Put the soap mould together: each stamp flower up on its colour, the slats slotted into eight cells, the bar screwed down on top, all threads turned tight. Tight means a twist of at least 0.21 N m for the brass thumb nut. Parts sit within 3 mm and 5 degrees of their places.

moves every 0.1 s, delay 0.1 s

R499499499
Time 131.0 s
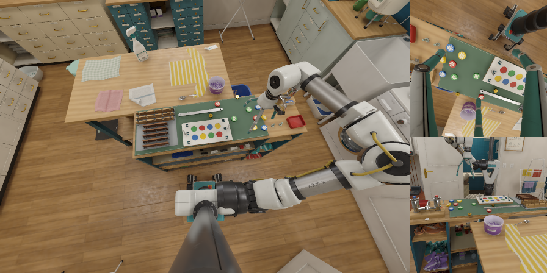C569 R569669341500600500400500497175t500404700i583548700m417548700e613587264

R498499501t500506500i495497500m505497500
R496499504500498500500t500512500i490494500m510494500
R492502511500490500500t500512500i490494500m510494500
R489507518500477500500t500511500i491495500m509495500
R487510522500465500500t500511500i490495500m510495500
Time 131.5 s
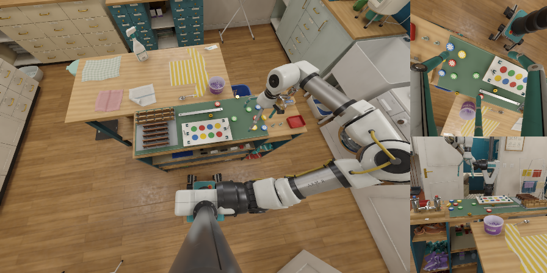C569 R568670343500600500400500494156t500416700i573542700m427542700e612587266

R488511522500456500500t500511500i491495500m509495500
R489510520501451500500t500511500i491495500m509495500
R489509518501449500500t500511500i491494500m509494500
R489509517501448500500t500511500i491494500m509494500e504519524
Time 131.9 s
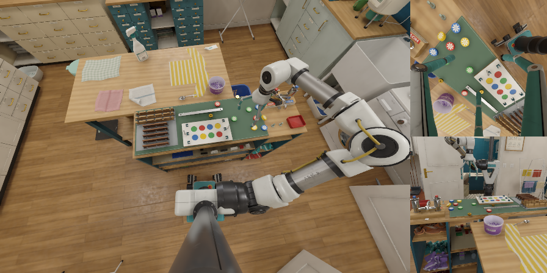C569 R564674351500600499419500442125t500432700i560535700m440535700e611591277

R489509517501448500500t500511500i490494500m510494500
R490510518500449500500t500511500i490495500m510495500
R490510517500449501500t500511500i490495500m510495500
R490510517500449500500t500512500i490494500m510494500
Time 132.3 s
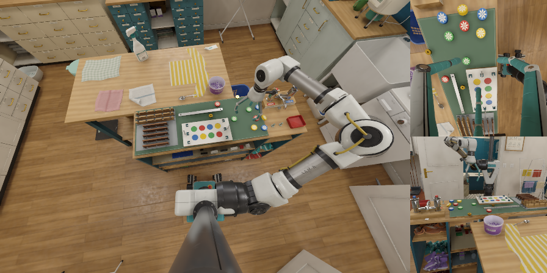C569 R561677357500600500460500408099t500445700i549528700m451528700e611595284

R490510517501448500500t500512500i490494500m510494500
R490510516501448500500t500512500i490494500m510494500e499517520
R490511516501448501500t500505500i490495500m510494500
R491513515500448501500t500504500i495497500m505497500
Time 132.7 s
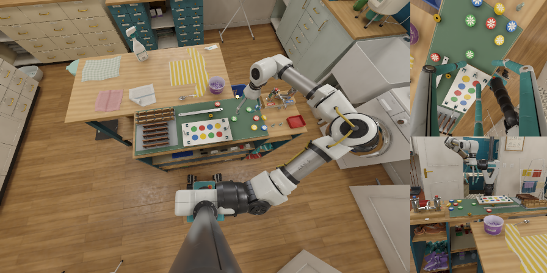C569 R557682364500600500529500404065t500463700i535520700m465520700e609601293

R491514515500449500500t500503499i498499499m502499499
R491517514501451500500t500511498i490494498m510494498
R491520513501455500500t500501500i499499500m501499500e498518517
R493520511501464500500e500519515
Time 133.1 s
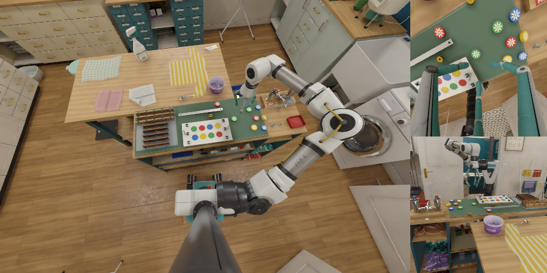C569 R555687369500600499578500438047t500471698i526515699m474515699e608606299

R496518507500476500500t500495501e501516511
R497513504500488500500
R498509500500495500500
R498504499
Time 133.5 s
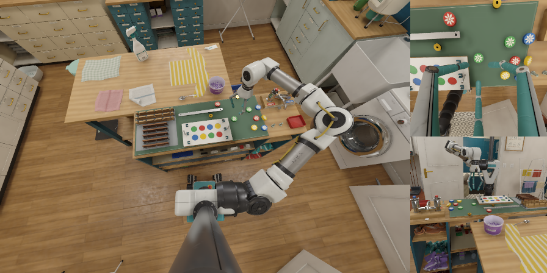C569 R553693372500600499592500461055t500466700i529517700m471517700e607609302

hold
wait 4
R498498498
R498497498
hold
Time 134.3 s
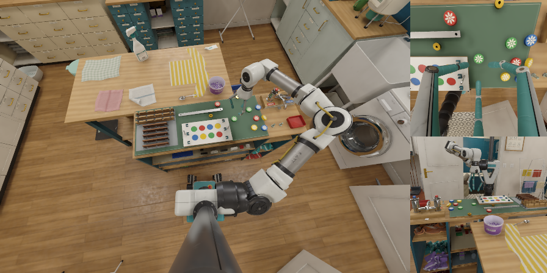C569 R553695372500600499593500462055t500466700i529517700m471517700e607610302

hold
hold
R499504499
R499511499
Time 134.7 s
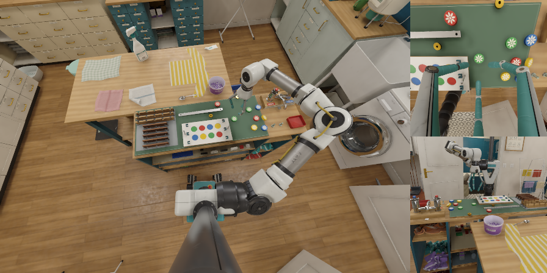C569 R553694372500600499593500462055t500466700i529517700m471517700e607610302

R500522498
R500531498
R500539498501500500500
R499544499
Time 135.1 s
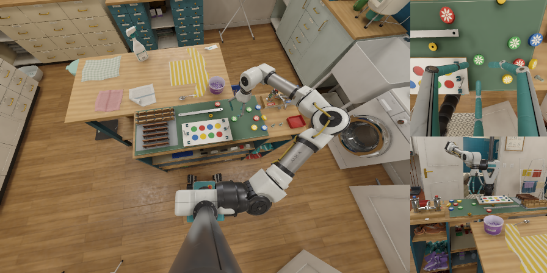C569 R553702372500600499593500462055t500466700i530517700m471517700e607612303

R499545499
R499542499e504522509
R499535499e503519508
R499529499
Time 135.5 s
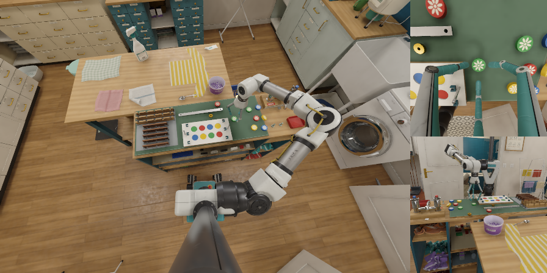C569 R553720372500600500593500462055t500466700i530517700m471517700e608619307

R499521498
R498514498
R499508499
R499504499
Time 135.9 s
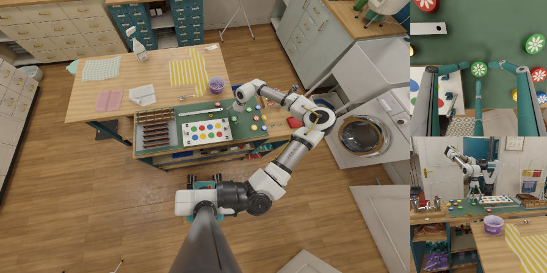C569 R553726372500600500593500462055t500466700i530517700m471517700e608621308

hold
R499500499
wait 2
R499500500
R500500501
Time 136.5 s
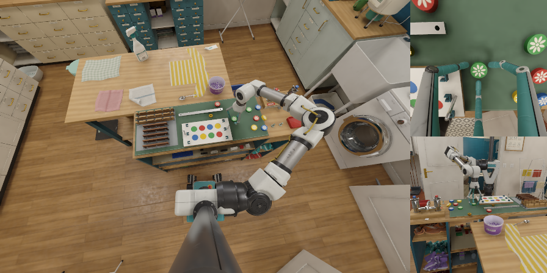C569 R553727372500600500593500462055t500466700i530517700m471517700e608622309

hold
R500500500
hold
hold
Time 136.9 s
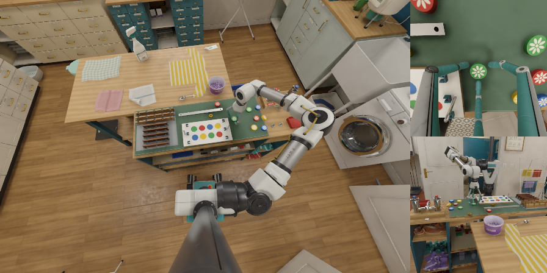C569 R553727372500600500593500462055t500466700i530517700m471517700e607622309

hold
Rt500503500i497499500m503499500
Rt500505500i496498500m505498500
Rt500505500i496498500
Rt500505500i496497500m504497500
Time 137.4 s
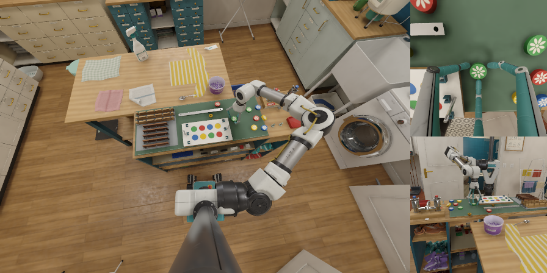C569 R553728372500600500593500462048t500470700i526515700m474515700e607622309

Rt500505500i496497500m504497500
Rt500505500i496497500m504497500
Rt500500499i496498500m500499500
Rt500504499i495498499m505497499
Rt500510497i489494496m512493496
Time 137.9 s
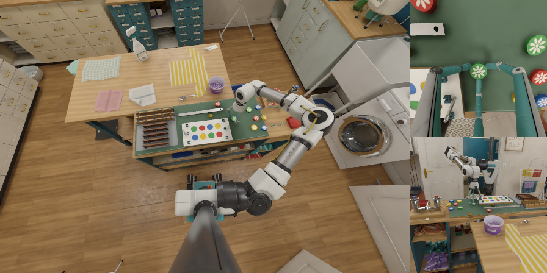C569 R553728372500600500593500462041t500473699i522513700m476514700e607622309

Rt500514496i485491494m518490494
R499498499t500510498i489493497m514492496
R499493499i489493497m513492496
R498486499
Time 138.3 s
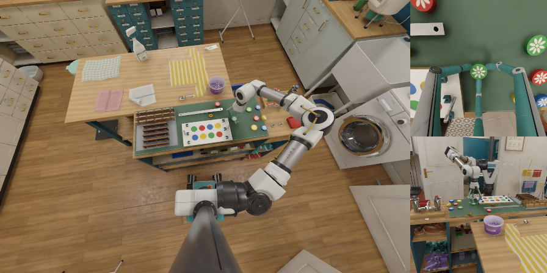C569 R554728372500600500593500462038t500475699i522512699m478514699e607622309

R497475498
R495466496
R489456491
R481451485e500481489
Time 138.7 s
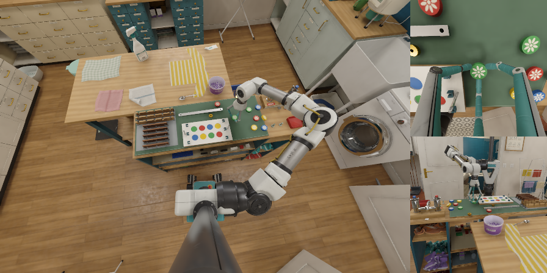C569 R553719372500600500593500462038t500475699i522512699m478514699e607617306

R470454477e497481491
R462462470
R455476465
R451487462
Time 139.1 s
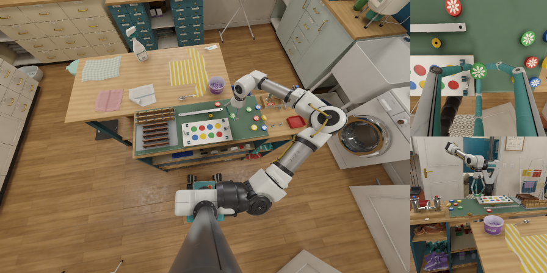C569 R544706366500600501593500462038t500475699i522512699m478514699e606611304

R449497460
R449504460e480491510
R451510462i488494497m512491496
R454516464e479501516
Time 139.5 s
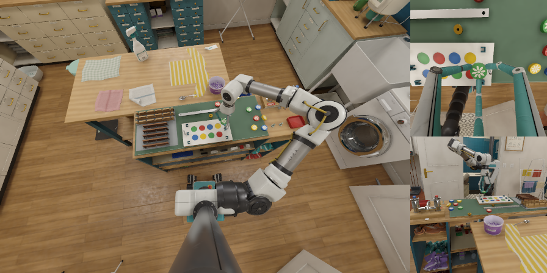C569 R528703353501600501593500462038t500475699i522512699m478514699e599605306

R460521469e484515521
R467525474e492531525
R477527482e498538524
R485527488e502538520
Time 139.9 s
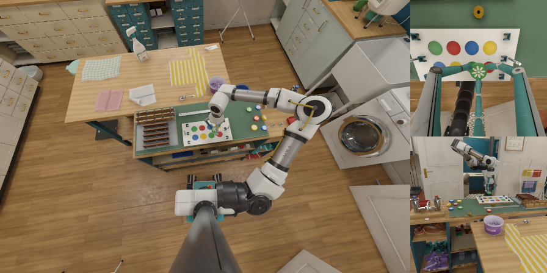C569 R514710342501600501593500462038t500475699i521513699m477513699e592608313

R492522493500500501500e504530513
R496516496e504519507
R498510498e503513504
R499506499e503508502
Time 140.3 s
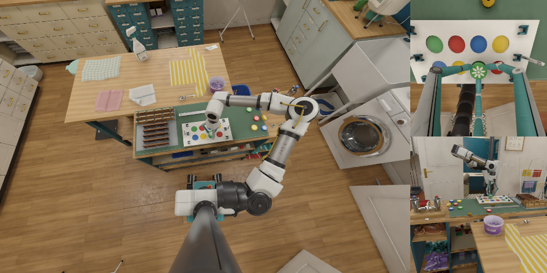C569 R510719339500600500593500462038t500475699i521513699m477513699e592619319

hold
R499500499
hold
hold
R499501498
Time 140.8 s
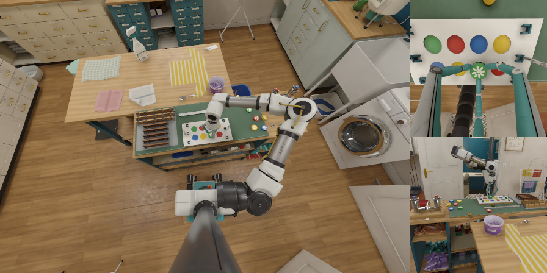C569 R510720339500600500593500462038t500475699i521513699m477513699e592620319

R500502498
R500504498
R500505499
R499506499e502508502
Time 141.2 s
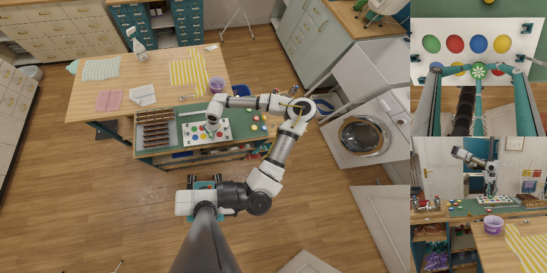C569 R510722338500600500593500462038t500475699i521513699m477513699e592620320

R499506499e502508502
R499504499e502506501
R499502499i489493497m514492496e502503500
Re502503500
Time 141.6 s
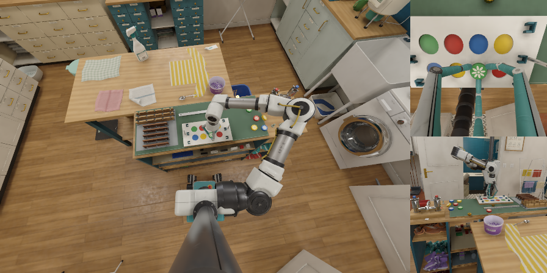C569 R510724338500600500593500462038t500475699i522513699m477513699e592622320

Rt500511497i487492496m515491495
Rt500512497i485491495m517490495
Rt500514496i483490494m518489494
hold
Rt500510497i487493496m514492496
Rt500503499i496498499m505497499
R499499499t500499500i501500500m499500500
Rt500499500i501501500m499501500
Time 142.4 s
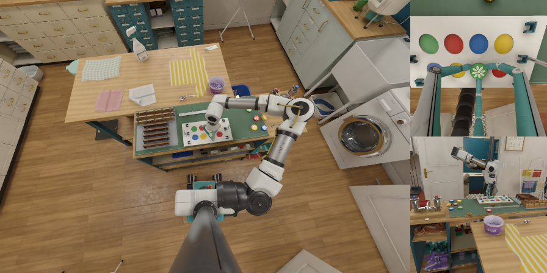C569 R510724339500600500593500462041t500473699i523513699m476514699e592622320

Rt500498500i501501500m498501500
Rt500498500i502501500m498501500
R499498499t500495500i505503500m495503500
R500493499t500494500i506504500m493504500
R500486499m495502500
R504476499m499500500
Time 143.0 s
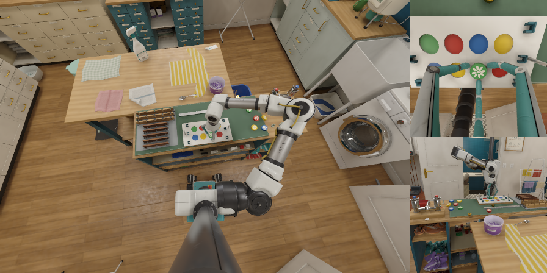C569 R510723338500600500593500462052t500468699i528516699m471517699e592622320

R509467501e514490487
R523461503e527492479
R538461505e537494471
R551467506e543495464
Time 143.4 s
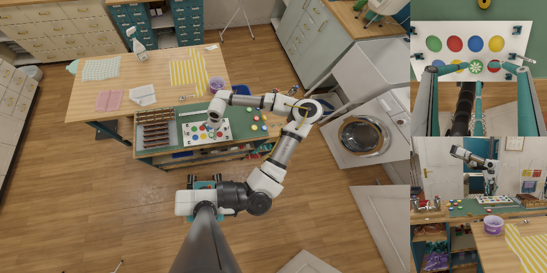C569 R514714339500600500593501462056t500466699i530517699m470517699e597618316

R558474507e543495460
R561482508
R560486508
R556490507
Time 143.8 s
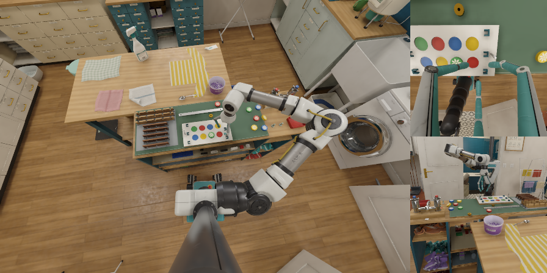C569 R533704342499600500593501462056t500466699i530517699m470517699e612616303

R550491507
R543493505e524516476
R535493505
R526495503
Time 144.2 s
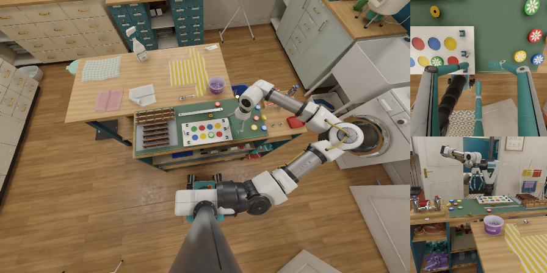C569 R552701345499600500593501462056t500466699i530517699m470517699e624621290

R518496502
R511497501
R506497500500500499500
hold
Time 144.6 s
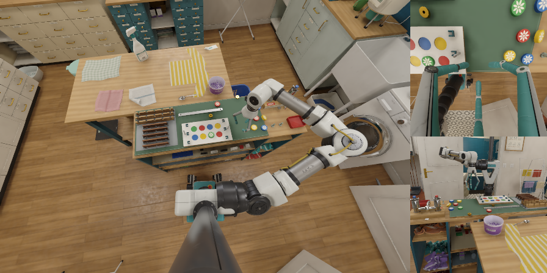C569 R559700346499600500593501462056t500466699i530517699m470517699e626623287

R500499499
R499499499
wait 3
R500498499
R502498499
R506497500501501499500
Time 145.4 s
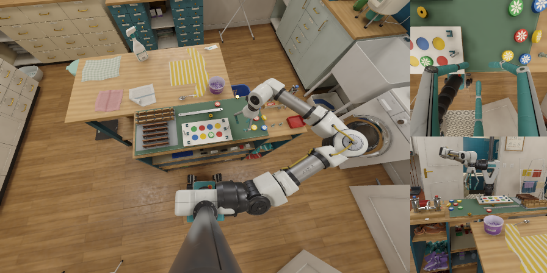C569 R560699346500600500593500462056t500466699i530517699m470517699e626623287

R509496500501502499500
R512495500501502498500e505498490
R515495500501503498500e505496488
R518493500501503498500e506495486
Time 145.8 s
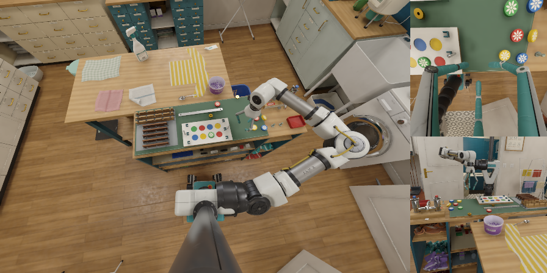C569 R563699346501600501592499461056t500466699i530517699m470517699e627623285

R521493500502504498500e507497484
R524492499502504497500e508498483
R526492499502505497500e508498482
R528491498502505497500e508498480
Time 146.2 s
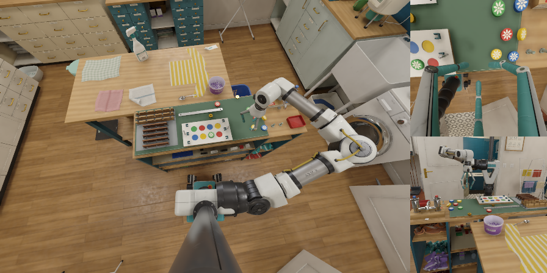C569 R570697347503600502590498457056t500466699i530517699m470517699e629621280

R531491498502506498500e509499478
R533491496502506498500e509501477
R534491495502506498500e509501476
R534492493501507498500e509501475
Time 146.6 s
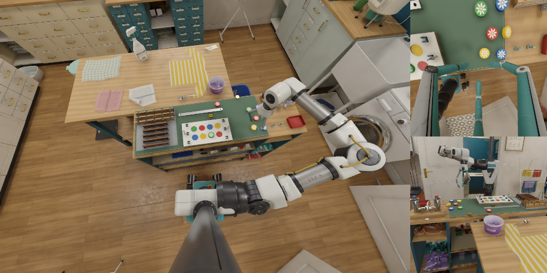C569 R583694347506600505587497450056t500466699i530517699m470517699e632620271

R534492493501507499500e509504476
R534493492501507499500e511508474
R535495491501506500500e510509474
R534497489501506500500e510510473
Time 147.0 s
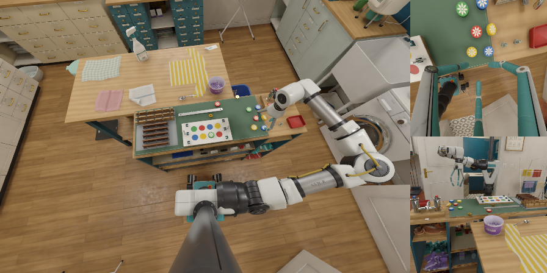C569 R594692345507600505583497444056t500466699i530517699m470517699e634620265

R532499488501506501500e510513474
R530501488501506501500e510516476
R528503488501506502500e509518478
R526505489500505502500e508518481
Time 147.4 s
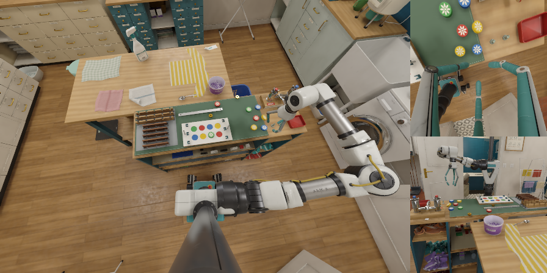C569 R607692341506600506578499437056t500466699i530517699m470517699e638626254

R523507489500504503500e508521482
R519509490500503504500e508524483
R515511491500502504500
R512512493500502504500
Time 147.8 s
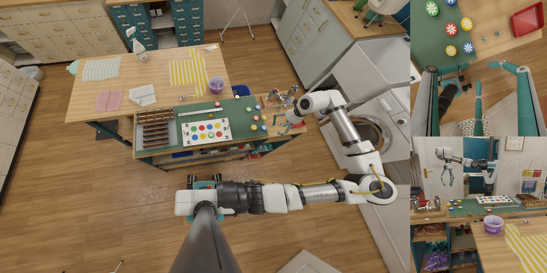C569 R614694338503600507575503434056t500466699i530517699m470517699e640631249

R509513495499501504500e505525494
R506513497499500504500e504525498
R502514499499499504500e504527500
R499514501499498504500e503524503
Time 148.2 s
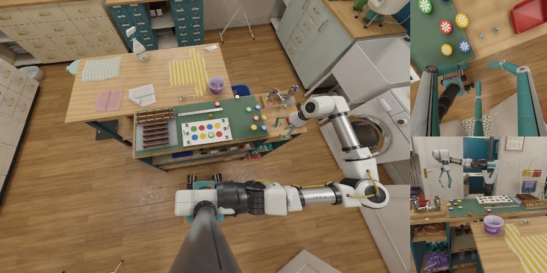C569 R618700336496600506574507433056t500466699i530517699m470517699e642641246

R497513503499497504500e502522506
R494513504499496503500e502520508
R492512506499495503500e501518509
R490510508500495502500e500516512
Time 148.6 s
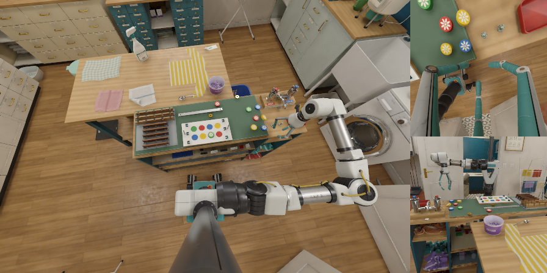C569 R616705337491600504576509436056t500466699i530517699m470517699e643649249

R490508509500494502500e499515513
R489506510500494501500e500514515
R488505510499494501500
R487503511499494500500
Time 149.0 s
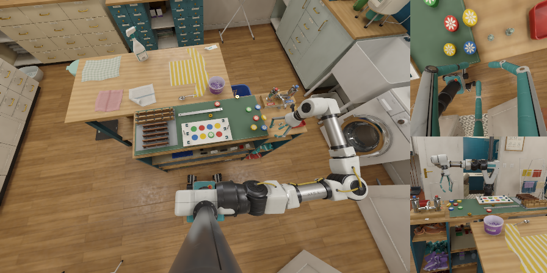C569 R613708341489599503580511441056t500466699i530517699m470517699e642655254

R487502511499493500500
R488500512500493499500e497507518
R489498511500493498500e498494515
R490496511500494498500
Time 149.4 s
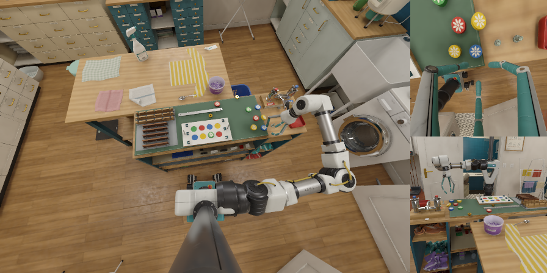C569 R610710344488599501584510447056t500466699i530517699m470517699e641659260

R491495510500494497500e498489513
R492495509500495497500e498488512
R494494509500495497500e498487511
R494493507500495497500e498490510
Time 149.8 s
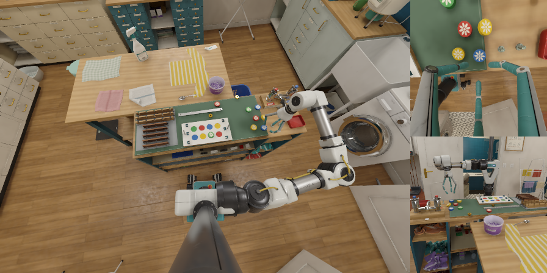C569 R607709348492600500588508453056t500466699i530517699m470517699e640656265

R495493507500496497500e497494511
R495493506500496497500e498494509
R496493505500497497500e498493508
R497493505500497497500e498493506
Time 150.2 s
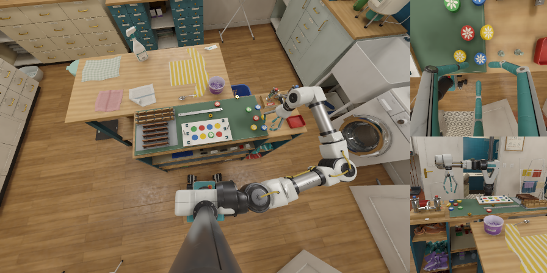C569 R606707351495600500590504458056t500466699i530517699m470517699e639652269

R498493504500497497500e498495506
R498494504e499497504
R498495502500498498500e499497503
R498495502e500497502
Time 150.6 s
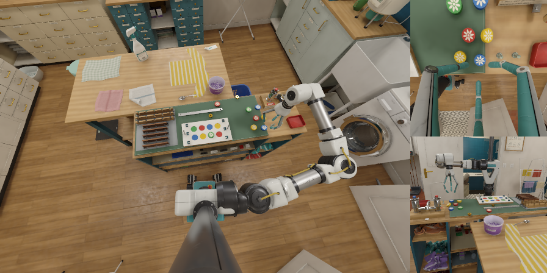C569 R606705353498600500592501461056t500466699i530517699m470517699e638650272

R498496501501499498500e500497501
hold
hold
R499498499500500500500
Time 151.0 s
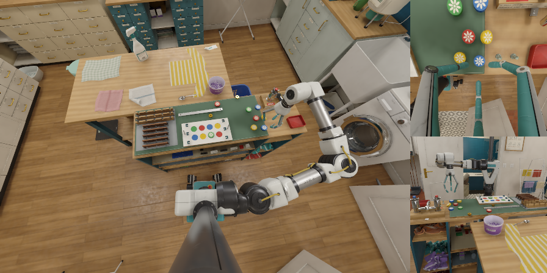C569 R606704353500600500592500462056t500466699i530517699m470517699e638649272

hold
hold
R499501499
R500504499
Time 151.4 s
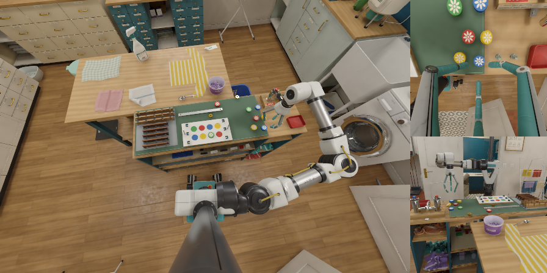C569 R606704354500600500592500462056t500466699i530517699m470517699e638649272

R501516499
R501527499
R500537498500499500500
R500540498
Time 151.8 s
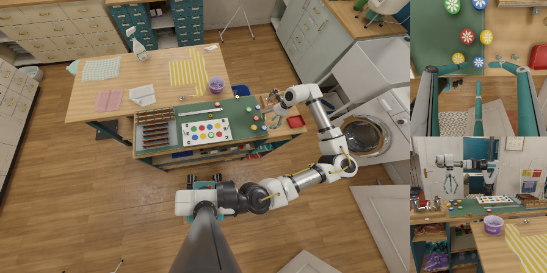C569 R606711354500600500593500462056t500466699i530517699m470517699e638651271

R500537498
R500531499
R499523499
R498516499
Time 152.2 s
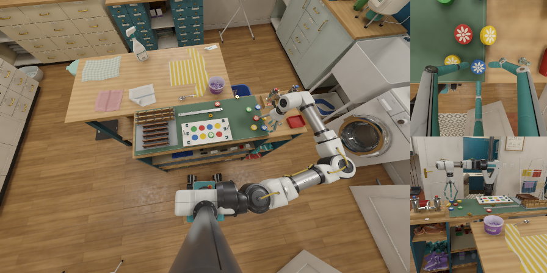C569 R606723353500600500593500463056t500466699i530517699m470517699e639653270

R498509499
R499505499
hold
hold
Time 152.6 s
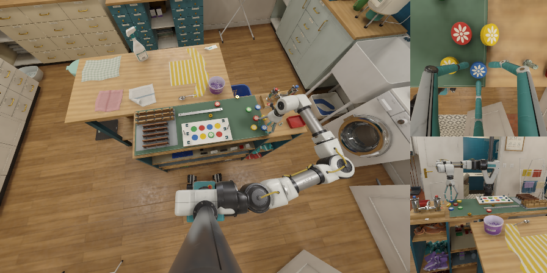C569 R606727354500600500593500463056t500466699i530517699m470517699e639654270

hold
Rt500502500i498499500m502499500
Rt500504500i496498500m504498500
Rt500504500m504498500
Rt500504500i496498500m504498500
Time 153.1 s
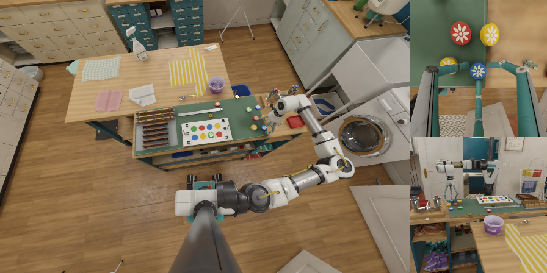C569 R606727354500600500593500463052t500468699i528516699m472516699e639654270

Rt500504500i496498500m504498500
Rt500504500i496498500m504498500
Rt500504500i496498500m504498500
Rt500500501i499499500m501499500
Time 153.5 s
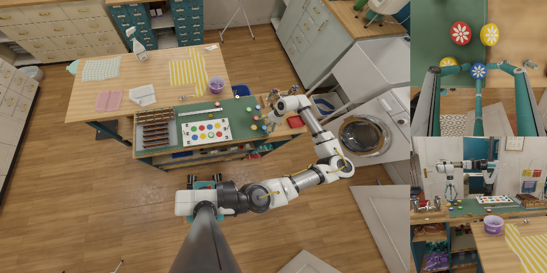C569 R606727354500600500593500463041t500473700i523514700m477513700e639654270

Rt500505499i493495498m507496498
Rt500510497i486492496m514492496
R498498499t500514495i482490494m517490494
R498493499t500513496
R498487499
R496476498
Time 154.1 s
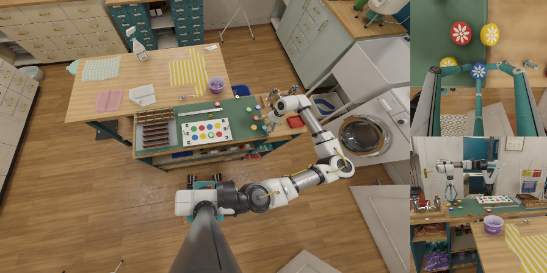C569 R606727354500600500593500463038t500475698i522513699m478513699e639654270

R491467497
R479458496
R467455494
R455460493e494489517
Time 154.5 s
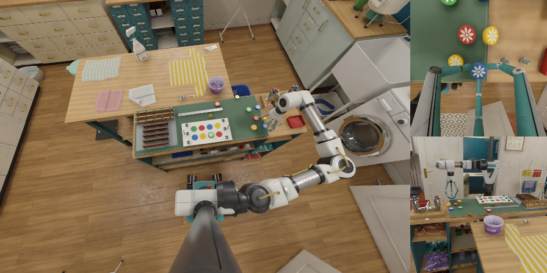C569 R602715353500600500593500463038t500475698i522513699m478513699e638651272

R446468491e492489520
R440478490e490489524
R437485489
R435491489
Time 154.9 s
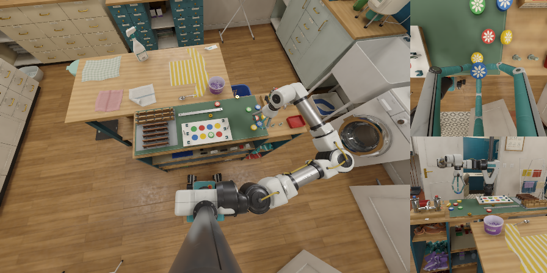C569 R587706351500600500593500463038t500475698i522513699m478513699e636648278

R435494489
R435496489
R435497489
R435497489
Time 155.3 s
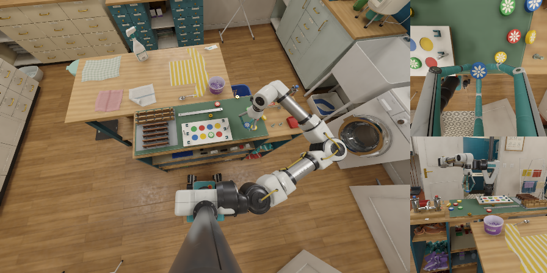C569 R565704347500600500593500463038t500475698i522513699m478513699e630646290

R434498488e473493536
R434498488e470491536
R435497488
R435497489
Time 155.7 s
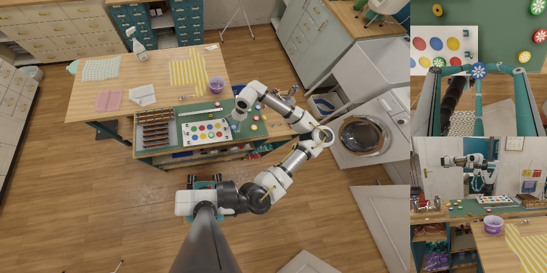C569 R540703343500600500593500463038t500475698i522513699m478513699e616642307

R435497489
R435498489
R435499489
R436501489
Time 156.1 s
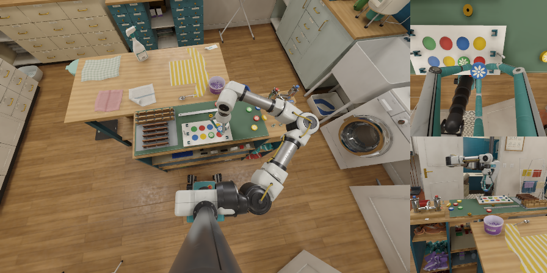C569 R518702339500600500593500463038t500475698i522513699m478513699e600640320

R436503489e449494527
R438508489
R441514489
R449521490
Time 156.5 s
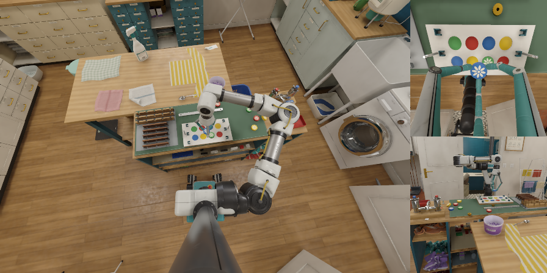C569 R499704337500600500593500463038t500475698i522513699m478513699e586639328

R459526493t500511497i484489494m517490494
R472528495
R482528496
R490523497
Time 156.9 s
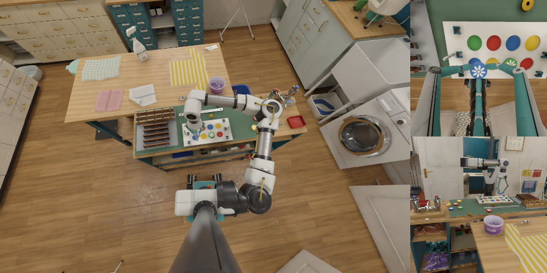C569 R484712334500600500593499463038t500475698i522513699m479513699e572642333

R495518498
R498511499
R499506499
hold
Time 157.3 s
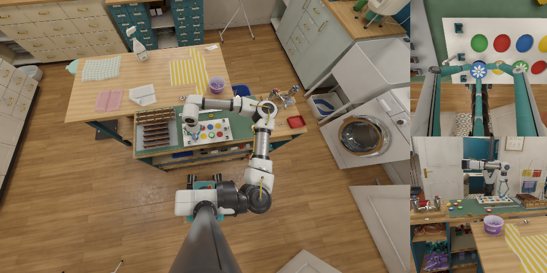C569 R482720334500600500593500463038t500475698i522512699m479513699e570646334

hold
hold
R500501498
R501503498
R500505498
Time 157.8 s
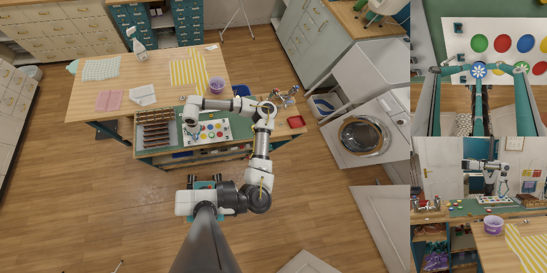C569 R482721334500600500593500463038t500475698i522512699m479513699e570647334

R500506499
R499506499
R499505499
R499504499
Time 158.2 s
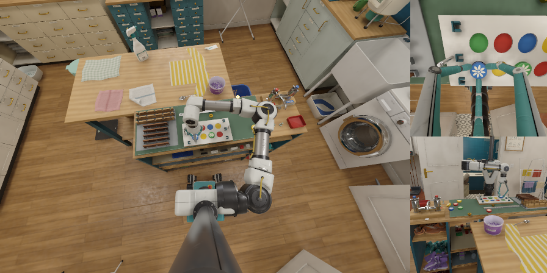C569 R482723334500600500593500463038t500475698i522512699m479513699e571648334

Ri483491495m515490495
R499501499
hold
hold
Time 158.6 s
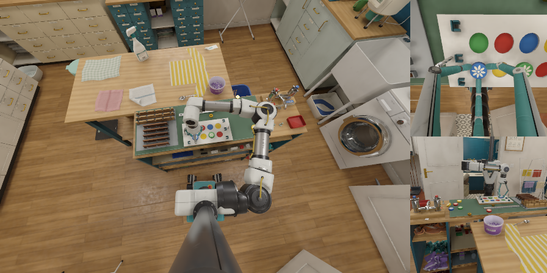C569 R482724334500600500593500463038t500474698i522513699m478512699e570648334

R499500499t500506499i492495498m508495498
Rt500499500i500499500m501500500
Ri501500500m499500500
Rt500499500i501501500m499501500
R499499499t500498500i502501500m498501500
Rt500497500i502501500m498501500
R499494499t500494500i506504500m494504500
R500488501500501500500
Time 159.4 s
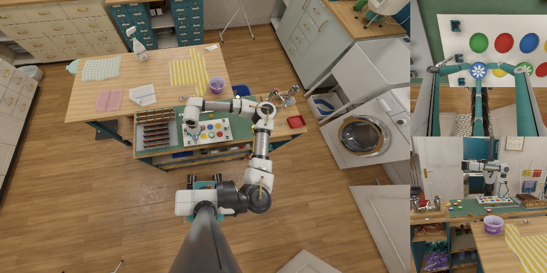C569 R482724334500600500593500463048t500469699i526515699m474515699e570648334

R504480508
R510476517500503500500t500499501
R518478531500506500500
R526482542500511500500i500500501
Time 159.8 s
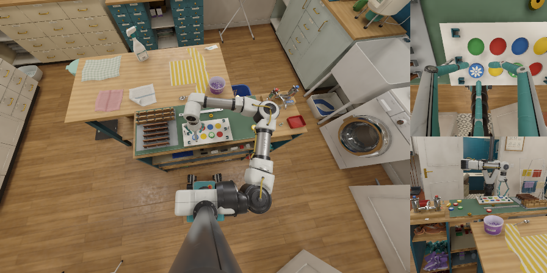C569 R485717339500600500592500460056t500465700i530518699m471517699e574645333

R530489550500515500500
R532493554500519499500
R533497555501521499500
R533499555501521499500
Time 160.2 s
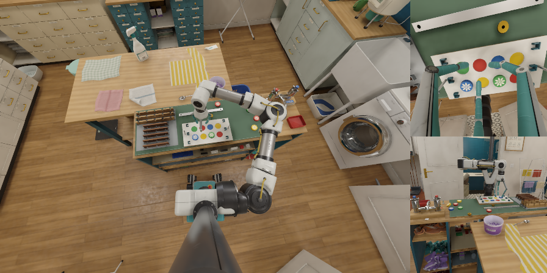C569 R496714358500600499581500442056t500466700i530518700m471517699e580645331

R533501555501521500500e511500496
R533502555501521500500
R532502555501522500500
R532503555501522499500
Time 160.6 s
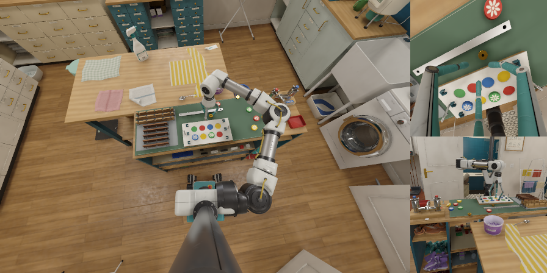C569 R506714375500600500566500425056t500466700i530518700m471517699e583645330

R532506553501521499500
R531508551501519499500
R528511546501515500500
R524514540501511500500
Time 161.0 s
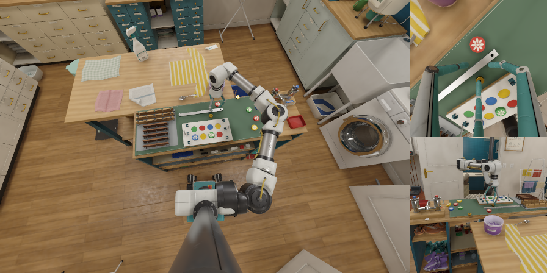C569 R517717393500600499546499411056t500466700i530518700m471517699e581646331

R518518530
R512521520501503500500
R505519511
R502516504
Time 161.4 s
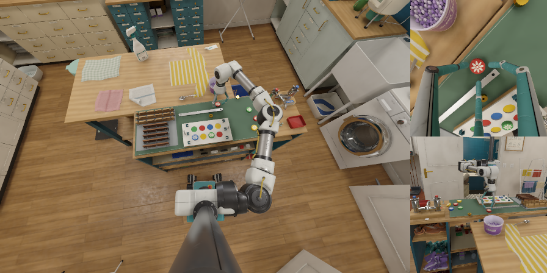C569 R524724404500600499539499408056t500466700i530518700m471517699e577650332

R499510500
R499506499
hold
hold
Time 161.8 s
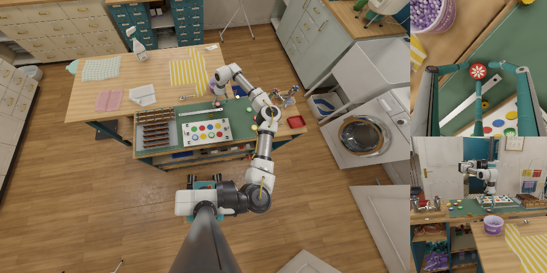C569 R524728405500600500539500408056t500466700i530518700m471517699e577652332

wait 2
Rt500505500i495497500m503498501
hold
Rt500505500i495497500m504498501
Rt500506500i495497500m505497500
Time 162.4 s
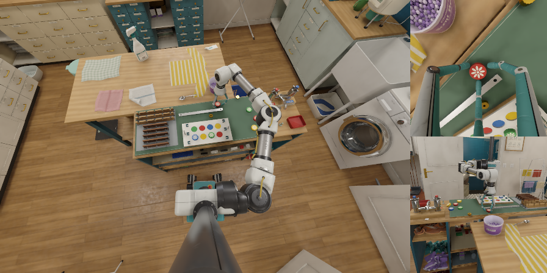C569 R524728405500600500539500408049t500470700i526515700m473516700e577652332

Ri495497500m505497500
Rt500506500i495497500m505497500
Rt500504499i496497499m505497499
Rt500509497i489493496m511493496
Rt500514495i483490493m518489493
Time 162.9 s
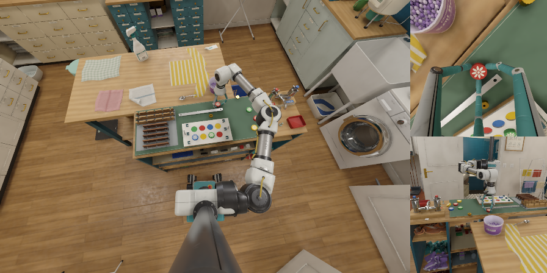C569 R524728405500600500539500408040t500474700i522513700m476514701e577652332

Rt500515495i482489493m519489493
R499496499t500514496
R499491498m518489494
R497483495
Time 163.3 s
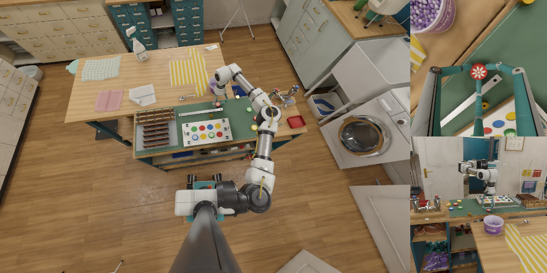C569 R524728405500600500539500408038t500475699i521513699m477514700e577652332

R493475488500498499500
R487471478500493500500
R480472467500487500500
R476477460500483500500
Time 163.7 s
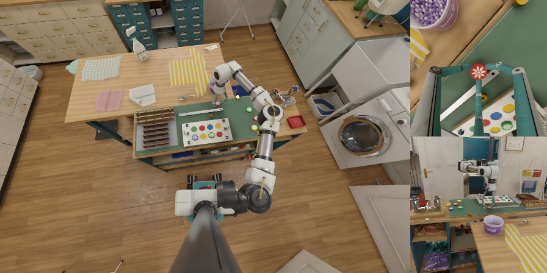C569 R522720400500600500543500410038t500475699i521513699m477514700e580648331

R474482456500480500500
R474488455499479500500
R474491455499478500500
R473493455500478500500
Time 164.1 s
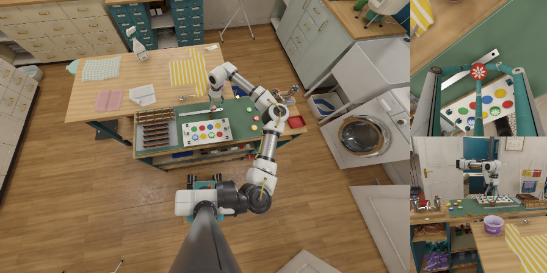C569 R513714386500600500563500422038t500475699i521513699m477514700e583645330

R473495455500478500500e502496499
R473497455500479500500
R473499455499479500500
R474501456499480500500
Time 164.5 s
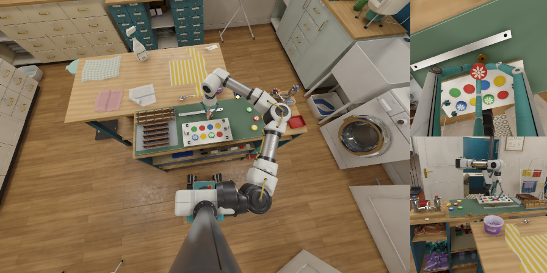C569 R505713372500600501579501439038t500475699i521513699m477514700e583644329

R475504457499482500500
R478508462500486500500
R482513469500491500500
R488515479499495500500
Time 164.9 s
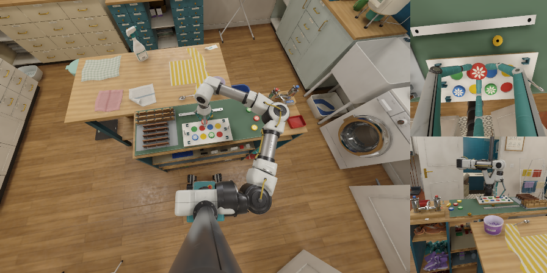C569 R496715356500600501591500459038t500475699i521513699m477514700e581645331

R493515488
R496511494
R498507497
R499504498t500513497i481490494m518488494
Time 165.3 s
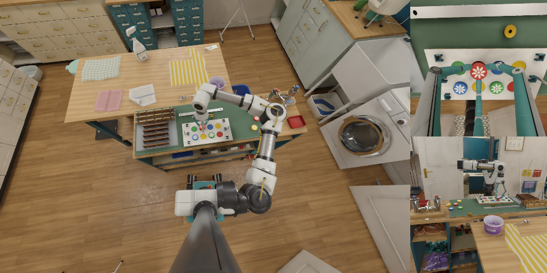C569 R494719352500600500592500462038t500475699i521513699m477514700e580647331

hold
hold
R499499499
hold
hold
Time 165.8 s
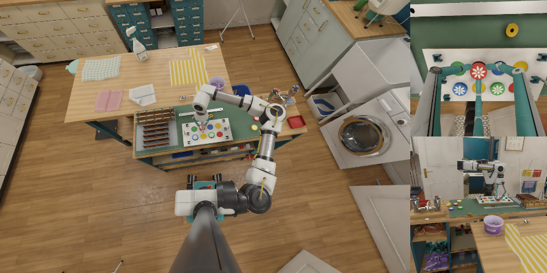C569 R494721352500600500592500462038t500475699i521513699m477513700e580647331

R499500500501500500500
R499501500
R499503500
R499504500
R499505500
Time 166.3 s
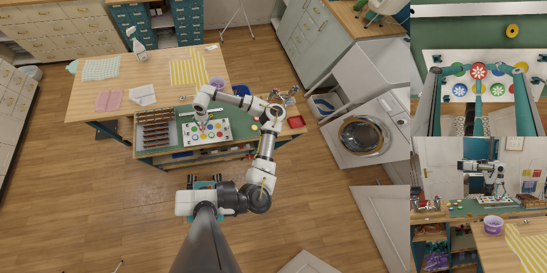C569 R494721353500600501592500462038t500475699i521513699m477513700e580648331

R499505499
R499504499
R499502499i483489494m519490494
R499501499
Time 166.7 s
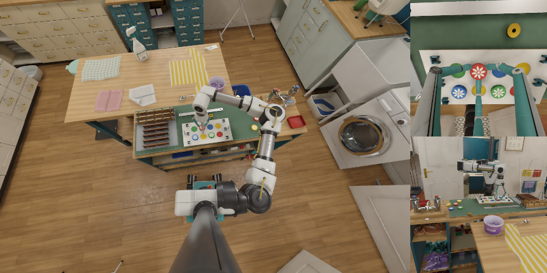C569 R494723353500600501592500462038t500475699i521513699m477513700e580649331

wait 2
Rt500507498i491495497m509495497
R499499499t500501500i499500500m500500501
Rt500499500i501501500m499500500
Rt500498500i501501500m499501500
Rt500498500i501501500m498501500
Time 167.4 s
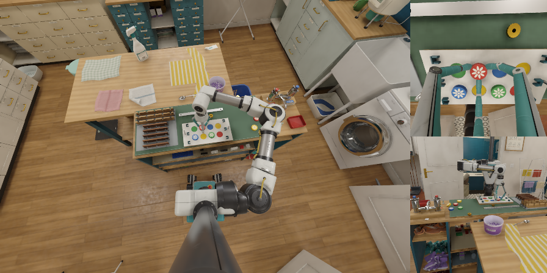C569 R494723353500600500592500462041t500473699i523514700m476514700e580649331

R499498499t500498500i502501500m498501500
R499494499t500494500i507504500m493503500
R500487499
R502476499t500496500i504502500m497502500
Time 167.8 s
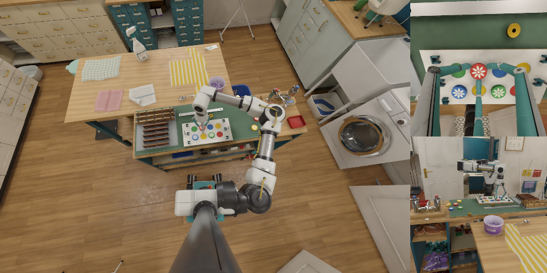C569 R494722353500600501592500462052t500468699i527516700m471517699e580648331

R506466499
R518459499m501500500
R531458499e528479486
R546465499
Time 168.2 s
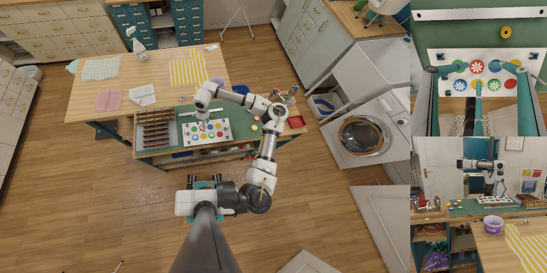C569 R496713353500600501592501462056t500466699i530517700m470518699e582644330

R555475500
R561488499
R564496500
R564502500
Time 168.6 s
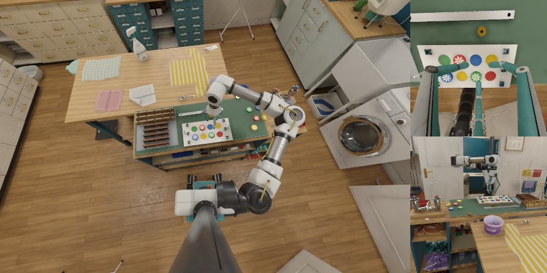C569 R517704353499600501592501462056t500466699i530517700m470518699e602641320

R564505500
R563507500
R563508499e542508460
R563508499500499499500e539508459
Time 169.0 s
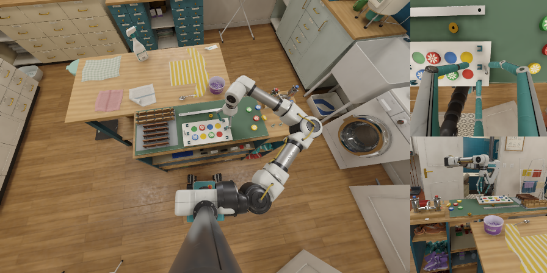C569 R536706354499600501592501462056t500466699i530517700m470518699e614644310

R564509499e536508458
R563510500e531509460
R563511500
R561514500
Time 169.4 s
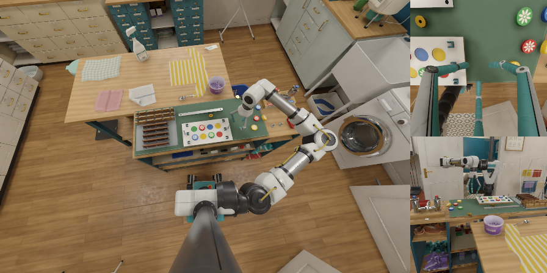C569 R561709354500600501593501463056t500466699i530517700m470518699e628647293

R558517499
R551520499
R543523499
R530526499
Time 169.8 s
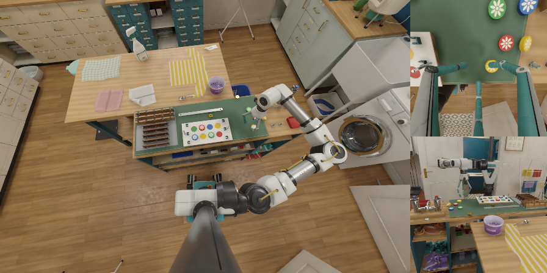C569 R581716354500600501593501463056t500466699i530517700m470518699e634650282

R519526500
R509522499
R503517499
R500511499
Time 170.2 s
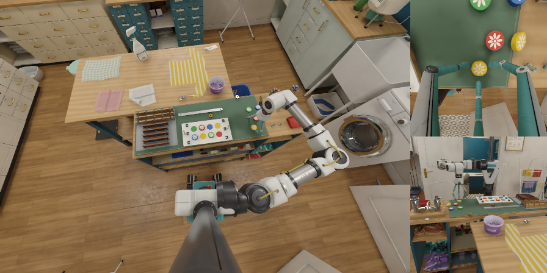C569 R588724354500600500593500463056t500466699i530517700m470518699e635652279

R498506499
hold
hold
hold
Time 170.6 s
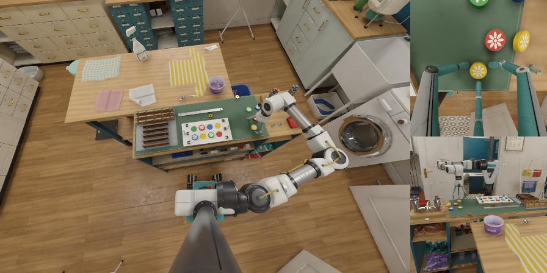C569 R588727354500600501593500463056t500466699i530517700m470518699e636653279

Rt500502500i498498500m502498500
Rt500504500i496497500m504497500
Rt500504500i496497500m504497500
Rt500504500i495498500m504498500
Rt500504500i495498500m504498500
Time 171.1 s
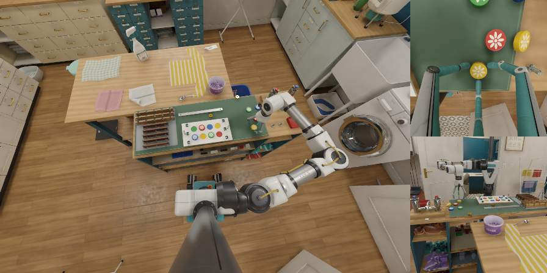C569 R588727354500600501593500463047t500470699i526515700m474515699e636653279

Rt500504500i495498500m504498500
Rt500504500i496497500m504498500
Rt500502500i497498499m503499499
Rt500507498i491494497m509495497
Rt500512496i484490494m516491495
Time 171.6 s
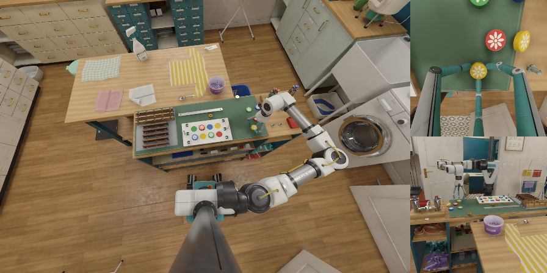C569 R588727354500600501593500463040t500473700i522513700m477513700e636653279

R499498499t500514496i482489494m517490495
R499493499
R498486499
R496474499
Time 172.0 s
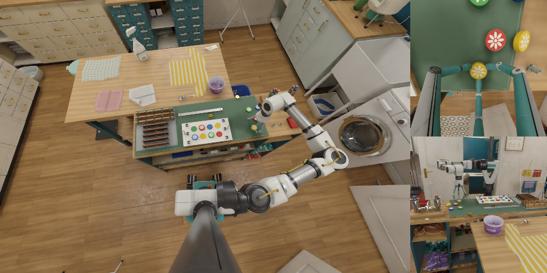C569 R588727354500600501593500463038t500475699i521513699m478513699e636653279

R492464498e499489502
R483455496
R473452494
R459456491
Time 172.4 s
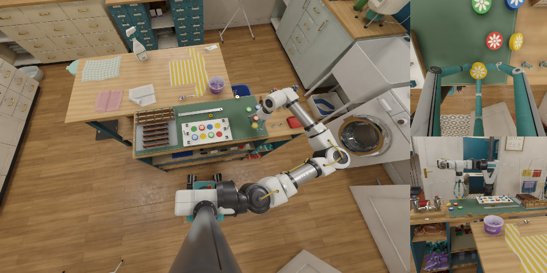C569 R584715354500600501593500462038t500475699i521513699m478513699e634649281

R449464490
R441474488
R437484487499500500500
R435492487e479490533
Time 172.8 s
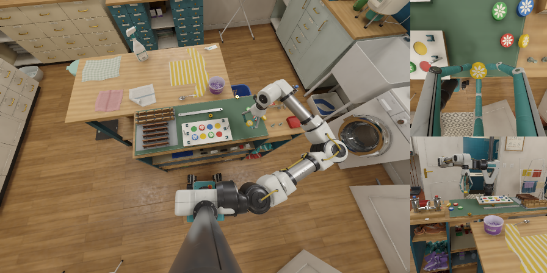C569 R567703351500600501593500463038t500475699i521513699m478513699e629646291

R435498487
R435501487
R435502486
R434503486
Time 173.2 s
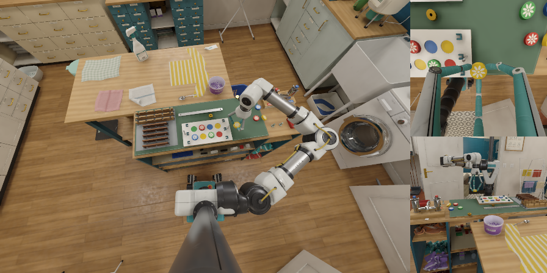C569 R545702346501600500593500463038t500475699i521513699m478513699e619642304

R434503486
R435504487t500512497m516489495e461495534
R436506487e457495533
R437509487
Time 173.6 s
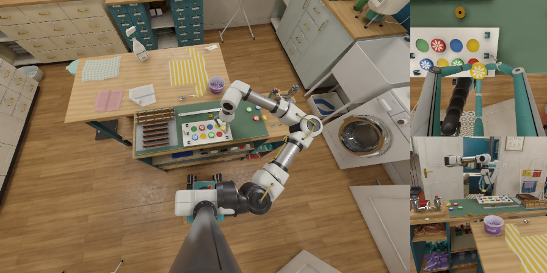C569 R523704342501600500593500463038t500474699i521513699m478513699e604640317

R439514487500501501500
R446518489
R455522490
R468524492
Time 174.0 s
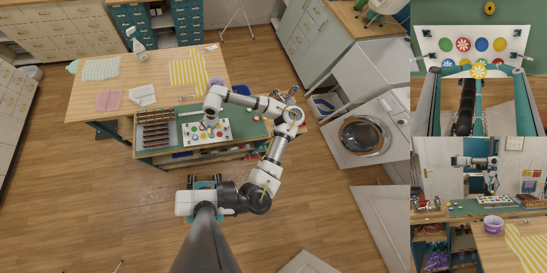C569 R503709338500600500592500462038t500474699i521513699m478512699e589641327

R478525494
R487522497500500500500
R493517498
R497511499
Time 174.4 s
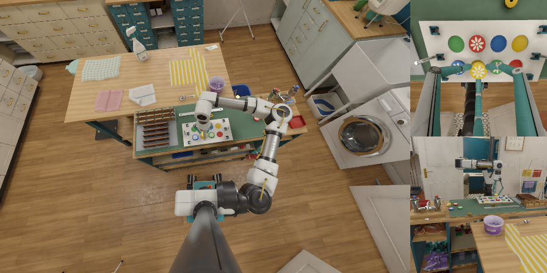C569 R496717336500600500592500462038t500474699i521513699m478512699e584645330

R499506499
R500503499
hold
hold
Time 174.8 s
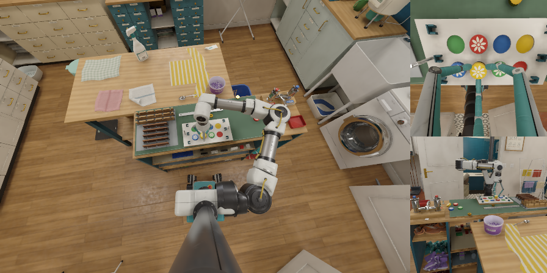C569 R496720336500600500592500462038t500474699i521513699m478512699e584646330

hold
R500500498
R500501497
R500504497
R500505498
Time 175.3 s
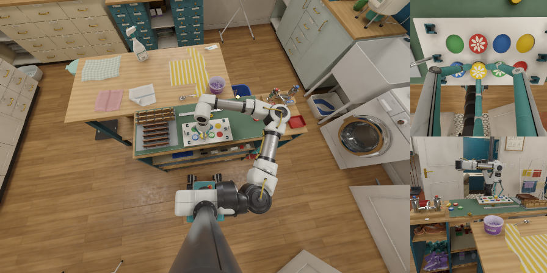C569 R496721336500600500592500462038t500474699i521513699m478512699e584647330

R500506499
R499505499
R499504499
hold
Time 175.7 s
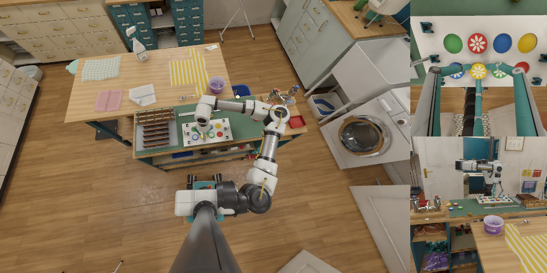C569 R496723336500600500592500462038t500474699i521513699m478512699e584648330

Rm517490494
R499500499
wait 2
R499499499t500506499i492494498m509495498
Rt500501500i500500501m500500501
Rt500499500i501501500m499500500
R499499499t500499500i501501500m499501500
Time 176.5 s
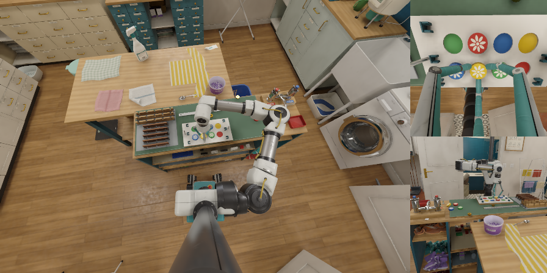C569 R496723336500600500592500462041t500473699i522514700m477513700e584648330

Rt500498499i502501499m498501499
R499498499t500497500i502501500
R499493499t500494500i507503500m495503500
R499487499i506503500
R501476500i504502500e504486497
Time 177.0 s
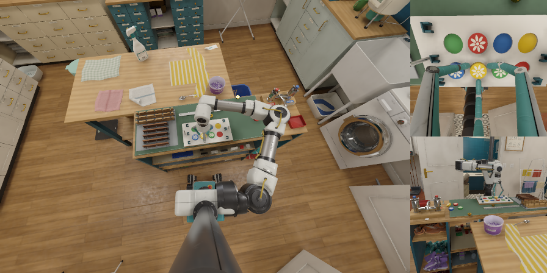C569 R496722336500600500592500462051t500468699i527516699m473516699e584648330

R505467502
R515459509
R525457515
R537463524
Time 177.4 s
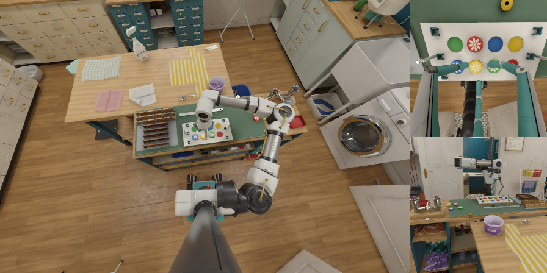C569 R501710339500600500592500462055t500466699i529517699m471517699e589641327

R545473528
R551484532
R553493533
R554499534
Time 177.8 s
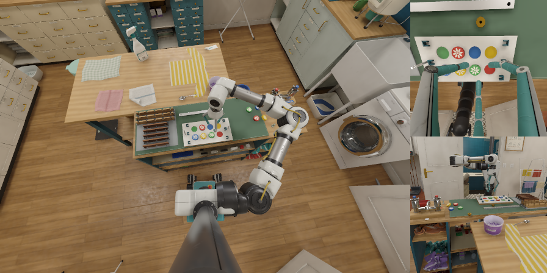C569 R518703350500600500592500462055t500466699i529517699m471517699e601640320

R554503534e530505479
R554505534
R553505534
R553506533
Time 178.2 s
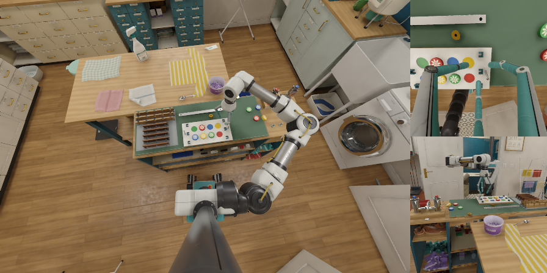C569 R536704362500600500592500462055t500466699i529517699m471517699e610642314

R553505533
R554506533
R553506533
R553508533
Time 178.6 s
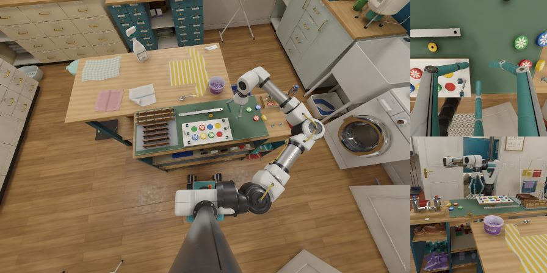C569 R553706373500600499592500462055t500466699i529517699m471517699e614644310

R552511533501499500500
R551515532
R548519530
R541524526501500499500e499507502
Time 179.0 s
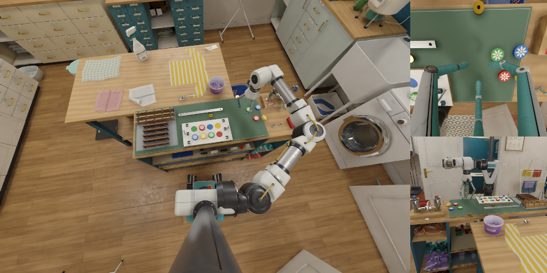C569 R571711384499600499593501463055t500466699i529517699m471517699e616647308

R532527521
R521528513
R512527507
R505523502
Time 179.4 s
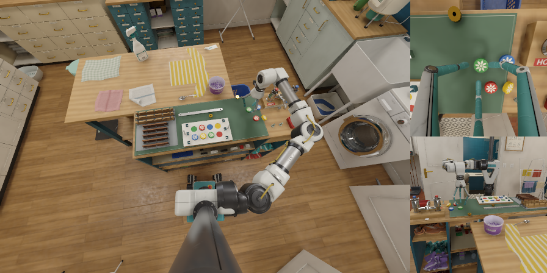C569 R583722391500600500593500463055t500466699i529517699m471517699e616650308

R501517500
R499511499
R499506499
R499502499
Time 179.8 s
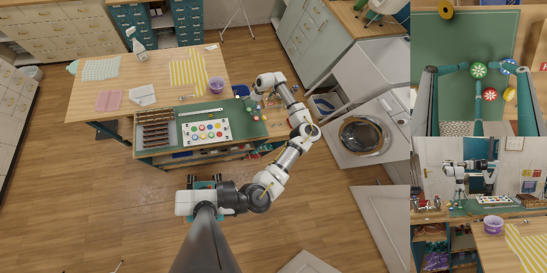C569 R583727392500600500593500462055t500466699i529517699m471517699e616652308

hold
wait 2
Rt500504500i496497500m504498500
hold
Rt500504500i496498500m504498500
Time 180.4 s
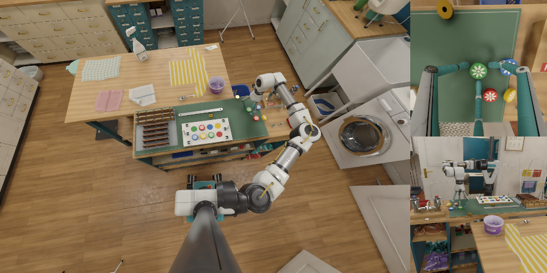C569 R583728392500600500593500462053t500467699i529517699m472516699e616652308

Rt500504500i496498500m504498500
Ri496498500m504498500
Rt500504500i496498500m504498500
Rt500499500i499500500m500499500
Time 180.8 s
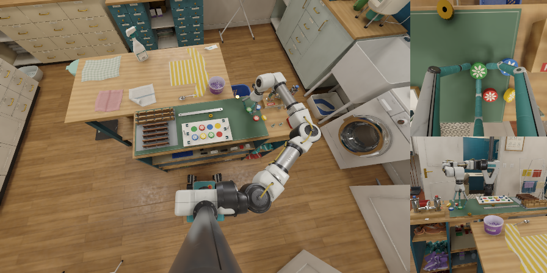C569 R583728392500600500593500462041t500473699i523514700m477513700e616652308

Rt500504499i493496498m507496498
Rt500510498i487492496m513492496
Rt500514496i483490494m518491494
R498496499
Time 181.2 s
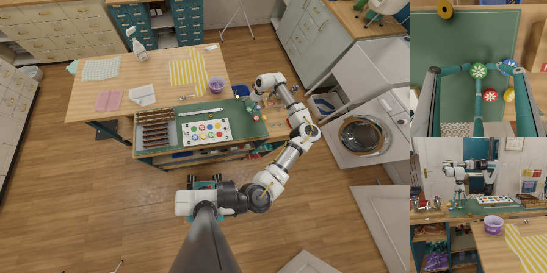C569 R583728392500600500593500462038t500474699i522513699m479512699e616652308

R498490498t500512497
R492483496i483489494
R482477492
R468476486
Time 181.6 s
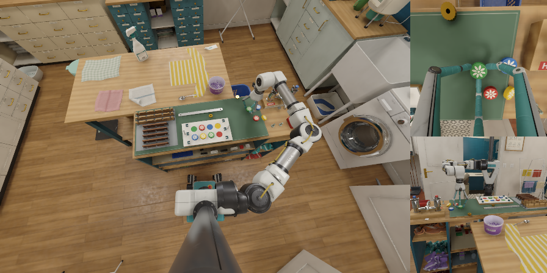C569 R582724391500600500593500462038t500474698i522513699m479513699e616652308

R454478481
R445482477
R439485475
R437489475
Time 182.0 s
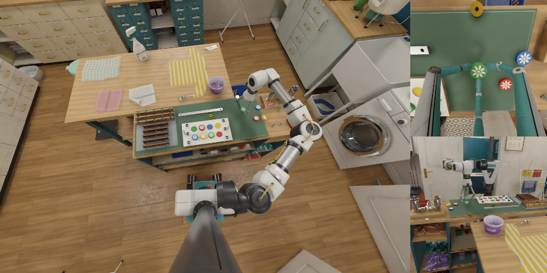C569 R567718385500600501593500462038t500474698i522513699m479513699e614649309

R436492474e484495514
R437494474
R437495474
R437494474
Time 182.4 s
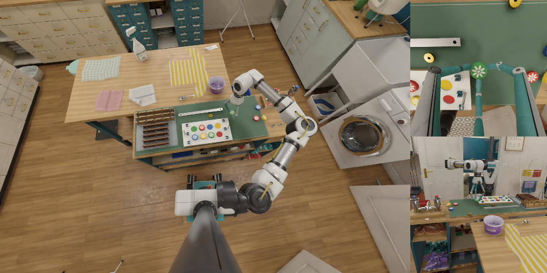C569 R542715376500600501593500462038t500474698i522513699m479513699e607647316

R437494474
R437495474
R437495474
R437495474e465496520
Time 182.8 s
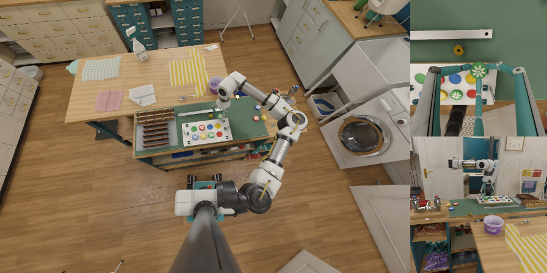C569 R521714367500600500593500462038t500474698i522513699m479513699e597646323

R437495474e463494519
R437497474
R438499474
R441502475
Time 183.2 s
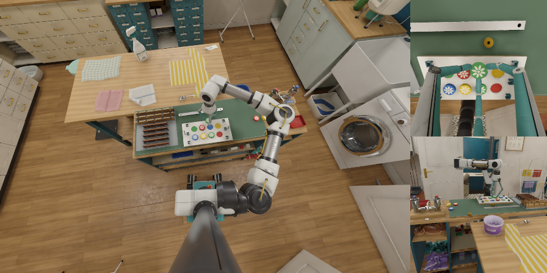C569 R502713360500600500593500462038t500474698i522513699m479513699e587644328

R447504478
R455508481
R464512485
R474514489
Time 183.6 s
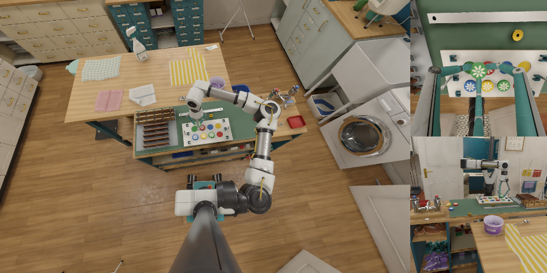C569 R483715352500600500593500462038t500474698i522513699m479513699e570645334

R484514493
R492511496
R497508498i482490494m516490495
R499504498
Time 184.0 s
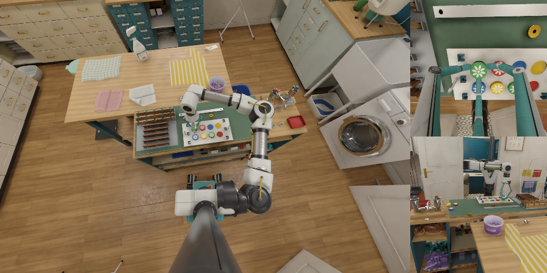C569 R480720350500600500593500462038t500474698i522513699m479513699e567647335

hold
R499500499
hold
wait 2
R500500499
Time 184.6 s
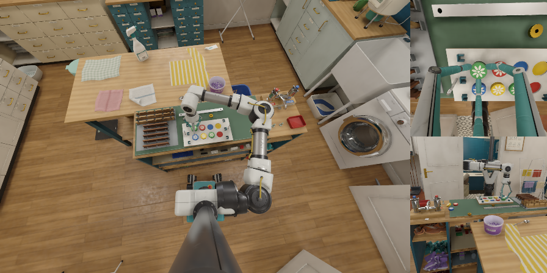C569 R480721350500600500593500462038t500474698i522513699m479512699e567648335

R500501499
R500503499
R500505499
R499506499
R499505499
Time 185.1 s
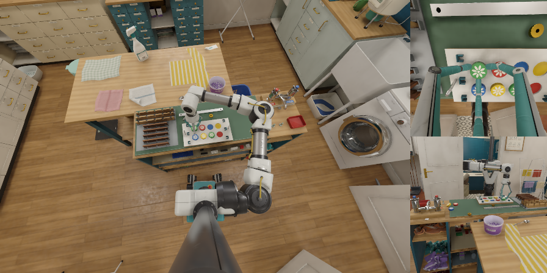C569 R480722350500600500593500462038t500474698i522513699m479512699e567649335

R499504499
hold
Ri484489494m517492494
R499500499
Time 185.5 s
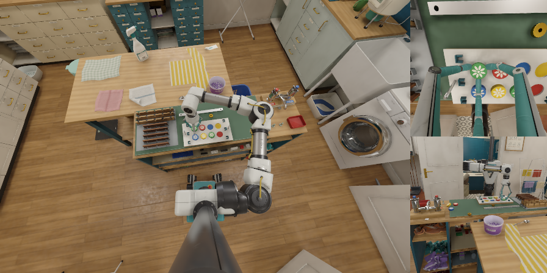C569 R480724351500600500593500462038t500474698i522513699m478512699e567649335

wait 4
R499500499
hold
hold
Rt500506499i491495498m508496498
Rt500501500i500500501m500500501
Rt500499500i501500500m499500500
Rt500499500i501501500m499501500
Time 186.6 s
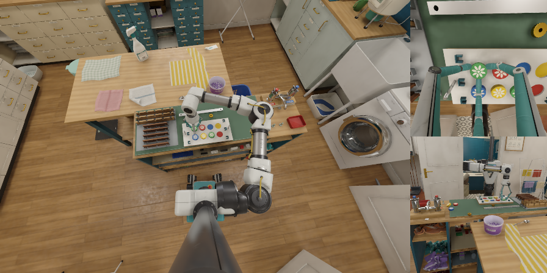C569 R480724351500600500593500462040t500473699i523513699m478513699e567649335

R500500499t500498500i502501500m498501500
R500499499t500498500i503501500
R500494499t500494500i506503500m493504500
R500487499i507504500m492505500
R506477501i504503500m495503500
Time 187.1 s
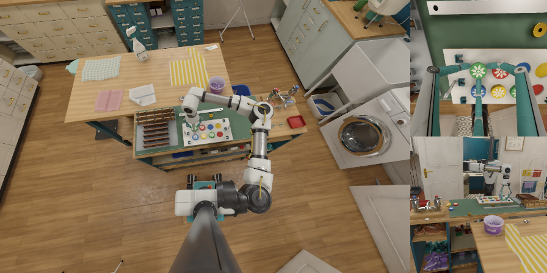C569 R480723350500600500593500462051t500468699i528516699m473516699e567648335

R515470502i501501500
R531468505
R545470508
R556476510t500500501
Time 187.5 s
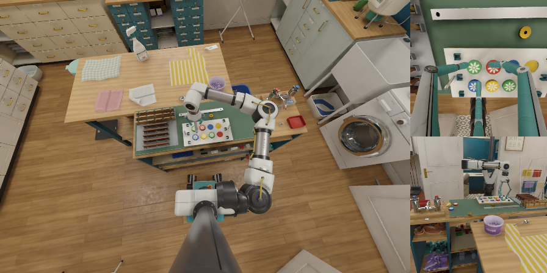C569 R487714352500600500593500462057t500466699i530517699m470518699e576644332

R561481511e550491480
R563486511
R564489511
R564491511
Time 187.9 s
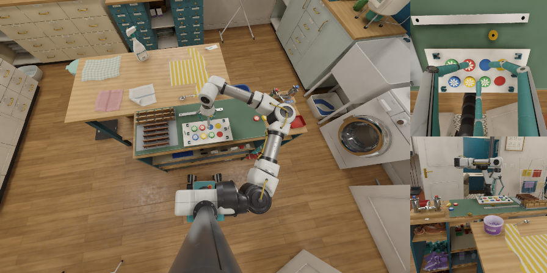C569 R508708356499600500593501462057t500466700i530517699m470518699e594642325

R563492512
R563492512
R563492511
R564492511
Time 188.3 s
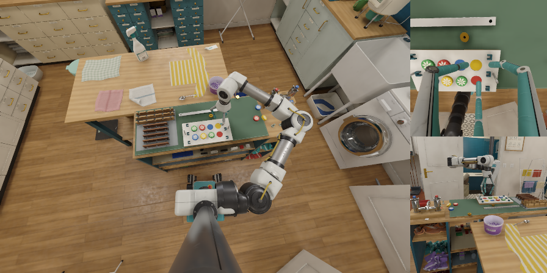C569 R530705361499600500593501462057t500466700i530517699m470518699e608643315

R564492512
R564492512
R563493512e526500473
R564494512e523500474
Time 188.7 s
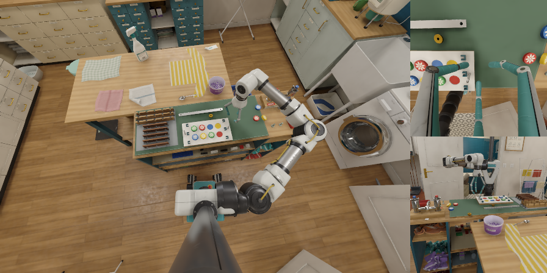C569 R553703365499600500593501462057t500466700i530517699m470518699e619644305

R564496511e521501475
R564502511e520504475
R562509511
R557520510
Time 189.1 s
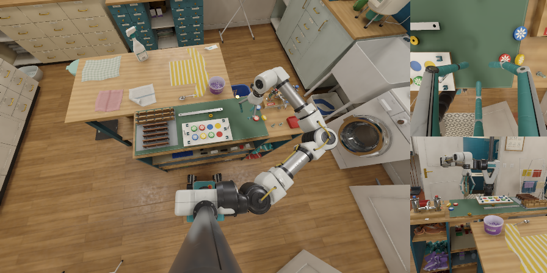C569 R572702369499600500593501462057t500466700i530517699m470518699e624644298

R550530509
R538538506
R526541504
R514539502
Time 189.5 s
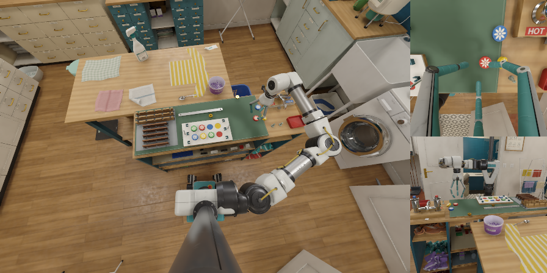C569 R592713373499600500593500463057t500466700i530517699m470518699e629649292

R506534500
R501526500
R499519499
R499511499
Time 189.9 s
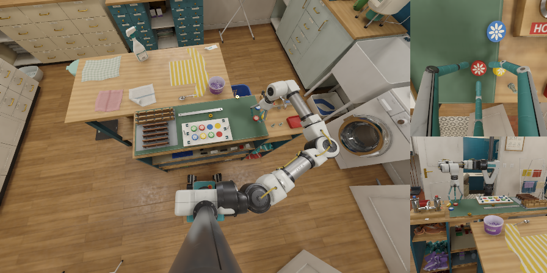C569 R594724373500600500593500462057t500466700i530517699m470518699e629652291

R499506499
R499502499
hold
hold
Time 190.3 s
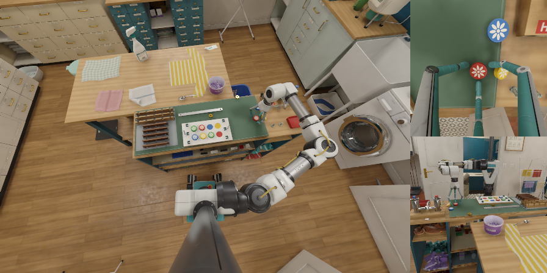C569 R594728373500600500593500462057t500466700i530517699m470518699e629653291

hold
hold
hold
R499497499
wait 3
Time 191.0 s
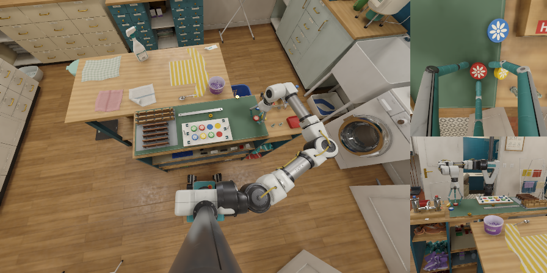C569 R594728374500600500593500462057t500466700i530517699m470518699e629653291

Rt500504500i498499501m502499501
Rt500506500i496498501m503498501
Rt500506499i496498500m504498500
Rt500506500i495497500m505497500
Rt500505500i495497500m505497500
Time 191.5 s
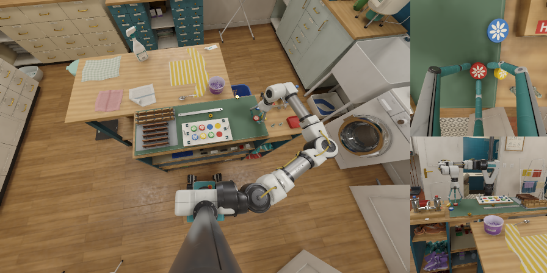C569 R595728374500600500593500462047t500472699i526515700m473516700e629653291

Rt500505500i496497500m504497500
Rt500501500i499500500m501499500
Rt500506498i493496498m507496498
Rt500511497i486492496m514492496
Rt500515496i481489494m519489494
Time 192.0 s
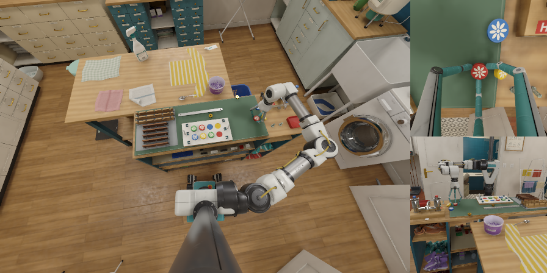C569 R595727374500600500593500462039t500476699i523514700m476514700e629653291

R498498499
R498493498t500513496m518489494
R496486498
R490476495
R481468491
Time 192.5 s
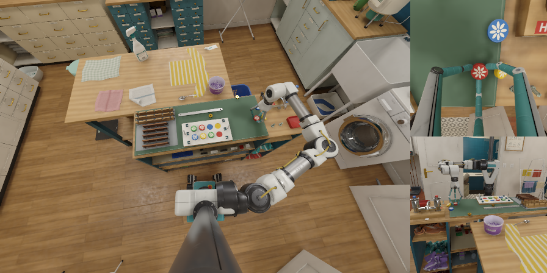C569 R594726373500600500593500462038t500478699i522513700m477514700e629653291

R468464484e499487501
R456464479
R448467475
R443471473
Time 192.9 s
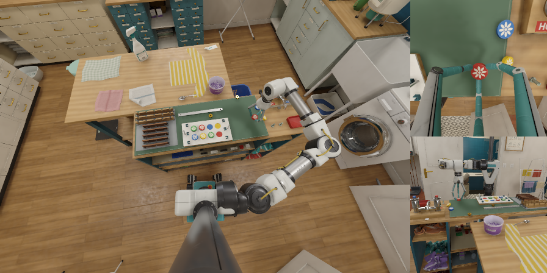C569 R583713368500600501593500462038t500478699i522513700m477514700e628648292

R441475472499501500500
R440478471
R439480471
R439482471e483489521
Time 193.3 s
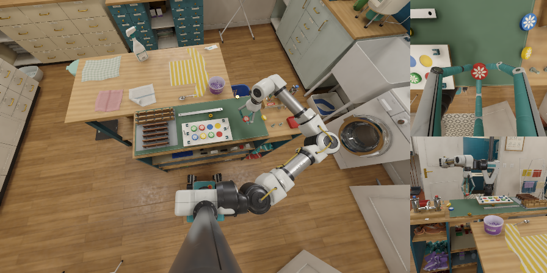C569 R565706360500600500592500462038t500478699i522513700m477514700e625646296

R439484471
R439489471
R439499471
R442510472
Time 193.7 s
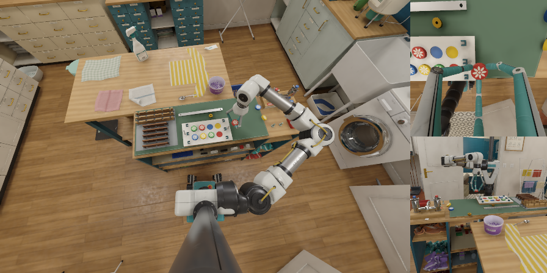C569 R542700349500600500592500462038t500478699i522513700m477514700e616641307

R451523476
R463532482
R477536488
R486534493500500500500e496512505
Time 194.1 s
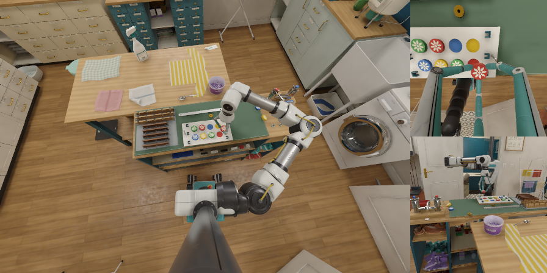C569 R527709342500600500592500462038t500478699i522513700m477514700e609644314

R493528495
R497521497
R498515498
R499508499t500512497i481490494m519489494
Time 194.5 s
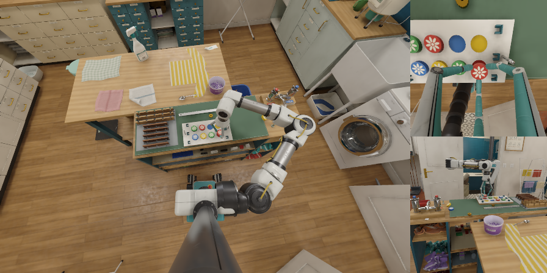C569 R524718341501600500592499462038t500478699i522513700m477514700e608647316

R499503499
hold
hold
R499500500
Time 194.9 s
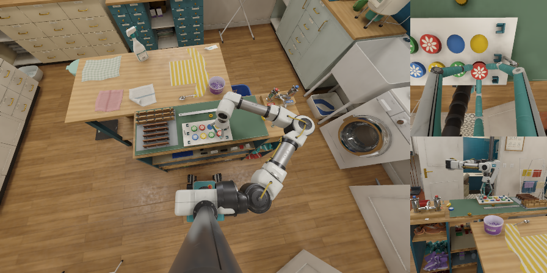C569 R524721341500600500592500462038t500478699i522513700m477514700e608648316

R498502500
R498504500
R499505499
R499505499
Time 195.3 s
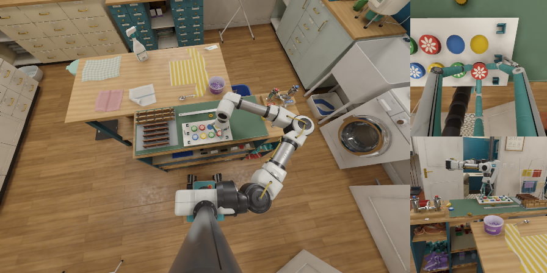C569 R524722341500600500592500462038t500478699i522513700m477514700e608649316

R499505499
R499504499
hold
hold
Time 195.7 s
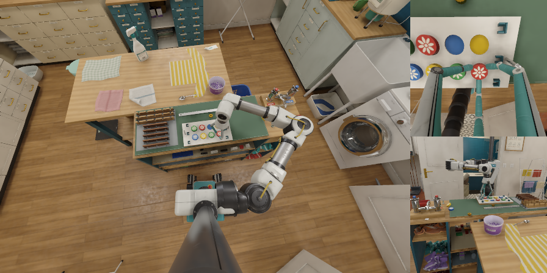C569 R524724341500600500592500462038t500478699i522513699m477514700e608650316

hold
Rt500506498i490495497m509495497
Rt500501500i500500501m500500501
Rt500499500i501500500m499500500
R499499499t500499500i502501500m499501500
Rt500498500m499501500
R499498499t500498500i502502500m498501500
R499494498t500491500i507504500m493504500
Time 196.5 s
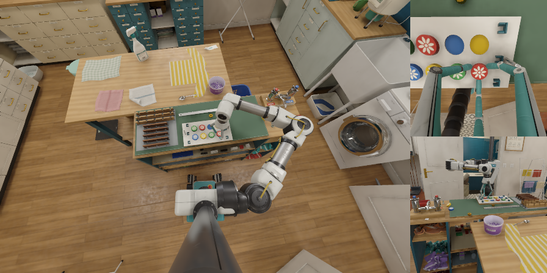C569 R524724341500600500592499462043t500474699i525515700m475515700e608650316

R499487499
R501476499i503501500m497501500
R503466501m501499500
R510456504
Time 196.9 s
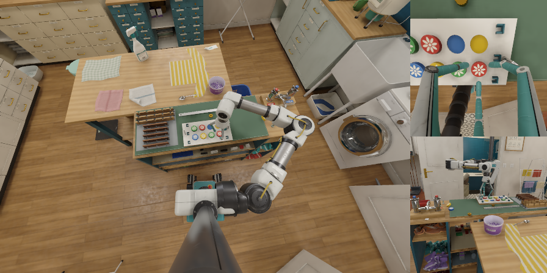C569 R524719341500600500592500462057t500466699i530518700m469518700e608649316

R520451507
R532454512
R542461516
R551473519500500500500e529495471
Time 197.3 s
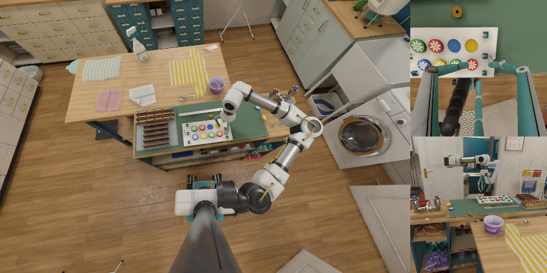C569 R532704344500600500592500462056t500466699i530517700m470517700e612643312

R555482521e529499470
R558492522e528503470
R558497523e524506473
R558501523e522506474
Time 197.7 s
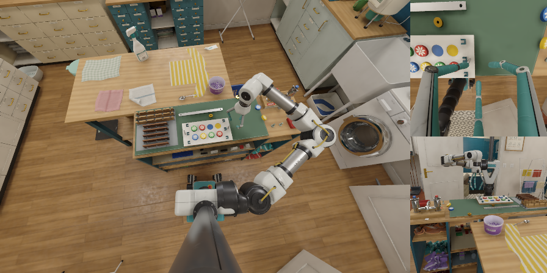C569 R554698353500600500592500462056t500466699i530517700m470517700e623642300

R558503522
R559504522
R559504522
R558505522
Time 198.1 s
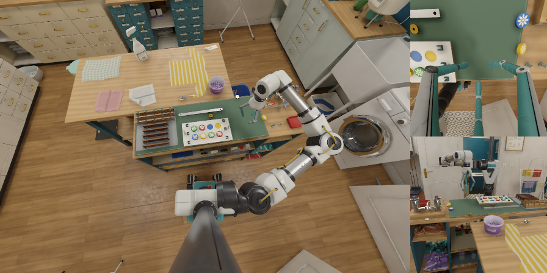C569 R572699360500600499592500462056t500466699i530517700m470517700e627644294

R557506522
R557509522
R555512521501499500500
R550517519
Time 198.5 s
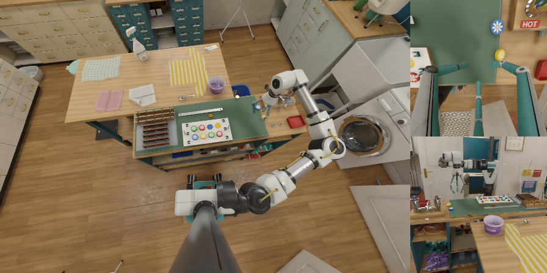C569 R592702368500600499592500462056t500466699i530517700m470517700e630646290

R543520516
R533523512
R523523509e501504499
R514521505
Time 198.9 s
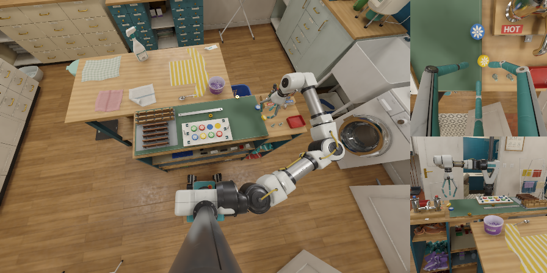C569 R608711374499600500593501463056t500466699i530517700m470517700e631649288

R507518502
R503512500
R500508499
hold
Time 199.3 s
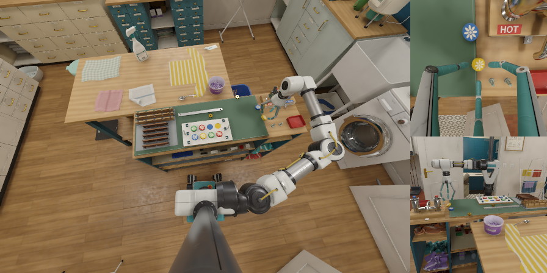C569 R610716375499600500593501462056t500466699i530517700m470517700e631649288

hold
R499499499
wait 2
R499502499500496500500t500502500i497498499m503498499
R499506499500491501500t500506499i491495498m509495498
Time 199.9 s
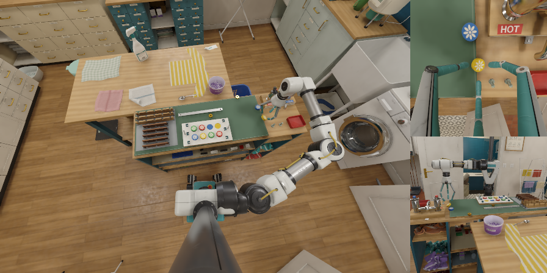C569 R610717375499600500593501463054t500466699i529517699m471517699e631650288

R499509499500485502500t500502500i498498500m503498500
R499509498500482503500t500499501i502501501m498501501
R500508498500480504500
R500508498500480504500t500499500
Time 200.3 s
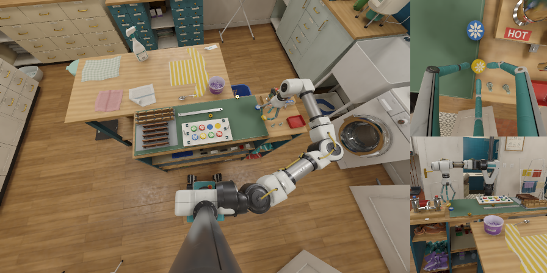C569 R610720375497600500598503479050t500468700i527515699m474515699e631651288

R500508499501479504500
R499508499501480504500
R499510499501481504500
R500512499501484503500
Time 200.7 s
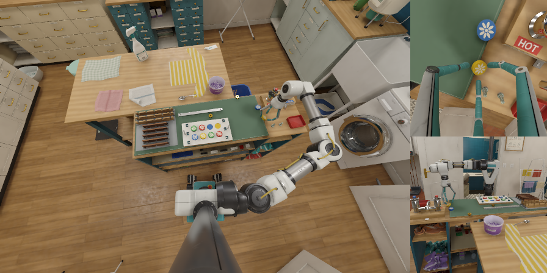C569 R610723375492600499600508504051t500468699i528516700m473516700e631652287

R500513499501490502500
R499512499
R499508499
R499505499
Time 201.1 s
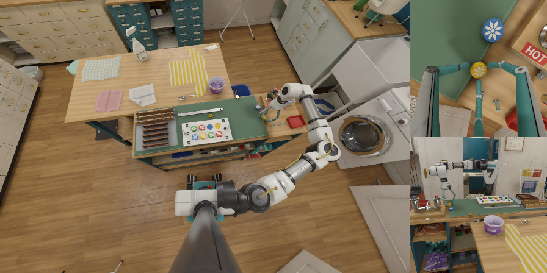C569 R610728375490599499598510516051t500468699i528516700m473516700e631655287

hold
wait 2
Rt500503500i497499500m503498500
Rt500505500i496498500m505497500
Ri496497500
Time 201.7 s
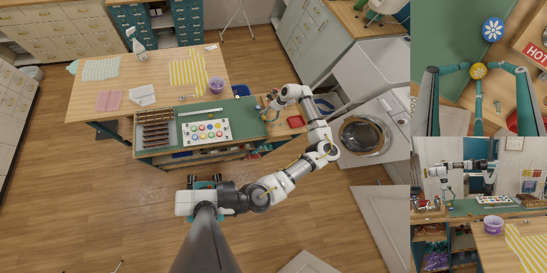C569 R610729375490599499598510515048t500470699i526515700m474515700e631655287

Rt500505500i496497500m504497500
Rt500505500i496497500m505497500
Rt500501500i498499500m502499500
Rt500505498i491495497m509495497
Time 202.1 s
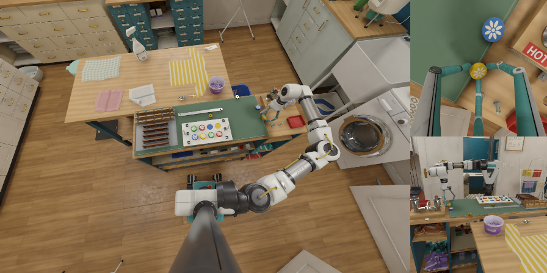C569 R610729375490599499598510515040t500474700i524513700m477513700e631655287

Rt500511497i484491495m515492495
R498498498t500513496i481490493m518491493
R498494498t500511497i484492495m516492495
R496489498500499499500t500510498i492495498m509494498
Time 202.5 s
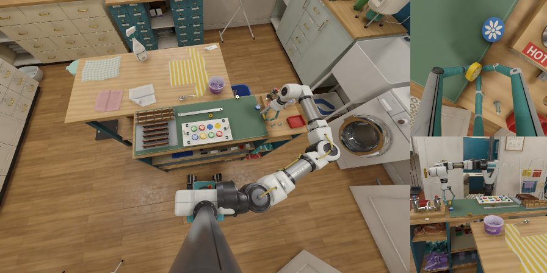C569 R610729375490599499598510515014t500483697i510506696m491506695e631655287

R489483498501499498500i494496499
R480479496501500496500t500505500i493496499m506497499
R471480494501500494500t500505499i492496498m508497498
R466486493501500493500t500493504i506505505m494505505
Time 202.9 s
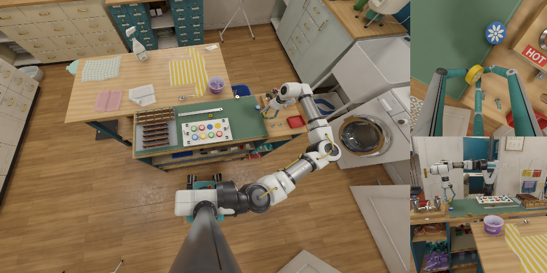C569 R606724374493600499598507516000t500492696i505502695m496501695e631653287

R468497494501500494500t500496504i503503504m497503504
R476506495500500495500t500498503i501501503m499501503
R486510497t500504501i497498501m503498501
R493511498t500505500i496497500m504498500
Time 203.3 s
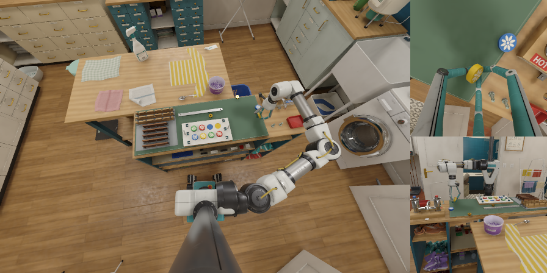C569 R597723373500600500599500516007t500489700i508505700m493504700e630653290

R497508498t500506500i495497500m505497500e500500500
R499505498t500504498i494497497m505497497
Rt500508496i489494494m511494494
Rt500512494i483490491m517490491
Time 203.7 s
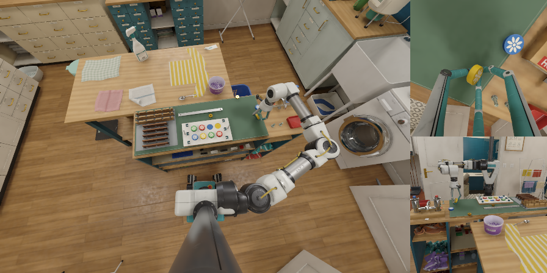C569 R596726372500600500599500516000t500493699i505503700m495502699e630652290

hold
hold
Rt500507497i487493494m513493494
Rt500493500i502502498m498502498
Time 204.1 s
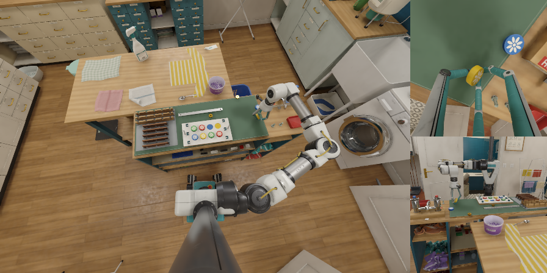C569 R596727372500600500599500516000t500494698i504502699m496502699e630652290

Rt500477502i519512501m481512501
Rt500473501i525515501m475515501
Rt500481501
hold
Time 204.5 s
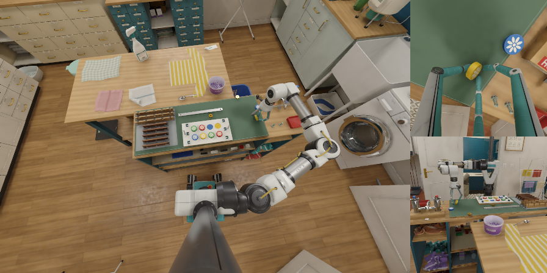C569 R596727372500600500599500516037t500473700i521512699m480512699e630652290

hold
hold
R498499499
R497500499
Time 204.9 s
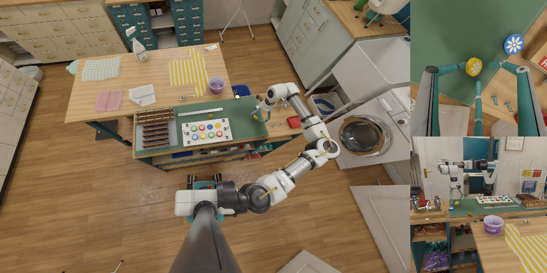C569 R596727372500600500599500516056t500466700i530517699m471517699e630652290

R497501499
hold
R498500499
hold
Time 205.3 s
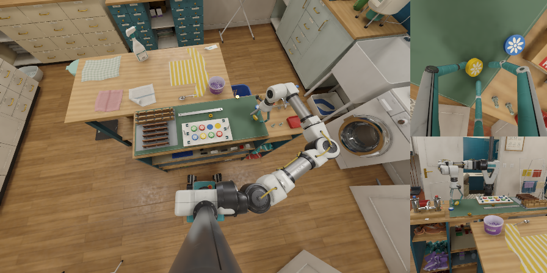C569 R596727372500600500599500516056t500466700i530517699m471517699e630652290

hold
hold
hold
hold
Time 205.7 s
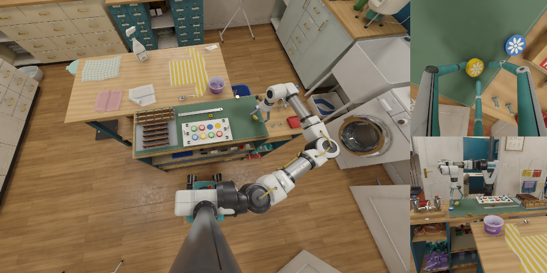C569 R595727372500600500599500516056t500466700i530517699m471517699e630653290

hold
hold
hold
hold
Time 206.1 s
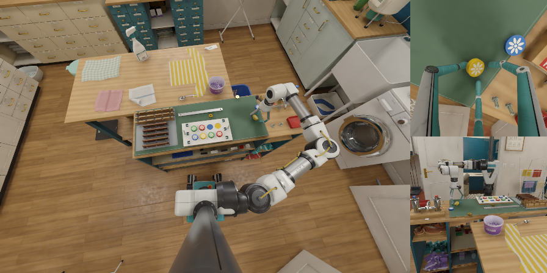C569 R595727372500600500599500516056t500466700i530517699m471517699e630653290

hold
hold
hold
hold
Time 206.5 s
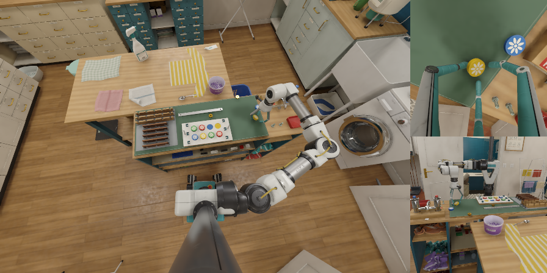C569 R596727372500600500599500516056t500466700i530517699m471517699e630653290

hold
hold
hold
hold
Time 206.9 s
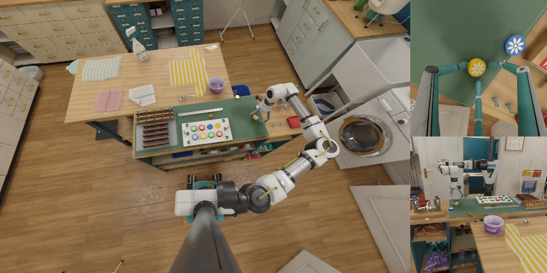C569 R596727372500600500599500516056t500466700i530517699m471517699e630653290

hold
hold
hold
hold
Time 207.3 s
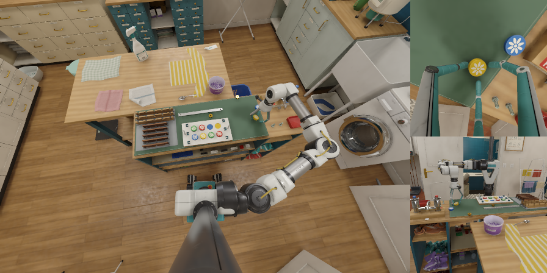C569 R596727372500600500599500516056t500466700i530517699m471517699e630653290

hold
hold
R497499499
R495499500
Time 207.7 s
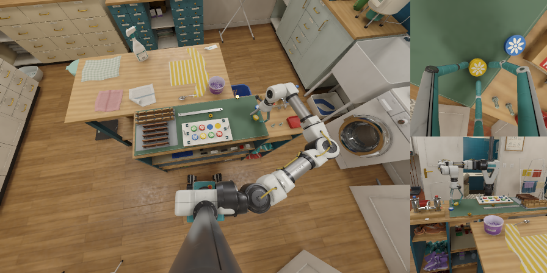C569 R596727372500600500599500516056t500466700i530517699m471517699e630653290

R493499502
R493498502
R494498502
R495498501
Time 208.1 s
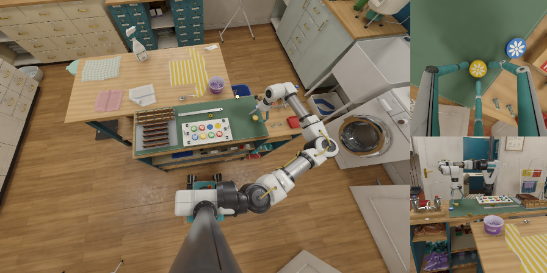C569 R594727373500600500599500516056t500466700i530517699m471517699e629653291

hold
R497499500
hold
hold
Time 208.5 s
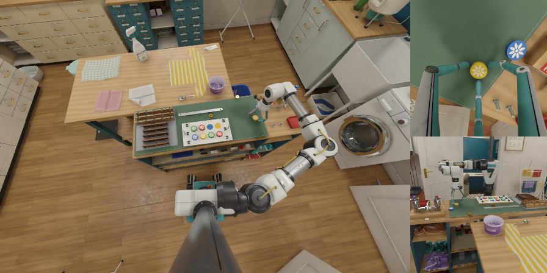C569 R593727374500600500599500516056t500466700i530517699m471517699e628653292

hold
Rt500503500i498499500m502499500
Rt500505500i496498500m504498500
Rt500505500
Rt500505500i496498500m504498500
Rt500505500i496498500m504498500
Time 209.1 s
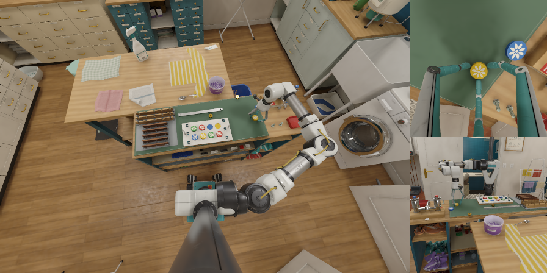C569 R593727374500600500599500516048t500470700i527515699m474515699e628653292

Rt500505500i496498500m504498500
Rt500505500i496498500m504498500
Rt500503499i498498499m502498499
Rt500508497i491494497m509494497
Rt500513496i484490495m515491495
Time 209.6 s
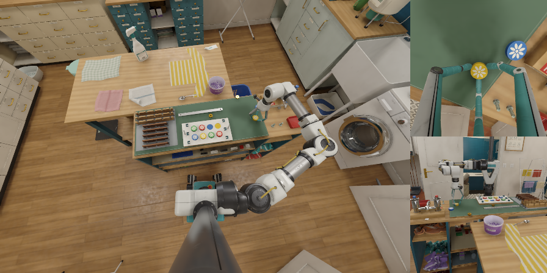C569 R593727374500600500599500516040t500475700i524514700m477514700e629653292

R499497499t500514496i482489495m517490495
R498493498
R496486498
R489479496501501500500t500509498i489492497m511493497
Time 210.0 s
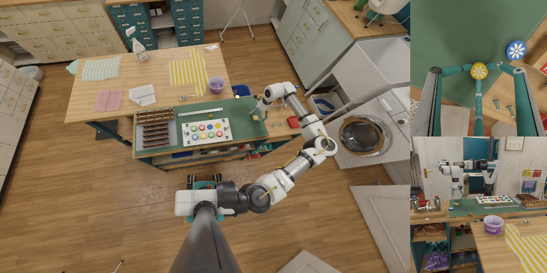C569 R593727374500600500599500516038t500476699i523514699m478513699e628652292

R480472494501502500500
R466469491500505500500
R454467488500507500500
R446469486500510500500
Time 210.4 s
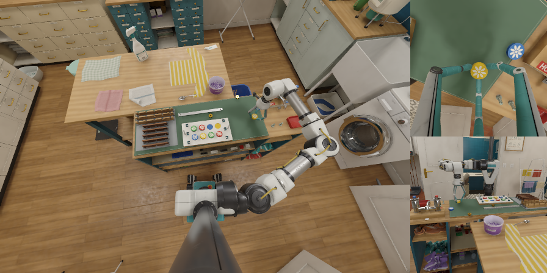C569 R585718372500600501599500512038t500476699i523514699m478513699e627649294

R442472485500512500500
R440474484499514500500e484487520
R439476485499514500500e481489523
R438478484500515500500e479487523
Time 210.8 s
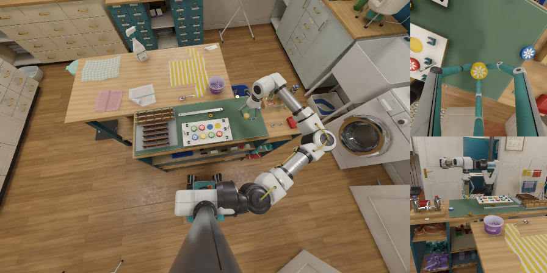C569 R565708367500600501600500498038t500476699i523514699m478513699e622645301

R438480484500515500500
R437482484500514501500
R437490483500514501500
R439500484500514501500
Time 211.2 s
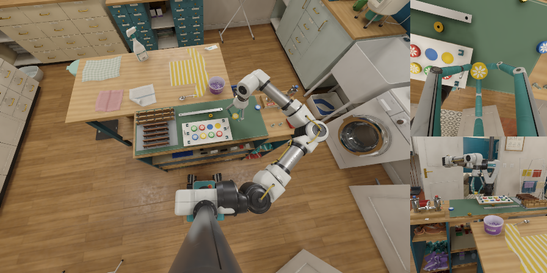C569 R544703363500600501598500481038t500476699i523514699m478513699e613643311

R443511485500513500500
R453522487500511500500
R465531490500508500500e484511514
R479534494500506501500e491512508
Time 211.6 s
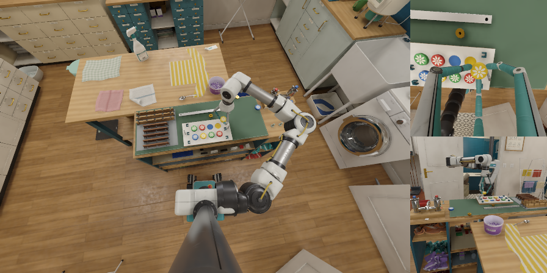C569 R526708358501600500594499466038t500476699i523514699m478513699e604645319

R488533496i488493496
R494526497500502501500
R497520498
R499512499
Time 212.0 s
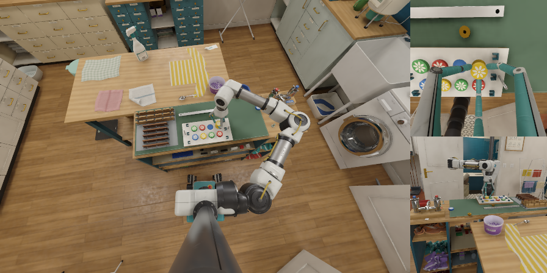C569 R522718356500600500593500462038t500476699i523514699m478513699e603647320

R499506499
hold
hold
R499500499
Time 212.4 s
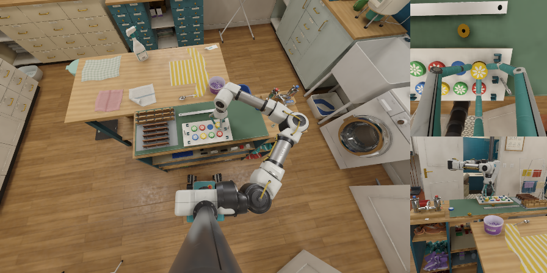C569 R522720356500600500593500462038t500476699i523514699m478513699e603648320

hold
R499499499
hold
R499500499
R499502500500500499500
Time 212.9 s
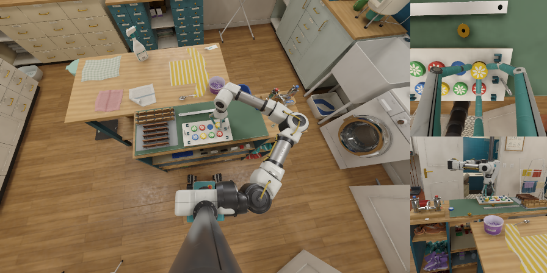C569 R522721356500600500593500462038t500476699i523514699m478513699e603648320

R499504500
R499505499
R499505499
R500505499
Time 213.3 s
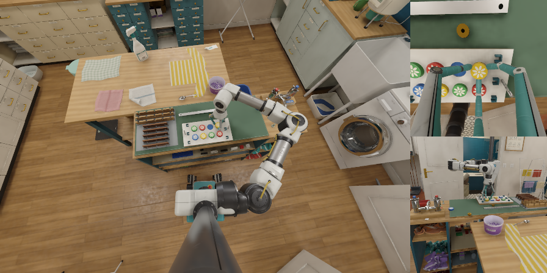C569 R522723356501600500593499462038t500476699i523514699m478513699e602649320

R500503499
R499502499
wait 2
R499500499t500504499i494496498m506497498
R499499499t500499500i499500500m500499500
Ri501500500m499500500
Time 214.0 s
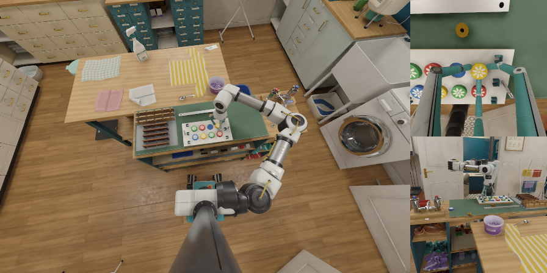C569 R522724357501600500593500462039t500476699i523514699m478513699e602650320

Rt500498500i501501500m499501500
Rt500498500i502501500m498501500
R499498499t500497500i502501500m498502500
R499493499t500492500i506503500m494504500
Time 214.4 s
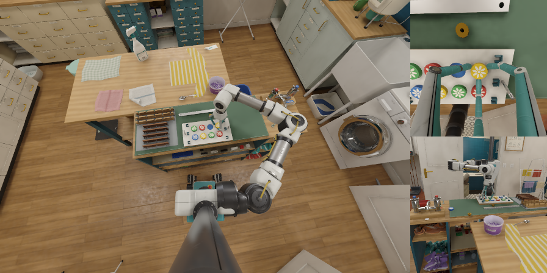C569 R522724357501600500593500462044t500473699i525515699m476514699e602650320

R500486499t500494500m495503500
R502474500i503501500
R507464503500499500500
R518458509500497500500
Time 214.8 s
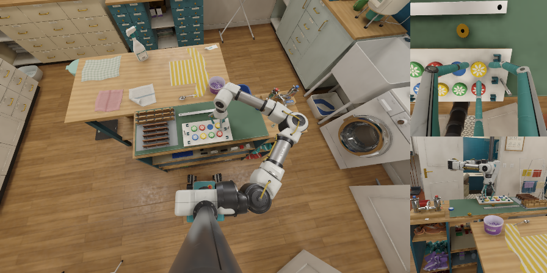C569 R523718357501600500593500462056t500466699i530518699m471518699e603647319

R531458515500494500500
R544467522500491500500
R553478526500489500500
R557490529500489500500e523498480
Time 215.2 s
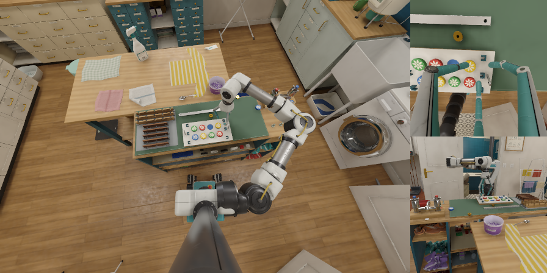C569 R532706362500600500595500468056t500466699i530518699m471518699e607643316

R559498529500488499500
R559504530501488499500
R559508529501487499500
R560509530501488500500
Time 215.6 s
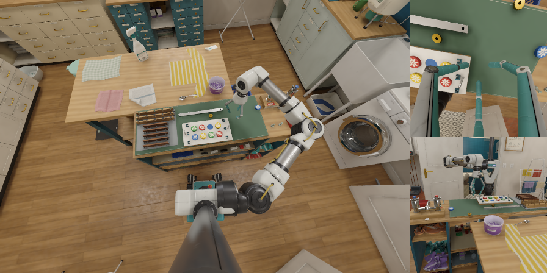C569 R552705373500600500598500482056t500466699i530518699m471518699e614644310

R559509530501487500500
R559509529501488500500
R558511529500487499500
R557514528500488499500
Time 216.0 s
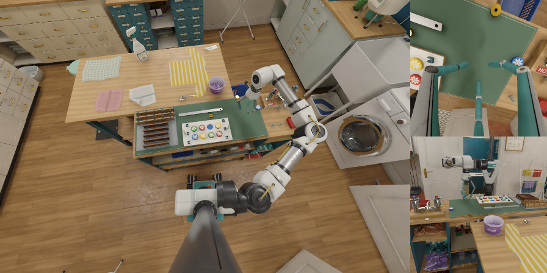C569 R575710385499600500600501498056t500466699i530518699m471518699e618647306

R555517528501489499500
R549521525501491499500
R542524521501494499500
R530526514501496499500
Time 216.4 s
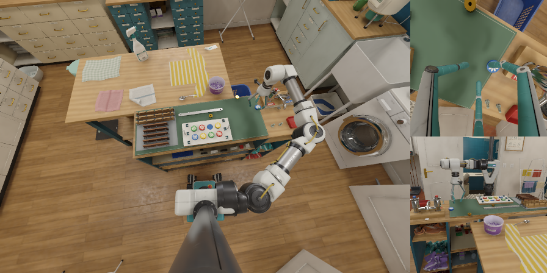C569 R594716394500600500599500511056t500466699i530518699m471518699e616650308

R519526509
R510523504
R504518501
R500512500
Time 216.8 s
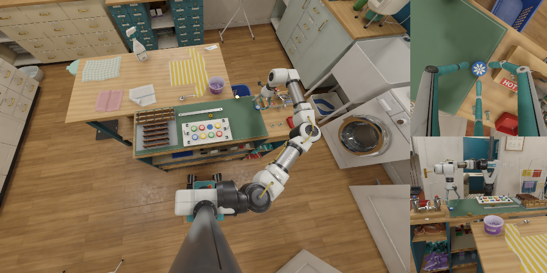C569 R601726398500600500599500513056t500466699i530518699m471518699e615654309

R499506499
R498502499
hold
hold
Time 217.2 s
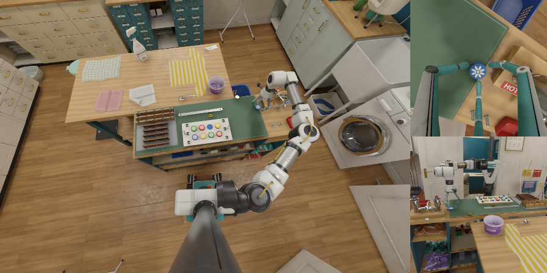C569 R601728398500600501599500513056t500466699i530518699m471518699e615654309

hold
Rt500502500i498499500m502499500
Rt500504500i496498500m503497500
Rt500504500i496498500m503497500
Rt500504500i496498500m504498500
Rt500504500i496497500m504498500
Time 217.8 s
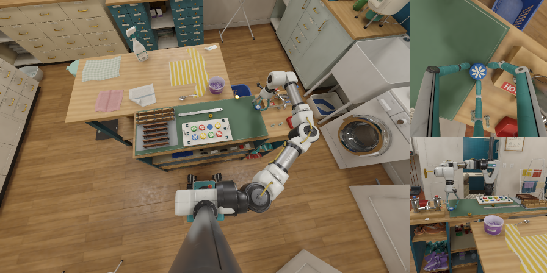C569 R601729398500600501599500513048t500470699i526516699m473515699e615654309

Rt500504500m504498500
Rt500504500i497498500m504498500
Rt500499500i496498500m499500500
Rt500502500i498499500m502498500
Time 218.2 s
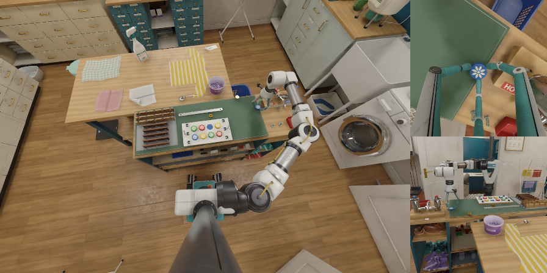C569 R601728398500600501599500513041t500474699i523513699m477514699e615654309

Rt500508498i492495497m509494497
Rt500513496i486492495m517491495
Rt500514496i484490495m518490494
R499498498
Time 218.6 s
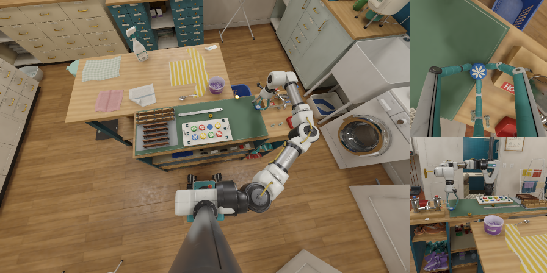C569 R601729398500600501599500513038t500475699i521513699m477514699e615654309

R498493498i484490495m517489495
R496487497
R487479493
R475475488500501500500
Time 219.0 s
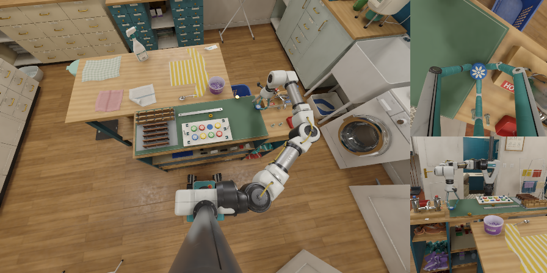C569 R600725397500600501599500513038t500475699i521512699m478514699e616653308

R460475481500503500500
R449479476499506500500e503490496
R442484473499509500500
R439487471499511500500
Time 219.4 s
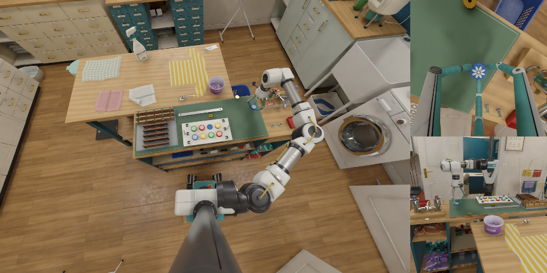C569 R587718392501600501600499509038t500475699i521512699m478514699e617650307

R437490470500511501500
R437492470500512501500
R437494470500512501500
R437495471499512500500
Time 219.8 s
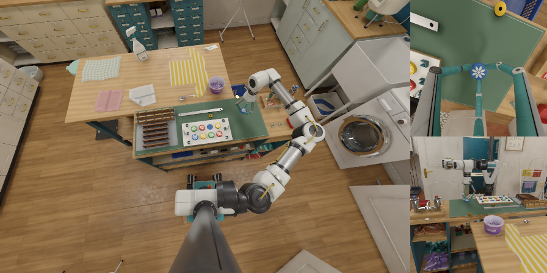C569 R566715382500600501600500495038t500475699i521512699m478514699e616648307

R437495471499512500500i483491495m517488494
R437494471499512501500e482495516
R437494470500512501500e480495517
R437495470500512501500
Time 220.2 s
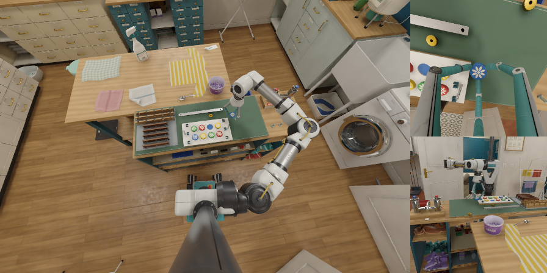C569 R542714371500600501598500479038t500475699i521513699m477513699e610646314

R438497470499512500500
R439499472499511500500
R444502474499509500500
R450505476500506501500
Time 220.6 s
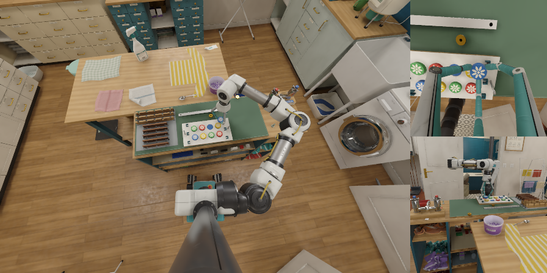C569 R521713361501600500594499466038t500475699i521513699m477513699e600646321

R459509480500504501500
R468512484
R478514489
R487514493
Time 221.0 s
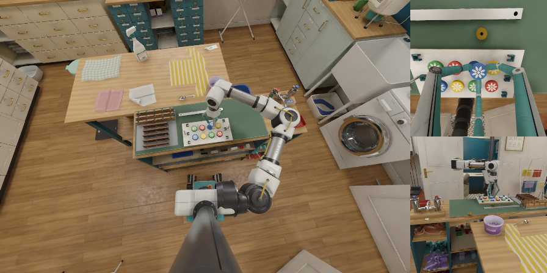C569 R510717356500600500593500463038t500475699i521513699m477513699e594647325

R494511497
R498507498500501500500
hold
hold
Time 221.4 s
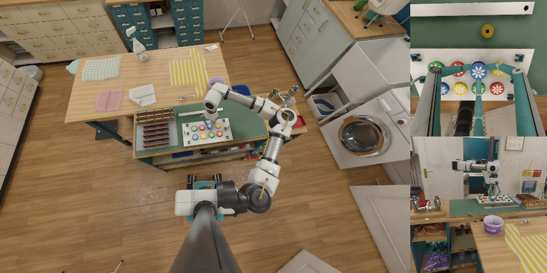C569 R508721355500600500593500462038t500475699i521513699m477513699e592649326

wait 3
R499500500
R499502500
R499504500t500512497i485490495m518490494
R499505500
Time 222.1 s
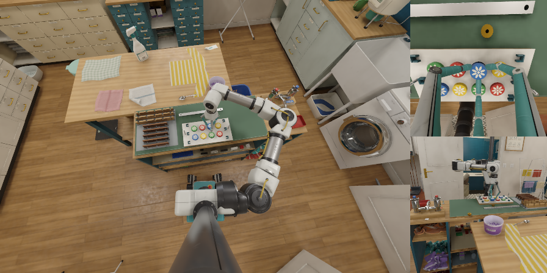C569 R508721355500600500592500462038t500475699i521513699m477513699e592649326

R499505499501500500500
R499505499e502500499
hold
R499502499
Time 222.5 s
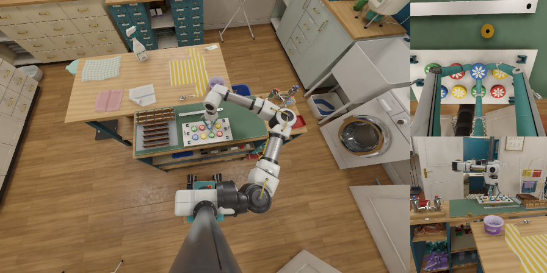C569 R508723355500600500593500462038t500475699i521512699m477514699e592650326

hold
hold
hold
Rt500506499i492495498m508494498
R499499499t500501500i499500500m500500501
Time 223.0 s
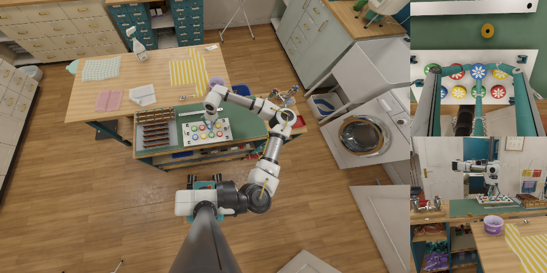C569 R508724355500600500592500462038t500475699i522512699m478514699e592650326

Rt500499500i501501500m499501500
Rt500499500i501501500m499501500
Rt500498500i502501500m498501500
R499498499t500498500i502501500m498501500
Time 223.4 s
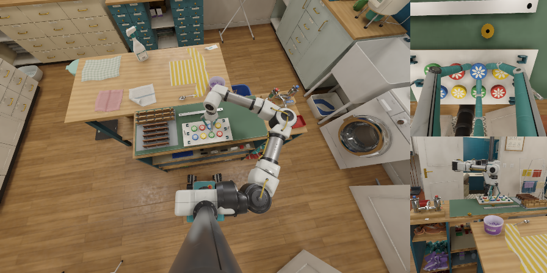C569 R508724355500600500592500462042t500473699i523513699m476515699e592650326

R499493499t500494500i507504500m494503500
R499487500m493503500
R494478504500505500500t500496500i504502500m497501500
R489473509500510500500
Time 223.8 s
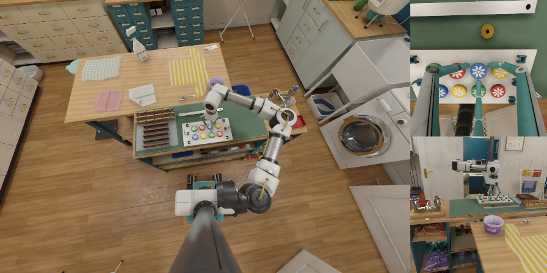C569 R508721355500600500592500462055t500467699i530517699m470518699e592648326

R484475513500516500500
R482481514500519500500
R482487515500522499500
R481490515500522499500
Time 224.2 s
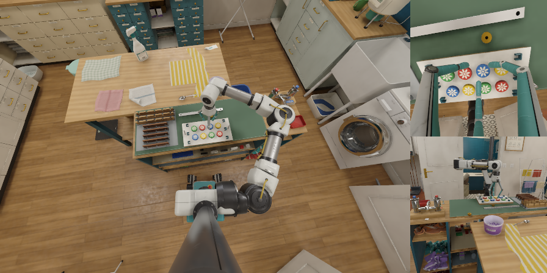C569 R504714359500600500585500448056t500466699i530517699m470517699e587645328

R481493515500523500500
R481494515500522500500
R482495515501523500500
R482496515501522500500
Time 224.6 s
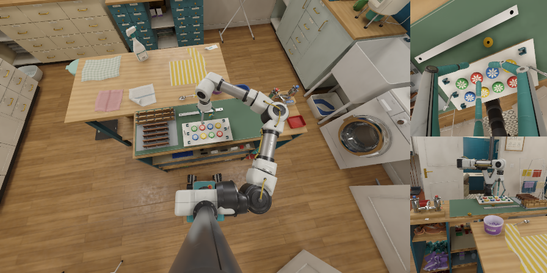C569 R498711365500600500568500427056t500466699i530517699m470517699e580644331

R481497515501522500500
R481497515500522500500
R481496516500523500500
R482496515500523500500
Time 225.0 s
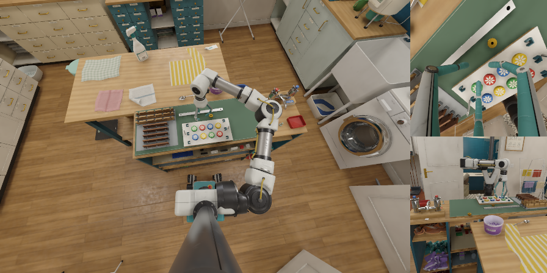C569 R491710371500600500543500410056t500466699i530517699m470517699e570643334

R481496516501523500500
R481497516501522500500
R479497517501520500500
R479497518501517500500
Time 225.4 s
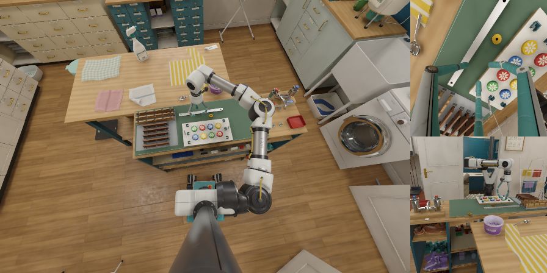C569 R486710376500600500520500402056t500466699i530517699m470517699e564642335

R481497516501513500500
R485497512
R490497508500503500500
R493498504500501500500
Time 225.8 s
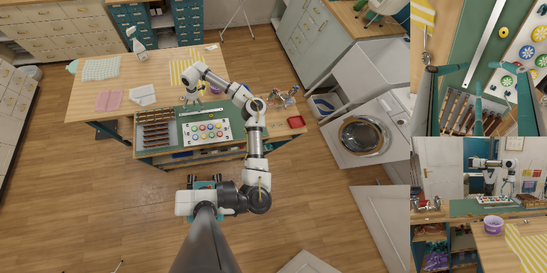C569 R479709383500600500503500400056t500466699i530517699m470517699e554642336

hold
hold
R499499499
hold
hold
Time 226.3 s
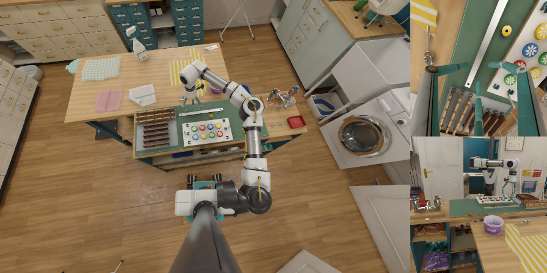C569 R478709384500600500502500400056t500466699i530517699m470517699e553642336

B500503501
B498512504
B496526508
B494540513
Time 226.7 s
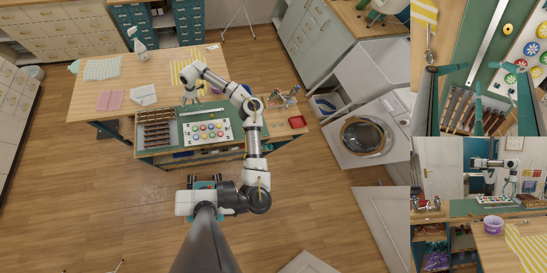C569 R475709384499600500502500400056t500466699i530517699m470517699e548642335

B492551516
B490558519
B490562520
B490561521
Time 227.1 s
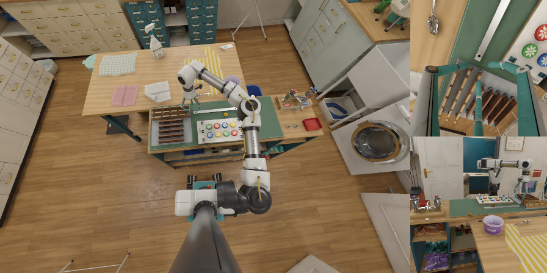C569 R475709383500600500502500400056t500466699i530517699m470517699e548642336

B490558520
B491552518
B493544515
B494534512
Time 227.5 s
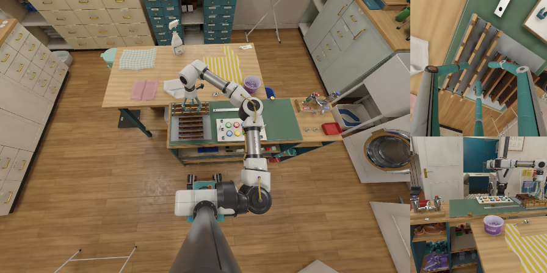C569 R480709384501600500502500400056t500466699i530517699m470517699e556642336

B496521508
B499508503
hold
hold
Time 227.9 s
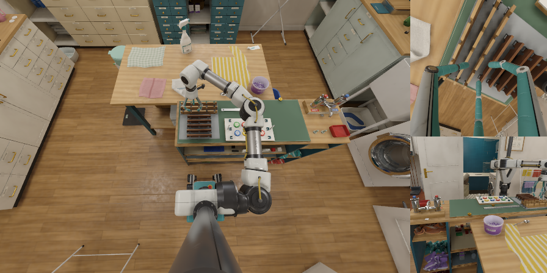C569 R481709384501600500502500400056t500466699i530517699m470517699e559642336

hold
hold
hold
hold
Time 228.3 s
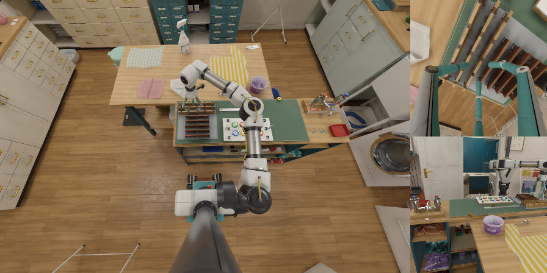C569 R478709384500600500502500400056t500466699i530517699m470517699e553642336

hold
hold
hold
R500502498t500503500i497499500m502499500
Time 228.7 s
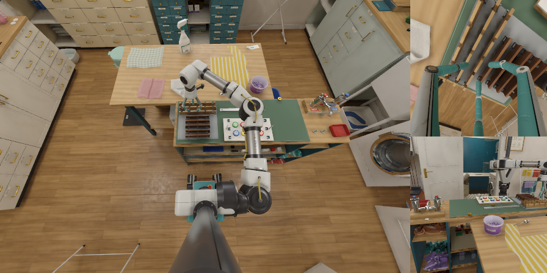C569 R478709384500600500502500400056t500466699i530517699m470517699e553642336

R500506498t500508500i493496500m507496500
R500512497t500511500i490494500m510494500
R500517497t500505500i496497500m505497500
R500520497t500504499i494497499m505497499
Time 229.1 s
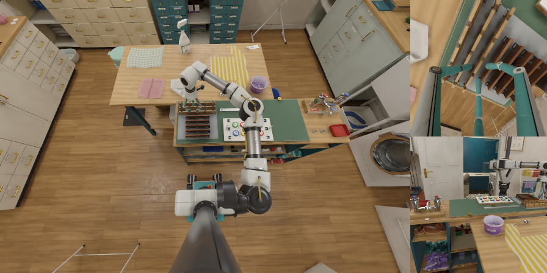C569 R478712383500600500502500400037t500476699i522512699m478513699e554643336

R500520497t500501500i499499500m501499500
R500517497i498499500m502499500
R500513498t500506499i492496498m508495498
R499510499t500499500i500500501m499500500
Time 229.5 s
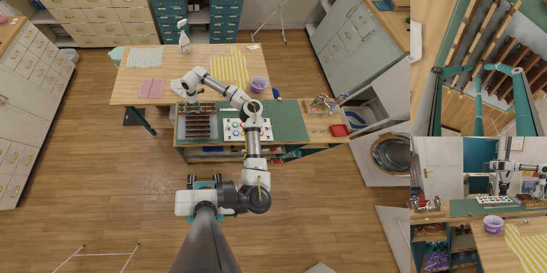C569 R479719383500600500502500400028t500479699i517510698m483510698e555647336

R499507499t500504499i495497499m505497499
R499504499t500499501i503501501m497502502
hold
R499500499
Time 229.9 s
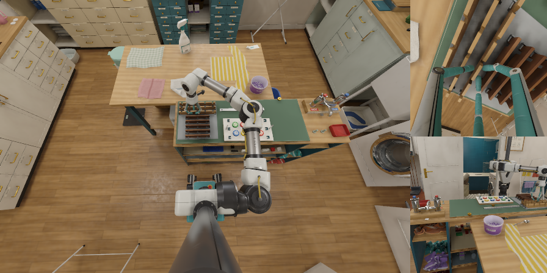C569 R479721383500600500502500400027t500480699i517510699m483510699e555648336

hold
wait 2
Rt500502500i498499500m503498500
Rt500504500i496498500m505497500
Rt500504500
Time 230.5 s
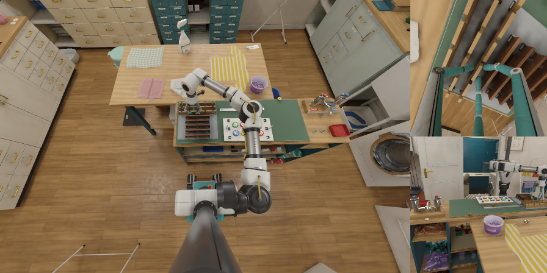C569 R479721383500600500502500400026t500481699i517509699m483509700e555648336

Rt500504500i496498500m505497500
Rt500504500i496498500m505497500
Rt500504500m505497500
Rt500504500i497498500
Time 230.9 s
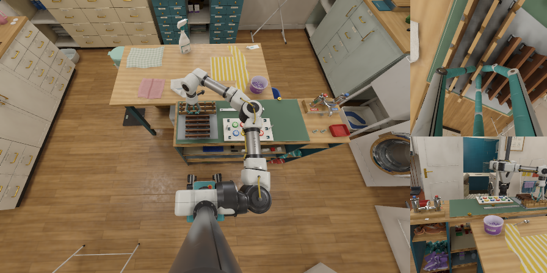C569 R479721383500600500502500400012t500487699i511506699m490506700e555648336

Rt500499500i497498500m501499499
Rt500499500i496498500
Rt500508497i493496497m510494496
Rt500517494i484491492m519489492
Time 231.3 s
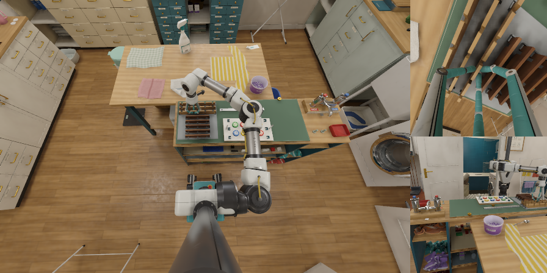C569 R479721383500600500502500400007t500487699i507505699m493505699e555648336

Rt500522491i478487488m525485487
R499498499i480486490m521485489
R499493498i481487490m520484489
R500486498t500519493
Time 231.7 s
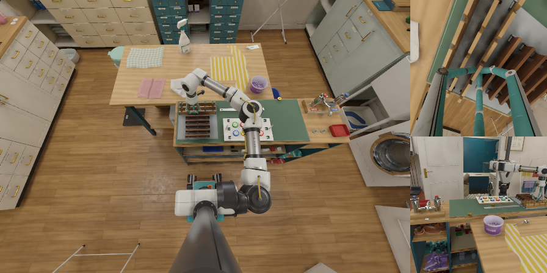C569 R479721383500600500502500400003t500489698i505505697m497505698e555648336

R503475498
R508466497
R521462495
R536464491
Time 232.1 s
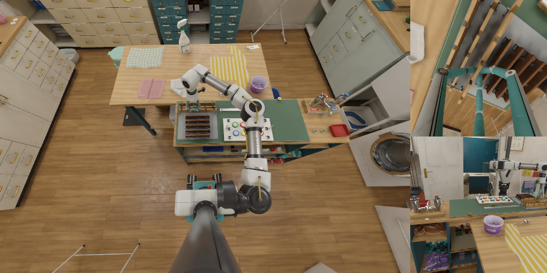C569 R482711382500600500502500400003t500489698i505505697m497505698e558643335

R550471489
R559479487501501499500m519483489
R562487486
R563492486
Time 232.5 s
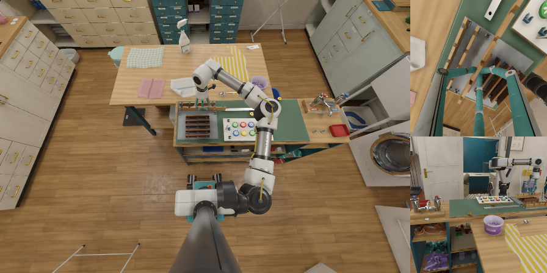C569 R498704379500600501502501400003t500489698i505505697m497504698e571640333

R564495486
R564497486
R564498486500500499500
R563499486m519482489
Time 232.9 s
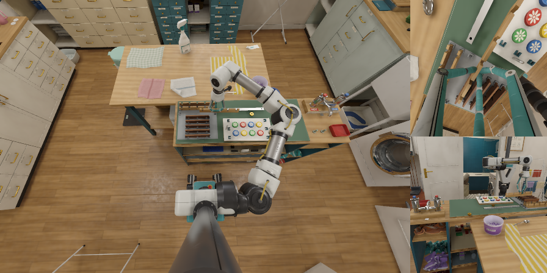C569 R520702375500600501501501400003t500489698i505505697m497504698e591640326

R563499486500501499500
R563500485500501499500e546503466
R563501485e543503465
R561503486e541504462
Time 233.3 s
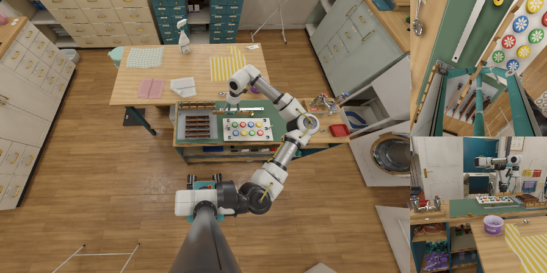C569 R545703370501600502500502400002t500489698i505504697m497504698e612641311

R555507487500500499500m521485489
R548509489
R539513491
R530515493
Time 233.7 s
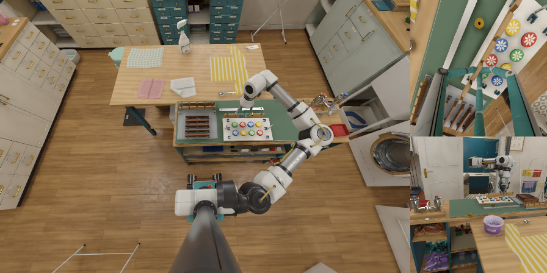C569 R561706367501600502500502400003t500489698i505505697m497505698e620644303

R518515495
R509513497500500499500
R503509498
R500505499
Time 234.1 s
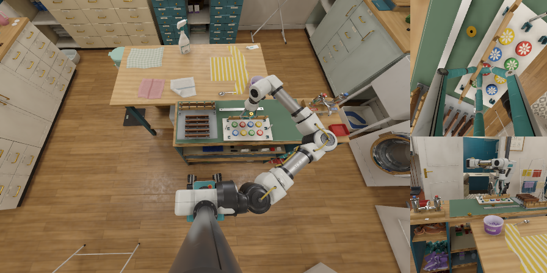C569 R568712366502600502500502400003t500489698i505505697m497505698e625647298

R499502499
hold
hold
hold
hold
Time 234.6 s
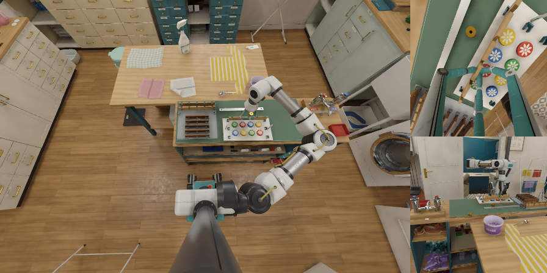C569 R568713366502600502500502400003t500489698i505505697m497505698e625647298

hold
R498499500501502499500
R496500502
R496502502501502499500
R497505501
R499507499
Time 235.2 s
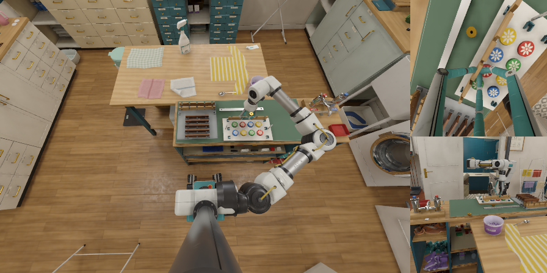C569 R567714366503600503498503400003t500489698i505505697m497505698e624647299

R499508499
R499508499
R499508499500500499500
R499506499
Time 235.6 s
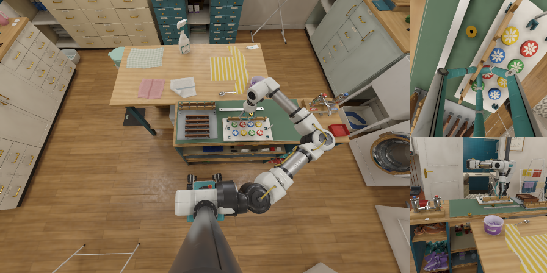C569 R567717366503600503498503400003t500489698i505505697m497505698e624649299

R498505498
R498504499500500499500
Rm520485489
hold
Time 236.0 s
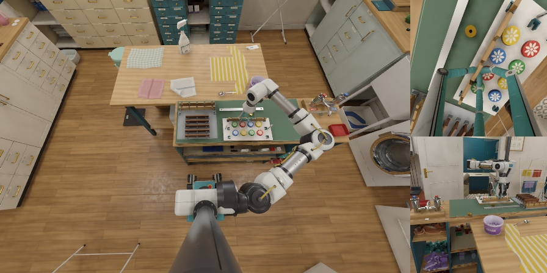C569 R567719367504600503498503400002t500489698i505504697m497505698e624649299

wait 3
R498499499
hold
hold
Rt500510497i490493496m510492495
Rt500501500i499500500m500500501
R498498499t500499500i501500500m499500500
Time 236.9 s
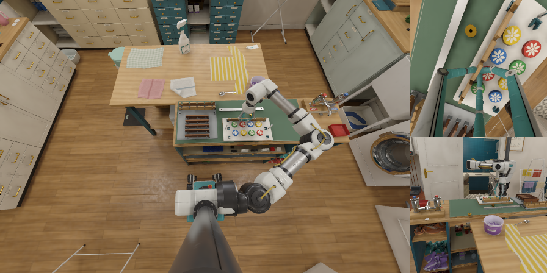C569 R567719367505600503498503400003t500489698i506505698m497505698e624649299

Rt500499500i501500500m499500500
Rt500498499i501500499m499500499
R499498499t500498499i502501499m498501499
R499493499t500492500i508504500m488505500
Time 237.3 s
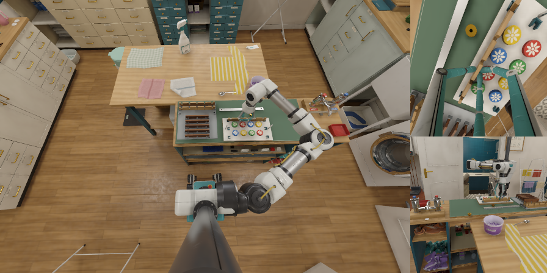C569 R567719366505600503498503400008t500486699i507506698m496506698e624649299

R498487499i509504501m487505501
R491478501t500496501i507503502m491503501
R482472504m497500501
R466472509i502500501
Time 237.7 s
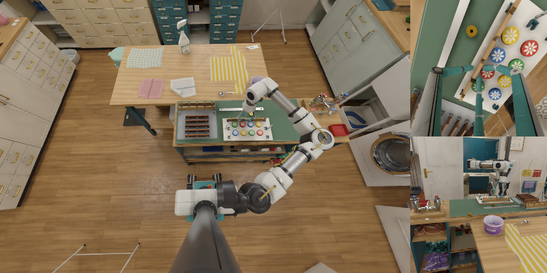C569 R566714367505600503498503400028t500479699i517510699m483511699e622647301

R453477513e472488530
R442485516500499501500m499500500e465490535
R438491517499499501500e460491536
R436496517
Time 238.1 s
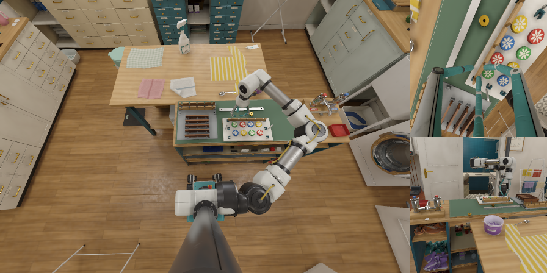C569 R552707371504600503498503400028t500479699i518510699m483510699e614643309

R436498517500499501500
R436502517500499501500
R436503518500499502500
R436503517
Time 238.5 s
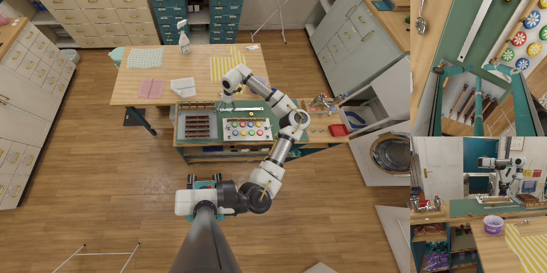C569 R528708378503600501500501400029t500479699i518510699m482510699e594643325

R436502517500499502500
R436502517
R437504517500499501500
R438507517500499501500
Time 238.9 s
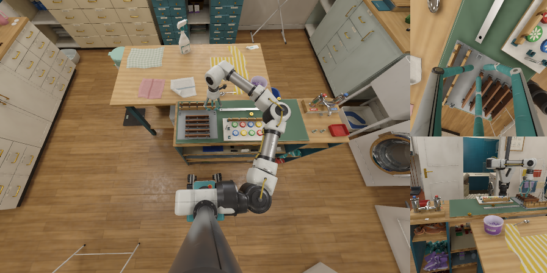C569 R506709385501600500501500400029t500479699i518510699m482510699e574643333

R440509516
R446512515
R453514512501500501500
R464518509
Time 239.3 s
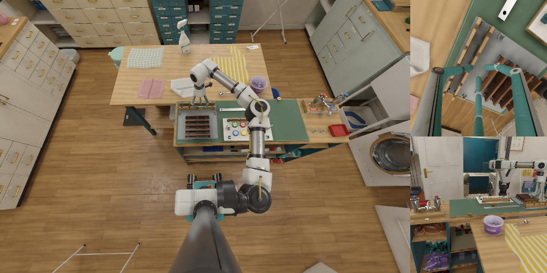C569 R487713391501600500501500400029t500479699i518510699m482510699e555646336

R475521506
R486520503
R494516501
R498511499
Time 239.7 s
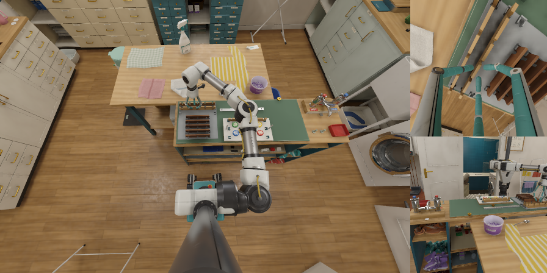C569 R479719393500600500501500400029t500479699i518510699m482510699e549649337

R500507498
hold
hold
hold
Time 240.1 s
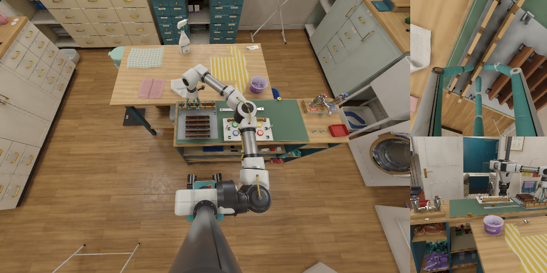C569 R479722393500600500501500400029t500479699i518510699m482510699e549650337

Rt500502500i498499500m502499500
Rt500504500i496498500m504498500
Ri496498500
Rt500504500i496498500m504498500
Rt500504500i496498500m504498500
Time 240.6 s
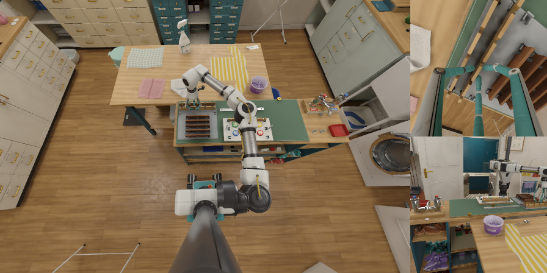C569 R479722393500600500501500400021t500483699i514508699m485509699e549650337

Rt500504500i496498500m504498500
Rt500504500i496498500m504498500
Rt500504500i496498500m504498500
Rt500502500i496497499m503498499
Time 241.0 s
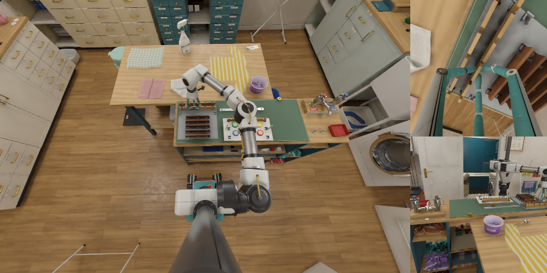C569 R479722393500600500501500400012t500487699i510506700m490507699e549650337

R499499499t500510496i488492494m511492494
Rt500517493i480487490m520487490
Rt500520491i480486489m520486490
R499498499t500521491i482485490m518486491
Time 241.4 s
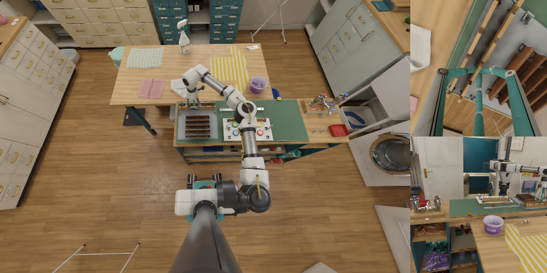C569 R479722393500600500501500400004t500489699i504505698m495505697e549650337

R499493499t500520492
R499485499t500519493i482484491m516485492
R502473497i483484490
R507464495
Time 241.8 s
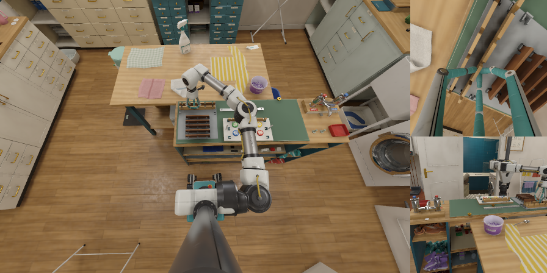C569 R479721393500600500501500400003t500489698i504505698m496505697e549649337

R520459489
R533459483t500520492i484483490m516484491
R546466476
R554474472
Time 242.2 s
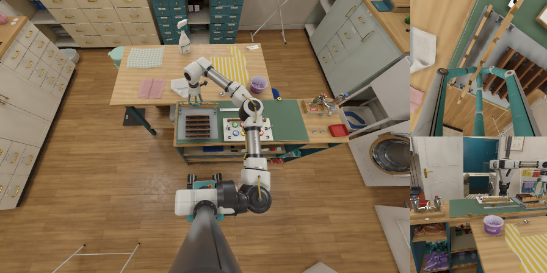C569 R485708390500600501501501400002t500489698i504504698m496504697e556643336

R558481470m515484492
R559484470
R559485470499500499500i485482491m514483492
R559485470
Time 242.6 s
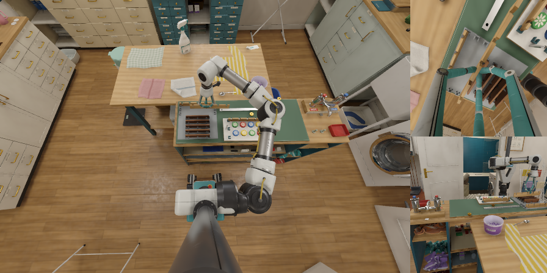C569 R506700380500600501501501400002t500489699i504504698m496504698e583640329

R558485470
R558485470500500499500
R558485470
R559485470500500498500i486483491m513484492
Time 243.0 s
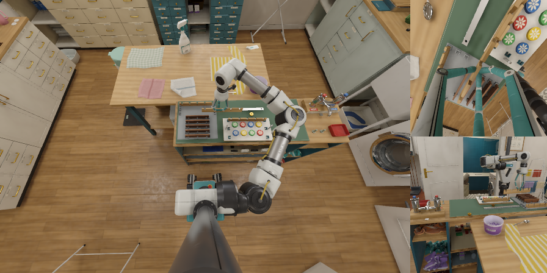C569 R524696371500600501501501400002t500488699i504503698m496503697e598639322

R559485470
R559486470
R558488470t500522491i487482491m512484492e545502455
R557493470500501499500e541504454
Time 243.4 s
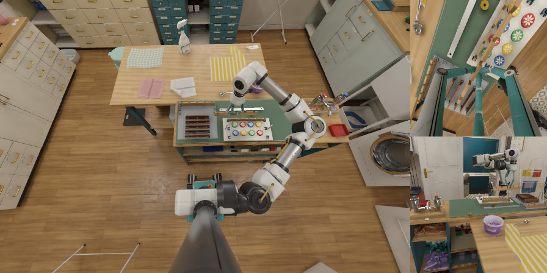C569 R548691360501600502501502400002t500488699i504503698m496503697e618640305

R551506473e536508456
R542521478m511484492
R527534485
R515542491
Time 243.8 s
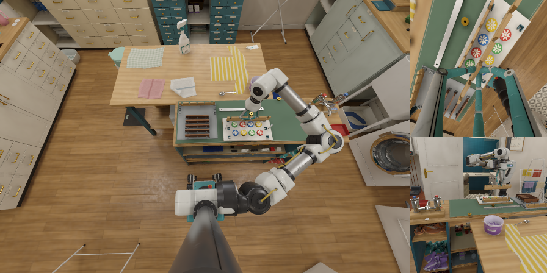C569 R565694351502600502500502400002t500488699i504503698m496503697e628643292

R505542495i488482492m510484493
R501537498
R499528499
R499520499
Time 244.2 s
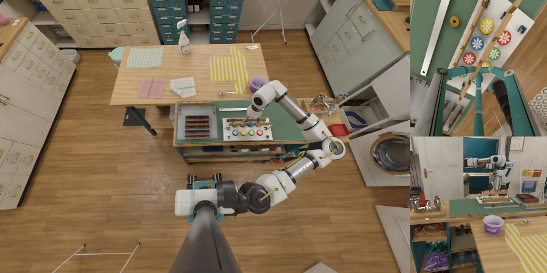C569 R568708350502600502500502400002t500487699i504502698m496502697e630648289

R499511499t500523491i489482492m509484494
R499506499
hold
hold
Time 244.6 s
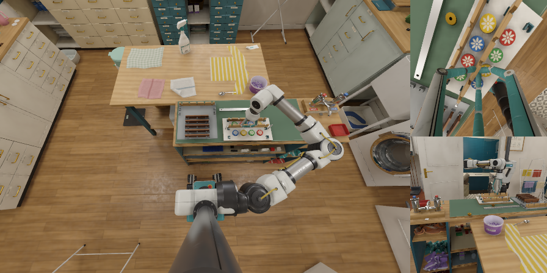C569 R568713350502600502500502400002t500487699i504502698m495502698e631649289

hold
R499500498
R499501497501501499500
R499503497
R499505498
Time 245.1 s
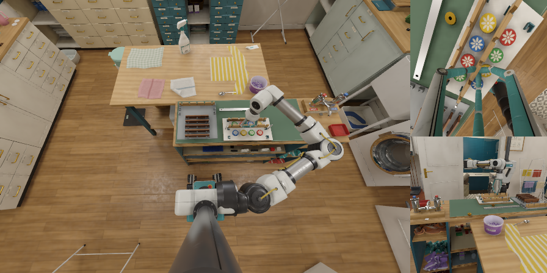C569 R568713350503600502500502400002t500487699i504502698m495502698e631650289

R499506498
R499507499
R499508499
R499508499500500499500
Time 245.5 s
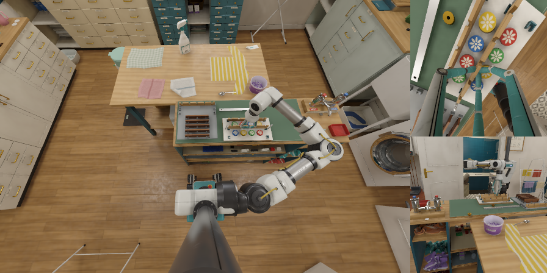C569 R568716350503600502500502400002t500487699i504502698m495502698e631650289

R499507499
R498505499500499498500t500524490i490482492m508483494
R498505499
hold
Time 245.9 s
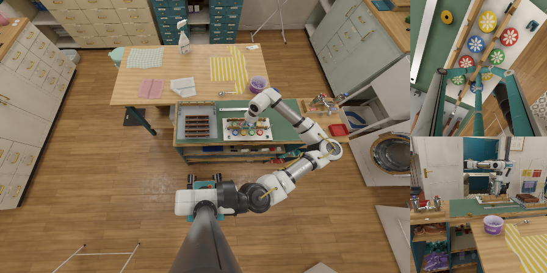C569 R568718350504600503500503400002t500487698i505502698m496502697e631651290

hold
R498501499
R498494499
R498488498
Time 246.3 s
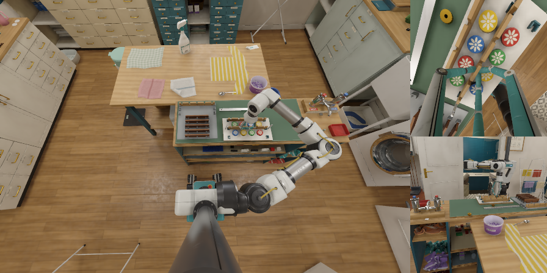C569 R568719350505600502500502400003t500487698i504502698m495502698e630651289

R499486498
R499487499
R499489499
R499491499
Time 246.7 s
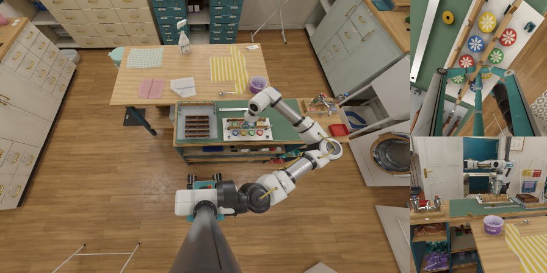C569 R568715349505600502500502400003t500487698i504502698m495502698e630650289

R499494499
hold
hold
hold
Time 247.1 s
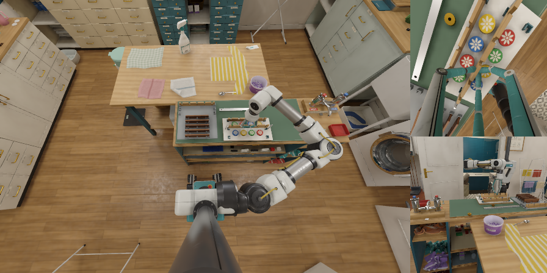C569 R568713350505600502500502400003t500487698i504502698m495502698e630650289

hold
R499500499499500500500
R499502499e501497498
R499504499e501499498
R499506499
R499507498
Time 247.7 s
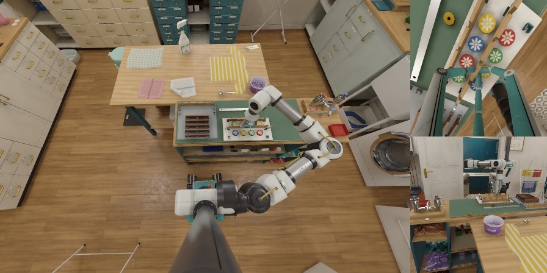C569 R568715350505600501500501400003t500487698i504502698m495502698e630649290

R499508499
R498508499500500499500
R498507499
R498506499500500498500
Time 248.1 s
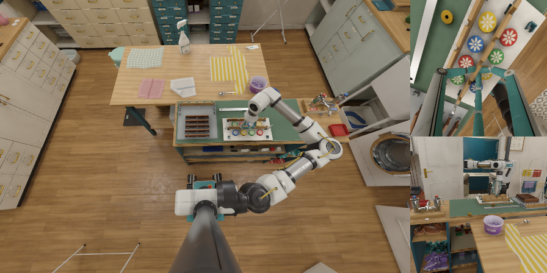C569 R568718350505600501500501400002t500487698i505502698m496502698e630650290

hold
hold
hold
Rt500519493i491489495m508490495
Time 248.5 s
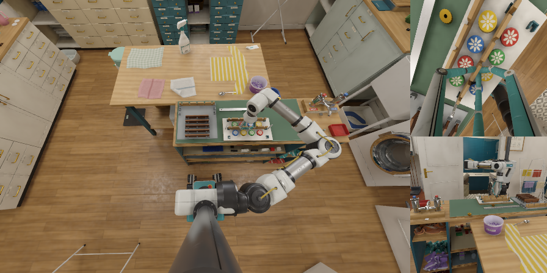C569 R568719350506600501500501400003t500487698i504502698m495502698e630650291

R499499499t500506498i498496499m502496499
Rt500499500i501500500m499500500
Rt500499500i501500500m499500500
Rt500499500i502500500m498500500
R499498499t500498500i502501500m498501500
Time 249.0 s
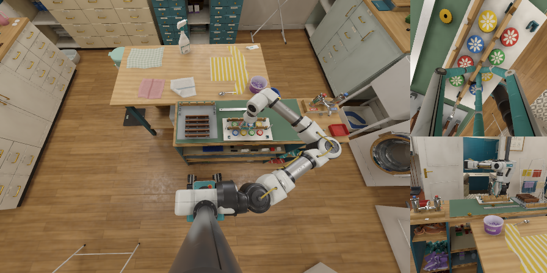C569 R568719350506600501500501400007t500485699i506504698m494504698e630650291

R499493499t500494500i507504500m493504500
R498486499t500492501i511506501m489506501
R492477503t500495501
R484472507t500500501
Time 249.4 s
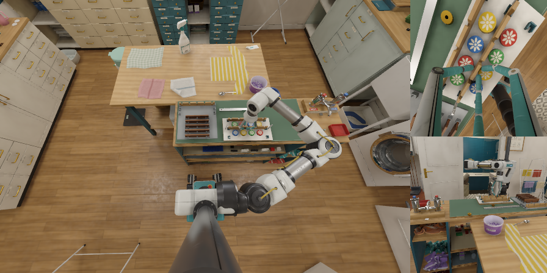C569 R567716350506600501500501400027t500477700i516509699m484509699e629649291

R469474516t500502500
R457480524500500501500
R447489529e465491543
R443495532
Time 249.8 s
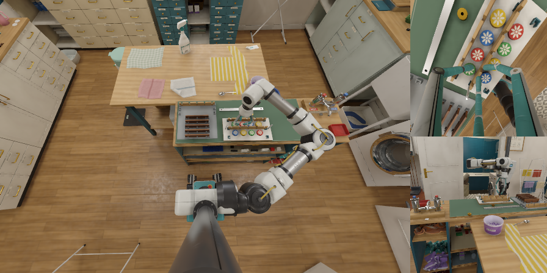C569 R557709356506600501500501400028t500479700i517510699m483510699e624647299

R442499532500500501500
R442500532
R442501532500500502500
R442500533
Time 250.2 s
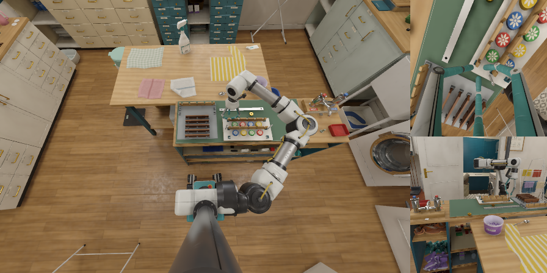C569 R535709369505600500500500400028t500479700i517510699m483510699e604645318

R442501532501499502500
R442500532
R442501532501499502500
R442500532
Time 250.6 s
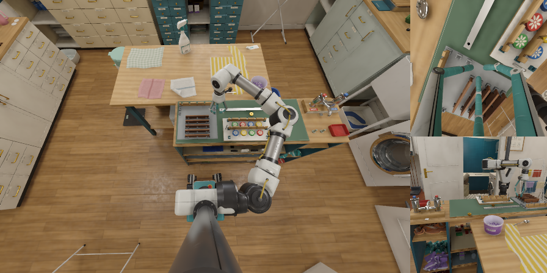C569 R516709380503600500501500400028t500479700i517510699m483510699e585645329

R442500532501500502500
R443500532
R443501532501500502500
R445503531
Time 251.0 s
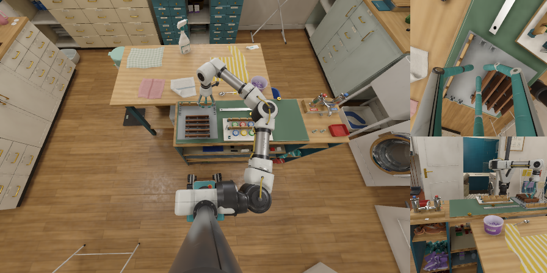C569 R496710392501600499501499400028t500479700i517510699m483510699e564645335

R450508527
R458514523
R470520516
R481524510
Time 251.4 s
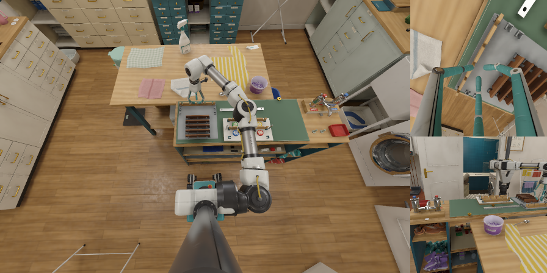C569 R482713400500600499501499400028t500479700i517510699m483510699e547646337

R490522505
R496518501
R498511499
R499506499
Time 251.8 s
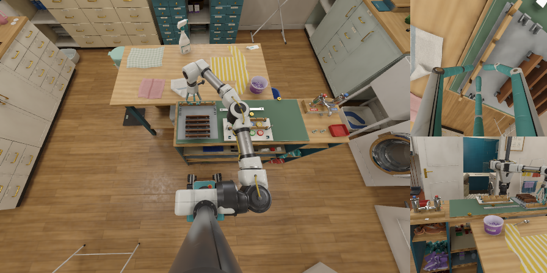C569 R479721402500600500501500400028t500479700i517510699m483510699e540650336

hold
hold
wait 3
R500499498
R500499497
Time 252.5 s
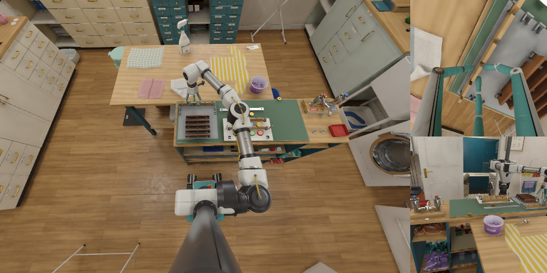C569 R479722402500600500501500400028t500479700i517510699m483510699e540651337

hold
hold
hold
Rt500503500i498499500m501499500
Rt500505500i496498500m503498500
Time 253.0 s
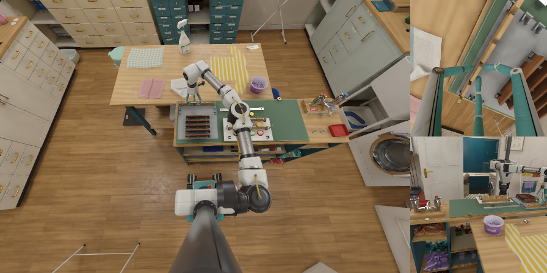C569 R479722402500600500501500400028t500479700i517510699m483510699e541651337

Rt500505500
Rt500505500i496498500m503498500
Rt500505500i496498500m503498500
Rt500505500m503498500
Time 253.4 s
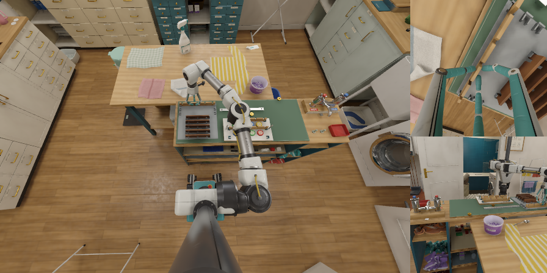C569 R479722402500600500501500400015t500487700i512507699m487507699e541651337

Rt500505500i496498500m503498500
Rt500500499i496498500m504498500
Rt500499499i501500500
Rm504497500
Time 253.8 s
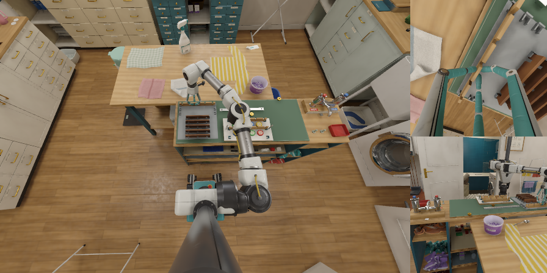C569 R479722402500600500501500400011t500487700i509506700m490506699e541651337

Rt500510497i491494496m508495496
Rt500518494i481488492m516490492
R499498499t500523491i475485488m522486488
R499493499i481486490m519486490
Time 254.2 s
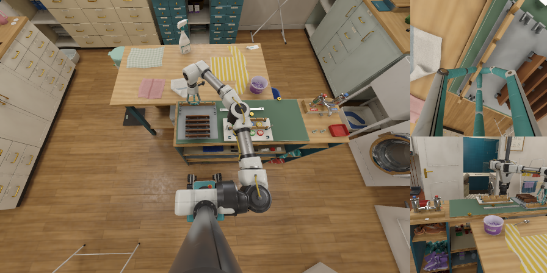C569 R479722402500600500501500400004t500489699i504505698m495505697e541651337

R499485498i483485491
R501473496m518485490
R505463494
R516457487500500500500
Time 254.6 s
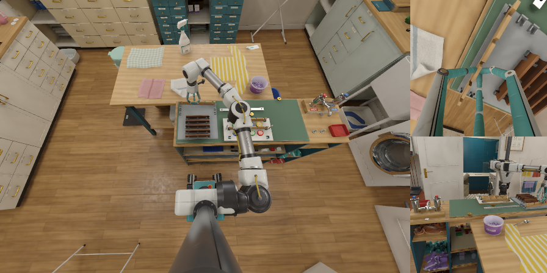C569 R479717402500600500501500400003t500490698i504505698m496505697e541649336

R527456478i483484491m517485491
R539463469
R546471463
R551481460m516484491
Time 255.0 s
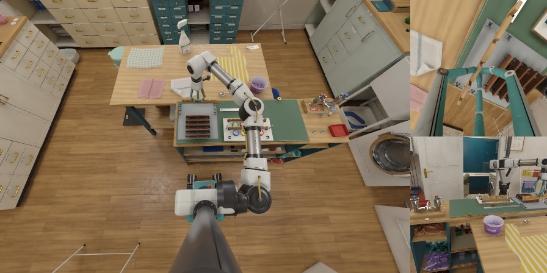C569 R491702393500600501501501400003t500490698i504505698m496505697e560641336

R552488459499500499500
R552493458i484483490
R552496457e561498479
R553497457e561501475
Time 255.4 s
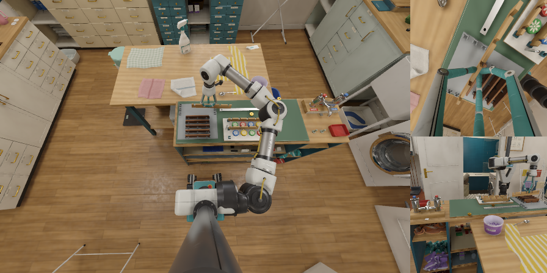C569 R509699379500600501501501400003t500489699i504504698m495505697e583641330

R553497457500500499500m515483491
R553498457
R552497458
R552497458499501499500i485483490
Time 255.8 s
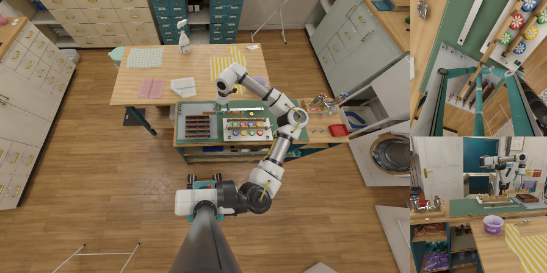C569 R526699366501600502501502400002t500489699i504504698m495504697e598641322

R552498458
R552499458
R552500458i486483491m514483491
R552503458500500499500
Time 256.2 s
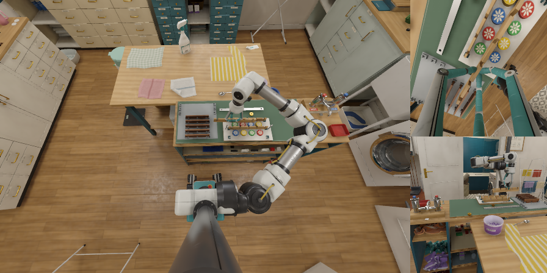C569 R544699352501600502501502400002t500489699i504504697m495504697e616643308

R550507459
R545513463e536508446
R538518469499500499500t499522491i487482491
R528522477
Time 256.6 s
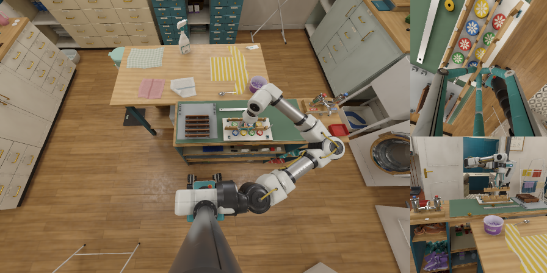C569 R561702339502600502501502400002t500489699i504504697m495504697e630647290

R519525483
R511522490
R504518494t499523491i488482492m513483492
R501511497
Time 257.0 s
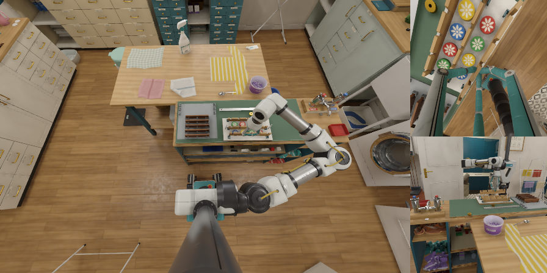C569 R568711334502600501501501400002t500489699i504504697m495504697e635650280

R499507499
hold
hold
hold
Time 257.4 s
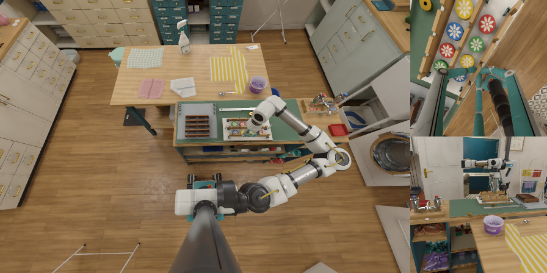C569 R568713334502600501501501400002t500489698i504504698m495504697e636651279

Rt499523490i489482492m512483492
hold
hold
R499498500
Rt499524491i490482493m512483493
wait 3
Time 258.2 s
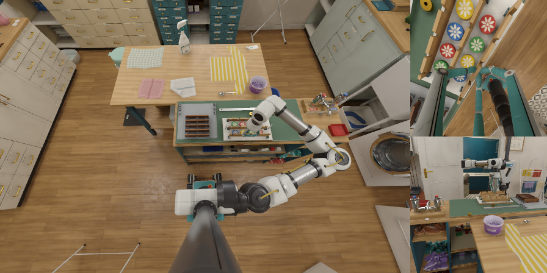C569 R568713334502600501501501400002t500488699i504503698m496503698e636651279

R499500498500500499500
R499501498500500498500t499524490i491482492m510483492
R499503498
R499505499
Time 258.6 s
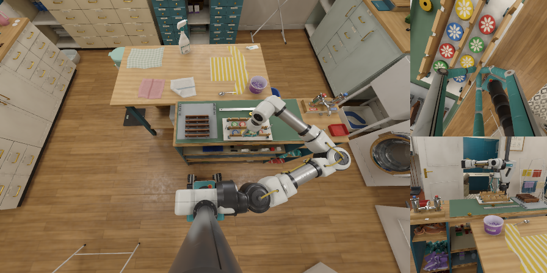C569 R568714334504600501501501400002t500488699i505503698m496503697e636651280

R499507499
R499507499
R499508499
R499508499500500499500
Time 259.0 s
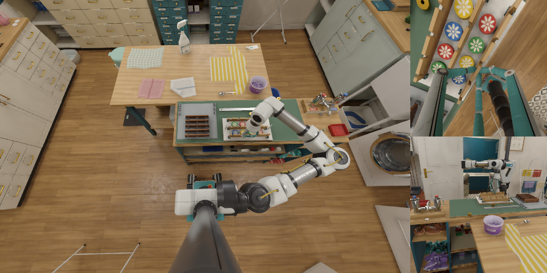C569 R569717334504600501501501400002t500488699i505503698m496503697e636652280

R498507499
R498505499t499525490i492482493m510484493
R498504499500500499500
R499504499
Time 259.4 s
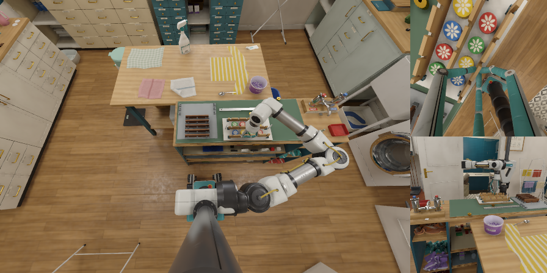C569 R569718334505600501501501400002t500488699i505503697m496503697e636652281

hold
hold
R499500499
R499497499
R499492499
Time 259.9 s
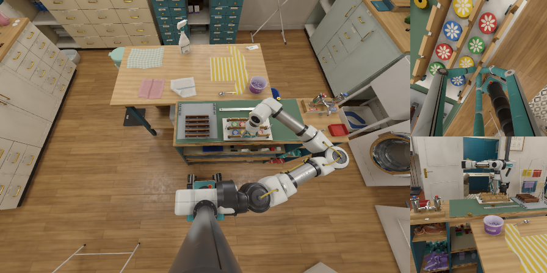C569 R569718334505600501501501400002t500488699i505503697m496503697e635652281

R499489499
R499487499
R499489499
R499492499
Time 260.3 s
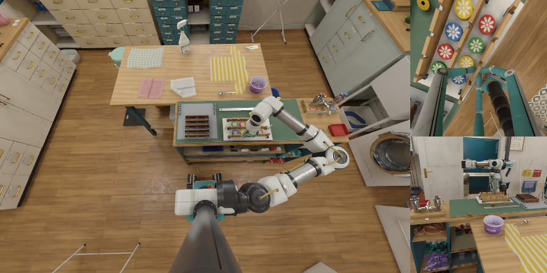C569 R569715334505600501501501400003t500488699i505503697m496503697e635651281

R498494499
hold
hold
hold
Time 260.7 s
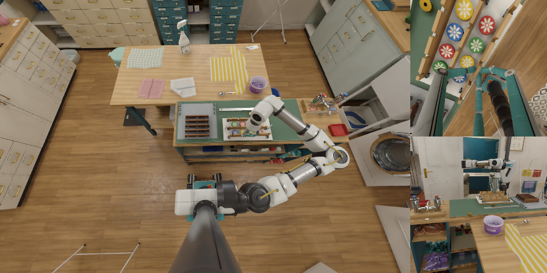C569 R568714334505600501501501400003t500488699i505503697m496503697e635651281

R499499498501501502500
R499500497501503504500
R500502497
R499504498
R499506499
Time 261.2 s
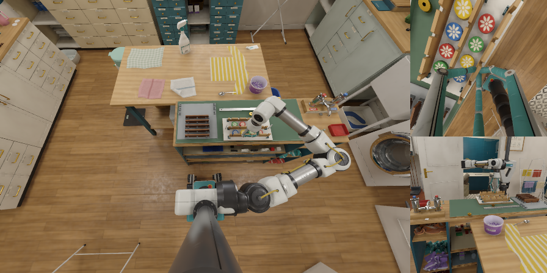C569 R568714334502600502498502400003t500488699i505503697m496503697e636651278

R498508499
R499508499
R499508499
R499507499500500499500
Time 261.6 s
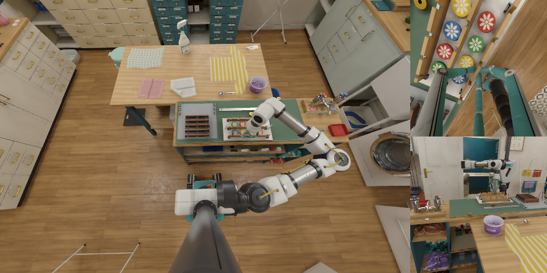C569 R568717333502600502498502400003t500488699i505503697m496503697e636652278

R498505499
R498504499
R498501499500500499500
hold
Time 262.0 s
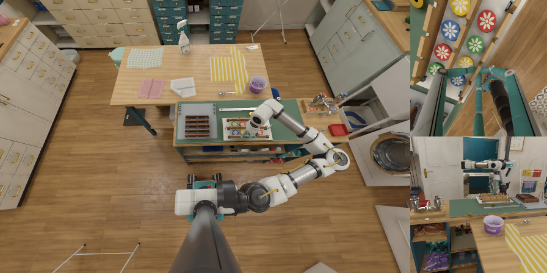C569 R568719334502600501498501400003t500488699i505503697m496503697e636653278

hold
hold
R499499499t499513495i495492497m505492497
Rt500500499i500500501m501500500
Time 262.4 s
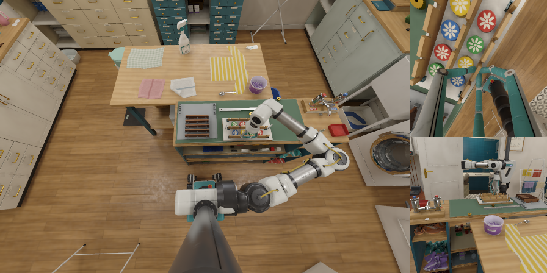C569 R568719334503600501498502400003t500488699i505503697m496503697e636653279

Rt500499500i501500500m499500500
Rt500499500i502500500m498500500
Rt500499500i502500499m498500500
R499497499t500498500i502501500m498501500
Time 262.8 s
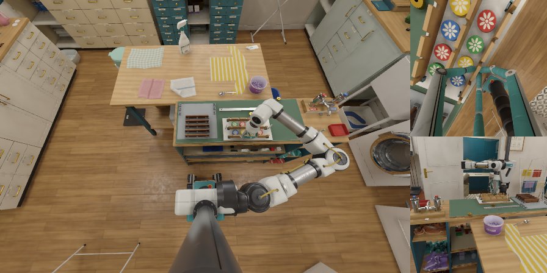C569 R568719334503600501498501400007t500485699i507504698m494505698e636653279

R499493499t500493500i510505501m490505501
R498486499t500493500m490505501
R493477501t500496500i507504501m492504501
R486470505t500500501i503502501
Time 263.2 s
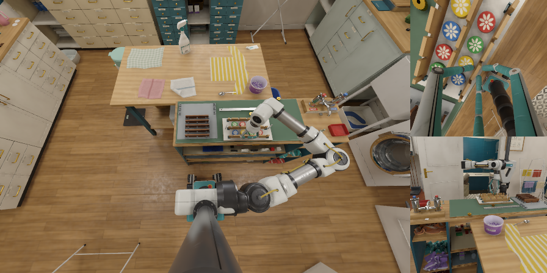C569 R568717334503600501498502400026t500478699i516509699m485509699e636652279

R472468511e487486527
R459470517
R448478521500499500500m499500501
R442486524
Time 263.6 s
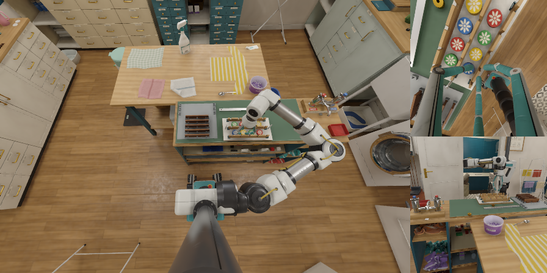C569 R556706339503600501498502400028t500479700i518510700m483510699e628647293

R440493525500499501500
R439497525
R439500525500499501500e457497544
R439502525e456496540
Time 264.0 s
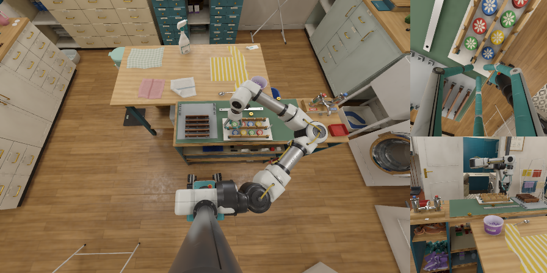C569 R536705348502600501499501400029t500479700i518510700m482510700e613645311

R440502525500499501500
R440502525
R440503525
R439503525501499501500
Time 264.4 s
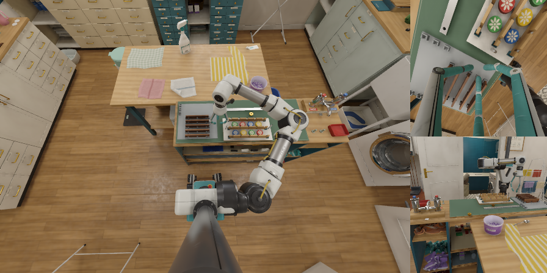C569 R518706356502600500500500400029t500479700i518510700m482510700e600644322

R439504525
R440505524501499501500
R442509524
R445512523500499501500
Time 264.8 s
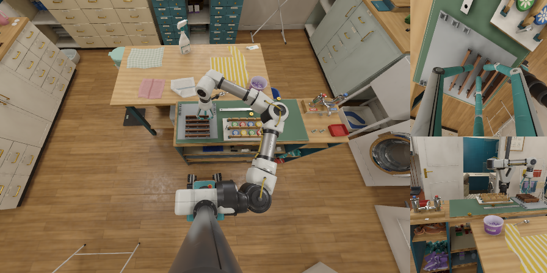C569 R495708366501600500501500400029t500479700i518510700m482510700e576645333

R451516520
R458520517
R470523512
R480525507
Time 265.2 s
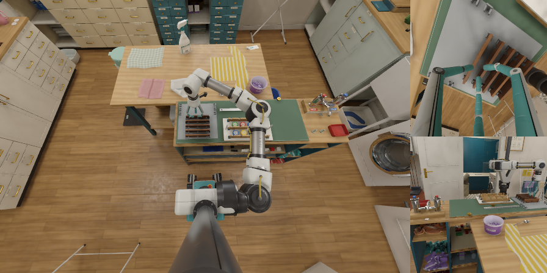C569 R481714372501600499502499400029t500479700i518510700m482510700e563647336

R490522503
R496517500
R499510500
R499506499
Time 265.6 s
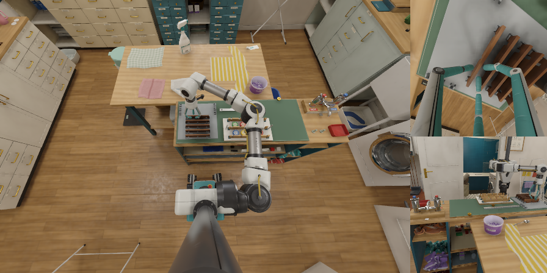C569 R478721374500600500502500400029t500479700i518510700m482510700e559651337

R499503499
hold
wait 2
Rt500504500i497498500m503498500
Rt500506500i495497500m505497500
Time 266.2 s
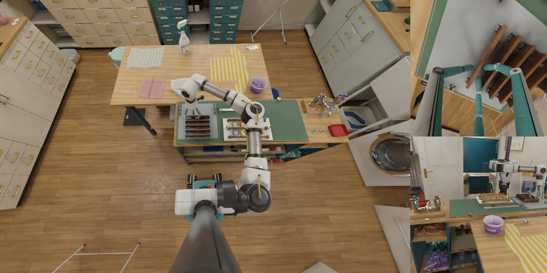C569 R478723374500600500502500400029t500479700i518510700m482510700e559652337

Rt500506500m505497500
Rt500506500i495497500m505497500
Rt500506500i495497500m505497500
Rt500505500i495497500m505497500
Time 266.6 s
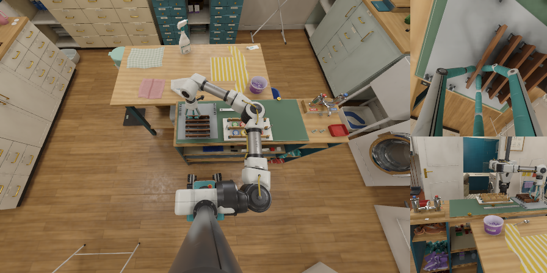C569 R478723374500600500502500400013t500487700i511507700m489507700e559652337

Rt500505498i496497498m505497498
Rt500511495i490493494m511493494
R499498499t500516493i484489491m517488491
R499493498t500517493i486488493
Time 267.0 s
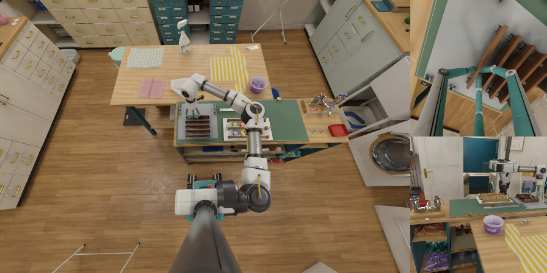C569 R478723374500600500502500400005t500489699i506506698m495506698e559652337

R499486498i488488494m512488494
R502475497t500516494m511488494
R507466497500499500500i489487494m511487494
R521461494501496500500
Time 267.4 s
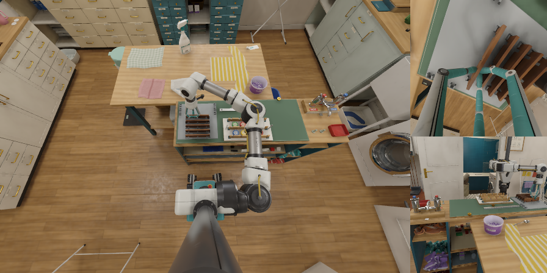C569 R478718374500600500502500400003t500489699i505505697m496505698e560649336

R535461491500493500500
R549468487500488500500m509486494
R556475486500484500500
R557483485500481500500i490487494
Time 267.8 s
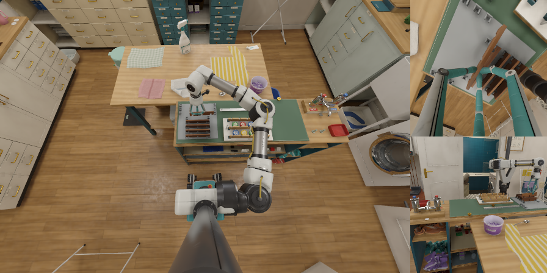C569 R491706371500600501512501401003t500489699i505504697m496504697e575644333

R556488485500479500500e554495480
R554492485500478500500i491487495m509486495e552498478
R553494486500478500500
R552495486500478500500i485490493m515490493
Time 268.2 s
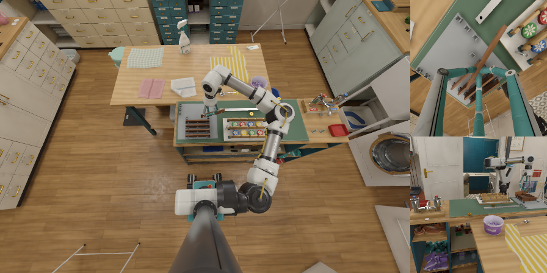C569 R511701366499600501536502407003t500489699i505504697m496504698e592642326

R552495486501478500500
R552495486501478499500
R552495486501478499500
R552495486500478499500
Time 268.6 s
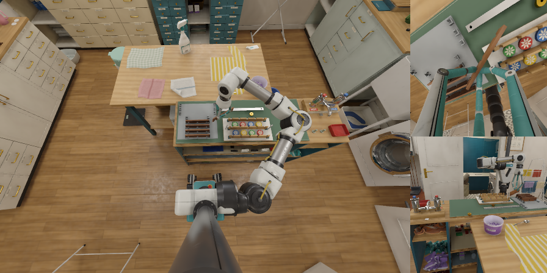C569 R527700362498600502557503418003t500489699i505505697m496505698e604643318

R552496486500478500500
R552496486500478500500
R552495486501478499500
R552495486501478499500
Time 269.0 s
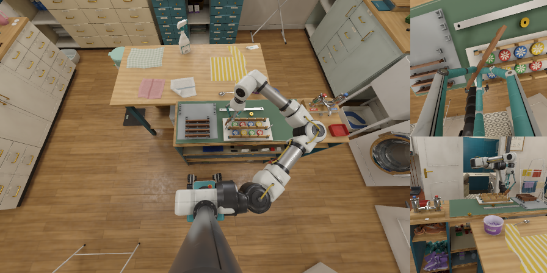C569 R545699358497600502576503436003t500489699i505505697m496505698e618645307

R552495486501478499500i486489493m514488492
R552495486500478499500
R552495486500478499500
R553496486501478499500e526502455
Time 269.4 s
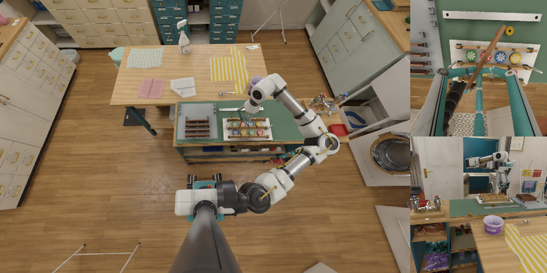C569 R565697353497600503592503461003t500489699i505504697m496504697e630648290

R554497486501478500500
R556499486501479500500
R557501485501481499500
R553506486501485499500
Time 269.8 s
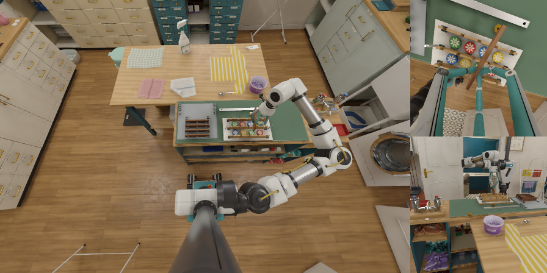C569 R585697348496600503599504486003t500489699i505504697m496504697e637649275

R547509487501489499500
R537515490500493499500
R527517493500496499500
R516518495
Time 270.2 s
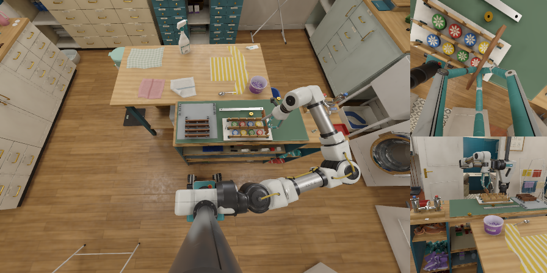C569 R599700345497600504600503498003t500489699i505504697m496504697e640651266

R507515497
R502510498
R499506498i486488493m513488493
hold
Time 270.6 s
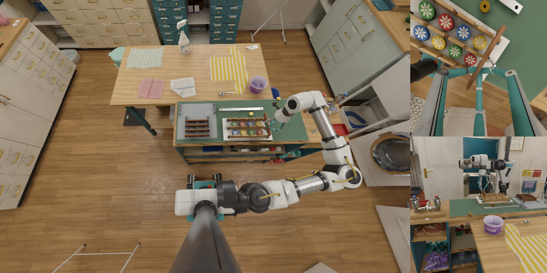C569 R604707344497600503600503500003t500489699i505504697m496504697e641652262

hold
hold
R499500500501500501500
R498501500502500501500
R498504500
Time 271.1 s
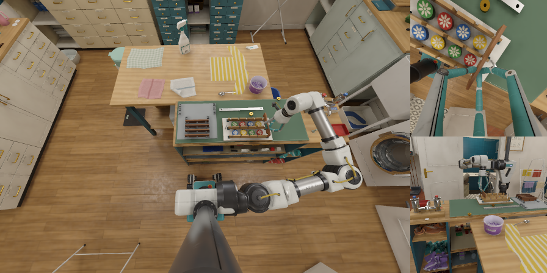C569 R604707344497600503600503500003t500489699i505504697m496504698e641652262

R498506499
R499509499
R499511499
R499513499
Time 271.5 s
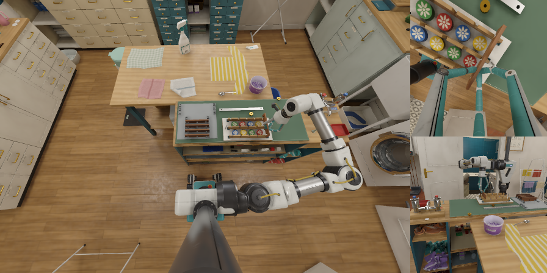C569 R604710344496600505600504500003t500489699i505504697m496504698e641652260

R499513499
R499512499m512487493
R499511498
R499510499
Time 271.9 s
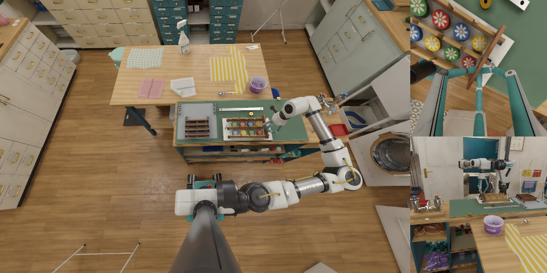C569 R604715344496600505600504500003t500489699i505504697m496504698e641653260

R499509499i486490493m514490493
R499506499
R499505499
hold
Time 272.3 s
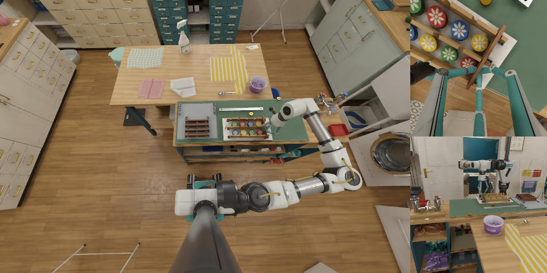C569 R604718344496600505600504500003t500489699i505504697m496505698e642653259

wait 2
Rt500512496i489492495m511492495
R498498499t500504499i496497499m504497499
Rt500499500i501500500m499500500
Rt500499500i501501500m499501500
R499498499t500499500i501501500m499501500
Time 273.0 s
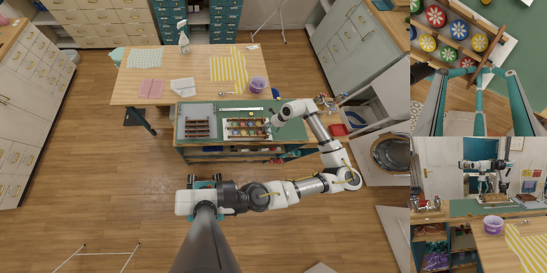C569 R603719344496600505600504500007t500487699i506506698m495506698e641653259

R499497499t500498500i502501500m498501500
R499493499t500494500i506503500m493503500
R498486499t500493500i510504501m489504501
R495476499500501500500
R489467501500502500500i505501501
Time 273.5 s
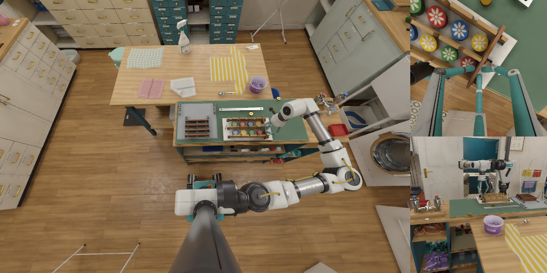C569 R604717344496600505600504500020t500481699i512509698m488509698e641653259

R475463503500505500500
R461464505500508500500i502500500m499500500
R447472507499513500500e491492535
R441480509499517500500m499500500e488492539
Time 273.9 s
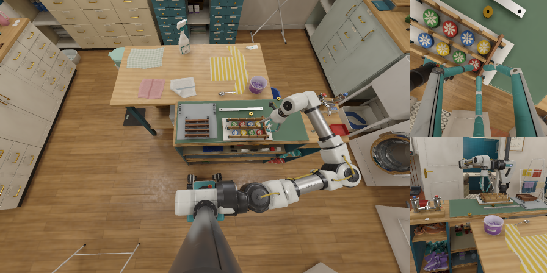C569 R594705346496600505600504493028t500479700i518510699m483510699e639651269

R440490509499520501500e485492541
R442496508499521501500
R444500507500522501500
R444502507500522501500
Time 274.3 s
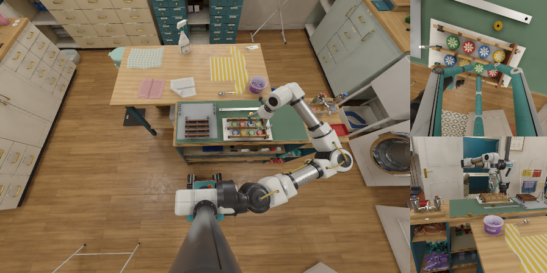C569 R575702349497600505595504470029t500479700i518510699m482510699e634649283

R445503507500522500500
R445503508499522501500
R445504508499522501500e474497538
R445504508499523501500e473495536
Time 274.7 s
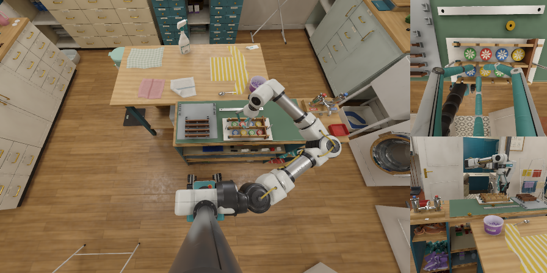C569 R556703352498600505584504446029t500479700i518510699m482510699e625648298

R445504507499523500500
R445503507500522500500
R445504507500522500500
R446504508500522501500
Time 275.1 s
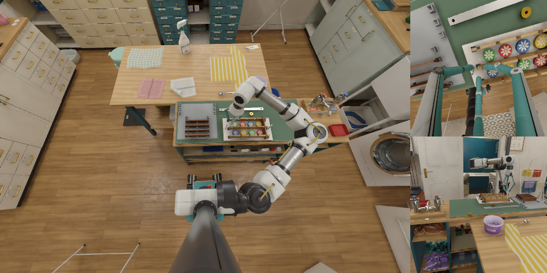C569 R540704354499600504569504428029t500479700i518510699m482510699e616646308

R446504508499522501500
R446503508499522500500
R445503507499522500500
R445504507499522500500
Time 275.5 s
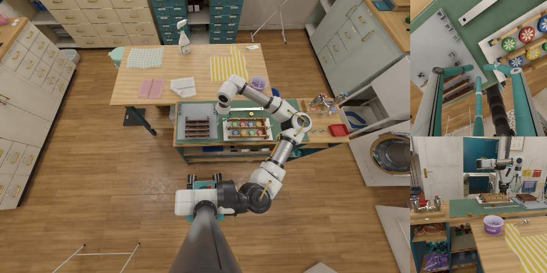C569 R521706357499600503547503412029t500479700i518510699m482510699e602646320

R444505508499522500500
R443506508499522500500
R441508508500520500500
R441511508500517501500e449500517
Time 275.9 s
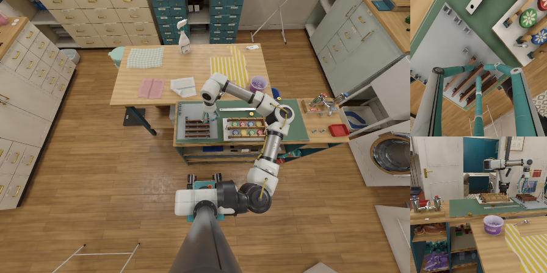C569 R503708360501600501522501403029t500479700i518510699m482510699e585646329

R445514507500513501500e451502514
R452516507500509501500e459505510
R464520504500505500500e469512507
R475522503501503500500
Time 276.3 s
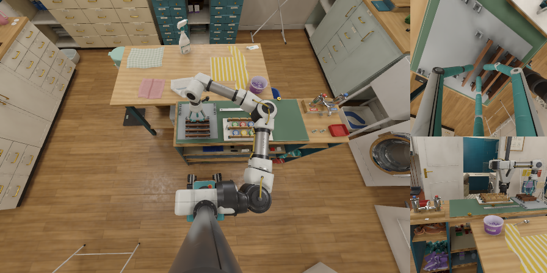C569 R482714364501600500504500400029t500479700i518510699m482510699e565647336

R486520501
R494516500
R498511499
R499507499
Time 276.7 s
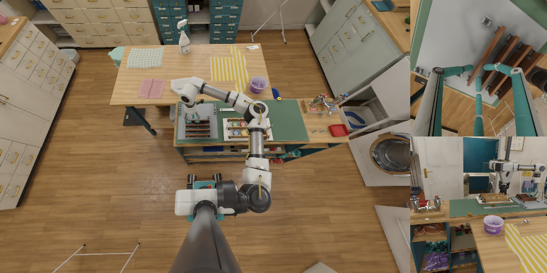C569 R478721364501600501502501400029t500479700i518510699m482510699e562651336

hold
hold
hold
Rt500503500i498499500m502499500
Rt500505500i496498500m504498500
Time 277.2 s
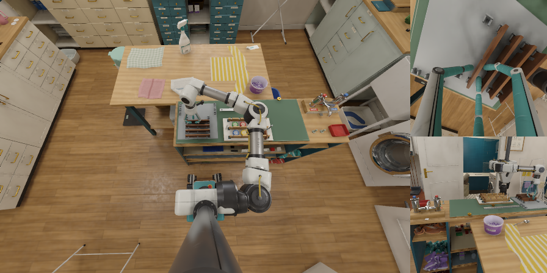C569 R478722365501600501502501400029t500479700i518510699m482510699e562651336

Rt500505500
Rt500505500i496498500m504498500
Rt500505500i496498500m503498500
Rt500505500m503498500
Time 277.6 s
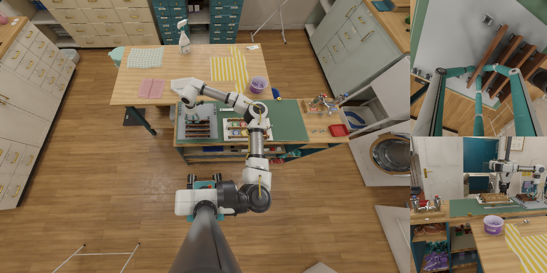C569 R478722365501600501502501400017t500486700i513508699m487508699e562651336

Rt500505500i497498500m503498500
Rt500500499i496498500m504497500
Rt500499499i496497500m499500500
Rt500505499i498498499m502498499
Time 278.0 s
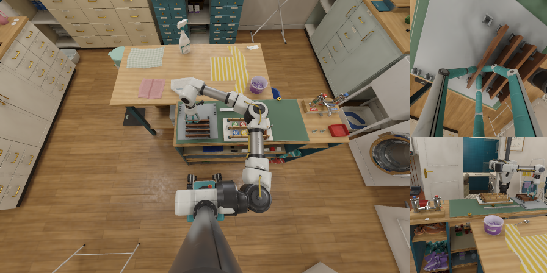C569 R478722365501600501502501400012t500488700i511507700m490507700e562651336

Rt500512497i491494496m510494496
Rt500517494i484490492m518489492
R499498499t500518493i482487491m518487491
R499493499i486487493m513488493
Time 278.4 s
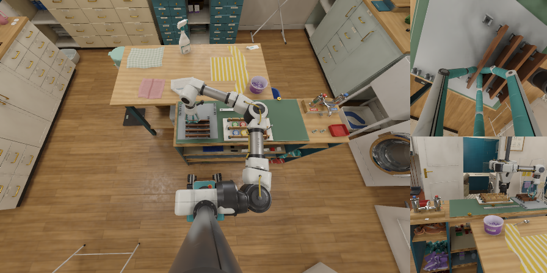C569 R478722365501600501502501400004t500490699i505506698m495506698e562651336

R500485498i487487493m512488494
R503474498500499500500i488487493
R509464497500498500500
R523460495500495500500m511487494
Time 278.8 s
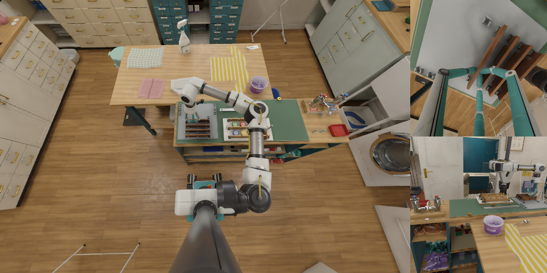C569 R478718364501600501503501400003t500490699i504506698m496506698e562649336

R538461492500490500500i486489493m514488493
R549468489500485500500
R555476488500481500500
R554484488500479500500
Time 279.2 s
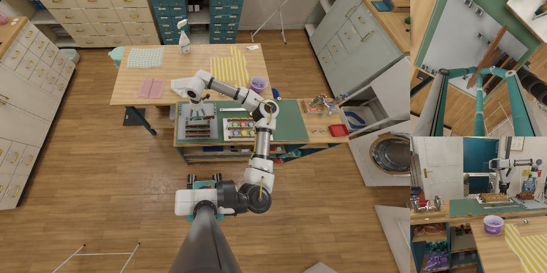C569 R492704362500600501516501401003t500490699i504506698m496506698e578643332

R551489489500477500500
R548493489500477500500
R547494489500477499500
R548495489500477499500
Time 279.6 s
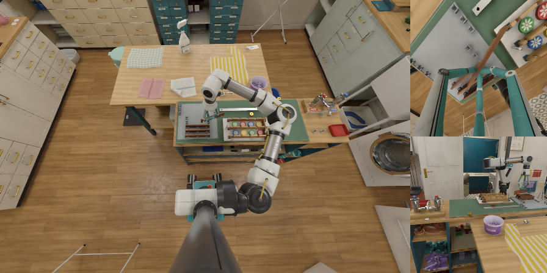C569 R509701359499600502541502409003t500490699i504506698m496506698e594643325

R548495489500477499500
R548495490500477500500
R548495490501477500500
R548495490501478499500e539502468
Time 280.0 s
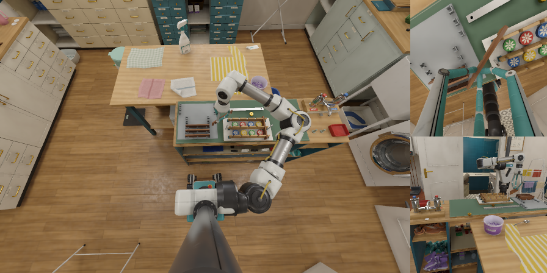C569 R524700356499600502562502422003t500490699i504506698m496506698e604645318

R548495489501478499500e536501467
R548495489500477499500
R548495490500477499500
R548495490500477499500
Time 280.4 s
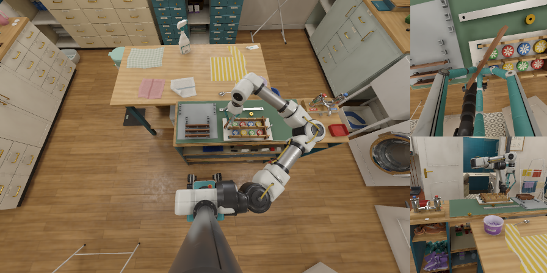C569 R543699352498600502583503444003t500490699i504506698m496506698e620646305

R548495490501477500500
R548496489501477500500
R549497489501477499500
R551498489501478499500
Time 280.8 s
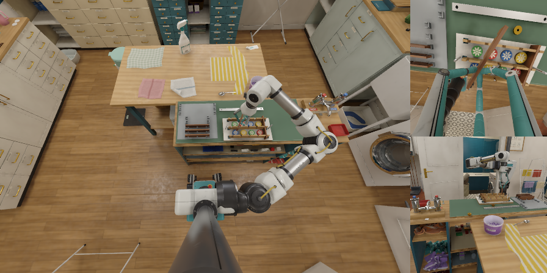C569 R560698349497600503595504469003t500490699i504506698m496506698e629648292

R553500489501479499500
R553504489500482499500
R550508489500486499500
R540514491500490499500
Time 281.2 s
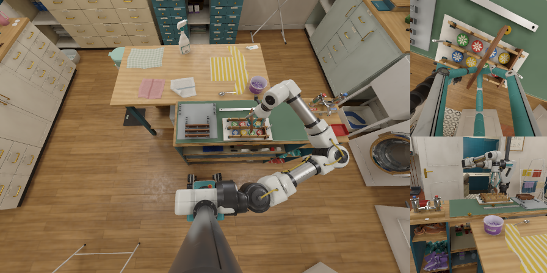C569 R576698346497600503600503491003t500490699i504506698m496506698e635650281

R530518493501494500500
R518518495
R509515497
R502511498500499499500
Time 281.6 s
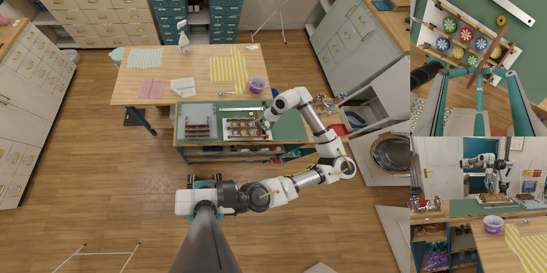C569 R589705344497600503600503500003t500490699i504506698m496506698e639652269

R499506499i486488493
hold
R499500499
hold
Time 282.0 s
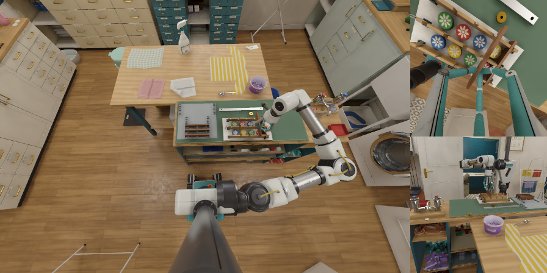C569 R589708344498600503600502501003t500490699i504506698m496506698e639652269

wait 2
R498499499501500502500
R498501499
R498504499501500502500
R498506499
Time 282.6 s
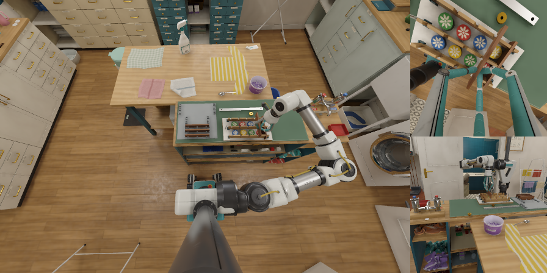C569 R589708344496600504600504501003t500490699i504506698m496506698e640653268

R498509500
R499511499
R499513499
R499513499
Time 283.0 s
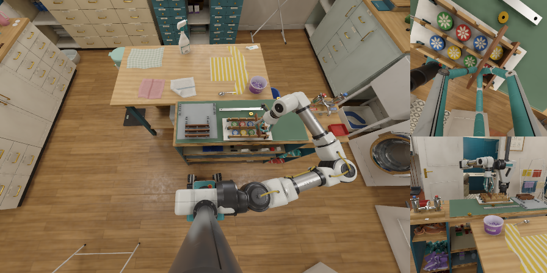C569 R589712344495600504600505501003t500490699i504506698m496506698e640653267

R499512499
R499511499
R499510499
R499509499
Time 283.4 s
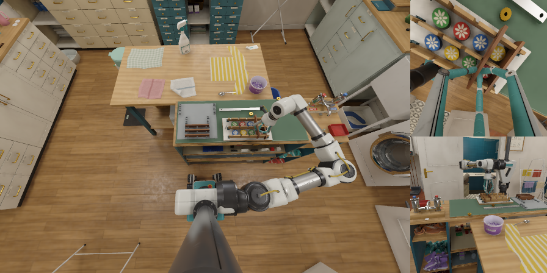C569 R589716344495600504600505501003t500490699i504506698m496506698e640654267

R499507499
R498505499
hold
hold
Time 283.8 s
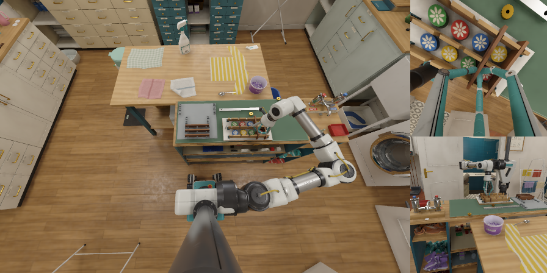C569 R589719344495600504600505501003t500490699i504506698m496506698e640655267

hold
Rt500513496i489491495m511491495
R499498499t500504499i496497499m504497499
Rt500499500i501500500m499500500
Rt500499500i501500500m499500500
Rt500499500i502501500m498501500
R499497499t500498500m498501500
R499492499t500495499i506502500m494502500
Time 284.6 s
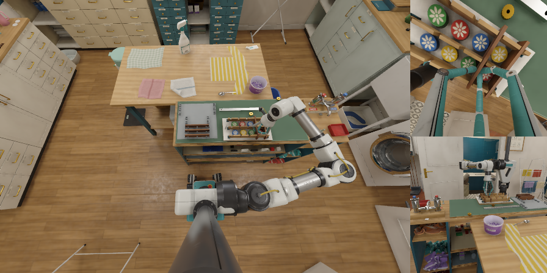C569 R589719344495600504600505501008t500488700i506507698m494507698e640655267

R498485499t500492500i509503501m491503501
R494474499500501500500t500494500i509503501m492503501
R487466500500503500500m495501501
R472462502500507500500m497500501e494492521
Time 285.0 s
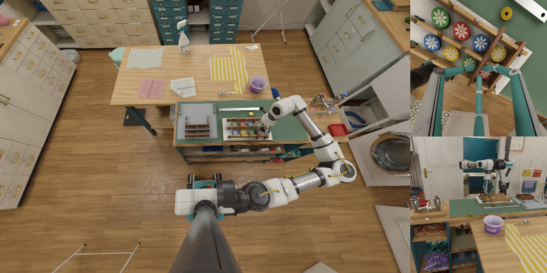C569 R589715344495600504600505500024t500480699i515510699m485510699e640654267

R457465503499512500500i502500500e490489531
R447474504499517500500
R443484505499520500500
R445492504499522501500
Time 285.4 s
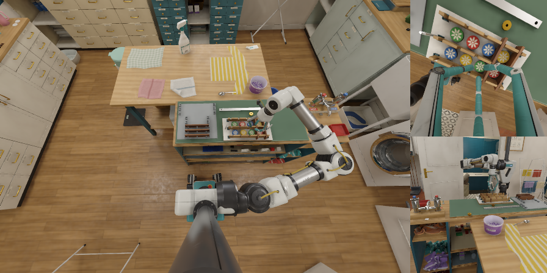C569 R574702345496600504599505485028t500480699i518511699m483510700e635649281

R447497504499523501500
R449500504499523501500
R449503504500523500500
R450504504500523500500
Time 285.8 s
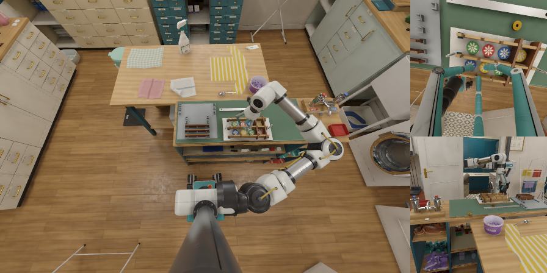C569 R558702347496600504592505462028t500480699i518511699m483510700e629649291

R449504503499523500500
R450504503499523501500
R450504504499523501500e470495532
R450504504499523500500
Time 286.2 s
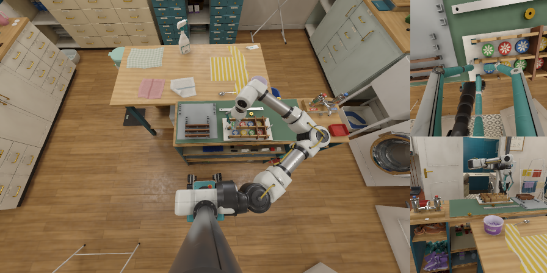C569 R539704349497600504576505436028t500480699i518511699m483510700e617648308

R450503504499523500500
R449504504499523500500
R450504504499523500500
R450505504499523500500
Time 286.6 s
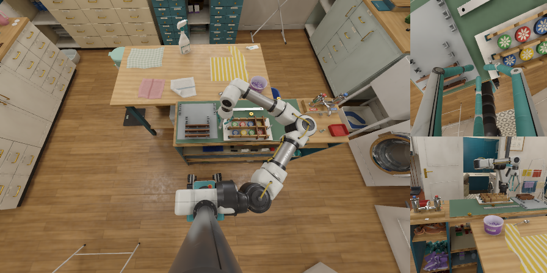C569 R525705351499600503559503419028t500480699i518511699m483510700e607646317

R450505504500523500500
R449505504500523500500
R449505504499522500500
R446508504499522500500
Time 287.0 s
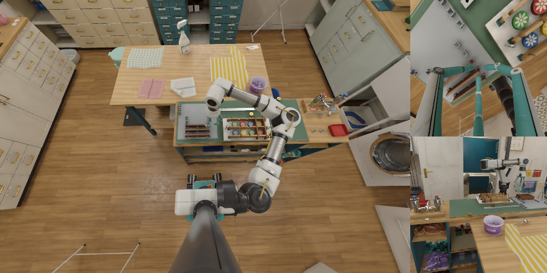C569 R505708353500600502531502405028t500480699i518511699m483510700e588646328

R443511504499521500500
R444514504500517500500
R449516504500513500500
R460520503500508500500
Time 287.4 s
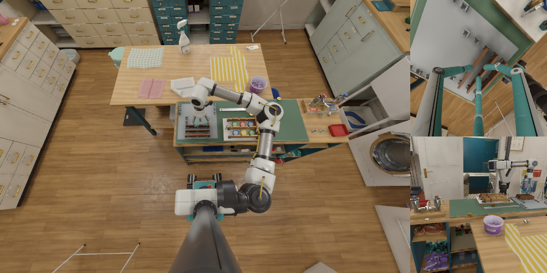C569 R487712354501600500508500400028t500480699i518511699m483510700e570648335

R472523502
R484522500500502501500e488510503
R493518500
R498511499
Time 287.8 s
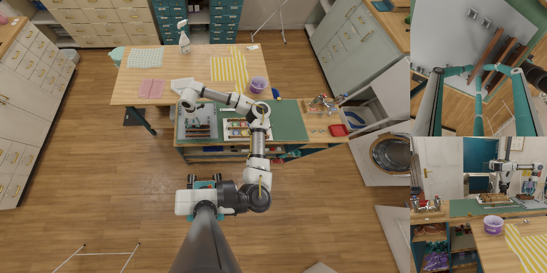C569 R478720355501600500502500400028t500480699i518511699m483510700e564651336

R499507499
hold
hold
hold
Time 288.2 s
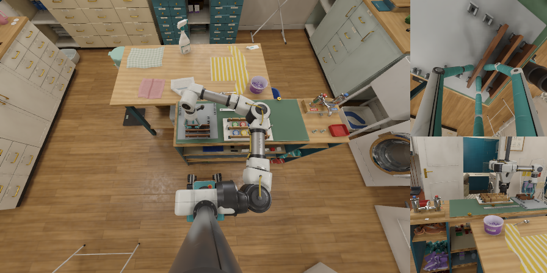C569 R478722355500600500502500400028t500480699i518511699m483510700e565652336

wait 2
Rt500503500i498499500m503498500
Rt500505500i496498500m505497500
Rt500505500m505497500
Rt500505500i497498500m505497500
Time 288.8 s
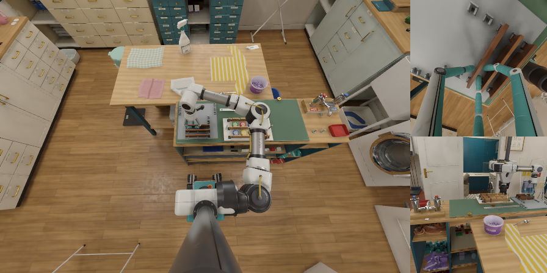C569 R478722355500600500502500400019t500484699i515509699m487507700e565652336

Rt500505500i497498500m505497500
Rt500505500i497498500m505497500
Rt500501500i497498500m501499499
Rt500499499i497498500
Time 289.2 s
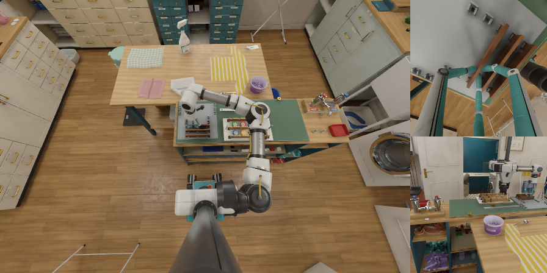C569 R478722355500600500502500400012t500488700i512507699m491506700e565652336

Ri496498500
Rt500501500i500499500
Rt500508498i494496497m508495497
Rt500514496i487492494m515491494
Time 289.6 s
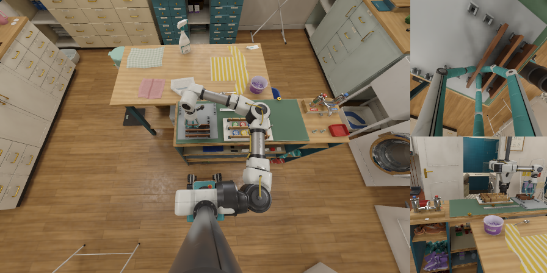C569 R478722355500600500502500400009t500488699i509506699m492506699e565652336

R499498499t500517493i481489491m519488491
R499493499i486489493m514488493
R500486499t500517493i486488493
R502475498t500516494m513487493
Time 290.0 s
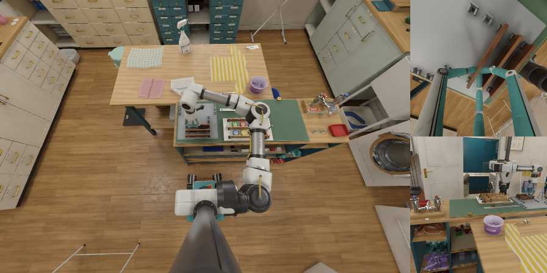C569 R478720355500600500502500400003t500489698i505505697m496505698e565651336

R508466498501498500500i487488493
R521460496501493500500
R535461494500488500500
R544468493500484500500
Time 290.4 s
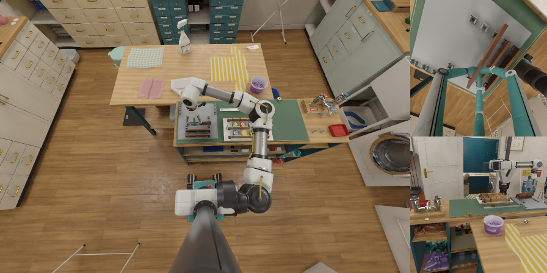C569 R484708354500600501509501400003t500489698i505505697m496505698e571645334

R547476493500481500500i488487493m513486493
R545484493501479499500
R543488493501478499500
R541491494500477499500i488487494m512486493
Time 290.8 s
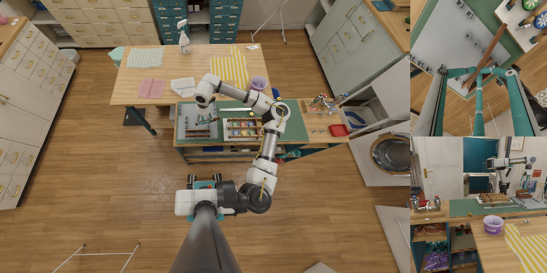C569 R498702352499600502529502404003t500489699i505504697m496504698e582643330

R541493494500477500500
R541495494500478500500
R541495493501478500500t500517494i489487494m511485494
R541495493501478499500
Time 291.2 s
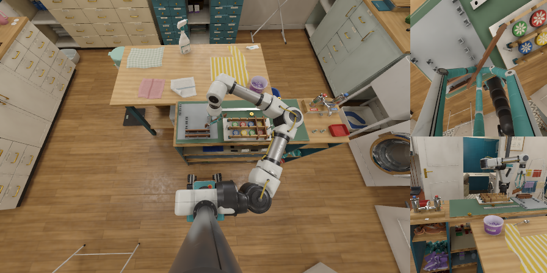C569 R513700351498600502554502416003t500489699i505504698m496504698e595644324

R541495494501478499500
R541495494500478499500e537503473
R542495494500478499500e536501471
R542495493501478499500
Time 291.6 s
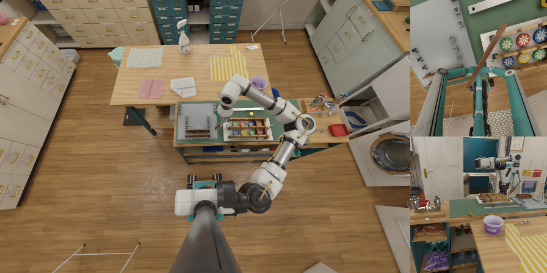C569 R527699349498600502574503433003t500488699i505504698m496504698e607645316

R541495493501478500500
R541496493501478500500i490487494m510485493
R541496494501477500500
R541497494501477499500
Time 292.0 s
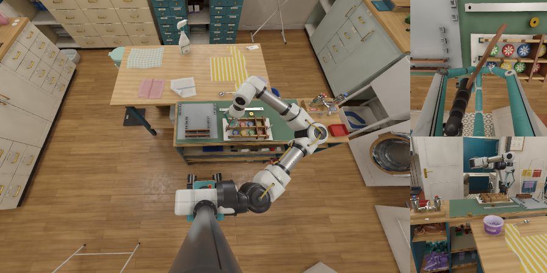C569 R542698347497600503589504455003t500488699i505503698m496503698e618646306

R541497494501478499500t500518493m509485494
R544499493501478499500
R546501493501478499500
R547504493501481499500i491487495m508485494
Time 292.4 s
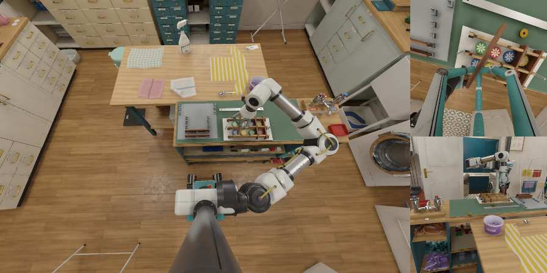C569 R557698346497600504598504481003t500488699i505503698m496503698e627648295

R545508493501485499500
R538514494500490499500
R529518495500493500500
R517517497t500518494i485491492m516490492
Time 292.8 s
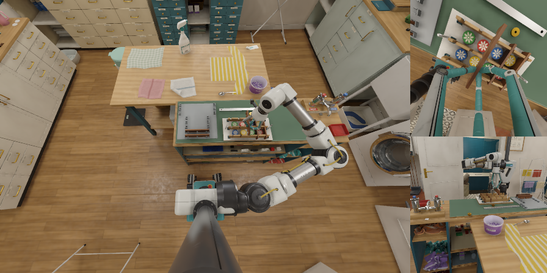C569 R573702344497600504600503499003t500487699i505503698m496503698e635651280

R507515498
R501510499
R499506499
R499502499
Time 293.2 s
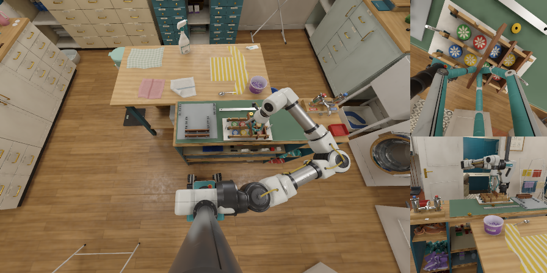C569 R575707344496600504600504500003t500489699i505504698m497504698e636653277

hold
hold
R499500499
R499502498501501500500
R499504498m514487492
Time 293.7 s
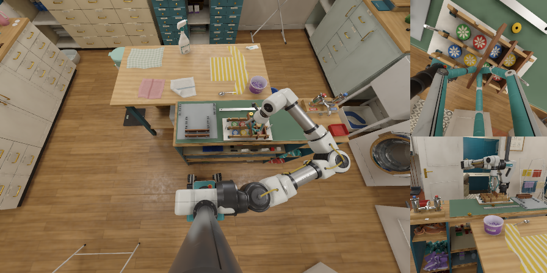C569 R575708344496600504600504500003t500489699i505504698m497504698e637653277

R499506498
R499509499
R499512499
R499513499
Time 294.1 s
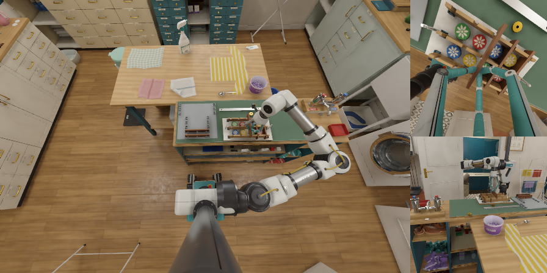C569 R575711344496600504600504499003t500489699i505504698m496504698e637654276

R499513499
R499512499
R499512499
R499510498
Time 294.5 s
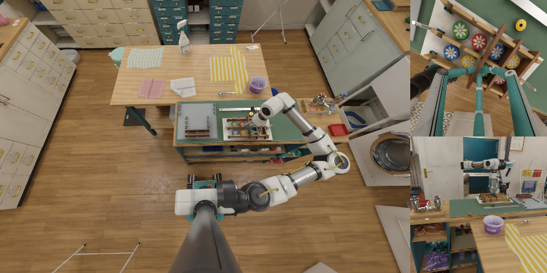C569 R575715344496600504600504499003t500489699i505504698m496504698e637655276

R499509499
R499506499
R499505499
hold
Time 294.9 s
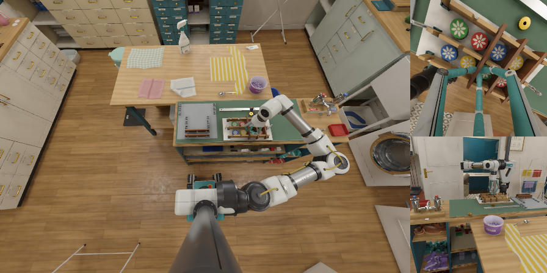C569 R575719344496600504600504499003t500489699i505504698m496504698e637655275

Rm514486492
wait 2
Rt500508497i492495496m507493496
Rt500501500i500500501m501500500
Rt500499500i501500500m499500500
Rt500499500i501500500m499500500
R498498499t500498499i501501499m498500499
R498497499t500498500i502501500m498501500
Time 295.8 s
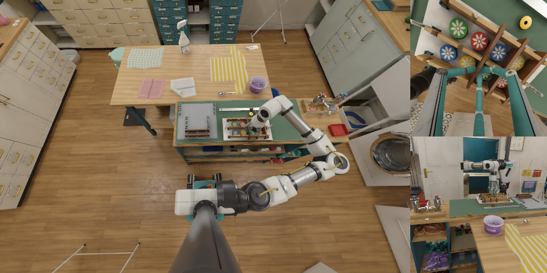C569 R575720344496600504600504499007t500486699i506505698m495505698e637656275

R498492499t500492500i509504501m489505501
R498486499i509504501m489505501
R495476499500501500500t500497500i508503501e498492504
R489467499500503500500m497501501
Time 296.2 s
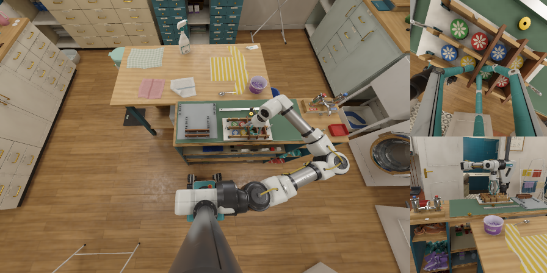C569 R575717344496600504600504499026t500478699i515509699m484510699e637655276

R474463500500508500500
R461465500499513500500
R453474500499517500500i501501500
R451483500499520500500m499500500
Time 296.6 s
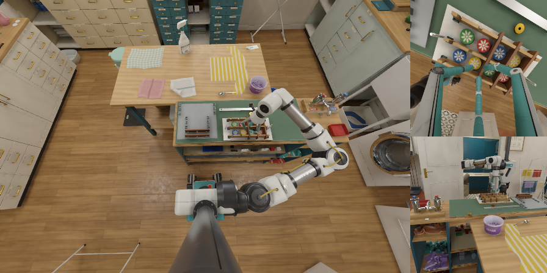C569 R568706344496600505600504491028t500479699i517510699m483511700e634652282

R452492500499522500500
R454496500499522500500e481494531
R455499500500522501500
R456501500500522501500
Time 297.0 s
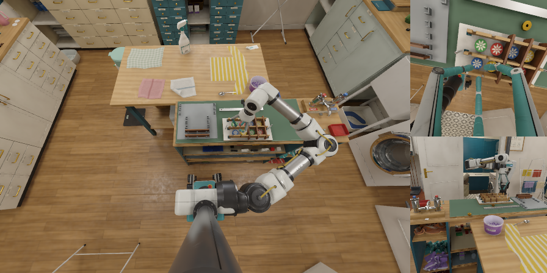C569 R552702344498600504594504467029t500479699i518511699m482511700e627650296

R456502499500523501500
R456504500499523500500
R456504500499523500500
R456504500499522500500
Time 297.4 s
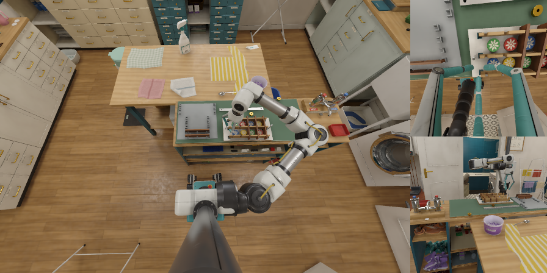C569 R537703344498600504582504443029t500479699i518511699m482511700e618648307

R456504500499522500500
R456504500499522500500
R456504500499522500500
R456504500500522501500
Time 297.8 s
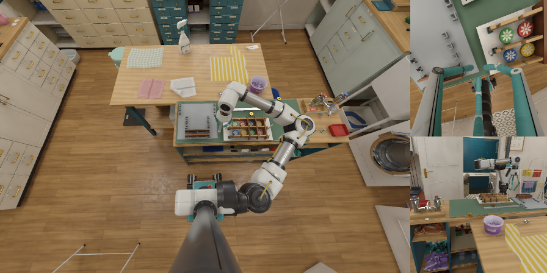C569 R521705344500600503561502421029t500479699i518511699m482511700e603647320

R457504500500522501500e467497520
R457505500499522500500
R456505500499522500500
R455507500499522500500
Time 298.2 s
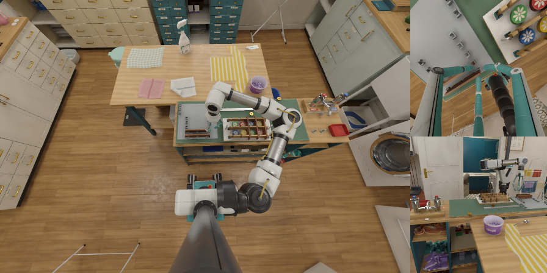C569 R508707345500600502541502409029t500479699i518511699m482511700e594646325

R453509500499522500500
R451511500499521500500
R451514500500518500500
R454517500500513500500
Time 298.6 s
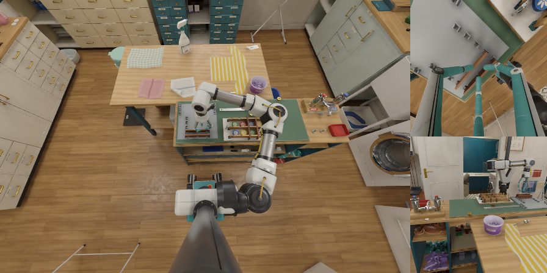C569 R492710345501600500516500401029t500479699i518511699m482511700e579647332

R464521500500508500500
R474523500500505501500
R486521500
R494516499
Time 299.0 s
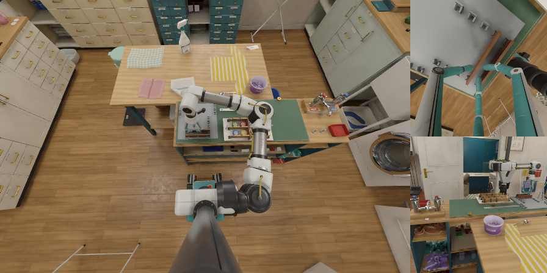C569 R479718346501600499503499400029t500479699i518511699m482511700e566651336

R498511498
R499507498
hold
hold
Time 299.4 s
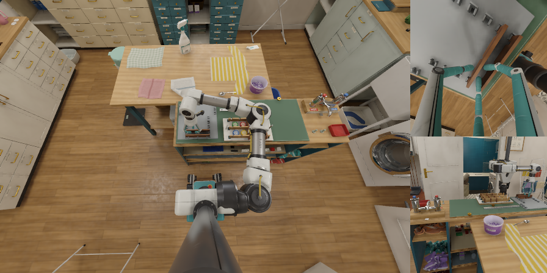C569 R478722345500600500503500400029t500479699i518511699m482511700e566653336

hold
Rt500502501i498499501m503498500
Rt500504501i497498501m505497500
Rt500505500i496498500
Rt500506500i495497500m505497500
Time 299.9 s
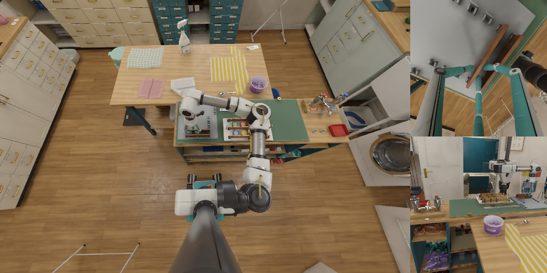C569 R478722345500600500503500400022t500483700i516509700m485508700e566653336

Rt500506500i495497500m505497500
Rt500505500i495497500m505497500
Rt500501500i495497500m504498500
Rt500507497i493495497m507495497
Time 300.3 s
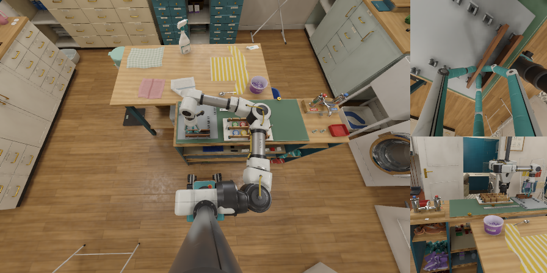C569 R478722345500600500503500400011t500488700i510506700m491506700e566653336

Rt500514494i487491493m513491493
Rt500519492i483489491m517488491
R499498499i487489493m514488492
R499493499i489488494m512487493
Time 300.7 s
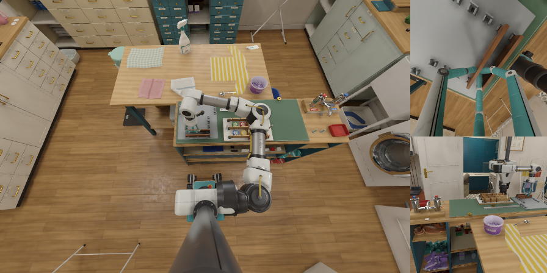C569 R478722345500600500503500400004t500490699i505506698m496505698e566653336

R500485499t500515494i489487494m512486493
R502473499500499499500
R507463499500497499500
R518458498500491500500i490487494m511486494
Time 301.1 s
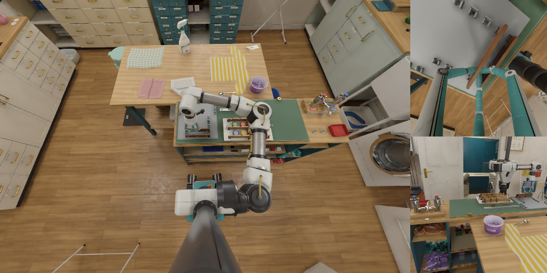C569 R479715345501600500504500400003t500489699i505505698m496504698e566649335

R530458498500485500500
R538466497500481500500t500517494i485490493m515490493
R539475498501478500500
R538484498501477500500
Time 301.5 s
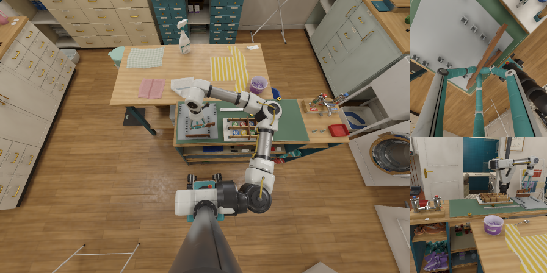C569 R491703345500600500524500403003t500489699i505505698m496505698e577644332

R537488498501477500500
R537491497500477500500
R537493497500477500500
R537495498500477499500
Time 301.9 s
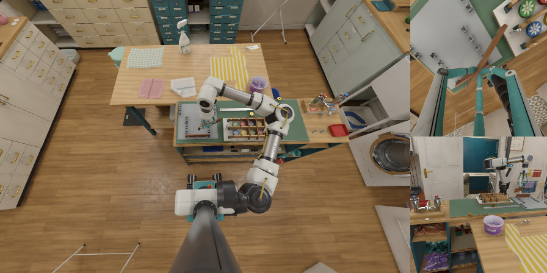C569 R504699345499600501550501413003t500489699i505505698m496505698e590644327

R537496498501477499500m514488492
R537497498501477499500e537502479
R537498497501477500500
R538498497501477500500
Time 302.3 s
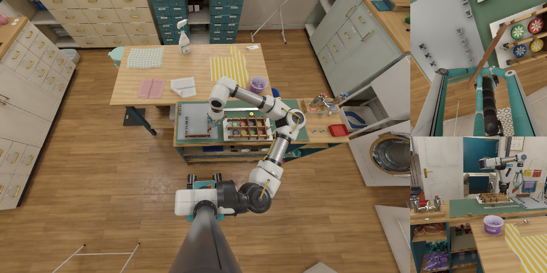C569 R517699345499600502572502431003t500489699i505505698m496505698e601645321

R538498497501477500500
R538498498501477499500
R537498498501477499500
R537499498501477499500
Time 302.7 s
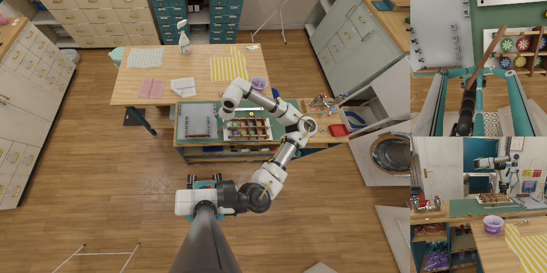C569 R530699344498600503588503453003t500489699i505505698m496505698e612647313

R537499498501477500500
R538500498501477500500
R540501498501477500500
R543504497501479499500
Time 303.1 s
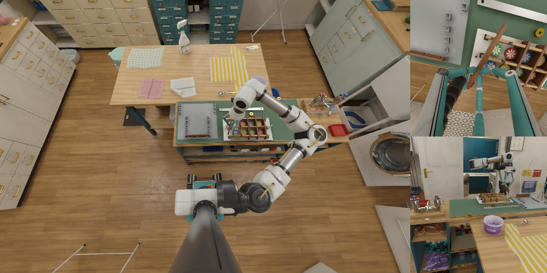C569 R542699344497600503597504476003t500489699i505505698m496505698e619649305

R544507497501481499500
R540510497501485499500
R533514498501490499500
R522515499i486488492
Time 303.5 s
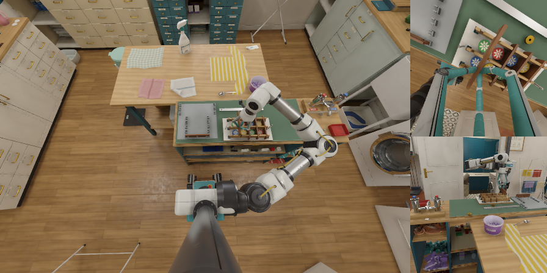C569 R558703344497600504600503498003t500489699i505505698m496505698e630652291

R512514499500498500500
R504510499500499500500
R500506499
hold
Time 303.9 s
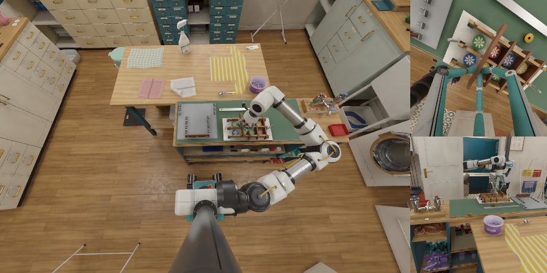C569 R561707344497600504600503500003t500489699i505505697m496505698e631653288

hold
Rm513487493
hold
hold
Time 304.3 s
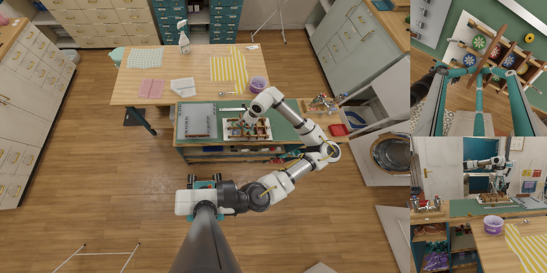C569 R561707344497600504600503500003t500489699i505505697m496505698e632654288

R498500498
R497503498501501501500i486490493m515489493
R497505498
R498507498e502500495
R499509499e502499495
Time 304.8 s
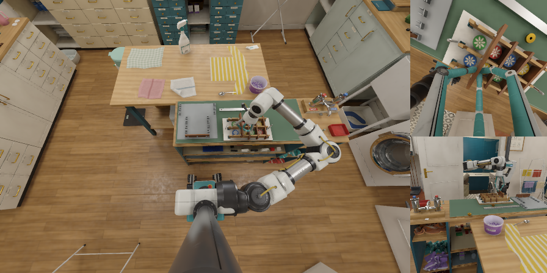C569 R561709344496600505600504500003t500489699i504505697m496505698e632654287

R499511499
R499513499
R499513498
R498512499
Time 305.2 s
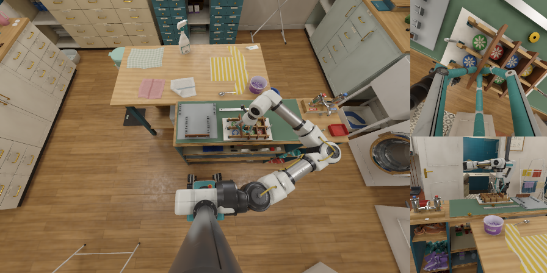C569 R561713344496600505600504500003t500489699i504505697m496505698e632655287

R498512499
R499511499
R499509499
R499506499
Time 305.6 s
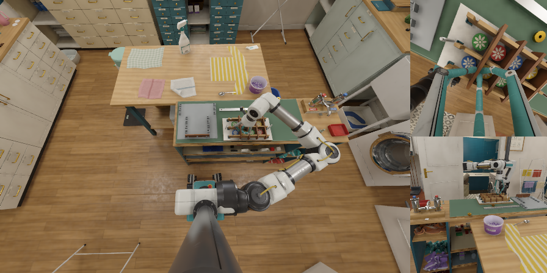C569 R561718344496600505600504500003t500489699i504505697m496505698e633656286

R499505499
hold
hold
hold
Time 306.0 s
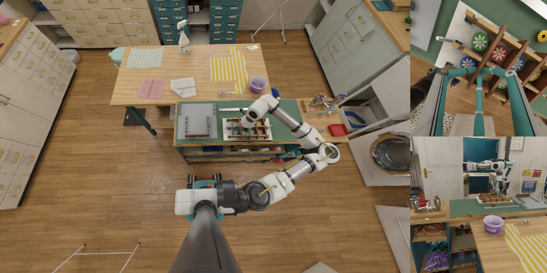C569 R561720344496600505600504500003t500489699i504505697m496505698e633657286

R499499499t500508497i493494496m507494496
Rt500500499i500500501m500500501
R499498499t500499500i501500500m499500500
Rt500499500i501501500m499501500
Rt500499500i501501499m498501499
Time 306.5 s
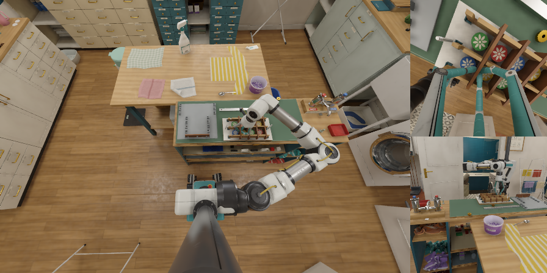C569 R561720344496600505600504500007t500487699i506506698m495506698e633657286

R499497499t500498500i502501500m498501500
R499493499t500492500i509504500m490504500
R498486499500501500500i509503501m490504501
R493475498500502500500t500496500i508503501m492503501
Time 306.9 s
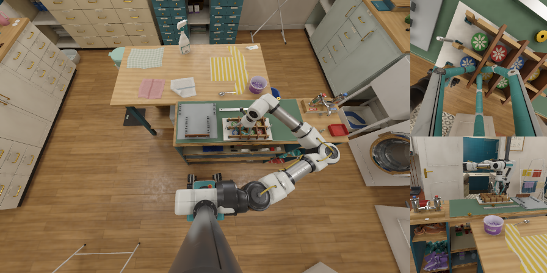C569 R561718344496600505600504499023t500480699i514509698m486510698e633656286

R486466498500505500500i504501501
R474463497499510500500t500500501m498500501
R463467496499516500500
R457477496499520500500
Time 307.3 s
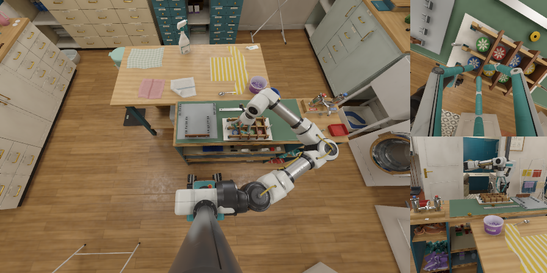C569 R553707343496600505599504489029t500479700i517510699m482511700e628653293

R456485495499522500500e478490531
R458492495499523500500
R460496495499523500500
R461499495499523501500
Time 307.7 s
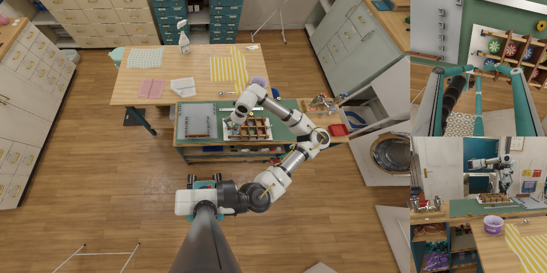C569 R539703342498600504593504463029t500479700i517510699m482511700e620650305

R461501496500523501500
R461503496500523500500
R460504496499523500500
R460504496499523500500
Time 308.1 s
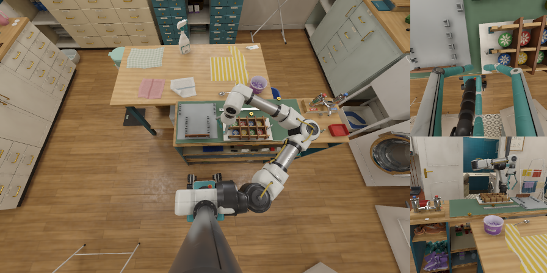C569 R528704341498600504581504441029t500479700i517510699m482511700e613649312

R460504495499523501500
R461504495499523501500
R461504495499524501500
R461505496499524500500
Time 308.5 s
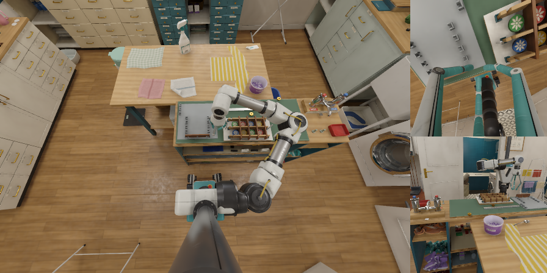C569 R513706339499600503559503419029t500479700i517510699m482511700e599649322

R460505496499523500500
R461505496499523500500e469497516
R461506496499523500500
R460507496499523500500
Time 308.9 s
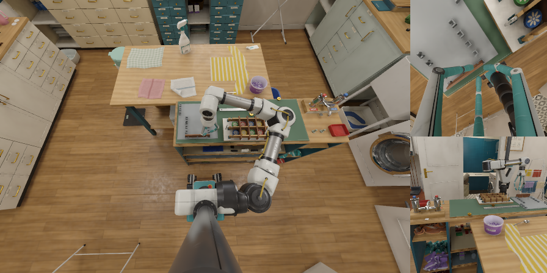C569 R502708338500600502537502407029t500479700i517510699m482511700e590649328

R458510495499522500500
R456514495499520500500
R456518495499518500500
R462521496500513500500
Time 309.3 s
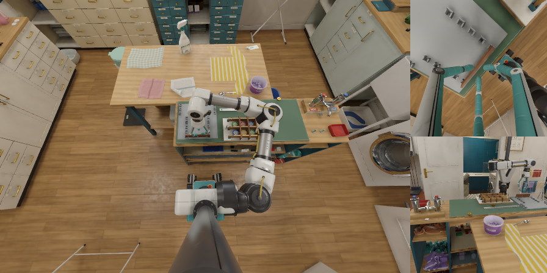C569 R487712337500600500512500401029t500479700i517510699m482511700e577649333

R471523497500508501500
R483522498
R493518498
R497512499
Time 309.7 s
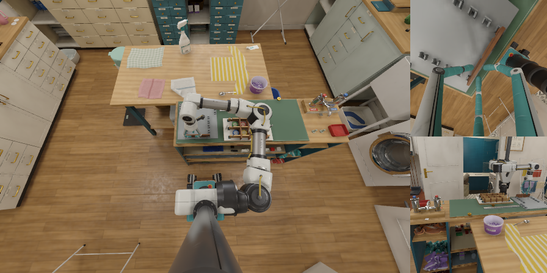C569 R479721336500600500502500400029t500479700i517510699m482511700e567654336

R499507499
hold
hold
hold
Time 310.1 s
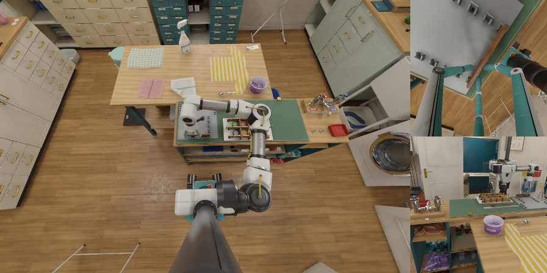C569 R478723336500600500502500400029t500479700i517510699m482511700e567655336

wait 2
Rt500506500i497498501m505497500
hold
Rt500506500i496497500m505497500
Rt500506500i495497500m505497500
Rt500506500i495497500m505497500
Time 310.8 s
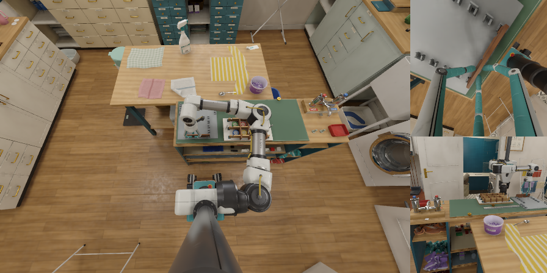C569 R478723336500600500503500400018t500485700i514508700m487508700e567655336

Rt500505500i495497500m505497500
Rt500504498i496497498m504497498
Rt500510496i490493495m510492495
Rt500516493i484489492m516488492
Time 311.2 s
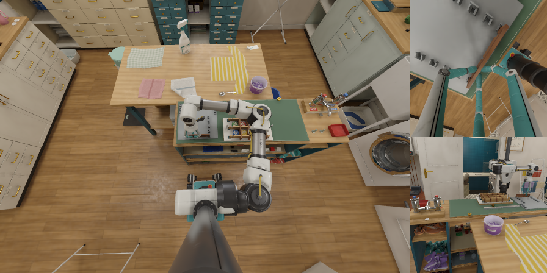C569 R478723336500600500503500400010t500489700i510507700m492506700e567655336

Rt500518493i485488493m516487492
R499496498t500518493i488488494m513487493
R499491498t500517494i489488494m512487493
R501481499i489487494
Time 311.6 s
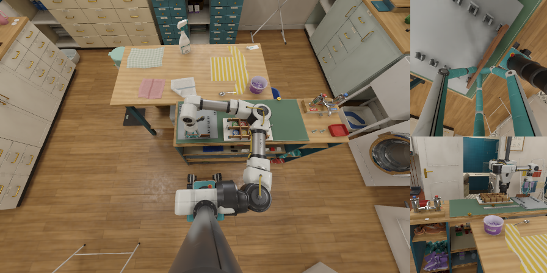C569 R478722336500600500503500400003t500490699i505505698m496505698e567655336

R504470499500498499500
R512463500500494500500t500517493i490487494m511486493
R522461501501487500500
R530467502501482500500i490486494m510485493
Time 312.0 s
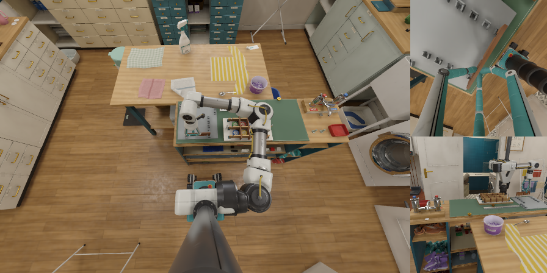C569 R480714336500600500505500400003t500490699i505505698m496505698e568650335

R533474502501479500500
R532483502500478500500
R530487502500477500500i492487495m509486494
R529489502501477499500
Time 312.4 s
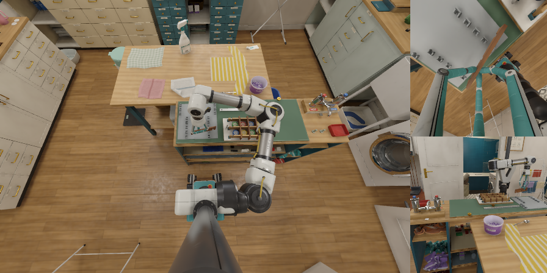C569 R491705338499600501528501404003t500489699i505504698m496504698e579647332

R529490501501478499500
R529491502501478500500t500519493m508485494
R530493502501478500500
R531494502501478500500i493486495m507485495
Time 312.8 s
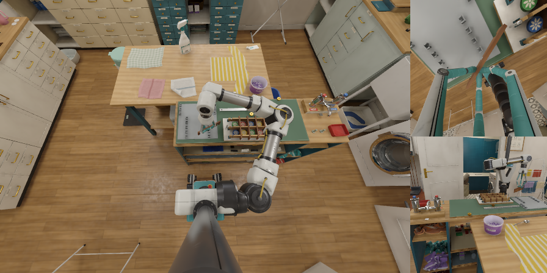C569 R503701339499600502556502417003t500489699i505504698m496504698e591647327

R531494501501478499500t500518493i485490492m515490492
R530495501501477499500
R530495502501477499500
R530496502501477500500
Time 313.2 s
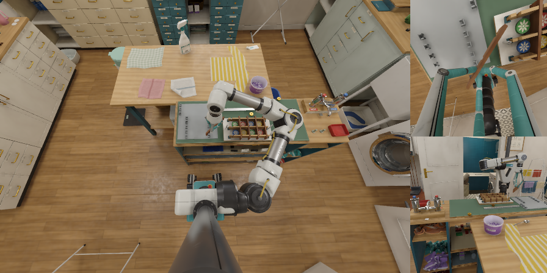C569 R512700340498600502574503432003t500489699i505505697m496505697e598647323

R531496502501478500500
R531497502501478499500
R531498502501478499500t500517494i486488493m514488493
R530498502501478499500
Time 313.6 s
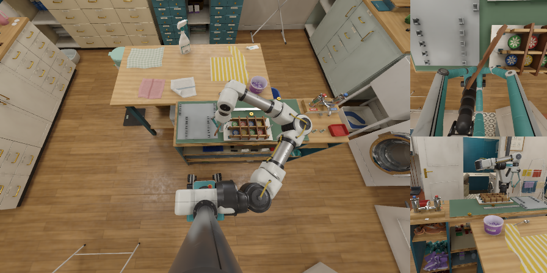C569 R523699341498600503589504455003t500490699i504505697m496505697e607649317

R531499502501477500500
R533501502501478499500
R536505502501479499500
R535510502501482499500e528505470
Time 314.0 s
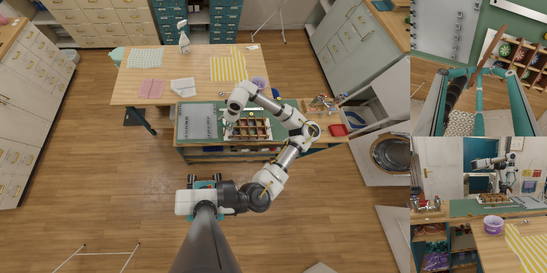C569 R536699342497600504599503483003t500489699i505505697m496505698e618651307

R531515502501486500500
R523517501501491500500
R513516500m514487492
R505512499
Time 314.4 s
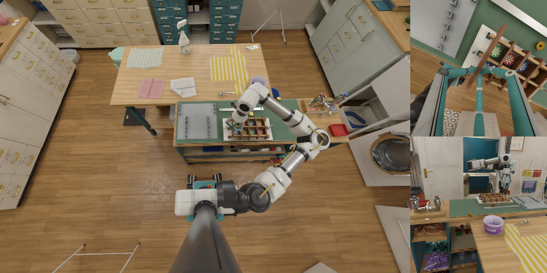C569 R546704343497600504600503499003t500489699i505505697m496505698e624652299

R500508499
R499504499
hold
hold
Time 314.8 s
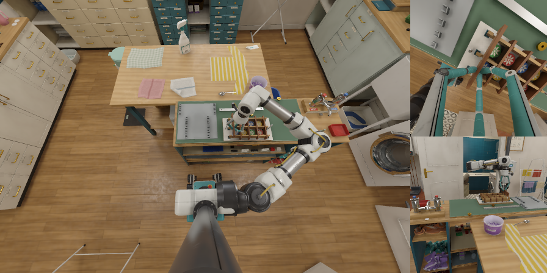C569 R547707343497600504600503500003t500489699i504505697m496505697e625653299

hold
R497500500500499500500
R496502500500499501500
R497505500
R498507500
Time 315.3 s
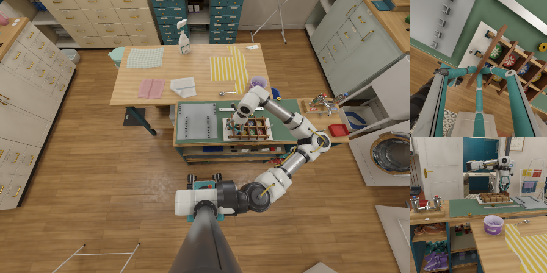C569 R546708343496600504600504501003t500489699i504505697m496505697e625654299

R499509499i487487493m514486492
R499511499
R499512499
R499513499
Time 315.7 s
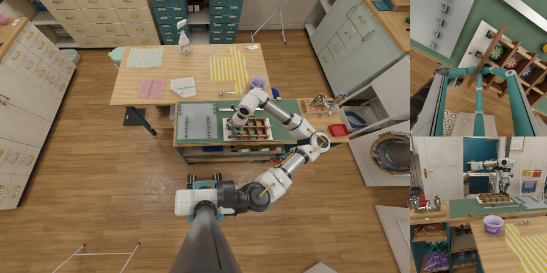C569 R546712343496600504600504501003t500489699i505505697m496505697e625656298

R499513499
R499512499
R499510499i486490493m515489493
R499508499
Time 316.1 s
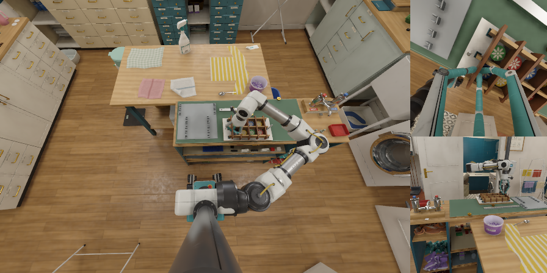C569 R546717343496600504600504501003t500489699i505505697m496505698e625657298

R499507499
R499505499
R499503498
hold
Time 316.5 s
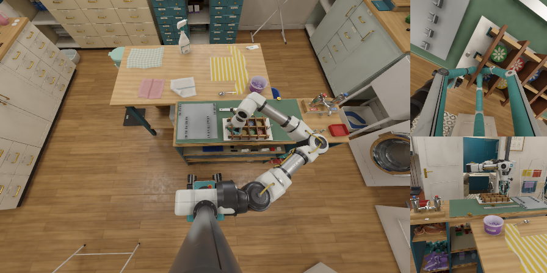C569 R546719343496600504600504501003t500490699i504505697m496505698e625658298

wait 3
Rt500509497i493494496m508494496
R499498499t500499500i500500501m500500501
Ri501500500m499500500
Rt500499500i501500500m498500500
Rt500499499i501501499m498501499
R498498499t500498500i502501500m498501500
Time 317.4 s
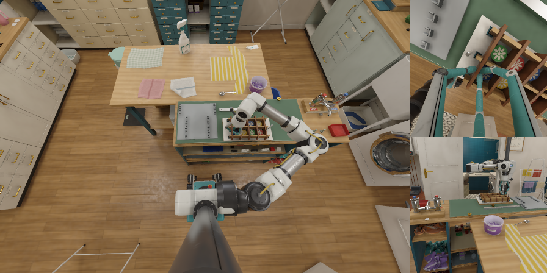C569 R546719343496600504600504501008t500487699i506506698m494506698e626658297

R498493499t500491500i510504501m490505501
R499486500t500486500i515506501m485507501
R500474501500503500500t500488500i515507501m485506501
R501465503500507500500
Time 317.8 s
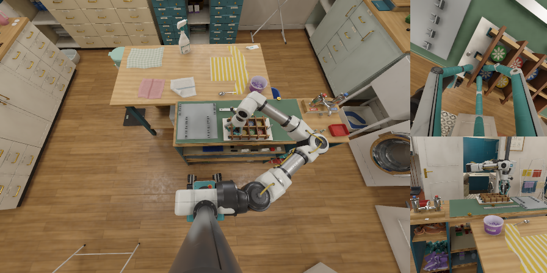C569 R546716343496600504600504501033t500475699i518511699m482512699e625658298

R503460507500513500500i504502501
R505461512500517500500m498501500
R507469517499521500500e498487503
R508478520499522500500
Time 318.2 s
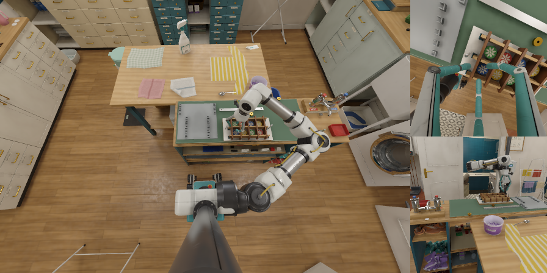C569 R548704347496600505599504485044t500472699i525515700m476514699e624654299

R510487523499522500500
R511494524499522500500
R512499525500522500500
R511503525500523500500
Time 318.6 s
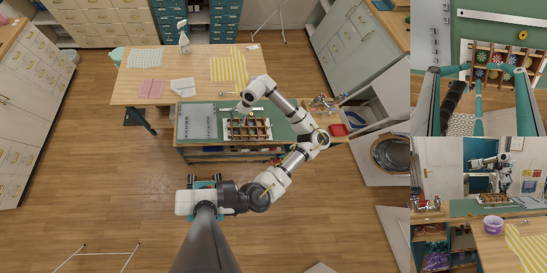C569 R552700356497600504590504456045t500472699i525515700m475515699e622651302

R510506525500523500500
R510508524499522500500
R511510524499522500500
R511511523500522500500
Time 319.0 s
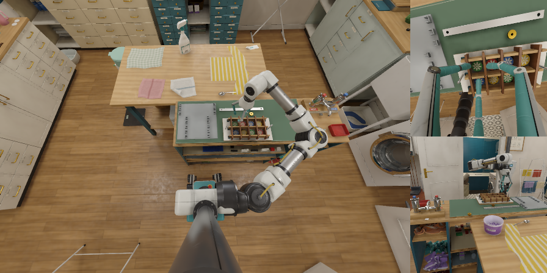C569 R556702364498600503577504436045t500472699i525515700m475515699e621651303

R510512523500522499500
R510512523500522499500
R509513523499522500500
R510513522499523500500
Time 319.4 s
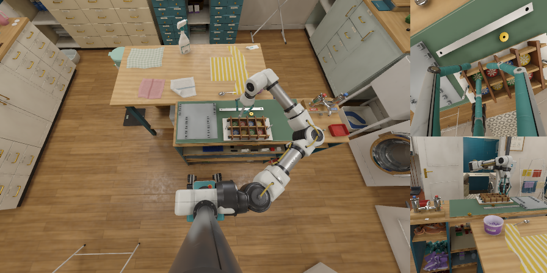C569 R560707373499600502554503416045t500472699i525515700m475515699e619653306

R510514522499522500500
R510514521500522499500
R510515522500522499500
R510517522500522499500
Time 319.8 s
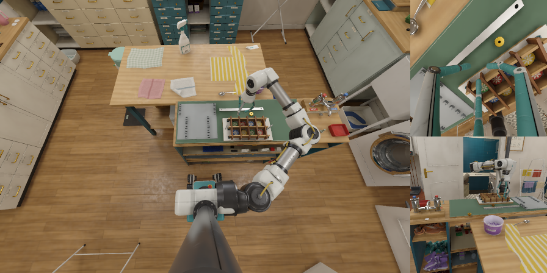C569 R564712380499600501533502406045t500472699i525515700m475515699e617654308

R510521524499521500500
R511525525499520500500
R509527521499515500500
R507528515500509499500
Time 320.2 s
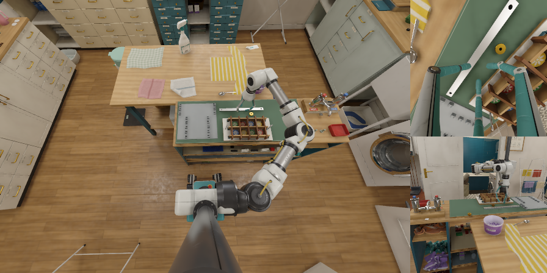C569 R568720389500600500508500400045t500472699i525515700m475515699e613657311

R503523507501504499500e497507502
R501518503e499504501
R499511500
R499506499
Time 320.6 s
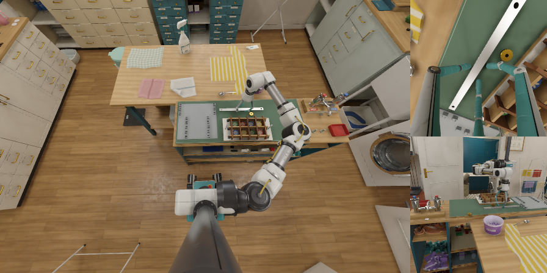C569 R569728392500600500503500400045t500472699i525515700m475515699e611660313

R499502499
hold
R499499498
hold
hold
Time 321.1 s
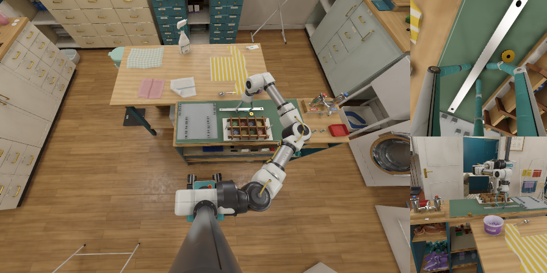C569 R569729392500600500503500400045t500472699i525514700m475515699e611660313

Ri501500500
Rt500502500i497498500m502499500
Rt500507500i492496500m507496500
Rt500511500i490494500m510494500
Rt500503499i495497498m504497499
Rt500514495i482489492m517490493
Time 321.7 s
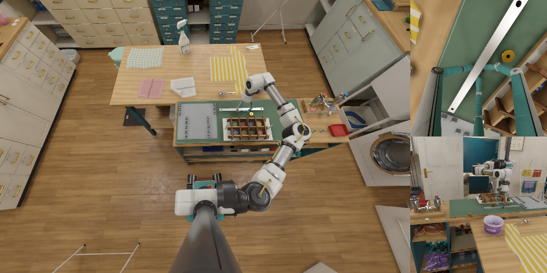C569 R569729392500600500503500400029t500478700i518511700m483511699e611660313

Rt500529488i465479482m534480483
R499497499t500540482i458473475m542474475
R499493499t500541481i472474482m528475482
R499486498t500543481i472471481m529472481
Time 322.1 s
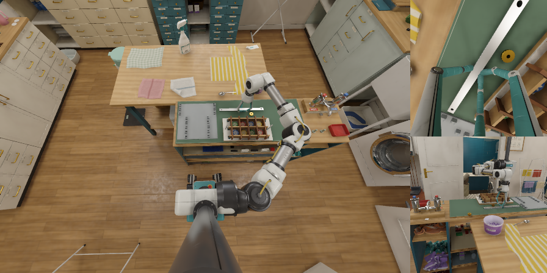C569 R569730391500600500503500400013t500480697i503509694m496509694e611660312

R499476495t500540483i466473478m534473478
R500468489500501500500i466473477m535473477
R501460478
R503458466i465472476
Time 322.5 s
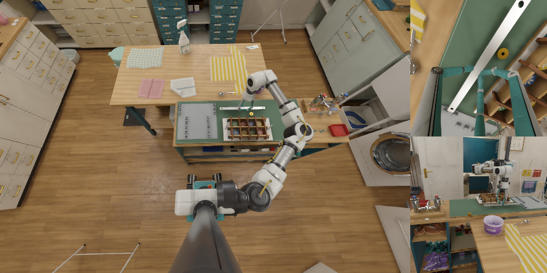C569 R570722389500600500502500400013t500481697i503509695m496509695e612658312

R505462454500501500500
R506469447
R507476443
R507481444499501500500
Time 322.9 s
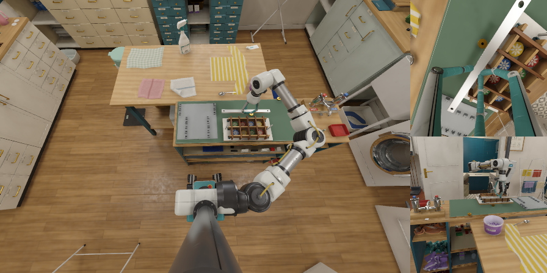C569 R572709372500600501501501400013t500481697i503509695m496509695e623653300

R505485448
R504488454
R503492460
R503495467499501500500
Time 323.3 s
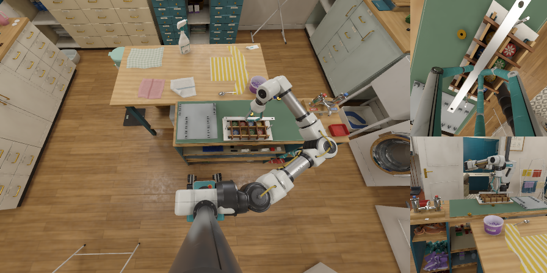C569 R574705356500600501501501400013t500481697i503509695m496509695e630653290

R502498476
R501500484
R500501491
R499501496
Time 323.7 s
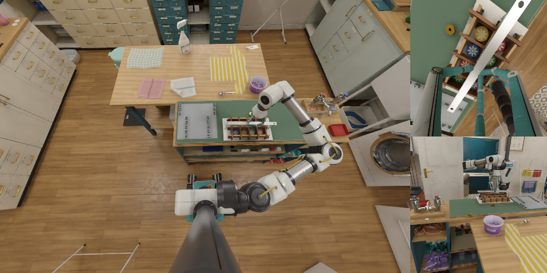C569 R575706349500600500500500400013t500481697i503509695m496509695e633653286

hold
R499500499
hold
hold
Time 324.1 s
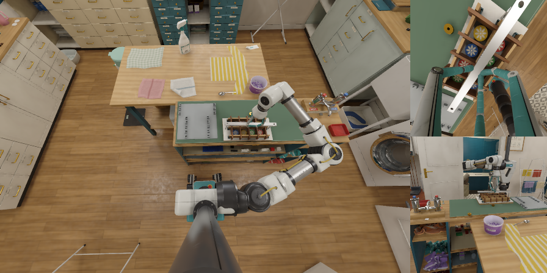C569 R575706349500600500500500400013t500481697i503509695m496509695e633653285

hold
R498500500500498500500
R497502501500496500500
R497504501
R497506500
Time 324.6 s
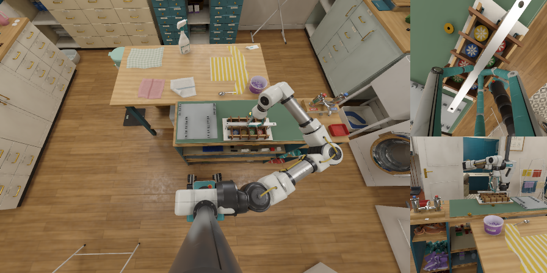C569 R574707349500600500502500400013t500481697i503509695m496509695e632654286

R498508499
R498509498
R498508498
R498506498
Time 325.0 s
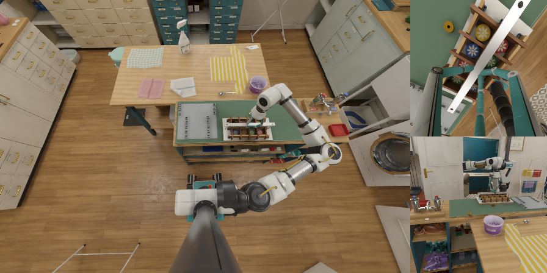C569 R574711350500600499503499400013t500481697i503509695m496509695e632655286

R499503499
R500502500
R499503500
R499505499t500539483
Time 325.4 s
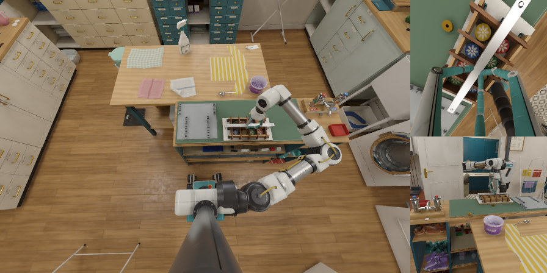C569 R574712350500600500503500400013t500481697i503509695m496509695e633655286

R499507499
R499509499
R499509499
hold
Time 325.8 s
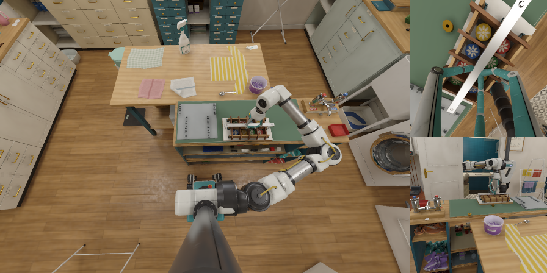C569 R574712350500600500503500400013t500481697i503509695m496509695e633655286

R499508498499500500500
hold
hold
R499504498
R499501498
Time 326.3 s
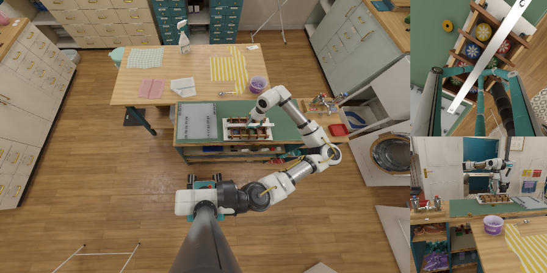C569 R574713351500600501503501400013t500481697i503510695m496509695e633655286

R498500499
R498498499
R499499498
R500500497
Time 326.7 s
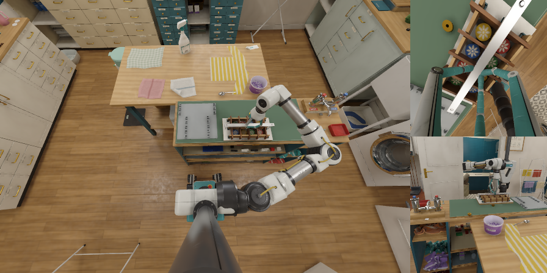C569 R574712350500600500503500400013t500481697i503510695m496509695e633655286

R499501497
R499504498
R499506499
R499508499e502499496
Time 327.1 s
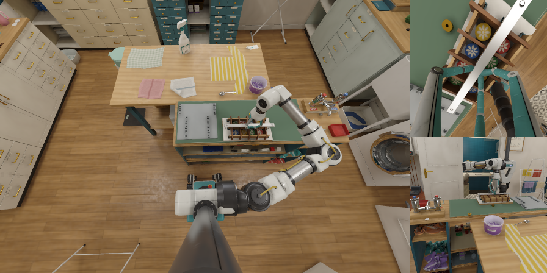C569 R574712350500600500503500400013t500481697i503510695m496509695e633655285

hold
R499508499
hold
hold
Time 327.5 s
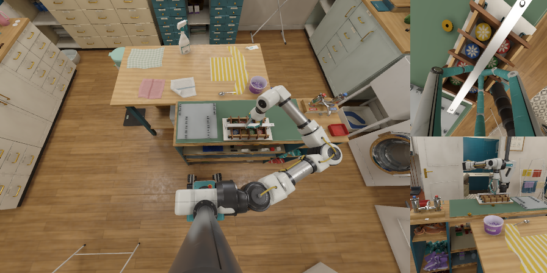C569 R574713351500600500503500400013t500481697i503510695m496509695e633655286

R499504499
R499501499
R498499499
R497498498
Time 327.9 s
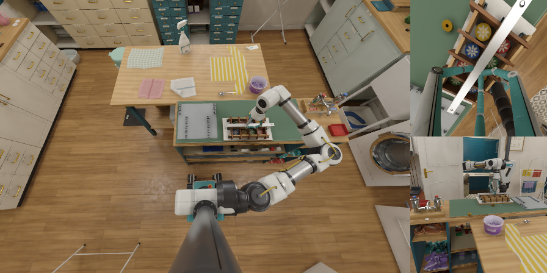C569 R574713350500600500503500400013t500481697i502510695m496509695e633655286

R499499499
R500500500
R499501500
R499504499
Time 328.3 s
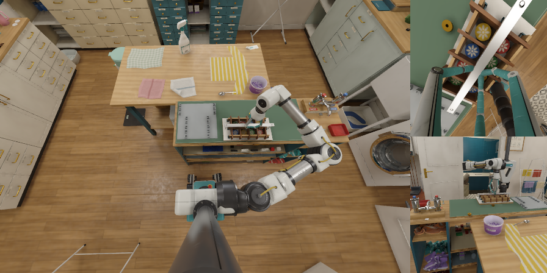C569 R574713350500600500503500400013t500481697i502510695m496510695e633655286

R498506499
R498508498
hold
R499508499
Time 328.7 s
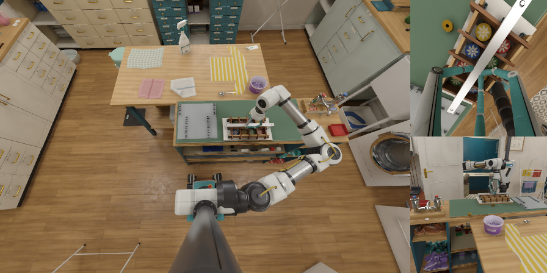C569 R574713351500600500503500400013t500481697i503510695m496509695e633655286

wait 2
R499504499
R499501499
R499497499
R499493498
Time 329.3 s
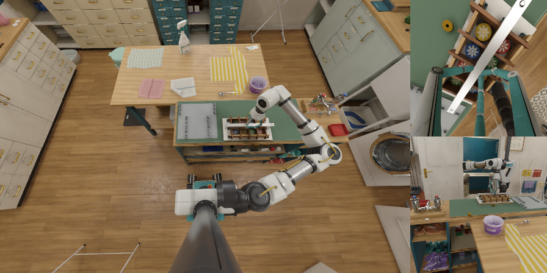C569 R574713351500600500503500400013t500481697i502510695m496510695e633655286

R498491498
R498489498
R498491498
R498493499
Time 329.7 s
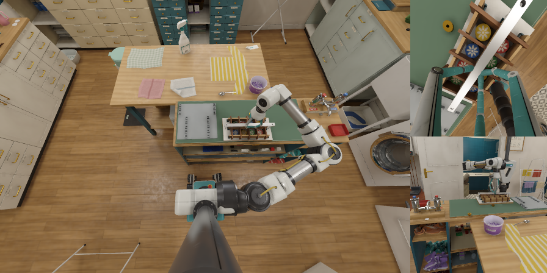C569 R574711350500600499503499400013t500481697i502510695m496509695e633654286

hold
hold
hold
R499494499500500501500
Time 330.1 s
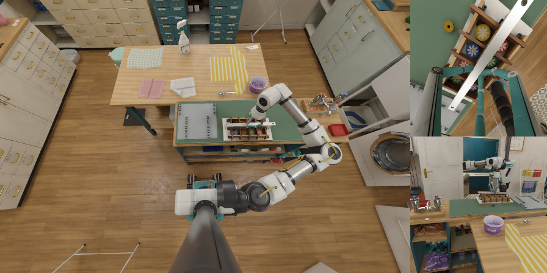C569 R574710350500600499503499400013t500481697i502510695m496509695e632654286

R499491499499499502500
R499490500
R499492500499499502500
hold
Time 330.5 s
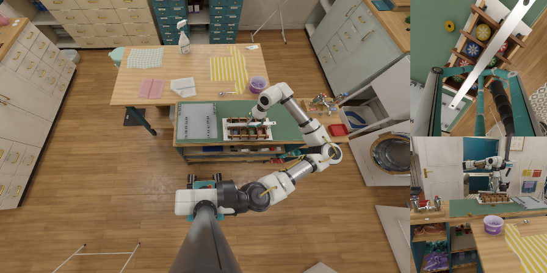C569 R574708350498600499504499400013t500481697i502510695m496509695e632654286

hold
hold
hold
hold
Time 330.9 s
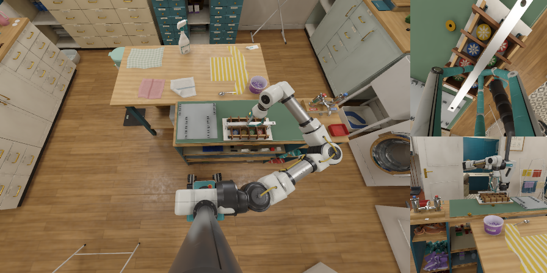C569 R574707350497600498504498400013t500481697i502510695m496509695e632654286

R499499498500501500500
R499501497499502500500
R499504497
R499507498
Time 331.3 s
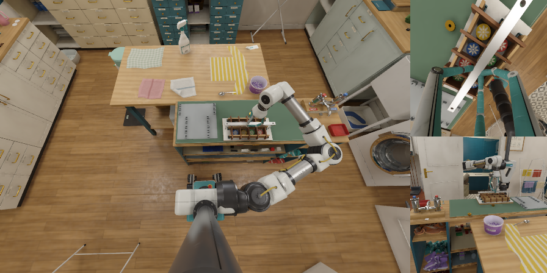C569 R574708350497600498503498400013t500481697i502510695m496509695e632654286

R499508499
R498509499
R498508498
R497510498
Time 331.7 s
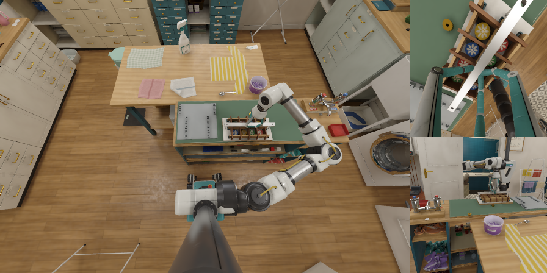C569 R574710350497600498503498400013t500481697i502510695m496510695e633655286

R499510499
R500511500
R499512500
R498507500
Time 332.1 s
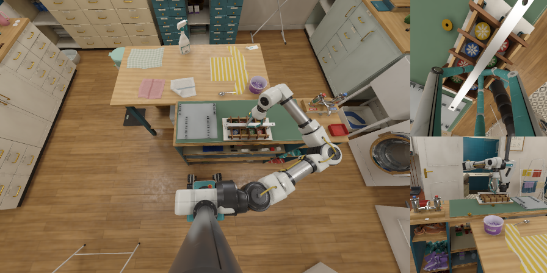C569 R574713350497600497503497400013t500481697i502510695m496510695e633656286

R498505498
R498508499
hold
Ri466472477
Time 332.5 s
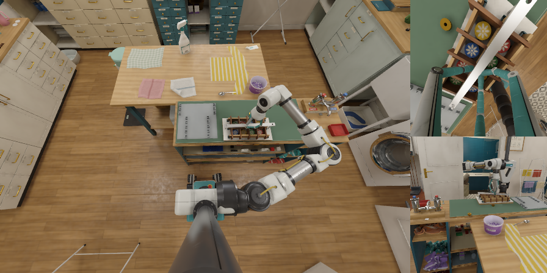C569 R574713351497600498502498400013t500482697i502510695m496510695e633656286

hold
hold
R499502499
R499497499
R498491499
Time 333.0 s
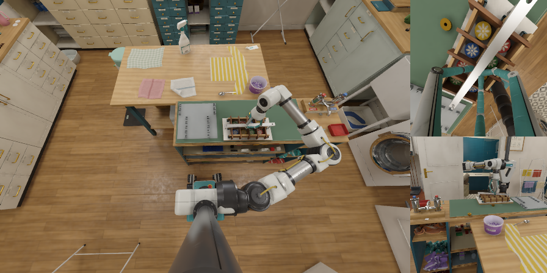C569 R574713351497600498502498400013t500482697i502510695m496510695e633656286

R498486499
R498483498
R498483498
R499488498
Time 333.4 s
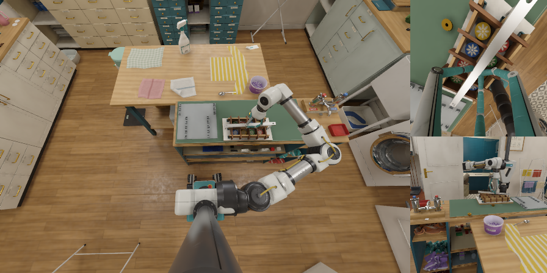C569 R574710350497600497503497400013t500481697i502510695m496510695e632655286

R499492499
R499495499
Ri466472476
hold
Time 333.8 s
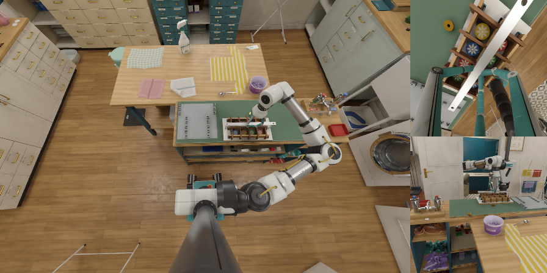C569 R574707350497600497503497400013t500481697i502510695m496510695e632654286

hold
R499500499500499501500
R499502500499499502500
R500505500
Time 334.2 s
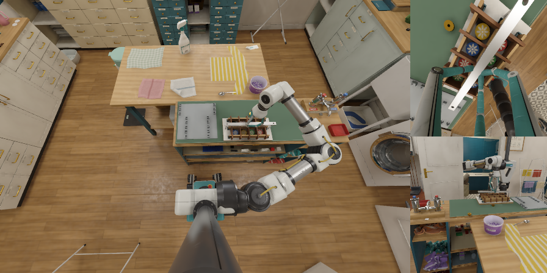C569 R574707350497600497503497400013t500481697i502510695m496510695e632654286

R500507499
R499508499
R499508498
R498507498
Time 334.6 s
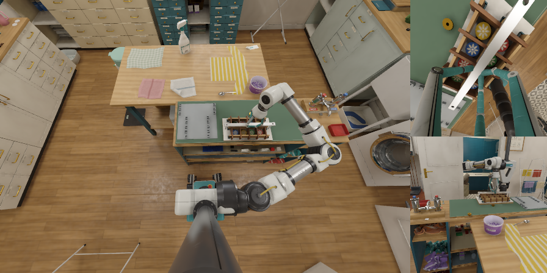C569 R574711350495600496504496400013t500481697i502510695m496510695e633655285

R498506498
R499504499
R500502500
R500503500
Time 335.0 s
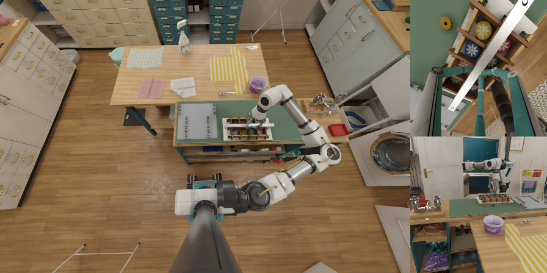C569 R574713350495600496504496400013t500482697i502510695m496510695e633656285

R499505499
R499507499
R499509499
R499509499
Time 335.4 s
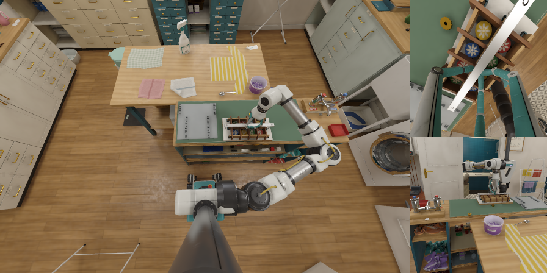C569 R574713351495600497504497400013t500482697i502510695m496510695e633656286

R499509499
hold
hold
R499505499
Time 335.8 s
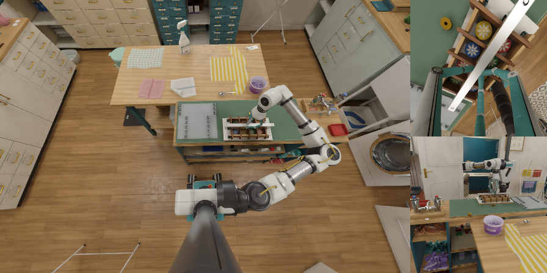C569 R575713351495600497503497400013t500482697i502510695m496510695e633656286

R499502499
R498500500
R498499500
R499499499
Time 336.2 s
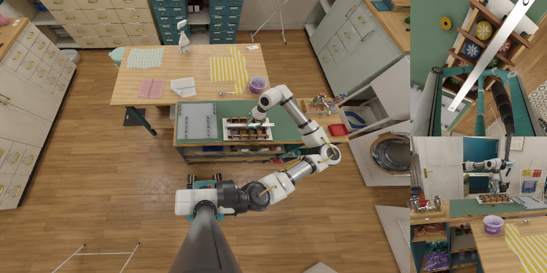C569 R574713351495600496504497400013t500482697i502510695m496510695e633656286

R500500498
R500502498
R499504498
R498505499
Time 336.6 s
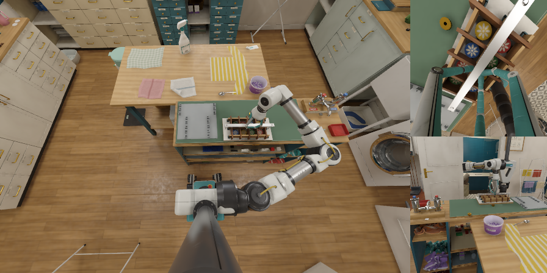C569 R574714350495600496504496400013t500482697i502510695m496510695e633656285

R498504499
hold
R499500499
hold
hold
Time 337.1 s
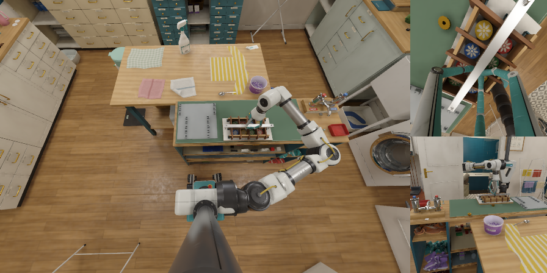C569 R574715350495600496504496400013t500482697i502510695m496510695e633657285

R499501499
R499502499
R499503499
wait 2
R499502499t500520493i482485490m519485490
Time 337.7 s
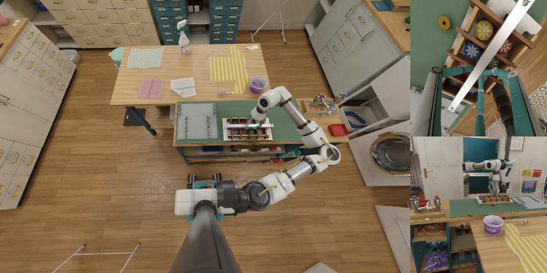C569 R574716351495600497504497400014t500482696i502510695m496510695e633657285

R499500499t500499500i500500501m500500501
Ri501500500m499500500
R499499499t500498500i501500499m499500499e500497500
Rt500498500i501500499m499500499
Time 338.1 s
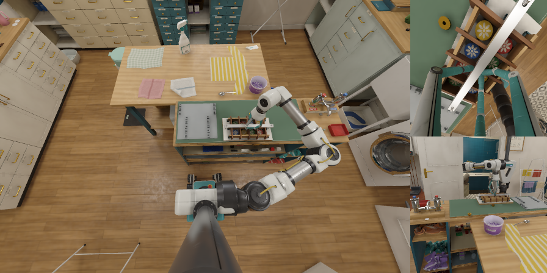C569 R574716350495600497504497400018t500480696i504512696m494512696e633657285

R499498499t500497501i501500500m499500500
R499493499t500490502i514503502m487503502
R498486500500498500500t500487503i520504503m482503503
R492477504500490500500i517502503
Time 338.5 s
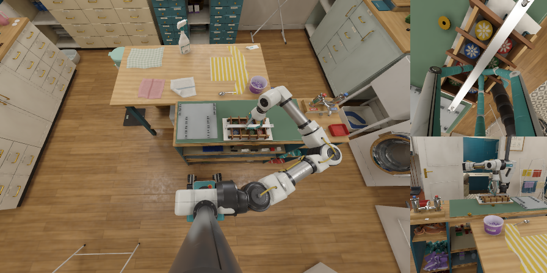C569 R574715350495600496504496400025t500476697i508513696m490513696e633656285

R485471510500480500500t500499501i507500502m494500502
R478473516500466501500t500503500
R474478519501455501500t500504500
R472485520501448501500i500499500
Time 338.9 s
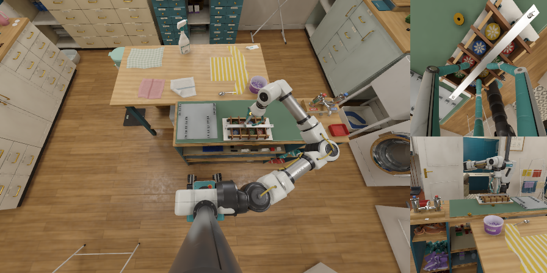C569 R569706354496600495531497405046t500469699i524515699m475515700e628653294

R472489520502446501500e479495529
R471492521502445501500
R471494521503445501500m499500500
R471496520503445501500
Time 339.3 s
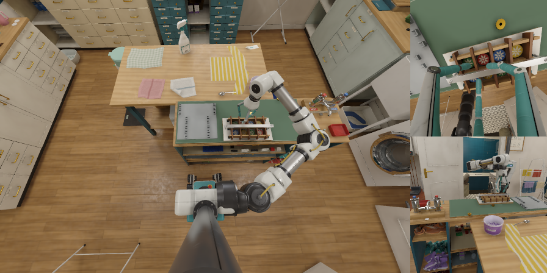C569 R560702361498600494582499443045t500471699i525514699m476514700e620652304

R471497520503445501500
R472499520503445501500
R472501520504446501500
R472506520504451501500
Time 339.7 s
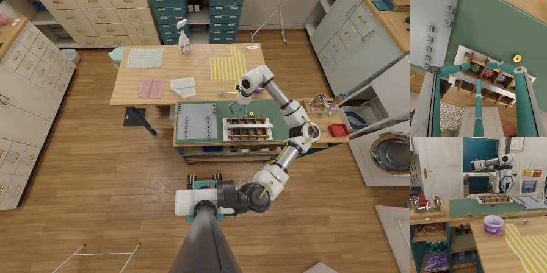C569 R552702368499600496600500497045t500471699i525514699m475514700e614652311

R475511518503459501500
R481514513502472500500
R488515508502483500500
R493512503501492500500
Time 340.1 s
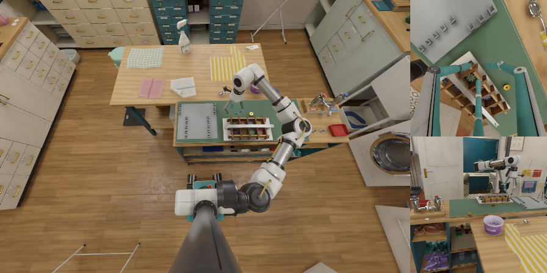C569 R544705375500600499589501546045t500471699i525514699m475514700e608653316

R497508500
hold
hold
R499499499
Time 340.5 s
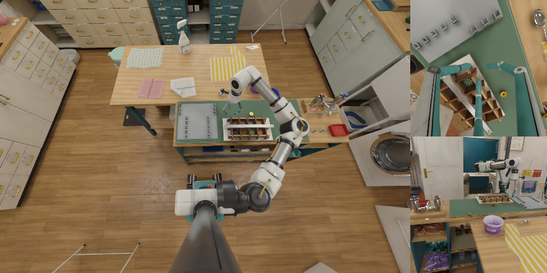C569 R543709376500600500585500553045t500471699i525514699m475514700e607654317

hold
hold
B500497500
B502487500
B504473500
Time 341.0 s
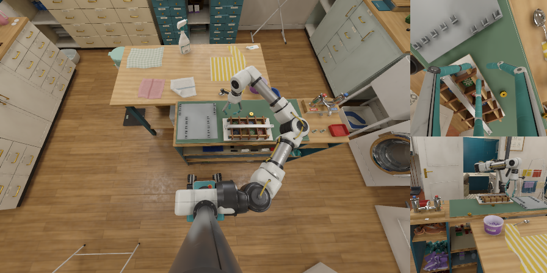C569 R543709376500600500585500553045t500471699i525514699m475514700e609654317

B505458500
B506448500
B507443500
B507443500
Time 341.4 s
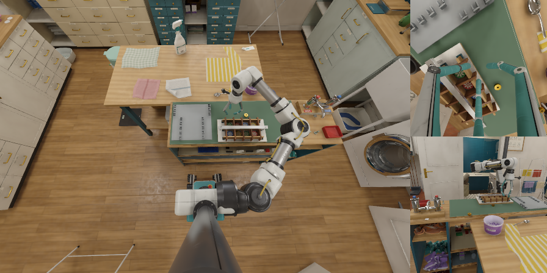C569 R546709376500600500585500553045t500471699i525514699m475514700e613655316

B507447500
B506456500
B504468499
B502482500
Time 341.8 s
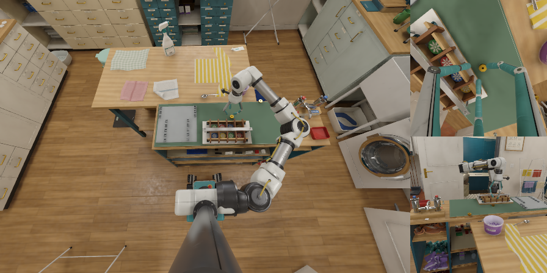C569 R542709376499600500585501552045t500471699i525514699m475514700e605654316

hold
hold
hold
hold
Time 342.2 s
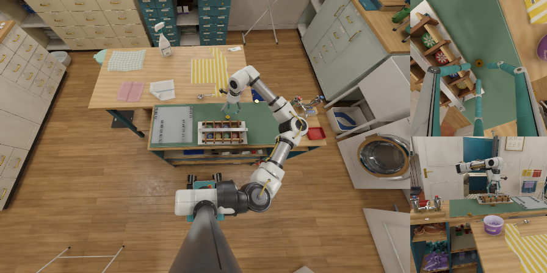C569 R539709376499600500585501553045t500471699i525514699m475514700e602654318

hold
hold
hold
hold
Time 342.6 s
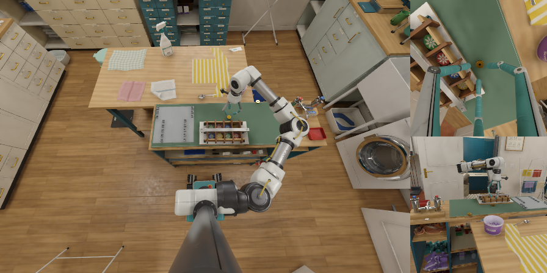C569 R542709376500600500585500552045t500471699i525514699m475514700e607654317

hold
hold
R499505499
R501513499500502500500
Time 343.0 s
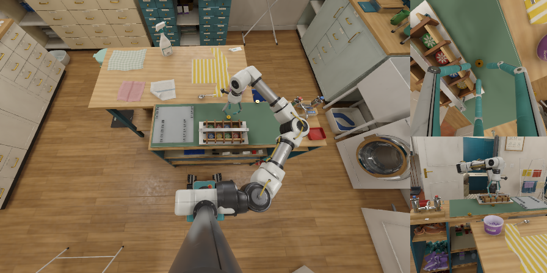C569 R542709376499600500585500552045t500471699i525514699m475514700e607654317

R502525499500504500500
R503533499500506500500
R502536499500506499500
R501534499500505499500
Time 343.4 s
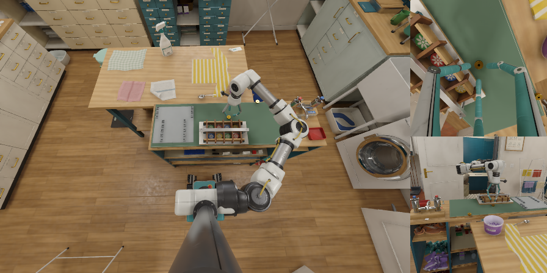C569 R543718376500600500588501548045t500471699i525514699m475514700e608659316

R500526499
R500520499501502500500
R500511499
R499507499
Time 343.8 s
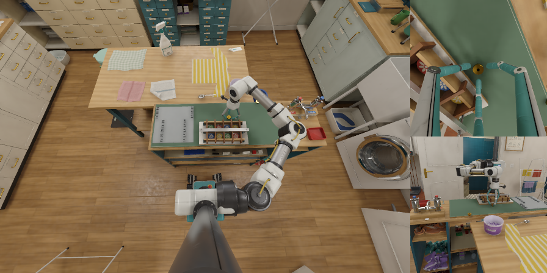C569 R544727376500600500589500545045t500471699i525514699m475514700e608662315

R499502499500500500500
hold
hold
hold
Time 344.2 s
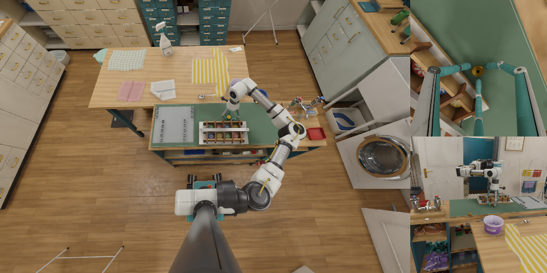C569 R544729376500600500589500545045t500471699i525514699m475514700e608663315

hold
R500499499
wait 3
Rt500502500i498499500m503498500
Rt500505500i496498500m505497500
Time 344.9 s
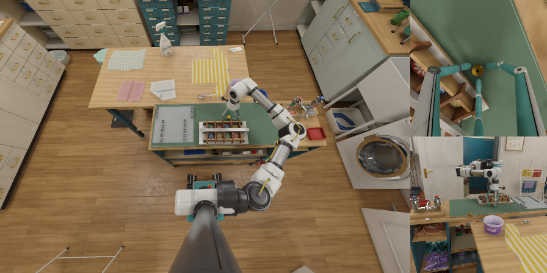C569 R544729376500600500589500545044t500471699i524514699m475514700e609663315

Ri496498500
Rt500505500i496498500m505497500
Rt500504500i496498500m505497500
Rt500505500i496498500m505497500
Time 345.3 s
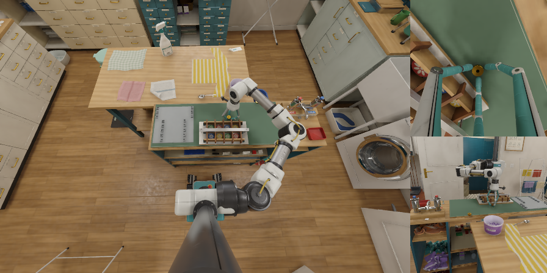C569 R544729376500600500589500545032t500477699i520512699m481511700e609663315

Rt500505500i496498500m505497500
Rt500499500i496497500m505497500
Rt500502499i498498499m503498499
Rt500508497i492494497m509495496
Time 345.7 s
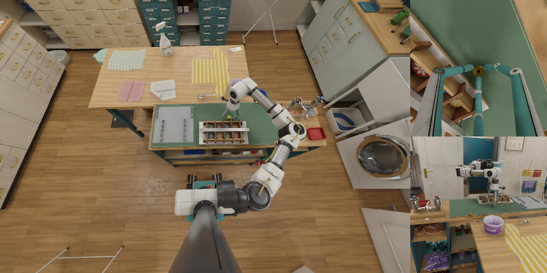C569 R544729376500600500589500545026t500479700i517510700m485508700e609663315

Rt500515496i485492495m515492494
Rt500515495i483490493m516490493
R500497499t500514496
R500492499
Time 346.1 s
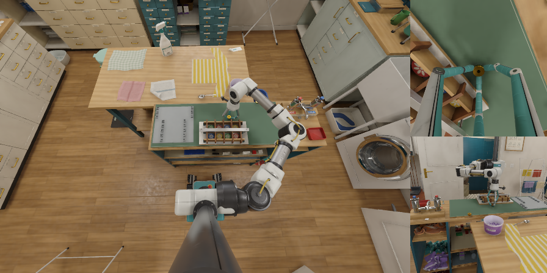C569 R544729376500600500589500545023t500481699i516510699m487509699e609663315

R500485498500498500500m515489493
R500475497500493500500
R501467495500488500500
R503466494500483500500
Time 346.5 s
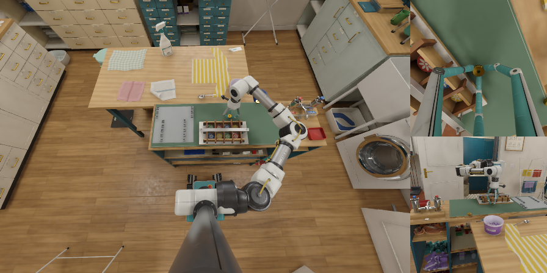C569 R545722375500600500586500551023t500481699i516510699m487508699e609660315

R504469492500480500500
R506474491500478500500
R507476490500477500500
R508479488500477500500
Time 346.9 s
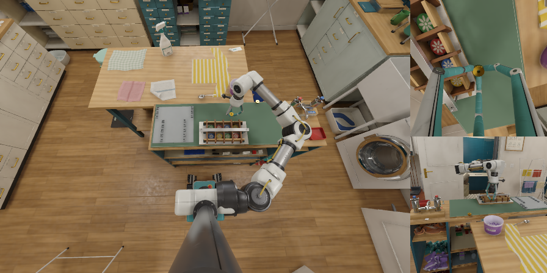C569 R547713373500600500571500571023t500481699i516510699m487508699e611656313

R510481486500477500500t500513496m515488494
R511484485500477500500
R512486483500477500500
R512488483500477500500
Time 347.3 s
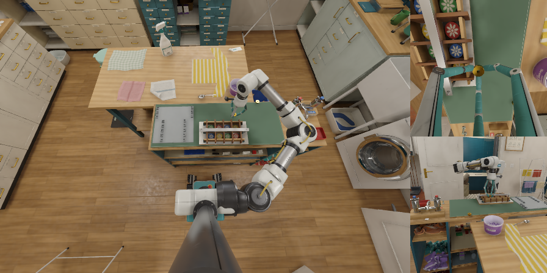C569 R551708369500600500552500586023t500481699i516510699m486508699e614655311

R513490482500477499500
R514492482499477499500
R514494481499477500500
R514495481499477500500
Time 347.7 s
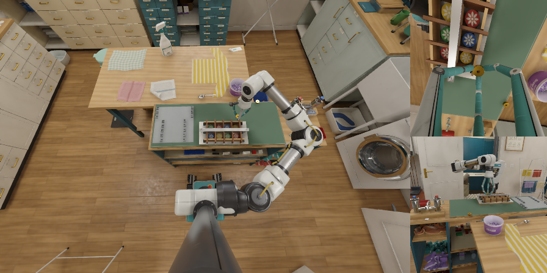C569 R556704362500600500522500597023t500481699i516510699m486508699e620654305

R514496481500477500500
R514496481500477500500i485489494
R514497481500477500500
R515497480500477500500
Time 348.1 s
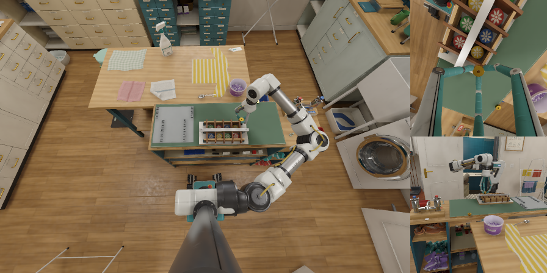C569 R561704356500600500495500600023t500481699i516510699m486508699e625654298

R516498478500478500500e518498474
R518498476500480500500
R519499475500483500500
R516502479499489500500
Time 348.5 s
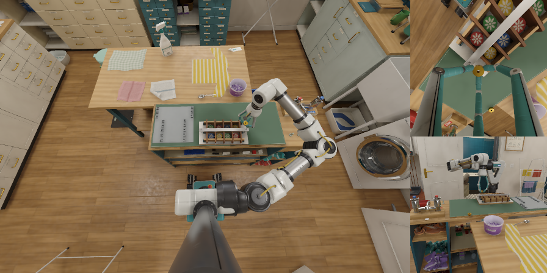C569 R568704349499600500470499595023t500481699i516510699m486508699e630653290

R511504485499494500500
R505504491
R501503496i485488494m515488493
hold
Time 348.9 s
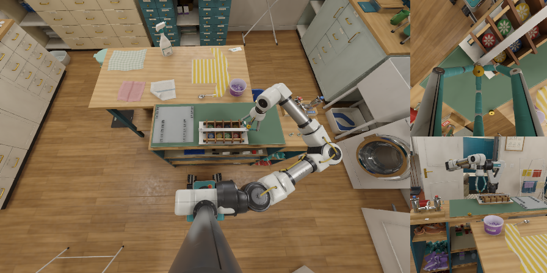C569 R571705345499600500465500594023t500481699i516510699m486508699e633654286

R499500499
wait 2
R497501499501500499500
R495502499
R494504499501500499500m514488494
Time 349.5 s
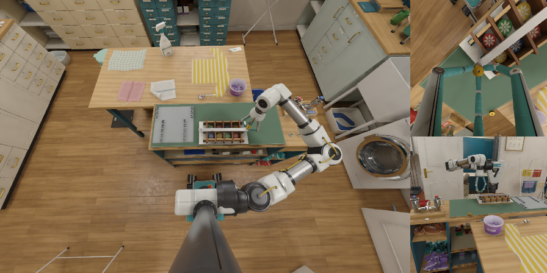C569 R571706345500600500465500594023t500481699i516509699m487507699e633654286

R496504499
R498505499
R499505499
R499505499
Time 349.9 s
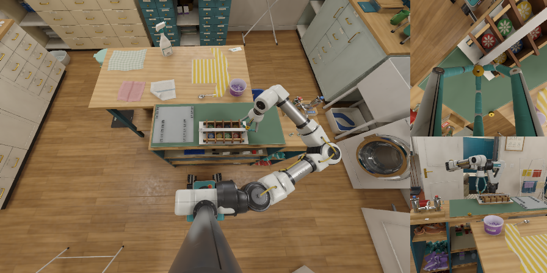C569 R570708345500600500465500594023t500480699i516509699m486507699e632655286

R499504499
R499503499
hold
hold
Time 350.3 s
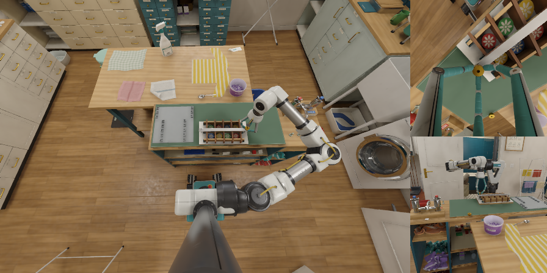C569 R570710345500600500465500594023t500480699i516509699m487507699e633655286

hold
R500499498500522500500
R500499498500544500500
R500499498500561500500m513487494
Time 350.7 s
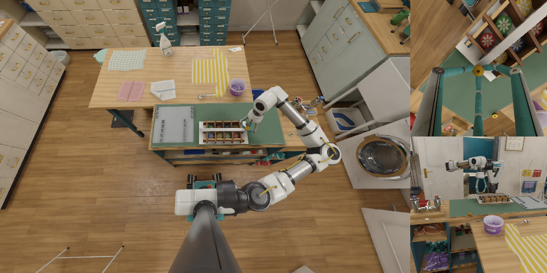C569 R570710345500600500486500599023t500480699i516509699m487507699e633655286

R499499497500565500500
R499499497500567500500e502497496
R498499497500567499500
R498499497500567499500
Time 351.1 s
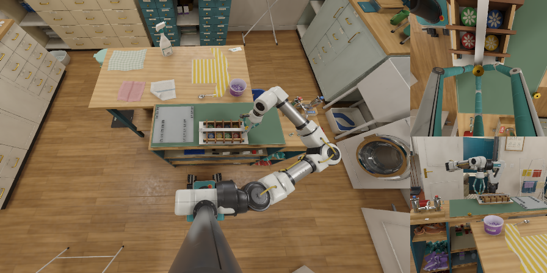C569 R570710345501600500560500580023t500480699i516509699m487507699e633655286

R497499498500567500500
R497499498500567500500
R497499498500567500500
R497499498500567500500
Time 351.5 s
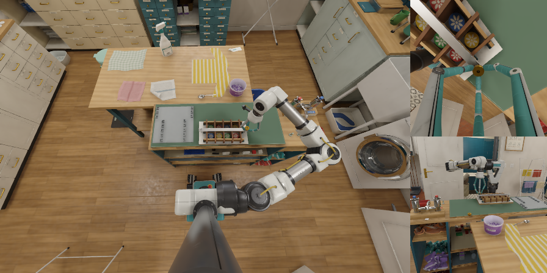C569 R569710344500600499599500512023t500481699i516509699m486507699e632656286

R497499499500567500500e502499497
R496499499500567500500
R496499500500567500500
R496499500500567499500
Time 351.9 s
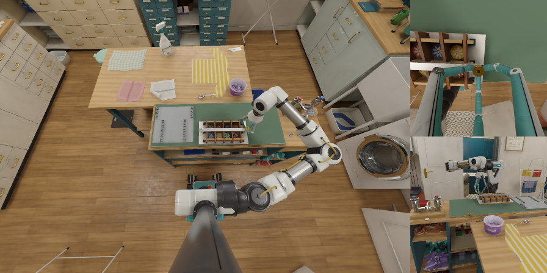C569 R569710344500600499584500445023t500481699i516509699m486507699e632655286

R497499500500566499500
R497499501500566500500e502498496
R497499501501567500500
R498499501501567500500
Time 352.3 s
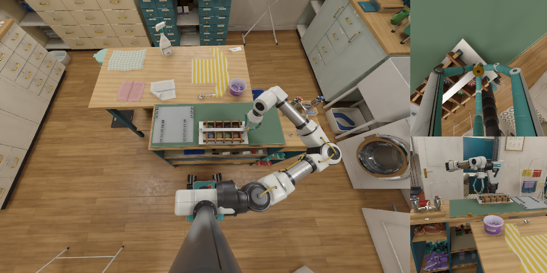C569 R568710344499600499510499400023t500481699i516509699m486507699e632655286

R498499502500567500500
R498499502500567500500
R499499502500567500500m512486494
R499499502500567500500e502497496
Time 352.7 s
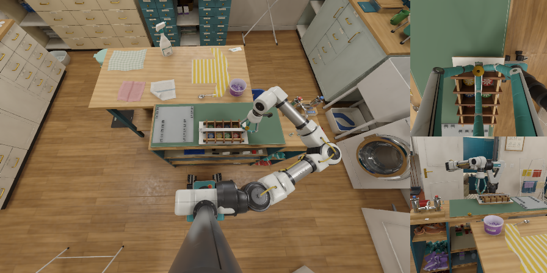C569 R568710345499600500443499418023t500481699i516509699m487507699e632655286

R500499502500567500500
R500499501500567500500
R500499501500567499500
R501499501500567499500
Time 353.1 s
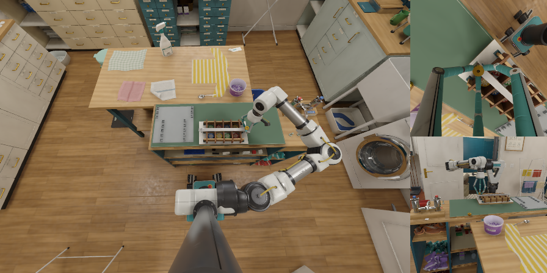C569 R569711345499600500400499493023t500480699i516509699m486507699e633655286

R501499500500563500500
R501499500501545500500
hold
R500499500500508500500
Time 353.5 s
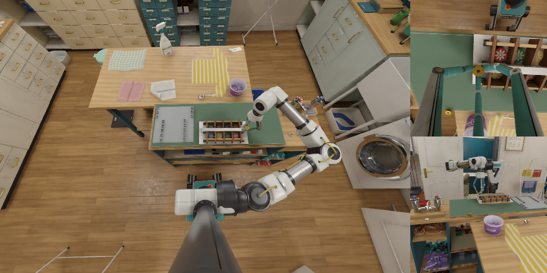C569 R569711346500600501412499548023t500480699i516509699m486507699e633655286

hold
hold
R500499499500497500500t500510498i488492496m509490496
R500499499500492500500t500503499i496497499m503496499
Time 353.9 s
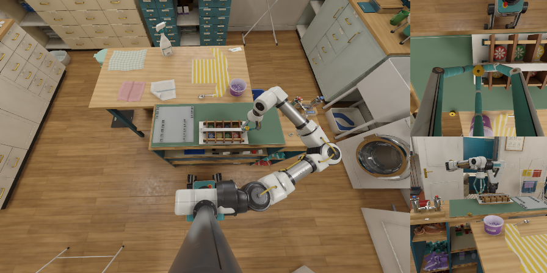C569 R569711346500600500414499551023t500480699i516509699m486507699e633655286

R500499499500473500500t500499500i501500500m499500500
R500500499501454500500t500499500i501500500m499501500e502498496
R500500499501439500500t500498500i502500500m499501500
R499499498501434500500t500498500i502499500m498501500
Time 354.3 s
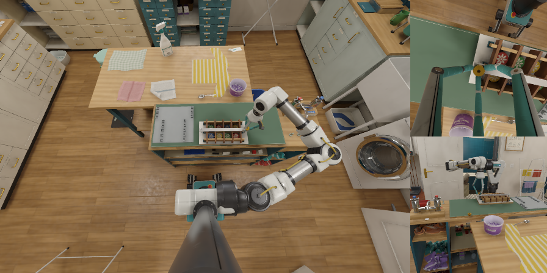C569 R569710345499600501400499508028t500478699i519511700m485508699e633654285

R499498498500433500500m498501500
R498499498500433499500t500500499i501500499
R499499499500433499500t500501500
R499499499500432500500m499501500e502499497
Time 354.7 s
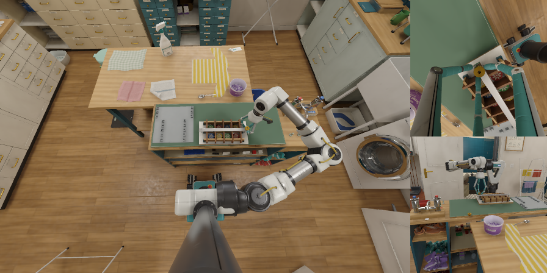C569 R569710345499600500419499442031t500477699i520511699m483509699e633655285

R499499499500432500500t500499501m496503500
R498499498500433500500t500499500
R498499498501433500500i500500501
R498499499500433500500i500501501
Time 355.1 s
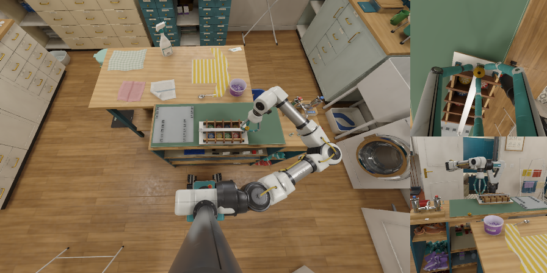C569 R569711345499600499486499401034t500477699i521511699m479511699e633655286

R499498499500432500500t500499500
R499498499500433500500
R499499498500433500500e501498498
R498499498500433500500
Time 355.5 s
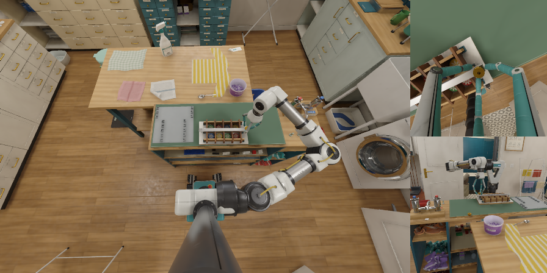C569 R569711345500600499569499428036t500476699i521512700m479512699e632655286

R498498498500432500500
R498498499500432501500
R499499499500433500500
R499499499500433500500
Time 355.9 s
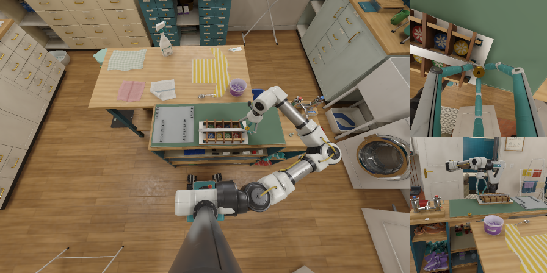C569 R569710344501600499600499500036t500476699i521512700m479512699e632655286

R499499499500433500500e503499495
R499499499500433500500
R499498499500433500500
R499499498500432500500
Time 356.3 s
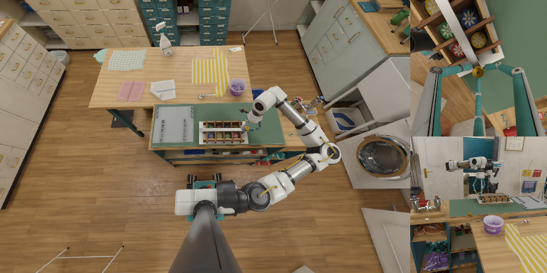C569 R569711345501600500569499572036t500476699i521512700m479512699e632655286

R499499499500432500500
R499499499500433500500
R499498499500433500500
R499499499500437500500e503498495
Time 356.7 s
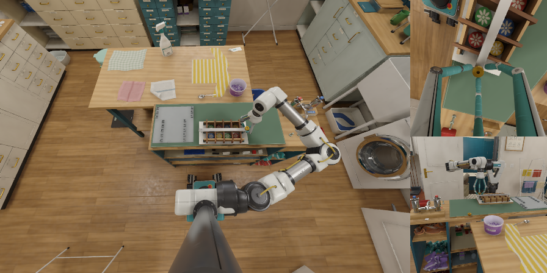C569 R569711345501600501496499600036t500476699i521512700m479512699e633656286

R499499499500455500500
R499499498500476500500
hold
hold
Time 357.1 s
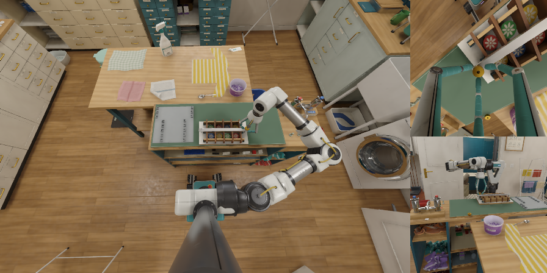C569 R569711345500600501457499590036t500476699i521512700m479512699e633655285

hold
Rt500502500i497498500m503499500
R498498499t500504500i496497500m505498500
Ri496497500
Rt500504500i495497500m504498500
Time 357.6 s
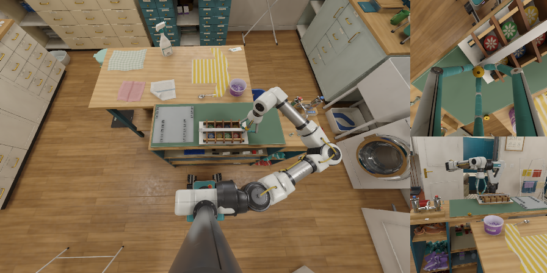C569 R569710345500600501457500590029t500479699i518510700m482510699e633655286

Rt500504500i495497500m504497500
Rt500501500i498499499m502499499
Rt500505498i491495496m508495497
Rt500510496i485491493m515492494
R499498499500504500500t500509497i487493495m512493495
R500498499500523500500m512493496
R500498499500544500500
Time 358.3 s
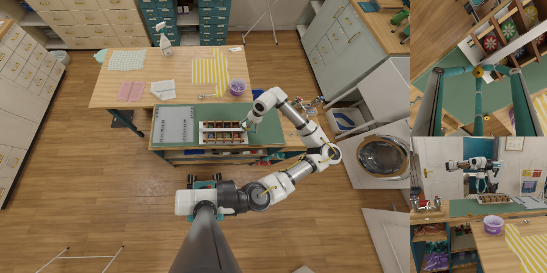C569 R569710345500600501458500591024t500481699i516508699m484509699e633655286

R499498499500560500500
R499498499500566499500i486494496m510492496
R499498498500567499500
R499498498500568500500
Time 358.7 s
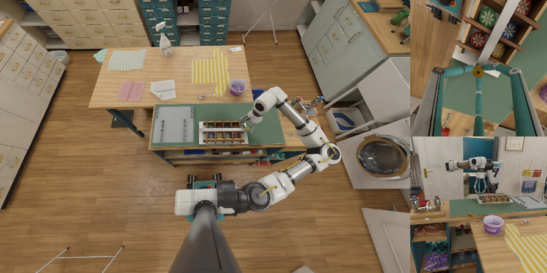C569 R569711345501600500527500596024t500481699i516508699m485509699e632655286

R499498498500568500500e501498498
R499498498500568500500
R498498498500568500500
R498498498500568500500
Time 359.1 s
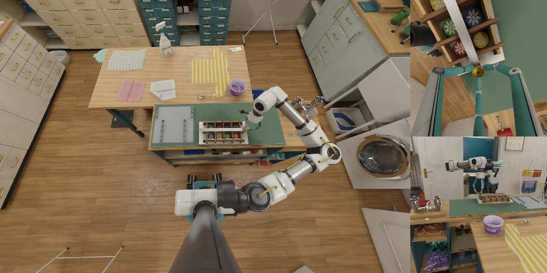C569 R569710344501600499588500547024t500481699i516509700m485510699e633655286

R498498498500568500500t500509497i484493494m512491495
R498498498500568499500t500510497i482492493m514489494e501498498
R498498498500568499500t500512497i480491493m515488494
R497498498500568500500i481491493
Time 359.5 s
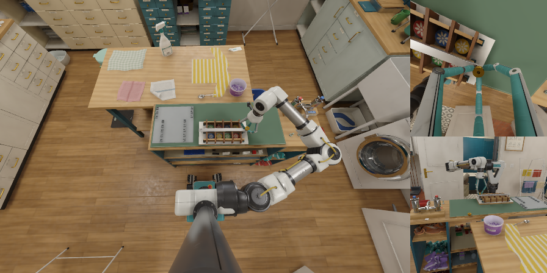C569 R569710344500600499597500478024t500482698i516509699m485510699e632655285

R497498499500568500500
R497498499500567500500
R497498499500567500500
R497498499500568500500e502498496
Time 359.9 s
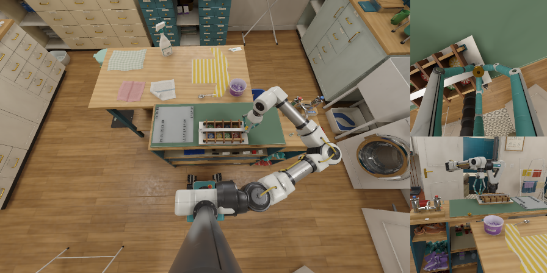C569 R569710344500600499551499414023t500482699i516509699m485509699e632655286

R497498499500568500500
R498498500500568500500
R498498500500568500500
R498498500500568499500
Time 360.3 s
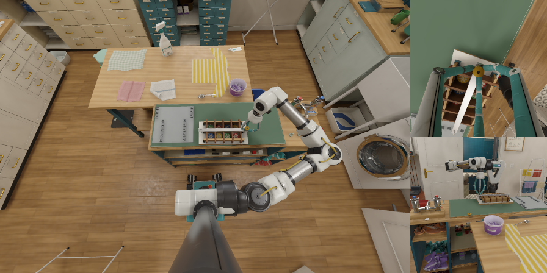C569 R569710344499600499463499407023t500481699i516509699m486509699e632654285

R498498500500568499500
R498498500500568500500e502498496
R499498500501568500500t500511497i484491494m512489495
R499498500501568500500t500512496i482490493m513488494
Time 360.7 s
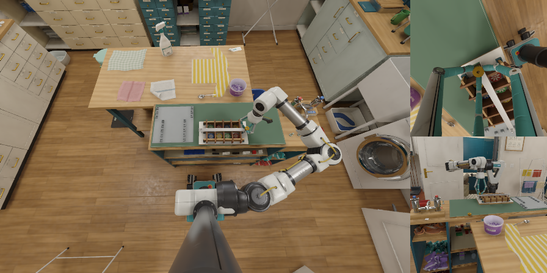C569 R569710344499600500407499463023t500481699i516509699m486509699e633654285

R499499500500568500500
R499498500500564500500
R499498499500545500500
R499498499500524500500
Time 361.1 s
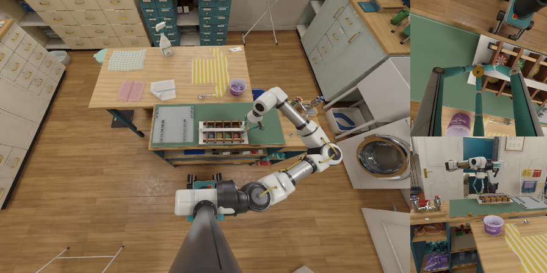C569 R569711345500600501408499539023t500481699i515509699m486509699e633655285

hold
Rt500509498i489493496m508492497
hold
Rt500507498i491494497m506494497
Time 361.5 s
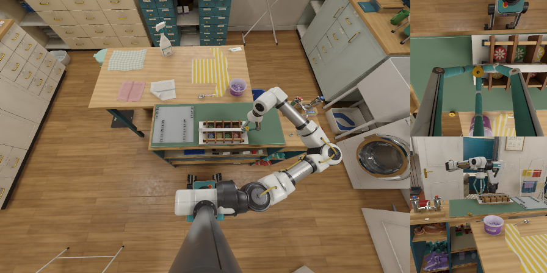C569 R569711345500600501414499551024t500480699i516509699m485509699e633655285

R500498499500497500500t500503499i497498499m502498499
R500498499500492500500t500500499i500501500m500501500
R499498499500473500500t500499500i501501500m499500500e502496496
R499499499500454500500t500498500i501500500m499500500
R499499499500440500500t500498500i502500499m498501499
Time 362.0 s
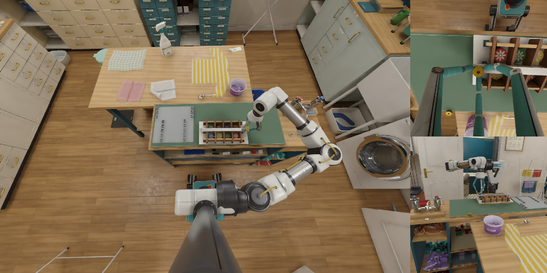C569 R569711345499600501409499541027t500479699i517511700m484510699e633655285

R499499499500435500500t500497500m498502500
R499499499501433500500t500499500
R499499499501432500500i502501500m497501500
R499499498501432500500m498501500
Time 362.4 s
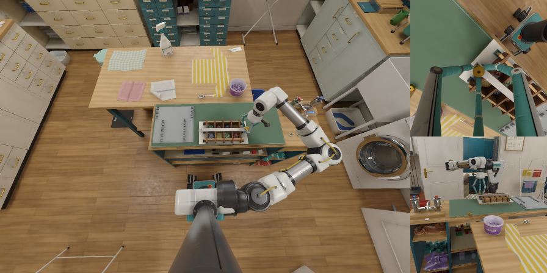C569 R569711345499600500409499459032t500476699i519511699m482511699e633655285

R499499498500433500500m498501500
R498498499500433499500t500499500e502499498
R498498499500433500500
R498498499500432500500
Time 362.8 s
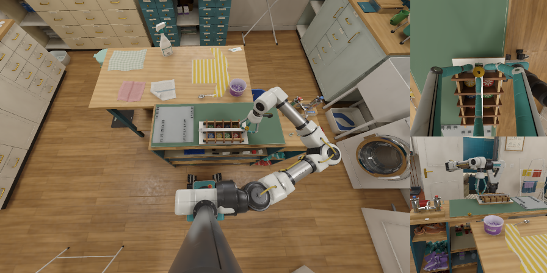C569 R569711345499600499467499406035t500476699i520512699m480512699e633655286

R499499499500432500500
R499499499501433500500
R499499499501433500500
R499498499500433500500e501500499
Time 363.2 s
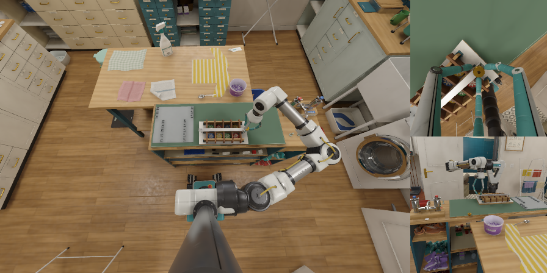C569 R569711345500600499545499411035t500476699i520512699m479512699e633656286

R499499499500432500500
R498499499500432500500
R498499499500433500500
R499498498500433500500e502498496
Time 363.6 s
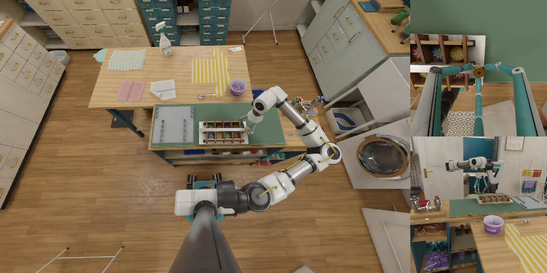C569 R569710344500600499592499462035t500476699i520512699m479512699e632655286

R499499498500433500500
R499499499500432500500
R499499499500432500500
R499498499500433500500
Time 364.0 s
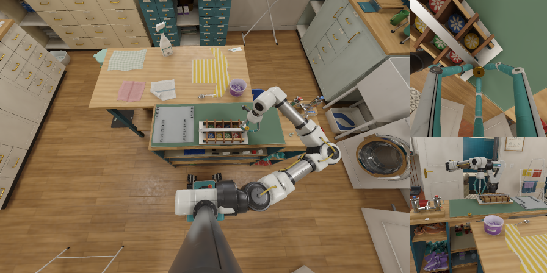C569 R569711345501600500592499540035t500476699i520512699m479512699e632655287

R499498499500433500500
R499498498500433500500
R499499499500432500500e503499495
R499499499500433500500
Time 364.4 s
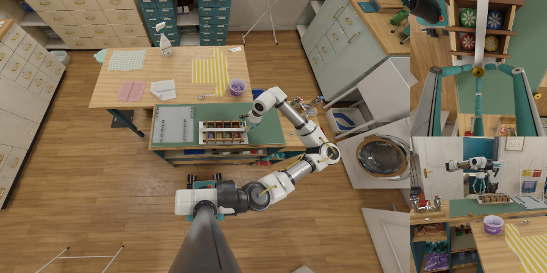C569 R569711345501600500535499594035t500476699i520512699m479512699e632656286

R499499499500436500500
R498499499500455500500
hold
R499499499500492500500
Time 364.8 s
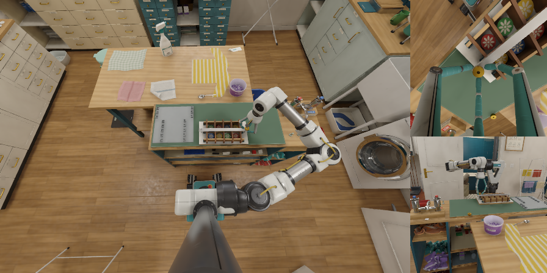C569 R569711345500600501459500591035t500476699i520512699m479512699e633656286

hold
hold
hold
Rt500501501i499499501m502499501
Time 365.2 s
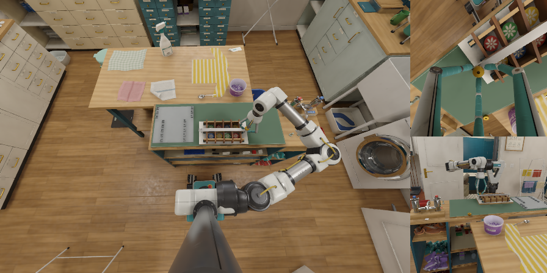C569 R569711345500600501456500590035t500476699i520512699m479512699e633656286

Rt500504501i497498501m504498501
Rt500504500i496498500
R498498499t500506500i495497500m505497500
Rt500506500i495497500m505497500
Rt500501500i498499500m503498499
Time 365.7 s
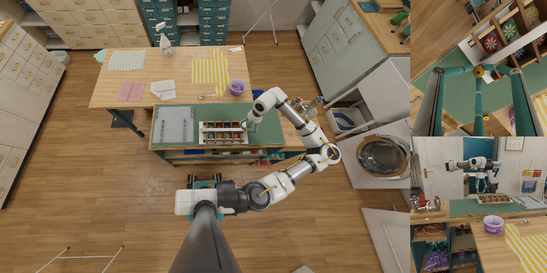C569 R569711345500600501456500590026t500480701i516509700m484510701e633656286

Rt500506497i493496497m509495496
R499499499t500512495i486492494m516491493
R499499499500504500500t500515495i482490493m519489493
R499498499500523500500m518490493
R499498499500544500500
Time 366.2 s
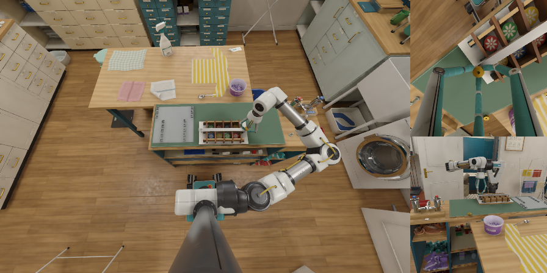C569 R569711345500600500459500591023t500481699i516508699m485509700e633656286

R498498499500560500500i482492493m518489493e502498497
R498498499500566500500t500513496m517488493
R498498500500568499500
R499498500500568499500
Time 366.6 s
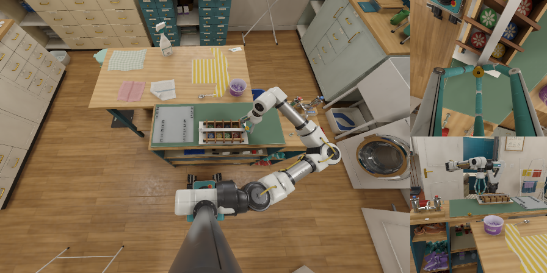C569 R569711345500600500526500597023t500481699i516508699m485509700e632655286

R499498500500568500500
R499498499501568500500
R499498499500568500500i483493494e502498497
R499498499500568500500
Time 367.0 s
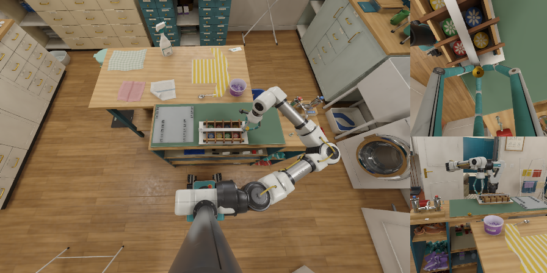C569 R569711345501600500583500556023t500481699i515508699m485509700e632656286

R499498500500568500500
R499498499500568500500
R499498499500568500500
R499498499500568499500
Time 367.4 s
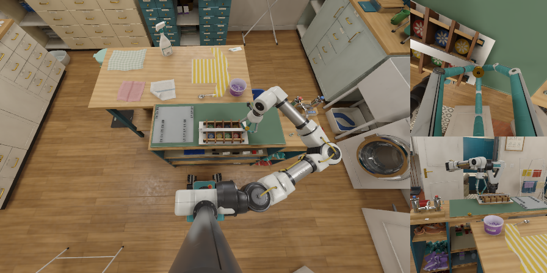C569 R569710344500600499598500478023t500482699i515508699m485509700e632655286

R499498499500568499500e502498496
R499498499500568499500
R499498499500568500500
R499498499500568500500
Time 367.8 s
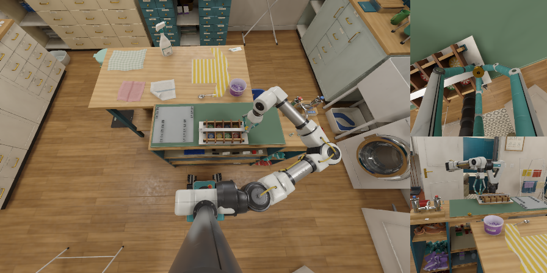C569 R569711345500600499543499410023t500482699i515508699m485509700e633655286

R499498499500568500500i482493493
R499498499500568499500
R499498499500568499500e504497494
R499498498500568500500
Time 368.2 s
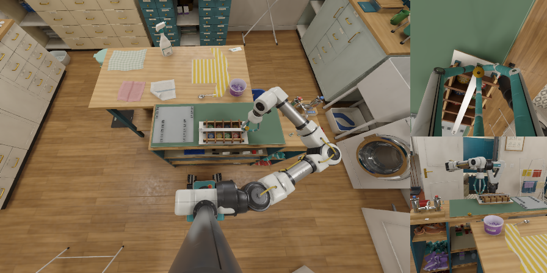C569 R569711345499600499463499407023t500482699i515509699m485510700e633655285

R499498498500568500500
R499498498500568500500
R498498499500568499500
R498498499500568499500
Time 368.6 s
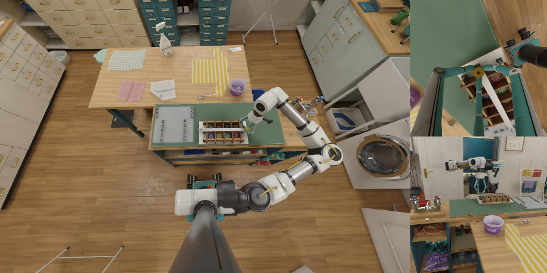C569 R569711344499600500412499453023t500482699i515509699m485510700e633654284

R498498499500568500500
R498498499500565500500i481493493m517487492e501499498
R498498499500546500500
R498498499500524500500
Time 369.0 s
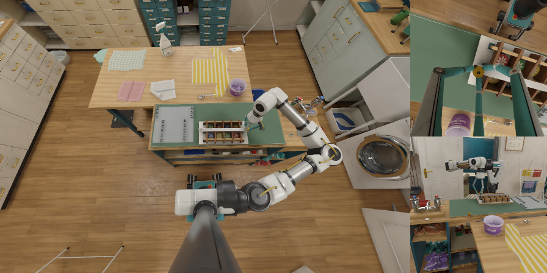C569 R569711344500600501408499539023t500482699i515509699m485509700e633654285

hold
R499498499
hold
Rt500509497i486495495m513491495
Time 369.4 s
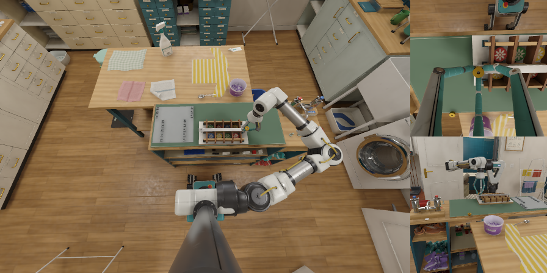C569 R569711344500600501414499551023t500482699i515509699m484509699e633654285

R499498499500498500500t500503499i495498499m505497499
R499498499500492500500t500499500i501500500m499500500
R499498499500473500500t500499500i501501500m499501500
R499498499500454500500t500499500i501501500m499501500
R499498499500440500500t500498500i502501500m499501500
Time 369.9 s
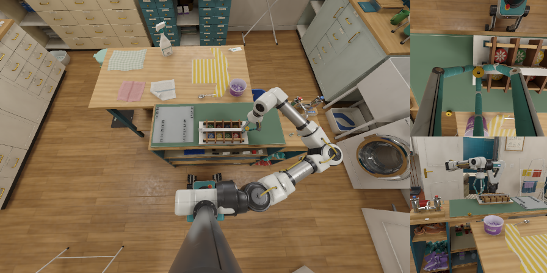C569 R569711344499600501409499541027t500479699i517510699m482510700e633654285

R499499499500434500500t500497500i503501500m498502500e501500498
R499499499501433500500t500499500
R499499499501433500500t500499500i502501500m497502500
R499498499501433500500
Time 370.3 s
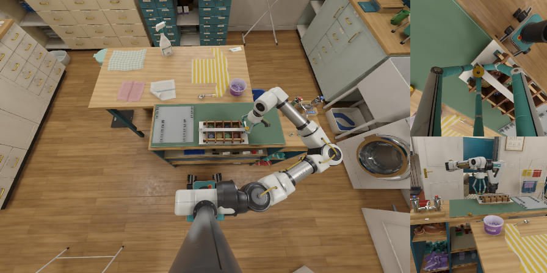C569 R569711344499600500409499459033t500477699i520511699m480512700e633654285

R499499499500432499500t500499500i501501500e500500500
R499499500500432499500
R499499499500433500500
R499498499500433500500
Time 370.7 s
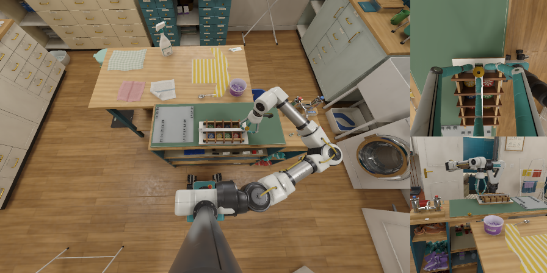C569 R569710344499600500458499409036t500476699i521512700m478513700e633654285

R499498499500433500500
R498498500501432500500e501499498
R498499499500432500500
R499499499500433500500
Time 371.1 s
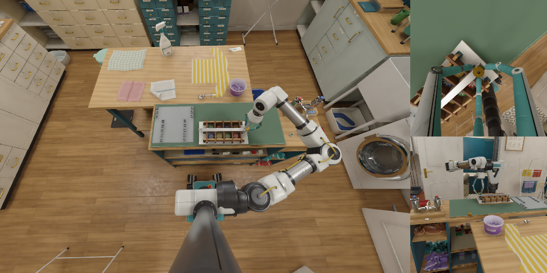C569 R569710344500600499536499407036t500476699i521512700m478513700e633655286

R499499499500433500500
R499499499500433500500
R499499499500432500500e501499498
R499499498500433500500t500499500
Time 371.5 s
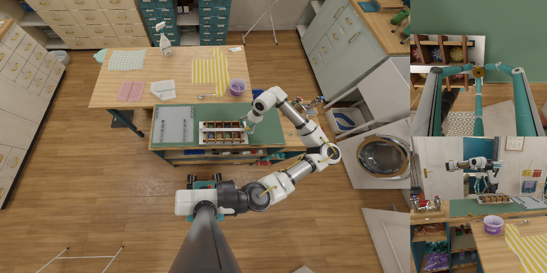C569 R569711344501600499596499471036t500476699i521512700m478513700e632655286

R499498499500433500500
R498498499500433500500
R498498499500432500500
R498499498500432500500
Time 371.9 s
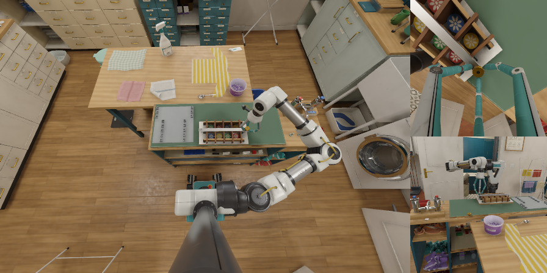C569 R569710344501600500592499540036t500475699i521512700m478513700e632655286

R499499498500433500500e503499494
R499499498500433500500
R499498499500433500500
R499499499500432500500
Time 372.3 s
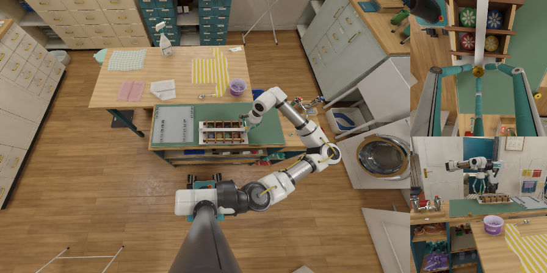C569 R569711345501600501525499597037t500475699i521512700m478513700e633656286

R499499500500436500500
R499499499500455500500
R499499499500477500500
hold
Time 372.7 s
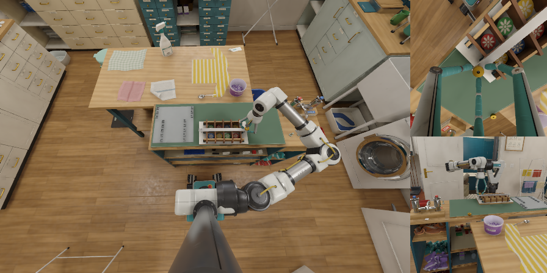C569 R569711345500600501463499593037t500475699i521512700m478513700e633656286

hold
hold
Rt500502500i498498500m503498499
Rt500504500i496497500m505497499
Ri496497500m505497500
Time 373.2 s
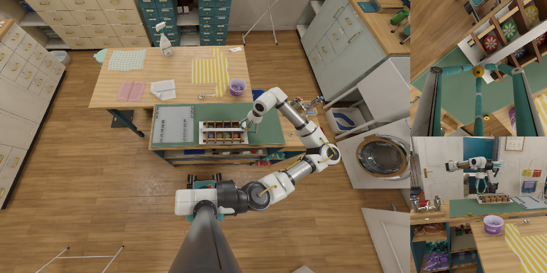C569 R569711345500600501457499590031t500477699i519510700m481511699e633656286

Rt500504500i495498500m504498500
Rt500504500i495498500m504498500
Rt500501500i498499499m502499499
Rt500505498i492495497m508495497
Rt500511496i485491494m515491494
R499499499500503500500t500513495i482490493m518490493
R499498498500522500500m517491494
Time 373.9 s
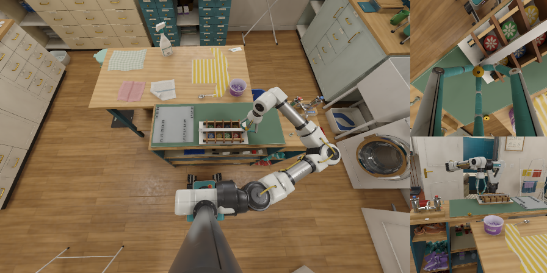C569 R569711345500600501457499590024t500480699i516509699m485509699e633656286

R499498499500544500500t500510497i485492494m514492495e501497498
R498498499500560500500
R498498499500566500500
R498498499500568500500
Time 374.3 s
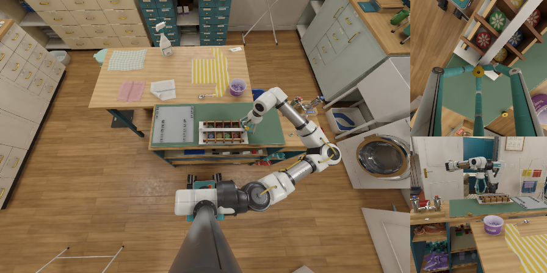C569 R569711345500600501506499600024t500481698i516509699m485509699e633655286

R498498499500568500500t500508498i488493496m511494496
R498498499500568500500e501498498
R498498499500568500500i487493496m513494496
R498498499500568500500t500510497i485492495m515492495
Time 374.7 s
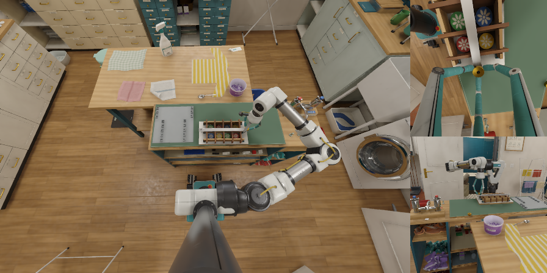C569 R569711345501600500570500572024t500481699i516509699m484509699e632655286

R498498499500568500500t500511497i484491494m516491494
R498498499500568500500t500512496i483490493m517491493
R498498499500568500500m517491494
R498498499500568500500t500511497e502498496
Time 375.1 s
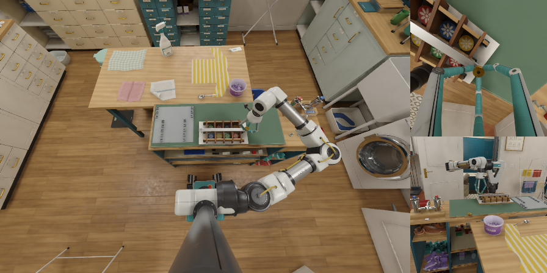C569 R569711344500600499599500488023t500481698i516509699m485509699e632655286

R499498499500568500500i482489493m517490494
R499498499500568500500
R499498500500568500500
R499498500500568500500
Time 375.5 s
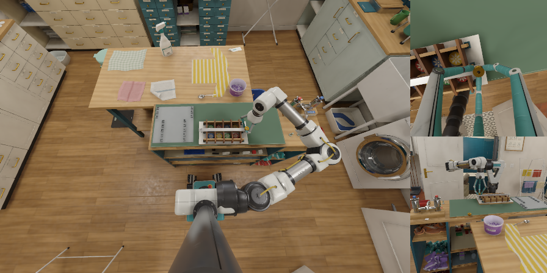C569 R569712345500600499568500426023t500481698i516509699m485509699e632655286

R499498500500568500500
R499498499500568499500e502498497
R499498499500568499500
R499498499500568500500
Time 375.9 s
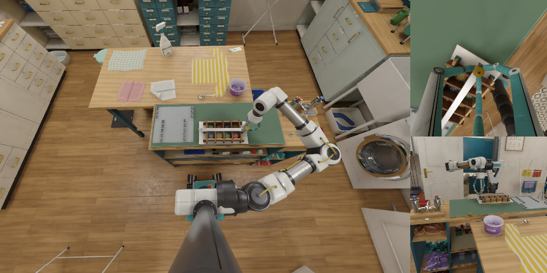C569 R569711345499600499493499400023t500481698i516509699m485509699e633655286

R499498499500568500500
R499498499500568500500
R499499499500568500500e501498497
R499499499500568500500i482491493m516491494
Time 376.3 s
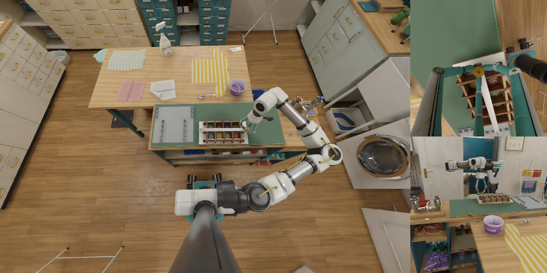C569 R569711344499600500423499437023t500481699i516508699m485509699e633655285

R499498499500568500500
R499498499500568500500
R499498499500564500500
R499498499500545500500
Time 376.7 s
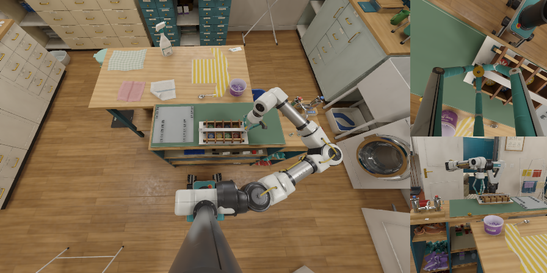C569 R569711345499600501401499513023t500481699i516508699m486509699e633655285

R499498499500524500500
hold
hold
hold
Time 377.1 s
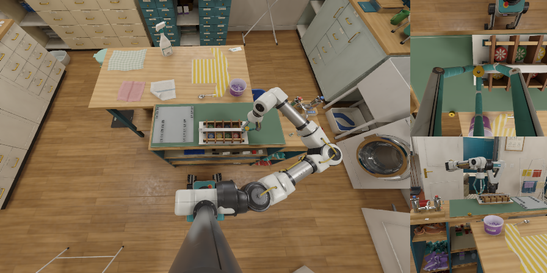C569 R569711345500600501414499550023t500481699i516508699m486509699e633655285

R499498499500497500500t500509498i486493495m512493496
R499498498500492500500t500503500i495498499m504498499
R499498498500473500500t500499500i501500500m499500500
R499498499500454500500i501500500m499501500e501499498
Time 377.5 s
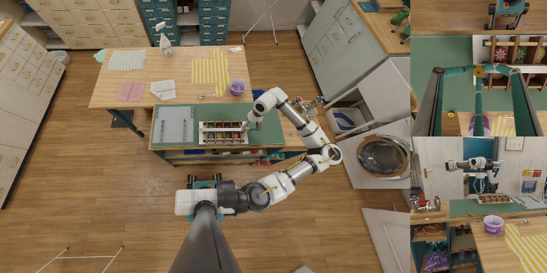C569 R569711345499600501411499545025t500480699i516509700m484509700e633655285

R499499499500439500500t500498500i502500500m500501500
R499499499500434500500t500497500i502500500m500502500
R499499499500433500500t500497500i502500500m498501500
R499498499501433500500i503501500m497502500e501498497
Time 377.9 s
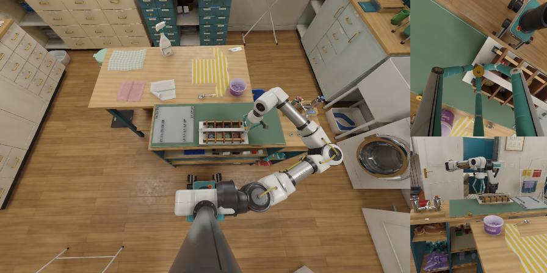C569 R569710344499600500401499487029t500478699i519510700m483510700e633654284

R498498499501432500500i502502500m497502500
R499498499501432500500
R499499498500432499500
R499499499500436499500m499500500
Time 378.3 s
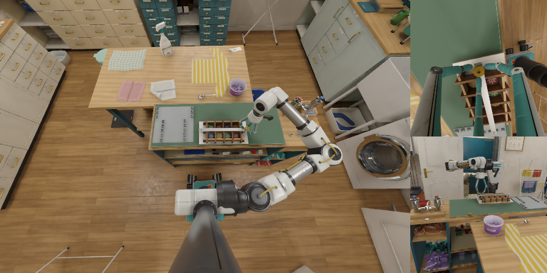C569 R569711345499600500441499419035t500476699i521512700m480512700e633655285

R499499499500455500500
Rt500499501
hold
R499499499501498500500
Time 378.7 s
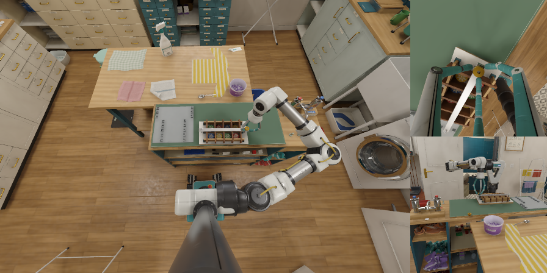C569 R569711345499600499496499400036t500476700i521512700m479512700e633655286

hold
hold
Rt500504500i497498500m503498500
Rt500506500i495497500m505497500
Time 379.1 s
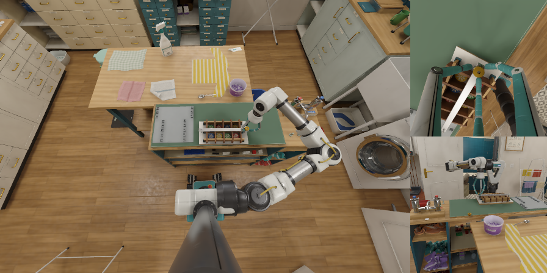C569 R569711345499600500497500400036t500475700i521512700m479512700e633655285

Rt500506500i495497500
Rt500506500i495497500m505497500
Rt500502499i497499499m502499499
Rt500507498i491495497m508495497
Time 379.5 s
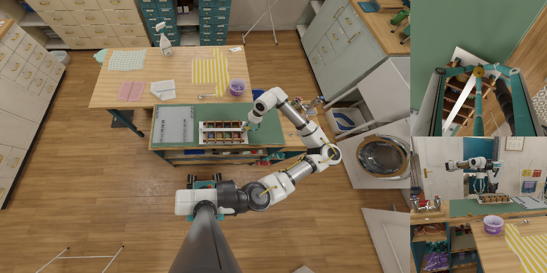C569 R569711345499600500497500400025t500482700i517509700m484510700e633655285

Rt500512496i484492494m515491494
Rt500513496i483491494m516491494
R498498499500503500500t500510496i487493495m513493495
R498498499500519500500t500509497
R498498499500538500500
R499498499500551500500i486495495m511491496e502496496
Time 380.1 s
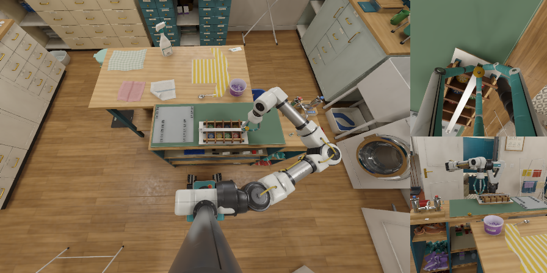C569 R569711345499600500485500401024t500483699i517508700m485510699e633655285

R499498498500556500500
R498498498500557500500
R498498499500558500500
R498498499500558500500
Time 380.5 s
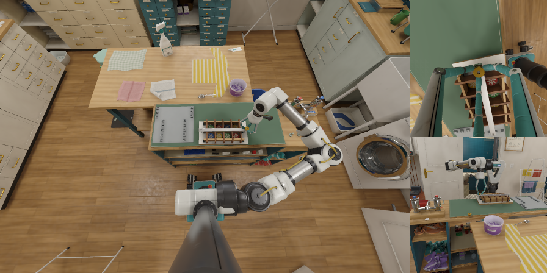C569 R569711345499600500422499437024t500483699i517508699m484509699e633655285

R498498499500558500500t500511497i484494495m514491495
R498498499500557500500t500512496i482493494m515490494
R498498499500557500500t500514495i480492493m517489493
R498498500500557500500
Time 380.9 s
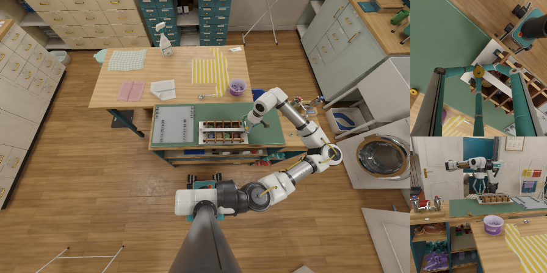C569 R569711345499600501400499501023t500483699i517508699m484509699e633655285

R498498500500555500500t500513496i480493493e501497498
R498498500500539500500
hold
hold
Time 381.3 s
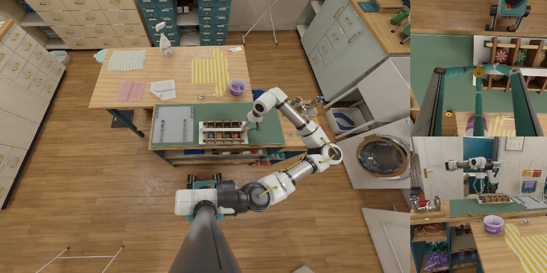C569 R569711345500600501412500548023t500483699i516508699m484509699e633654285

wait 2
R499497500t500510497i485495495m513492495
Rt500503499i495498499m504497499
Rt500499500i501500500m499500500
Rt500499500i501501500m499501500
Rt500499500i501501500m498501500
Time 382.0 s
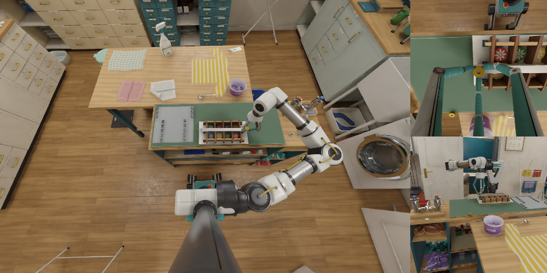C569 R569711345500600501414499550027t500480699i519509700m483510699e633654285

R499497499t500498500i501501500m498501500
R499493499t500495500i504503500m495503500
R499487500500499500500t500492500i506505500m493504500
R503481507500495500500
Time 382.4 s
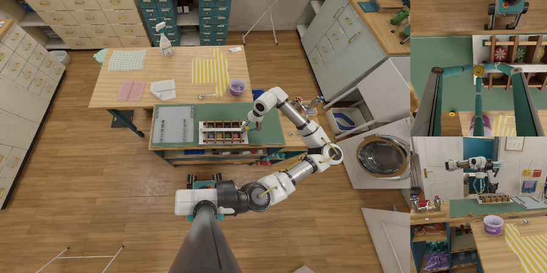C569 R569710345500600501413499550035t500476699i521511700m479512699e633654285

R507478516500489500500
R513481527500476500500
R517486534500463500500
R517492535501454500500
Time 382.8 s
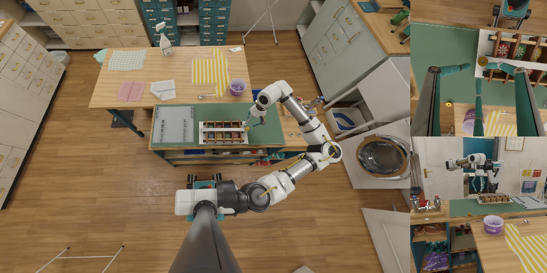C569 R573703353499600500404499527045t500471699i525515700m475514699e631652289

R516495533501450499500
R514498529501448499500
R514499527501448499500
R513500527501448500500
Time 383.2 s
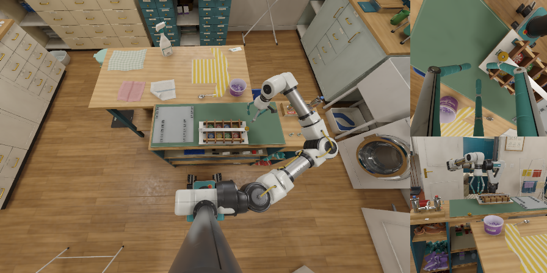C569 R578702363499600500403499475045t500471699i525515700m475514699e629652292

R514500527501448500500e494497509
R513501527501448500500
R513501527501448499500
R513501527501448499500
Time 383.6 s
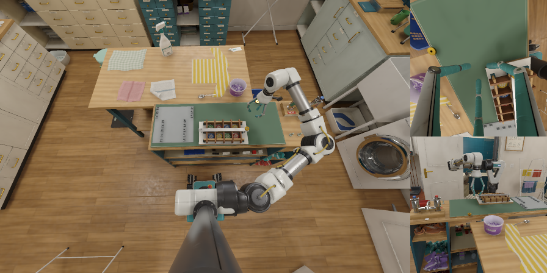C569 R583703372498600500436499423045t500471699i525515700m475514699e626651296

R513502527501448499500
R513502526501448500500
R513502526501448500500
R513502526501447500500
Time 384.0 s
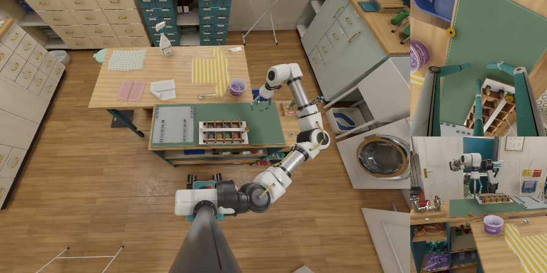C569 R589704383499600499500499400045t500471699i525515700m475514699e621651303

R513503527501447500500
R512503527502448500500
R513504527502448499500
R513504526502448499500
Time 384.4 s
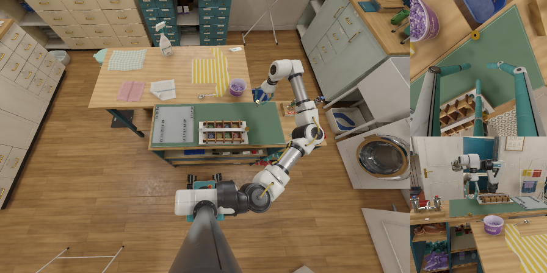C569 R593705392499600499552500415045t500471699i525515700m475514699e617651307

R513505527501448499500
R514508529501449499500
R515510531501452500500
R514513529501461500500
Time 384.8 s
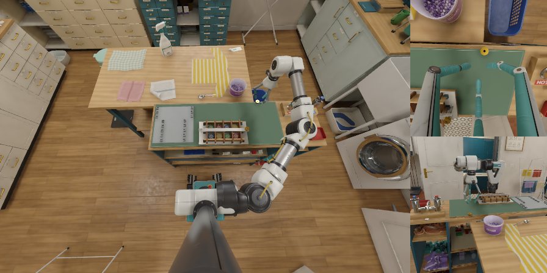C569 R599709403499600499594500467045t500471699i525515700m475514699e608650315

R512515524501472499500
R508515517501483499500
R505513510501491499500
R502509504
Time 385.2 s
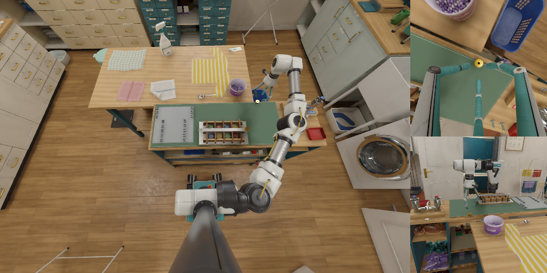C569 R603714411500600499600500493045t500471699i525515700m475514699e600650321

R500506500
R499503498501499500500
hold
hold
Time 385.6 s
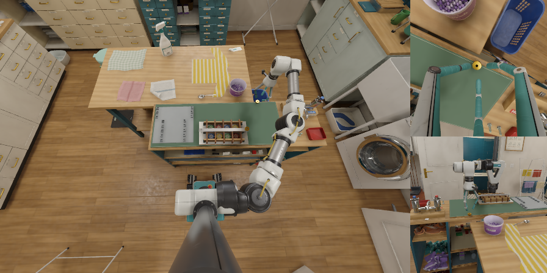C569 R604716411500600500600500495045t500471699i525515700m475514699e600651321

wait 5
R498498497
hold
hold
hold
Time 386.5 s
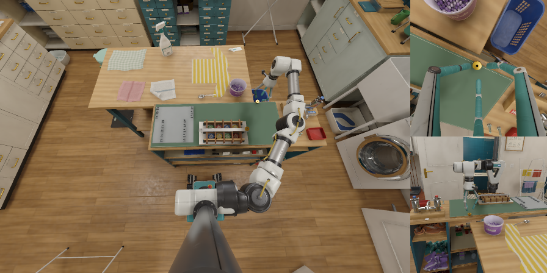C569 R603716411500600500600500495045t500471699i525515700m475514699e601651321

hold
R498505497
R497512497
R496521496500500499500
R496526496
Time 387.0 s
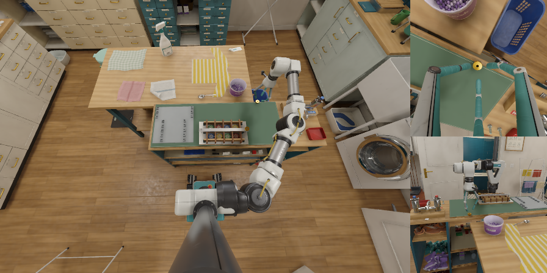C569 R603719411500600500600500495045t500471699i525515700m475514699e601653320

R497524496
R498519497
R498511498
R498507498
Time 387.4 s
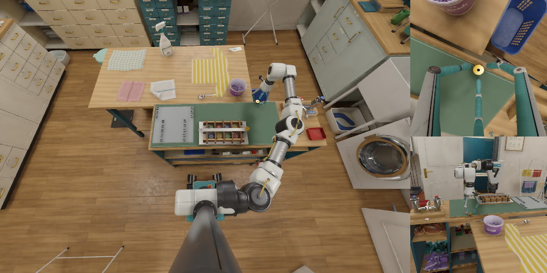C569 R602727410500600500600500495045t500471699i525515700m475514699e602657320

R499502499500500500500
R499500498
hold
hold
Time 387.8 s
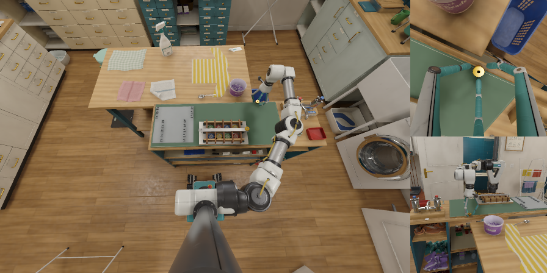C569 R602729410500600500600500495045t500471699i525515700m475514699e602657320

hold
Rt500505500i495497499m504498500
hold
Rt500505500i495497500m504498500
Rt500505500i496498500m504497500
Rt500505500i496498500m504497500
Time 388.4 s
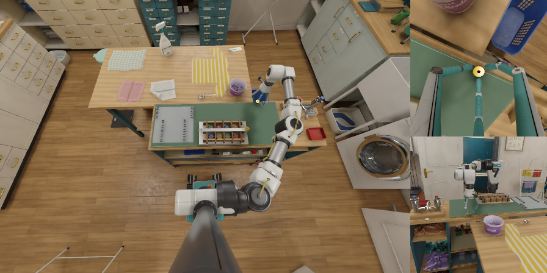C569 R602729410500600500600500495035t500477699i520512699m479512699e602657320

Rt500505500i496498500m504498500
Rt500499500i500499500m504498500
Rt500499500i501500500m504498500
Rt500502499i498498499m501499499
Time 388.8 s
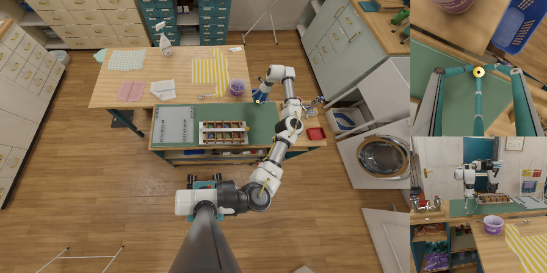C569 R602729410500600500600500495028t500480700i518511700m484509700e602657320

Rt500508498i491495497m507496497
Rt500510497i488494496m509495496
Rt500510497i488493496m511493496
R498495498t500510497i488492496m512493496
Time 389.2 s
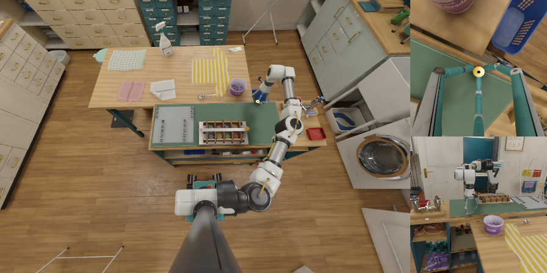C569 R602729410500600500600500495025t500482699i517510699m485509699e602657320

R497489498m512492496
R492482494500499500500i487492496
R483476489500497500500t500510497
R470473481500491500500t500511497i486492495
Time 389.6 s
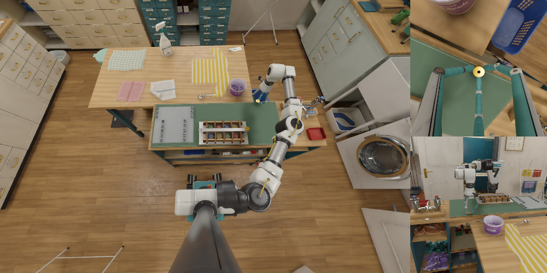C569 R602726410500600500600500495024t500482699i517510699m485509699e603656319

R458474474500484500500i486491495m513492495
R449477468500475500500t500512496i485490494m515490494
R445481465500467500500t500514496i483489494m516490494
R442484464499459500500
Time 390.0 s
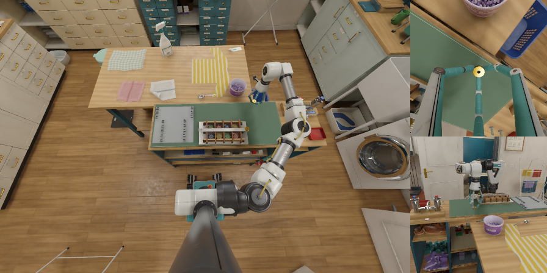C569 R587717401501600501599499517023t500482699i516510699m485509699e610654314

R441487464499454500500e506497494
R441489464499452501500m516489494
R441490463499451501500
R441490463499451501500
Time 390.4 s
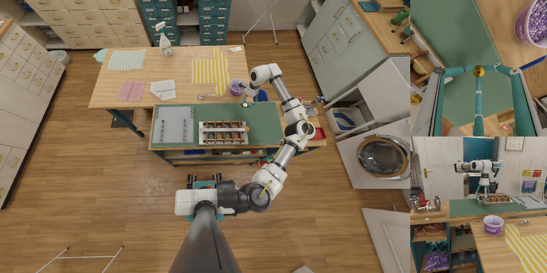C569 R567713389501600501576499565023t500482699i516510699m486509699e612653313

R441490464499451500500
R441490464499451500500
R441490464499451500500
R441490464499451500500
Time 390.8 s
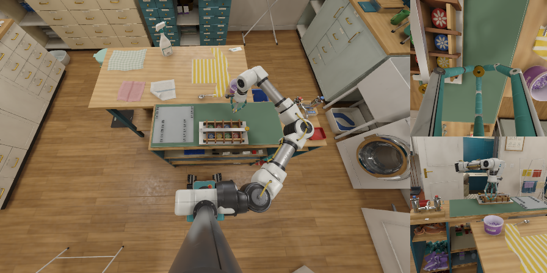C569 R547711377501600501526499597023t500482699i516510699m486509699e608653316

R442490464499451500500
R442490464499451500500
R441490464499451501500
R441490464499454501500e471495518
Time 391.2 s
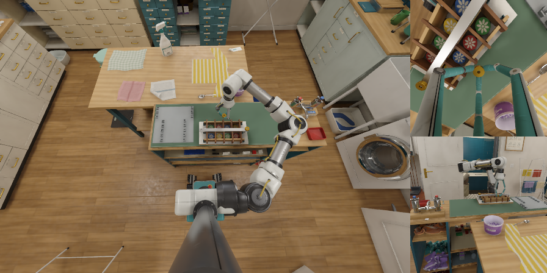C569 R527708365501600500467500595023t500482699i516510699m486509699e600652322

R442490465500458501500
R445491466500465500500
R450493468500473500500
R456495472500482500500
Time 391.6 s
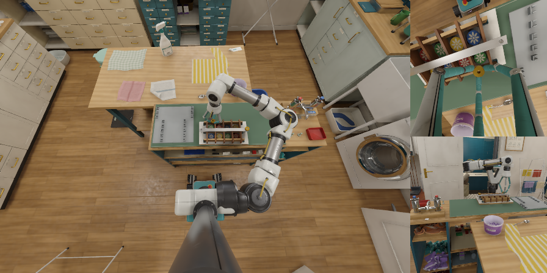C569 R507705353500600500427500568023t500482699i516510699m486509699e588650328

R463497477500489500500
R471499482499494501500
R479501487499497501500
R486502491
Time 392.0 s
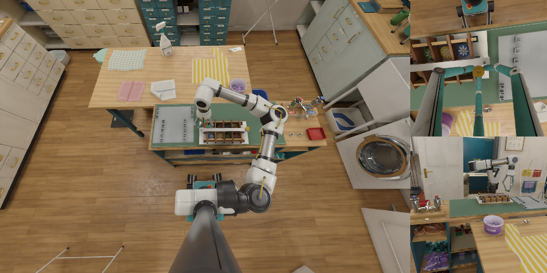C569 R497704346500600500418500558023t500482699i516510699m486509699e582649331

R493503495
hold
hold
R499500499
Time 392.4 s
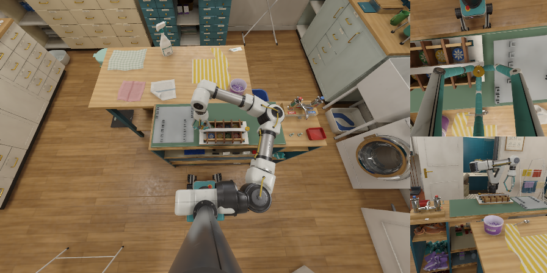C569 R493705344500600500418500557023t500482699i516510699m486509699e579650332

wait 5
R499499499
R499500500
hold
Rt499513496i483489493m515489494
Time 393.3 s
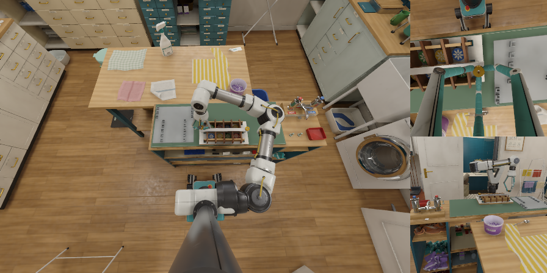C569 R493706345499600500418500557023t500482699i516510699m486509699e579651332

hold
hold
R499500498501500499500
R499501497
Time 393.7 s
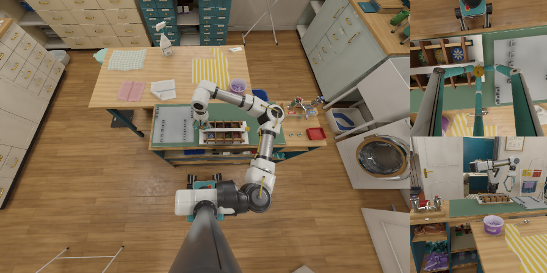C569 R493706345500600500418500557023t500482699i516510699m485509699e579651332

R499503497
R499504498
R499505499
R499505499
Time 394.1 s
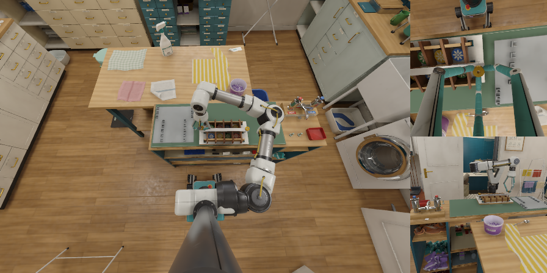C569 R493707344500600500418500557023t500482699i516510699m485509699e579651332

R499505499
R499505499
hold
R500502499
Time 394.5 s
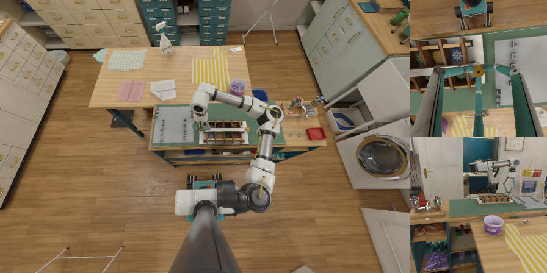C569 R493709344500600500418500557023t500482699i516510699m485508699e579652332

hold
hold
hold
R500499500500522500500t499514496i484489494
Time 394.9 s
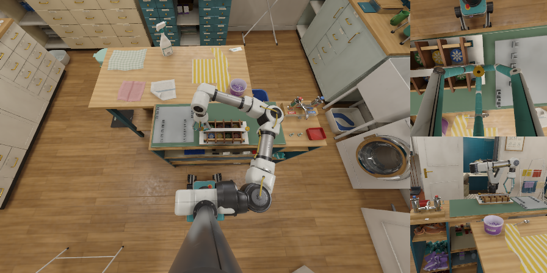C569 R494710344500600500418500557023t500482699i516510699m486509699e580653332

R500499499500544499500
R500499499500561499500
R500499498500565499500
R500499498500567500500
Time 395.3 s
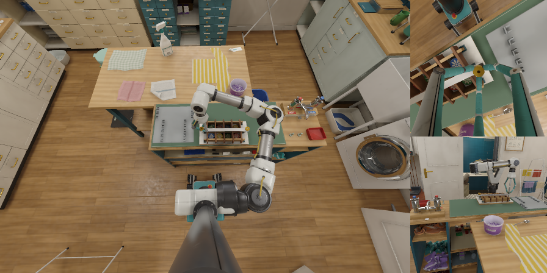C569 R494710344501600500455501589023t500482699i517509699m486509699e580652332

R500499498500567500500e502497499
R500499498500567500500
R499499498500567500500
R499499498500567500500t499514496i483492494m514487494
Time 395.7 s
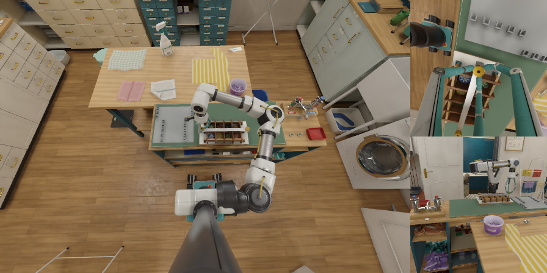C569 R494710344500600499542501591023t500482699i517509699m487509699e580652332

R499499498500567499500
R498499498500567499500
R498499498500567499500
R498499498500567500500
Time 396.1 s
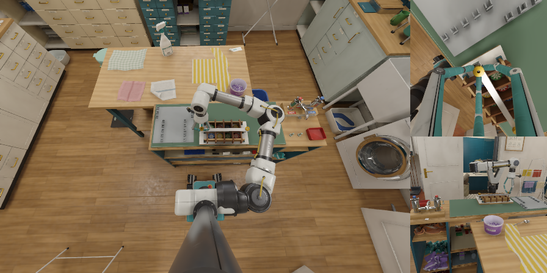C569 R494710343500600499595500533023t500482699i517509699m486509699e580651332

R498499498500567500500
R498499499500567500500e502496499
R498499499500567499500
R498499499500567499500
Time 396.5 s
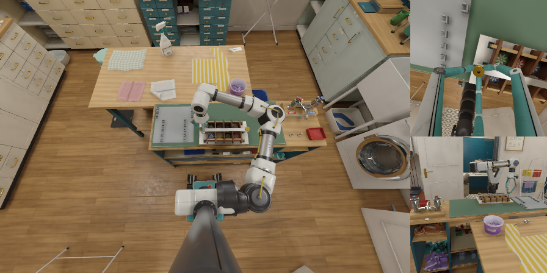C569 R493710343499600499589500455023t500482699i516510699m486509699e580650332

R498499499500566500500
R498499500500566500500
R498499500500567500500
R498499500500567499500
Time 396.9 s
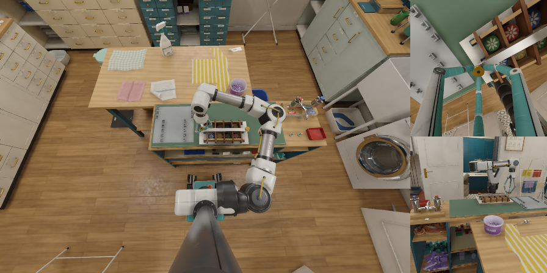C569 R493710344499600499540500408023t500482699i516510699m486509699e580650332

R498499500500567499500t499514495m514487494
R498499500500567500500
R499499500500567500500
R499499500500567500500e502495499
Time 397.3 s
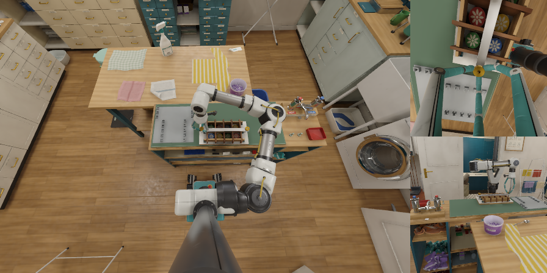C569 R493710344499600500453500412023t500482699i517510699m486509699e580649332

R499499500500567500500
R499499500500567500500
R500499500500563500500
R500499500500545499500
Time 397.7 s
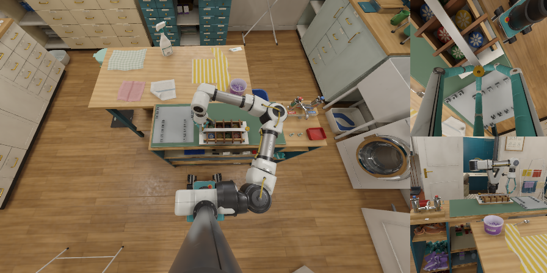C569 R493710344499600500407500463023t500482699i517510699m486509699e580647331

R499499500
hold
hold
hold
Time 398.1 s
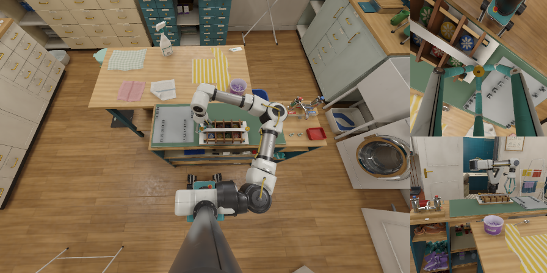C569 R493710344500600500400500492023t500482699i517510699m486509699e580646332

R499499500501498500500t499510497i487494496m511490495
R499499500501492500500t500504499i496498499m504497499
R499499499500473500500t500499500i501500500m499500500
R499499499500453500500t500499500i501500500m499501500
R499499499500439500500t500498500i501500500m498501500
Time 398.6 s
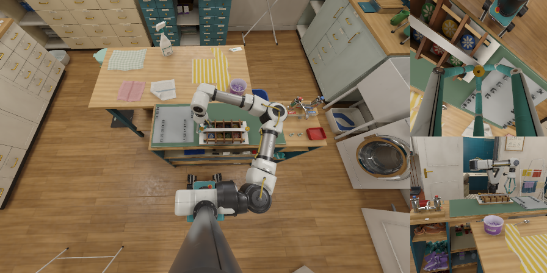C569 R493710344500600501403500475027t500480699i518511699m485509699e580647332

R500500499500434500500t500498500i501500500
R500499499500433500500t500498500i502501500m498501500
R499499499500433500500
R499499498500433500500m499501500e503501499
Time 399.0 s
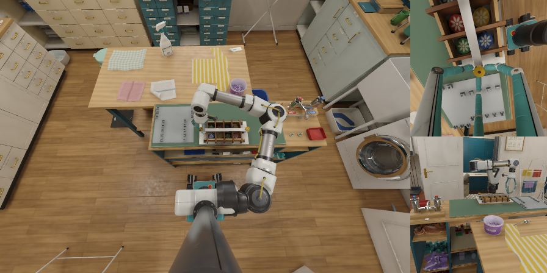C569 R493710344499600500449500414031t500478699i520512700m482510699e581648331

R499499498500433500500t500499500m497502500
R499499498500433500500
R499499498500433500500t500499500
R499500499500433500500t500499500
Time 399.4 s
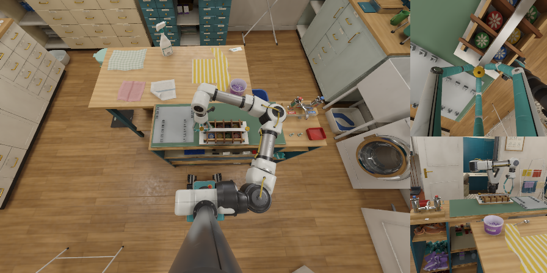C569 R493710344499600499526500403035t500477699i521512700m480512699e580649332

R499499499501432500500
R499499499500432501500
R499499498500433501500
R499499498500433500500
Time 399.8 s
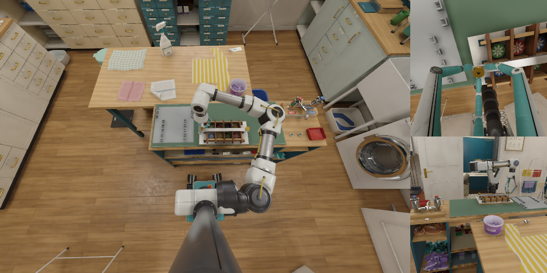C569 R493710344500600499583500444035t500476699i521512700m479512699e580650332

R499499499501433500500
R499499499500433500500
R499499499500433500500
R499499499500433500500
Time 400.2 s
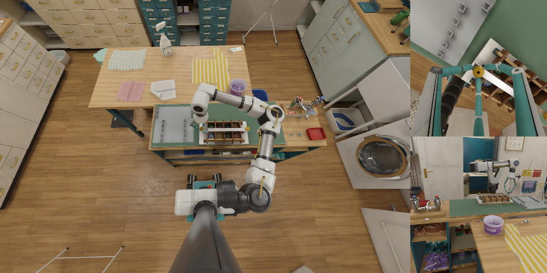C569 R493710344500600499595500530035t500476699i521512700m479512699e580652332

R499499499500432500500e500500500
R499499498500432500500
R499499499500433500500
R499499499500433500500
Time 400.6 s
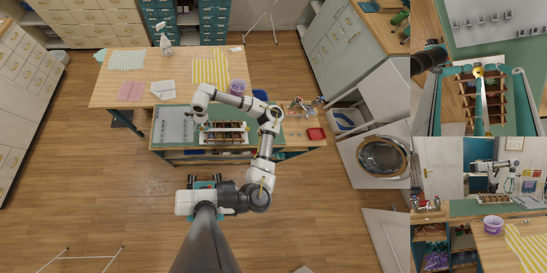C569 R493710344501600499544500590035t500476699i521512700m479512699e579651332

R498499499500433500500
R498499498500433500500
R499499498500433500500
R499499499500433500500
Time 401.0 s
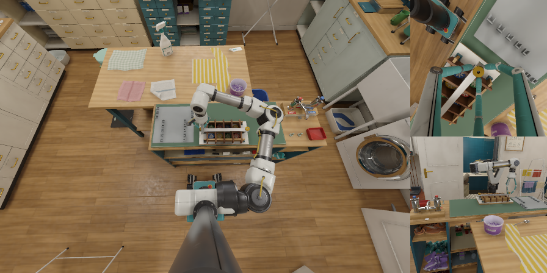C569 R493710344501600500476500597035t500476699i521512700m479512699e579652332

R499499499500436500500
R499499499500455500500
R499499499500476500500
hold
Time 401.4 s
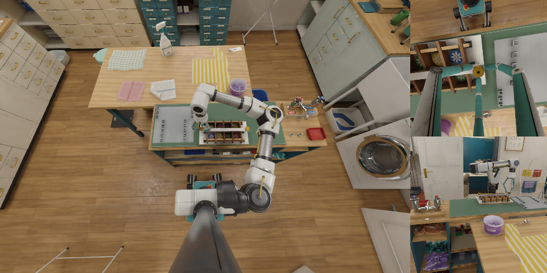C569 R493710344500600500415500553035t500476699i521512700m479512699e579653332

hold
hold
Rt500502500i497498500m502499500
Rt500504500i496497500m504497500
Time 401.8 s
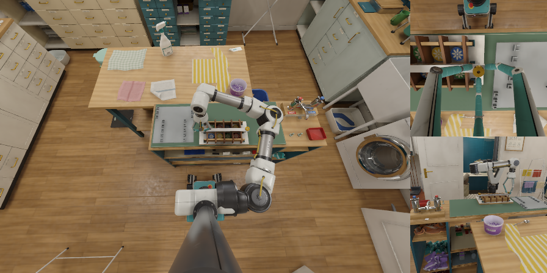C569 R493710344500600500413500550034t500476699i520512700m480512699e579653332

Ri496497500
Rt500504500i495497500m504498500
Rt500504500i500500499m504498500
Rt500499500i500500499m504498500
Rt500503499i493496498m504497498
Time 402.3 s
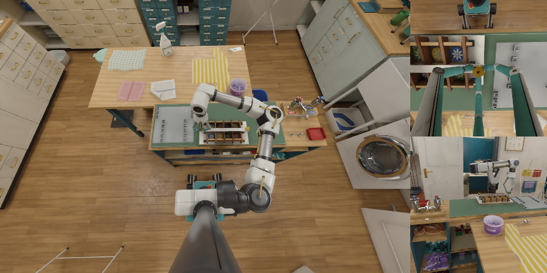C569 R493710344500600500413500550027t500480699i518510700m484509700e579653332

Rt500507497i487492496m509494496
R499499498500504500500t500509497i487492496
R500499498500523500500t500509497i486492495m511494496e501496499
R500499499500544500500i487492496
R499499499500560500500t500508498m511493496
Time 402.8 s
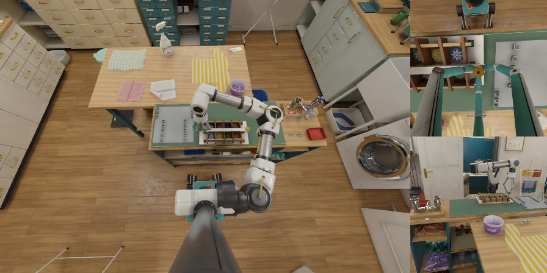C569 R493710344500600500417500556024t500481698i517509699m485509699e579653332

R499499499500566500500t500509498i485492495m511491496
R499499499500567500500t500508498i486493495m510492496
R499499499500568499500
R499499499500568499500
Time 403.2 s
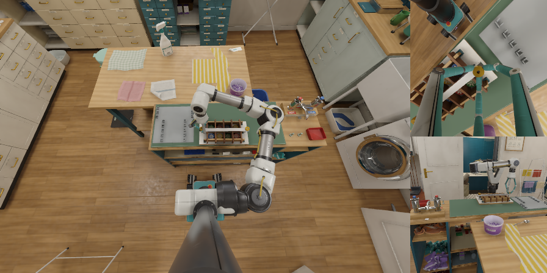C569 R493710344500600500487500599024t500481699i516509699m486509699e579652332

R499499499500568500500
R499499499500568500500
R499499499500568500500
R499499499500568500500
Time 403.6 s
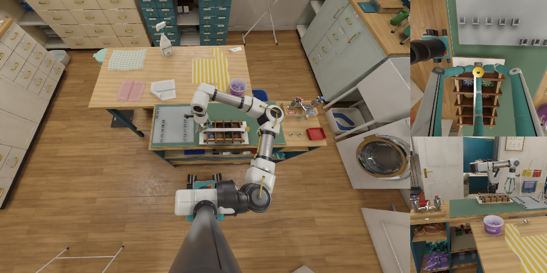C569 R493710344500600499563501578024t500481699i516509699m485509699e579652332

R499499499500568500500e502497499
R499499499500568500500i488492496m510492496
R499499499500568499500
R499499499500568499500
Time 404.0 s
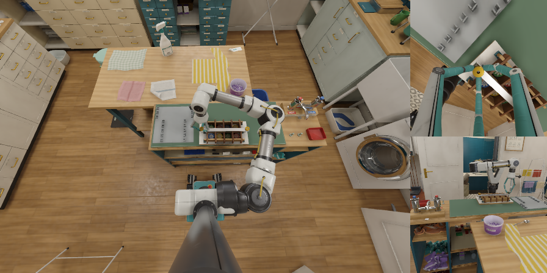C569 R493710344500600499598501518024t500481699i516509699m485509699e580651332

R498499499500568499500
R499499499500568500500
R499499499500568500500t500510497i486492495m512491495
R499499499500568500500t500511497i484491495m514489495
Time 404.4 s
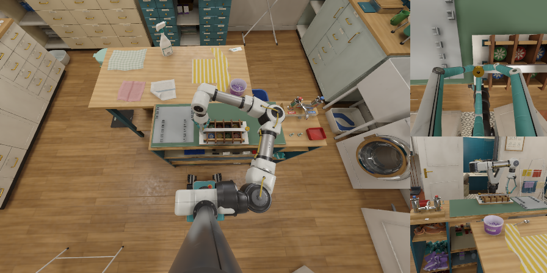C569 R493710344499600499580500441024t500481699i516509699m485509699e580650332

R499499500500567499500t500513496i482490494m516489493e502494499
R499499500500567499500i483489494
R499499500500568499500m516488493
R499499499500568500500
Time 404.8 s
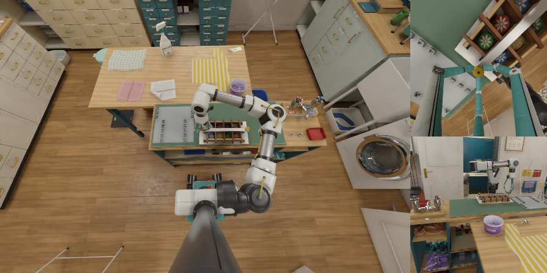C569 R493710344499600500513500401023t500482698i515510699m485509699e581649332

R499499499501568500500
R499499499501568500500
R499499499500568500500
R500499499500568500500
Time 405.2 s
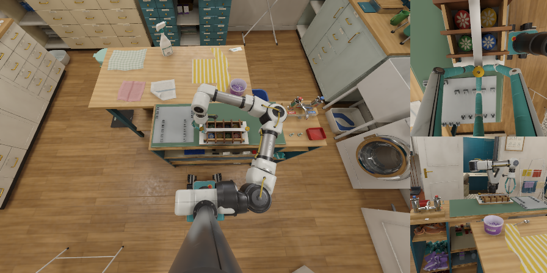C569 R493710344499600501429500429023t500482698i516509699m485509699e581648332

R500499500500564500500t500508498i488492496m510491496
R500499499500546500500
Rt500509497i486491495m512489495
R500499499t500511497i484490494m513489494
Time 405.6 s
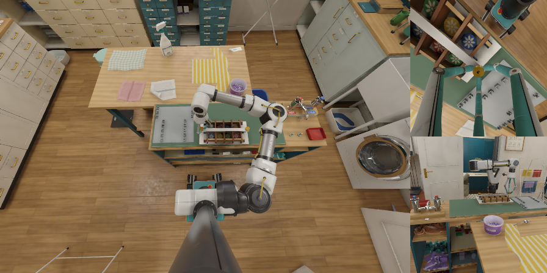C569 R493710344500600501401500489024t500481699i516509700m485509699e581647331

Rt500513496i482489493m515487493
hold
Rt500509497i487492495m511490495
R500499499500498499500t500503499i496497499m504497499
R500499499500492499500t500499500i501500500m499500500
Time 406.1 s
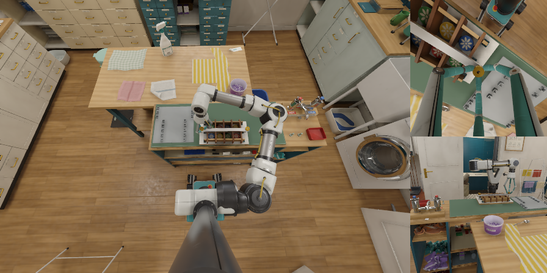C569 R493710344499600501400500492023t500482698i516509699m485509699e581647331

R499499499500473500500t500498500i501500500m499500500
R499499499500454500500t500498500i501500500m499500500
R499499499500440500500t500498500i502500500m499501500
R499499499500434500500t500498500i502501500m498502500e503500499
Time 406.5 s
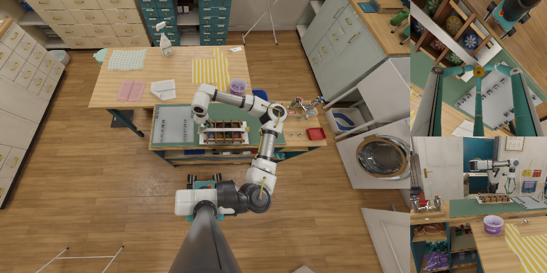C569 R494710344500600501406500467028t500479699i518510700m483510699e581648331

R499499498500433500500t500499500
R499499498500433500500
R499499499501433500500t500499501i501501500m498501500
R498499499501432500500
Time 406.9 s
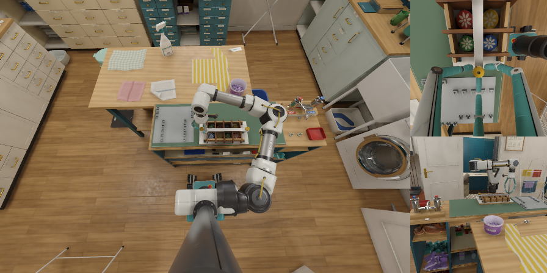C569 R493711344499600500466500406032t500478699i520511700m481512699e581648332

R499499499500432500500
R499499499500432500500t500499500m499500500
R499499499500433500500
R499499499500433500500
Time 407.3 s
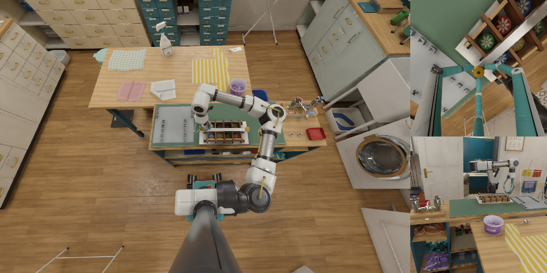C569 R493711344499600499545500411035t500476699i521512700m479512699e581650332

R499499499500433500500
R499499499500433500500
R499499499500433500500
R499499499500433500500
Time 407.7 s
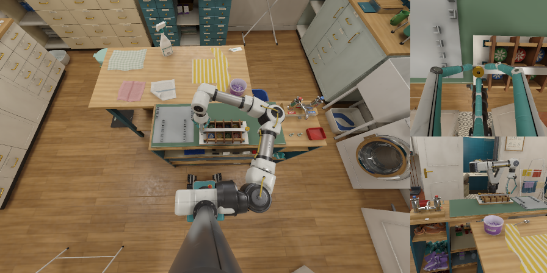C569 R493711344500600499596500471036t500476699i521512700m479512699e580651332

R498500499500432500500
R498500499500432500500
R499499499500432501500
R499499499500433501500e503499499
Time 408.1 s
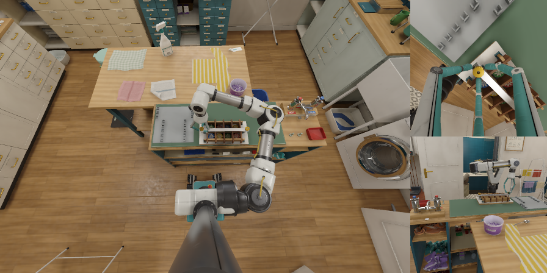C569 R493711344501600499592500540036t500476699i521512700m479512699e579652332

R499499499500433500500
R499499499501433500500
R499499499500433500500
R499499498500433500500
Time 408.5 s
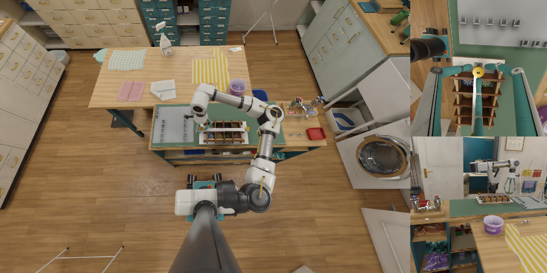C569 R493711344501600500525500597036t500476699i521512700m479512699e579652332

R499499498500433500500
R498499498500432500500
R499499499500432500500
R499499499500436500500
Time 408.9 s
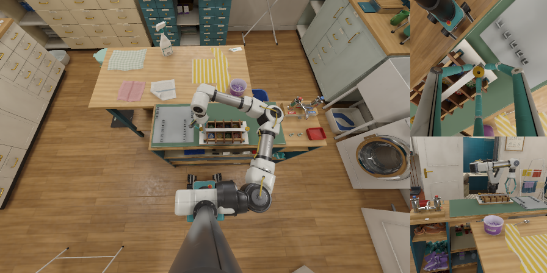C569 R493711344501600500456500590036t500476699i521512700m479512699e579652332

R499499499500455500500
hold
hold
R499499499
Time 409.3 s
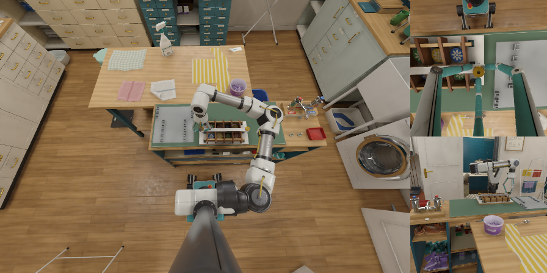C569 R493711344500600500413500550036t500476699i521512700m479512699e579653332

hold
Rt500503500i497498499m502499500
Rt500505500i495497499m504498500
Rt500505500i495497500m504498500
Rt500505500i496498500m504498500
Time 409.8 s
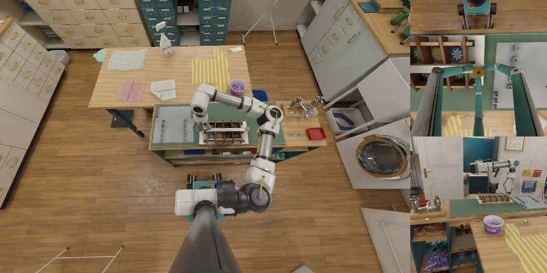C569 R493711344500600500413500550029t500479699i518510699m482511699e579653332

Rt500499500i501500500m504497500
Rt500499500m504497500
R499499499t500505498i494496498m504497498
Rt500511497i487493496m509495496
R499499498500503500500m510494496
R499499499500522500500t500510497i487493495m512493495
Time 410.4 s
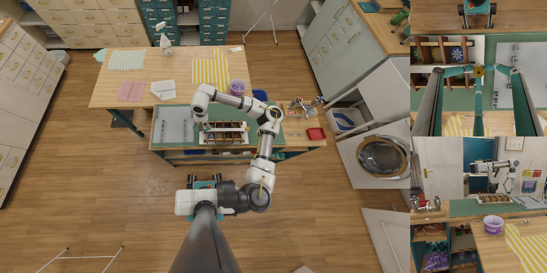C569 R493711344500600500413500550024t500481699i516509699m484509699e579653332

R499498499500544500500i487493496
R499498499500560500500m512492496
R499498499500566500500i486494496
R499499499500567499500e500496500
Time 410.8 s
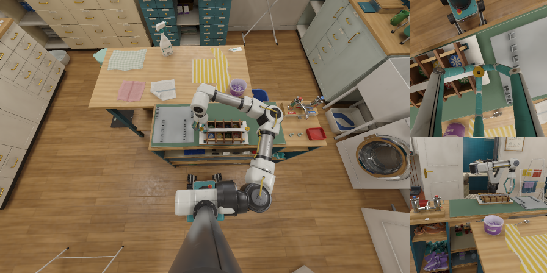C569 R493711344500600500440500580024t500482699i517509699m485509699e579653332

R499499499500568499500
R498498499500568499500
R498499499501568500500
R499499499501568500500
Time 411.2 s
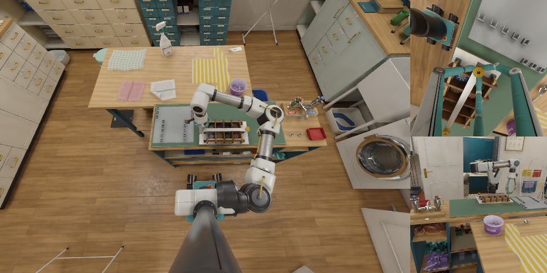C569 R493710344501600499527500596024t500482699i516509699m485509699e579651332

R499499499500568500500i486495495
R499499499500568500500
R499499499500568500500
R499499499500568500500
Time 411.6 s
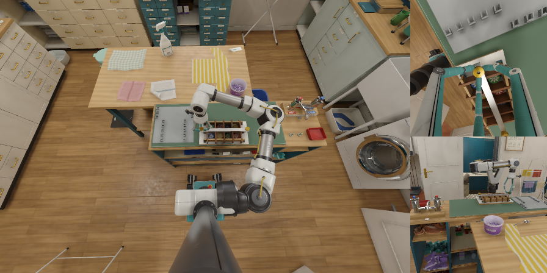C569 R493710344500600499583500556024t500482699i516509699m484509699e580651332

R499499499500568500500
R499499499500568500500
R499498499500568500500e504495498
R499498499500568499500
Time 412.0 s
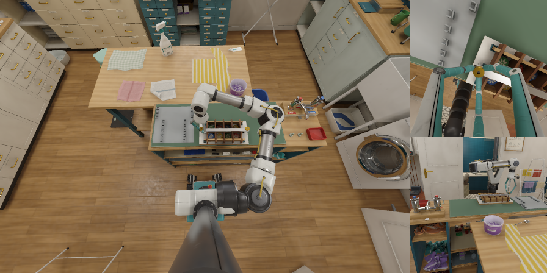C569 R493710344499600499598500478024t500482699i516509699m484509699e580651332

R499499499500568500500
R499499499500568500500
R499499499500568500500
R499499499500567499500t500508498i486495496m512491495
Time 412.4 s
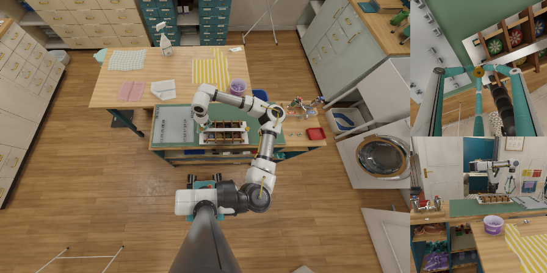C569 R493711344499600500551500414024t500482699i516510699m485510699e581650332

R499499499500567499500
R499499499500568500500
R499499499500568500500
R499499499500568500500e502495499
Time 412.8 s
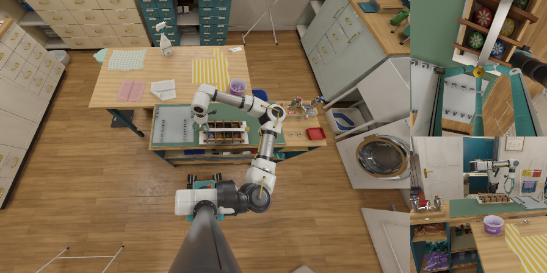C569 R493711344499600500473500404024t500482699i516510699m485509699e581650332

R498498499500568500500
R498498499500568500500
R499499499500564500500t500509498i485495495m514490495
R499499499500545500500t499511497i483494494m515490494
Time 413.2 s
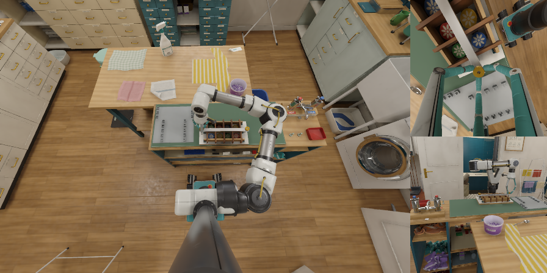C569 R493711344500600501407500462024t500482699i516510699m485509699e580648332

R499499499500524500500t499512496i481493493m517489493
Rt499508498i486495496m513491495
hold
hold
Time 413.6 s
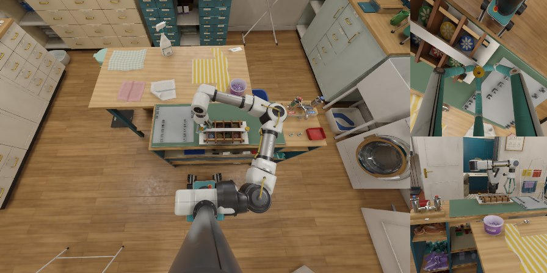C569 R493711344500600501400500492024t500482699i516510699m485509699e581647332

R499499499500498500500t500506498i489497497m510493496
R499499499500492500500t500502499i496499499m503498499
R499499499500473500500t500499500i501500500m499500500
R499499500500454500500t500499500i501500500m499501500
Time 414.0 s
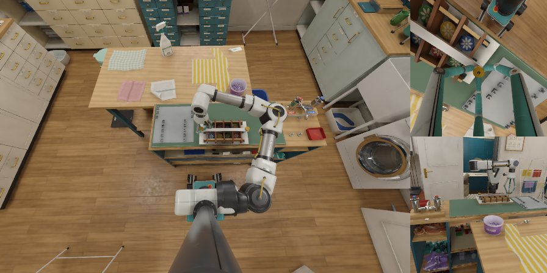C569 R493711344500600501401500489025t500481699i516510700m484509699e581648332

R499499500501440500500t500499500i502500500m499502500
R499499499501435500500t500498500i502501500m499502500
R499499498501433500500t500497500i503502500m497502500
R499499498500433500500i503501500m498501500
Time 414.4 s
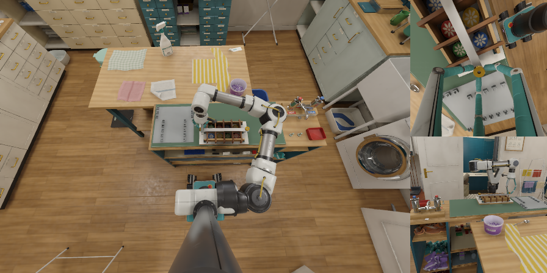C569 R493711344499600501426500433030t500479699i519512700m482511700e581649331

R499499499500432499500t500498500m498501500
R499499499500432499500
R498499499501433500500
R498499499500433500500e501500500
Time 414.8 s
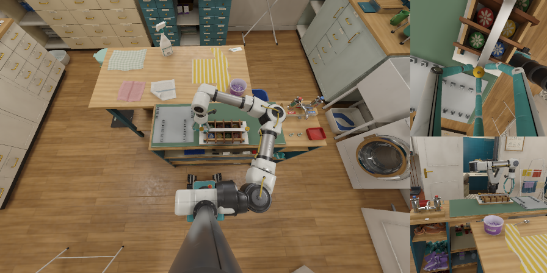C569 R493711344499600500497500400036t500476699i521513700m480512700e580650332

R499499499500433500500
R499498499500433500500
R499498499500433500500
R499499499500433500500
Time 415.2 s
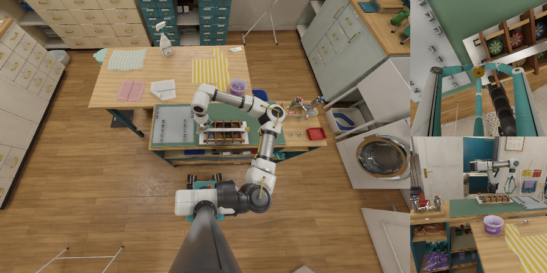C569 R493710344500600499577500436036t500476699i522513700m479512700e580650332

R499499499500432500500
R499499499500432500500
R499499499500433500500
R499499499500433500500
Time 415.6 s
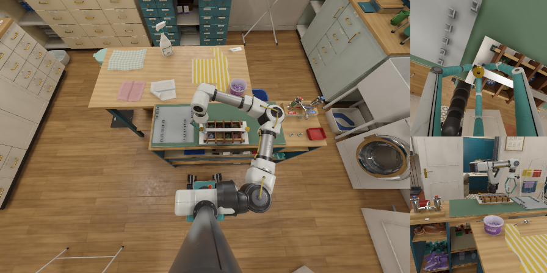C569 R493710344500600499599500511036t500476699i522513700m479512700e580651332

R499499499500433500500
R499499499500433500500
R498499498500433500500
R498499498500433500500e503499499
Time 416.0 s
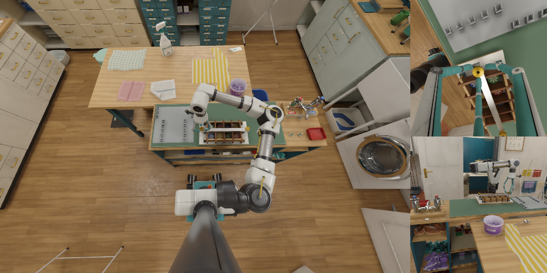C569 R493710344501600499561500579036t500476699i522513700m479512700e579652332

R498499498500432500500
R499499499500432500500
R499499499500433500500
R499499499500433500500
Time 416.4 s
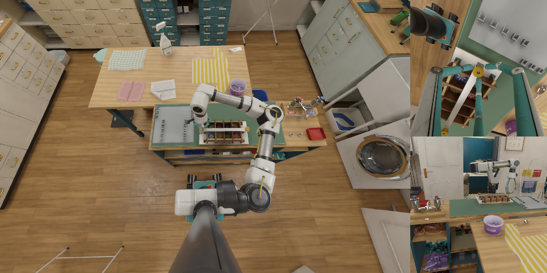C569 R493711344501600500485500599036t500476699i522513700m479512700e579652332

R499499499500433500500
R499499499500436500500
R499499499500455500500
hold
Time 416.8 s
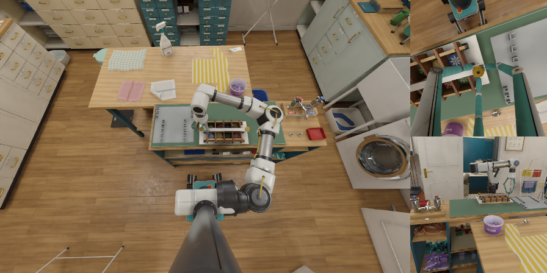C569 R493711344500600501420500560036t500476699i522513700m479512700e579653332

R499499499500492500500
hold
hold
hold
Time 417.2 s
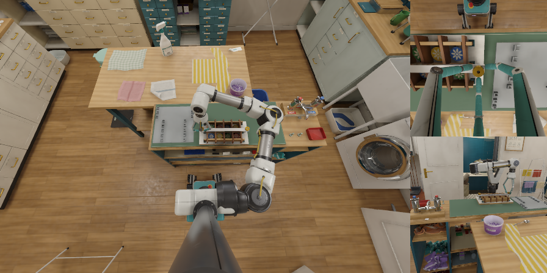C569 R493711344500600501413500549036t500476699i522513700m479512700e579653332

Rt500502500i497498500m503498500
Rt500504500i495497500m504497500
Rt500504500i495497500m504497500
Rt500504500i495497500m504497500
Rt500499500i495497500m505497500
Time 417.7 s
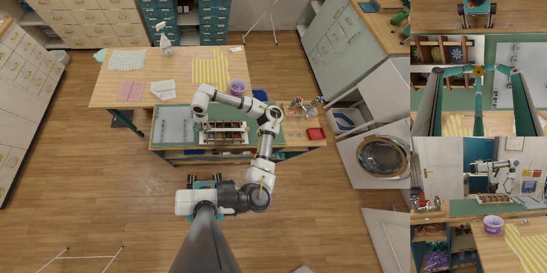C569 R493711344500600500413500549027t500479700i517510700m483509700e579653332

Rt500501500i498499499m502499500
Rt500507498i492495497m507496497
Rt500513496i485492494m514493494
R499499498500504500500t500515495i481489493m518490493
R499499498500523500500
R499499498500544500500
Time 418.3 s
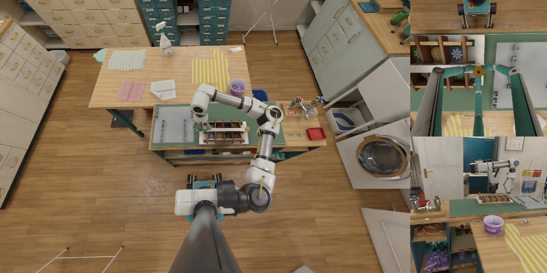C569 R493711344500600500414500552023t500481699i516509700m485508699e579653332

R499499499500560499500t500511497i484491494m514492495
R499499499500566499500t500509498i487492495m512494496
R499499499500568500500
R499499499500568500500e503497499
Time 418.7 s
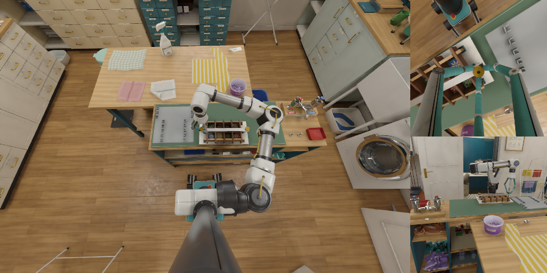C569 R493711344501600500467500594024t500481699i516509700m485508699e579653332

R499499499500568500500i487493495
R499499499500568500500
R499499499500568500500
R499499499500568500500t500510497i486492495m513492495
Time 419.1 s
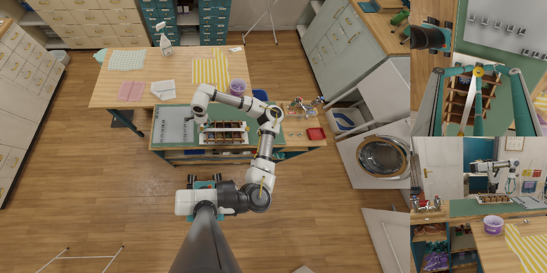C569 R493711344500600499546500589024t500481699i516509700m485509699e580652332

R499499499500568500500i485492495
R499499499500568499500t500511497
R499499499500568499500m514492495
R499499499500568500500
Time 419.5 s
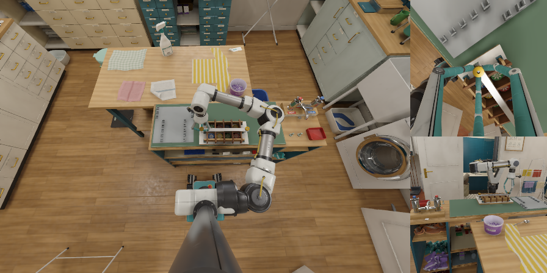C569 R493711344500600499593500537024t500481699i516509700m485508699e580652332

R499499499500568500500
R499499499500568500500e505495498
R499499499500568499500
R499499499500568499500
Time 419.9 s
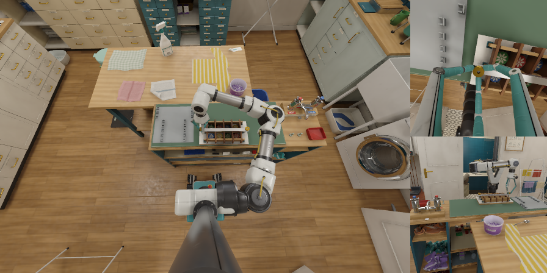C569 R493711344499600499586500449024t500481699i516509700m485508699e580650332

R499499499500568500500t500512496i483490493m516491493
R499499499500568500500
R499499499500568500500m516491494
R499499499500568499500
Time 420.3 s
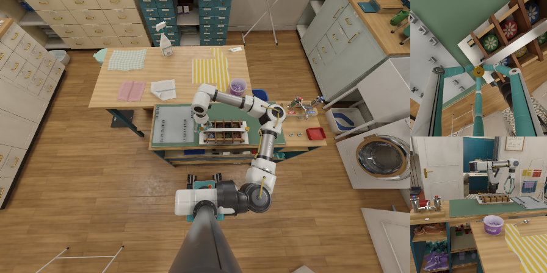C569 R493711344499600500532500405023t500481699i516509699m485508699e581650332

R499499499500568499500
R499499499500568500500
R499499499500568500500
R499499499500568500500
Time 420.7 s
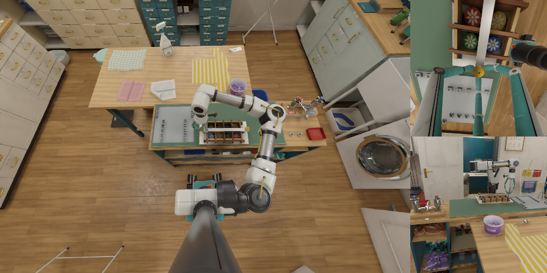C569 R493711344499600500453500411023t500481699i516509699m485508699e581649332

R499499499500568500500
R499499499500564500500
R499499499500545500500
R499499499500524500500
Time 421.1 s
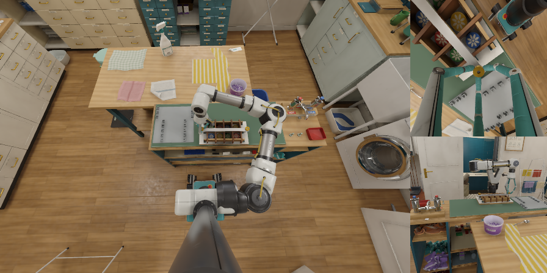C569 R493711344500600501402500480023t500481699i516509699m485508699e581648332

hold
hold
hold
R499499498500497500500t500508498i487492496m512494496
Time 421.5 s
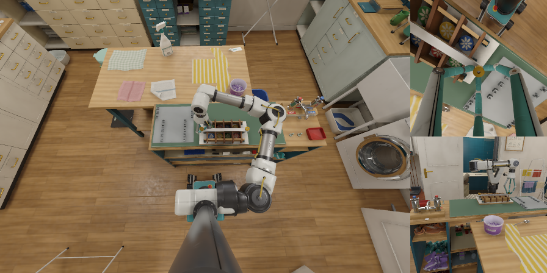C569 R493711344500600501400500493023t500481699i516509699m485508699e581648332

R499499498500492500500t500503500i496497499m504498499
R499499498500474500500t500499500i501500500m499500500e503498499
R499499499500456499500t500499500i501500500m499501500
R499499499500442499500t500498500i502500500m500502500
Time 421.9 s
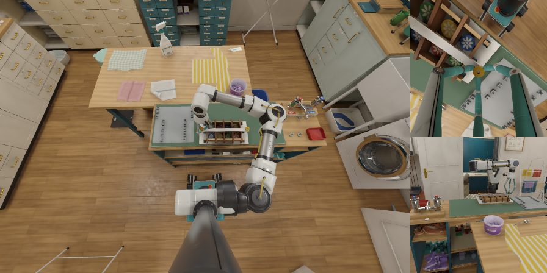C569 R493711344499600501402500482026t500480699i516510700m483508700e581648332

R499499499500437500500t500498500i502501500m500502500
R499499499500436500500t500497500i503501500m498501500
R500499499500436500500t500499500
R499499499501435500500t500499500i502501500m497502500
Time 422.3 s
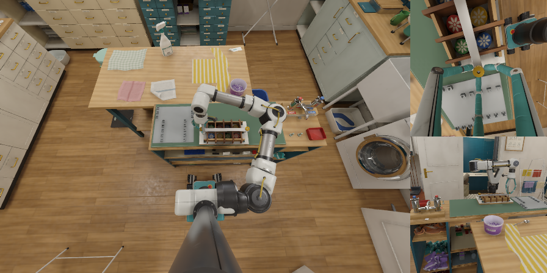C569 R493711344499600500438500422031t500478699i519511700m482510700e581648332

R499499499500435500500
R499499499500435500500t500499500
R499499499500436500500
R499499499500435500500
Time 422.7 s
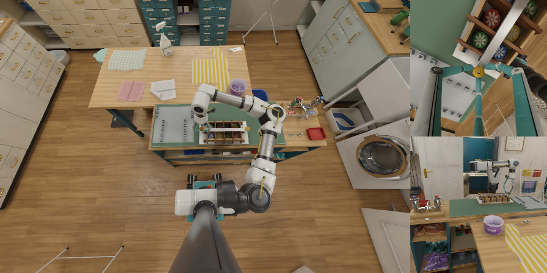C569 R493711344499600499520500402035t500476699i521512700m479512700e580650332

R499499499500435500500
R499499499500435500500
R499499499500436501500
R499499499500436501500e502500499
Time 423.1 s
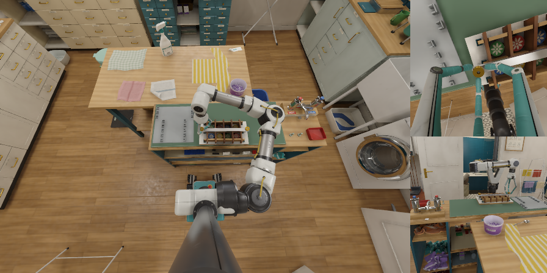C569 R493711344500600499577500436035t500476699i521512700m479512700e580651332

R499499499500436500500
R499499499501435500500
R498499499501435500500
R499499499500435500500
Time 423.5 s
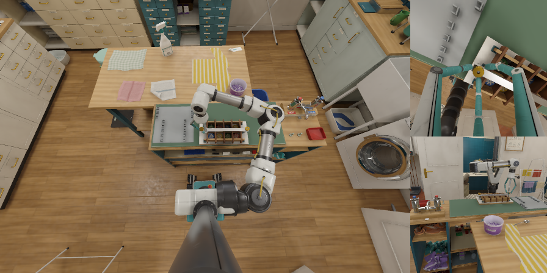C569 R493711344500600499600500508035t500476699i521512700m479512700e580651332

R499499499500435500500
R499499498500435500500
R499499498500436500500
R499499498500436500500
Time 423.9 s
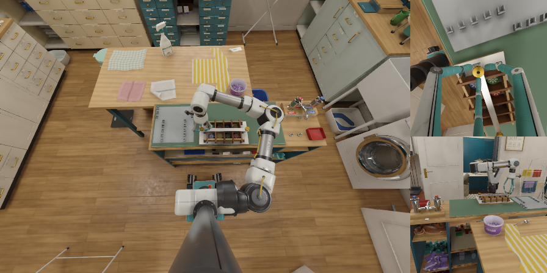C569 R493711344501600500558500582035t500476699i521512700m479512700e579652332

R499499499500435500500
R499499499500435500500
R499499499500435500500
R499499499500436500500
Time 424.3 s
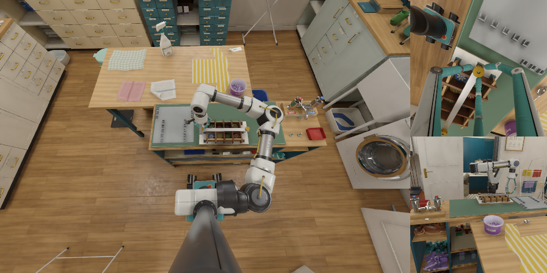C569 R493711344501600500494500600035t500476699i521512700m479512700e579653332

R499499499500439500500
R499499499500457500500
R499499499500477500500
hold
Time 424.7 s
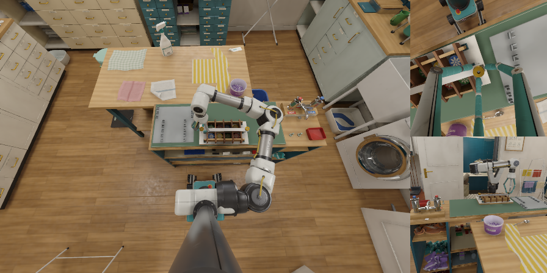C569 R493711344500600500431500572035t500476699i521512700m479512700e579653332

hold
hold
Rt500502501i497498500m503498500
Rt500504501i495497500m505497500
Rt500505500i495497500
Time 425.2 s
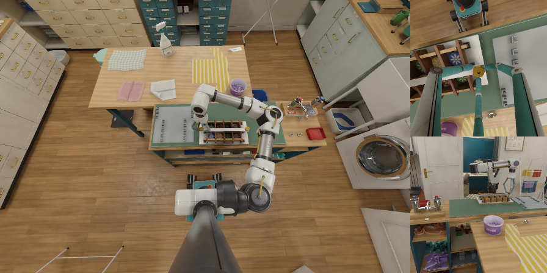C569 R493711344500600500426500567032t500477700i519511700m481511700e580653332

Rt500506500i495497500m505497500
Rt500502499i499499499m505497499
Rt500505498i494496497m505497498
Rt500512496i485491494m514492495
Rt500515495i480489493m518490493
R499498498500504500500
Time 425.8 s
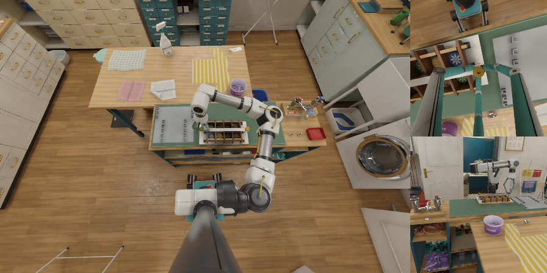C569 R493711344500600500426500568024t500481699i516509699m485508700e579653332

R498498498500521500500
R498498499500540500500
R498499499500554499500e501496500
R498499499500559499500
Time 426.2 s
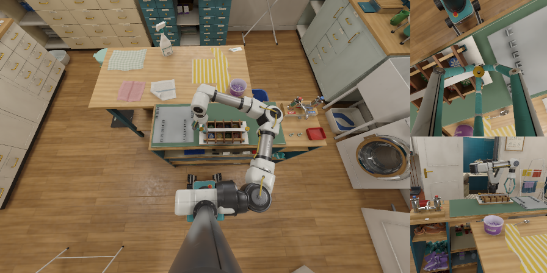C569 R493711344501600500456500590023t500482699i516509700m485509700e579653332

R498498499500561500500
R498498499500562500500
R499498499500562500500t500515495m519490492
R498499499500562500500t500514496i482490493m518490493
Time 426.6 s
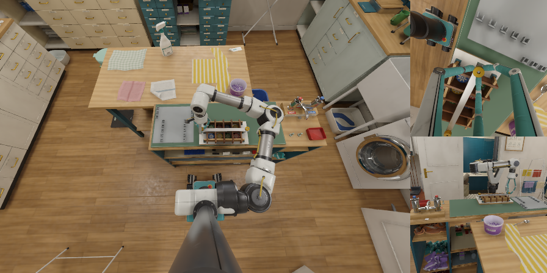C569 R493711344501600499528501596023t500482699i516509700m485509700e579652332

R498499499500561500500
R498499499500561500500
R498498499500561499500t500515495i479488492m520488491
R498498499500560499500t500517494i477487490m523487490
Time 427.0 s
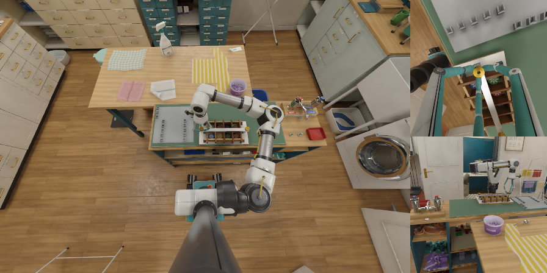C569 R493711344500600499580501560023t500482699i516509700m485509700e579652332

R499498499500552500500t500519494i475485489m525485489
R499498499501543500500t500517494i477487490m523487490
R499498499501536500500t500514496i479488492m520488492
R499498499500533500500t500512496i481489493m518489493
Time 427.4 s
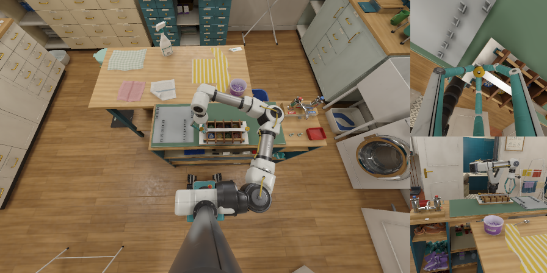C569 R493711344500600499600500499023t500482699i516509700m485509700e579652332

R499498499500532500500
R499499499500532500500
R499499499500532500500e502496499
R499498499500531500500
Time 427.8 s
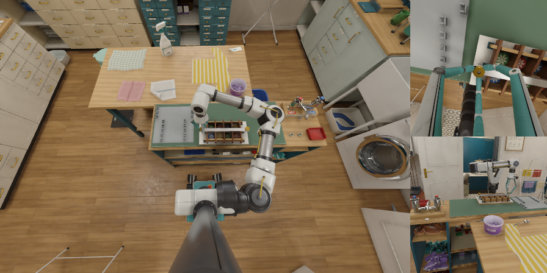C569 R493711344500600499592500462023t500482699i516509700m485509700e580651332

R499498499500531500500
R499498499500532500500
R499498499500532500500t500513496i479491492m518488492
R498498499500532500500
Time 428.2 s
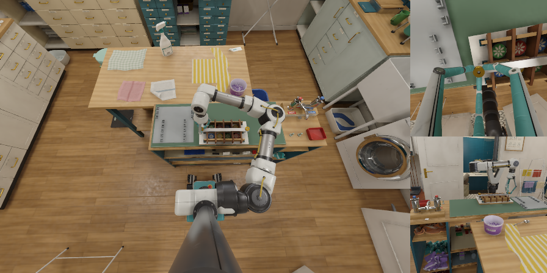C569 R493711344499600499571500430023t500482699i517508700m486510699e580650332

R498499499500532500500t500514496i477493492m518485492
R499498499500532500500
R499498499500532500500t500515496i475492491m519483491
R499498499500532500500t500517495i472491490m522482489
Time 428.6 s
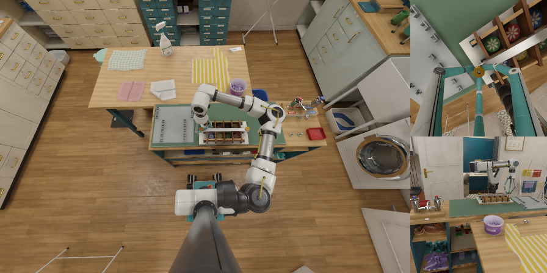C569 R493711344499600500544500410023t500483699i517508700m486511699e580650331

R499498499500532500500t500518494i471491489m523481488
R498498499500532500500t500517494
R498498499500532499500m523480488
R498498499500530499500i471492489m522479488
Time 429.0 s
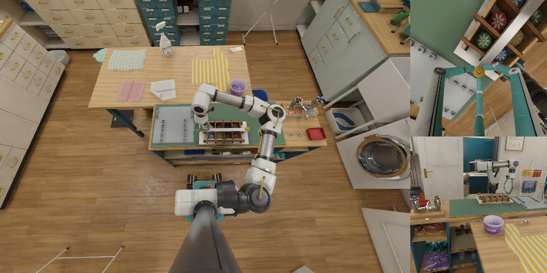C569 R493711344499600500503500400022t500483699i517507700m486511699e580650331

R499498499500525500500i470494489
R499498499500518500500
R499498499500513500500i468496489m520477489
R498498499500511500500
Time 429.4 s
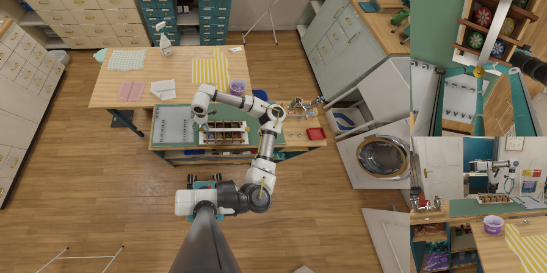C569 R493711344499600500479500402022t500483699i517507700m487512699e580649331

R499499499500497500500
Ri468498489m519476489
hold
hold
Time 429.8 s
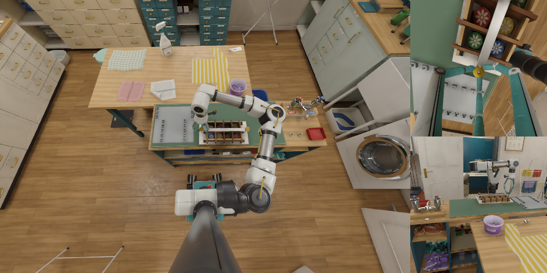C569 R493711344499600500481500402022t500483699i516508700m486511699e580650332

Ri468497489m520476488
R498499499500502500500
R498499499500505500500t501516495i468498488m520475488
R498499499500507500500
R498499499500508500500
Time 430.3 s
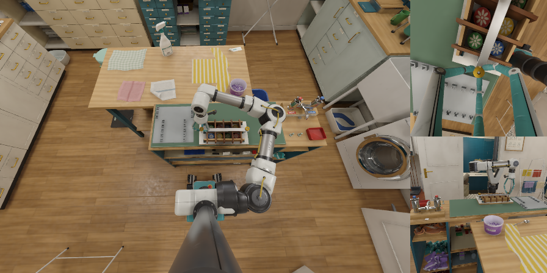C569 R493711344499600500480500402022t500483699i516508699m485511699e580650332

R498499499500509500500
R498499499501510500500
R498499499501509500500
R498499499500507500500t501516495m520474488
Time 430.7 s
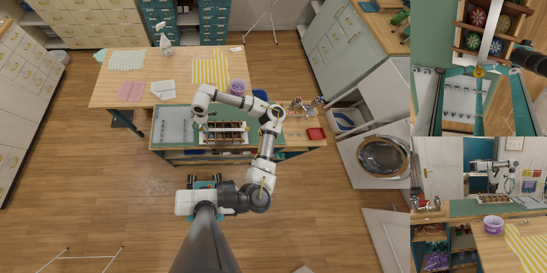C569 R493711344499600500471500404022t500483699i516508699m485511699e580650332

R498499499500505500500
R498499499500504500500t501516495m519473488
R498499499500504500500
hold
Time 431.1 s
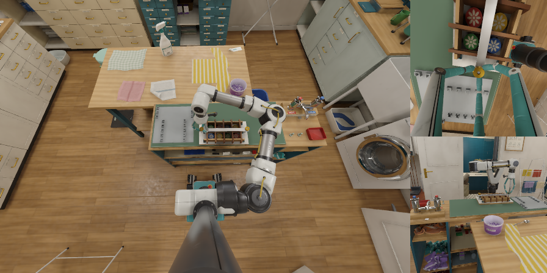C569 R493711344499600500465500406022t500483699i516507699m485511699e580649332

R499499499500499500500
hold
hold
hold
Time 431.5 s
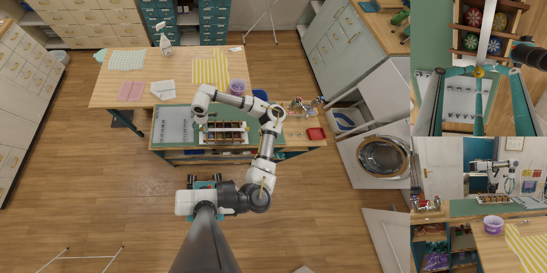C569 R493711344499600500465500406022t500483699i515508699m484510699e580650331

hold
Rt500510497i481499494m514486493
R498498499t500502499i497500499m502497499
Rt500499500i501500500m499500500
Rt500498500i501501500m499500500
Rt500498500i500502500m498500500
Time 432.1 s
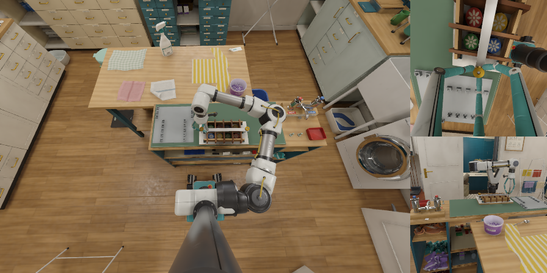C569 R493711344499600500465500406025t500482699i518507699m484511700e580649331

R499497499t500498500i501502500m498501500
R499493499t500493500i506505500m494503500
R501487499t500492501i508506500m493503500
R507479499500498500500i505504500
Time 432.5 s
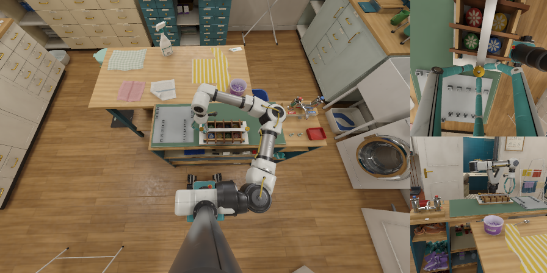C569 R493710344499600500465500406037t500476699i522511700m479513700e580649331

R516473499500494500500t500497500
R527474499500488500500
R534478498500483500500
R535486499500480500500
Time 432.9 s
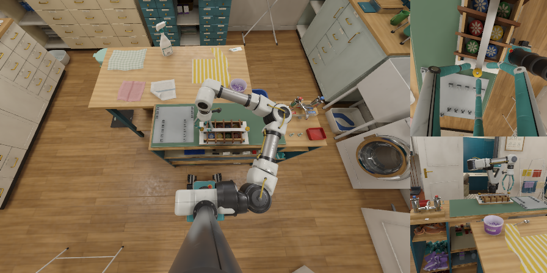C569 R500702344499600500473500404045t500471699i526514700m475514700e585646330

R532490499500478499500
R529494499500478499500
R527496499500478499500
R527497499500478500500
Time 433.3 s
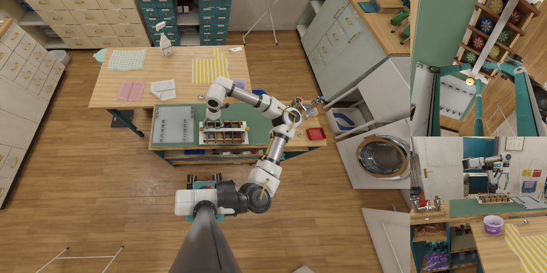C569 R512698344499600500502500400045t500471699i526514700m475514700e597646324

R527497499500478500500
R527498499500478500500
R527499499501478500500
R527499499501478499500
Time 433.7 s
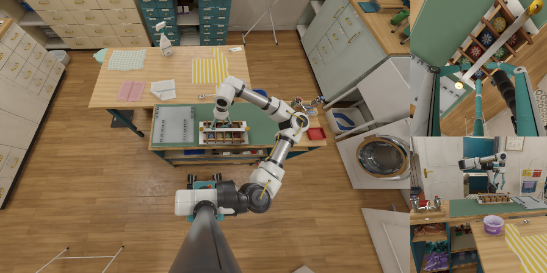C569 R522698344499600500529500404045t500471699i526514700m475514700e605647319

R527499499500478499500
R526499499500478499500
R526500499500478500500
R527500499500478500500
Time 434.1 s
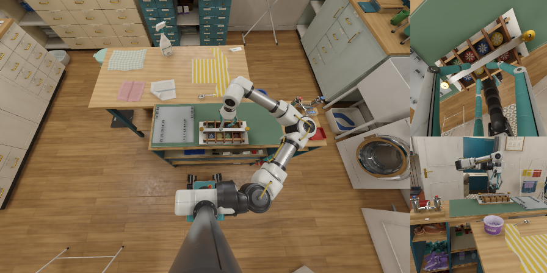C569 R532698344499600500553500415045t500471699i526514700m475514700e612649313

R527500499500478500500
R527500499500478500500
R527500499500478500500
R527501499501478499500
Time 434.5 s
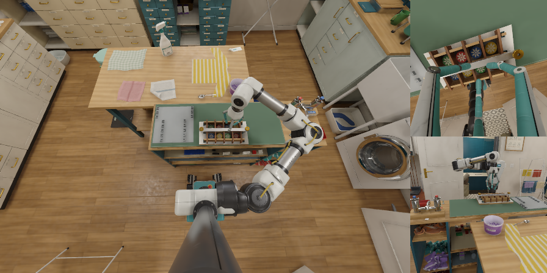C569 R541699344499600500573501432045t500471699i526514700m475514700e618650306

R527501499501478499500e519500478
R526502499500478499500
R527502499500478500500
R528503500500478500500
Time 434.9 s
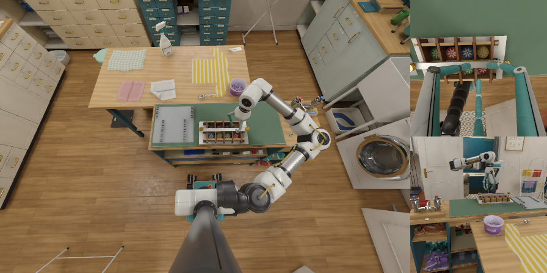C569 R550699344500600500587500451045t500471699i526514700m475514700e623650301

R530504500500478500500
R533507499500479499500
R535511499500481499500
R532516499501486500500
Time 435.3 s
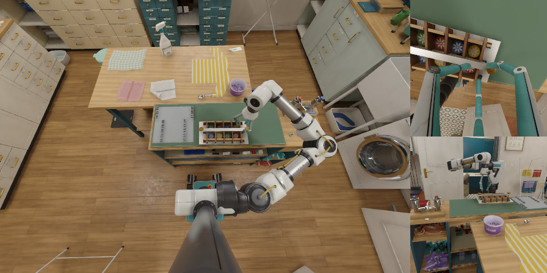C569 R562702344500600500598500478045t500471699i526514700m475514700e630652291

R525519499500491500500
R514519499500495500500
R505515499
R500510499
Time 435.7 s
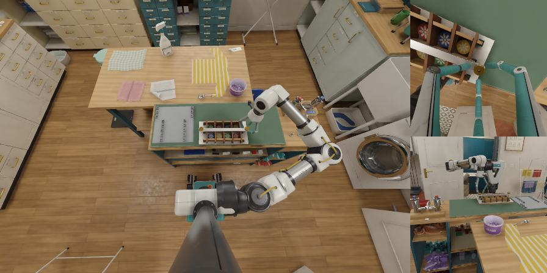C569 R569709344499600500599501486045t500471699i526514700m475514700e633654286

R499506499
hold
hold
hold
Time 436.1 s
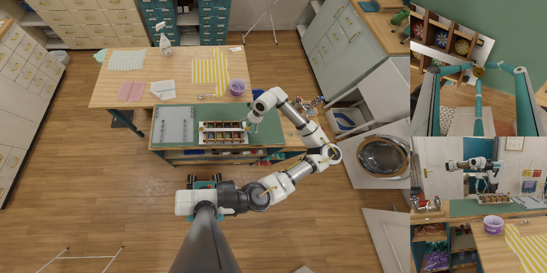C569 R569711344499600500599501486045t500471699i526514700m475514700e633655285

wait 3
R498498499
hold
hold
Rt500504500i495498500m505497500
hold
Rt500504500i495498500m505497500
Rt500504500i495497500m505497500
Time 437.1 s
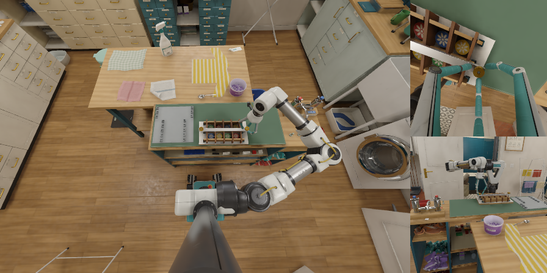C569 R569711344499600500599501486036t500475699i521512700m479512700e633655285

Rt500504500m505497500
Rt500504501i495497500m505497500
Rt500504501i495497500m500500499
Rt500505500i499500500m500500499
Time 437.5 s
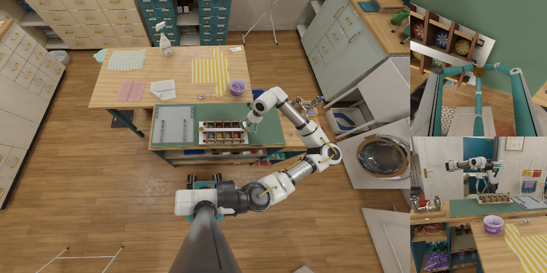C569 R569711344499600500599501486028t500479699i517510700m482510700e633655286

Rt500506499
Rt500507497i490494496m511494497
Rt500513495i481488492m520489493
Rt500513495i480488492m520489493
R499498499500503500500i481489493
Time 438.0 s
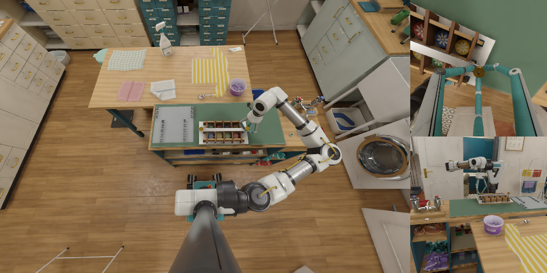C569 R569711344499600500599501486023t500483699i515509699m483509699e633655285

R499498499500509500500m519491494
R499498499500517500500
R499498499501524500500
R499499499501529499500t500514496i478490492m518489493
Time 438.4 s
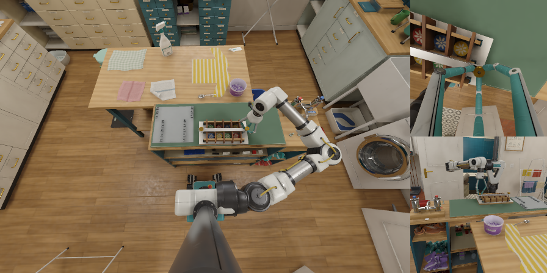C569 R569711344499600500597501474023t500483699i516508699m485510699e633655285

R500499500500531499500t500516495i475489491m520487492
R500499499500532500500t500518494i473490490m522484491e501497497
R499498499500532500500i472492490m522482490
R499498498500532500500i471494489m522479489
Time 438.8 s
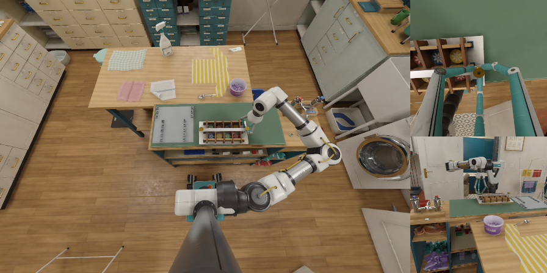C569 R569711345500600500578500437022t500484699i516504699m486513699e633655285

R499498498500531500500i471495489m521478489
R499498498500531500500
R499498498500532500500i470496489m520478489
R499498498500532500500
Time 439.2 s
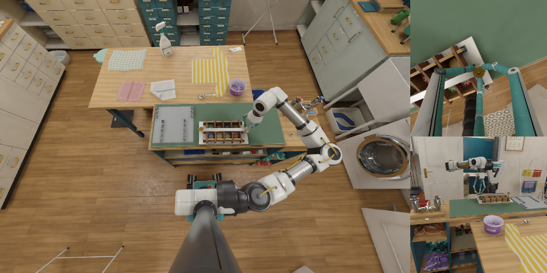C569 R569711345500600500549500413022t500484699i516505699m485512699e633655285

R499498498500532500500i470497489m520478489
R498498498500532500500
R498498498500532500500i470498489m520477489
R498498498500528499500
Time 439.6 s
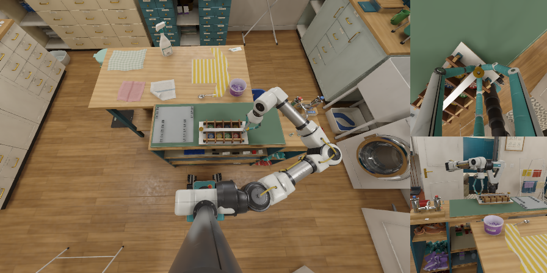C569 R569711345500600500513500401022t500484699i515506699m485511699e633655285

R498498498500521499500
R498498499500515500500t500518494i469499489m520477489
R498498499500512500500
R499498499500500500500
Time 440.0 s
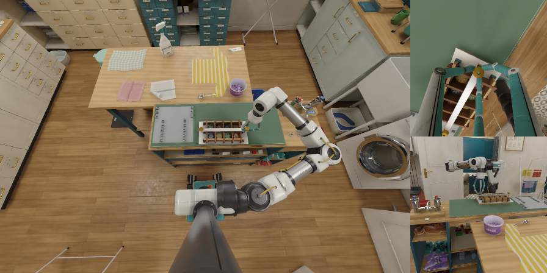C569 R569711344500600500493500400022t500484699i515506699m484511699e633655285

Ri469500489m520475489
hold
hold
hold
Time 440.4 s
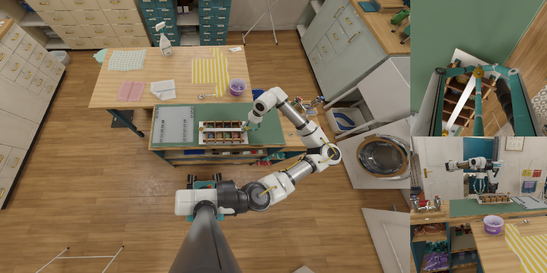C569 R569711345500600500494500400022t500484699i514508699m482509700e632655285

R498499498500503500500m523478489
R498499498500506500500
R498498498500508500500
R498498498500509500500
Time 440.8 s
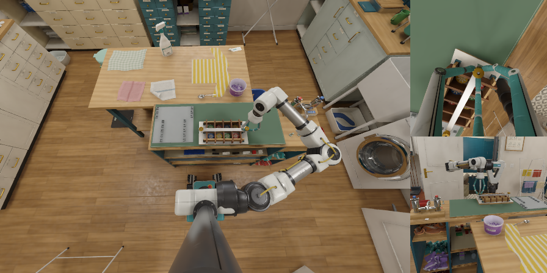C569 R569711345500600500491500400022t500484699i513508699m482509700e632655285

R498498498500509500500
R498498498500509500500t500517494m524479488
R498499498500509499500
R498499498500509499500
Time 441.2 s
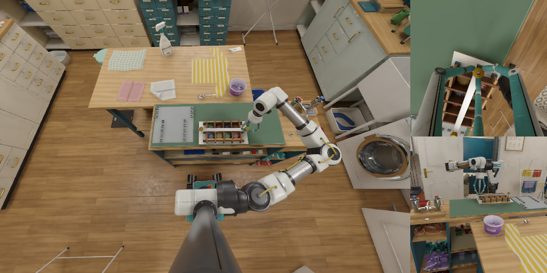C569 R569711344500600500481500402022t500484699i513508699m482509700e632655285

R498498498500510500500
R498498498500510500500
R498498498500510500500
R498498498500509500500i471498490m524479488
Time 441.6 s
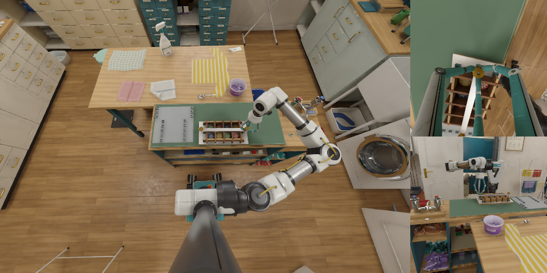C569 R569711344500600500469500405022t500484699i513508699m482509700e632655285

R498498499500507500500
R498499499501505500500
R498499498501504500500
R498498498500504500500
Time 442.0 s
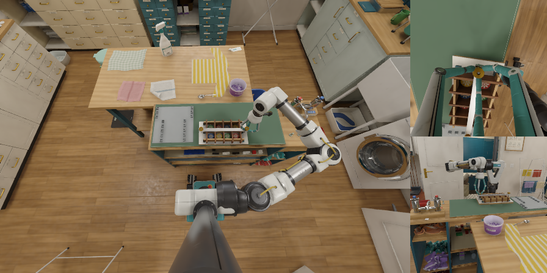C569 R569711344500600500464500407022t500484699i514508699m483510700e632656285

R498498499500504500500
R498498499500504500500
R498498498500504500500
R499499499500499500500
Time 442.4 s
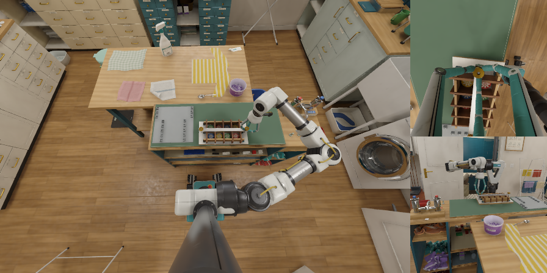C569 R569711344500600500460500408022t500484699i514508699m483511700e632656285

hold
hold
hold
hold
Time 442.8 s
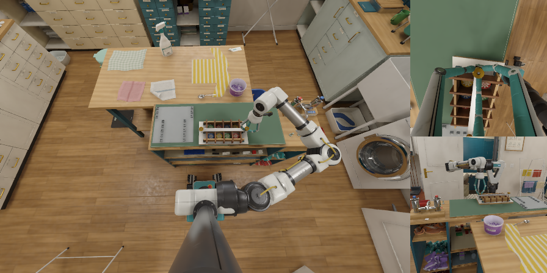C569 R570711344500600500462500407022t500484698i513508699m483511700e633656285

R498498498500504500500
R498498498500507500500
R498498498500509500500t500516495i472498490
R499498498500509500500
R499499498500510500500
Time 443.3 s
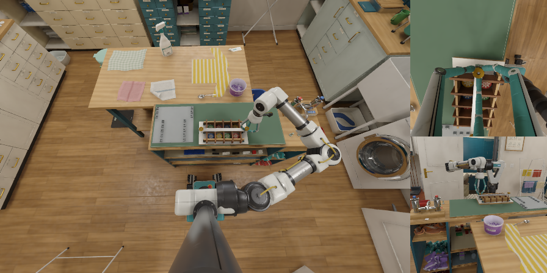C569 R570711344500600500456500410022t500484699i514507699m483511700e633656285

R498499498500509499500i472500491m523476488
R498498498500508499500
R498498499500506500500
R499499499500500500500
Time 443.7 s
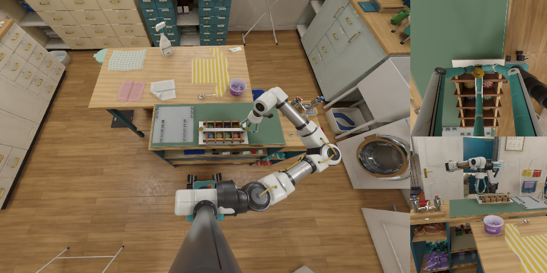C569 R570711344500600500448500415022t500484699i514507699m483511700e633656285

hold
Rm522475487
hold
hold
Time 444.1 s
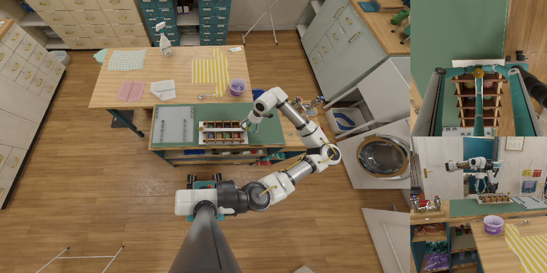C569 R570711344500600500449500414022t500484699i514507699m483511699e633656285

R498498499t500514495i478494492m523481489
Rt500506498i489500497m509489496
R499497499t500499500i500501500m499500500
Ri500502500
Rt500499500i501502500m498500500
Rt500498500i501502500m498500500
R499494499t500496500i502502500m497501500
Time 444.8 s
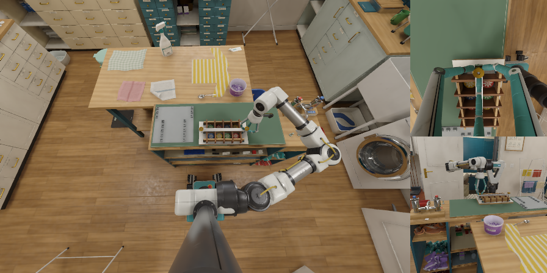C569 R570711344500600500449500414027t500481699i516508699m480513700e633656285

R499489498t500490500i509506500m493504500
R502480497t500487501i512508500m490505500
R506472495m494503500
R513465492
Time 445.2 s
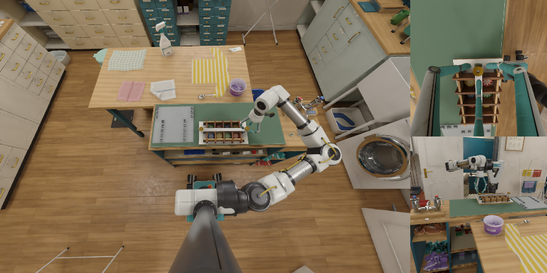C569 R571705344500600500448500414052t500468700i528516700m471517700e633654285

R519462489
R522463488t500499500
R521467488
R518472489
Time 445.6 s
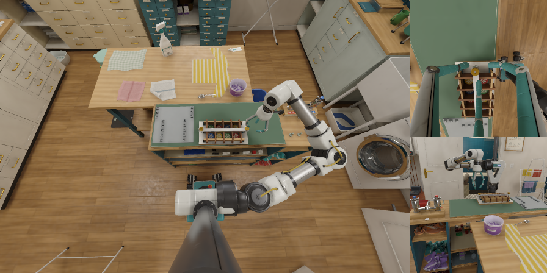C569 R577694341500600500448500414054t500467700i529517700m471517700e635652282

R515477491
R511482493
R507487495
R504492496
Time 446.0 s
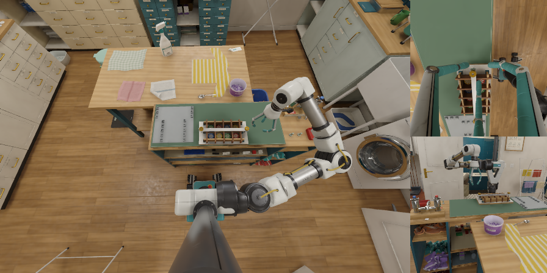C569 R582687338500600500448500414054t500467700i529517700m471517700e636650278

R502494497
hold
hold
hold
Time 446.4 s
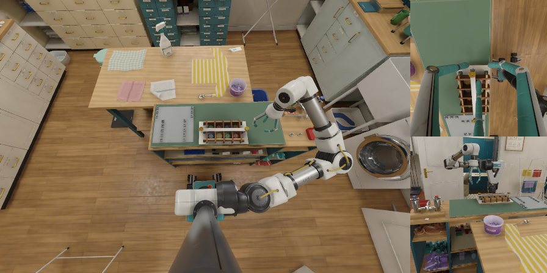C569 R584685337500600500448500414054t500467700i529517700m471517700e636650277

hold
hold
hold
hold
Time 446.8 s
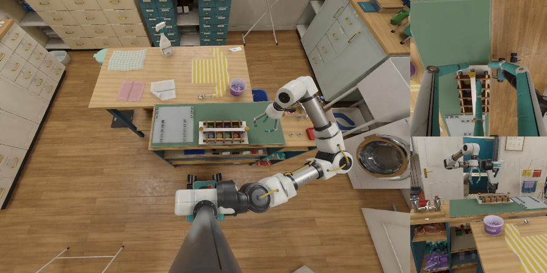C569 R584685337500600500448500414054t500467700i529517700m471517700e636650277

hold
hold
hold
hold
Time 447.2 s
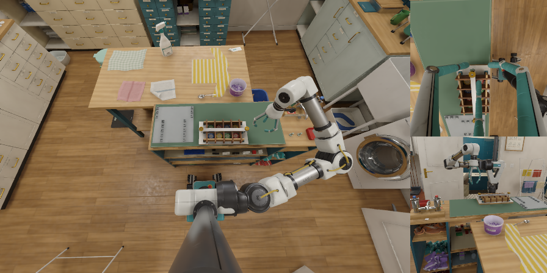C569 R584685337500600500448500414054t500467700i529517700m471517700e636650277

done
